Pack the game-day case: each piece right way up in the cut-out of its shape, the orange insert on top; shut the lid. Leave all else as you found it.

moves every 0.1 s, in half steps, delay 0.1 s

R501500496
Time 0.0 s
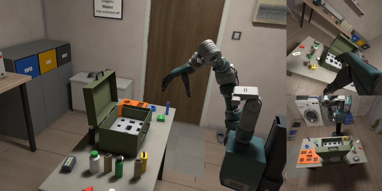C524 R542594473500600500410500543096t515488623i521606624m504606625r487607622l472604602e613585517

Rm500498500
Ri498500500m500481499r500489501l500498501
Ri496500500m500456485r500458494l502476507
Ri495500500m502445462r502437467l506446496
Rm502458456r503449447l507439468
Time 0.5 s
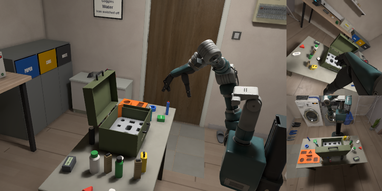C524 R542594473500600500410500543081t515488623i517606624m504562610r488563614l474578609e613585517

Ri498500500m502482468r502476456l505461455
Rr501496479l501489465
Rm500499494l500501483
Rm500500496r500500498
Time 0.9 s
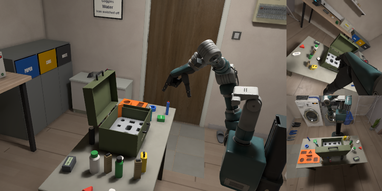C524 R542594473500600500410500543072t515488623i516605624m506544578r490539570l478539563e613585517

Rr500501496l501500497 B504498505
B515493516
Rr500500498 B530486531
Rr500500499 B542480542
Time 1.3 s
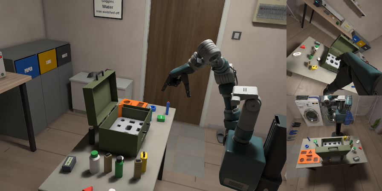C524 R539594472499600500408499539072t515488623i516605624m506544575r490540567l479539560e607585521

B546478546
B542480543
B531486532
B516493517
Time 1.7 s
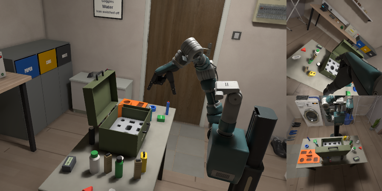C524 R523595477500600499404501528072t515488623i516605624m506544575r490540567l479539560e587585531

R510496490
hold
hold
hold
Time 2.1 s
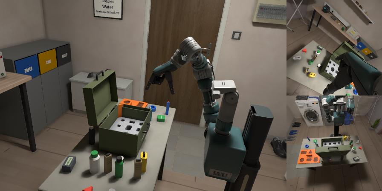C524 R524594475500600500404500527072t515488623i516605624m506544575r490540566l479539560e586585531

hold
hold
hold
hold
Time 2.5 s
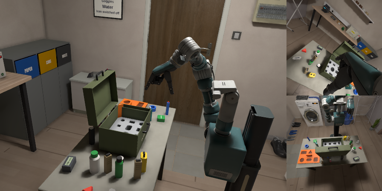C524 R523594476500600500404500527072t515488623i516605624m506544575r490540566l479539560e586585531

hold
R500502497
Re497494506
Re499488510
Re499482513
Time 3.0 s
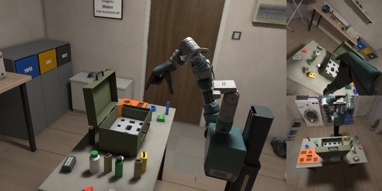C524 R523595476500600500404500527072t515488623i516605624m506544575r490540566l479539560e585584532

Re499482513
Re497478514
Re499474516
Re497470517
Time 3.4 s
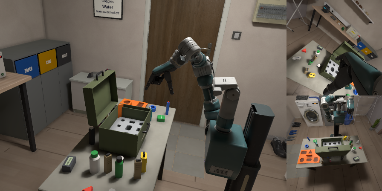C524 R523595476500600500404500527072t515488623i516605624m506544575r490540566l479539560e585580535

Re496468518
Re496466518
Re496464518
Re496464518
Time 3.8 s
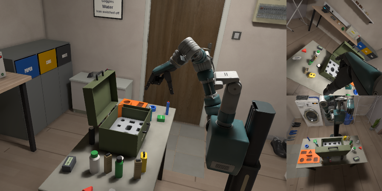C524 R523595476500600500404500527072t515488623i516605624m506544575r490540566l479539560e585573538

Re495464517
Re493464516
R501500499e495462514
Re495462514
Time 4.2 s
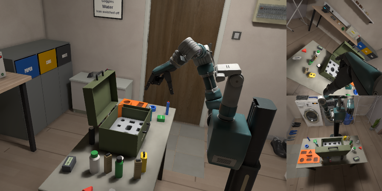C524 R523595476500600500404500527072t515488623i516605624m506544575r490540566l479539560e584565541

Re493462513
Re492462511
Re493462510
Re493462510
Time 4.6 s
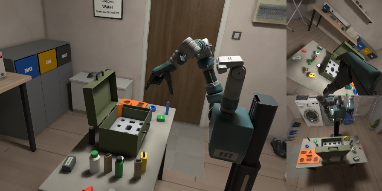C524 R523595476500600500404500527072t515488623i516605624m506544575r490540566l479539560e582558544

Re492462509
Re492462509
Re492462506
R503498497e493466504
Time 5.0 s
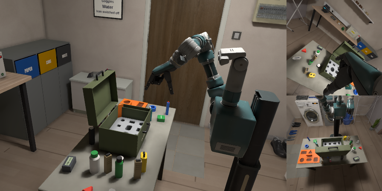C524 R523595476500600500404500527072t515488623i516605624m506544575r490540566l479539560e581550545

Re493472504
Re494478503
Re496482501
hold
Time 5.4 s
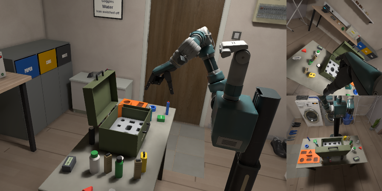C524 R523595476500600500404500527072t515488623i516605624m506544575r490540566l479539560e580545546

Re496492501
hold
hold
hold
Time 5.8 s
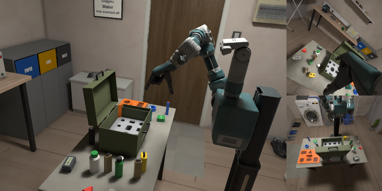C524 R523595476500600500404500527072t515488623i516605624m506544575r490540566l479539560e580544546

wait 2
R503500494499502499500
R503504489494502497500
R507512479486504495500
R509522467477506489500e489506503
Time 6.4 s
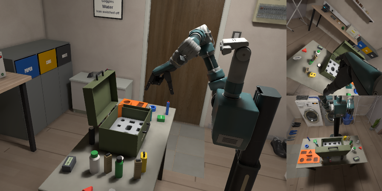C524 R523595474501600497404502528072t515488623i516605624m506544575r490540566l479539560e579544546

R516528457470510485500e484508502
R519534446462512479500e479512505
R526534436456518474500e473518507
R530534429449524467500e470522507
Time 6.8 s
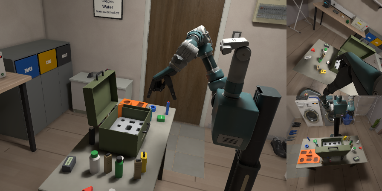C524 R526601465511596474407520532072t515488623i516605624m506544575r490540566l479539560e575546547

R534530422443530461500e468526507
R539524417439536451500e463530509
R541514415436544443500e461534509
R540504413435550432500e458538509
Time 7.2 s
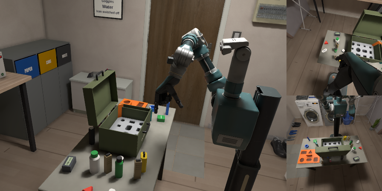C524 R534606448526572435427558535072t515488623i516605624m506544575r490540566l479539560e568552548

R536494415435556423500e458542509
R527484420438562412500
R517478428442566402500
R503474436446570392500
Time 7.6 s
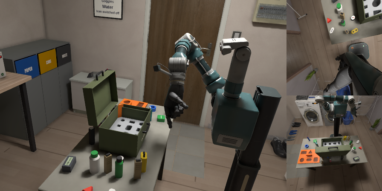C524 R540602429514515402493599515072t515488623i516605624m506544575r490540566l479539560e560560549

R489476448449572383500
R477480458455572375500
R466490469459570368500
R456502479463568363500
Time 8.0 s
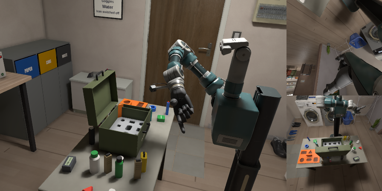C524 R535597421471491405559576475072t515488623i516605624m506544575r490540566l479539560e552570550

R452518489466566360500
R450532496469562360500
R453548502470560362500e466574506
R459560508473558365500e472570503
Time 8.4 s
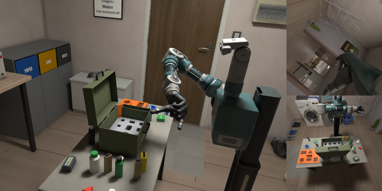C524 R523602420434520427573493432072t515488623i516605624m506544575r490540566l479539560e545584551

R468570513476558367500e477566503
R476580516480556372500e480566503
R485584519483554380500e484560502
R493584518484554390500e487554499
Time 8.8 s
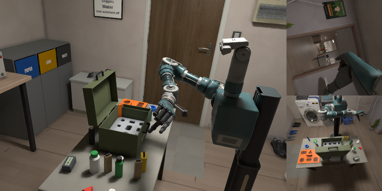C524 R517619424450566445507439421072t515488623i516605624m506544575r490540566l479539560e541596552

R503584520487552398500e490550499
R512580520490550407500e491546497
R516576521493546415500
R520568520498542425500
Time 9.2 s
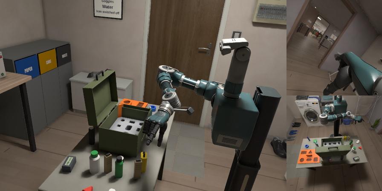C524 R519636429485585449439451437072t515488623i516605624m506544575r490540566l479539560e539607552

R523562517501538436500
R523550514502532446500e497520497
R521542512502526458500e499518499
R517532511502522466500
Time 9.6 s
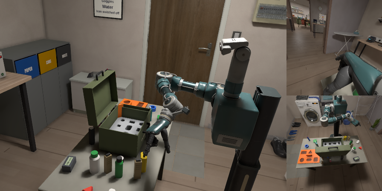C524 R524648432510585448411484457072t515488623i516605624m506544575r490540566l479539560e538613551

R514524508503516475500
R510514504503508486500
R506506500503504494500
hold
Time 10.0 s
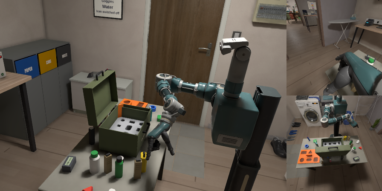C524 R527652434518583448406498465072t515488623i516605624m506544575r490540566l479539560e538615551

R501500496500500500500
hold
R501500499
R497502503503500503500t500504501i500496501
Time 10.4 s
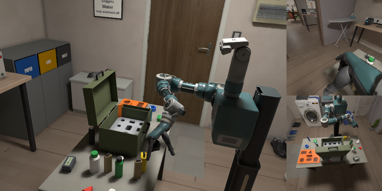C524 R527652434518583448406499466072t515488623i516605624m506544575r490540566l479539560e538615551

R489510514510502504500t500510501i500491501
R476518527518506507500t500511501i500489501
R461530543528510508500t500513500i500487500
R450538554537512511500t500512500i500487500
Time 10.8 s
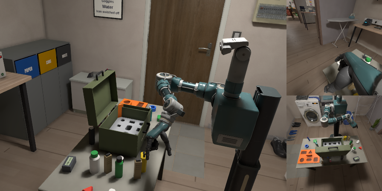C524 R523655438514588454405498468056t515498624i516595625m506544575r490540566l479539560e539612552

R443542562541512512500t500513500i500487500e501458496
R443544562543512511500t500505500i500496500
R446542559541512509500t501517499i501484499m500500498r500500498l500500498
R451540553537510508500t500503500i500496500m500499500r500500499l500500499
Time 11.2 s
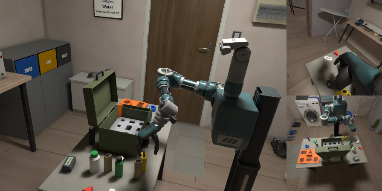C524 R512664452505598479403500476038t515510624i516582625m506544575r490540566l479539560e538605550

R460536544531508508500t499503500i499498500
R472532531523506505500t499497500m500500501r500500501l500500501
R485526516514504503500
R494522506
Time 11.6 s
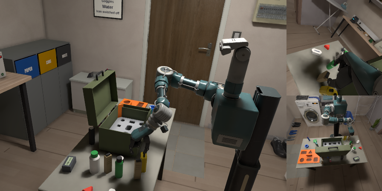C524 R504671461500600498402500481030t515515624i515578625m506543575r490540566l479539559e537604548

hold
hold
hold
hold
hold
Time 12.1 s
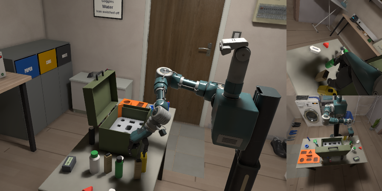C524 R504673462500600500402500481031t515515624i515578625m506544575r490540566l479539560e537605547

R501500496
R503500494
hold
R503500497501500501500
hold
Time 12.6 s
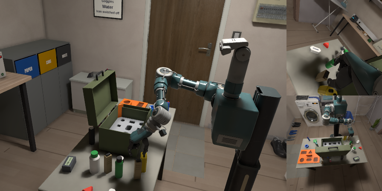C524 R504673462500600500402500481031t515515624i515578625m506544575r490540566l479539560e537605547

hold
R504514499e499504499
R506530497e497512497
R507544496e496524499
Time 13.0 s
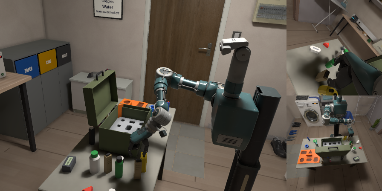C524 R504676462500600500402500481031t515515624i515578625m506544575r490540566l479539560e537606546

R504546496t500503500i500497500e496530496
R503540497t500506500i500495500e497526500
R501530499e499520501
R501516499t500504500i500495500e499510499
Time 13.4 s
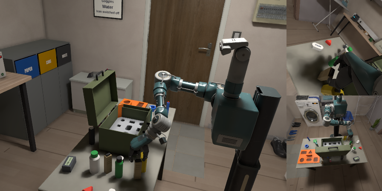C524 R505684461500600500402500481025t515519624i515574625m506544575r490540566l479539560e536611546

Rt500504500i500496500
Ri500496500
Rt500503500i500496500
Rt500504500i500496500
Rt500501500i500501500
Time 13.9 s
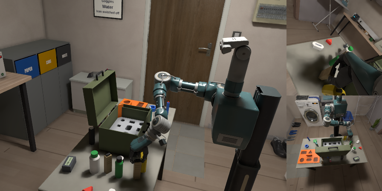C524 R505685461500600500402500481019t515523624i515570626m506544575r490540566l479539560e536612545

Rt500503499i500496499m500500499r500500499l500500499
R501490499t501507498i501492498m500500497r500500497l500500498
R501472499t501510498i501488498l501500497
R501448499t501510498i501489498m500500497r500500497
R501424499t501511498m500500497r500500497l501501497
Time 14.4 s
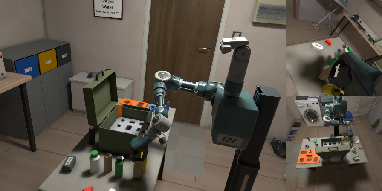C524 R504680461500600500402500481017t515524624i515569625m506544571r490540563l479539557e536609546

R503408503500498500500m500500497r500500497e513442515
R502396513500494500500m500500497r500500497l500500498e522434527
R502398533500488500500i501489497m500500497r500500497l500500498e535440550
R501408559500478500500e551454580
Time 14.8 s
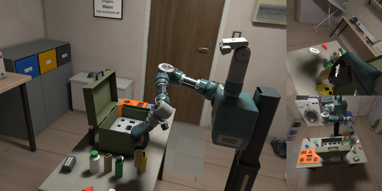C524 R505661464500600500403500477017t515524624i515569625m506544568r490540560l479540554e540597551

R501422579500472500500m500500497r500501497l500501498e563470598
R501430591500468500500e573482602
R501436593500466500500m500500497l500501498e579492597
R500438592500464500500e580498587
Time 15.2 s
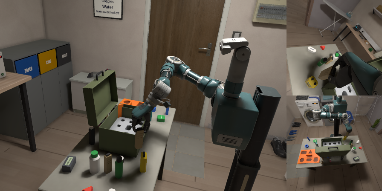C524 R505646482499600500409499458017t515524624i515568625m506544564r490541557l478541552e555592571

R501442593500462500500t500511498m500501498r499501499l500501499
R500450598500462500500
R501466605500460500500
R500480609501458499500i502490498r500502499
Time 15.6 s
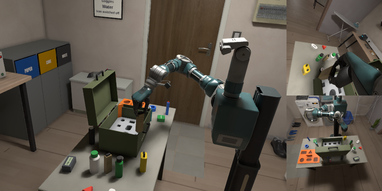C524 R505636502499600499423499436018t515524624i515568625m506545563r490541556l478542551e571596586

R500496609501458499500
R500510609500458500500e554538536
R500522606501458501500
R501532605501460501500
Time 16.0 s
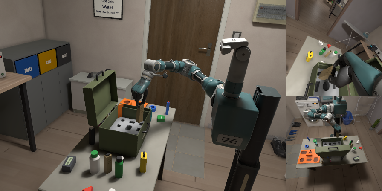C524 R505638525500600499445499417018t515524624i515569625m506545563r490543556l478542551e582604593

R501542599501462501500
R501554593500464500500
R501564579503468500500
R501574559503476500500e506526503
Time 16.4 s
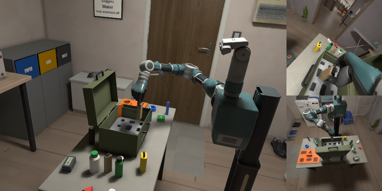C524 R505648544500600499467499406018t515524624i515569625m506545563r490543556l478542551e586612595

R500578537501484501500
R500576520500492500500
R502564510500496500500
R501546501
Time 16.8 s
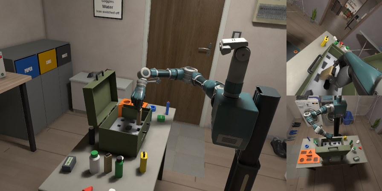C524 R505664550500600499474499403018t514524624i515569625m506545563r490543556l478542551e586617596

R501526499
R501510496
hold
hold
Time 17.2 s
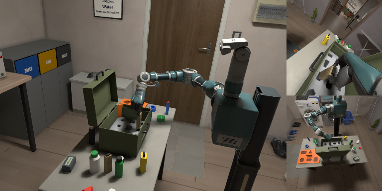C524 R505667550500600499474499403018t514524624i515569625m506545563r490543556l478542551e586618596

hold
R508506500
R514514503
R511520500
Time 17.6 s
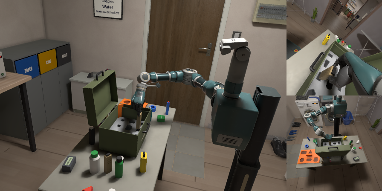C524 R507669551500600499474499403018t514524624i515569625m506545563r490543556l478542551e588619596

R501518496
R496516493
R494514494
R500512497
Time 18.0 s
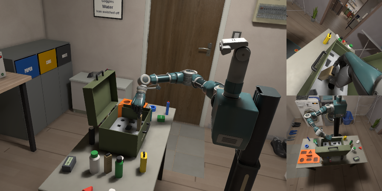C524 R506672550500600499474499403018t514524624i515569625m506545563r490543556l478542551e587620596

R501510499
R504504499
hold
hold
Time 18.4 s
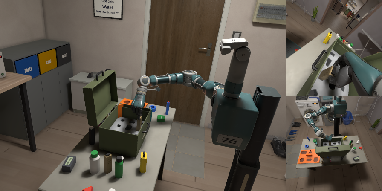C524 R506674550500600499474499403018t514524624i515569625m506545563r490543556l478542551e587621596

Rt502511498
hold
R500504497
R500516497e499502499
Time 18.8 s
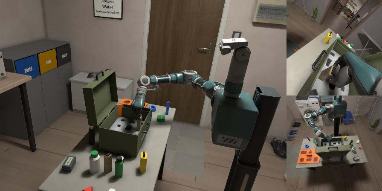C524 R506674550500600499474499403018t515524624i515569625m506545563r490543556l478542551e587621596

R501528499e499506499
R501532499e499508499
R503532497e499512499
R501524496
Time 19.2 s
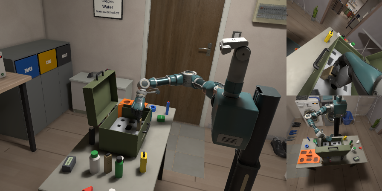C524 R506680551500600499474499403018t515524624i515569625m506545563r490543556l478542551e587622595

R503516497t500505499i500494499
R501508499t500499500i500499500
Ri500501500
Rt500499500i500502500
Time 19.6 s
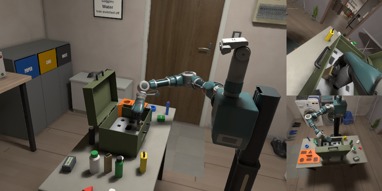C524 R506683551500600499474499403020t515523624i515570626m506545563r490543556l478542551e587623595

Rt500498500i500502500
Rt500497500i500503500
Rt500496500i500504500m500499504r500498504l501498502
Rm500499506l500499503
Rm500500506r500498507l501498506
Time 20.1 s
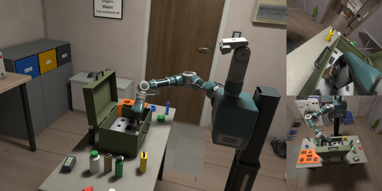C524 R506683551500600499474499403025t515520624i515574626m506544565r490542558l478541552e587623595

Rm500500506l500500504
R501480496m500500506r500500504l500500502
R501458499r500500502l500500502
R511436511501500501500r500500502
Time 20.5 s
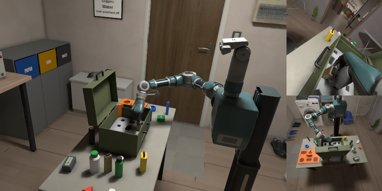C524 R506681550500600499474499403026t515519624i515575626m506544573r490541563l478540557e587622596

R526428531503498503500t500502500i500497500m500500501r500500502l501499503
R543440559501494504500
R558460581500492506500t500507499i501493499m500500499r500500499l501500500e565484519
R566476593502490507500t500503500i500497500m500500501r500500501l500500501e572486517
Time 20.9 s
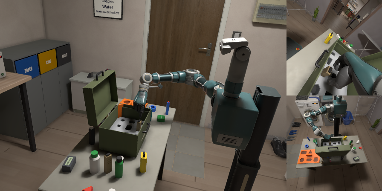C524 R512668559498600500477500403023t515520624i515573626m506544574r490541566l479539559e597618599

R569478595503490506500t500503499i500496499m499500500r500499500l500499500e575486515
R568482594503490506500t500499500i499500500m500500501r500500501l500500501
R569488595503490506500
R569492595502490507500t500499501
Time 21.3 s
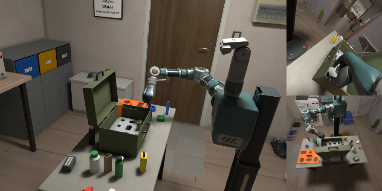C524 R526665578493600501483500401018t515523624i515570625m506543574r490540566l479539560e612616601

R569498595502490507500
R568506597502490507500
R569512595503490506500
R568518594503490506500
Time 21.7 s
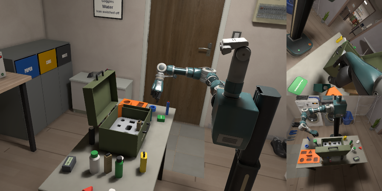C524 R539665598487599501490500400019t515523625i515570625m506543574r490540566l479539560e623616601

R568522594503490506500
R566526593502492507500
R566528593502492507500
R559526583501492504500
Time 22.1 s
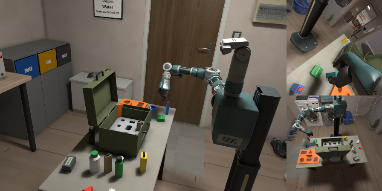C524 R553670617482598501496500400019t515523625i515570625m506543574r490540566l479539560e627616600

R550524569501492504500
R533524543
R517526522501498501500
R506518506
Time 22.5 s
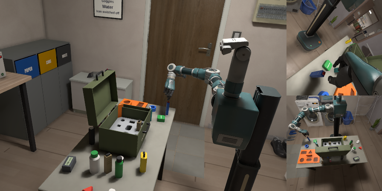C524 R562675630480598500501500400019t515523625i515570625m506543574r490540566l479539560e626617600

R501508499
hold
hold
R503510497501498501500
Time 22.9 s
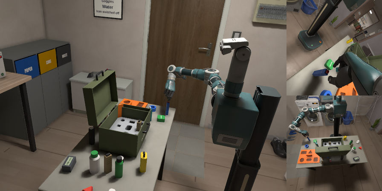C524 R562677630480598500501500400019t515523625i515570625m506543574r490540566l479539560e626618600

R503524497
R503534497500498500500
R501534496500498500500t500504500i500498500
R501528496t500506500i500496500
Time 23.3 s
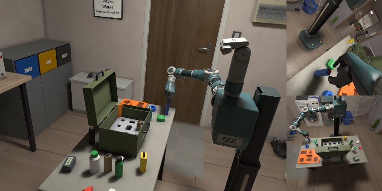C524 R562682630480598500502501400019t515523625i515570625m506543574r490540566l479539560e625619600

R503520497t500506500i500496500e489500503
R503510497t500506500i500495500
Rt500505500i500495500
Rt499505500i500495500
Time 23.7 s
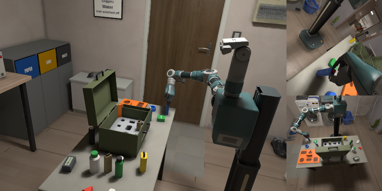C524 R562686630479598500503501400010t515530625i515566625m506543574r490540566l479539560e624619600

Rt500505500i501495500
Rt500502499i500498499
Rt501506498i501494498m500500499r500500499l500500499
Rt501510496i501490497m500500497r500500497l500500497
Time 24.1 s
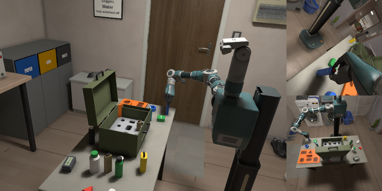C524 R562686630479598500503501400007t515532625i515563625m506543574r490540566l479539560e624619600

Rt501512496i501489497l501500497
Ri502489497m500500497r500500497
R497486494m500500497r500500497l501501497
R493468490m500500497
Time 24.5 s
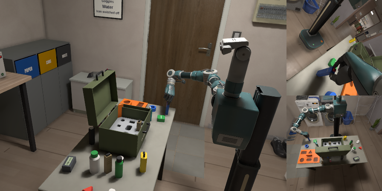C524 R562686630479598500503501400005t515533624i515562625m506544571r490540563l479539557e624618600

R479448479m500500497r500500497
R458436460500504500500m500500497r500500497l500500498
R441428446500506500500
R433424440500508500500m500500497r500501497l500500498
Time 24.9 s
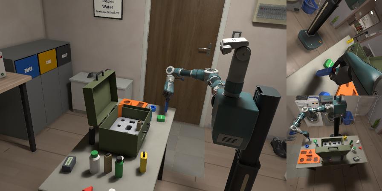C524 R556676625479598501501501400005t515533624i516563625m507544567r490540559l479540554e624617600

R430422440500508500500
R429422439500506500500m500500497l500501498
R430422437500506500500
R430424437500508500500m500501498r499501499
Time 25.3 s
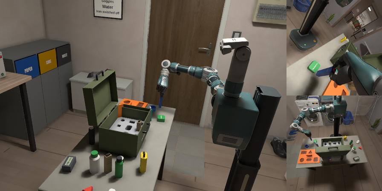C524 R542661614480598502496501400005t515533624i516563625m507544564r490541557l478541552e619615601

R428428436500508500500
R424436432499508501500
R420446427499508501500
R416458426501508501500
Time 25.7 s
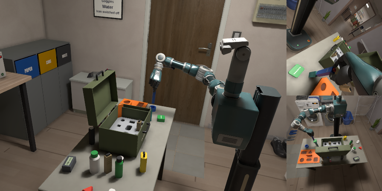C524 R526647601480598503491501400006t515533624i516563625m507545563r490542556l478541551e608614601

R414472425501508501500e433480488
R411484422500510500500e433480485
R411498422500510500500e430488482
R411512422500508500500e428502477
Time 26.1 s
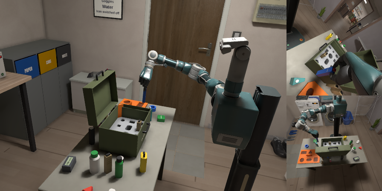C524 R508642587480598504484501401006t515533624i516563625m507545563r490542556l478541551e594611598

R413524423500508503500t502510497r500501499e428504477
R414530425500510503500e429508473
R416532426500510503500
R420540427500508500500
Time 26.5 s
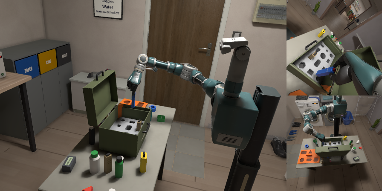C524 R490647572480598506478501402006t516533624i516563625m507545563r490543556l478541551e579612593

R430542437500506500500
R447550451501506501500
R466556469
R480560480500504503500e486524489
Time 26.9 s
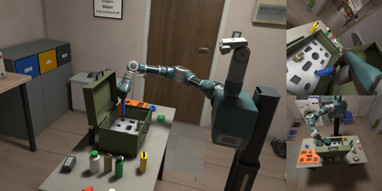C524 R476657561481598507474502403006t516533624i516562625m507545563r490543556l478541551e568616587

R490556487e490520493
R497544492
R501528496
hold
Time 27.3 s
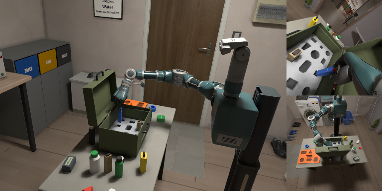C524 R474668559480598507473501404006t516533624i516562625m507545563r490543556l478541551e568619586

hold
hold
hold
R504504501496500501500
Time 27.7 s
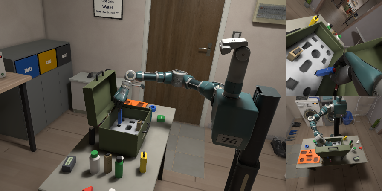C524 R474668560480598507473501404006t516533624i516562625m507545563r490543556l478541551e568619586

R506512506493500502500
R501518504
R494518497
R491516492
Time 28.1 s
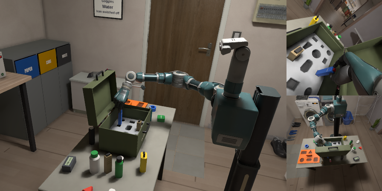C524 R474671561479598504473498404006t516533624i516562625m507545563r490543556l478541551e568622586

R494514492
R500510497
R504508499
hold
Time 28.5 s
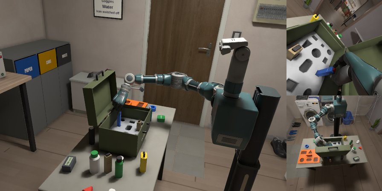C524 R473674560479598504473498404006t516533624i516562625m507545563r490543556l478541551e567623585

R503500497
hold
hold
R501510499
R501524499
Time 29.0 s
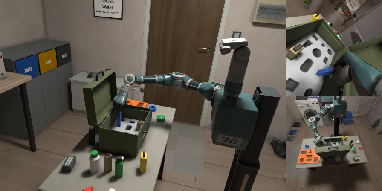C524 R473675560479598504473498404006t516533624i516562625m507545563r490543556l478541551e567623585

R503534500
R504532499
R504526499
R501520499t500508498i501491497
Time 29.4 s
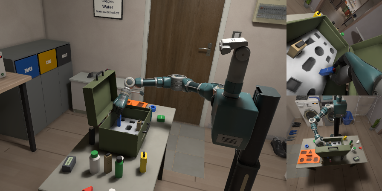C524 R473682560479598504473498404006t516533624i516562625m507545563r490543556l478541551e567627585

R501512499t500503499i500497499
R501506499t500499500i500501500
Rt500499500i500502500
Rt500498500i500502500
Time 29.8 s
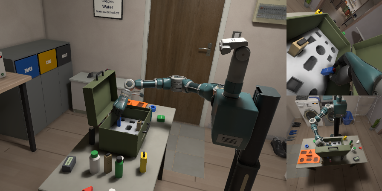C524 R473684560479598504473498404008t516532624i516564625m507545563r490543556l478541551e567628585

Rt500498500i500502500
Rt500497500i500503500
Rt500496500i500502500m500499503r500499502l500499502
Rm500499506r500499503l500499503
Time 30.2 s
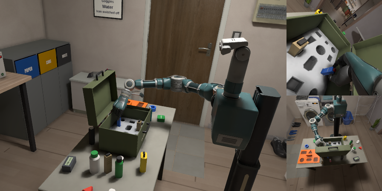C524 R473684560479598504473498404012t516529624i515567625m507545563r490542556l478541551e567628585

Rt499498500m500498507r500499503
R503484497t499499500m500499507r500499506l501499505
R503464497m500500505e500480503
R510440504500496500500l500500503e504468507
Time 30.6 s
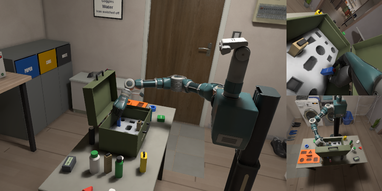C524 R473681560479598504473498404014t515527624i516568625m507543572r490541562l479539557e567626585

R521426515503492497500t500499500i500501500m500501502r500500502l500500502
R543432533506484494500t500495500i500505500r500500502l500500502
R564450552508476491500r500500502
R580468567510470487500t500496500
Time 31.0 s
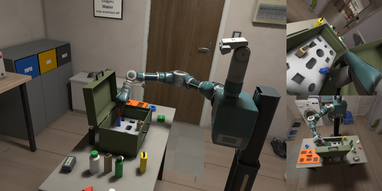C524 R481668567482598505483502402020t515523624i516571625m507544574r490541565l478539559e571620588

R586474570510466487500
R586482570513466487500e530478518
R587490568514466489500
R587502568515466490500
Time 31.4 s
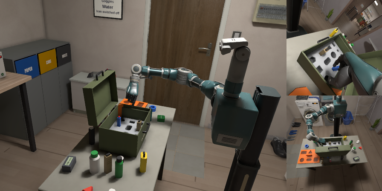C524 R498664581488599509506510401022t515522624i516572625m507544574r490541565l478539559e579616592

R587512568515466490500
R584520568514466491500
R584526565514468491500
R571532556514472494500
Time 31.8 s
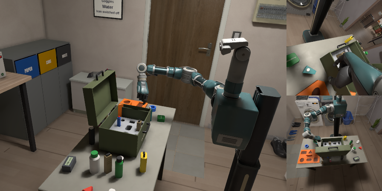C524 R515668595491598517530519406022t515522624i516572625m507544574r490541565l478539559e588616596

R557536542511478497500
R536536526508486497500e520504505
R519534512e507504501
R507522501501498499500
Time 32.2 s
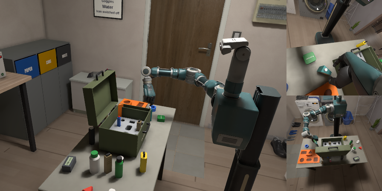C524 R524675602491597521540523411022t515522624i516572625m507544574r490541565l478539559e593617598

R503510497
hold
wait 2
R500502497
R500516497
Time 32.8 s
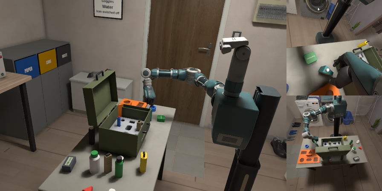C524 R524677602491597521540523411022t515522624i516572625m507544574r490541565l478539559e593618598

R501530496
R503542497
R501544496t500503500i499498500
R503538494t500506500i499495500
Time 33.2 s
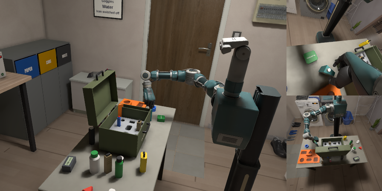C524 R524683602491597521540523411022t515522624i516572625m507544574r490541565l478539559e592620597

R501528496
R503514497t500505500i500495500
Rt500504500i501494500
Rt500504500
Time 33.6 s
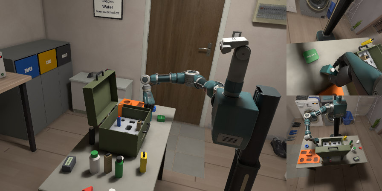C524 R524688602491597521540523411013t515528624i515567625m507544574r490541565l478539559e592622597

Rt500504500i501494500
Rt500503499i500496499
Rt501507498i501492498m500500498r500500498l501500498
Rt501510497i501491497m500500497r500500497
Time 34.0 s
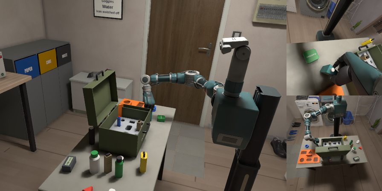C524 R524688602491597521540523411010t515529624i515564626m507544573r490541565l478539559e592622597

Ri501491497l501501497
Rt501511497i502489497m500500497r500500497
R501488496m500500497r500500497l501500498
R501472496t501511497i502488497m500500497l500500498
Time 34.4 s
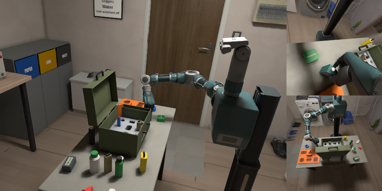C524 R524688602491597521540523411009t515530624i516564626m507544569r490541561l479540556e592622597

R500446497m500500497r500500497l500500498
R501422499m500500497l500500498e503472503
R501404496500502500500m500500497r500501497l500501498e503464503
R501392493500504500500
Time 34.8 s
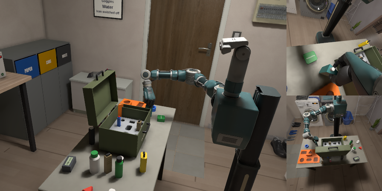C524 R524674602491597521540523411009t515530624i516564626m507544566r490541558l479540553e594617598

R497390480500516500500t501511497m500500497r500501498l500501498
R488396463500532500500
R484416445499546499500
R479438435497556500500m500501499r499501499
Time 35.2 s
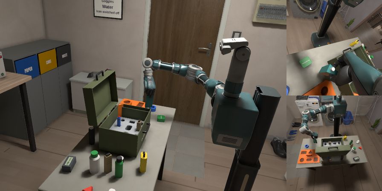C524 R522654596495597522522523405009t515530624i516564626m507544563r490542557l478541551e594611598

R478456431497560500500
R478464431497562500500e507486501
R479468430497562500500
R479472430497562500500
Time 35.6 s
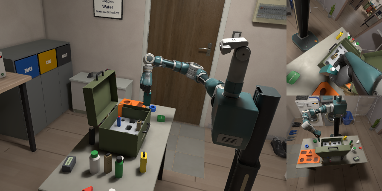C524 R517646582504598521481521404009t515530624i516564626m507545562r490542556l478541551e595609598

R481478431497562500500
R478482431497562500500
R479488432499562501500
R478494431499562501500
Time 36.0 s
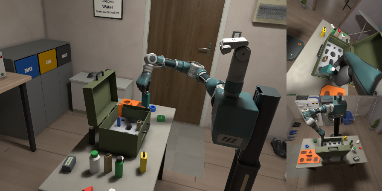C524 R513643569512598516443520420009t515530624i516564626m507545562r489542556l478541551e595608598

R481502431499562501500e499490499
R479508430497562503500e490488496
R481514431497562503500e486488495
R481520431499562501500
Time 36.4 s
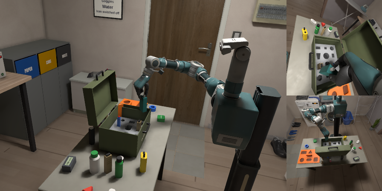C524 R508644555516598509415518451009t515530624i516564626m507545562r489542556l478541551e593605597

R479526432499562501500
R478530431500564503500
R481534431500562503500
R482538432500562503500
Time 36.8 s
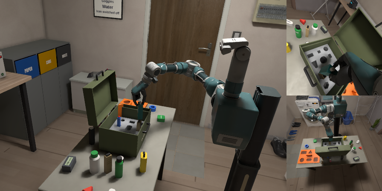C524 R504650542517599502402517491009t515530624i516564626m507545562r489542556l478541551e584604594

R484546439500554503500
R487554453499544501500
R493560468500530500500e463512481
R495560479500520500500
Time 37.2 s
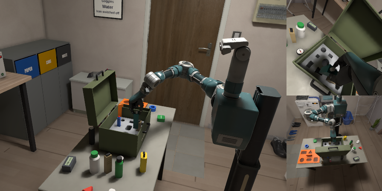C524 R500661532516599496404516521009t515530624i516564626m507545562r489542556l478541551e574605589

R498554487501510501500
R501542493
R501526496500502500500
hold
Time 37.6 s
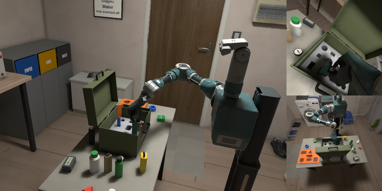C524 R500670530515599496405516526009t515530624i516564626m507545562r489542556l478541551e571609588

hold
R501498499
hold
R501500499
R501508499
R503516497
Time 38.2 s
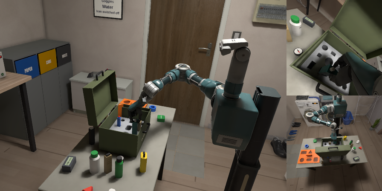C524 R500670531515599496405516526009t515530624i516564626m507545562r489542556l478541551e571609588

R503520500
R501518504
R500516506
R500514503
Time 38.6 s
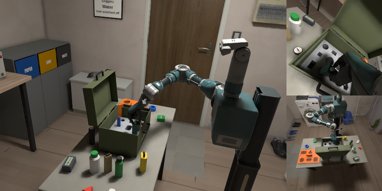C524 R500675532516599496405516526009t515530624i516564626m507545562r489542556l478541551e572611589

R500512497
R501510496
hold
hold
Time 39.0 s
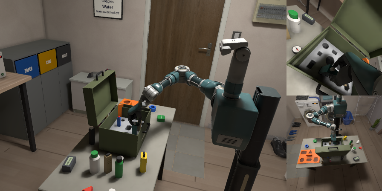C524 R500677532516599496405516526009t515530624i516564626m507545562r489542556l478541551e571613589

hold
R501510496
R501522496
R503530494
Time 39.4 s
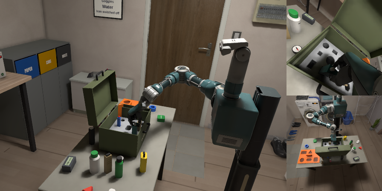C524 R500679531515599496405516526009t515530624i516564626m507545562r489542556l478541551e571614588

R504528496
R504524496
R503520497t501508498i501490497e497506497
R503512497t500503499i500497499e499502499
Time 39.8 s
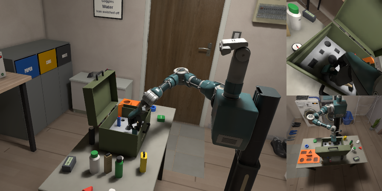C524 R500684531516599496405516526009t515530624i516564626m507545562r489542556l478541551e571616588

Rt500499500i500501500e499496499
Rt500499500i500501500
R500498497t500498500i500502500
Rt500498500i500502500
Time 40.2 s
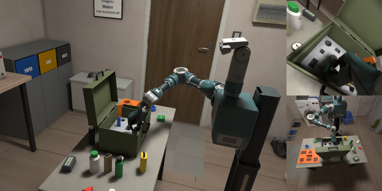C524 R500685531515599496405516526012t515528624i515566626m507545562r489542556l478541551e570615588

Rt500496500i500504500
Rt500497500m500499503r500499502l500499502
Rm500499506r501497503l500499504
R501486499r500499506l500499503
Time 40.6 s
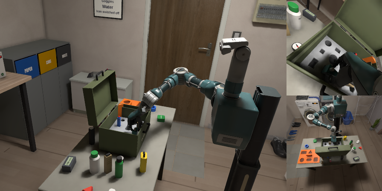C524 R500685531515599496405516526017t515525624i515570626m507544565r490541558l478541553e570615588

R503468497m499500506r500499504l501499505
R503440497m499500506r500500503l501499504
R501416496m500500502r500500502l501499504
R505408480500498503500m500500502r500500502
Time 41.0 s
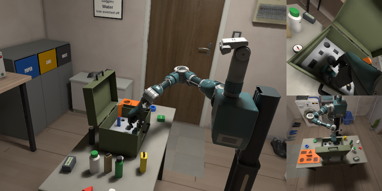C524 R501675531515599496405516526017t515525624i515570626m506544572r490540563l479539558e571611588

R512416450501494504500t500499500m500500502r500500502
R520434422503488506500t500494500i500505499r500500502e471464478
R523452405502486507500t500492500i500507499m500500502r500500502e459468465
R526472396503484508500i500506500e453480462
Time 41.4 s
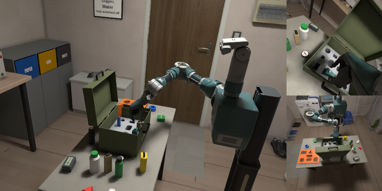C524 R503661518511599498403512520024t515520624i515574625m506544574r490540565l479539559e566604584

R528490394503484508500e447490457
R528508394502484510500e441500446
R527526395500486508500e440510441
R524540401500486508500e441522440
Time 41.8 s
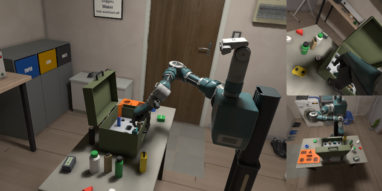C524 R508661497505600500401505510028t515517624i515577626m506543574r490540566l479539559e554603574

R524550406499486507500e445530436
R523550419500488506500e454530447
R520546433500490506500e463528450
R512538453
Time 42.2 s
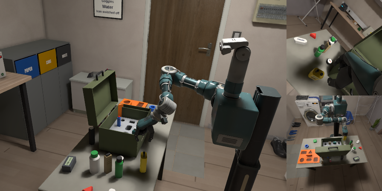C524 R512671481501600500400501501029t515517624i515577626m506543574r490540566l479539559e544609562

R507532473500496503500
R504522490
hold
R501502499
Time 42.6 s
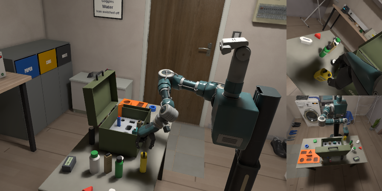C524 R513676477500600500400500499029t515517624i515577626m506543574r490540566l479539559e542612559

hold
hold
R500516497
R500536497
R501550499
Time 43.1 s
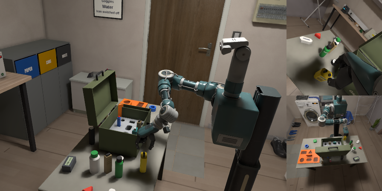C524 R512679477500600500400500499029t515517624i515577626m506543574r490540566l479539559e542614559

R501550499t500503501i500497500
R503544497t500505501i500495500
R501534496t500505500i500494500e499516499
R500518497t500506500i500494500
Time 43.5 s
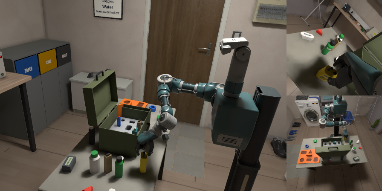C524 R512688477500600500400500499022t515521625i515573626m506543574r490540566l479539559e542620558

R501506499500500500500t500506500i500494500
R501500499i500494500
Rt500502500i500499500
Rt500506498i500493498m500500499
Rt501512497i502487497m500500497r500500497l500500498
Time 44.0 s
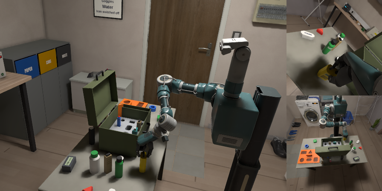C524 R512689477500600500400500499017t515525625i515569626m506544574r490540566l479539559e542620558

Rt501516495i502483495l501500497
R501488499m500500497r500500497
R501472499t501517495i502483495m500500497r500500497l501501497
R500446497t501517496m500500497r500500497
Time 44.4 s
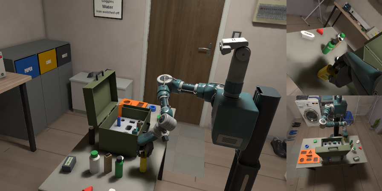C524 R512687477500600500400500499015t515526624i515567625m507544570r490540562l479539556e542619559

R501422496m500500497l500500498
R501402496m500500497r500501497l500500498e504436507
R501392499e509430511
R499388504m500500497r500501497l500501498e514430514
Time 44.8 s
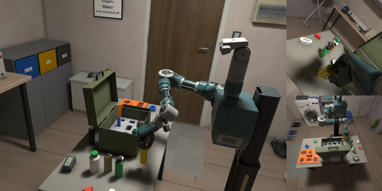C524 R512669477500600500400500499015t515526624i515567625m507544567r490540559l479540553e543608560

R496388516500502500500e523436522
R489396537500504500500e534446536
R482412561500508500500m500501498r500501499l500501499e546462553
R476434582500510500500e556476563
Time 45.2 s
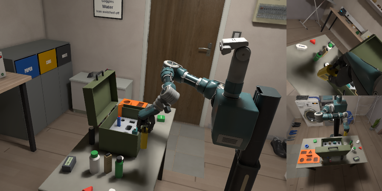C524 R510649485500600500400500502015t515526624i515567625m507544564r490541557l478541552e549597566

R470454594500510500500e562490569
R469472601500510500500r499501499e565502568
R469486604500510500500e563510561
R467500605501512499500
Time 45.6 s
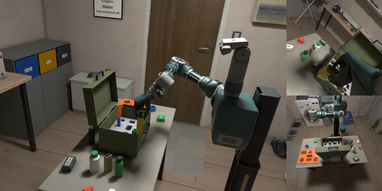C524 R504642505500600499400500509016t515526624i515567625m507545563r490542556l478542551e562596580

R467514602501512499500
R469528601501510501500
R470540597501510501500
R473552594501510501500
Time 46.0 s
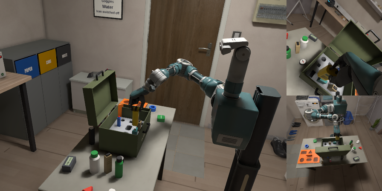C524 R498648526500600500401500517016t515526624i515567625m507545563r490542556l478542551e573603588

R473560588501510501500e537534525
R476564585500510500500e538528524
R474562584500510500500
R477558575501508501500
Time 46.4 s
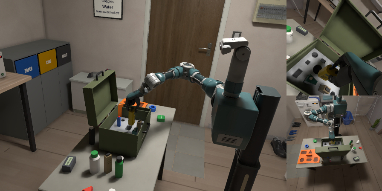C524 R493661544501600500403501523016t515526624i515567625m507545563r490542556l478542551e580609593

R480550564501506501500
R488542544501506501500
R495534523
R499522507
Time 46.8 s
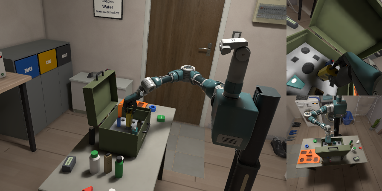C524 R490670555500600500404500527016t515526624i515567625m507545563r490542556l478542551e582613594

R500510500
hold
hold
hold
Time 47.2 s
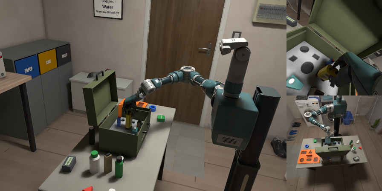C524 R489672555500600501404500527016t515526624i515567625m507545563r490542556l478542551e582614594

hold
R504504493
R506510489500502500500
R504516493
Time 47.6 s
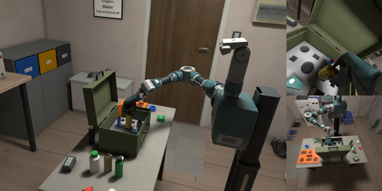C524 R490673554500600501404500527016t515526624i515567625m507545563r490542556l478542551e582615594

R500516500
R499516504
R499514501
R500512500
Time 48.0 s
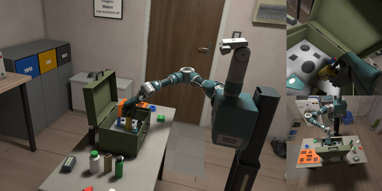C524 R489677555500600500404500528016t515526624i515567625m507545563r490542556l478542551e582616594

R501508496
hold
hold
R501498499
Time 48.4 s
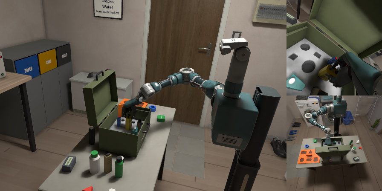C524 R489678555500600501404500528016t515526624i515567625m507545563r490542556l478542551e582617594

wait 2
R503510497
R501522499e500506500
R503532500e500506500
R501530499
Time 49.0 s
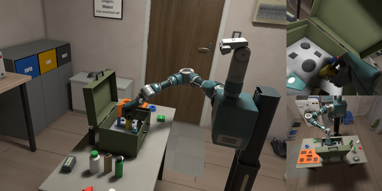C524 R489682555500600500404500528016t515526624i515567625m507545563r490542556l478542551e581618594

R503526500
R501520499t502513497i502488497r500501500
R501512499t500504499i500496499r500501500
Rt500499500i500501500r500499500
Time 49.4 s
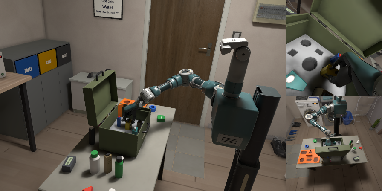C524 R490687555500600500404500528016t515525624i515568626m507545563r490543556l478542551e581620593

R501500499t500499500i500501500r500499500
Rt500498500i500502500
Rt500498500i500502500
Rt500495500i500505500m500500502r500500501l500499501
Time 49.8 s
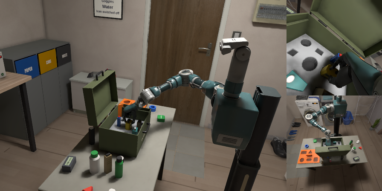C524 R490687555500600501404500528020t515523624i515570626m507545563r490542556l478542551e581620593

Rt500496500m500499506r500498503l500499504
Rr500499506l500499503
Rm500500506l501498503
R503484491m500500506r500500503l501498503
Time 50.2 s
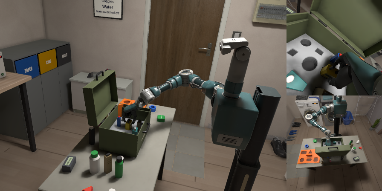C524 R490687555500600501404500528025t515519624i515574626m507544569r490540561l478540555e581620593

R501464484r500500502l501499503
R498448456497504500500r500500502
R495446422496506501500r500500502l501500502
R493448395496508501500r500500502l500500502
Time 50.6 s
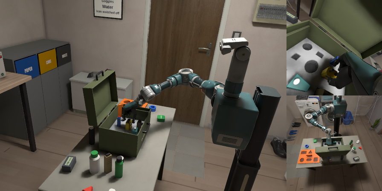C524 R489679548500600499405500530025t515519624i515574626m507544574r490540564l479539558e578617592

R493450390496508501500r500500502e434478464
R493452387493508502500e433478457
R496456387493508502500e433482451
R496464384494510503500e427486440
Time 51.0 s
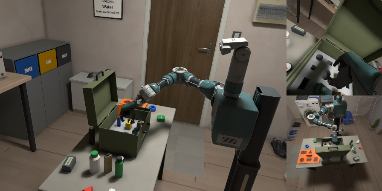C524 R487669525498600495406500535025t515519624i515574626m507544574r490540566l478539559e564614584

R494472383494510503500
R491482380494510503500
R491492380493510502500
R494504380494510503500e434508413
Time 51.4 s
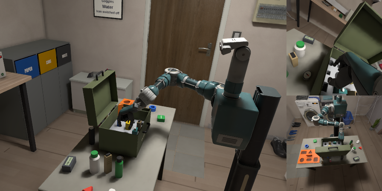C524 R485665502496599491409500542025t515519624i515574626m507544574r490540566l478539559e549613569

R494512380494510503500e439510410
R494520380494508503500e446514406
R494524383494508503500
R494522394496508504500
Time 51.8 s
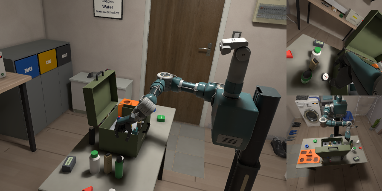C524 R483669478493599487412500548025t515519624i515574626m507544574r490540566l478539559e538616550

R495520408496508504500
R498522436
R500526466497502500500
R501520487
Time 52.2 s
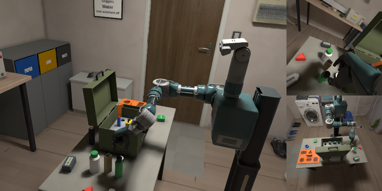C524 R482673464491599486414500551025t515519624i515574626m507544574r490540566l478539559e533620537

hold
hold
hold
hold
R500520500e500504497
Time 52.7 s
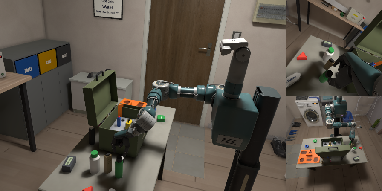C524 R482675464492598485414500551025t515519624i515574626m507544574r490540566l478539559e533621537

R500538500500502503500t500503500i500497500
R501546499t500505500i500494500
R503538497t500505500
R501520499t500505500i500494500
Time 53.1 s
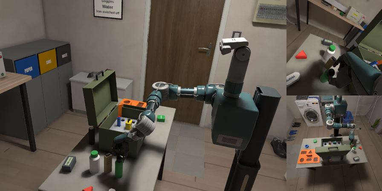C524 R481682464490598485414499552019t515523624i515570626m507544574r490540566l478539559e534625536

R501508499t500504500i500494500
R501500499t500504500i500494500
Rt500505500i500494500
Rt500504499i500495499
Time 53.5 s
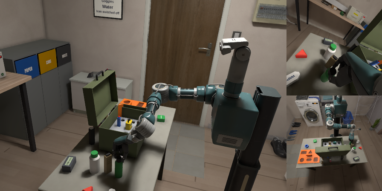C524 R481683464490598485414499552014t515526625i515565626m507544574r490540566l478539559e534625536

Rt501510498i501490497m500500498r500500498l501501498
Rt501515495i502485494m500500497r500500497
Rt502516495i503485494m500500497l501501497
Rt502518495i503484495m500500497r500500497
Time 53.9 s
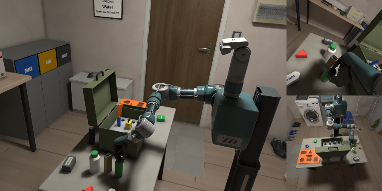C524 R481683464490598485414499552012t515527624i515563625m507544571r490540563l479540557e534625536

R501488499m500500497r500500497l500500498
R501470499m500500497l500500498
R501444499i502483495m500500497r500500497l500500498e497468503
R501418499e497452506
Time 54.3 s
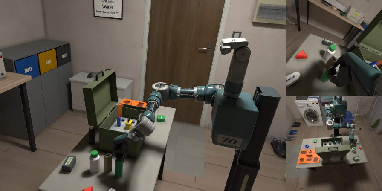C524 R481678464490598485414499552012t515527624i516564626m507544568r490540560l479540555e534623537

R500400506m500500497r500501497l500501498e499444507
R497390514501504499500
R491392533500508500500m500500497r500501498l500501498
R484400554500514500500
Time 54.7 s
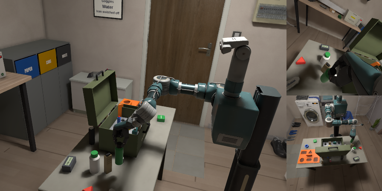C524 R480658467490598485416499554012t515527624i516564626m507544565r490541558l478541552e534612539

R478408571500518500500e516448538
R476412577500520500500m500501499r500501499l500501499
R474418581500520500500
R473426585500522500500
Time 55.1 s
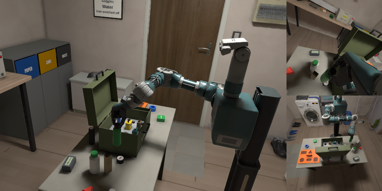C524 R476640482488598486423500564012t515527624i515564626m507545563r490542557l478542551e537602547

R473446591500524500500
R471464592501524501500
R473484582501522501500
R478498565501518501500e510498521
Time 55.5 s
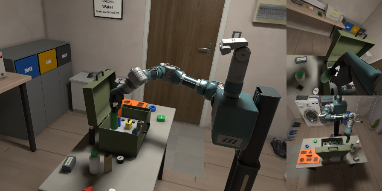C524 R470632501486598488435500576012t515527624i515564626m507545563r490542556l478542551e541599554

R486506545500512500500e507500515
R492506528500508500500
R493508524500506500500
R489516534501510501500
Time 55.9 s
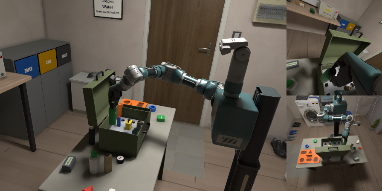C524 R467633509485598489440500580012t515527624i515564626m507545563r490542556l478542551e542600557

R482532550501514501500
R481554560500516500500
R484574554500514500500
R491586535500510500500e503542514
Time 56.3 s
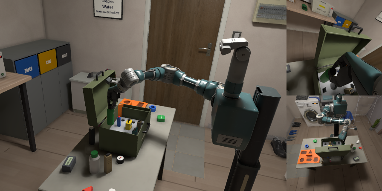C524 R464643520484598491448500586012t515527624i515564626m507545563r490542556l478542551e544606561

R495588517e500538506
R500584503
R501570499
R503550497
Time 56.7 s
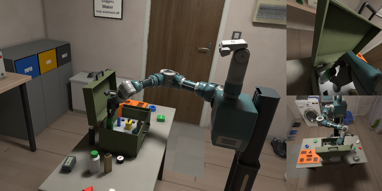C524 R463660523484598491450500587012t515527624i515564626m507545563r490542556l478542551e544613562

R501530499
hold
hold
R501498496
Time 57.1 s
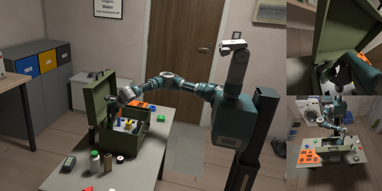C524 R463664523484598491450500587012t515527624i515564626m507545563r490542556l478542551e544616562

hold
R501500496
R501514496
R503526494
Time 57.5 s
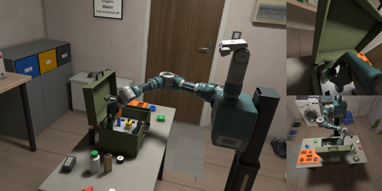C524 R463665522484598491450500587012t515527624i515564626m507545563r490542556l478542551e544616562

R503530497
R501522501
R501516504
R503514503
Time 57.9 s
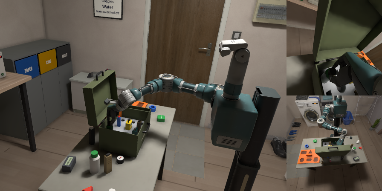C524 R463670523484598491450500587012t515527624i515564626m507545563r490542556l478542551e544619562

R501510499
R501508496
R501504496
hold
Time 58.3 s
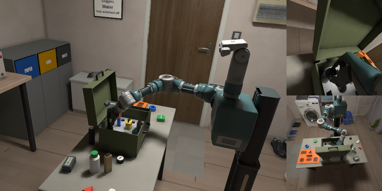C524 R463673523484598491450500587012t515527624i515564626m507545563r490542556l478542551e544620562

hold
R501510499t503517496r499501499
R501522499
R503532497
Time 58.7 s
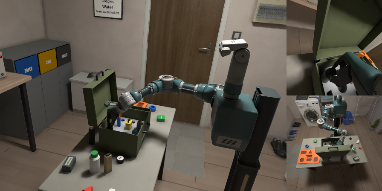C524 R463675523484598491450499587012t515527624i515564626m507545563r490543556l478542551e544621562

R503532497
R503528497e496512493
R503520497t502513497i502487496e496508493
R501512496t501504499i501496499e497504494
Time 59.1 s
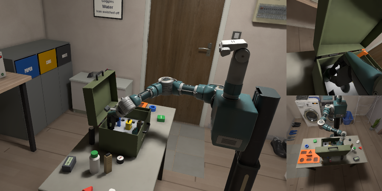C524 R463680523484598492450499587012t515527625i515564626m507545563r490543556l478542551e544624561

Rt500499500i500501500
Rt500499500i500501500
Rt500498500i500502500
Rt500498500i500502500
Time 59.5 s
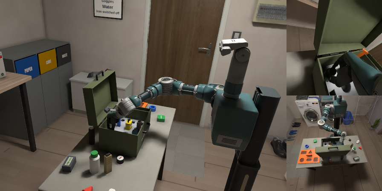C524 R463681523484598491450500587016t515525625i516566626m507545563r490543556l478542551e544624561

Rt500495500i500507500m500499502r500499501l500499501
Rm500499506r500499502l500500503
Rt500498500m500498507r500498506l500499504
Ri500501500m499499507r500499504l501498506
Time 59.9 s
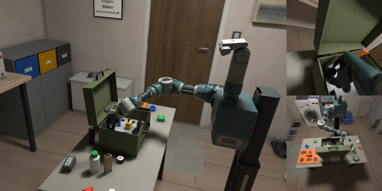C524 R463681523484598491450500587022t515521625i516572626m507543568r490541558l478542553e544624561

R501490499m499500506
R501470499t500501500r501498503l501499502
R503442497r501498503l500500502
R501416493r500499503
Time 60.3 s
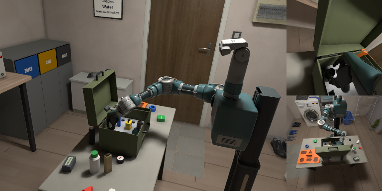C524 R463676523484598491450500587021t515522625i516572626m506543574r490539563l478540558e544622562

R495416473503490497500t500496500i500504500e489456486
R485446435506474494500t500493500i500506500r500501502l501499501e478468465
R478484403507460493500e468486444
R473506387506454491500
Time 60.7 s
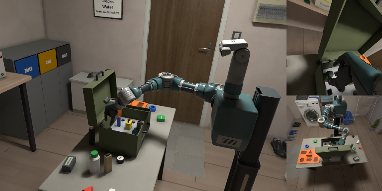C524 R460665512488599492437499578029t515516625i516578626m506543574r490540565l479539559e540616556

R473516387507452493500
R473518387507452493500e471506427
R475518389508452494500e472502423
R476516390510454496500e478502420
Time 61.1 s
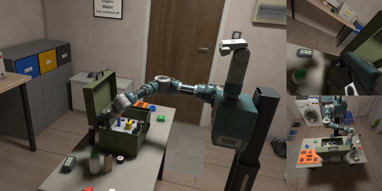C524 R455668490497600494415500553031t515515625i516578626m506543574r491540566l479539560e534616541

R479516398508458497500
R481516414507464498500
R486516437504474499500
R494520463503486500500
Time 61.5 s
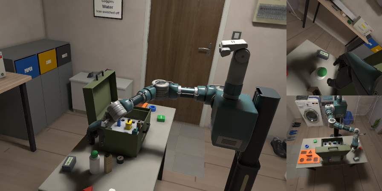C524 R450672473500600500405500530031t515515625i516578626m506543574r491540566l479539560e531618527

R498520484501494501500
hold
hold
hold
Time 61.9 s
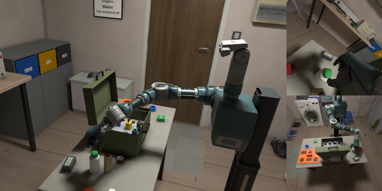C524 R450675471500600500404500527031t515515625i516578626m506543574r491540566l479539560e531620525

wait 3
R503500500
hold
hold
R503512500
R503524500
R501534501
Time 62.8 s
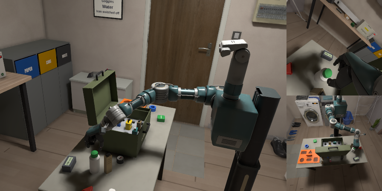C524 R450676471500600500404500527031t515515625i516578626m506543574r491540566l479539560e531621525

R500534500499500499500t500505500i500496500
R501530499t500507500i500494500
R501520499t500507500
R501510499t500505500i500493500
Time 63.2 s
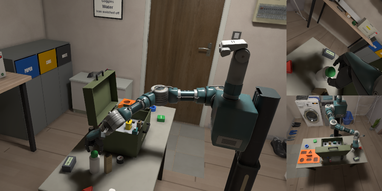C524 R450682471501600500404501528024t515520625i516574626m506543574r491540566l479539560e531625525

Rt499505500i499493500
Rt499499500i499493500
Rt500501499i500496499
Rt501509498i501490497m500500499r500500499l500500499
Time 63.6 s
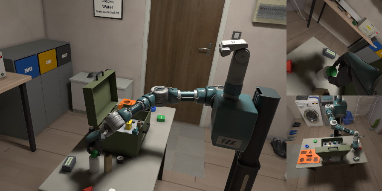C524 R450683471501600500404501528020t515522625i515569626m506543574r491540566l479539560e531625525

Rt502518496i502485495m500500497r500500497l500500497
Rt502521495i503482494l501500497
R504488501m500500497r500500497
R506472506i503482495m500500497r500500497l501501497
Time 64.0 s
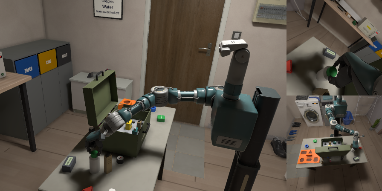C524 R450684471501600500404501528017t515524624i516567625m506544571r491540563l479539557e531625525

R512448517m500500497
R522428535m500500497r499500497
R529414551m500500497r499500497l500500498
R533408560
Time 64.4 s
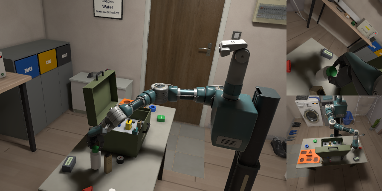C524 R452673476500600500404500528017t515524624i516568626m506544567r490540560l479540554e533619534

R535408562501498499500i501481494m500500497r500501498l500500498
R535408562e522454566
R533410560e525450561
R535412562500500500500m500501498r500501499l500501499
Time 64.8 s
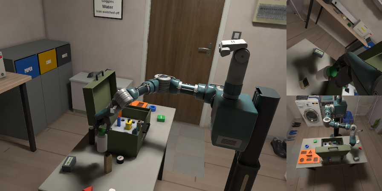C524 R459655489500600500404500527017t515524624i515567625m506544564r490541558l479540552e537609548

R539422569
R543434579
R548458586r500501499l500501499
R551484591e555498581
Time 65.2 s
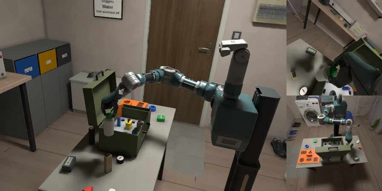C524 R467641503500600500404500527017t515524624i515567625m506545563r490541557l478541551e545604562

R552508593e562508583
R551528591r499501500e566522581
R546542584e565530571
R541552576e563530561
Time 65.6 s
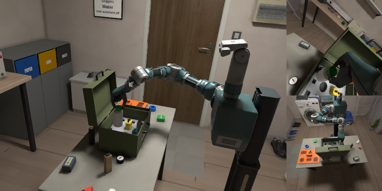C524 R477644522500600500404500527017t515524624i515567625m506545562r490542556l478542551e559608578

R533556560
R526556542
R517556525
R510558515500498500500
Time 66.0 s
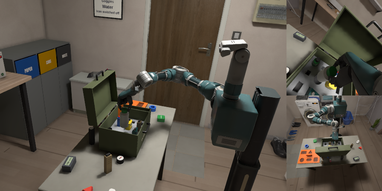C524 R484657534500600500404500527017t515524624i515567625m506545562r490543556l478542551e567614586

R506552508
R503540503
R504524499
R503508497
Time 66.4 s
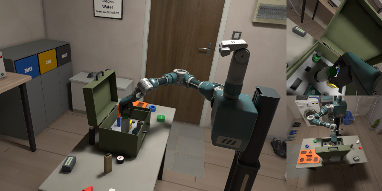C524 R484665536500600500403500526017t515524624i515567625m506545562r490543556l478542551e569618587

hold
hold
hold
Rt500519495
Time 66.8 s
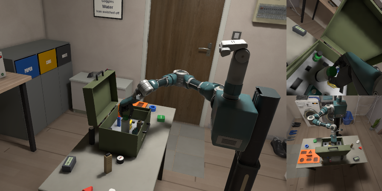C524 R485666536500600500403500526017t515524624i515567625m506545562r490543556l478542551e569619587

R500496497
hold
hold
R501496496
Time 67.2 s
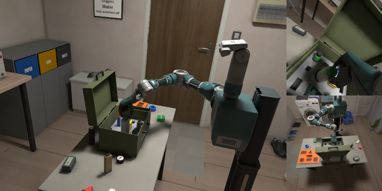C524 R484666536500600500403500526017t514524624i515568625m506545562r490543556l478542551e569619587

hold
hold
R503506494
R503514491
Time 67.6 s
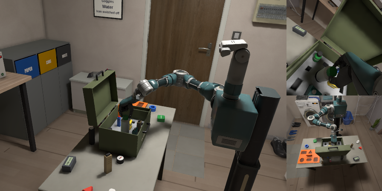C524 R484666535500600500403500526017t514524624i515568625m506545562r490543556l478542551e569619587

R500518494
R497516500
R499514504
R500514503e500500500
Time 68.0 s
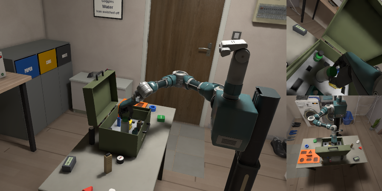C524 R484670535500600500403500526017t514524624i515568625m506545562r490543556l478542551e569621587

R501510499
R503508497
hold
hold
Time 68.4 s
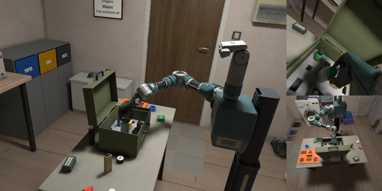C524 R484672536500600500403500526017t514524624i515568625m506545562r490543556l478542551e569621587

hold
R501510496
R503522497
R501530499
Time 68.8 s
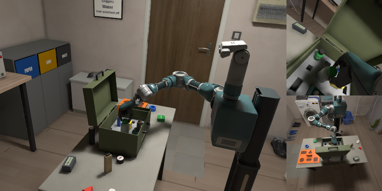C524 R484675535500600500403500526017t514524624i515568625m506545562r490543556l478542551e569622587

R503530500
R501526499
R503520497t502515496i503486496
R500510497t501505499i501495499
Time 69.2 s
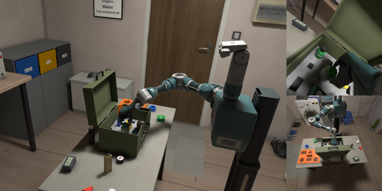C524 R484680536500600500403500526017t514524624i515568625m506545562r490543556l478542551e569625586

R501504499t500499500i500501500
R501500499t500499500i499501500
Rt500498500i500502500
Rt500498500i500502500
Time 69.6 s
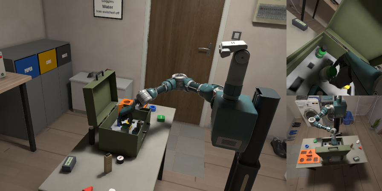C524 R484681536500600500403500526021t514522624i515570626m506545562r490543556l478542551e569625586

Rt500494500i500506500m500500502r500499501l500499501
Rt500496500i500506500m500499506r500499504
Rt501498500i500504500m500498507l500499504
R501496496t501500500m500499507r500499507
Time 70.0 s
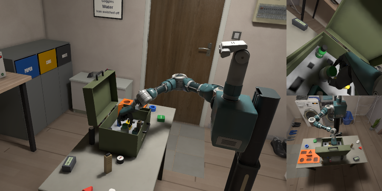C524 R484681536500600500403500526027t514518624i515576626m506543568r490541559l478540552e569625586

R501478496m500500506l501499506
R501458493r500499505l501500503
R494446472503490500500r500500502l500500503
R488448444506476500500t500498500i500502500r500500502l500500502e469468481
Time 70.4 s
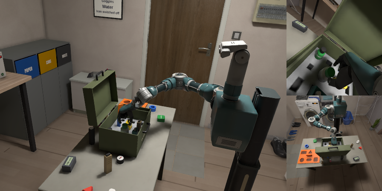C524 R484675534500600500403500524027t515518624i515576626m506543573r490540565l478540557e568623586

R481456414507464498500m500500501r500500501l501499502
R479466398510458498500t500498500l501500501
R476472390511454500500l501500501
R477480389510454501500
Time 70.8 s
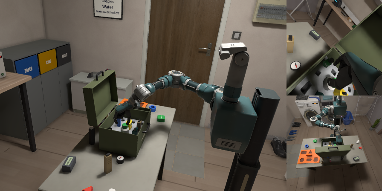C524 R479667516500600507400500497030t515516624i515578626m506543574r490540566l479540559e557618577

R477488389509454503500e446490441
R477500389509454503500e448496438
R477510389510452504500e450502434
R479522390509454506500e454512433
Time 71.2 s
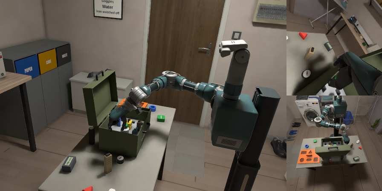C524 R474667494496599513406501465030t515516624i515578626m506543574r490540566l479539560e546617565

R477524394507456504500e460514433
R479526401506458506500e464514434
R482526415506464506500
R488524432504472504500
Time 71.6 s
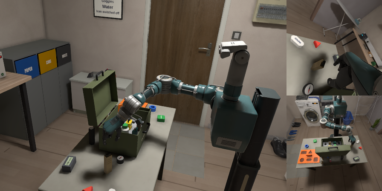C524 R468672475489598516421501439030t515516624i515578626m506543574r490540566l479539560e538619551

R494522458503482503500
R498524479
R500516494499498501500
hold
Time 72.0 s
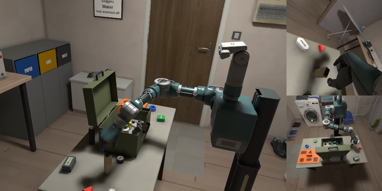C524 R467677469486598516426501433030t515516624i515578626m506543574r490540566l479539560e537622547

hold
hold
R503512497
R501524496
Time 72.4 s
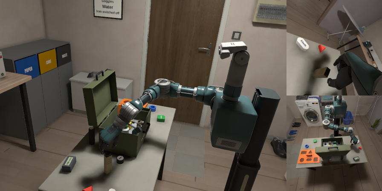C524 R467677469486598515426500433030t515516624i515578626m506543574r490540566l479539560e537623547

R500536497
R500536497t500503500i500496500
R503532497t500505500i500494500
R503522497
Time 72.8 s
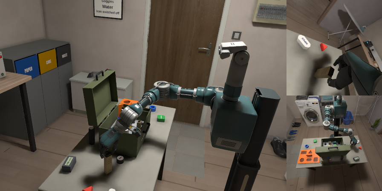C524 R467684469486598515426500433026t515518624i515575626m506543574r490540566l479539560e537627546

Rt500505500i500494500
R501504499t500504500i500494500
Rt500504500i500494500
Rt500504500i500493500
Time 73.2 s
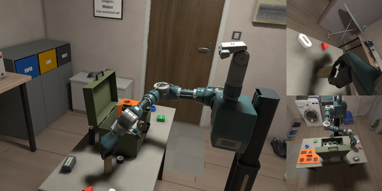C524 R467686469486598515426500433019t515522625i515569626m506543574r490540566l479539560e537628546

Ri500495499
Rt501507498i501492497m500500498r500500498l500500498
Rt501512497i502488496m500500497r500500497
Ri502489497m500500497l501500497
R501496499t501513498i502489498m500500497r500500497
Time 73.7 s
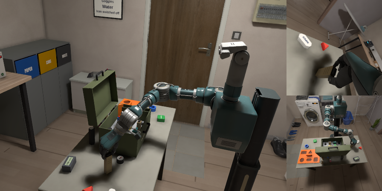C524 R467686469486598515426500433018t515523624i515567625m506543572r490540564l479540558e537628546

R503480497m500500497r500500497l501500498
R503458497t501512498i501488497m500500497l500500498
R503430497m500500497r500500497l500500498e499458504
R503412503501498501500
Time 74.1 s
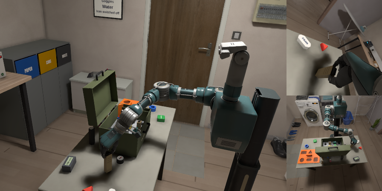C524 R467681469486598515426500433017t515523624i515568626m506543568r490540561l479540555e537624547

R502400521501494501500m500500497r500501497l500501498
R502400544500490500500
R502408566499486499500m500500497r500501497l500501498
R502418581499482499500
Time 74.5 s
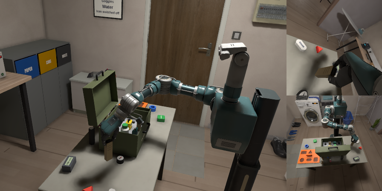C524 R467662475485598515429500430017t515523625i515567626m506543565r490541558l479541553e540615554

R503424589500480500500e535474559
R503428592500478500500m500501499r500501499l500501499e535478556
R503434595500478500500
R503452600501476499500
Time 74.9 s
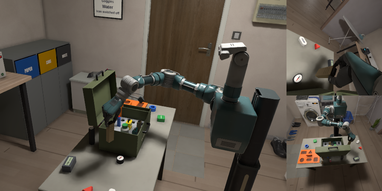C524 R468646493483598512440499420018t515523625i515567626m506544563r490542557l478541551e547610566

R503476609501474499500m500501499r499502499
R503494612500474500500
R503518612500474500500
R503536606501476499500e529530531
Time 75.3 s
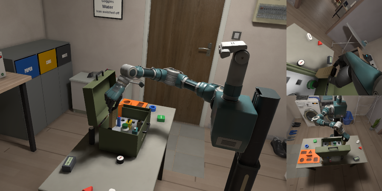C524 R468642515481598509454499411018t515523625i515567626m506545562r490543556l478542551e554615575

R503550598501478499500e523530525
R501556585500480500500e519532518
R502558564500484500500
R502558544501488501500
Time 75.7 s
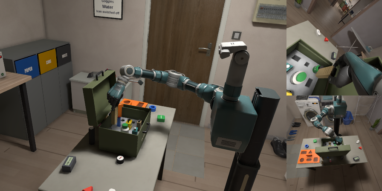C524 R469653534481598505468499405018t515523625i515567626m506545562r489543556l478542551e559621579

R503558525503492500500
R502560516
R502550507
R501536501
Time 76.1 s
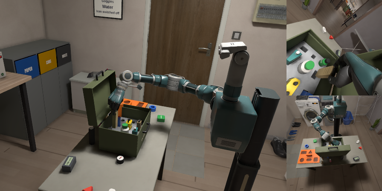C524 R469665540481598505473500404018t515523625i515567626m506545562r489543556l478542551e560627579

R503518497
Rt500511497
hold
hold
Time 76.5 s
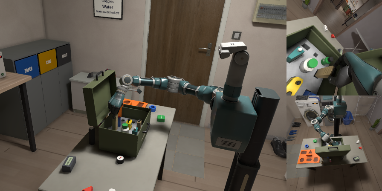C524 R469669540481598506473500404018t515523624i515567625m506545562r489543556l478542551e560628580

R504506499500498500500
R504514499
R500520497500498500500
R494518494
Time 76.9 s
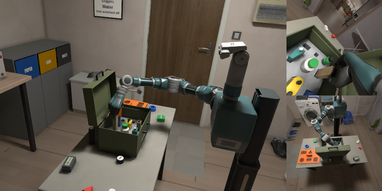C524 R469671540481598505474500404018t515523624i515567625m506545562r489543556l478542551e560630579

R493516493
R494512494
R500510497e497500497
R503508497
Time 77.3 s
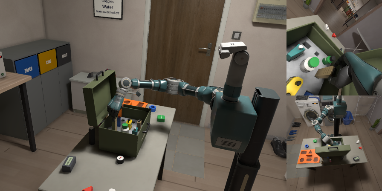C524 R467674540481598505474500403018t515523624i515567625m506545562r489543556l478542551e559631578

R504504499
hold
hold
hold
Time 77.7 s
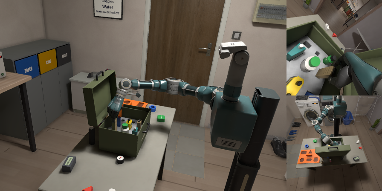C524 R468675540481598505474500403018t515523624i515567625m506545562r489543556l478542551e559631578

R503510497
R503522497
R504530499
R501528499
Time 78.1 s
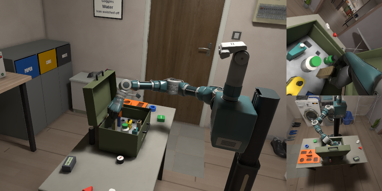C524 R468678540481598505474500403018t515523624i515567625m506545562r489543556l478542551e560633578

R504526499
R503520497t500509498i501491498
R503510497t500503500i501497500
Rt500499500i500501500
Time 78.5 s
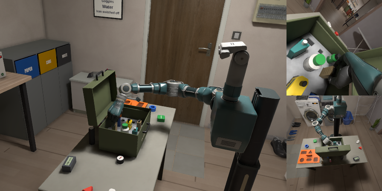C524 R468683540481598505474500403019t515523624i515567625m506545562r489543556l478542551e560635578

R503500497t500499500i500501500
Rt500498500i500502500
Rt500498500i500502500
Rt500495500i500506500m500499502r500499501l500499501
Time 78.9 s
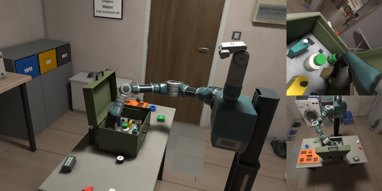C524 R468684540481598505474500403022t514521624i515569626m506545562r489543556l478542551e560635578

Rt500497500m500499506l500500503
Rt500499500m500500507r500498506l501498505
Rm500500506r500499504l501499503
R501486499m500500506r500498507l501498505
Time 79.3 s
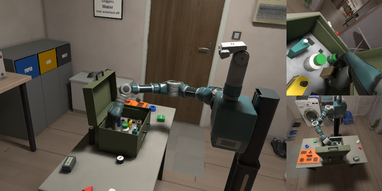C524 R468684540481598505474500403027t514518624i515575626m506544568r490541559l478540555e560635578

R501466499m500499505
R501434499r500499504
R503410497i500498500r500500502l500500502e496456504
R501394496t500505500i500494500e493448502
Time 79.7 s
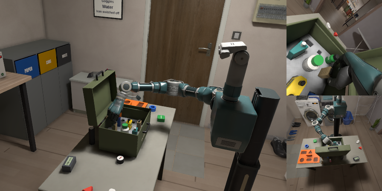C524 R468675540481598505474500403027t514518624i515575626m506543574r490540565l478539559e560630579

R501388496e491448497
R501384496t500505500e486450492
R503384497t501502500i501496499l501500500
R503384497t501506499i501492498m500500498r500500499l501500498
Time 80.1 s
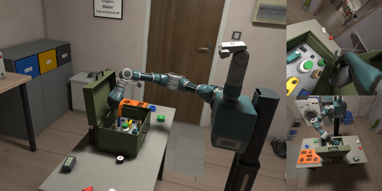C524 R468653540481598505474500403019t515523624i515570626m506543574r490540566l478539560e558620578

R501384499t500501500i500500499m500500501r500500501l501500500e484442482
R500384497i499502500m500500501e486438478
R499384499499502501500i499504501r500500501l500500501e481436473
R489388503494512500500e485442469
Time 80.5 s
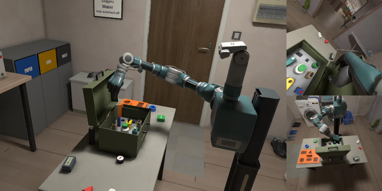C524 R468630540480598505474500403016t515525624i515568625m507543574r490540566l479539560e555607574

R476394513489526500500
R462410519484540502500
R454432525480550503500
R449454526479554505500
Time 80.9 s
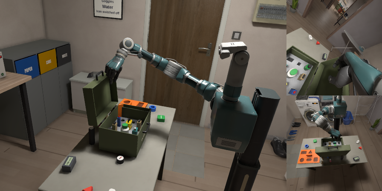C524 R462610543480598500455491411017t515524624i515569625m507543574r490540566l479539560e552598569

R451468527479554507500
R449474526480554512500
R451474527480554514500e509498511
R451474525482554516500e510494510
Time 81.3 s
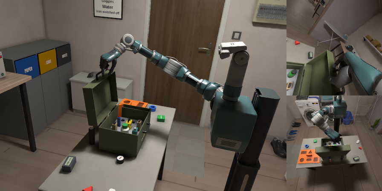C524 R451603549474596494427477436017t515524624i515569625m507543574r490540566l479539560e553597570

R452474523483554517500
R451474522486554517500
R451476525488556519500
R451476522489556520500
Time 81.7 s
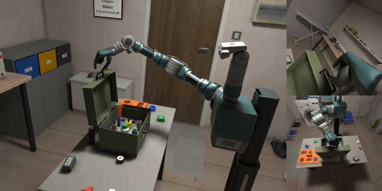C524 R441598555462592496412462471017t515524624i515569625m507543574r490540566l479539560e555595570

R451476522490556521500
R454476519493552521500
R456480516496548521500
R465482513499540518500
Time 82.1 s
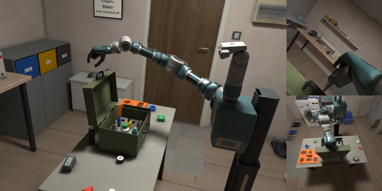C524 R430593561449586507414449506017t515524624i515569625m507543574r490540566l479539560e552592566

R475484509500530514500
R487490504500518508500
hold
hold
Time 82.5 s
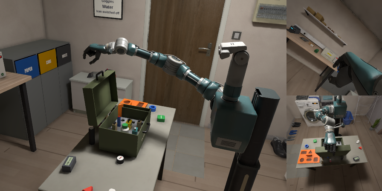C524 R425591563444581516421442521017t515524624i515569625m507543574r490540566l479539560e550591562

hold
hold
hold
R503502494
hold
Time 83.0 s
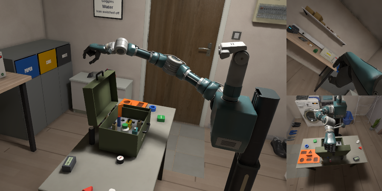C524 R425591563444581516421442521017t515524624i515569625m507543574r490540566l479539560e550591562

hold
hold
B498500500
B489500500
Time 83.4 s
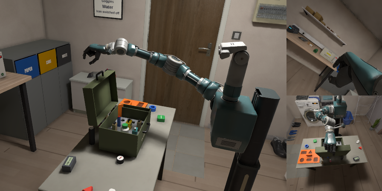C524 R425591563444581516421442521017t515524624i515569625m507543574r490540566l479539560e550591562

B473500500
B457501500
B448501500
B449501500
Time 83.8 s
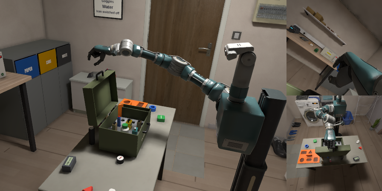C524 R439591559444581516422442521017t515524624i515569625m507543574r490540566l479539560e565591559

B460500500
B478500500
hold
hold
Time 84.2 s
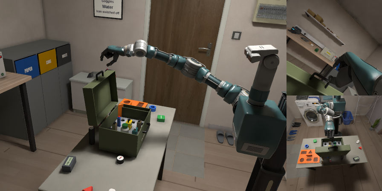C524 R451591556444581516422442521017t515524624i515569625m507543574r490540566l479539560e575591554

hold
hold
hold
hold
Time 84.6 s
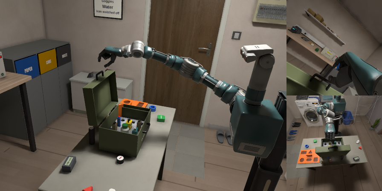C524 R449591556444581516421442521017t515524624i515569625m507543574r490540566l479539560e574591555

hold
hold
hold
hold
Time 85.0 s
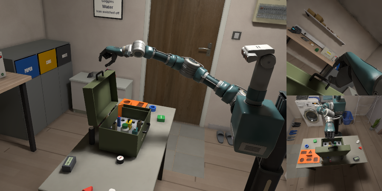C524 R449591556444581516421442521017t515524624i515569625m507543574r490540566l479539560e574591555

R500518497
R499536499
R497544500
R500532497
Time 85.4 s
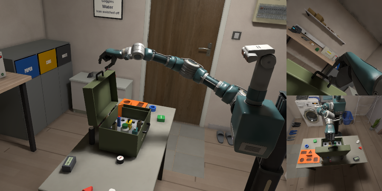C524 R448597556444581516421442521017t515524624i515569625m507543574r490540566l479539560e574594557

R503518497
hold
hold
hold
hold
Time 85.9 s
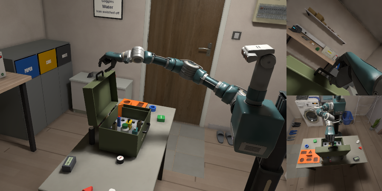C524 R448599556444581516421442521017t515524624i515569625m507543574r490540566l479539560e574595558

hold
hold
R501496499
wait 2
R503500494
hold
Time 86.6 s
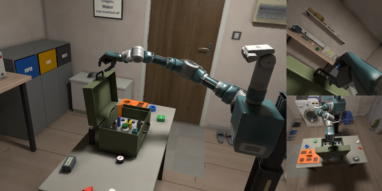C524 R448599557444581516421442521017t515524624i515569625m507543574r490540566l479539560e574595557

R499506496
R490520499
R483532500
R479536502
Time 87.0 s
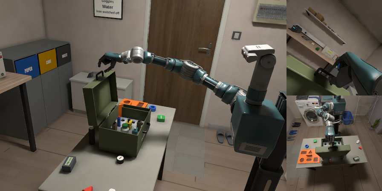C524 R447601557444581516421442521017t515524624i515569625m507543574r490540566l479539560e573597556

R482532502499500499500t500506500i500495500
R486524500
R493516499i500495500
R499508499501500501500t500504500i500495500
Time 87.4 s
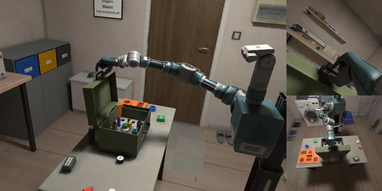C524 R443608557445582515421443522010t515529624i515565625m507543574r490540566l479539560e570600554

Rt500504500i500495500
Rt500504500i501495500
Rt500504500i501494500
Rt500504500i501495500
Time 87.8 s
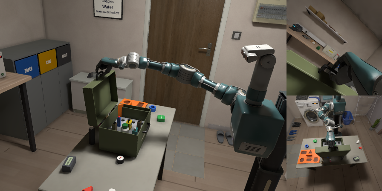C524 R443608558444582516421442521003t515533624i516560626m507543574r490540566l479539560e570600554

Rt500504500i501494500
Rt500505500i501494500
Rt500505500i500496500
R506498494t501507498i501492497m500500499r500500499l500500499
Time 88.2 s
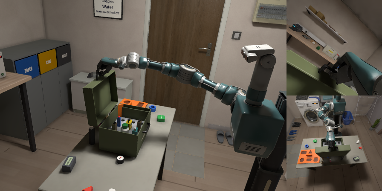C524 R443608558444582516421442521000t515537625i516555627m507543574r490540566l479539560e570600554

R523494491499500499500t502515494i503483493m500500497r500500497l501500497
R545492485t502521491i504476489e533486541
R575490478499500496500m500500497r500500497
R590492473500500494500t502522491i502480490m500500497r500500497l501500497
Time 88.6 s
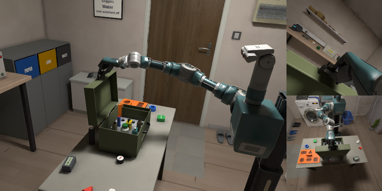C524 R448607556445582515421443522000t516538624i518552626m507543572r490540564l479539557e576597561

R594496472498500493500t502520491i502481490m500500497
R592502472498498493500i502482491m500500497r500500497
R592508472498498493500t502519492m500500497r500500497l500500498e554496547
R592514472498498493500e553498543
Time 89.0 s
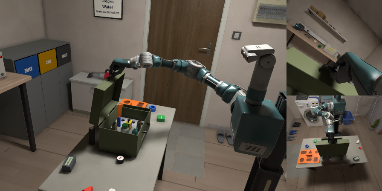C524 R466608551448584514419446522000t516539624i518551625m507544568r490540560l479539555e588597572

R592520472498500493500i502483492m500500497r500501497l500501498e551502539
R589526472498500493500e547508535
R586532475498500493500e544510532
R583536475498500493500t503520492i503484493m500501498r500501499l500501499e541514529
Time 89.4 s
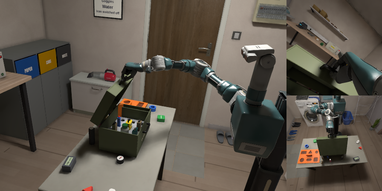C524 R483613546451586514417449523000t515539624i517550624m507544565r490540558l479540552e598598580

R582542476497500492500e541512526
R579546476497500489500
R575550478498498487500t502519492m500501499r499501499l500501499
R569556478497498486500
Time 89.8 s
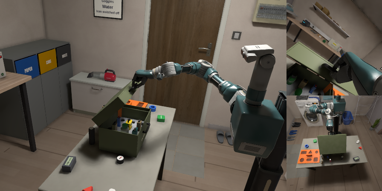C524 R499623542456589512414454524000t516539624i517551624m507545563r490541557l478541552e606601585

R566560481497500486500
R563564481497500486500i503484492r500502499
R556568482497500486500
R552572484496500487500e514522508
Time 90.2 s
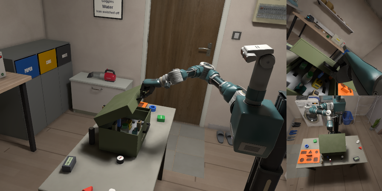C524 R511636539464593510411462524000t516541623i517551625m507545563r490543556l478542551e610606587

R542568485498500490500i503482492e511520508
R534560488498498493500e510516504
R524546490e507518504
R520538491
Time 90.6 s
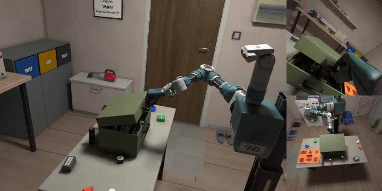C524 R518650537469595508409468525000t516542623i517552625m507545563r490543556l478542551e612609589

R515532493
R514532494500500500500
R514530494501500501500
R514530494
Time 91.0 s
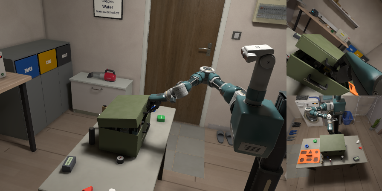C524 R520656536469595508409468525000t515542623i517552625m507545563r490543556l478542551e613613589

R511530494501500501500
R511526494t502512496i503485494
R510518496t501504498i501495498
R510508496t500499500i500501500
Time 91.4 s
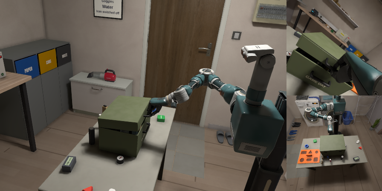C524 R522662536468594509409466525000t516542623i518553625m507545563r490543556l478542551e613615589

Rt499499500
Rt499498500i499500499
Rt500497500i500499499
Rt500493500i499503498m500500502r500499501l500499501
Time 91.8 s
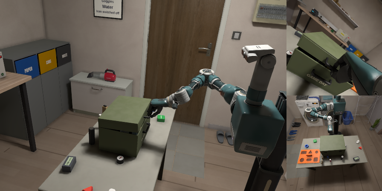C524 R523662535468594509409467525000t515540623i516558626m507545563r490543556l478542551e613615589

Rt500492501i499506499m500501504r500499502
Rt500493501i499507499m500499505r500498506l501498505
R500498497t500495501i499505500m500498507r500499504l501499504
R504486496i500501501r500498507l501499506
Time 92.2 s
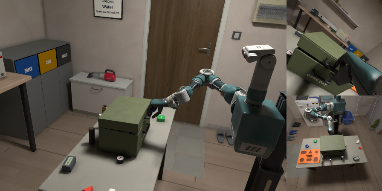C524 R523662536468594509409467525007t515532624i515564624m507545567r490541559l478540554e613615589

R510470496m499501503r500499505
R514456494m499500502r500499504l500499504e513478504
R515448493m500500502r500500502l500500502e513470501
R514454494m500499503e513476501
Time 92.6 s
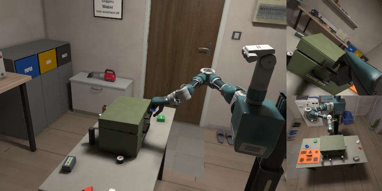C524 R524656535468594509409467525009t515530624i515564626m506544572r490540565l479539559e614611590

R513468496m500500502
R506480497
R503492497
hold
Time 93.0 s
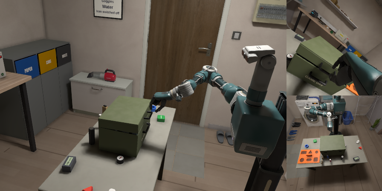C524 R526650535468594509409467525009t515530624i515564626m506544574r490540566l478539560e615610590

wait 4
R501500499
hold
hold
hold
R489492494501516493500t500495500i500504500
R474484495503532486500t500490500i500510500
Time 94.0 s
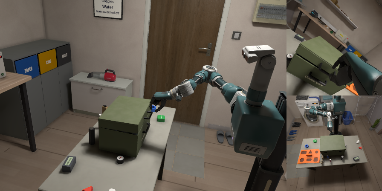C524 R526651535468594509409467525009t515530624i515564626m506544574r490540566l478539560e614609589

R459478491504546482500t500488500i500512500
R455476492503552480500t500491500
R459474493501554479500
R463474495500552480500
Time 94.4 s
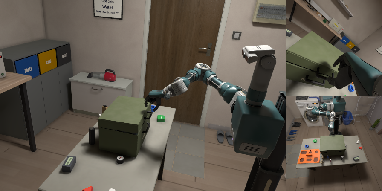C524 R518647534485597517418478553027t515518624i516576626m506544574r490540566l478539560e593602578

R472478495498540484500e440474447
R479486496498528490500
R490492499500514494500
hold
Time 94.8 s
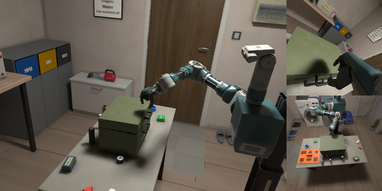C524 R513643534500598518433487573028t515517624i515576626m506544574r490540566l478539560e584599570

hold
hold
hold
B503501500
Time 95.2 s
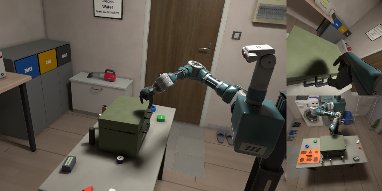C524 R513643534501598518433487573028t515517624i515576626m506544574r490540566l478539560e584599570

B510505500
B520512500
B531519500
B540524500
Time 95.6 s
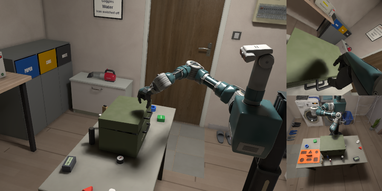C524 R506643533500598518433487573028t515517624i515576626m506544574r490540566l478539560e577599568

B547527500
B550529500
B551530500
B549529500
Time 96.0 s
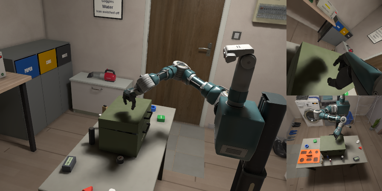C524 R483643527501598518433487573028t515517624i515576626m506544574r490540566l478539560e555599562

B545526500
B538522500
B529517500
B518511500
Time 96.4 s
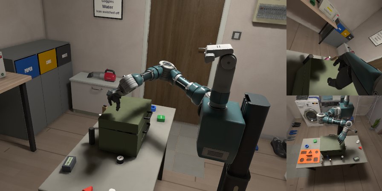C524 R465643522501598518433487573028t515517624i515576626m506544574r490540566l478539560e537599558

B508504500
hold
hold
hold
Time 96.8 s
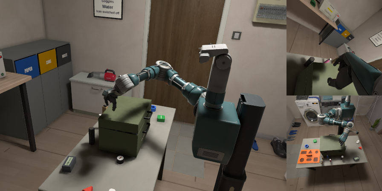C524 R464643522500598518433487573028t515517624i515576626m506544574r490540566l478539560e535599558

hold
hold
hold
hold
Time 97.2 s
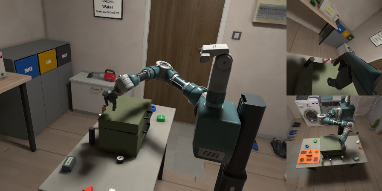C524 R463643521501598518433487573028t515517624i515576626m506544574r490540566l478539560e535599557

hold
R479506502500508497500
R453514505498516493500
R421528509497526489500
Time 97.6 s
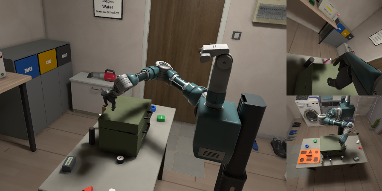C524 R459645523504598518437489577028t515517624i515576626m506544574r490540566l478539560e531600554

R404534515496532487500
R400548517494534486500e430530415
R410560515494530489500e434538410
R434574511496522493500e450544426
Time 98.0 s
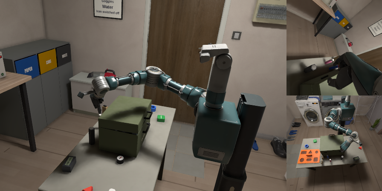C524 R440654526517598511454498589028t515517624i515577626m506544574r490540566l478539560e518605538

R458584506497514497500
R480584503499508499500
R493578502
R499560499
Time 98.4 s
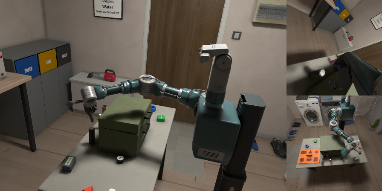C524 R435671527520598508461500592028t515517624i515577626m506544574r490540566l478539560e513615531

R501540499
R501520499
hold
hold
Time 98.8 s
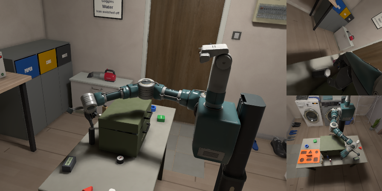C524 R435676527520598508460500592028t515517624i515577626m506544574r490540566l478539560e513618531

hold
hold
hold
R503496497
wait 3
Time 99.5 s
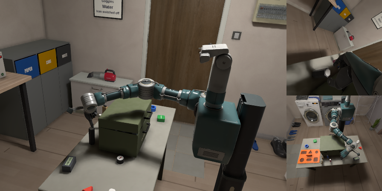C524 R435676527520598508460500592028t515517624i515577626m506544574r490540566l478539560e513618531

R503512497
R504524496501502501500
R504534496
R501534496t500503500i500497500
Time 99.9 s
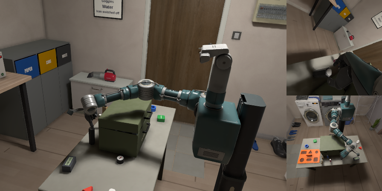C524 R435680527519598509461499592028t515517624i515577626m506544574r490540566l478539560e512620531

R501530496500502500500t500505500i500495500e497510489
R503520497t500505500i500495500e497508492
R503508497t500504500i500494500e496508493
Rt500504500i500494500e499506496
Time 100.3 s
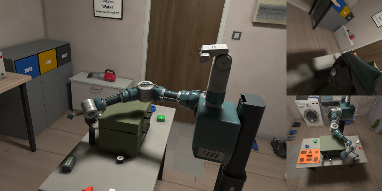C524 R435685527520598509462499593021t515522624i516571626m506544574r490540566l478539560e512622530

R501500499i500494500
Rt500504500i500494500
Rt500501500i500497499
Rt500507498i500491497m500500498r500500499l500500499
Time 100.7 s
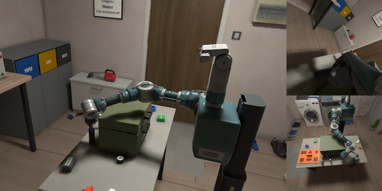C524 R435685527519598509462499593017t515524625i516567626m506544574r490540566l478539560e512622530

Rt501514497i502486496m500500497r500500497l501500497
Rt501516496i502485496m500500497
Rt501516496i502485496m500500497r500500497
Rm500500497r500500497l501500498
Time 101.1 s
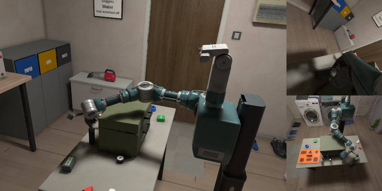C524 R435685527520598509462500593015t515525624i516566625m506544571r490540563l479539557e512622530

R501496496m500500497l501500498
R500484489m500500497r500500497l500500498
R498472476m500500497r500500497l500500498
R491472446
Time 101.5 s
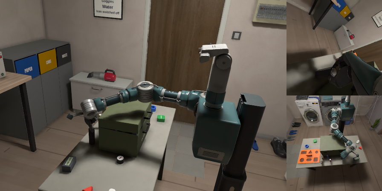C524 R434683525519598508462500593015t515525624i515566625m506544567r490540560l479539554e512621529

R488482418501498501500m500500497r500501497l500501498
R494490397
R510492395500498500500e485496444
R540494408m500501498r499501499l500501499
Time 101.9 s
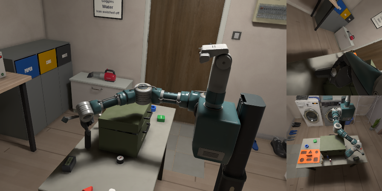C524 R433680507519598509461499592015t515525624i515566625m506544564r490541557l479540552e508621518

R567496426500498500500
R577500447
R573500462r500502499l500501499
R556508474e506502520
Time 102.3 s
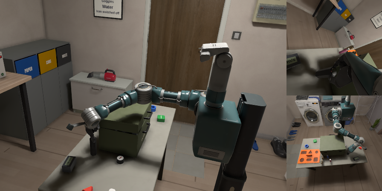C524 R446680495518598509460499592016t515525624i515566625m506545563r490542556l478542551e509620522

R538516481500498497500
R521520490
R511520494t501512498i502488497
R506516497t500504499i500496499
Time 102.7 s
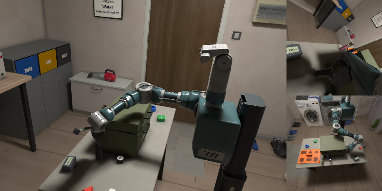C524 R451684493519598509459499591016t515525624i515566625m506545563r490543556l478542551e510622524

Rt500499500i500501500
Rt500499500i500501500
Rt500498500i500502500
Rt500498500i500502500
Rt500495500i500507500m500499502r500499501l500499501
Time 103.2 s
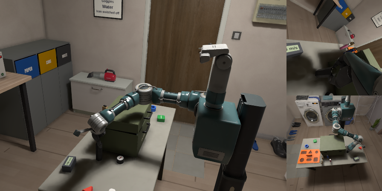C524 R451685492519598509459499591020t515522624i515569626m506545563r490543556l478542551e510622524

Rt500494500i500508500m500499506r500499502l501497503
Rt500496500m500498507r500498506l500499503
Rm500499507r500499504l501499505
Rm500500506r500499506l501499504
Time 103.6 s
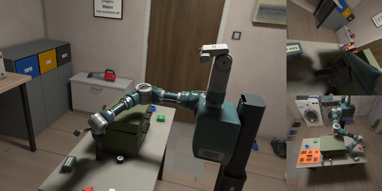C524 R451685492519598509459500591027t515518624i515577626m506543569r490541560l478540554e510622524

R501490499r500499505l500500502
R501470499l500500502
R501444499r500500502l500500502
R501418499r500500501l501499503
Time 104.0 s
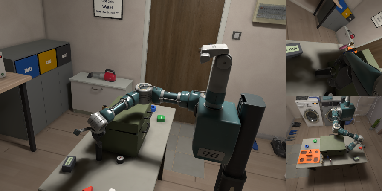C524 R451681493519598509459499591028t515517624i515577626m506543574r490540565l478540557e510620524

R501400501t500505500i500494500e507402498
R502392507500496500500e513382498
R499394524500488503500i500494500e524390515
R495414551497476503500t501500500i500498500e535432548
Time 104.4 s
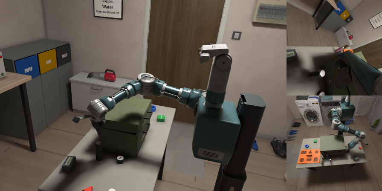C524 R451662494519598509457499590022t515521624i515572626m506544574r490540566l479539560e512600525

R488434581497466506500t501504500i501494499r500500499l500500499e548454577
R487456599494460506500t500501500i500499500r500501500l500501500e558478595
R487472608493456507500t500502500i500496500r500501500
R487484608493454507500i500501500r500500501l500500501
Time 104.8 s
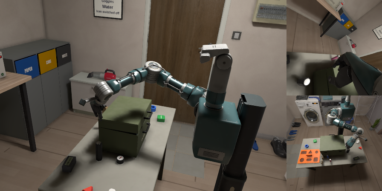C524 R449650510513599510437500578018t515523624i515569625m506544574r490540566l479539559e524594543

R487496608493452507500i500501500
R486510606494452506500
R484526605494454506500
R486542601493456504500
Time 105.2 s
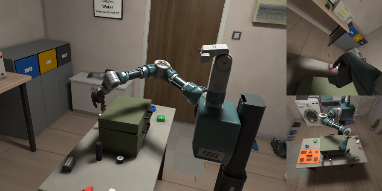C524 R446650533506599509415500553018t515524624i515569626m506544574r490540567l478539560e537600560

R487552596493458504500
R488560592493460504500
R488564586493462504500e531544528
R488566584493464502500
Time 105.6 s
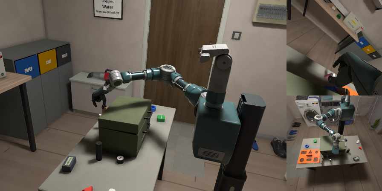C524 R443663554501600504403500524018t515524624i515570626m506544574r490540567l478539560e546610568

R490558577494468503500
R491552564496472501500
R495542545497480503500
R497534523499488501500
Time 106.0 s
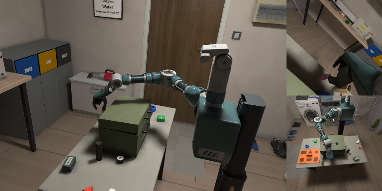C524 R441673567501600501400500506018t515524624i515570626m506544574r490540567l478539560e547618569

R502524507500494500500
R501510499
hold
hold
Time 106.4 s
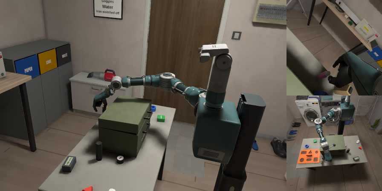C524 R441677569500600500400500502018t515524624i515570626m506544574r490540567l478539560e547620569

R501510499
R501524499
R501534499
R503534497t500503500i500497500
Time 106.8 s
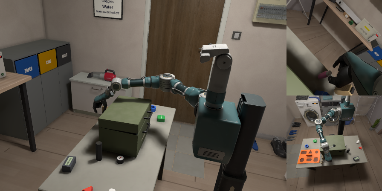C524 R441682570500600500400500502018t515524624i515570626m506544574r490540567l478539560e546622569

R503528497t500505500i500495500
R503520497501500501500i500495500
Rt500504500i500494500
R503504497t499504500i500494500
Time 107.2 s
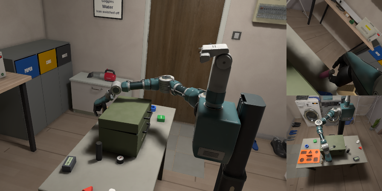C524 R441686569500600500400500502011t516528624i515564626m506544574r490540567l478539560e546624569

Rt499504500i500494500
Rt500504500i501494500
Rt500501499i500497499
Rt501505499i501494498m500500499r500500499l500500499
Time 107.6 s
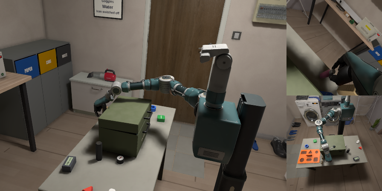C524 R441686570500600501400500502006t515531625i516560626m506544574r490540567l478539560e546624569

Rt501510497i501490496m500500497r500500497l501500497
R501488499t501512496i502489496
R503470497m500500497r500500497l501501497e494484500
R501444496t501512497m500500497r500500497l501500497
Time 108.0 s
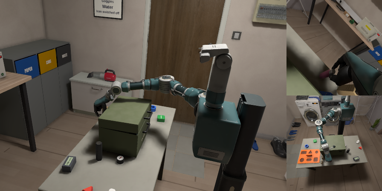C524 R441684570500600500400500502005t515532624i516558625m506544571r490540564l479539557e546622569

R501420496m500500497r500500497
R503402497m500500497r500500497l500500498
R503388497
R504384499501498499500m500500497r500500497l500500498e501454496
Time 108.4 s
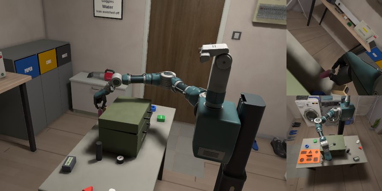C524 R441666570500600501400500502005t515532624i516559625m507544567r490540560l479540554e548615570

R507382498e493452493
R517386503500492500500m500500497r500501498l500501498e503454497
R534390508500486500500e517466505
R557402516500478500500e533476515
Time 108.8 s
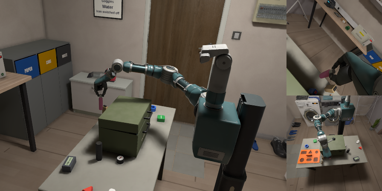C524 R444644571500600501400500497005t515532624i516559625m507544564r491541558l479540552e549606570

R577418522500468500500m500501498r499501499l500501499e548488522
R591436527500462500500e554492525
R598444531499458499500
R602456533499456499500r500501499l500501499
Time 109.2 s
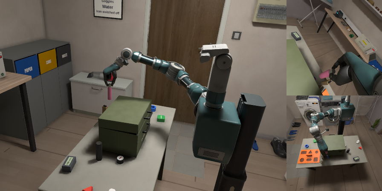C524 R461630576500600501404500473005t515532624i516559625m507545563r490541557l478541551e561604574

R605464533499454499500
R608474533500454500500
R611484533500452500500
R612498534499452499500
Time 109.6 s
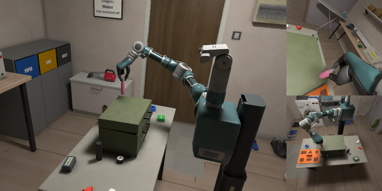C524 R482624583499600501417500444005t515532624i516559625m507545562r490542556l478542551e572606578

R611508535500452497500e548512511
R608520535500454497500e550510509
R605530533500454497500
R595546529499458499500
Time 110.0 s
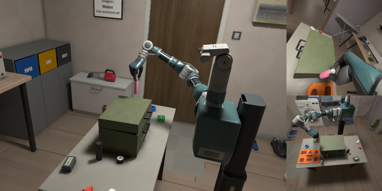C524 R503627590500600500439500421005t515532624i516559625m507545562r490542556l478542551e583609580

R578562523499466499500
R555576518500476497500
R535586509501486499500
R517592503501492499500
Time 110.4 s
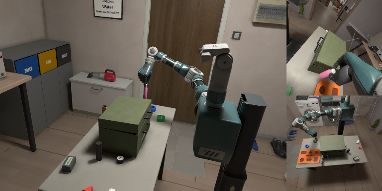C524 R516641594500600500455500411005t515532624i516559625m507545562r490542556l478542551e591614581

R508592500
R503592497
R503594497
R501594496
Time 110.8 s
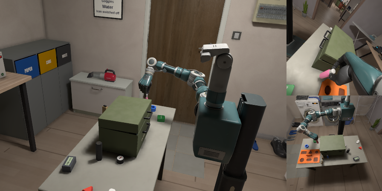C524 R517661594501600500456500410005t515532624i516559625m507545562r490542556l478542551e595618581

R500592497
R500588497
R501580499
R503566497
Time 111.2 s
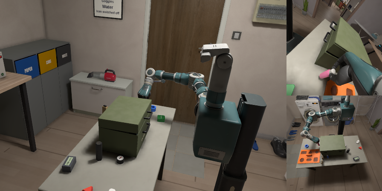C524 R516679594501600500456500410005t515532624i516559625m507545562r490542556l478542551e594621581

R503546497
R501526496t501506498i501494498e493500502
R500510497t499500500i500499500
Rt500499500i500501500
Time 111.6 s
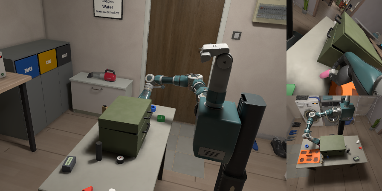C524 R516686594501600500456500410006t515531624i516559626m507545562r490542556l478542551e594622581

Rt500498500i500502500
Rt500498500i500502500
R503498497t500497500i499503500
Rt500494500i499508500m500499504r500500503l500498503
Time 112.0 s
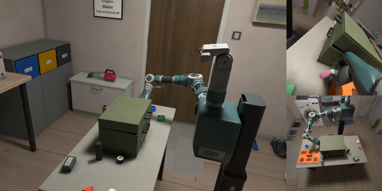C524 R516686594501600500456500410010t515529624i516562626m507545562r490542556l478542551e594622581

Rt500495500r500499504l500499503
Rm500499508r500497505l501498506
Rm500500505r500499506l501499503
R501494499
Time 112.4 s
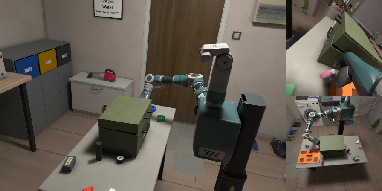C524 R517686594501600500456500410017t515524624i515569626m507544570r490540562l479540556e594622581

R501476499m500500502r500501503l500500502
R501450499m499500502r500500502
R501420496
R501400496t500497500i500503500m500500502l500500502
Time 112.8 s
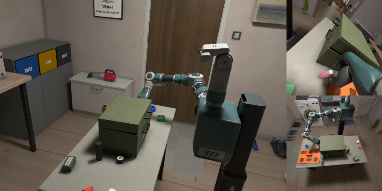C524 R517677594501600500456501410018t515524624i515570626m506544572r490540565l478540558e595620581

R500388494m500500502r500500501
R496386490t500498500m500500502
R483390478499500501500l501499501
R464402462500500503500
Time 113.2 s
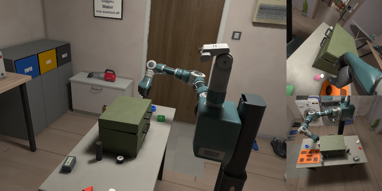C524 R515655593500600500456500410022t515522624i515572626m506544574r490540566l478539559e594617581

R446424444503502503500
R433446429503502503500e455480498
R424468420501502504500e453478496
R421478418501502504500e449484495
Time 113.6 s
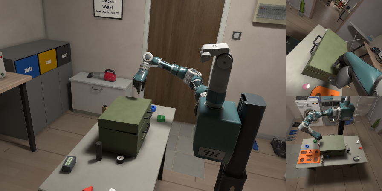C524 R502643581498600501455500411022t515521624i515572626m506544574r490540566l479539560e585614581

R420484416503502506500e442492494
R420486416503502506500e442492491
R420488416503502506500e439492488
R421492418503502506500e435488484
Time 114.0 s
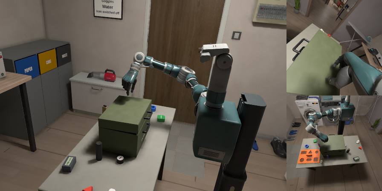C524 R485641565495600504454501411022t515521624i515573626m506544574r490540566l479539560e573612579

R420498416502502507500
R421506418
R420510416503502506500
R421518418503502506500
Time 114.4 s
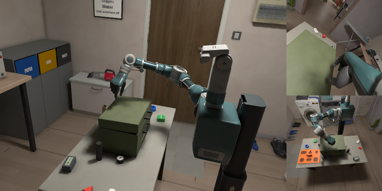C524 R468642549492600505453501412022t515521624i515573626m506544574r490540566l479539560e559610575

R423524419502502507500
R424530420502502507500e432502464
R424536423503502506500e430502460
R425540422503502506500e432506456
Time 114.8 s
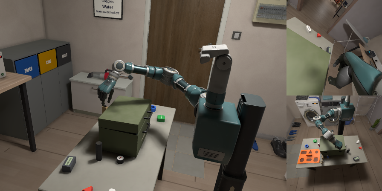C524 R452647533488599507452500412022t515521624i515573626m506544574r490540566l479539560e545610568

R425546422503502506500
R427548423503502506500
R426544425503504506500
R428546425503504506500
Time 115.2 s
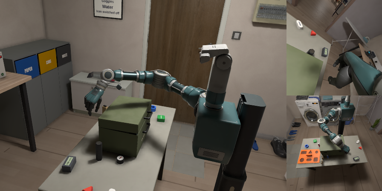C524 R436657518486599509450500413022t515521624i515573626m506544574r490540566l479539560e531614557

R430546426503502506500
R434546430503500506500e438522423
R446546444e451522436
R464546459501502504500e465524450
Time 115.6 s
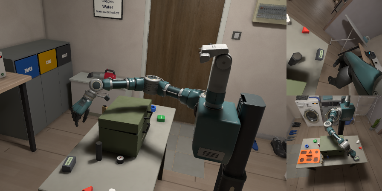C524 R422666505483598510450501414022t515521624i515573626m506544574r490540566l479539560e519618542

R481542479e481522471
R494532492e490520485
R500516497
hold
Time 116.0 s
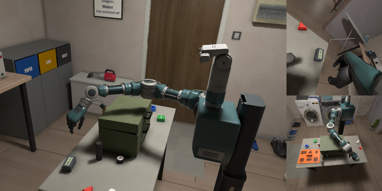C524 R419673503482598511449500414022t515521624i515573626m506544574r490540566l479539560e517621539

hold
hold
hold
B500498500
B500493500
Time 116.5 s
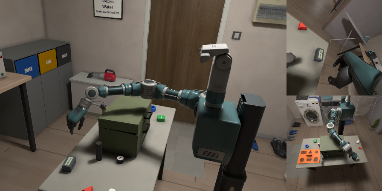C524 R419673503482598511449500414022t515521624i515573626m506544574r490540566l479539560e517621539

B500485500
B500477500
B500470500
B501464500
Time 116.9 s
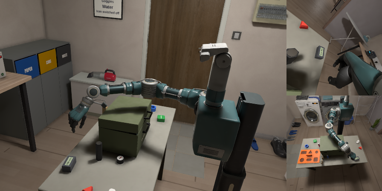C524 R421673510482598511449500414022t515521624i515573626m506544574r490540566l479539560e519621547

B501458500
B501453500
B501448499
B501445499
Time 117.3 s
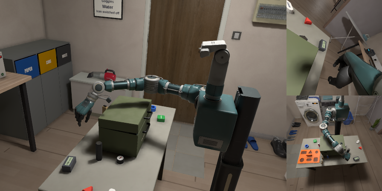C524 R426673528482598511449500414022t515521624i515573626m506544574r490540566l479539560e523621565

B502442499
B502440500
B502438500
B501438500
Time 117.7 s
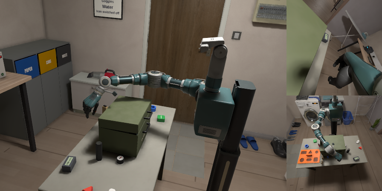C524 R432673552482598511449500414022t515521624i515573626m506544574r490540566l479539560e529621588

B501440500
B501442499
B501444499
B501447500
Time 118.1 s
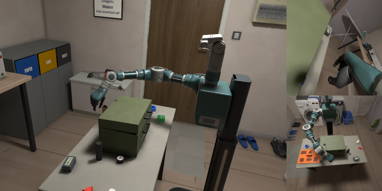C524 R438673575482598511449500414022t515521624i515573626m506544574r490540566l479539560e536621611

B501452500
B501457500
B501463499
B501469500
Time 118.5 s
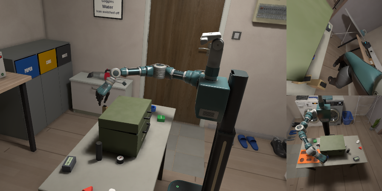C524 R442673593482598511449500414022t515521624i515573626m506544574r490540566l479539560e540621628

B500476500
B500484500
B500491500
hold
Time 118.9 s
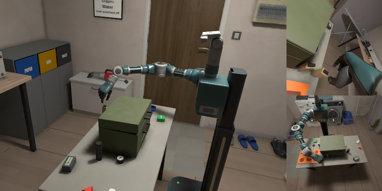C524 R445673600482598511449500414022t515521624i515573626m506544574r490540566l479539560e542621636

hold
hold
hold
hold
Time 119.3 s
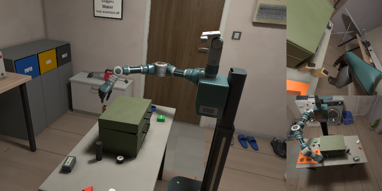C524 R444673600482598511449500414022t515521624i515573626m506544574r490540566l479539560e542621636

R503508494
R503518491
R503520491
R501516496
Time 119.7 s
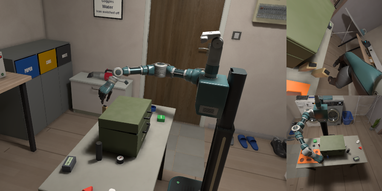C524 R444676599482598511449500414022t515521624i515573626m506544574r490540566l479539560e542623636

hold
hold
hold
R503512497
R501524499
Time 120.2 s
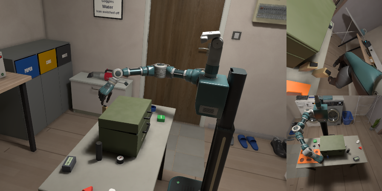C524 R444677599482598511449500414022t515521624i515573626m506544574r490540566l479539560e542624635

R501536499501500499500
R500534497t500503500i500496500
R501530496t500505500i500494500
R503520497i500494500
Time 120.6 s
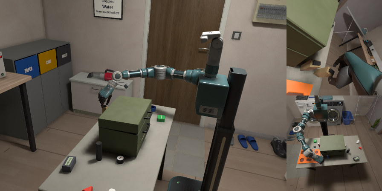C524 R444684599483598511449501414020t515523624i515571626m506544574r490540566l479539560e541628634

R501508499501500501500t500504500i500493500
Rt500504500i500494500
R503500497t500504500i500493500
Rt500504500i501493500
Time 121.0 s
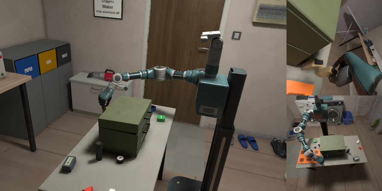C524 R444686599482598512449501414011t515528624i515563626m506544574r490540566l479539560e541629634

Rt500502500i500496499
Rt501507498i501493497m500500499r500500498l500501498
Rt502512497i502489496m500500497r500500497l500500497
Rt502513496i502489496l501500497
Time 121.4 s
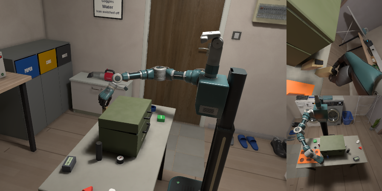C524 R444686599482598512449501414010t515528625i515561626m506544574r490540565l479539559e542629634

Ri502488496m500500497r500500497l501500497
R501500496m500500497r500500497
Rt501512497m500500497r500500497l500500498
Rm500500497r500500497l500500498
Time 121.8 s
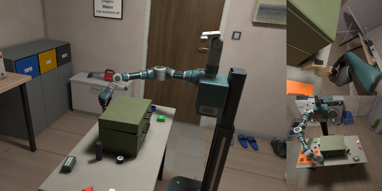C524 R444686599482598512449501414009t515529624i516561625m506544569r490540561l479539555e541629634

hold
Rm500500497r500501497l500501498
hold
R503490497
R503472497m500500497r499501498l500501499
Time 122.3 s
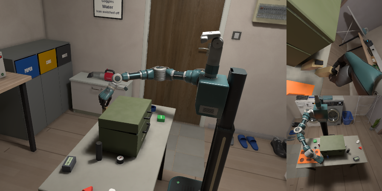C524 R444686599483598512449501414009t515529624i516561625m506544566r491541558l479540553e541629634

R503444497e497470503
R503420497e497456503
R507402498e497448506
R513392501m500501499r500502499l500501499e504448510
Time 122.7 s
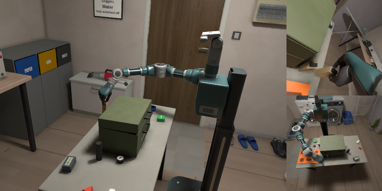C524 R444672599482598512449501414009t515529624i516561625m506544563r490542556l478541552e542621635

R531396505500498500500e516448527
R560412511500494500500
R588438519500492500500
R605456521500490500500
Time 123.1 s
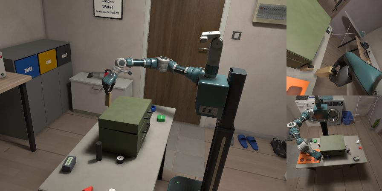C524 R455655601482598511451501413010t515529624i516561625m506545562r490543556l478542551e549611646

R611472524500490497500
R613484521500490497500e576494571
R613496521499490499500e580498567
R613506521500488500500e583504561
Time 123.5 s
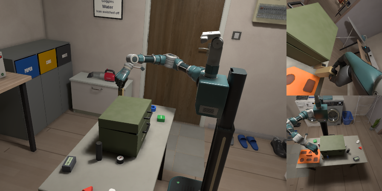C524 R477651606481598510457501410010t515529624i516561625m506545562r490543556l478542551e566610661

R611522524501490499500e587516557
R606534523500490497500e584522548
R603548520500490497500e583524541
R599558519500490497500
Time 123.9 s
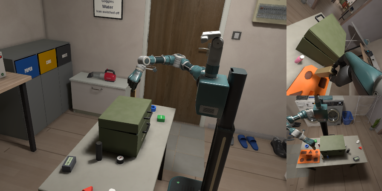C524 R498657610481598509464501407010t515529624i516561625m506545562r490543556l478542551e583613671

R596562519500492500500
R594564519500492500500
R586562517500492500500
R575558515500492497500
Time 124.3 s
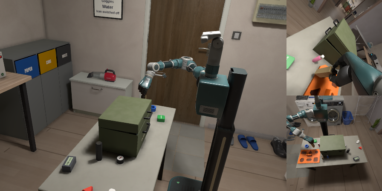C524 R517670614480598508469501405010t515529624i516561625m506545562r490543556l478542551e600619676

R560550511
R541544507500496500500
R525538503
R516536501500498500500
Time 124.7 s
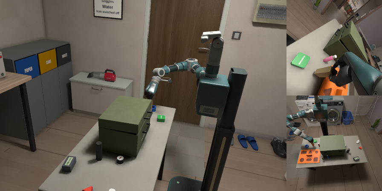C524 R526679616480598507472501404010t515529624i516561625m506545562r490543556l478542551e609621677

R508532500
R506530500
R503520497t501506499i501494499
R503510497t501500500i500499500
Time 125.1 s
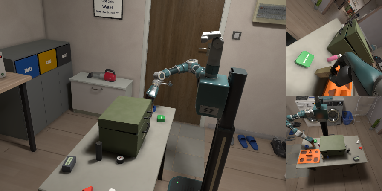C524 R527686617480598507473501404010t515528624i516561626m506545562r490543556l478542551e609623677

R501502499t500499500i500501500
Rt500498500i500501500
Rt500498500i500502500
Rt500497500i500503500
Rt500493500i500509500m500499504r500498504l500498503
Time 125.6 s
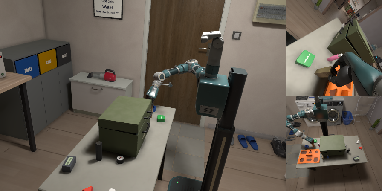C524 R527686617480598507473501404014t516526624i516563626m506545562r490543556l478542551e609623677

Rt499495500l500499503
Rt499498500m500498508r500498507l501498506
Rm500499507r500500504l501499503
Ri499501499m500500506r500500504l500500503
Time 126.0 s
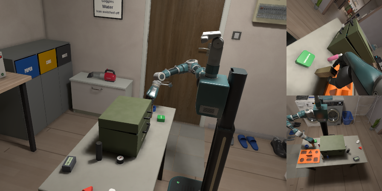C524 R527686617480598507473501404022t515521624i516572626m506543569r490541561l478540555e609623677

R499486496m500501504r500500502l500500502
R496468493r500500502e494484500
R480446489500498497500r500500502e479482499
R459430482l501500501e455484495
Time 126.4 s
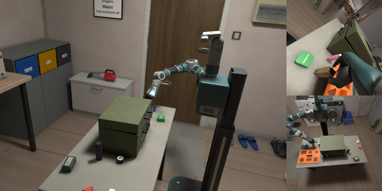C524 R526682616480598507473501404022t515521624i515573625m507544574r490541564l478540558e608621677

R440422475500496494500r500499501e432482492
R432418473498496493500e421478484
R430416471498496493500l500499501e419474480
R430418471497496494500e419472474
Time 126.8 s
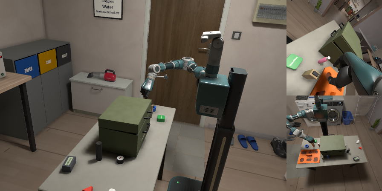C524 R514667612484599505475501403022t515521624i515573625m507544574r490540566l479540559e592617674

R427420468497496494500e419466468
R422424468498496493500e413468460
R416436466498496493500
R408452463498496493500
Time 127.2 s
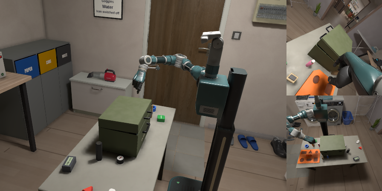C524 R499651607489599503478501402022t515521624i515573625m507544574r490540566l479539560e574610667

R403474462498494493500
R399490460498494493500
R399512460500494492500e404502409
R401530462500496492500e408506399
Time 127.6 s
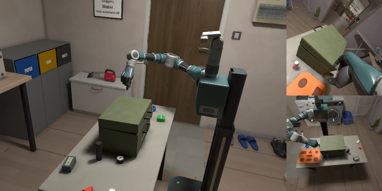C524 R479646599495600501482500402022t515521624i515573625m507544574r490540566l479539560e554609651

R412546464500496494500
R429562473499498496500
R449574481500498497500
R469582489
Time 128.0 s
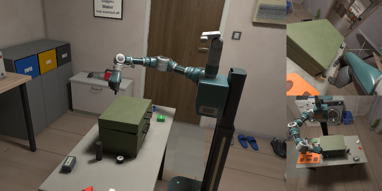C524 R462657593500600500485500401022t515521624i515573625m507544574r490540566l479539560e541615633

R486582492
R496578496
R500562497e494528489
R501544499
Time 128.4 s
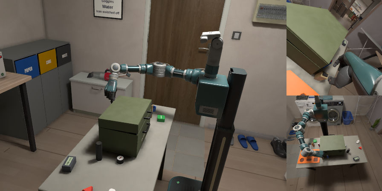C524 R459673592501600500485500401022t515521624i515573625m507544574r490540566l479539560e539623630

R501522499
R503510497500500500500
hold
hold
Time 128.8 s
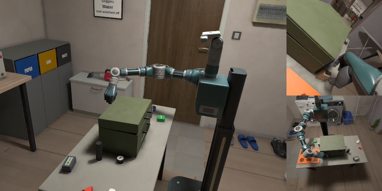C524 R459677592500600500485501401022t515521624i515573625m507544574r490540566l479539560e539624629

R504500499500498500500
R506506500500490500500
R507516501500480500500
R506528500500480500500
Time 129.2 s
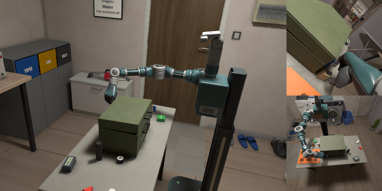C524 R460679593501600500492500400022t515521624i515573625m507544574r490540566l479539560e538625627

R504534499501486501500t500503500i500498500
R504532499t500505500i500496500
R504524499t500505500
R504512499500500500500t500505500i500496500
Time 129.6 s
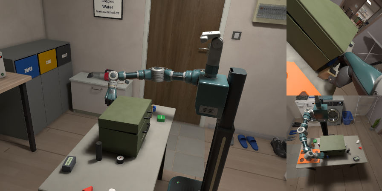C524 R460685593500600501498501400016t515526624i515570625m507544574r490540566l479539560e537628624

R503504497t500505500i500496500
Rt500504500i500496500
Rt500504500i500496500
Rt500504500i500496500
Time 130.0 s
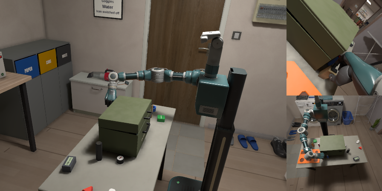C524 R460686593500600500498501400010t515530625i515566625m507544574r490540566l479539560e537629623

Rt500501500i500499500
Rt501504499i501496499
Rt501509497i501492497m500500497r500500497l501501498
Rt501512496i502489497
R503488497m500500497r500500497l501500497
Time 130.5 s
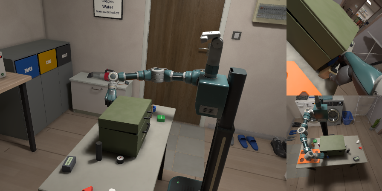C524 R460686593500600501498501400008t515532624i515564625m507544572r490540564l479540558e537629623

R503468497m500500497r500500497l500500497
R504440499i501489497m500500497
R504416499m500500497r500500497l500500498
R504396499m500500497r500500497l501501498e497444503
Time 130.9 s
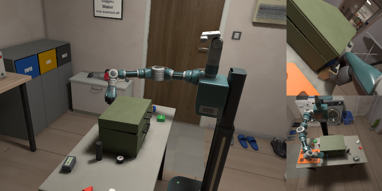C524 R460676593500600501498501400007t515532624i515565625m507544568r490540561l479540555e537624625

R503384497
R504378496m500500497r500501498l500501498
R504378496
R506378497m500500497r500501498l500501498
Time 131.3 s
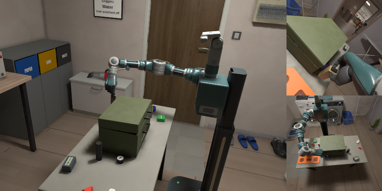C524 R460653593500600501498501400007t515532624i515565625m507544565r490541558l479541553e537612624

R506378497
R515382493
R531388485500502500500m500501499r499501499l500501499e514440503
R552404478500504500500e533450549
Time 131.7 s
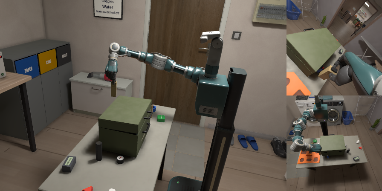C524 R462629592500600500498500400007t515532624i515565625m507544563r490541556l479542551e537600621

R569428475500506500500
R582448471500508500500r500502500
R594462463500510500500
R607474456499510499500e556488580
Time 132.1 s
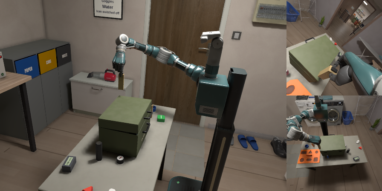C524 R477617586499600501492501400008t515532624i515565625m507545562r490543556l478542551e547594637

R615486453499510499500e557490573
R615494453499510499500e556492563
R614504455499510499500e553496554
R611514455499510499500e549500547
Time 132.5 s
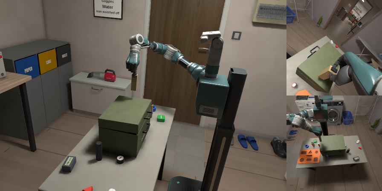C524 R499615577499600500485500401008t515532624i515565625m507545562r490543556l478542551e559592651

R611526455499510499500e546500542
R608536455500510500500e543500536
R606544458501510499500e540500531
R601552459500510497500e533506526
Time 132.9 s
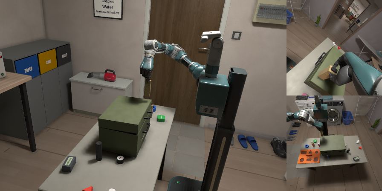C524 R521622569499600501478501402008t515532624i515565625m507545562r490543556l478542551e568591658

R589564466499508499500e529508522
R573576471499506499500
R551586480500504500500
R531590485
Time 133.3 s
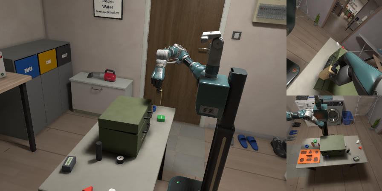C524 R537639563500600500473500404008t515532624i515565625m507545562r490543556l478542551e572594661

R515594493500502500500e496536510
R507596496e493536507
R503598497e490540504
R501598496e487544504
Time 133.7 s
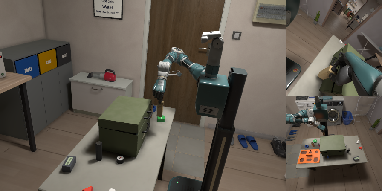C524 R538656562500600500472500404008t515532624i515565625m507545562r490543556l478542551e570601662

R501598496e484548499
R503594497e486548497
R501590499e490550502
R501580499e493548502
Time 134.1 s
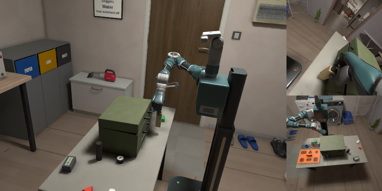C524 R538676562500600500473500404008t515532624i515565625m507545562r490543556l478542551e567611662

R501562499e494534500
R501540499t500507498i501491498
R500520497t500502499i500497499
Rt500499500i500501500
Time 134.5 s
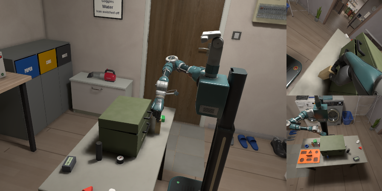C524 R538685562500600500473500404009t515531624i515565625m507545562r490543556l478542551e565616661

Rt500499500i500502500
Rt500499500i500502500
Rt500498500i500502500
Rt500493500i500505500m500499502r500499501l500499501
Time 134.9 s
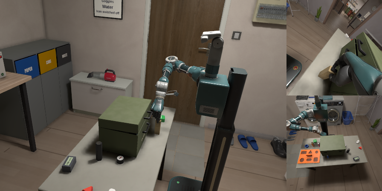C524 R538685562500600500473500404012t515530624i515567625m507545562r490543556l478542551e565616661

Rt500492500i500505500m500499506r500500503l501497503
Rr500499504l501497504
Rm500500506r500497505l501499505
R501488499m499500506r500498506l500499504
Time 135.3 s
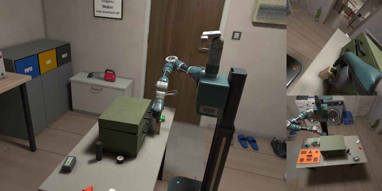C524 R538685562500600500473500404021t515522624i515572625m507544569r490542560l479539555e565616661

R503468497
R501438496r500500502l500500502
R501412496m500500502r500500502l500500502
R496396499t500502500i500498500
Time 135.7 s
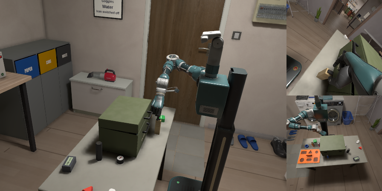C524 R538674562500600500473500404021t515522624i515573625m506544573r490540565l478539558e567610662

R490390499t501507499i501493499m500500499r500500499l501500500e517444503
R470396502t500502500i500498500m500500501r500500501l501500501e510452496
R445408505500498497500t500505499i500495499m500500499r500500499l501500500e497466489
R419426508t499497501i499502501m500500501r500500501l500500501
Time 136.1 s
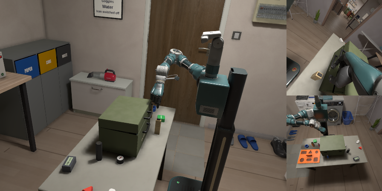C524 R532654563500600500473500404015t515526624i515569625m506543574r490540566l479539559e568601661

R404442510500498497500t500497501
R398456510500496497500
R394462511e459500465
R393470513499498499500e456500460
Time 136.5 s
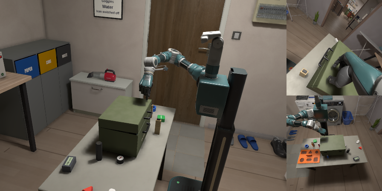C524 R512644566503600500475500403019t515523625i515571626m506543574r490540566l479539560e561600656

R390482513499498499500e453508457
R390498513500498497500e447520451
R387510513501498499500e446522444
R390522513501498499500e445524438
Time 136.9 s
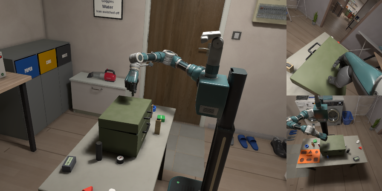C524 R489642569505600499477500403019t515523625i515571626m506543574r490540566l479539560e551603646

R393532513500498500500e445530433
R395540513500498500500e444532423
R397542511500498500500e444534409
R410544510e449528406
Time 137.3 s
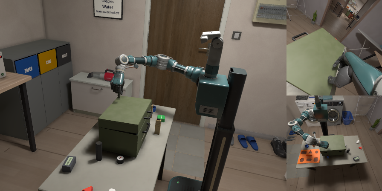C524 R468650573507600499479500402019t515523625i515571626m506543574r490540566l479539560e540609631

R429546507500500500500
R455542506
R480536503
R496522501501500501500
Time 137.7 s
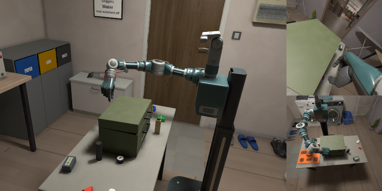C524 R457658574507600498479500402019t515523625i515571626m506543574r490540566l479539560e534614618

R501510499
hold
hold
R503518497
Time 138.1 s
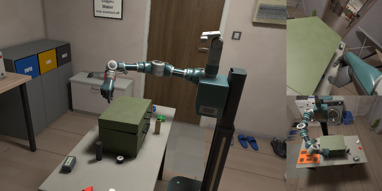C524 R457660574507600499479500402019t515523625i515571626m506543574r490540566l479539560e534614618

R503538497
R504560499500498500500
R503568497
R504570496501496501500
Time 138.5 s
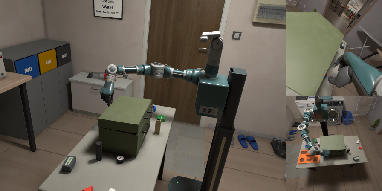C524 R457670574507600499480500402019t515523625i515571626m506543574r490540566l479539560e534620618

R504564496
R503556497
R503548497t500504500i500495500
R503538497t500506500i500493500
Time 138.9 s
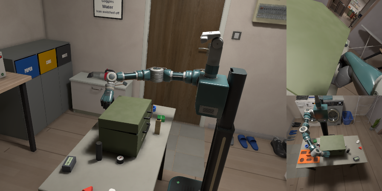C524 R457682574507600499481501402018t515524625i515570626m506543574r490540566l479539560e534627616

R504528499t500506500i500493500
R503514497t500505500i501493500e497502489
Rt500505500i501493500
R503500497t500505500i501493500
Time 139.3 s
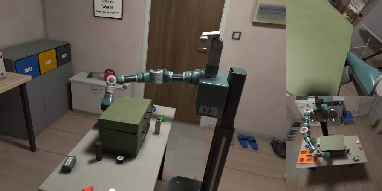C524 R457686574507600499481501402008t515530625i516562626m506543574r490540566l479539560e534628615

Rt500503499i500495499
Rt500507498i501492497m500500499r500500499l500500499
Rt501512496i502488495m500500497r500500497l501500497
Rt501513496
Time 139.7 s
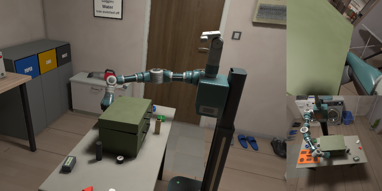C524 R457686574507600499481501402007t515530625i516560626m506544573r490540565l479539559e534628615

R503488497m500500497r500500497l501501497
R503468497m500500497r500500497l501500497
R504440499m500500497l500500498
R504416499t501511497m500500497r500500497l500500498
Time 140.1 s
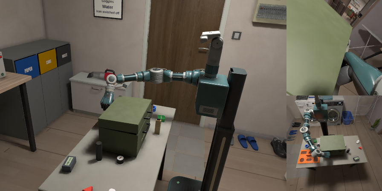C524 R457681574507600499481501402006t515531624i516560626m506544569r490540561l479539555e534625617

R504398499
R503386497m500500497r500501497l500501498e497438492
R503380497
R503378497
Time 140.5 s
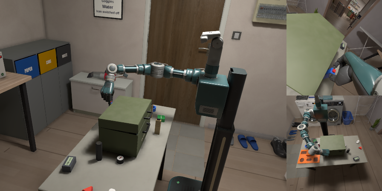C524 R457659574506600499481501402006t515531624i516560626m506544566r490541558l479540553e534614617

R506380497m500500497r499501498l500501499
R506380497
R516382498
R531386502m500501499r500501499l500501499e513440498
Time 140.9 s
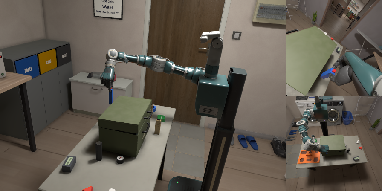C524 R458635574507600499481500402006t515531624i516560626m506544563r490542557l478541552e534602612

R554402511501502499500e527446549
R575424515e539460586
R591446519e549476604
R605464518500504500500e559486611
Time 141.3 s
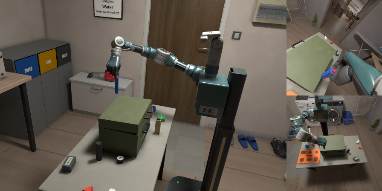C524 R471618577507600500480501402007t515531624i516560626m506545563r490542556l478542551e542593628

R615478520e569492609
R620492520499504499500e571502602
R618508520499504499500e572508592
R613526518e575514584
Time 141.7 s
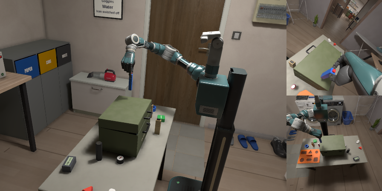C524 R494616581506600500477501403007t515531624i516560626m506545563r490542556l478542551e557592649

R609542520500504497500
R605556518500504497500
R598566517
R595574514500502500500
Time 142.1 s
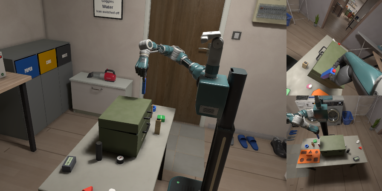C524 R515626585507600499475501403007t515531624i516560626m506545563r490542556l478542551e572598663

R589576514e574536550
R579582513500502500500e567538540
R562588511e560536533
R544594507501502499500e541544524
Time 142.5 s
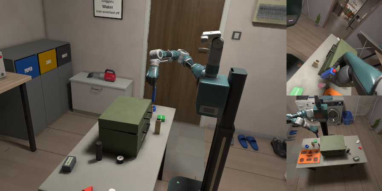C524 R531643588506600499474501404007t515531624i516560626m506545563r490542556l478542551e586605671

R530594504t502512496r500501500e528542517
R517594500e517538511
R507596498e511532508
R503598497500500500500
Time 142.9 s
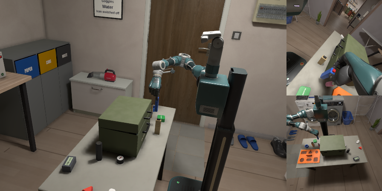C524 R535662589507600500473501404007t516531624i516560626m506545563r490543556l478542551e589613673

R501594499
R501588499
R501576499
R501556496
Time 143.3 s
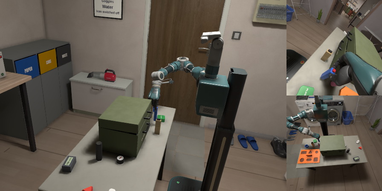C524 R535680589507600499473501404007t516531624i516560626m506545563r490543556l478542551e588620673

R501536496t501507498i501492498
R500518497t500502500i500498500
Rt500499500i500501500
Rt500499500i500501500
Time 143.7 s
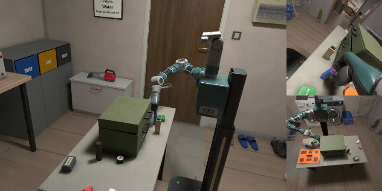C524 R535686589507600500473501404008t516530624i516561626m506545563r490543556l478542551e588622673

Rt500498500i500502500
Rt500498500i500502500
Rt500494500i500508499m500500502r500499502l500499501
Rt500494500m500497504r500500504l501497503
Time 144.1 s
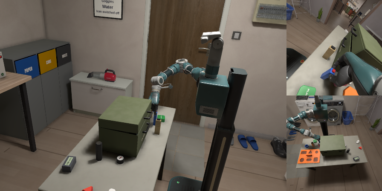C524 R535685589507600500473501404013t515527624i516564626m506545563r490543556l478542551e588622673

Rt499496500i499506500m500500505r500499505l500499504
Ri499503500m500500506r500499503l500499503
Rm500500506r500497504l500501504
R501486499m500500506r500498504l501499504
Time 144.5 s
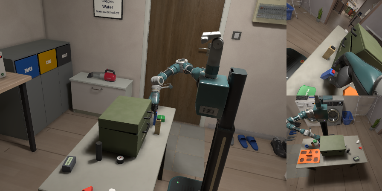C524 R535685589507600500473501404020t515523624i515571625m507544570r490541561l478540555e588622673

R501466499m500499503l501499504e506482503
R503436497m500500502r500500502e509470506
R501410496r500500502e509462503
R500392494500502500500t500505500i500495500e507462501
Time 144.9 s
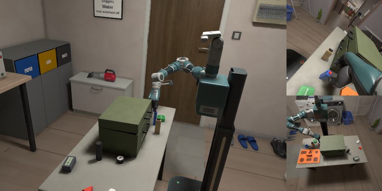C524 R535674589507600499473501404020t515523624i515571625m507543574r490540565l479539559e589617673

R497386492499508501500e510458501
R491394480496520501500t500505500i500495500
R483412466493538504500i500497499
R474438455490552507500t501507498i501493498m500500498r500501498l500500498
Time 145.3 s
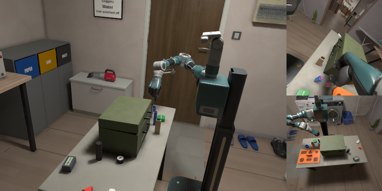C524 R533653586505600496460498408012t515528624i515566625m507543574r490540566l479539559e589609673

R470464451489560509500t500501500i500498500m500500501r500501500l501500500
R470482448490562510500t501504499i501496499m500500499r500500499l500500499
R471490447493562510500t501506498i501493498m500500497r500500497l500501498
R470492445493562510500t500499500i500501500m500501501r500500501l500500501
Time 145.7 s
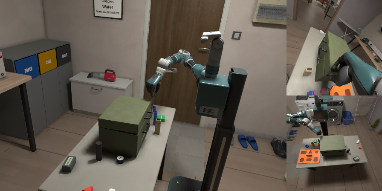C524 R526648576495599490427490433004t516533623i516560624m507543572r490540565l479539558e584603670

R470492445493562513500t499496502i499505502
R470490445495564514500t499494502m499500502r500500502l500500502
R470488445496564516500i499502501m499500501
R468488444497564517500
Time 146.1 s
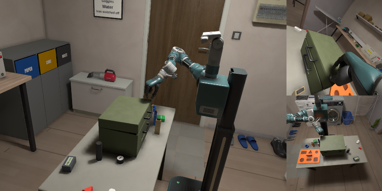C524 R519646566482598491407480470011t515529625i515565626m506544574r490540566l478539559e567596658

R468490444499562516500e395458381
R470492445502560516500
R472492448504558513500
R478494456504548510500
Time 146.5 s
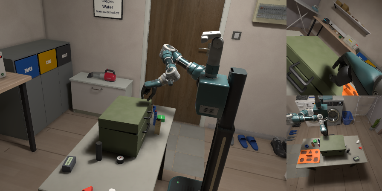C524 R512644555470595502405470509011t515529624i515565626m506544574r490540566l478539559e547589633

R484494468503536508500
R491496483501520504500
R498498493501508501500
hold
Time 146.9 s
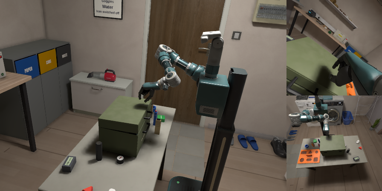C524 R509643551468594508409467525011t515529624i515565626m506544574r490540566l478539559e542588622

hold
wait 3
R500500497
hold
hold
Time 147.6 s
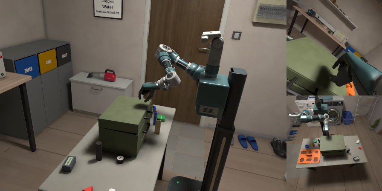C524 R509643552468594508409467525011t515529624i515565626m506544574r490540566l478539559e542588622

R501500499
B495503500
B484510500
B469518500
B458524500
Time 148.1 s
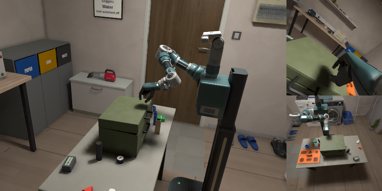C524 R513644548468595508409467525011t515529624i515565626m506544574r490540566l478539559e546588617

B456525500
B462521500
B477513500
hold
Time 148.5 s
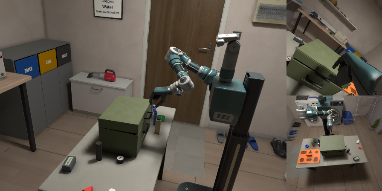C524 R527643533468594509409466524011t515529624i515565626m506544574r490540566l478539559e558588605

hold
hold
hold
hold
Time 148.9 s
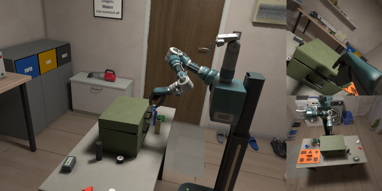C524 R524644536468594508409467525011t515529624i515565626m506544574r490540566l478539559e558588605

hold
hold
hold
hold
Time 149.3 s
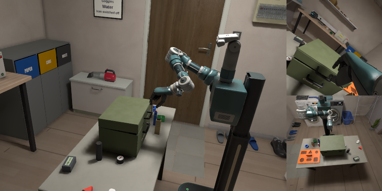C524 R525643535468594508409467524011t515529624i515565626m506544574r490540566l478539559e558588605

R504520496
R506540494
R504548496
R503536497
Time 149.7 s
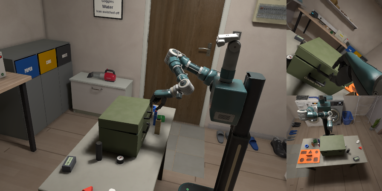C524 R526650534468594508409467525011t515529624i515565626m506544574r490540566l478539559e556591604

R503520497
R503508497
hold
hold
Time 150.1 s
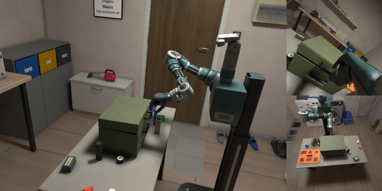C524 R526652534468594508409467525011t515529624i515565626m506544574r490540566l478539559e555593603

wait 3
R501498499
hold
hold
R501500499
hold
hold
R497514500
R492530500501502501500e494512497
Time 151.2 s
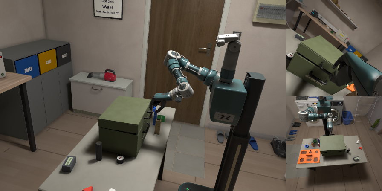C524 R526653535468594508409467524011t515529624i515565626m506544574r490540566l478539559e555594604

R487542502e491518494
R487540499t500504500i500496500
R489534500t500506500i501494500
R492528500i501494500
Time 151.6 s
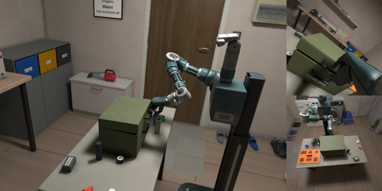C524 R523661535468594509409466525006t515532624i515562626m506544574r490540566l478539559e554598602

Rt500505500i501494500
R501506499t500505500i500494500
Ri500494500
Rt500505500i500498500
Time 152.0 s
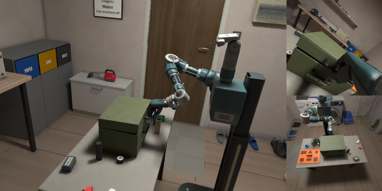C524 R522663536468594509409466525000t515537625i516557627m506544574r490540566l478539559e553599602

Rt500505500i500499499
Rt500505498i501491497
Rt501512495i503482494m501500497r500500498l501500498
R497486500t502519491i504475490r500500497
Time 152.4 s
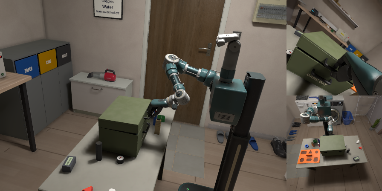C524 R522663536468594509409466525000t515539624i516555626m506544574r490540565l479539559e553599602

R492464500499500499500t502520491i504475489m500500497l501500497
R484436502t502521491i504477490m500500497r500500497e519462521
R477416503499500499500i503479490m500500497r500500497l501500498e524452524
R470404505m500500497l500500498e527450524
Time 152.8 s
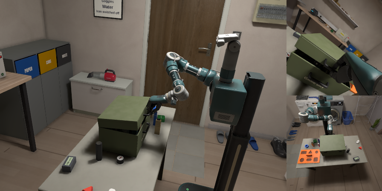C524 R519653537469595509409468525000t515539624i517552626m506544569r490540562l479539556e556593606

R463404506500500503500i504480491m500500497r500500497l500500498e526456522
R458410509502498507500e524462518
R453416510504498510500i504479491m500500497r500501497l500501498e521466515
R448420511504500510500e517472508
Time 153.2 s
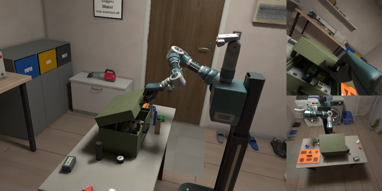C524 R511635539466594509410465525000t515540624i516553626m506544566r491540559l479540554e561585609

R444424512503500511500t503520492i504478490m500500497r499501498l500501498e516476507
R439428513502500510500e513482507
R435432515502500510500e510486504
R429436515502500510500m500501499r500501499l500501499e506490500
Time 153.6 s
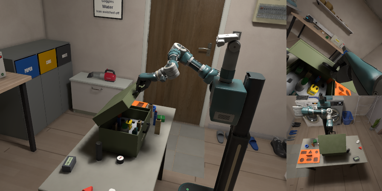C524 R498622543461591511412459524000t516541623i517553626m506544563r490541557l478541552e564581610

R425440516e503494497
R422446517502500507500e497498492
R420452517e493502487
R418458518e488506483
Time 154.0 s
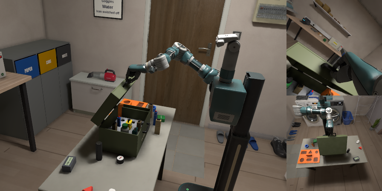C524 R481612547458590512413456524000t516541623i517553626m506545563r490542556l478542551e563580609

R415462518e486510480
R414468519500498506500e481514476
R413474518e478518471
R413480518e477522464
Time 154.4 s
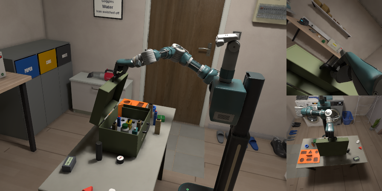C524 R463608552457590512414456524000t516541623i517552626m506545563r490542556l478542551e560583604

R411484520500500506500e474524455
R415492518e474528452
R422498517500500506500e474528449
R437498514e478528454
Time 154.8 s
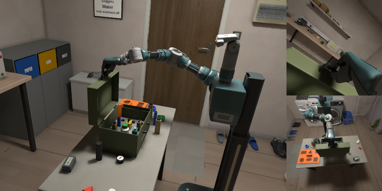C524 R446608557456589513414455524000t515540624i517552625m506545563r490542556l478542551e555588595

R455498509501500504500e484520459
R472504506t502511496i501490496e488516472
R489500500t500501500i500501500e496506482
R499496499t500500499i500501500e497506489
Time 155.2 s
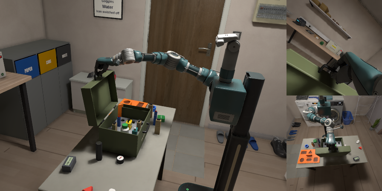C524 R438610559455588513415453523000t515537624i517552625m506545563r490542556l478542551e553591590

R503496497t500500499i500502500e498504493
Rt501501499i500502500
Rt501501499i500503500
Rt501494499i499511500m500499504r500499504l500499501
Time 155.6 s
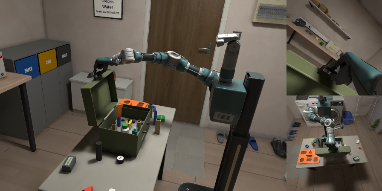C524 R438609559455588513415453523001t515534624i517554625m506545563r490542556l478542551e553591590

R503500497500500500500t500488500i498514500l501498505
Rt500487500m500499508r500497504l500499504
R504498499t500495500r500499505l500499503
R511488497t500501500m500501504l500500502
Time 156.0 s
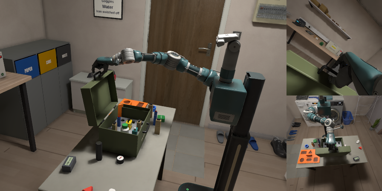C524 R438609559455588513415453523018t515522624i515568625m506543570r490539562l478540555e552591590

R518472496m500500502r500501503
R525460491m500500502r500500502l500500502
R525460491m500500502r500500502
R521466493m500500502l500500502
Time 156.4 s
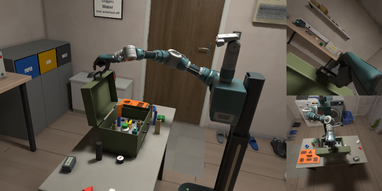C524 R442602558454588513415453523016t515525624i515568625m507543573r490540565l478540558e554587591

R514478494
R508488497l501500501
hold
Rl501499501
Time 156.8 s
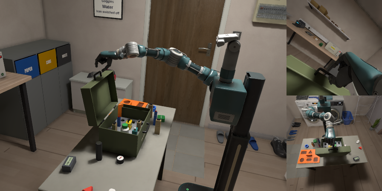C524 R444600557455588513415453523016t515525624i515568625m507543574r490540566l479539559e555586592

hold
Rt500499500i500501500
R513506504501500499500t500493500i500507500
R530518518501500496500t500490500i500510500
R551532536501500490500t500492500
R569544553501502487500e528498583
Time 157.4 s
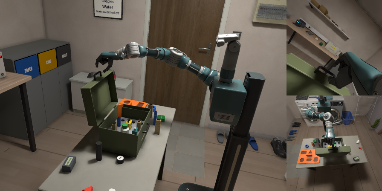C524 R447602559456589514414454523027t515518624i515576625m507543574r490540566l479539560e557586599

R580552558501502484500i500501500e535500590
R586554561501502484500e539504589
R586556558503502483500e541510584
R584556560503502483500e542512577
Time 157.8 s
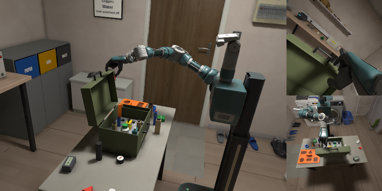C524 R463612572465593515411462524031t515515624i515578625m507543574r490540566l479539560e565586617

R583556558503502483500e543514573
R584556560503502483500e546518570
R586556558503502483500e549520567
R584558560501502482500e553520563
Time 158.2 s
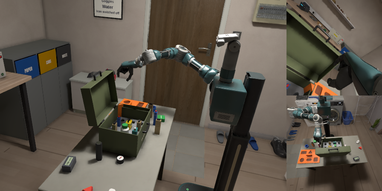C524 R481624584475595517407472525031t515515624i515578625m507543574r490540566l479539560e575589632

R583556558501502482500
R583554558503502483500
R583556558503502483500
R583556558503502483500
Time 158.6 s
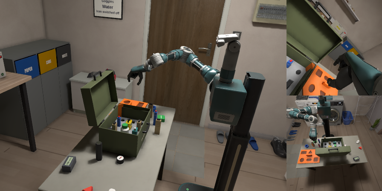C524 R498635596486597518405482526031t515515624i515578625m507543574r490540566l479539560e587594643

R583556558503502483500e567524549
R583556558504502484500e570526546
R578562554503502486500e568532542
R571570550503502486500e563538536
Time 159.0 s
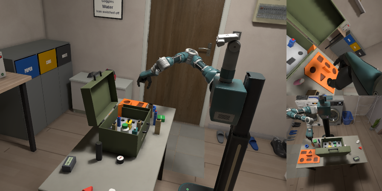C524 R515647608497598520404492527031t515515624i515578625m507543574r490540566l479539560e600599653

R558580540501500487500e554534528
R541584529501500490500
R527586518
R514582508
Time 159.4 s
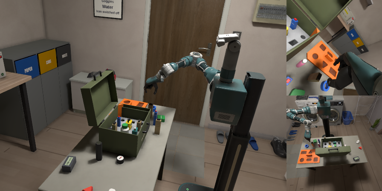C524 R526663616505598520404499527031t515515624i515578625m507543574r490540566l479539560e608606657

R507568501
R503548497
R503528497
hold
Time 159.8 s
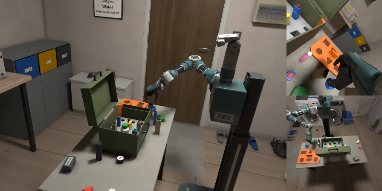C524 R527676617505598520404500527031t515515624i515578625m507543574r490540566l479539560e608611657

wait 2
R500498497
hold
R500512497
R500530500500502497500t500501500
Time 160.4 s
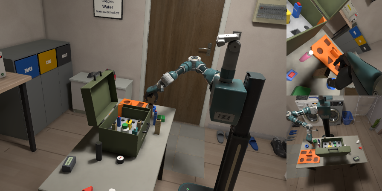C524 R527677617505598520404499527031t515515624i515578625m507543574r490540566l479539560e607612657

R500542500t500505500i500495500
R499538499e493512499
R500528497t500504500i500495500e496504499
Rt500504500i500495500
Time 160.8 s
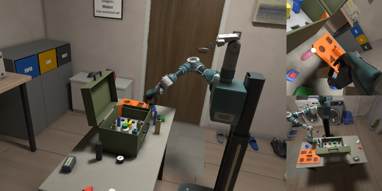C524 R527685617507598520404501528024t515519624i515574625m507543574r490540566l479539560e605614656

Ri500495500
Rt500504500i500495500
Rt500504500i500495500
Rt499500500i500499500
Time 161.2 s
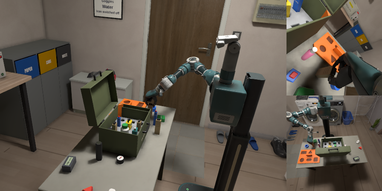C524 R527685617506598520404501528019t515522624i515569626m507543574r490540566l479539560e605614656

Rt500504499i500495499r500500499l500500499
Rt501509498i501491497m500500497r500500497l500500498
Rt501512498i501489497l501500497
R501494499m500500497r500500497
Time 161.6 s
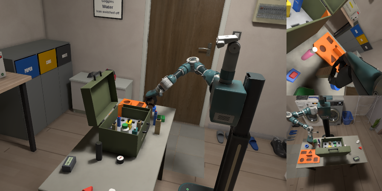C524 R527686617506598520404501528018t515523624i515568625m507543572r490540564l479539558e605614656

R500478494t501512498i502489498m500500497r500500497l501501497
R494456489m500500497r500500497
R486432475m500500497r500500497l500500498
R475416462m500500497r500500497l500500498
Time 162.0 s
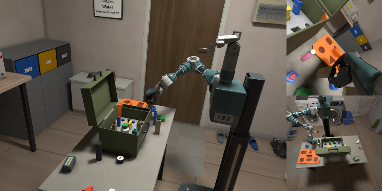C524 R526678616506598520404501528017t515524624i516568626m507543568r490540560l479540555e604611656

R468404452e463452478
R468402449m500500497r500501498l500501498e459448474
R468400449e460448469
R468400449e460450467
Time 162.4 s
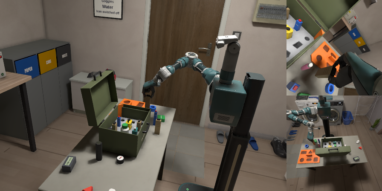C524 R519659606506598520404501528017t515524624i516568626m507544565r491540558l479540553e596601651

R465404447m500501498r499501499l500501499e459452462
R462410441e454454458
R457430433e446460450
R452452428m500501499r500501499l500501499e441470446
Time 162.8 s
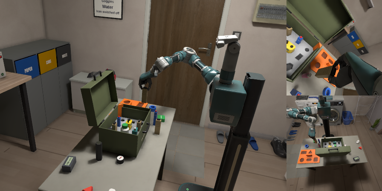C524 R511642595506598520404501528018t515524624i516568626m507545563r490541557l478541552e586592642

R455478434e446484450
R464496445e457494458
R477504464e471500472
R486506475e481502482
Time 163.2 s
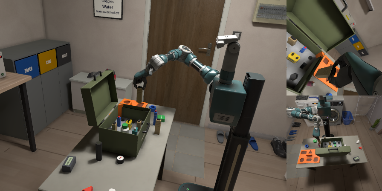C524 R503640584507598520404501528018t515524624i516568626m507545562r490542556l478542551e577589632

R486508475
R480518466
R470538454
R465558447501498501500
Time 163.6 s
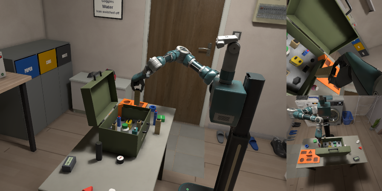C524 R498643579506598520404501528018t515524624i516568626m507545562r490542556l478542551e571591627

R471576455
R483582472e470536479
R494580489499500501500e482536493
R500570494e487534499
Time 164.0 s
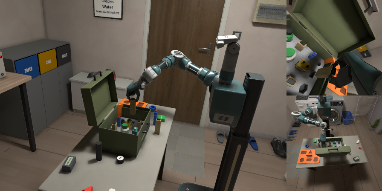C524 R494659572506598520404500527018t515524624i516568626m507545562r490542556l478542551e564598622

R503554497e492530500
R503536497e493520499
R503516497
hold
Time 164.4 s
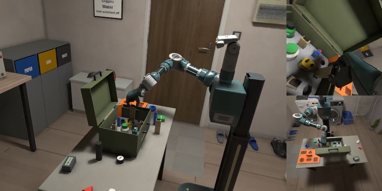C524 R494668572506598520404500527018t515524624i516568626m507545562r490542556l478542551e563602622

hold
Rt502511498i500489497r500501499
hold
R501502496500502500500
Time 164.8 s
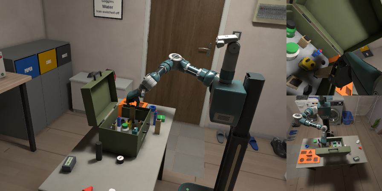C524 R494668572506598520404500527018t516523624i515568625m507545562r490543556l478542551e563602622

R501510496500504500500
R501516499
R501518504
R500518508
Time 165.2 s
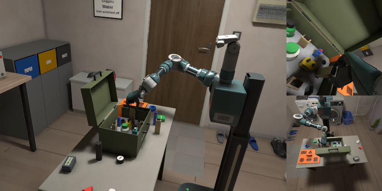C524 R494671572506598520404500529018t517523624i515568625m507545562r490543556l478542551e562603622

R500516506
R499512501
R500510497
R501506496t500511497i502489497
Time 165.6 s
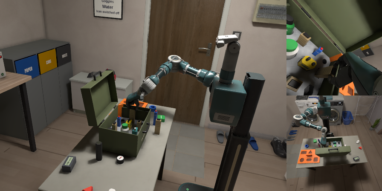C524 R494674573506598519404501529018t516523624i515568625m507545562r490543556l478542551e562605623

hold
hold
hold
R503500497
R501510496
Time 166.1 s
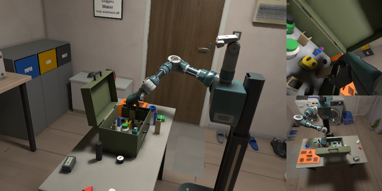C524 R494674573506598520404500529018t516523624i515567625m507545562r490543556l478542551e562606623

R501522496
R501530496
R504532496
R504528496e494510494
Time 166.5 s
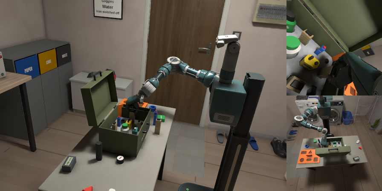C524 R494680573506598520404500529018t516523624i515567625m507545562r490543556l478542551e561609622

R503522494t500509498i501492498
R501510496t500503500i500497500
R503506497t500499500i500501500
R501500499t500499500i500501500
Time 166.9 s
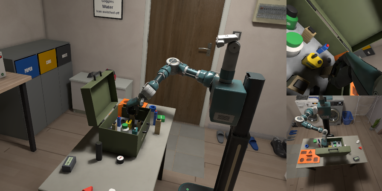C524 R494683573506598520404500529020t516522624i515569626m507545562r490543556l478542551e561610621

Rt500498500i500501500
Rt500497500i500502500
Rt500496500i500504500
Rt500498500m500500501r500500501
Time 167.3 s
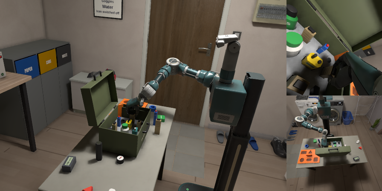C524 R494683573506598520404500529024t515519624i515571626m507545562r490543556l478542551e561610621

Ri500503500m500499505r500497503l500500503
Ri500502500m500499506r500498506l501498505
R503486497m500500506r500499504l501498506
R503464497m500500506r500500506l500499503
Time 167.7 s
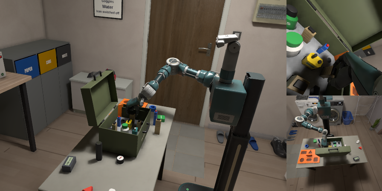C524 R494683573506598520404500529026t515519624i515575626m507544568r490540561l479540555e561609621

R507438504500498500500m500499505l500500502
R519420515500492500500i500499500m500499504r500500504l500499503
R537422536500482500500t499505500i500495500e552456553
R559440557500472500500e576466580
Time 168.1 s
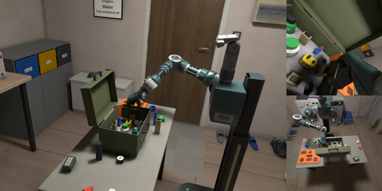C524 R497669576505598520403500523024t515519624i515573626m507543574r490540565l478539559e567602627

R572476570500466500500t500501500i500499500r500500501e592490592
R573514571500466500500t501504499i501495499r499500500e594516589
R563544561501470499500t500501500i500499500r500500501e583530573
R549550547501476499500t500503500i500496500r500500499
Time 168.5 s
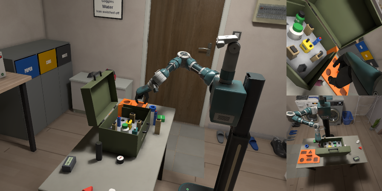C524 R511669590500598521400500501017t515524624i515569625m507543574r490540566l478539559e585603645

R533544529500484500500t500506499i500493498m500500498r500500498l501500498
R519538512500492500500t500500501i500501500m499500501r500499500l501500500
R507524504r500500501
Rt500497501l500500501
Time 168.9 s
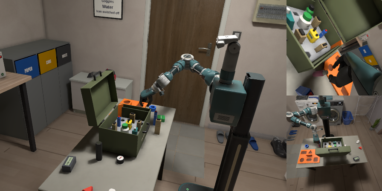C524 R516677594499598521400500493016t515525625i515568625m506543574r490540566l479539559e591608649

R501502499500500500500
hold
hold
R501518499
R500536497t500504500i500497500
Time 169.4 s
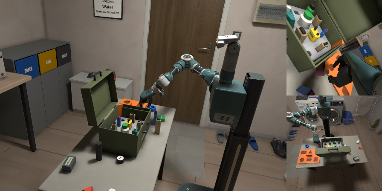C524 R516678594499598521400500493017t515524625i515570625m506543575r490540566l479539559e591609649

R500544497t500507500i500495500
R500536497
R501520499t500506500i500495500
Rt500505500i500495500
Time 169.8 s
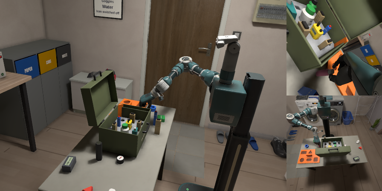C524 R515686594499598521400500493008t515531625i516565626m506543575r490540566l479539559e589613649

R500500497t500505500i500495500
Rt500505500i500494500
Rt500504499i500496499m500500499
R503500497t501508497i501492497m500500497r500500498l500500498
Rt501512495i502489495r500500497l501500497
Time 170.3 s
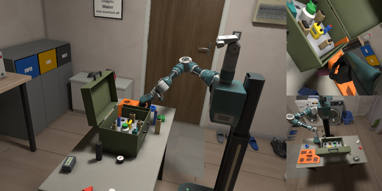C524 R515686594499598521400500493004t515534625i515562626m506544574r490540566l479539559e589613649

R503490497i502489496m500500497e503488500
R501470499t501513496i502489497m500500497r500500497l501501497
R500442497m500500497r500500497
R501418499m500500497l500500498
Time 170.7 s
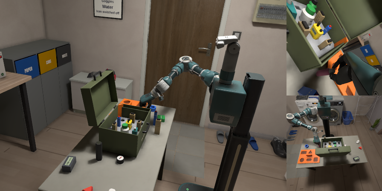C524 R515682594499598521400500493003t515535624i516561625m506544570r490540562l479540556e590609649

R503400497t501511497i501488496m500500497r500500497l500500498e520452503
R503388497e521446501
R494384494500498500500m500500497r500501497l500501498e514448494
R483390489500496500500e503454489
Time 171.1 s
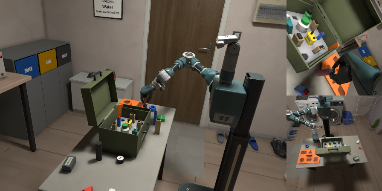C524 R516662594498598521400500493003t515534624i515561625m506544567r490540559l479540553e594599649

R469408481500494500500t501512496m500500497r500501498l500501498e488460480
R460434478
R463460478501496499500m500501498r499501499l500501499
R474476483500496500500
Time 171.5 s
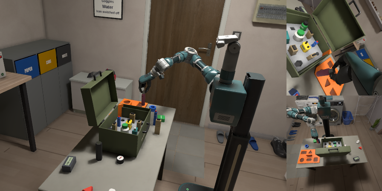C524 R509646591498598520401500490003t515535624i515561625m506544564r490541557l478541551e590593644

R477486486501496501500
R470486485501496501500m500500499r500501499
R447488471500492500500
R422494457499488501500
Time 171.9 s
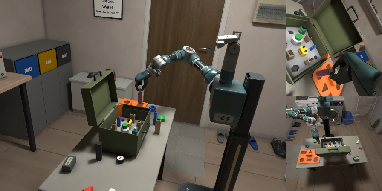C524 R503643589498598521401500487004t515535624i515561625m506545563r490542556l478542551e585592640

R407512452500486500500
R405532452501486501500e430520443
R420556459501490501500e440528450
R446574470500492503500e454538464
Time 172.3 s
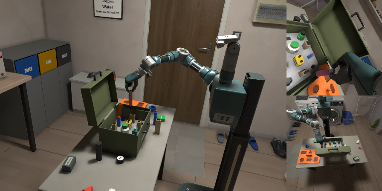C524 R484646580496598521403501477004t515535624i515561625m506545562r490542556l478542551e571595629

R470584482e470544482
R487582493
R497570497
R503552497
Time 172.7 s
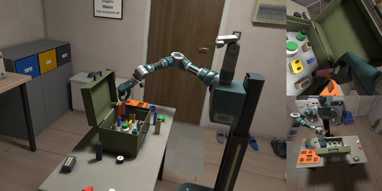C524 R478663577495598520403500475004t515535624i515561625m506545562r490542556l478542551e566603627

R501530496
hold
R501502499
hold
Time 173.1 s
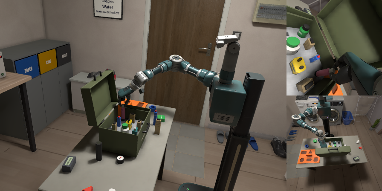C524 R478668577495598520403500475004t515535624i515561625m506545562r490542556l478542551e566605627

hold
R504506496499498501500
R508516494
R504522499
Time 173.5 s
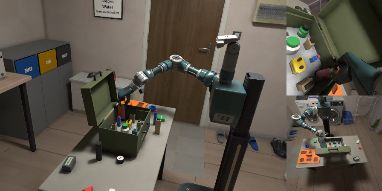C524 R478669577494598520403499474004t515535624i515561625m506545562r490542556l478542551e566606628

R497520503501500501500
R493516504
R496514501
R499510499
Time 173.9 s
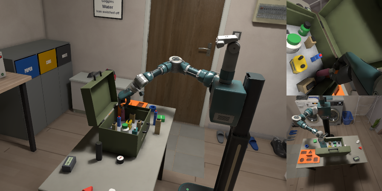C524 R478673578493598520403499474004t515535624i515561625m506545562r490542556l478542551e566609628

R503510497
hold
hold
hold
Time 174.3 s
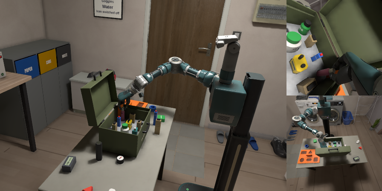C524 R478675578493598520403499474004t515535624i515561625m506545562r490542556l478542551e565609628

R503510497e497500497
R503524497
R503532497
R504534499
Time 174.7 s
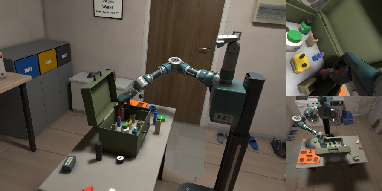C524 R478679577493598520403499474004t515535624i515561625m506545562r490542556l478542551e565611628

R504528499
R504522499t501509497i502491497
R503512497t500503499i500497499
Rt500499500i500501500
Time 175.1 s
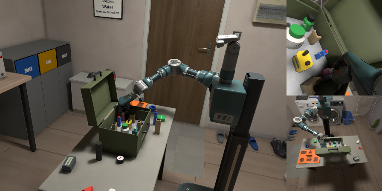C524 R478684578493598520403499474004t515534624i516561625m506545562r490542556l478542551e565613628

Rt500499500i500501500
Rt500498500i500502500
Rt500498500i500502500
Rt500494500i499505500m500500502r500499501l500499501
Rt500495500i499503500r500497503l500500503
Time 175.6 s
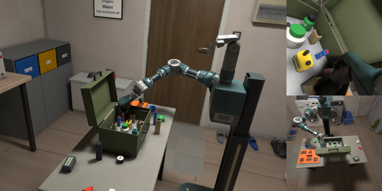C524 R478684577493598520403499474008t515531624i515564625m506545562r490542556l478542551e565613628

Ri500502500m500499507r500498506l500499504
R503486497m500499504
R506468497499498501500m500499507l501498505
R520450494497492503500m500500505r500500502l501498503
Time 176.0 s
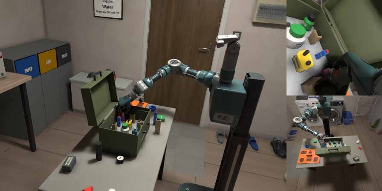C524 R478682577493598520403499474014t515527624i515567626m506544568r490540562l478541555e565612628

R539442491496482504500t500499500m500500505r500500502l501499503e532470534
R562440488492470506500t500494500i499505500r500500502e550468549
R580442483487460507500m500500502r500500502l500500502
R595450480485454507500i500504500r500500502l500500501
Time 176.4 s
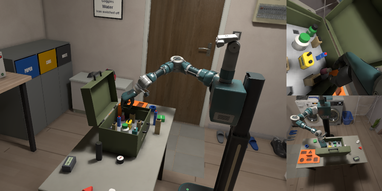C524 R487671575487598514409494460018t515524624i515570626m506543573r490540564l479539559e575607637

R599454479485450507500
R603468477483448506500
R604484476482446502500
R604504476480446500500e567532543
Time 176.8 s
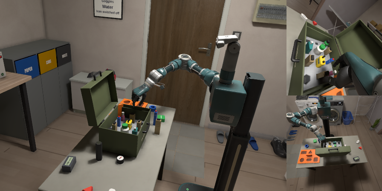C524 R506663571480598498428484433022t515521624i515572626m506543574r490540566l479539560e590608649

R603522477480448500500e561546537
R597534478482450499500
R590542479483452497500
R578542481486458497500
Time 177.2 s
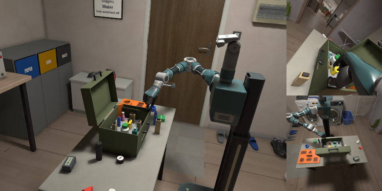C524 R526667566484596479455474414022t515521624i515572626m506543574r490540566l479539560e601618655

R563538484486466497500
R542532488491478497500
R524530493496488499500
R510520496
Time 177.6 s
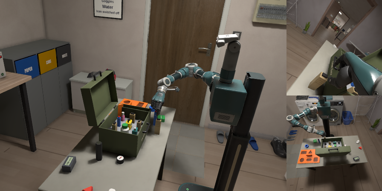C524 R538675563490595469473468409022t515521624i515572626m506543574r490540566l479539560e604626656

R504512499
hold
hold
R500502497
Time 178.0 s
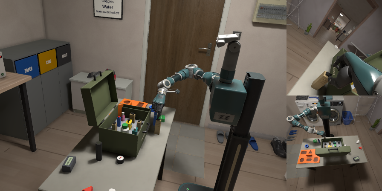C524 R538677563490595469474467409022t515521624i515572626m506543574r490540566l479539560e605627656

R500512497501498499500
R501526496
R501536496
R501540496t501503500i500497500
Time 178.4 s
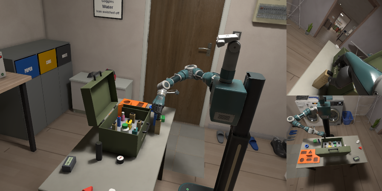C524 R538681563491595469475468409022t515521624i515572626m506543574r490540566l479539560e604629655

R500534497t501505500i500494500
R500524497t500505500
R500512497t500504500i500494500
Rt500504500i500494500
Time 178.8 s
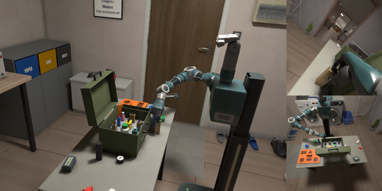C524 R538687563491595469475468409014t515526624i515566626m506543574r490540566l479539560e603632655

Rt500504500i500494500
Rt500499500i501494500
Rt500503499i500495498
Rt501508498i501492497m500500497r500501498l500500498
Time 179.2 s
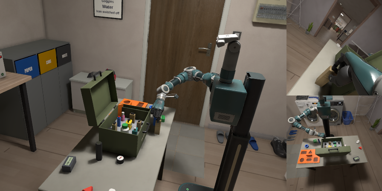C524 R538687563491595469475468409012t515526624i516562626m506543574r490540566l479539560e603632655

R501500499501500499500t501514496i501490496r500500497l501500497
Rt501513497m500500497
Rm500500497r500500497l501501497
R503488497m500500497r500500497
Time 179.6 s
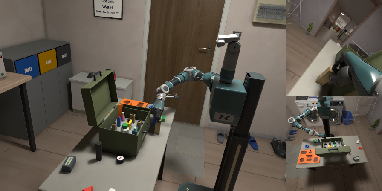C524 R538687563492595470474469409010t515528624i515561625m506544571r490540563l479539556e603632655

R503472497m500500497l500500498
R501446496m500500497r500500497l500500498e503472506
R500422497e504464507
R499402496m500500497r500501497l500501498e504458504
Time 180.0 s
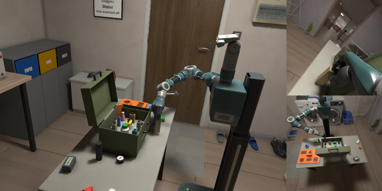C524 R538678563492595470474469409010t515528624i515561625m507544567r490540559l479540554e603627656

R498392493e501458504
R490390482m500500497l500501498e484454496
R477398466501500499500e462458485
R460404447m500501498r500501499l500501499e435456470
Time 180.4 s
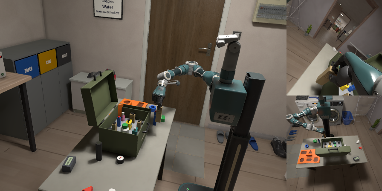C524 R536656560492595470474469409010t515528624i515561625m507544564r490541557l478541552e600618655

R448426433504500499500e419456457
R438438423e412456445
R435450417506500500500r499501499
R434460416
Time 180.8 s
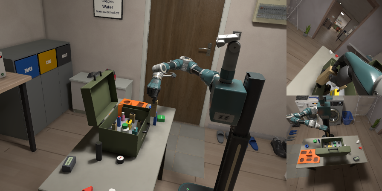C524 R523643546493596472474472408010t515528624i515561625m507545563r490542556l478542551e582609644

R434474413506500500500
R438490420e427484426
R447500431503500500500e441492434
R460506450e458496448
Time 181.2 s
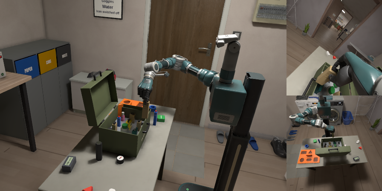C524 R510640531494597475474475407010t515528624i515561625m507545563r490542556l478542551e567605630

R474508466501500501500
R483504475501500501500
R484506476
R476520465
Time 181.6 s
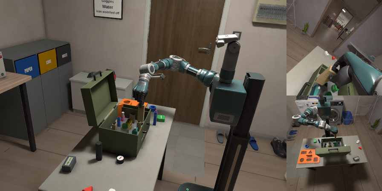C524 R505642525494597476474475407010t515528624i515561625m507545563r490542556l478542551e563605623

R461538451503500500500
R457558444
R464574451503500500500e467534445
R477580469
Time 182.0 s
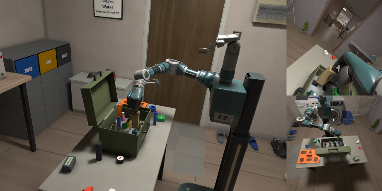C524 R497653516495597478474477406010t515528624i515561625m507545563r490542556l478542551e556611613

R491576486501500501500
R498566493
R501548499
R501528499
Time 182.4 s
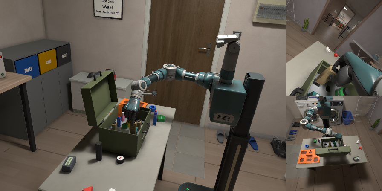C524 R496666514495597478475477406010t515528624i515561625m507545563r490542556l478542551e554618610

hold
hold
hold
R504514496
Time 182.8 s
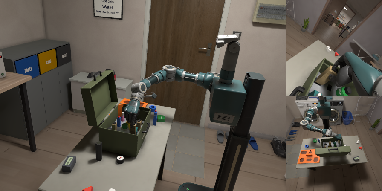C524 R496668514494597478475477406010t515528624i515561625m507545563r490542556l478542551e554619610

R506528494
R503532491e497516492
R496522490e494512486
R494518492e494512486
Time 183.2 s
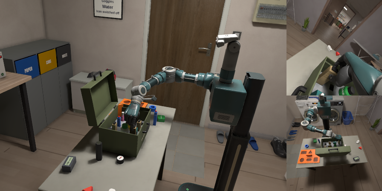C524 R496672513494597478475477406010t515528624i515561625m507545563r490542556l478542551e554621609

R498518493e497516492
R500510497e497508494
R501508499
hold
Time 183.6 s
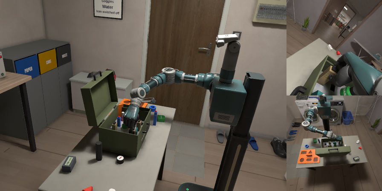C524 R495676512494597478475477406010t515528624i515561625m507545563r490542556l478542551e553623608

hold
hold
R503512500
R503524500
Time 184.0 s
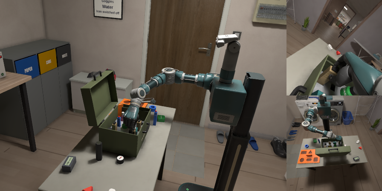C524 R495677512494597478475477406010t515528624i515561625m507545563r490542556l478542551e553624608

R501532501
R501532501
R501528501
R503522500t501509497i501493498r500501500
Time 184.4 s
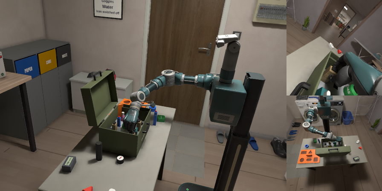C524 R495683513494597478475477406010t515528624i515561625m507545563r490542556l478542551e554628608

R501512499t500503499i500498499r500501500
Rt500499500i500501500r500499500
R501500499t500499500i500501500r500499500
Rt500498500i500502500
Rt500498500i500502500
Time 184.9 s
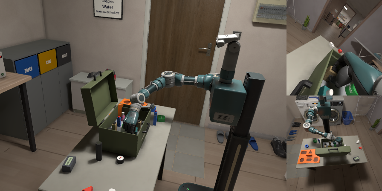C524 R495685513494597478475477406014t515526624i515564625m507545563r490542556l478542551e554629608

Rt500496500i500503500
Rt500498500i500504500m500500502r500499502l500499501
R503488497i500504500m500500506r500498503l500500503
R503466497t500501500r500499506l500499504
R506442508m500500506r500500504e502460513
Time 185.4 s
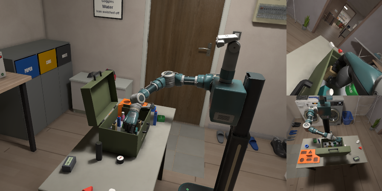C524 R495683513494597478475477406018t515523624i515568625m507545567r490540559l478541553e554628609

R516428530503500500500m500500503r500500503l501498505
R532434556504500499500t500499500i500502500r500500502l501498503
R545452583507502498500m499500502r500500502l501499503
R552470598508502497500r500500502e549466581
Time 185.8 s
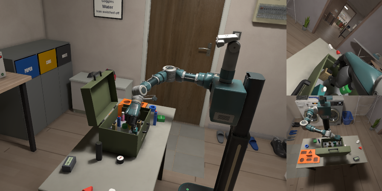C524 R499671521495598480474479406018t515524624i515570625m507544571r490540563l479539558e558618619

R555478604510500496500m500500502r500500502e556470583
R556482603510500496500r500500502l500500501e563478578
R555486604510500496500m500500501e567484577
R555496604510500496500m500499501e573494571
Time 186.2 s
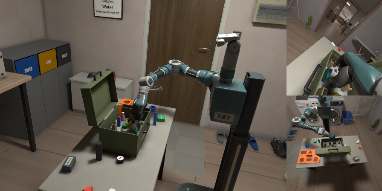C524 R510666542496599486473485405020t515523624i515571625m506544573r490540565l479539559e571613635

R554496603510500498500e574494567
R556510603511500497500e577506561
R555510604511500497500m500500501e581504557
R556522603510500496500e584510551
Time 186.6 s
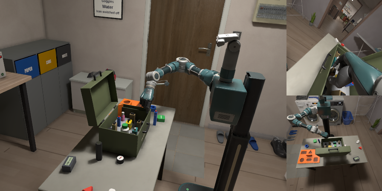C524 R522667564497600493473492404019t515523624i516571625m506543574r490540566l478539560e587613648

R552520601508502497500e583512544
R548522591508502497500e578510537
R543526579508500497500e564510526
R530528555
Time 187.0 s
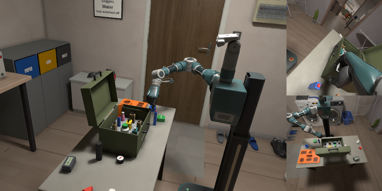C524 R532671584499600498471498404019t515523624i515571625m506543574r490540566l478539560e604615656

R516530530503500497500
R506526508
R503514500
hold
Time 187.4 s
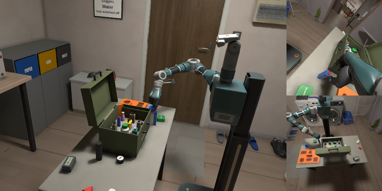C524 R535677590501600500472500404019t515523624i515571625m506543574r490540566l478539560e606617657

R503498497501500501500
hold
hold
R500512497
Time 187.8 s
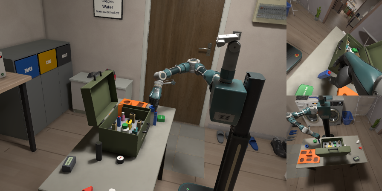C524 R536677590500600500472500404019t515523624i515571625m506543574r490540566l478539560e607616657

R500524497
R501536496
R501536496t500502500i499498500
R501530496501498501500t500504500i499496500
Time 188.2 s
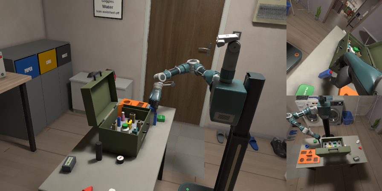C524 R535682590501600500472500404019t515523624i515571625m506543574r490540566l478539560e606619657

R500520497i500496500
R500510497t500504500i500496500
Rt500503500i500495500
Rt500503500
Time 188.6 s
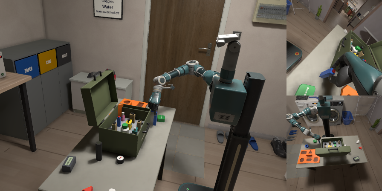C524 R535686590500600501472501404013t515528624i515567625m506543574r490540566l478539560e605620657

Rt500503500i500495500
Rt500503500i501495500
Rt500503500i501495500
Rt500501500i500498500
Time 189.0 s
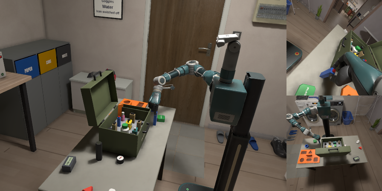C524 R535686590500600501472501404008t515530624i515562626m506544574r490540566l478539560e605620657

Rt500506498i500495498m500500498r500500499l501500499
Rt501510497i501491497m500500497r500500497l501500497
R503488497t501511496i502490496m500500497
R503470497t501511497i502489497m500500497r500500497
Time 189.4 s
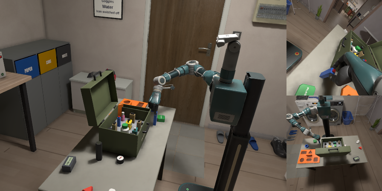C524 R535686590500600501472501404006t515531624i515561625m506544572r490540564l479539558e605620657

R500442497m500500497r500500497l501500497e507474501
R500416497m500500497
R501396496m500500497r500500497
R501384496m500500497r500501497l500500498
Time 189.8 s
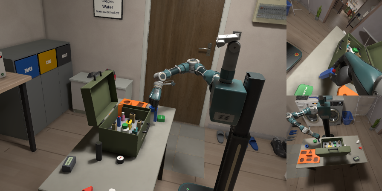C524 R535673590500600501472501404006t515531624i516560626m507544569r490540561l479539555e607614657

R496382490500506500500e497458494
R484384476500514500500m500500497r500501498l500501498e487452490
R470400454500526500500e470448482
R452422431500540500500
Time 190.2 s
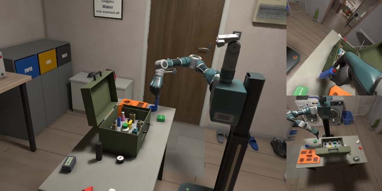C524 R533650587500600501466501406006t515531624i516560626m507544566r490541558l479540553e604605655

R440446416500550500500m500501498r499501499l500501499
R432466406500556500500
R429478403500558500500e427434437
R429488400500560500500i501489496m500500499r500501499l500501499e424430423
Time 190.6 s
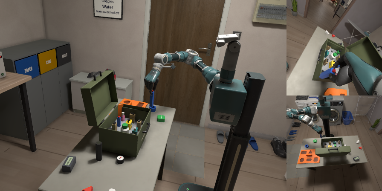C524 R520640571500600501436501423007t515531624i516561626m507545563r490542557l478541552e590593645

R429494400500560500500e424434412
R428504402501560501500e422440399
R428514402500560503500e424450386
R429524403500560503500e425464376
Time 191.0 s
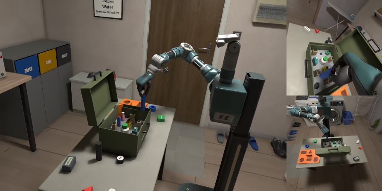C524 R506639551501600501411502455007t515531624i516560625m507545563r490542556l478542551e574580625

R431532405499558501500e428480368
R431538408500558500500
R434544410501556501500
R438550415501552501500e440540366
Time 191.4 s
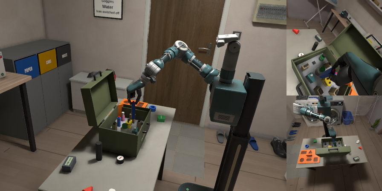C524 R491645533501600500400501493007t515531624i516560625m507545563r490542556l478542551e560579598

R447552426500544503500e445568393
R461558445501534501500e452588426
R476562465501524501500e463590452
R487566479500514500500e471586472
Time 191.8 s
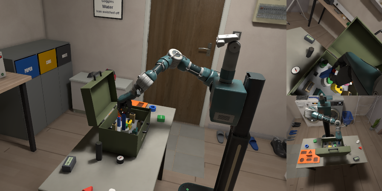C524 R481656519501600501402501521007t515531624i516560625m507545563r490542556l478542551e551593582

R493558487499508501500e480578492
R499546496e484566499
R501530499e492544503
R503514500e496522501
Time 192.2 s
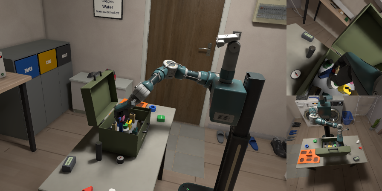C524 R479667517501600500404501526007t515531624i516560625m507545563r490542556l478542551e548606581

hold
hold
hold
hold
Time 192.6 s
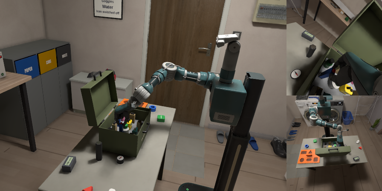C524 R479668517501600500403501526007t515531624i516560625m507545563r490542556l478542551e548607581

hold
R501498501
Rt502511497r500501500
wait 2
R503506500
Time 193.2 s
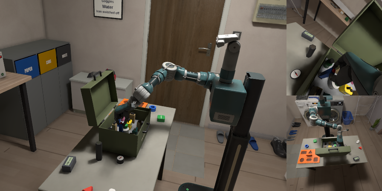C524 R479668518501600500403501526007t516531624i516560625m507545563r490543556l478542551e548607581

R503514500501502501500e497524500
R501520501e497532503
R499520504e497530503
R497516506e497526503
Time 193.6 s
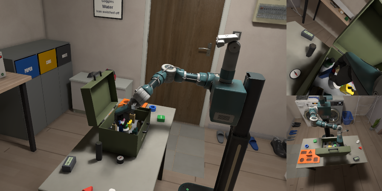C524 R479672518500600501404500527007t516531624i516560625m507545563r490543556l478542551e547611582

R499514504e499524504
R501512501e500524506
R503510500e499526501
hold
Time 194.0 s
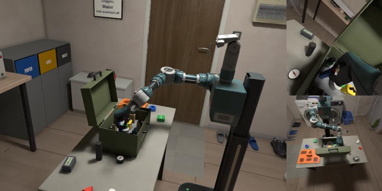C524 R479674519500600501404500527007t516531624i516560625m507545563r490543556l478542551e547616582

hold
hold
R503512497
R504524496e499526499
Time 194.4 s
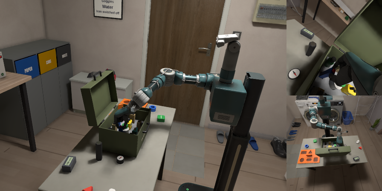C524 R479675518500600501404500527007t516531624i516560625m507545563r490543556l478542551e547617582

R504532496
R504532496e501550501
R504526496e503548500
R506522497t500509498i501492498e503540500
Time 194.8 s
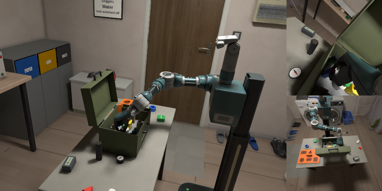C524 R479682518500600501404500527007t516531624i516560625m507545563r490543556l478542551e547626582

R503508500t500503499i500497499e503516500
R504510499t500499500i500501500
Ri500501500
Rt501498500i500502500
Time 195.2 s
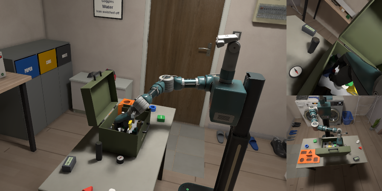C524 R479683518500600501404500527009t516529624i515562625m507545563r490543556l478542551e547628582

Rt501498500i500502500
Rt500496500i499504500
Rt500498500i500504500m500500502r500499502l500499501
Rt499499500m500497504r500500504l501497503
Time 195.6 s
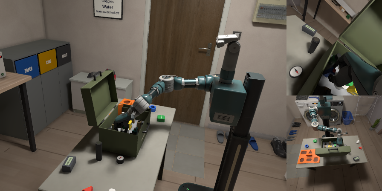C524 R479683517500600501404500527014t516526624i515566625m507545563r490543556l478542551e547628582

Rt499500500i500502500m500500505r500499504l500499504
R503488503m500500506r500498506l500499503
R502470507m500500506r500498505l500501504
R502458527m499500505r500499504l501499504
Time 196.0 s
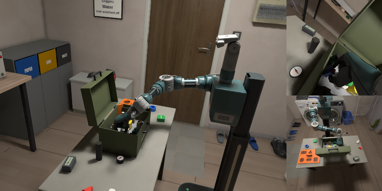C524 R479681518500600501404500527015t515526624i515568626m507544570r490541563l478540555e547627583

R501454554503498500500m499499503l501499504
R502458581507496498500t500494500i500505500m500500502r500500502e508472569
R501462596507494498500t500491500i500509500m500500502e514472578
R503466603507494498500e519476583
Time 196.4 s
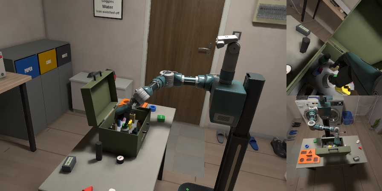C524 R479673532500600504403499524021t515522624i515572626m506543574r490540566l479539559e549622595

R501464605507496498500e522478580
R503468603508496497500e525478575
R503474600508496497500e528482569
R503476592507494498500
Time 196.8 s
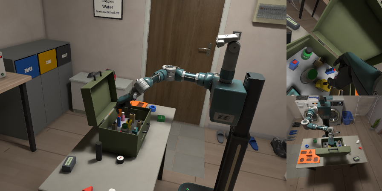C524 R480667554502600509402500521028t515517624i515577626m506543574r490540566l479539559e554617611

R501474576506496500500
R502476558504498499500
R502486538504498499500
R503492523
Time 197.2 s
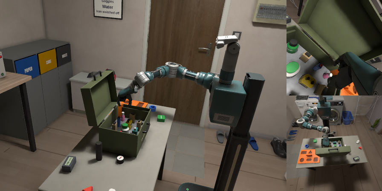C524 R480662567502599512402500519028t515517624i515577626m506543574r490540566l479539559e559615619

R502496507
R501498501
hold
hold
hold
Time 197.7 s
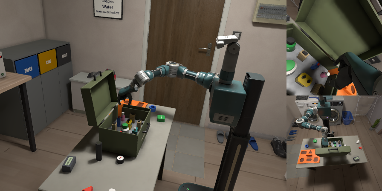C524 R480662568502599512402500519028t515517624i515577626m506543574r490540566l479539559e559615620

hold
R501500496
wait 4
B500504500
B500512500
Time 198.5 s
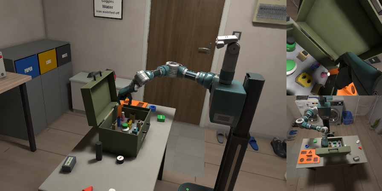C524 R480662568502599512402500519028t515517624i515577626m506543574r490540566l479539559e559615620

B500522500
B500532500
B499541500
B499549500
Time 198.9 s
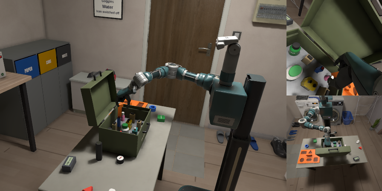C524 R477662557502599512402500519028t515517624i515577626m506543574r490540566l479539559e556615608

B499556500
B499561500
B499566500
B499569500
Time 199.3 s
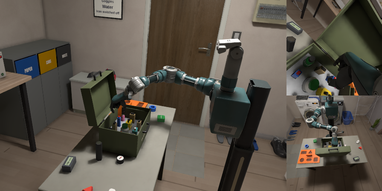C524 R471662534502599512402500519028t515517624i515577626m506543574r490540566l479539559e550615585

B499572500
B499573500
B499573500
B499572500
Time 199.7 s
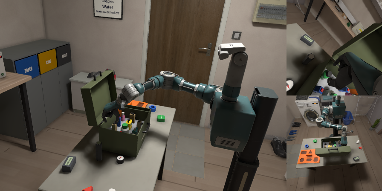C524 R463662505502599513402500519028t515517624i515577626m506543574r490540566l479539559e542615557

B498570500
B498566500
B499561500
B499555500
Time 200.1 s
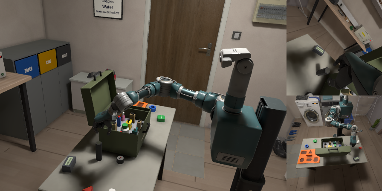C524 R457662479502599513402500519028t515517624i515577626m506543574r490540566l479539559e536615531

B499548500
B499540500
B500531500
B500523500
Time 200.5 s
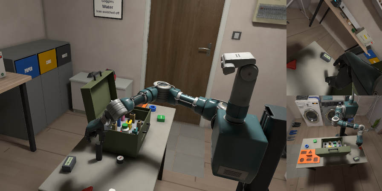C524 R452662462502599513402500519028t515517624i515577626m506543574r490540566l479539559e531615515

B500513500
hold
hold
hold
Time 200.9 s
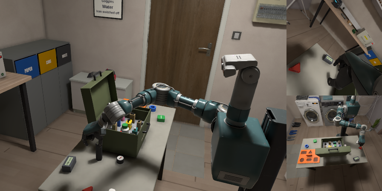C524 R451662460502599513402500519028t515517624i515577626m506543574r490540566l479539559e530615512

hold
hold
hold
hold
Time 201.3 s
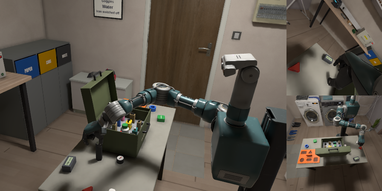C524 R451662460502599512402500519028t515517624i515577626m506543574r490540566l479539559e530615512

hold
R502506518503498500500
R502514541
R502526569504496499500
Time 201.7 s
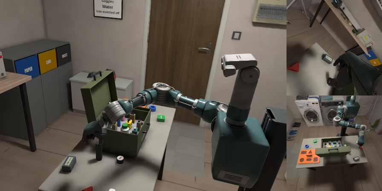C524 R451663464502599514402500518028t515517624i515577626m506543574r490540566l479539559e532616514

R500530586507494498500
R500534598508494500500e536514549
R501534593507494498500e537512545
R502532581507496498500e532512536
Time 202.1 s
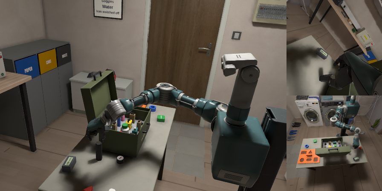C524 R451670482503598518401500514028t515517624i515577626m506543574r490540566l479539559e539619524

R501528565506496500500e523516528
R499522538
R502526518
hold
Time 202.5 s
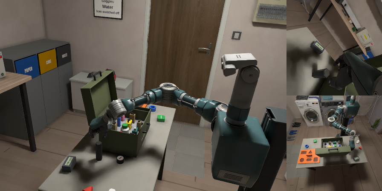C524 R452676492502598521401500512028t515517624i515577626m506543574r490540566l479539559e543621527

R501504499
hold
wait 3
R501520499501500499500
R501538499t500503500i500497500
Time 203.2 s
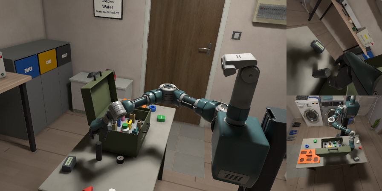C524 R451677492502598521401500512028t515517624i515577626m506543574r490540566l479539559e543622527

R501546499t500505500i500495500
R501536499i500495500
R501522499t500504500i500494500
Rt500503500i500494500
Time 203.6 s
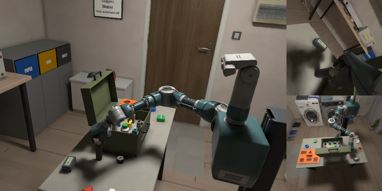C524 R452685493503598521401501512021t515522624i515572626m506543574r490540566l479539559e542626527

Rt500503500i500494500
Rt500504500i500494500
Rt500499500i500494500
Rt500505499i500494498m500500499r500500499
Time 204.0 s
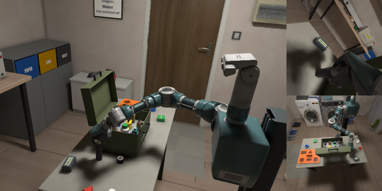C524 R451685493503598521401501512017t515523624i515567626m506543574r490540566l479539559e542626527

Rt501511497i502489496m500500497r500500497l500501498
Rt501518496i502486495l501500497
Rm500500497r500500497l501500497
R503486497m500500497r500500497l501500498
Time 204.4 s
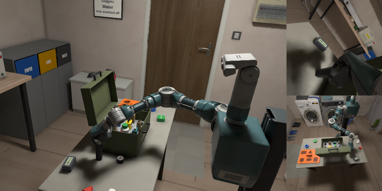C524 R451685493503598521401501512015t515524624i516565625m506543572r490540563l479539557e542626527

R503470497i502486496m500500497r500500497l500500498
R501444499m500500497r500500497l500500498e500470503
R503422497e500460503
R501400496i502485496m500500497r500501497l500501498e501454501
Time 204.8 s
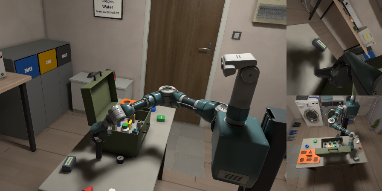C524 R451679493503598521401500512015t515524624i515565625m506543568r490540560l479539554e543622528

R501388496e503450500
R506388503500502500500m500500497r500501498l500501498e504450499
R514388514501506499500e509452503
R526394534500516500500m500501498r499501498l500501499e519454512
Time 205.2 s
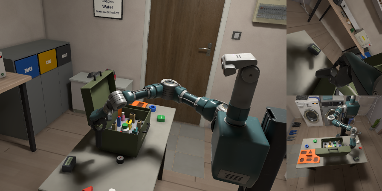C524 R452657493503598521401500513015t515525624i515565625m506544565r490541558l479540552e544611528

R543414553500526500500e531460522
R556442571500532500500
R565460583501538499500
R568472588501540499500
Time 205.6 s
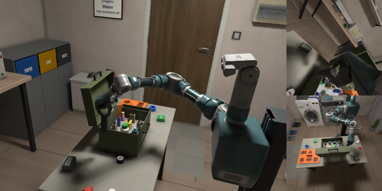C524 R461642505507598520405500531015t515525624i515565625m506544563r490542556l478541552e552606534

R568482588501542499500
R568488588501540499500e556496535
R569494590501542499500e557498533
R572502590501542499500e557504533
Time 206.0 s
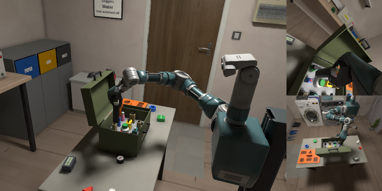C524 R475638523512598518417500556015t515525624i515565625m506544563r490542556l478541552e563605541

R569510590500542500500e557512530
R568518588500540500500
R566524587501540499500
R568528585501540499500
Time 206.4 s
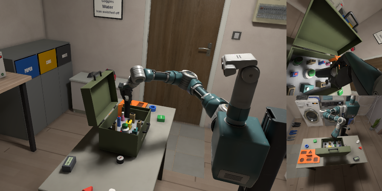C524 R489641541517598513437500578015t515525624i515565625m506544563r490542556l478541552e575608547

R566534584501540499500
R563540581500538500500
R559544577500534500500e547518515
R550548563501528499500e540516511
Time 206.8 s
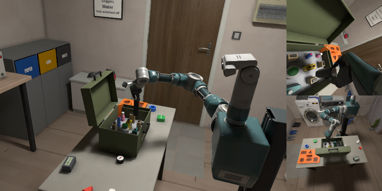C524 R502649558520598508460501592015t515525624i515565625m506544563r490542556l478541552e585613550

R539550546501522499500e528514508
R526556528501514499500
R514558517501510501500
R509556508
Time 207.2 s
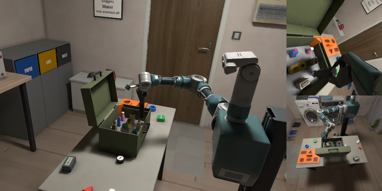C524 R510660567521598506473501596015t515525624i515565625m506544563r490542556l478541552e589616551

R504542501
R503524497500500500500
hold
R501500499
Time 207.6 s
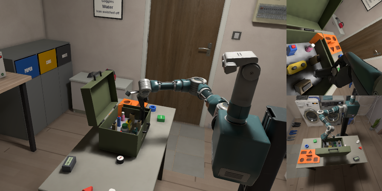C524 R510668568521598505475500597015t515525624i515565625m506544563r490542556l478541552e590618551

hold
hold
R499504496
R497512494500502500500
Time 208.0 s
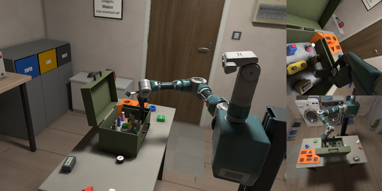C524 R510668568521598505475500597015t515525624i515565625m506544563r490542556l478541552e590618551

R500516497
R504516501
R507514504
R509514503
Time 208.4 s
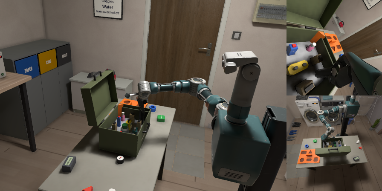C524 R510672569521598505475500597015t515525624i515565625m506544563r490542556l478541552e589619551

R504512499
R500508497
R499502496
hold
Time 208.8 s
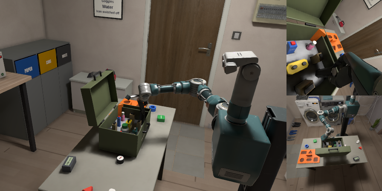C524 R511674569521598505475500597015t515525624i515565625m506544563r490542556l478541552e590619551

hold
hold
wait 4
R503508497
R503520497
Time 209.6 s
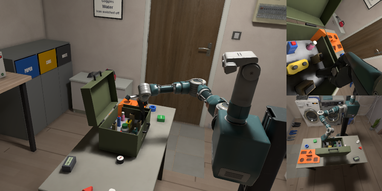C524 R511675569521598505475500597015t515525624i515565625m506544563r490542556l478541552e590620551

R503530497
R503530497
R503526497
R503520497t500512497i502489497r500501500l500500499
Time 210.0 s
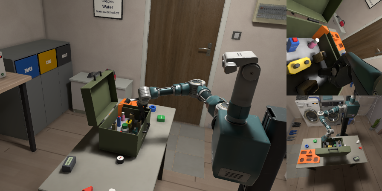C524 R511681569521598505475500597015t515525624i515565625m506544563r490542556l478541552e589621551

R503512497t500504499i501496499l500501500
Rt500499500i500501500r500499500l500500501
Rt500499500r500499500l500500501
Rt500498500i499502500
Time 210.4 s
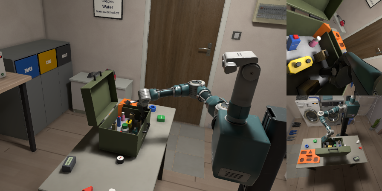C524 R511683569521598505475500597018t515523624i515567626m506544563r490542556l478541552e589622551

R500498497t500498500i500502500
Rt500495500i500506500m500500502r500500501l501499501
Rt500496500m500499506r500500502
Rt500498500m500500506r500499506l501498503
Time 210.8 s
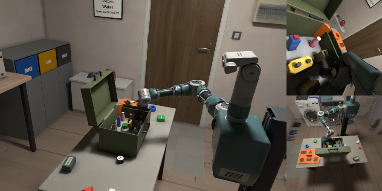C524 R511683569521598505475500597024t515519624i515572626m506544566r490541557l478541553e589622551

R503494497t500501500m500500506r500499504l501498504
R503478497m500500505l501499505
R501454499r500500502
R500426497r500500502l500500503
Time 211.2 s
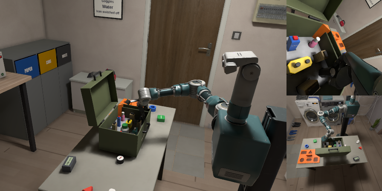C524 R511679569521598505475500597024t515520624i515574626m506544573r490540562l479539558e590621551

R499408496t500498500i500502500m500500501r500500502
R489398492500506503500t500492500i500508500m500500501r500500502e484470496
R472404486500514506500t500487500i500513500r500500502e463466492
R443434475499526510500t500483500i500516500r500500502
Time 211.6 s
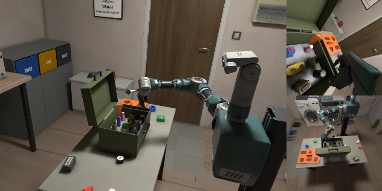C524 R508660568519598504479500598034t515513624i515581626m506544574r490540565l478539559e587615551

R425470466499534513500t500482500i500517500
R423496464499534513500t500485500i500514499
R436504471500530511500
R456504479500522508500
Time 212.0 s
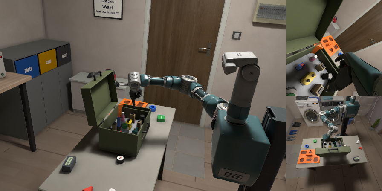C524 R493657562512599500502500600063t515493624i515600625m506544574r490540566l478539559e570614546

R472502483500514506500i500501500
R487500490
R497500494501502501500
hold
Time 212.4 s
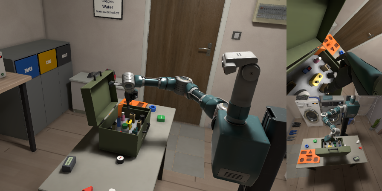C524 R489657560509600499508500600065t515493624i515601625m506544574r490540566l478539559e566615544

hold
hold
B500498500
B501494500
B501487500
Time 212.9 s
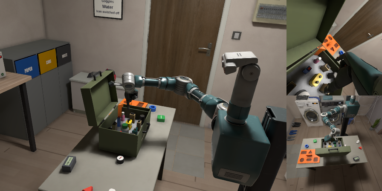C524 R489657560509600500508500600064t515493624i515601625m506544574r490540566l478539559e566615545

B502480500
B503474500
R503498500 B504468500
B505462500
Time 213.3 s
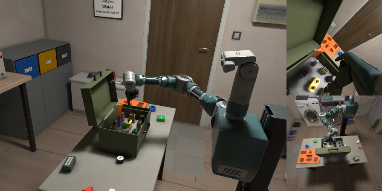C524 R491658569509600500508500600064t515493624i515601625m506544574r490540566l478539559e568615554

B505457500
B505454500
B505451500
B506448500
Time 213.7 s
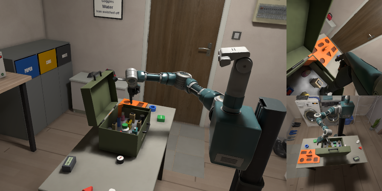C524 R493658586509600499508500600064t515493624i515601625m506544574r490540566l478539559e571615572

B507446500
B507445500
B506445500
B506446500
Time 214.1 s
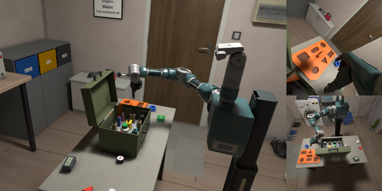C524 R497658608509600499508500600064t515493624i515601625m506544574r490540566l478539559e574615594

B506449500
B506452500
B505455500
B504459500
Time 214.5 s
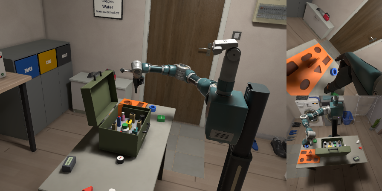C524 R500658628509600499508500600064t515493624i515601625m506544574r490540566l478539559e577615614

B504464500
B504470500
B503476500
B502482500
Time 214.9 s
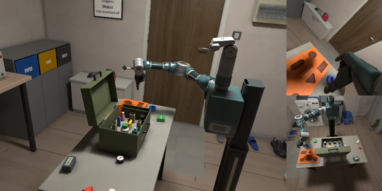C524 R503657642509600499508500600064t515493624i515601625m506544574r490540566l478539559e579615626

B501489500
hold
hold
hold
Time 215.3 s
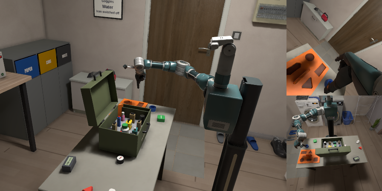C524 R503657646509600499508500600064t515493624i515601625m506544574r490540566l478539559e580615629

hold
hold
hold
hold
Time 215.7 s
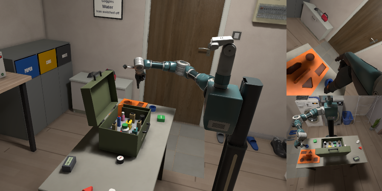C524 R503657646509600499508500600064t515493624i515601625m506544574r490540566l478539559e580615629

hold
R493516493501504501500
R481536490500508503500
R467564488500514506500
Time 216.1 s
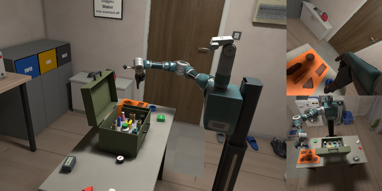C524 R502661645508600499511500599064t515493624i515601625m506544574r490540566l478539559e578616628

R459578485502518507500
R456588482503522508500
R456586482503520508500
R464576485502518507500e456532465
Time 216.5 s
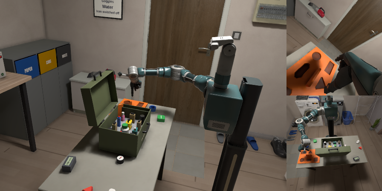C524 R492678642503600500524500597064t515493624i515601625m506544574r490540566l478539559e568624622

R473562488503514506500
R486544492
R494532494
R500516497
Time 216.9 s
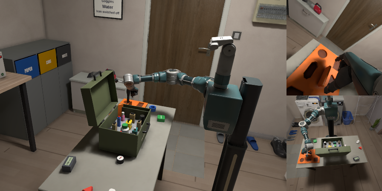C524 R488688641501600501530499595064t515493624i515601625m506544574r490540566l478539559e563629618

hold
hold
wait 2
R500510497499502501500
R500522497
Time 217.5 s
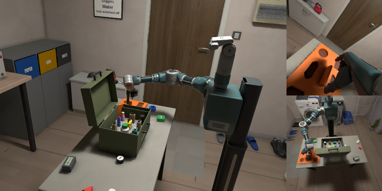C524 R488690641501600500530499595064t515493624i515601625m506544574r490540566l478539559e563629618

R501532496
R500534494t500502500i500497500
R501528496t500505500i500494500
R501520496
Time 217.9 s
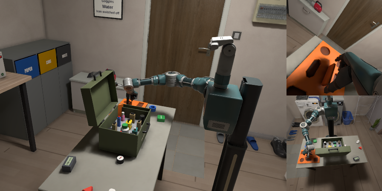C524 R488696641501600500531500595060t515495625i515597625m506544574r490540566l478539559e562633617

Rt500504500i500495500
R503502497t500499500i500495500
R501500499t500498500i500495500
Ri500495500
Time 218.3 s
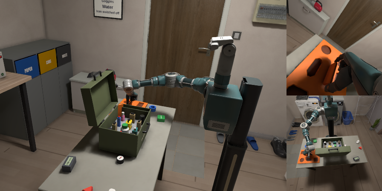C524 R488698641500600500531500595057t515495624i515591625m506544574r490540566l478539559e562633616

Ri500495500
Rt500502500i500498500
Rt500509501i500492500m500500499r500500499l500500499
Rt501516502i501486500m500500497r500500497l501500497
Rt501519502i502481500
R501496496t501517502m500500497r500500497l501501497
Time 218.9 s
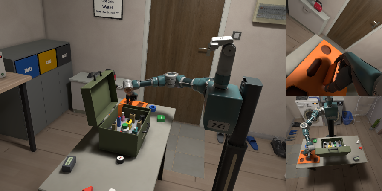C524 R488698641500600500531500595053t515498625i515588625m506544572r490540563l479539557e562633616

R501498496t500518501i501480499m500500497r500500497l501501497
R501498496m500500497
Rm500500497r500500497l500500498
Rm500500497l500500498
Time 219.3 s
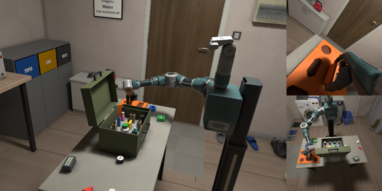C524 R488698640500600500531500595053t515498625i515588625m506544568r490540560l479540554e562633616

Rm500500497r500501497l500500498
hold
Rm500500497r500501498l500501499
R503488497
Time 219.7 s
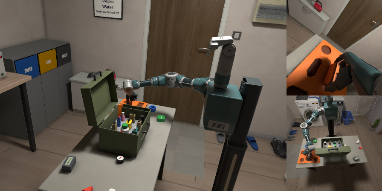C524 R488698640500600500531500595053t515498625i515588625m506544565r490541558l479540552e562633616

R503472497
R501448499m500501499r499501499l500501499
R501424499e502464507
R504402496e500456508
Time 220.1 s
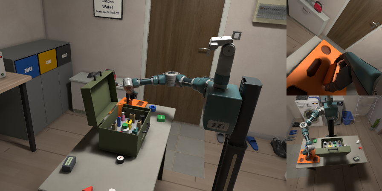C524 R488691640500600500531500595053t515498625i515588625m506545563r490542556l478541551e563630618

R507392496500498500500e509454511
R514392491500494500500e520456517
R530398487500488500500e529460525
R541402478500482500500
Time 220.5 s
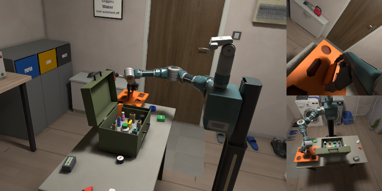C524 R490671639500600500527500596054t515498625i515588625m506545563r490542556l478541551e567621622

R551406477500478500500
R555410472500476500500e553468532
R558412472499476499500e556462529
R556412471499474499500e557448525
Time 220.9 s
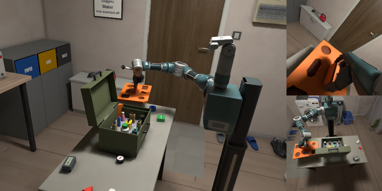C524 R501654634500600500511500599054t515498625i515588625m506545563r490542556l478541551e578614628

R555412472499476499500e558442520
R555412472500476500500e560440516
R556412471500476500500e558444512
R558412472499474499500e561448509
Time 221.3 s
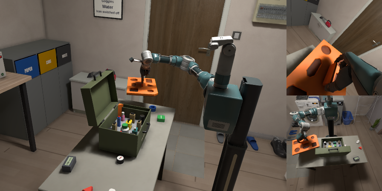C524 R511637629500600500494500600054t515498625i515588625m506545563r490542556l478541551e590603632

R558412472499474499500e558454506
R555412472497476500500e558456504
R555412470499474501500e555458501
R553414465500470500500e551468499
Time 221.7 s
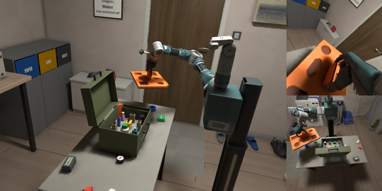C524 R522621624500600499476501597054t515498625i515588625m506545563r490542556l478541551e602594633

R549416458499464499500e544480501
R538424453499458499500e530490501
R525438449499454499500e521494501
R512456448499452499500e516496501
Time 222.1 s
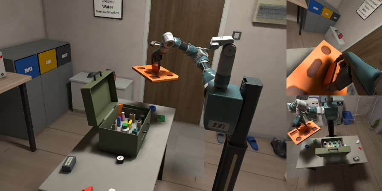C524 R530607615501600499450501587054t515498625i515588625m506545563r490542556l478541551e608590632

R501470448499452499500e510498501
R492482448500452500500e504502501
R485492446500450500500e499504501
R481500445499450499500e496504501
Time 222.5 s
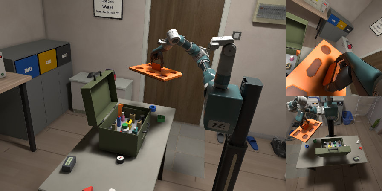C524 R529604605502600499424502565054t515498625i515588625m506545563r490542556l478541551e609590632

R475506445497452500500
R470512445497452500500
R468514447500452500500
R468514447500452500500
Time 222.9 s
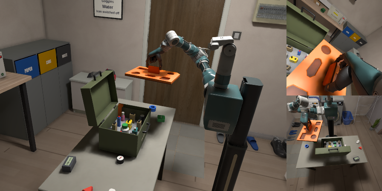C524 R523607595503600499407503536054t515498625i515588625m506545563r490542556l478541551e605591632

R467514445500452500500
R467514445497452500500
R468516447499452499500
R468516447500452500500
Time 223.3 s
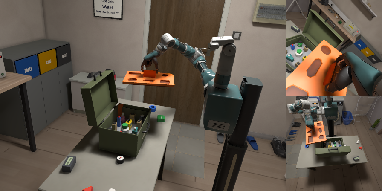C524 R516611585503600500400503503054t515498625i515588625m506545563r490542556l478541551e599592631

R468516447500452500500
R467514445499452501500
R468514447500452500500
R468514447500452500500
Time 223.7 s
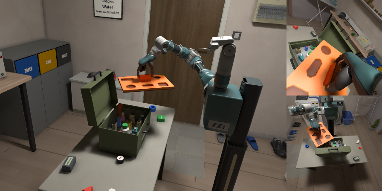C524 R508615575503600501405504469054t515498625i515588625m506545563r490542556l478541551e591594630

R467514445500452500500
R467516445500452500500e449508481
R468516447500452500500e447508477
R468516447500452500500e445510474
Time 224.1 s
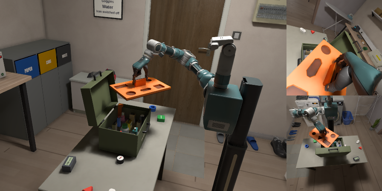C524 R501620565503600503420504440054t515498625i515588625m506545563r490542556l478541551e580595626

R468516447500450500500e439514468
R467516445500450500500e434518464
R468520447500452500500e437518461
R470532448501454499500e439524460
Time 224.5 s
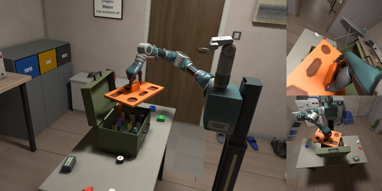C524 R494624554503600503446504416054t515498625i515588625m506545563r490542556l478541551e567598619

R471548449503454500500e440532458
R475568456500460500500e450540465
R483580466500472500500e466544478
R493582482500484500500e484544493
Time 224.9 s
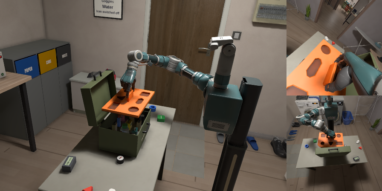C524 R488638546502600504470505405054t515498625i515588625m506545563r490542556l478541551e558606612

R500578492e492542500
R501566496e503532506
R501546496
R501524496
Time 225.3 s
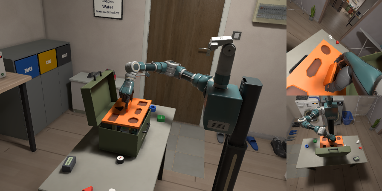C524 R488653545502600504473505404054t515498625i515588625m506545563r490542556l478541551e557612613

hold
hold
R501494499
hold
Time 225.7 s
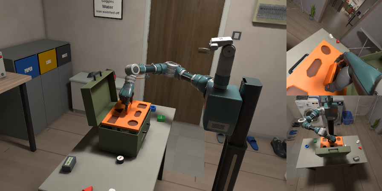C524 R488654545502600504473505404054t515498625i515588625m506545563r490542556l478541551e557613613

hold
hold
R503498494503500500500
R503504491
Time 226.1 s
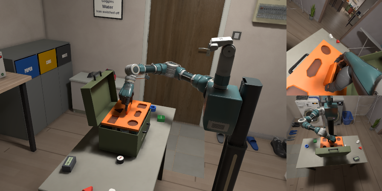C524 R488654545502600505473505404054t515498625i515588625m506545563r490542556l478541551e557613613

R503510491503500500500
R501512496
R503510497
R501508496
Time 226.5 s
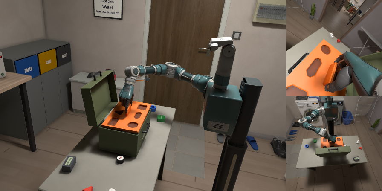C524 R488657545502600506473506404054t515498625i515588625m506545563r490542556l478541551e557615613

R497502494
R491498494
R489496494
R489496494
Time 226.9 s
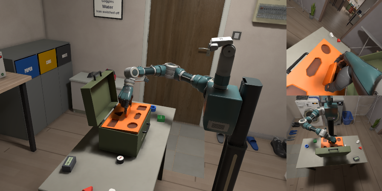C524 R486659544502600506473506404054t515498625i515588625m506545563r490542556l478541551e555615611

R493500496
R500504497
R506508500499500501500
R507506501497500503500
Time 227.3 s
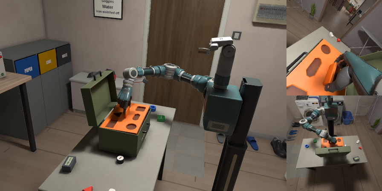C524 R486660544502600505473506404054t515498625i515588625m506545563r490542556l478541551e555616611

R504502501
R504498499499500501500
hold
hold
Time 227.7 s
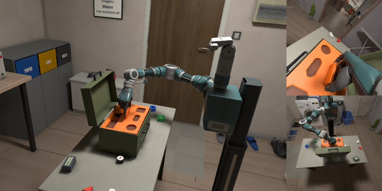C524 R486662544501600504473504404054t515498625i515588625m506545563r490542556l478541551e556618612

hold
R501498499500500500500
R503504500497500500500
R504506501
R503508500497500500500t499513501i501485500r500501499
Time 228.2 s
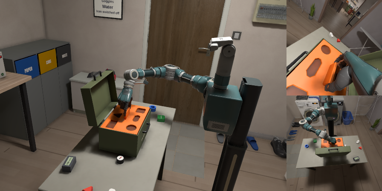C524 R486663545501600502473502404054t515498625i515588625m506545563r490542556l478541551e557619613

R503506497t500504500i501495500r500501500
Rt500499500i500501500r500499500
Rt500499500i500501500r500499500
Rt500498500i500502500
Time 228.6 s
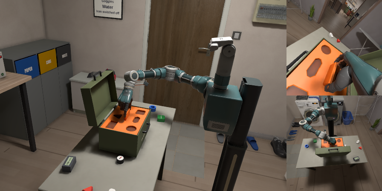C524 R486664545501600501473501404056t515496624i515590625m506545563r490542556l478542551e557620613

Rt500498500i500502500
Rt500495499i500507500m500500502r500500502l500499501
Ri500510500m500499506r500499504
Rt500498500l501498505
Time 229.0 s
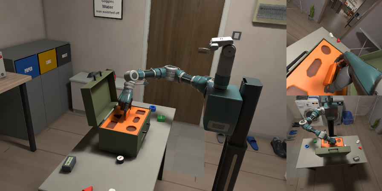C524 R486664545501600501473501404063t515493624i515595626m506545564r490541557l478541551e557620613

Rt500500501m500500506r500499506l501499504
R503502500t500502501m500500506l501498504
Rr500500504l500500504
Rm500500503r500500502l500500504
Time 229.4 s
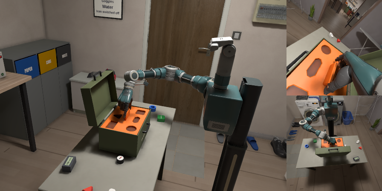C524 R486664545501600501473502404066t515492624i515601625m506544572r490540563l479539556e557620613

Rr500500502
Rm500500501
hold
R503488497e500490500
R503470497e499482499
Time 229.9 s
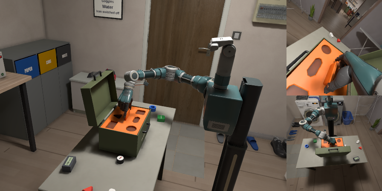C524 R486664545501600501473502404065t515493625i515601625m506544574r490540566l478539560e557619613

R504452490500496500500
R511446477500490500500
R522462454500480500500t500503500i500496500
R534498430500468500500t500504501i500496501
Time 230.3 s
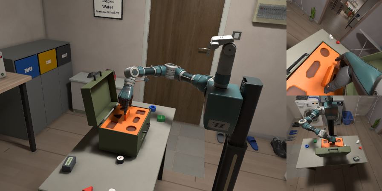C524 R488655543501600501477501403064t515493625i515601625m506544574r490540566l478539560e555615611

R543528416500460500500t500501500i500500499e470514465
R543538413500458500500t500501500i500498500e466520461
R540534422500462500500t500508501i500491501m500500498r500500498l501500498e468518461
R535528433499468499500t500499500i500499501m499500500r500500501l501500500
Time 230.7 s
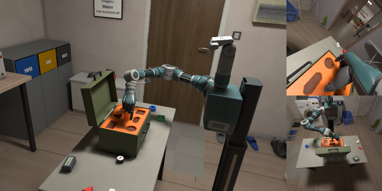C524 R495660527500600501504501400059t515496625i515597626m506544574r490540566l478539560e549618604

R526522450499476499500t500505501i500494501m500500499r500500499l500500499
R518514464499484501500t500497499i500505499m500500501r500500501l500500501
R510508479499490501500
R506504489500496500500
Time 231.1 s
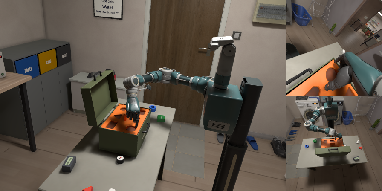C524 R500664517500600501519501402055t515499625i515594626m506544574r490540565l479539559e546621599

hold
hold
hold
B500503500
B501511500
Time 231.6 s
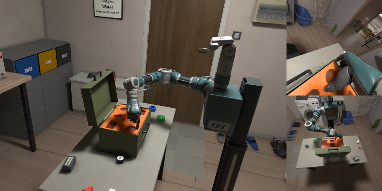C524 R500664517501600501520501402059t515497625i515597626m506544574r490540566l479539560e545621599

B503522500
B505534500
B506545500
B507555500
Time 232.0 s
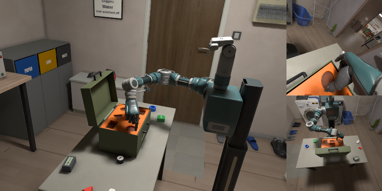C524 R496664508500600501520501402059t515497625i515597626m506544574r490540566l479539560e540621588

B507562500
B508566500
B508569500
B509569499
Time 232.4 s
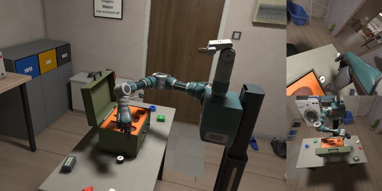C524 R486664485500600501520501402059t515497625i515597626m506544574r490540566l479539560e530621564

B508567499
B508563500
B507557500
B506549500
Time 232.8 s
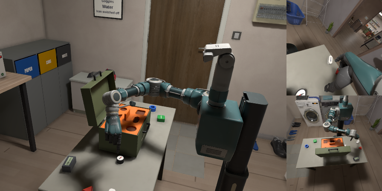C524 R476664460501600501520501402059t515497625i515597626m506544574r490540566l479539560e520621540

B505540500
B504529500
B502517500
hold
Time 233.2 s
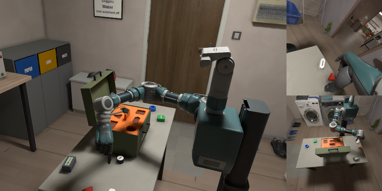C524 R469664446501600501520501402059t515497625i515597626m506544574r490540566l479539560e515621528

hold
hold
hold
hold
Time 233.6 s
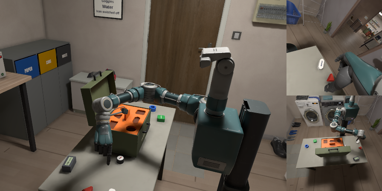C524 R470664446500600501520501402059t515497625i515597626m506544574r490540566l479539560e516621528

hold
hold
hold
R508518486500494500500
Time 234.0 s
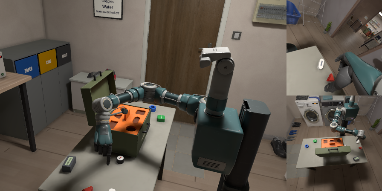C524 R470664446501600501520501402059t515497625i515597626m506544574r490540566l479539560e515621528

R515538473500488500500
R523566456500480500500
R528580449500474500500
R533592443500470500500e481548454
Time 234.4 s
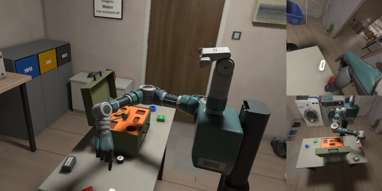C524 R472674440501600501530500404059t515497625i515597626m506544574r490540566l479539560e513628523

R532588444499472501500e484544454
R528578452499476501500
R522566460499482501500
R515550476500488500500
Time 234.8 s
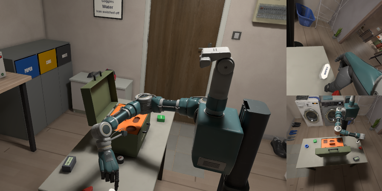C524 R478690430500600500547500412059t515497625i515597626m506544574r490540566l479539560e510637514

R507536487501494501500
R503518497
R503506497
hold
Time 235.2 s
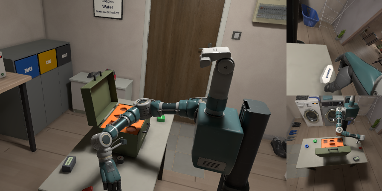C524 R479697427500600501550501413059t515497625i515597626m506544574r490540566l479539560e510639512

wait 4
R500498500
hold
hold
hold
R501512499
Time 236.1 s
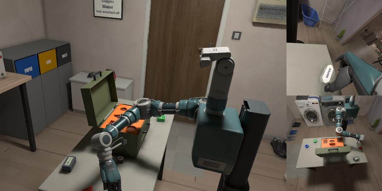C524 R479697428500600501550501413059t515497625i515597626m506544574r490540566l479539560e510639512

R501526499
R504536499
R503534497499500501500t500501500i500498500
R503530497t500504500i500496500e501512496
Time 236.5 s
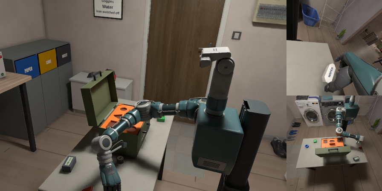C524 R479703428500600500550500413059t515497625i515597626m506544574r490540566l479539560e511643512

R501522499
R501510499t500503500i500496500
R501504499t500503500i500496500
Rt500503500
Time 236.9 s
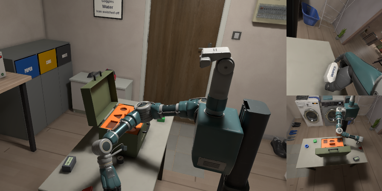C524 R479706428499600500550500413052t515501625i515591626m506544574r490540566l479539560e511644511

Rt500503500i500496500
Rt500503500i500496500
Rt500503500
Rt500501500i500499500
Rt500505500i500495500m500500498r500500499l500500499
R501498499t500510500i500490500m500500497r500500497l501500497
R501488501t500511500i501489500m500500497
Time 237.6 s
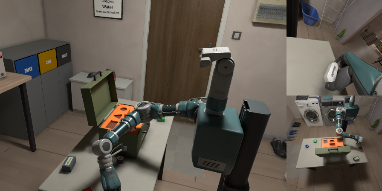C524 R479706428499600500550500413047t515504625i515588625m506544573r490540565l479539559e511644511

R503470508500502500500t500512500i501488500m500500497r500500497
R507450527500506500500i501488500m500500497r500500497l501500497
R513438555500512500500t501512500m500500497
R517430578501516499500m500500497r500500497e532456584
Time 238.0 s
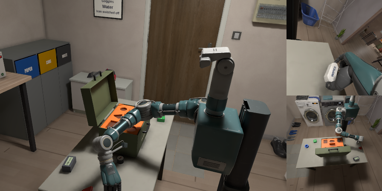C524 R480699431499600500548500412044t515506625i515586626m506544569r490540561l479539555e513640519

R518426590501518499500m500500497r500501497l500500498
R518424590501518499500
R520424589500518500500m500500497r500501498l500501498
R518424587500518500500
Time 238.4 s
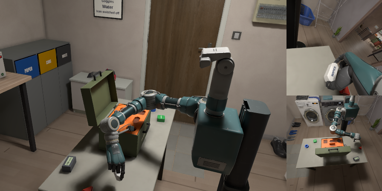C524 R484684449499600500536500407042t515507625i515585626m506544566r490541558l479539553e523631536

R518426587501518499500e562456571
R518428590501518499500m500501498r499501499l500501499
R518432593501518499500t500511499i500489499
R518438599500520500500
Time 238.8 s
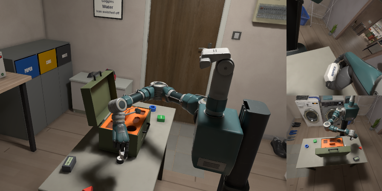C524 R487669468499600500524500403042t515508625i515585626m506544563r490541557l479541552e536623550

R520448603500520500500r500501499l500501499e584478554
R521458607501522499500e585478550
R523468609501522499500e587484543
R523482611501524499500e590496537
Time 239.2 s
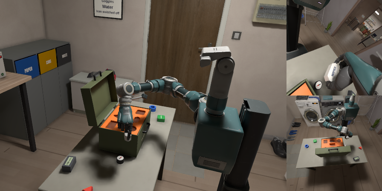C524 R492660489499600500510500400042t515508624i515584625m506545562r490542556l478542551e554620560

R521486613500524500500e589496531
R523498614500524500500
R523506614501522499500
R523512614501522499500
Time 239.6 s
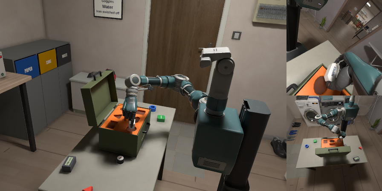C524 R496658513499600500493500400042t515508624i515584625m506545562r490542556l478542551e572620565

R523512611501522499500
R520512603500522500500
R518512587500520500500
R514514563501514501500
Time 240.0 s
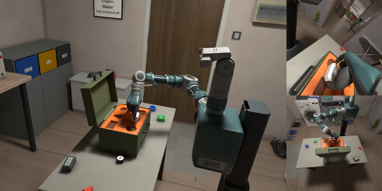C524 R501661535500600499478499403042t515508624i515584625m506545562r490542556l478542551e583621566

R509520537503508500500
R503518514
R500510503
hold
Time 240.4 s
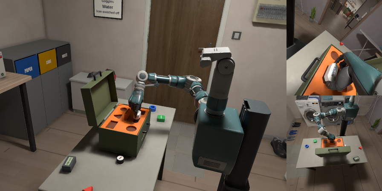C524 R502664542500600500473500404042t515508624i515584625m506545562r490542556l478542551e586621566

hold
hold
hold
R503506494
R506512491
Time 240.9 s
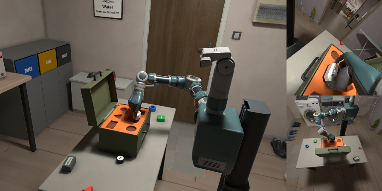C524 R502665542500600500473500404042t515508624i515584625m506545562r490542556l478542551e586621566

R501518490
R494518492
R490518493
R494514494e496494501
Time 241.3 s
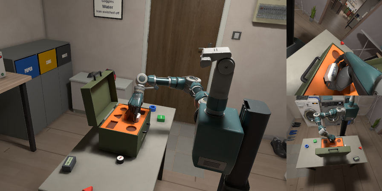C524 R501668541500600500473500404042t515508624i515584625m506545562r490542556l478542551e585622566

R499512496e497494500
R503508497t500508500i501492500r500501500
R504508499t500503500i500497500r500501500
Rt500499500i500501500r500499500
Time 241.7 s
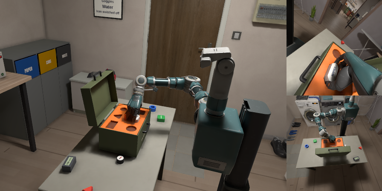C524 R501671541500600500473500404042t515508624i515584625m506545562r490543556l478542551e585621566

Rt500499500i500501500r500499500
Rt500498500i500502500
Rt500498500i500502500
Rt500495500i500506500m500499502r500500501l500499501
Rt500493500i500508500m500499506r500498503
Rt500495500i500506500m500499508r500499506l501498505
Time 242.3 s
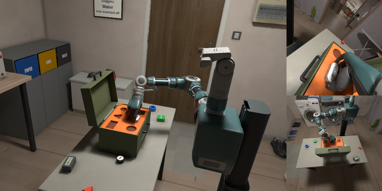C524 R501671541500600500473500404050t515503624i514590625m506544563r490542557l478541551e585621566

Rt500498500m500499507l501499504
R500488497m500500506r500500503l501498504
R500472497r500500502l501498503
R506458503r500500502l500499503
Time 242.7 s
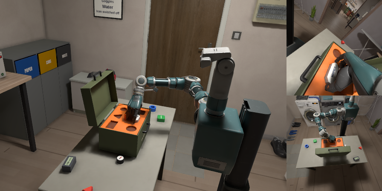C524 R501670541500600500473500404055t515499624i514594625m506543573r490541562l479539556e585621566

R516454515500498500500m500500501r500500502l500500502
R526466531t500505500i500495500r500500503l500501502
R532486542500496500500
R532504539
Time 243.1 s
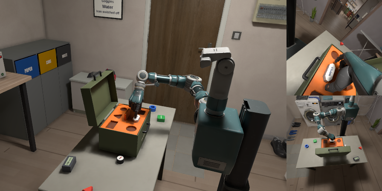C524 R504662545500600500474500404051t515501624i514592625m506543574r490540565l479539559e588620566

R524508529t500505500i501496500r499500500
R513504515500498500500t500501500i501500500r500499500
R506500506r500499500
Ri500501500r501500500
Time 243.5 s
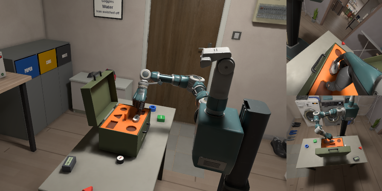C524 R508664551500600500476500403046t515505624i515589625m506543574r490540566l479539559e591620566

hold
Rr500501500
hold
Rt500498500i501503500m500500504
Rt500493500i503508500m499504521
Rt500491500i505510500m498527543
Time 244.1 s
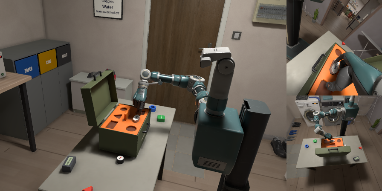C524 R509664551500600500476500403050t515503624i516593626m506543581r490541566l479539559e591620566

Rt500490500i506510500m500552545
Rt500492500i505506500m501552529
Rt500493498i503504499m502534508
Rt500495499i502503499m501518500
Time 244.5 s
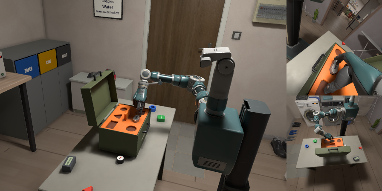C524 R508664551500600500476500403094t515491624i523603625m506597626r490541566l479539559e591620566

hold
Rt502498500
R501496499t500499500
R507484504m500501500
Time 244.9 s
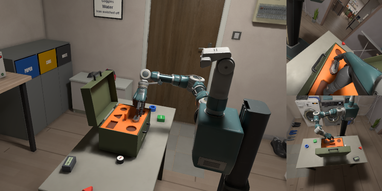C524 R509663551500600500476500403096t516487623i524604625m506606625r490541566l479539559e591620566

R514472517500498500500t499500500
R533482543500496500500
R550504569500494500500t500507502i500498501m500497500
R562520583500494500500t500512502i500492501m500492500
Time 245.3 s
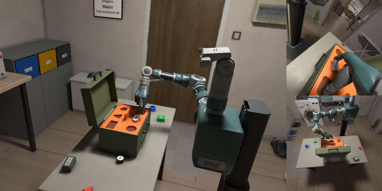C524 R514661559500600500478500402096t515489623i524603625m506606625r490541566l479539559e594620566

R565524585501492499500t500511501i500489500m500488500
R563524584501492499500t500511500i500490500m500488500
R562524585501492499500t500499500i500503500m500499500
R563524587500492500500t500506500i500499500m500497500r500500499l500500499
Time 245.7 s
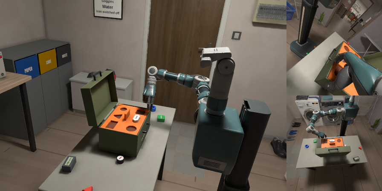C524 R527666577500600500483500401077t515501625i524593626m506593626r490541566l479539559e599620565

R563524587501492499500t500503500m500496500r500499500l500500501
R565526585501492499500t500502499i500498499m500495499l500500501
R562528583501492499500t500500499i500498500m500497500r500500501l500500501
R558538578501494499500t500502500i500499500
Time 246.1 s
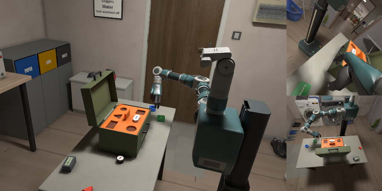C524 R540671595501600499488499401073t515503624i524592625m506590625r490540566l479539560e598621566

R550552569503494500500t500508500i500496500m500496500r500501498l500500498
R537568550t500501500i500501500m500499500r500500499l500500499e460514503
R526576534503496500500t500498500i500499500e456516505
R514574517m500502500r500500501
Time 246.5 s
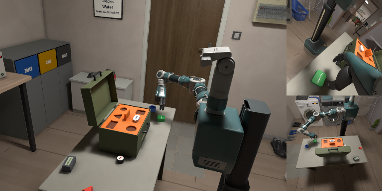C524 R548684606501600499491500400068t515506624i523591626m506588625r490540565l478539559e591623566

R507568507
R504552499
R503536497
R501516496
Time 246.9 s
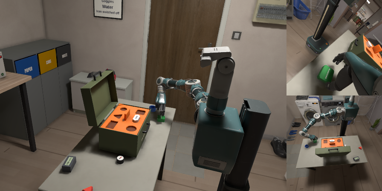C524 R549696608501600500492500400070t515504624i523590626m506589625r490540566l478539559e588627566

R501506496500500500500
R501498496
hold
hold
hold
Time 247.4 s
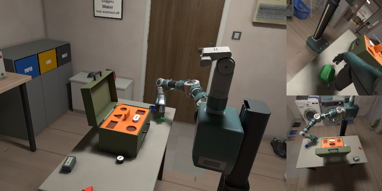C524 R549696608501600500492500400070t515504624i523590626m506589625r490540566l478539559e587627566

hold
R500496494
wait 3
R503510494
R503524494
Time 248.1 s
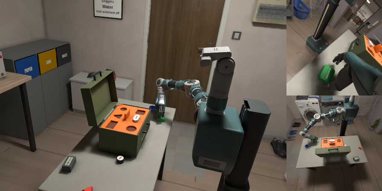C524 R549697607501600500492500400070t515504624i523590626m506589625r490540566l478539559e587628566

R503534494
R501534496501502501500t500503500i500498500m500497500
R500528494t500505500i500496500m500495500
R501518496m500495500
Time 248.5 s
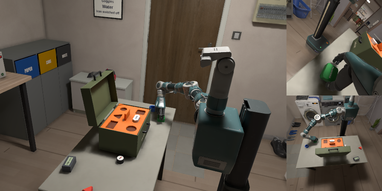C524 R549704607500600500491500400066t515507624i523588626m506587625r490540566l478539559e585630566

R501508496t500505500i500496500m500495500
R501502496t500504500i500496500m500495500
Rt500504500i500496500m500495500
Rt500504500i500496500m500495500
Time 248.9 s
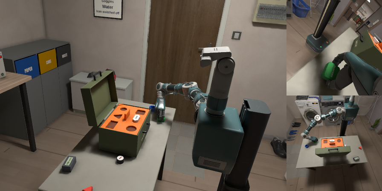C524 R549705607500600500491500400056t515511624i523583626m506581625r490540566l478539559e585631565

Rt500499500i500495500m501500500
Ri500495500m500501500
Ri500499500
R500488494t500506500m500497500
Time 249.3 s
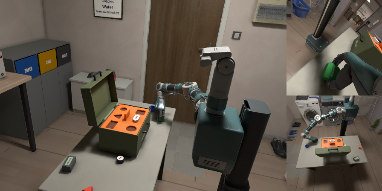C524 R549705607500600500491500400056t515510624i523579626m506581625r490540566l478539559e585631565

R497468492t500511499i500498499m500495499r500500498l501500498
R490442482500502500500t500514499i500495499m500493499r500500497
R477418469t500511499l501501497
R467404457500504500500t501512499i499493500m500493499r500500497
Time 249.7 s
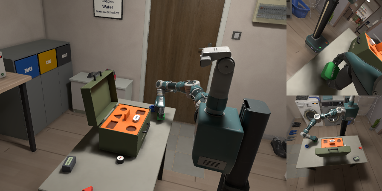C524 R547696604500600501490501400052t515513624i524580625m506580625r490540563l479539557e590626566

R460398452500506500500r500500497l500500498
R460398452500506500500l500500498
R460398452500506500500r500500497l500500498
R458398451499506499500
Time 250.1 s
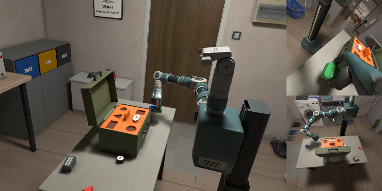C524 R538675596501600501487501401052t516512624i523579626m507579625r491540560l479540554e596621566

R456400448497506500500i500494499r500501497l500501498
R447414440499506501500
R437436430500508500500
R428466419500510500500r499501498l500501498
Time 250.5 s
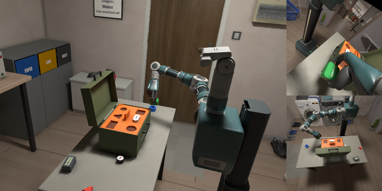C524 R527658584501600501482501402052t516512624i524579625m507579625r491541558l479541552e594620566

R423494416500510500500
R430512420499510501500
R437518430499508501500
R456522448499506501500
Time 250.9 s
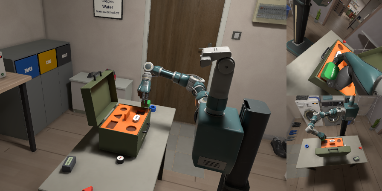C524 R512659569501600501475501403052t516512624i524579625m507579625r490542556l478542551e589621566

R474526469500504500500
R491522486
hold
hold
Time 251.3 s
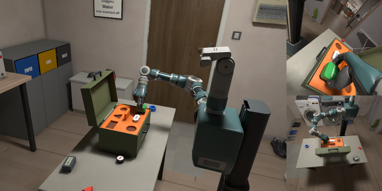C524 R509663565501600501474501404052t516512624i524579625m507579625r490542556l478542551e587622566

hold
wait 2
R501500499e500486503
R503500500e501486501
Re501490501
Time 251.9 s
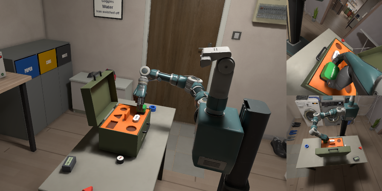C524 R509664566501600500474501403052t516512624i524579625m507579625r490542556l478542551e588620566

hold
hold
hold
R501506499
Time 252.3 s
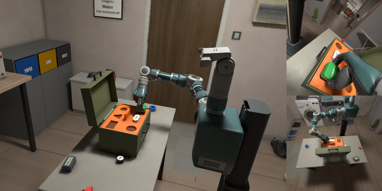C524 R509663566501600500474501404052t516512624i524579625m507579625r490542556l478542551e588620566

R500512500
R497518497500502500500
R494518494
R493516493
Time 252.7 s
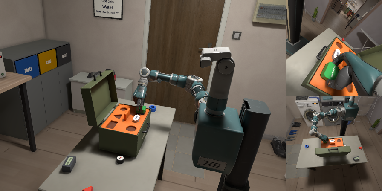C524 R508667566501600500473500404052t516512624i524579625m507579625r490542556l478542551e587621566

R494514494
R499512496
R503510497t501509499i500496500m500495499r500501500
R503506497t500503500i500499500m500498500
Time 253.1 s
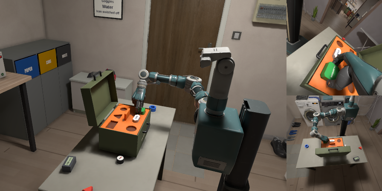C524 R507670566501600500473500404052t516512624i524579625m507579625r490542556l478542551e587621566

Rt500499500i500501500m500501500r500499500
Rt500499500i500501500m500502500r500499500
Rt500498500i500502500m500502500
Rt500498500i500503500m500503500
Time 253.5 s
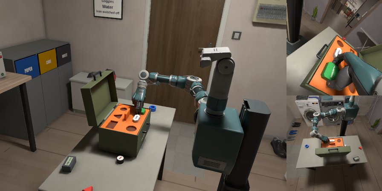C524 R507670566501600500473500404056t516510624i524581625m507581625r490541556l478542551e587621566

Rt500496500i500505500m500505500r500500501l500499501
Rt500497500r500500504
Ri500503500r500499504l500498505
Rt499500500r500499507l501499504
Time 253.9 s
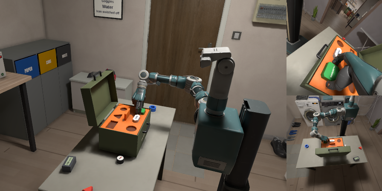C524 R507670566501600500473500404064t516507625i524586626m507586625r490541559l478540553e587621566

R501486499l501498504
R503464497r500500504l501500504
R494450480r500500502l500500504
R481450448500502500500r500500502
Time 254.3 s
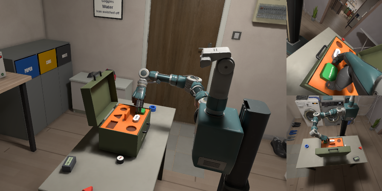C524 R507665565501600500473500404064t515507625i524586626m507586625r490540565l479539558e587621566

R466460417t500502500m500499500
R459474396500504500500t500506500i500497500m499497500r500500499l501500499
R456482387500506500500t500501500i500499500m500499500r500500501l501500500
R456484385500506500500t500505500i500497500m500497500r500500499l500500499e462496499
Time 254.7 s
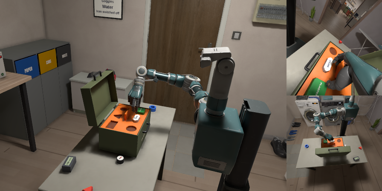C524 R499659546501600501470501404059t515511625i524584626m506584626r490540565l479539559e582620566

R455484386t500499500i499500500m500500499r500500501l500500501e453492496
R455484386499504501500i499500500m500501500e448492494
R455488386499506501500i500501500m500501500
R456492387500506500500
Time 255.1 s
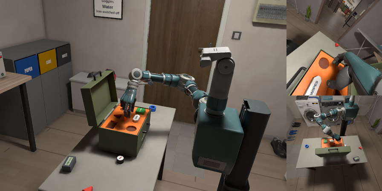C524 R489656524501600500467501406059t515510625i523584626m506584625r490540566l479539560e571619565

R456498387500506500500
R455508386e429500481
R456518387499504501500e429500475
R458524389499506501500e428502471
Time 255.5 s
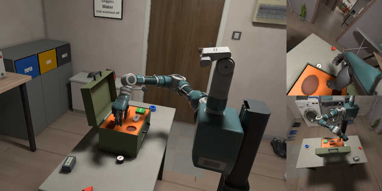C524 R479657502501600500464501407060t515510625i524584626m506584625r490540566l479539560e556619561

R458532392e427508466
R458540394501504501500e425512460
R459550396501506501500e426516456
R459556399e427518451
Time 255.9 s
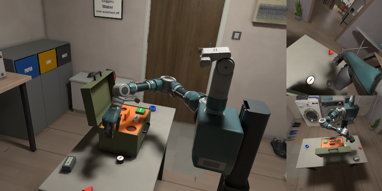C524 R470665481501600501461501408060t515510625i524584626m506584625r490540566l479539560e541620553

R462560401499504501500
R462560401499504501500
R462560401499506501500
R462562401
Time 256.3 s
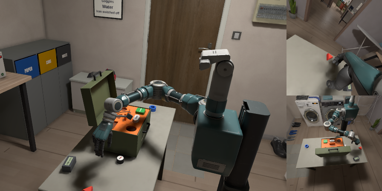C524 R462677461501600500458500409060t515510625i524584626m506584625r490540566l479539560e526625541

R461562403500504503500e441526426
R461562403500504503500
R465558410501506501500
R471554421
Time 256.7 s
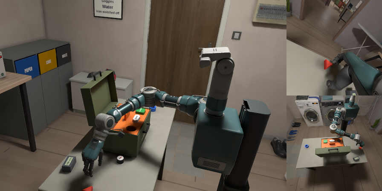C524 R454690442501600500456501410060t515510625i524584626m506584625r490540566l479539560e515631526

R477542444
R488538469499502501500
R496526487
hold
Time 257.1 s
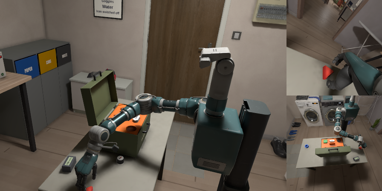C524 R450698434501600500454500411060t515510625i524584626m506584625r490540566l479539560e512636518

R501502499
hold
R501500499
R501502499
R501512499
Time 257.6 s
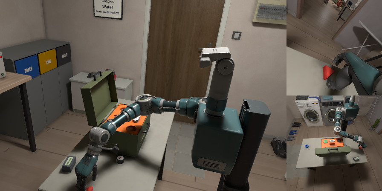C524 R450698434500600500454500411060t515510625i524584626m506584625r490540566l479539560e512636518

R501524499
R500532497501500501500e500514492
R501534496t500503500i500498500m500497500e500512492
R501528496t500505500i500495500m500495500
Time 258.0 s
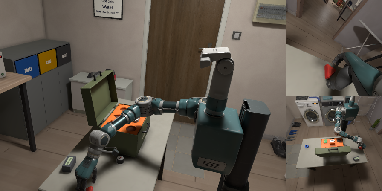C524 R450704434500600500454500411059t515510625i524584626m506584625r490540566l479539560e512638517

R503522497m500495500
R501510499t500504500i500495500m500495500
Rt500504500i500495500m500495500
R501500499t500504500i500495500m500495500
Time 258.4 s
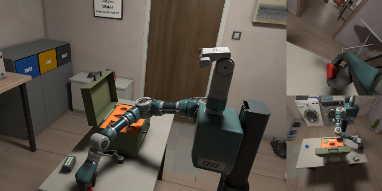C524 R450707434500600500454500411047t515516625i524578626m506577625r490540566l479539560e512640516

Rt500504500i500495500m500495500
Rt500499500i500495500m500499500
Rt500503500i500499500m500499500
Rt500508499i500498499m500497499r500500498l500500498
Rt501514498i499497499m500495498r500500497
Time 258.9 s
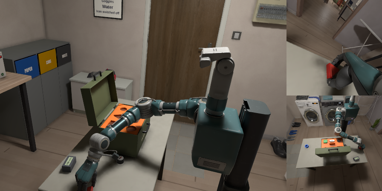C524 R450707434500600500454500411044t515516625i524574626m506575626r490540566l479539560e512640516

Ri499495499l501500497
Ri499493499m500493498r500500497
Rr500500497l501501497
Rr500500497
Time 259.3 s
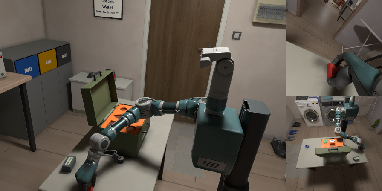C524 R450707434500600500454500411042t515518624i523574625m507574625r490540562l479539556e512640516

R501494499t501512498i500494499r500500497l500500498
R504478504r500500497l500500498
R504460516
R509442542500504500500r500501498l500501498
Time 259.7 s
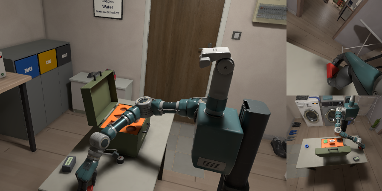C524 R450703436500600500454500411042t515518624i524574625m507574625r490540559l479540553e512638518

R515432568500506500500
R519426586500508500500e536456575
R520424592500506500500m499494499r499501499l500501499e542454574
R520424592500506500500e546456570
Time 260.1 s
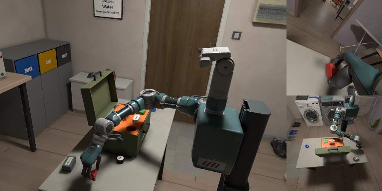C524 R454689452499600500450500413042t515518624i524574625m507574625r490541557l479541552e519630532

R520424589501506499500
R520424589501508499500r500501499
R520426592501508499500
R520430595500508500500
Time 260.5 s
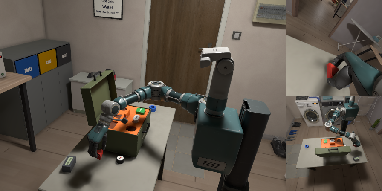C524 R458672473499600501445500416042t515518624i524574625m506574625r490542556l478542551e530623545

R520434597500508500500e559474549
R521444602501508499500e563478544
R523452606501508499500e561484540
R523462609500508497500e564490537
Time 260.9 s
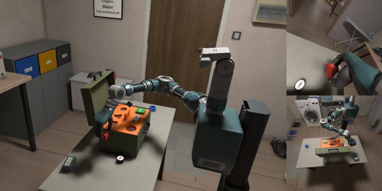C524 R462662491500600501441500419042t515518624i524574625m506574625r490542556l478542551e543618555

R524472613500508500500e568494536
R524484613500508500500e567500532
R524492616500510500500
R524502616501510499500
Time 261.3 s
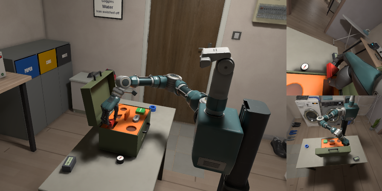C524 R467658514500600500436500423042t515518624i524574625m506574625r490542556l478542551e557618561

R524508616501510499500
R524510613501508499500
R524512610500508500500e540502514
R521510599500508500500
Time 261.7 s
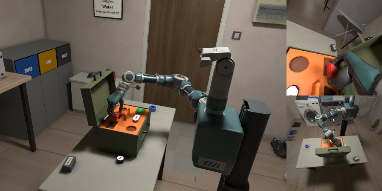C524 R472660538500600500432500427042t515518624i524574625m506574625r490542556l478542551e567619564

R518510582500508500500
R511516552
R506522525
R503516506503500500500
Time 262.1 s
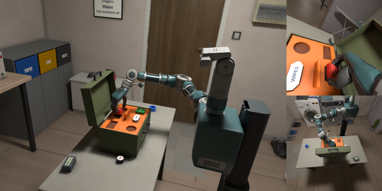C524 R475664550500600500429500429042t515518624i524574625m506574625r490542556l478542551e570620565

hold
hold
hold
R500508497
R500516497
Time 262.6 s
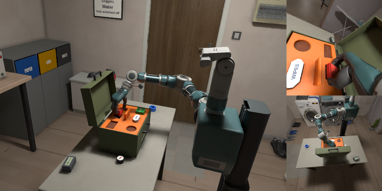C524 R475665551500600501429501430042t515518624i524574625m506574625r490542556l478542551e570621565

R496522499
R491518497
R490516496
R493514496
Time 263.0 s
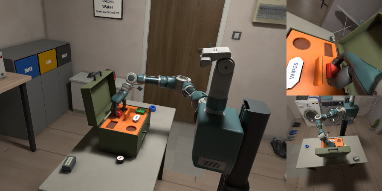C524 R473669551500600501429501430042t515518624i524574625m506574625r490542556l478542551e569622564

R500512497
R501512499t500510499i499496500m500496499r500501500
R501512499t500504500i500499500m500499500
Rt499500500i500501500m500501500r500499500
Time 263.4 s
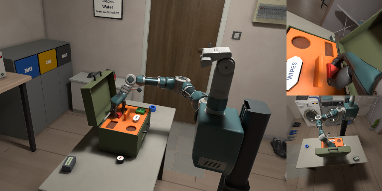C524 R473671551500600500429500430043t516516625i524574625m506574625r490543556l478542551e568623564

Rt499499500i500502500m500502500r500499500
Rt500498500i500502500m500502500
Rt500497500i500503500m500503500
Rt500495500i500506500m500506500r500500501l500499501
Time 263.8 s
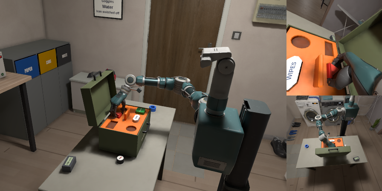C524 R473671550500600501429501430045t516515624i524575625m506576625r490542556l478542551e568623564

Rt499495500i500507500m500507500r500498503l500498504
Rt499495500i500507500m500506500r500499506l500499503
Rt499496500m500505500r500499504l501498503
R504492499t499496500r500500503l501499504
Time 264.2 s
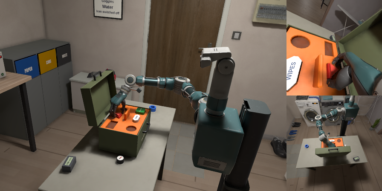C524 R473671550500600501429501430055t516512624i524582625m506582625r490540561l478540554e568623564

R504472499r500500502
R503440497t499500500i500499500m500500501r500500504l500500504
R501410496t500505500i500498500m500499500l500500502e494472500
R501392496t500505500e490462496
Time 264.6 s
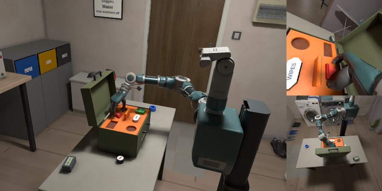C524 R473664551500600501429501430059t515510624i524583625m506584625r490540565l479539559e568620564

R501384496t500502500i499500500
R500384494500502500500t500498500i500501500
R494382489500504500500t500497500
R486388475500508500500t500497500
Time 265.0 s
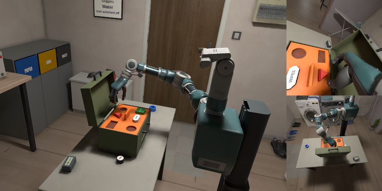C524 R473641550500600500428500430056t515512624i524583625m506583625r490540566l479539559e565613563

R474396458500512500500
R463408444500516500500e454454478
R454418433500520500500e450452474
R448428424500524500500e446452470
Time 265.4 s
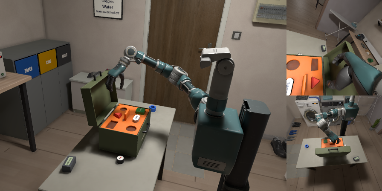C524 R466621542500600500422500437058t515510624i524583625m506583625r490540566l479539559e556604559

R444436420500526500500
R442444416500526500500
R440454413500526500500
R438474409501528501500
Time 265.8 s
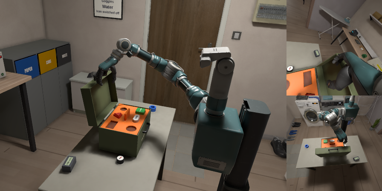C524 R454609527501600500412501452058t515510624i524583625m506583625r490540566l479539559e544595551

R437498407501530501500e450472454
R438528412500528500500
R444552420500526500500
R451574430500522500500
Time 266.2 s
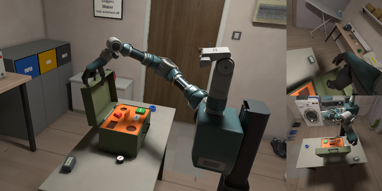C524 R441610509501600500405501470058t515510624i524583625m506583625r490540566l479539559e534592542

R460588438501520501500
R463594444500518503500e469526481
R465596447499516501500e469524478
R465596447500516500500e461532471
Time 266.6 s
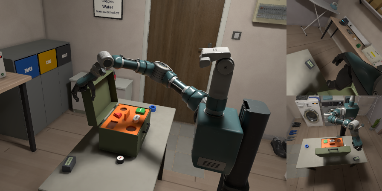C524 R432628498500600500401500483058t515510624i524583625m506583625r490540566l479539559e527596538

R465598447500516500500e461536468
R465598447501516501500e459536462
R465596450501516501500e460536458
R465598450501516501500e457542452
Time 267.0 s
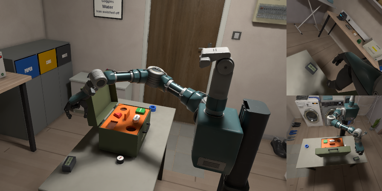C524 R425648487501600500400501494058t515510624i524583625m506583625r490540566l479539559e519603530

R467598451500516500500e460544450
R473600457499514501500e464548454
R478598465499512501500e473548459
R486596475501508501500
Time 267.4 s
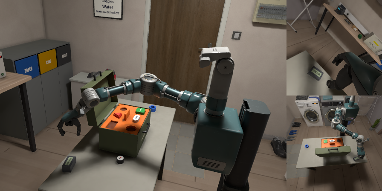C524 R418668478501600500400501505058t515510624i524583625m506583625r490540566l479539559e512612521

R490592482501506501500
R493588487
R497582494
R501568496
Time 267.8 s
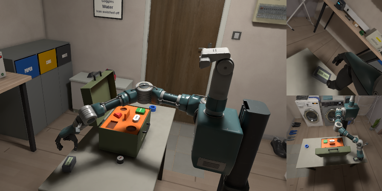C524 R415686476500600500400500508058t515510624i524583625m506583625r490540566l479539559e509622517

R503548497e497524489
R503528497
R501510499
hold
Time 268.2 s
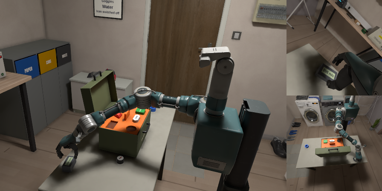C524 R416695475500600500400500508058t515510624i524583625m506583625r490540566l479539559e509625516

hold
hold
R501518499
R501538499t500503500i500497500m500498500
R501546499t500505500i500495500m500495500
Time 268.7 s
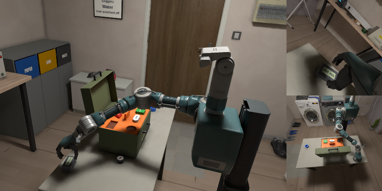C524 R416698476500600500400500508058t515510624i524583625m506583625r490540566l479539559e509627515

R500534497t500505500i500495500
R501520499t500505500i500495500m500495500
Rt500504500i500495500m500495500
Rt500504500i500495500m500495500
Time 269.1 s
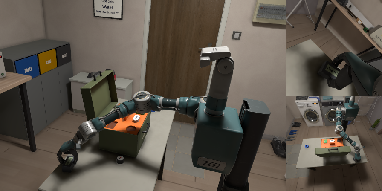C524 R415704476500600500400500508047t515516624i524577625m506578625r490540566l479539559e509630514

Rt500504500i500495500m500496500
Rt500499500i500501500m500495500
Rt500503500i500499500m500499500
Rt501508499i499497500m500498500r500500498l500501498
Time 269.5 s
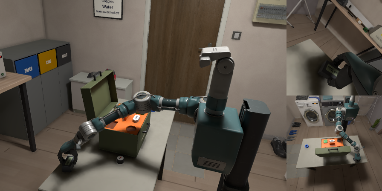C524 R415704476500600500400500508043t515516625i524574625m506573625r490540566l479539559e509630514

Rt501514498i499495499m500497499r500500497l501500497
Rt501512498l501501497
R503490497t501513498i500493499m500494498r500500497l501501497
R503470497t500512498m500493498r500500497
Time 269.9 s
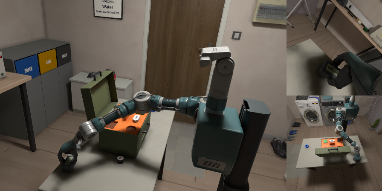C524 R415704476500600500400500508040t515519624i523574625m506574625r490540563l479540556e509630514

R503444497l500500498
R503420497r500500497l500500498e499454510
R506400503e503440517
R513388510500502500500t501512498r500501497l500501498
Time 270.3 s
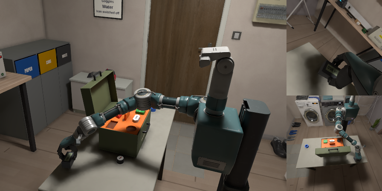C524 R416693476500600500400500508040t515519624i524573625m506574625r490540559l479540554e509622517

R523386520
R531390525501504499500
R536392532501504499500r499501499l500501499e530440541
R536392532e529444536
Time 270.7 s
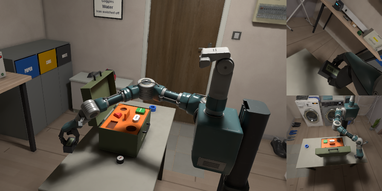C524 R420670480500600501401500510040t515519624i524573625m506574625r490541557l479541552e514610525

R536392532500504500500e533444535
R536392532r500501499l500500499
R536392532500504500500
R537392533
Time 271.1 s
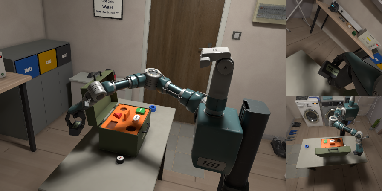C524 R427649487500600500401500512040t515519624i524573625m506574625r490542556l478542551e522599532

R536392532500504497500e536454521
R536392532501504499500e533452515
R539394535500504500500e536458518
R547402543500504500500e543464525
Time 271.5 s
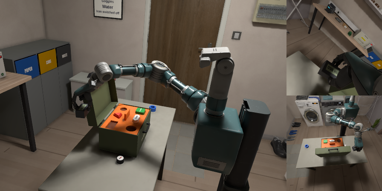C524 R434627494500600501401500515040t515519624i524573625m506574625r490542556l478542551e529590536

R560422556500506500500
R570446566500508500500
R579478574501508499500
R582504577501508499500
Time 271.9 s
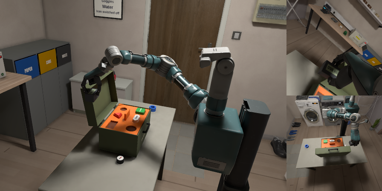C524 R449613508500600500402500520040t515519624i524573625m506574625r490542556l478542551e541587546

R577530573501508499500e579528560
R567552563500508500500e574534553
R553570549499506499500e561540543
R537582533e546542533
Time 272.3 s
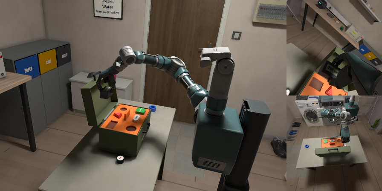C524 R461620521499600500403499525040t515519624i524573625m506574625r490542556l478542551e556593556

R521588518501502499500
R511592506
R504594499
R501596499
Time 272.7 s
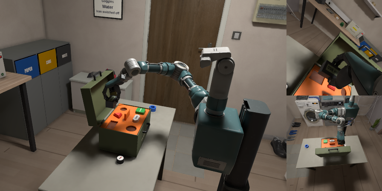C524 R465639524500600501403500526040t515519624i524573625m506574625r490542556l478542551e560601560

R501592499
R503584497e504528507
R501568496e501520504
R501548496e500516503
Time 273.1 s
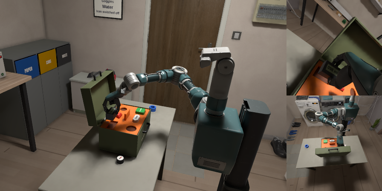C524 R465657525500600501403500526040t515519624i524573625m506574625r490542556l478542551e560607561

R500528497t502512498r500501500e499512501
R501512499e501504501
hold
hold
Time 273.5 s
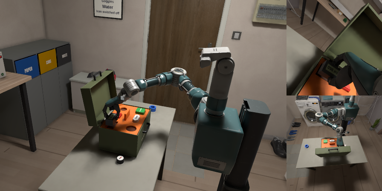C524 R465662524500600501403500526040t516519624i524573625m506573625r490543556l478542551e560608561

hold
R506504494500502500500
R508512491
R504518496500502500500
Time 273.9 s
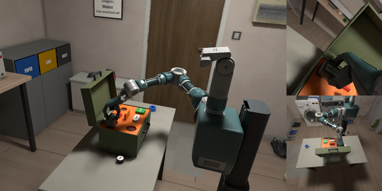C524 R466664524500600501404500527040t516519624i524573625m506573625r490543556l478542551e560609561

R497518503
R497516506
R499514504
R500510500
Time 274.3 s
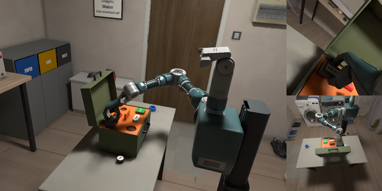C524 R466667525500600501404500527040t516519624i524573625m506573625r490543556l478542551e560610562

R501510499t500509499i499495499m500496499
R503508497t499503500i500498500m500499500
R501506499t499500500i500501500m500501500
Rt500499500i500502500m500502500
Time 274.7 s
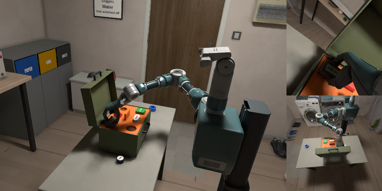C524 R466669525500600501404500527042t515517625i524574626m507574625r490543556l478542551e560611562

Rt500499500i500502500m500502500
Rt500498500i500503500m500503500
Rt500495500i500506500m500505500r500499501l500499501
R503498497t500496500r500500503
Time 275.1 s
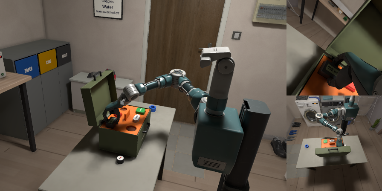C524 R465669525500600501404500527048t515515625i524578626m507578625r490543556l478542551e560611562

Rt500498500r500499504l501498505
Rr500498507l501499504
R503486494l501498504
R503466491i499500500r500499504l500499505
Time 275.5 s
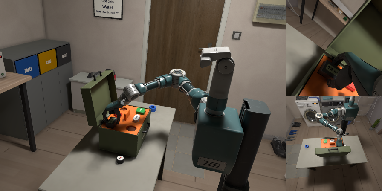C524 R466668525500600501404500527053t515513625i524581626m507580625r490540563l479539556e560611562

R510446476503500500500r500500502
R522438452507500498500r500500502
R534450425511500497500t500498500i500501500m500502500e472466483
R541470403516500496500e454464475
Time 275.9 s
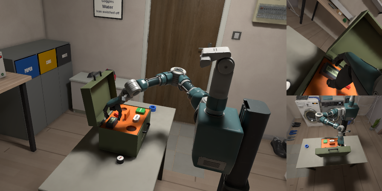C524 R469658517501600504404500528053t515513625i523581626m507581625r490540566l478539560e557606560

R543508402517500494500e443474470
R538550412516500496500
R533584426511500497500
R529600436508500497500
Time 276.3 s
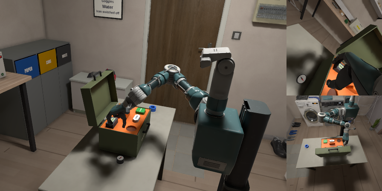C524 R477665499504599515404499528056t515511625i523582626m507582625r490540566l478539560e545604554

R525604446508500497500e439540468
R521602456507500498500e444542465
R517596466504500499500
R510588479
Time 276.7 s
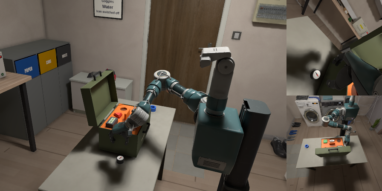C524 R481686491505598519404500528056t515511625i523582626m507582625r490540566l478539560e533613547

R506572489501500499500
R503552494
R503530497
R501514499
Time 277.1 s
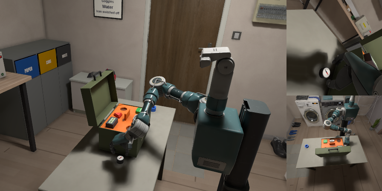C524 R481697489506598520404500528056t515511625i523582626m507582625r490540566l478539560e531620546

hold
hold
hold
R501518496
R500536497501500501500t500503500i500497500m500497500e491514492
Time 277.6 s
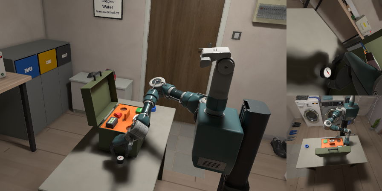C524 R481699489506598520404500528056t515511625i523582626m507582625r490540566l478539560e531621545

R500546497t500505500i500495500m500495500e491520492
R500534497
R503520497t500504500i500495500m500495500
R503508497t500504500i500495500m500495500
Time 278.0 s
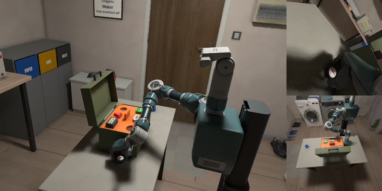C524 R481706489506598520404500528046t515516625i523577626m507577625r490540566l478539560e529625544

Rt500504500i500495500m500495500
Rt499504500i500495500m500495500
Rt499505500i500495500m500495500
Rt500500499i500499500m500498500
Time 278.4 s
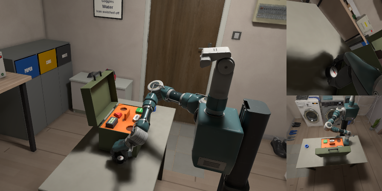C524 R481706489505598520404500528038t515519625i524571626m507571625r490540566l478539560e529625544

Rt501505499i500498499
R501488499t501510498i500497499m499497499r500500498l501501498
R501470499t501514498i499495499m499496498r500500497
R501446499t501512498m500495498l501501497
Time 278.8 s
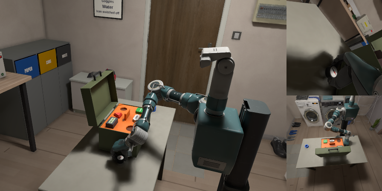C524 R481704489505598520404500528036t515520624i524571625m506571625r490540564l479539558e530624544

R501422499t501512498i499493499m500494498r500500497
R501404499r500500497l501500498
R500390497t500511498l500500498e514434508
R501386501r500500497l500500498e521428512
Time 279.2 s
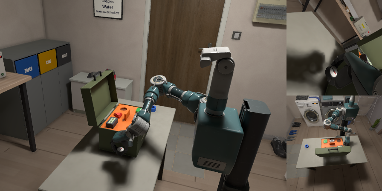C524 R481686489505598520404499528036t515520624i524571626m506571625r490540561l479540555e532614547

R500384508e530432515
R500392525r500501497l500501498e544442523
R498400548
R498414571
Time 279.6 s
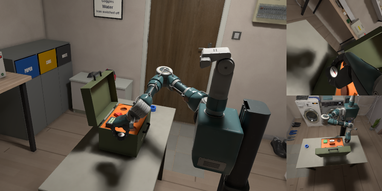C524 R481665495505598520404499528036t515520624i524571626m506571625r490541558l479541553e540602551

R498430588500498500500r499501498l500501498
R497446598
R497454603e588502538
R497466606r500502499
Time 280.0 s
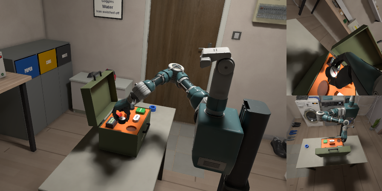C524 R481653514505598520404500527036t515520624i524571626m506571625r490542556l478542551e558601559

R497476609
R497490612
R496500613
R497514612
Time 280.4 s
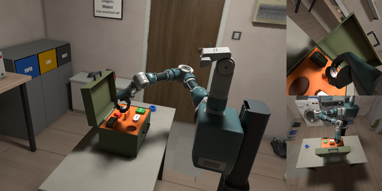C524 R480650537505598520404500527036t515520624i524571626m506571625r490543556l478542551e572606564

R497526609e548524511
R497534606e538516507
R497536603
R498536593
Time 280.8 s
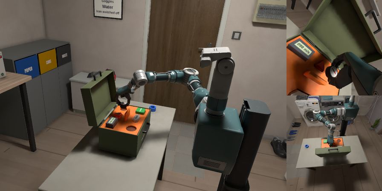C524 R479656559506598520404500527036t515520624i524571626m506571625r490543556l478542551e580609565

R500534581
R499530558
R499528530
R500522508
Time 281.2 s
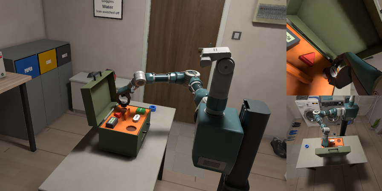C524 R479663572506598520404500527036t515520624i524571626m506571625r490543556l478542551e582612566

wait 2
R503498497
hold
R501500496
R504506493
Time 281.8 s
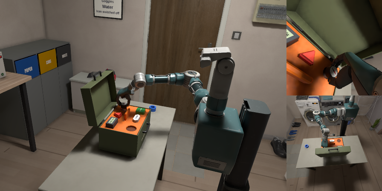C524 R479665572505598521404500527036t515520624i524571626m506571625r490543556l478542551e582613566

R506514489
R503518497
R499518507
R497516511
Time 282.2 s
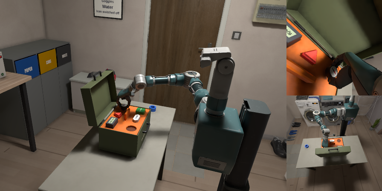C524 R480668572505598521404500527036t515520624i524571626m506571625r490543556l478542551e582614566

R499514507
R501510501
R501506496t501509499i499495499m500496499
R503504494t500503500i500498500m500499500
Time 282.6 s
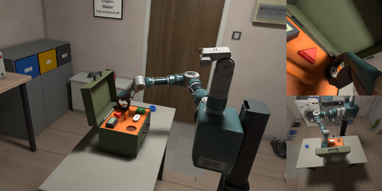C524 R479670574505598521404500527036t515520624i523571626m506571625r490543556l478542551e582614566

R501504496t500499500i500501500m500501500
Rt500499500i500502500m500502500
Rt500499500i500503500m500502500
Rt500498500i500504500m500503500
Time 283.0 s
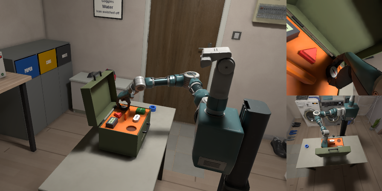C524 R479671573505598521404499527039t515518625i523571625m506573625r490543556l478542551e582614566

Rt500495499i501509500m500506500r500499501l500499501
Ri501510500r500499502
Rt500498500i501510500m500504500r500498506l501498505
Ri501508500r500499504l501499504
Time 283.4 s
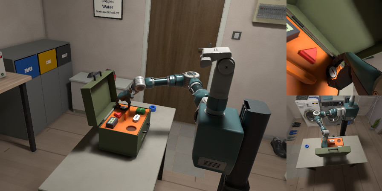C524 R479671573505598521404499527050t515513624i523578625m506578625r490542557l478541552e582614566

R503490497r500499507l501498504
R503468497i501504501r500499505l501499503
R507448507500504500500i500500501
R520438522499514499500i500496500l500500502
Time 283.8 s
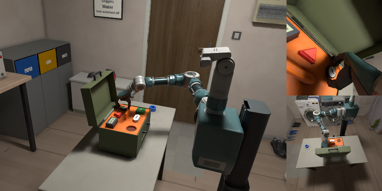C524 R479667574505598521404500527053t515514624i524584625m506579625r490540565l479538557e583613566

R539462546497530500500t500494500i499502500m500507500r500500501
R553498569494544503500t500490500i500507500m500510500
R563532584494552503500l500501501
R568542591494556503500i500504500
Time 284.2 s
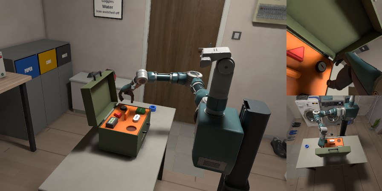C524 R487663584508598516412500548065t514507625i524587626m506587625r490540566l479539559e589615566

R566542590496556504500
R568542588494556506500
R568542588494556506500
R569540590497556506500
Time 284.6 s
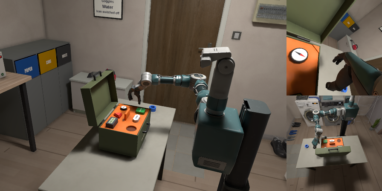C524 R501672602510599508437500578070t514504624i524589626m506589625r490540566l478539559e595618566

R568540588497556506500e507502498
R569540587499556507500e500500500
R569540587499556507500e494502500
R570544588500554506500e487506502
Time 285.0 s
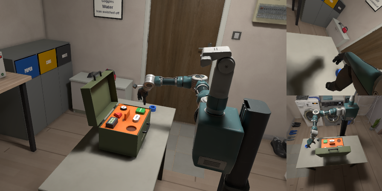C524 R515680620507600502472500596070t515504624i524589626m506589625r490540566l478539559e596618566

R569542587500554506500e477506503
R566540584502554507500e469506503
R559534574502548507500e463506503
R552530564503542506500e459508502
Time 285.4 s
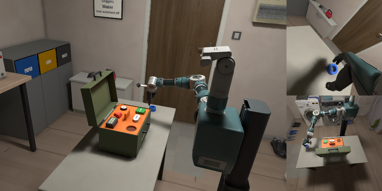C524 R528689638503600500509500600070t515504624i524589626m506589625r490540566l478539559e591619566

R537528545503530503500e459510502
R522528524501518501500e466510500
R510520507
R503508500
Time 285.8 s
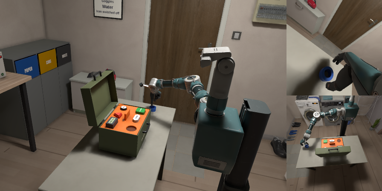C524 R535695646501600500527500596070t515504624i524589626m506589625r490540566l478539560e586621566

R503500497
hold
hold
R501510496
R503524494
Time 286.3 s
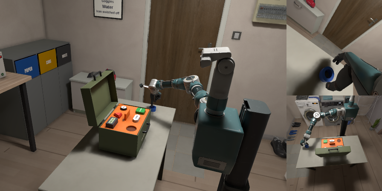C524 R535696646501600500527500596070t515504624i524589626m506589625r490540566l478539559e585621566

R503534494
R503534494t500503500i500498500m500497500
R501528496t500505500i500496500m500495500
R503520497m500495500
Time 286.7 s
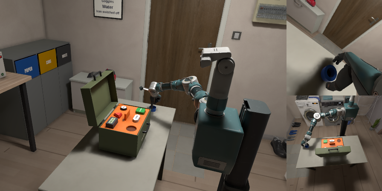C524 R535703646501600500527500596068t515505624i524588626m506588625r490540566l478539559e583623566

Rt500504500i500496500m500495500
R501500496t500504500i500496500m500495500
Rt500504500i500496500m500495500
Rt500504500i500496500m500495500
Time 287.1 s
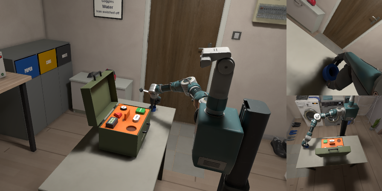C524 R535705646501600500527500596057t515511624i524583626m506581625r490540566l478539559e583624566

Rt500504500i500495500m500495500
Rt500499500i500495500m501500500
Ri500495500m500501500
Rt500502500i500499500m500499500
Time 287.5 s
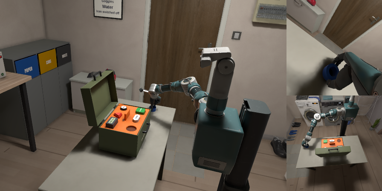C524 R535705646501600500527500596053t515511625i524578626m507579626r490540566l478539560e583624566

Rt501508499i500499499m500496499r500500499l500500499
Rt501513499i499497499m500494499r500500497l501500497
Rt501513499i499495499m500494499
Ri499493500m500493499r500500497
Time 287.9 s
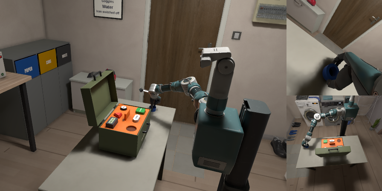C524 R535705646501600500527500596050t515513624i524578625m506578625r490540564l479539558e583624566

R503496494r500500497l501500498
Rl500500498
Rr500500497l500500498
R500488494t500512499r500500497l500500498
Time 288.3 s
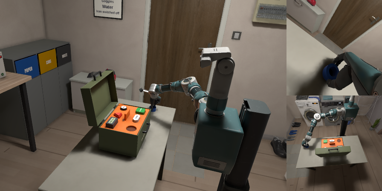C524 R535705646501600500527500596050t515513624i524578626m507577626r490540561l479539555e583623566

R498470487
R493452468501496501500r500501497l500501498
R487442439500490500500
R479436418500486500500
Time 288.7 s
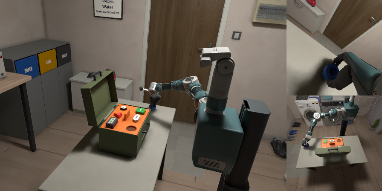C524 R534699642501600501525499597050t515513624i524577626m507577626r491541558l479540553e590621566

R475434408500484500500i500495499r499501499l500501499
R473434407500484500500
R472434406499482499500
R472434406499482499500r500502499l500501499
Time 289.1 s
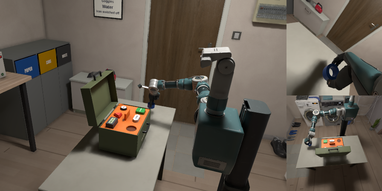C524 R529686625500600501515499599050t515513624i524577625m507577626r490542557l478541552e601620565

R473434404499484499500
R473436404497484500500
R473436404497484500500
R472438403499482499500
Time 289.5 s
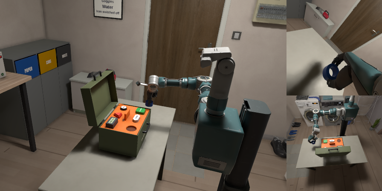C524 R523673606500600501504499600050t515513624i524577625m507577626r490543556l478542551e604619564

R472442400499482499500
R469450397500482500500
R470458396500482500500
R469464391499482499500
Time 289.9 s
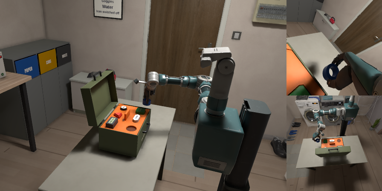C524 R517662587500600502492498600050t515513624i524577625m507577626r490543556l478542551e601618565

R468472390499480499500e465482502
R466480389499480501500e459478502
R467488387499480501500e453476502
R470496387499482499500
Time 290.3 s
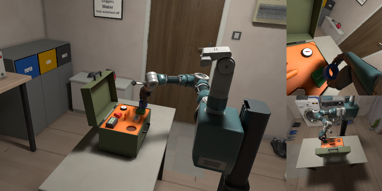C524 R509657565500600501478499598050t515513624i524577625m507577626r490543556l478542551e593614566

R469502389499482499500
R467506387499480499500
R467506387500480500500
R467506387500480500500e419474488
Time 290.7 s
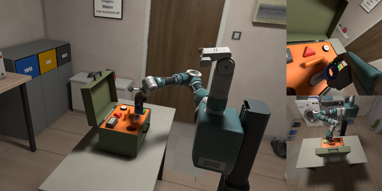C524 R503657543501600501465499594050t515513624i524577625m507577626r490543556l478542551e577610565

R468508390500482500500
R472506400500482500500
R476508413499484499500
R484510437497488500500
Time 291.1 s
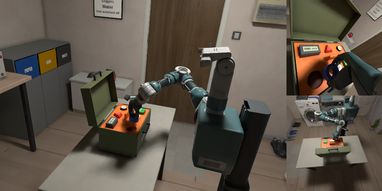C524 R496659522500600502454499589050t515513624i524577625m507577626r490543556l478542551e560606561

R492518462
R497518483
R501512493
hold
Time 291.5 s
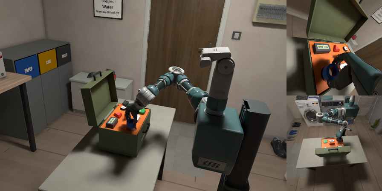C524 R494662516500600500450500587050t515513624i524577625m507577626r490543556l478542551e555607559

hold
Rt501513498
hold
hold
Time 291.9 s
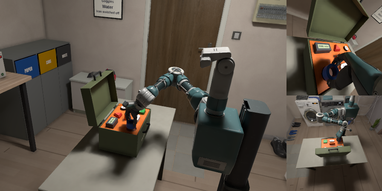C524 R494663515500600500450500587050t515513624i524578625m507578626r490543556l478542551e555607559

R500498500
hold
hold
hold
R500508497
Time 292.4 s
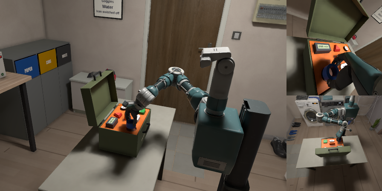C524 R494663516500600500450500587050t515513624i524578625m507578626r490543556l478542551e555607560

R500516497
R501522501
R503520506
R504518507e511504506
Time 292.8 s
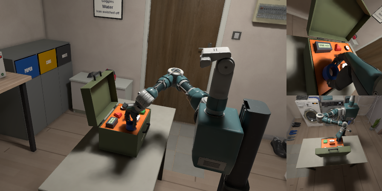C524 R494667517500600500450500587050t515513624i524578625m507578626r490543556l478542551e556609560

R504514504
R503510500
R500512497t501509500i499496500m500495499
R500510497t500503500i500499500m500498500
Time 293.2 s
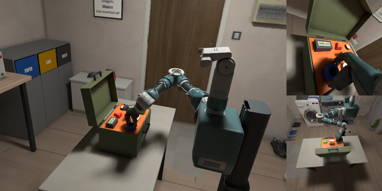C524 R494669517500600500450500587050t515513624i524577625m507577626r490543556l478542551e556609560

Rt499500500i500501500m500501500
Rt500499500m500502500
Rt500499500i500502500m500502500
Rt500498500i500503500m500503500
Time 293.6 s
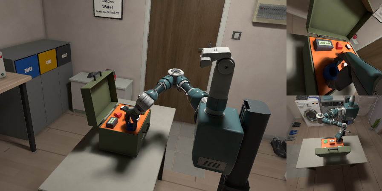C524 R494670517500600500450500587054t515511624i524579625m507579626r490543556l478542551e556610560

Rt500495500i500507500m500507500r500499501l500499501
Rt500495500i500507500m500507500r500499502l501497503
Rt500497500r500498506l501498506
Rt501500500r500499504l501499504
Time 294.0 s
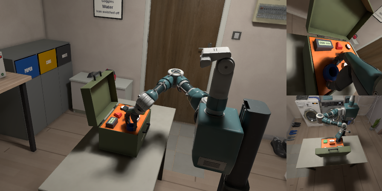C524 R494670517500600500450500587065t515506624i524586625m507586626r490542558l478540554e556610560

R501488496t500501500r500499507l500500502
R501472496r500499505l500500502
R493452499501498501500r500498503
R480440506506494503500r500500502
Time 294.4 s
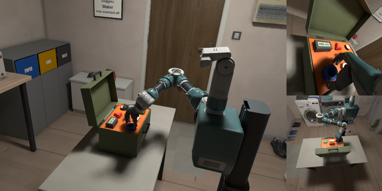C524 R494665517500600500450500587065t515507624i524587625m507587626r490540565l478540557e556608560

R458440515509490506500t500506500i499495500m500494500r500500501l501499503
R434450522510484507500t500512500i499489500m500489500e494480494
R420460528511480508500t500512500i500488500m500488500e491480492
R420466528513480510500t500511500i500488500m500488500
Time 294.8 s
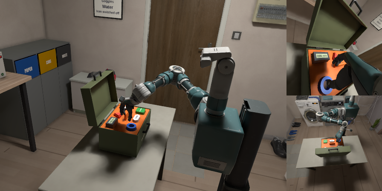C524 R482655522496600507442492581046t515516624i523577626m507577626r490540566l479539560e555603559

R428468525513482510500t500508500i500495500m500494500
R439474519510484510500t500502500i500495500m500496500
R454480516509488508500t500503500
R468486510506492506500t500502499i500497499m500497499l500501499
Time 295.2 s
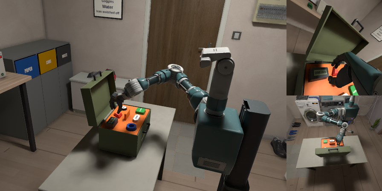C524 R469650527490599513434483573033t515523624i524570626m507570626r490540566l479539560e553603558

R482490504504494504500t500501500i500499500m500499500
R493496499t500501500
Rl500500501
hold
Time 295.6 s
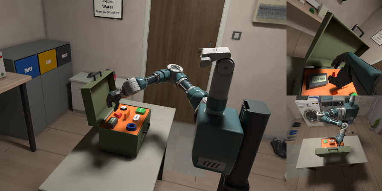C524 R466649528488598515432481571030t515525624i524569626m507569626r490540566l479539560e552603557

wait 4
R503500497
hold
hold
R501498496
hold
B499499500
B492497500
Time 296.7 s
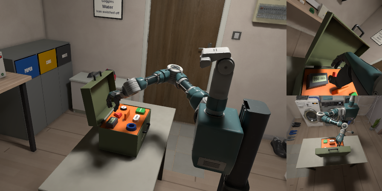C524 R466649528488598515432481571030t515525624i524569626m507569626r490540566l479539560e552603557

B480493500
B464488500
B452483500
B443480500
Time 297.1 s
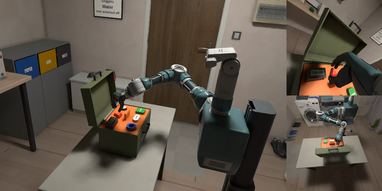C524 R478649529488598515432481571030t515525624i524569626m507569626r490540566l479539560e566603558

B440479500
B442480500
B449482500
B459486501
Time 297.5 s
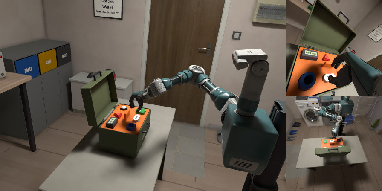C524 R504648530487598514432481571030t515525624i524569626m507569626r490540566l479539560e590603559

B472490501
B487496500
hold
hold
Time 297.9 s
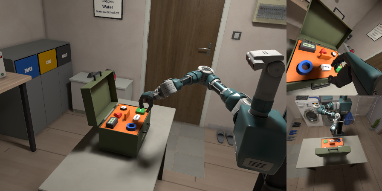C524 R512648531487598515432481571030t515525624i524569626m507569626r490540566l479539560e597603560

R499500499
hold
hold
hold
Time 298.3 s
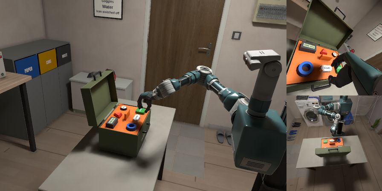C524 R511649531487598514432481571030t515525624i524569626m507569626r490540566l479539560e597603560

hold
hold
R484484504503496503500
R463468512506490506500
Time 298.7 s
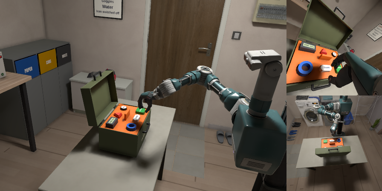C524 R510648531487598515432480570030t515525624i524569626m507569626r490540566l479539560e597603560

R439448522509486508500
R424438526509482511500
R417430531511480514500e487486490
R414428531510478515500e484482487
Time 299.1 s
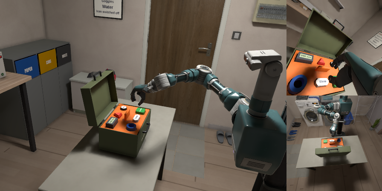C524 R495637537479596519426472561030t515525624i524569626m507569626r490540566l479539560e595600558

R414426531510478515500e483484486
R414428531510478515500e479490485
R414428531509478517500e473492482
R413426532509478517500e470494479
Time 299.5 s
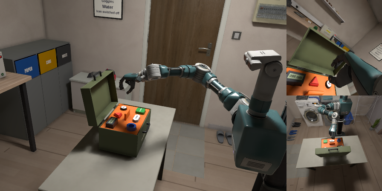C524 R477622544467592521421461547030t515525624i524569626m507569626r490540566l479539560e590597555

R414426534507478518500e464496476
R416428532507478518500e459496471
R416430532507478518500e456496465
R417432531507480518500e446498455
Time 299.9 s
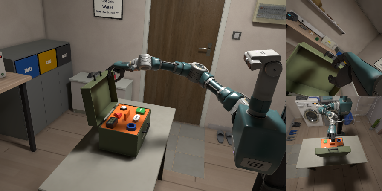C524 R460608551454587519419450532030t515525624i524569626m507569626r490540566l479539560e582596549

R425438528506482517500e444500451
R439452522503484514500
R459480513503490511500
R479504507502494507500
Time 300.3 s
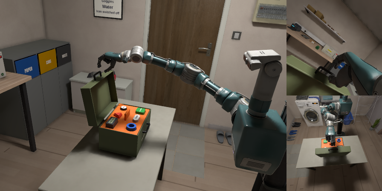C524 R446599557445582516421443522030t515525624i524569626m507569626r490540566l479539560e572596540

R493512502
hold
hold
hold
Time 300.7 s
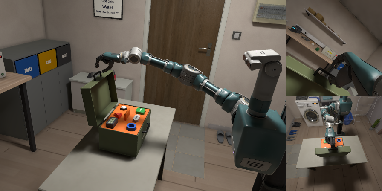C524 R445601557444581515422442521030t515525624i524569626m507569626r490540566l479539560e571597540

hold
hold
R503500494
hold
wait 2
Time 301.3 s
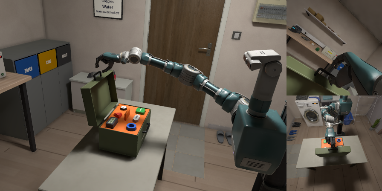C524 R445601557444581516422442521030t515525624i524569626m507569626r490540566l479539560e571597540

R496512499
R487524502
R480534503
R479532502t500503500i500497500m500496500
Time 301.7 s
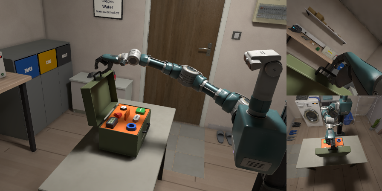C524 R442605558444581515422442521030t515525624i524569626m507569626r490540566l479539560e569599538

R484528502t500505500i500494500m500494500
R489522500m500494500
R496510499t500504500i500494500m500494500
Rt500504500i500494500m500494500
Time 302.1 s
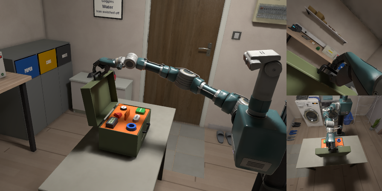C524 R439610559444581515422442521018t515529624i524563626m507562626r490540566l479539560e566602535

Rt500504500i500494500m500494499
Rt500504500i500494500m500494499
Rt500504500i500494500m500494500
Rt500504500i500494500m500495500
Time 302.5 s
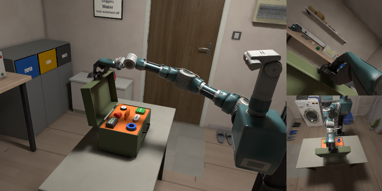C524 R439610559444581516422442521006t515534624i524555626m507555625r490540566l479539560e566602535

Rt500504500i500495499m500495500
Rt500505500i500498499m499499499
Rt500504498i499495498m499497498l500500499
R515496493t501512495i498492497m499494496r500500497l500500498
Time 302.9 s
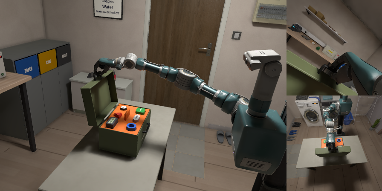C524 R439610559444581516422442521002t515537625i525554626m506553625r490540566l479539560e566602535

R538490487501500499500t502519492i497488496m499490495l501500497
R565484479500500497500t502519493i496487495m499489495r500500497e557482562
R586482475500500494500t502518493r500500497l501501497e574478567
R594486472500500494500m500492496r500500497
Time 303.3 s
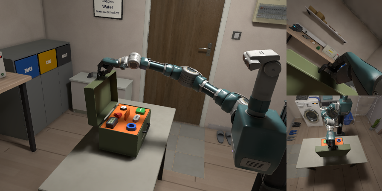C524 R449608556445582516421443522000t515539624i524552626m506550624r490540563l479540557e577599545

R597492472498500493500r500500497l500500498
R596500471498500493500r500500497l500500498
R594506472498498493500
R594512472498498493500m499494497r500501497l500501498e568504539
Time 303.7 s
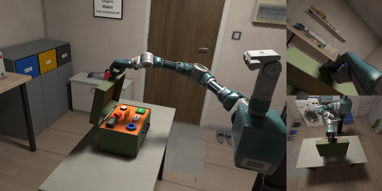C524 R468608551448584515419446522000t515539624i523551625m507549624r490540559l479540554e592599556

R592518472498498493500e567506535
R592524472498500493500e565510530
R589528472498500493500t502519492i498491496r499501499l500501498e563516527
R587534473e563520525
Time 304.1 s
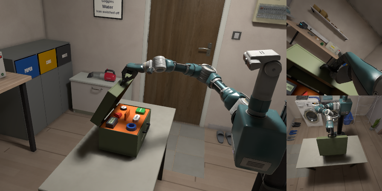C524 R485614546452586514417450523000t515539624i523550625m507548624r490541557l478541552e606601563

R585540473499500496500
R582546474m499496497r500502499
R577550475500498497500
R573554476
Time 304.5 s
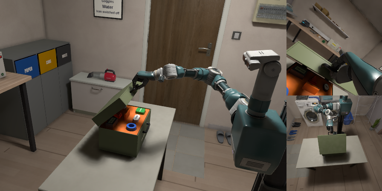C524 R500625542453587514416451523000t516540623i524550625m507549623r490543556l478542551e618607567

R570560476
R566566478
R562570479
R555572481t501517493i497490496m499495498
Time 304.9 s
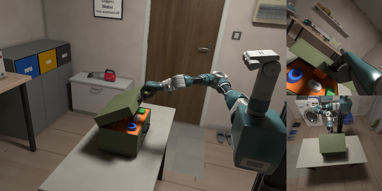C524 R512639539453587514416451523000t516540623i524551625m507550624r490543556l478542551e628613569

R546570484501500501500
R537562485e527512501
R528550488501498504500
R523538491501498504500i497487495m499493497
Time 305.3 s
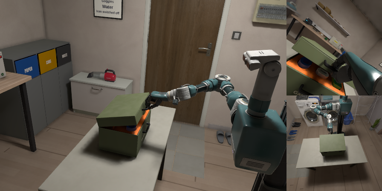C524 R519651537451586514417449523000t516541623i523553626m506550624r490543556l478542551e634617569

R520536491501498504500
R517532491501500504500t500515493
R517532491503500506500
R515532493503500506500
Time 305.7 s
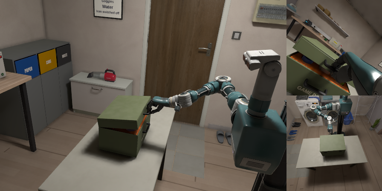C524 R521658536447584515419445522000t516541623i524553626m506550625r490543556l478542551e635619569

R515534493503498506500
R515534493501498504500
R514536494
R511536494501500501500
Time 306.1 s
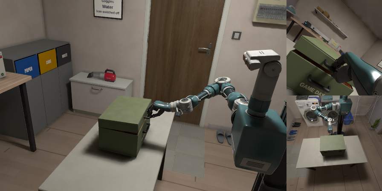C524 R522664536444581516422442521000t516542623i524553626m506550625r490543556l478542551e636621569

R510540496501500501500
R510544496t500512495m499492495
R507548496t502513494i497487494
R507540496t501506498i498493498m500496498
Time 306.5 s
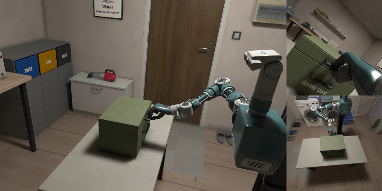C524 R522668536442579516423439521000t516545621i524555626m506549624r490543556l478542551e635623569

R507522496t500499501i500499500m500501501
R508508494t498495501i499498499m500502501
R507500496t498495501i499496498m500502500
R506498497t498495501i498497499m500502500
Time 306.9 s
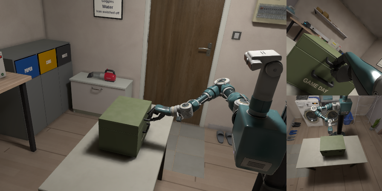C524 R523669536443581516422441522000t517544622i525560627m506552625r490543556l478542551e635623569

Rt499495501i499498499m500503500
Rt499489502i499506499m500512500r500498504l500499503
Rt499489501i499505497m500514499r500499503
Rt499492501i499505497m500510500r500498507l501498506
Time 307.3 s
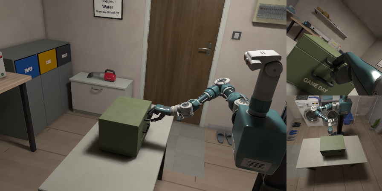C524 R523669535443581516422441521014t515534623i524564626m506562625r490542559l478541553e636622569

Rt500496501i500501499m500503500l500499504
Ri500499501m500499501r500500504l500500503
R499502499r500500502l500500502
R497502500r500500502
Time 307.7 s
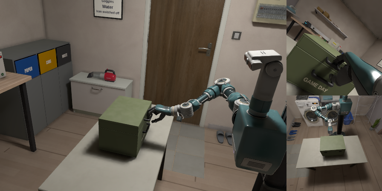C524 R523669536443581516422441521020t515530624i524565625m506565625r490541564l478540557e636623569

Ri500499500m500499500
Rl501500501
R501500496r500499501
hold
Rl500499501
R506490497
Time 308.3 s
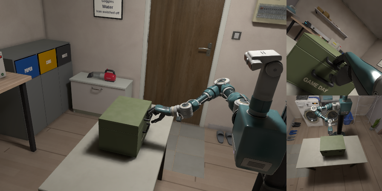C524 R523669536443581516422441521019t515530624i524564626m506564625r490540566l479540559e635623569

R514474494
R523456491
R528446491500500500500
R527438490t500494500i500504499m500504499
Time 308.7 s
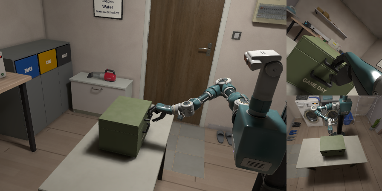C524 R525664535443581516422441521020t515530624i524565626m506565626r490540566l479539560e640621568

R523436491t500489500i500511500m500511500
R513436493t500485500i500515500m500515500
R506438497
R503446497i500505500m500505500
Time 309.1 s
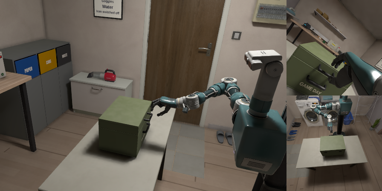C524 R529651534444581516422441521044t515518624i524576625m506576626r490540566l479539560e644620568

R503458497
R501472496
hold
hold
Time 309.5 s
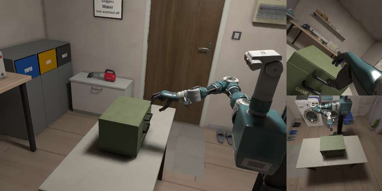C524 R529644534444581516422441521050t515514624i524579625m506579626r490540566l479539560e645619568

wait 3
R503498497
R503496497
hold
hold
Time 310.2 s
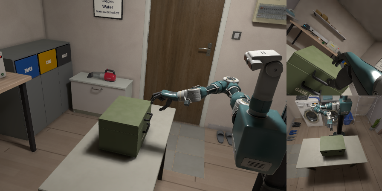C524 R530644534444581516422441521050t515514624i524579625m506579626r490540566l479539560e645619568

hold
hold
hold
hold
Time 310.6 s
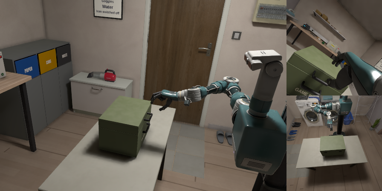C524 R530644534444581516422441521050t515514624i524579625m506579626r490540566l479539560e645619568

hold
hold
hold
hold
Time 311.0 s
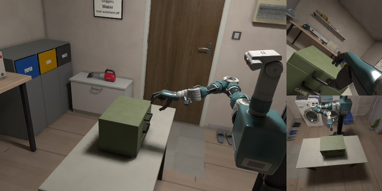C524 R530644534444581516422441521050t515514624i524579625m506579626r490540566l479539560e645619568

done
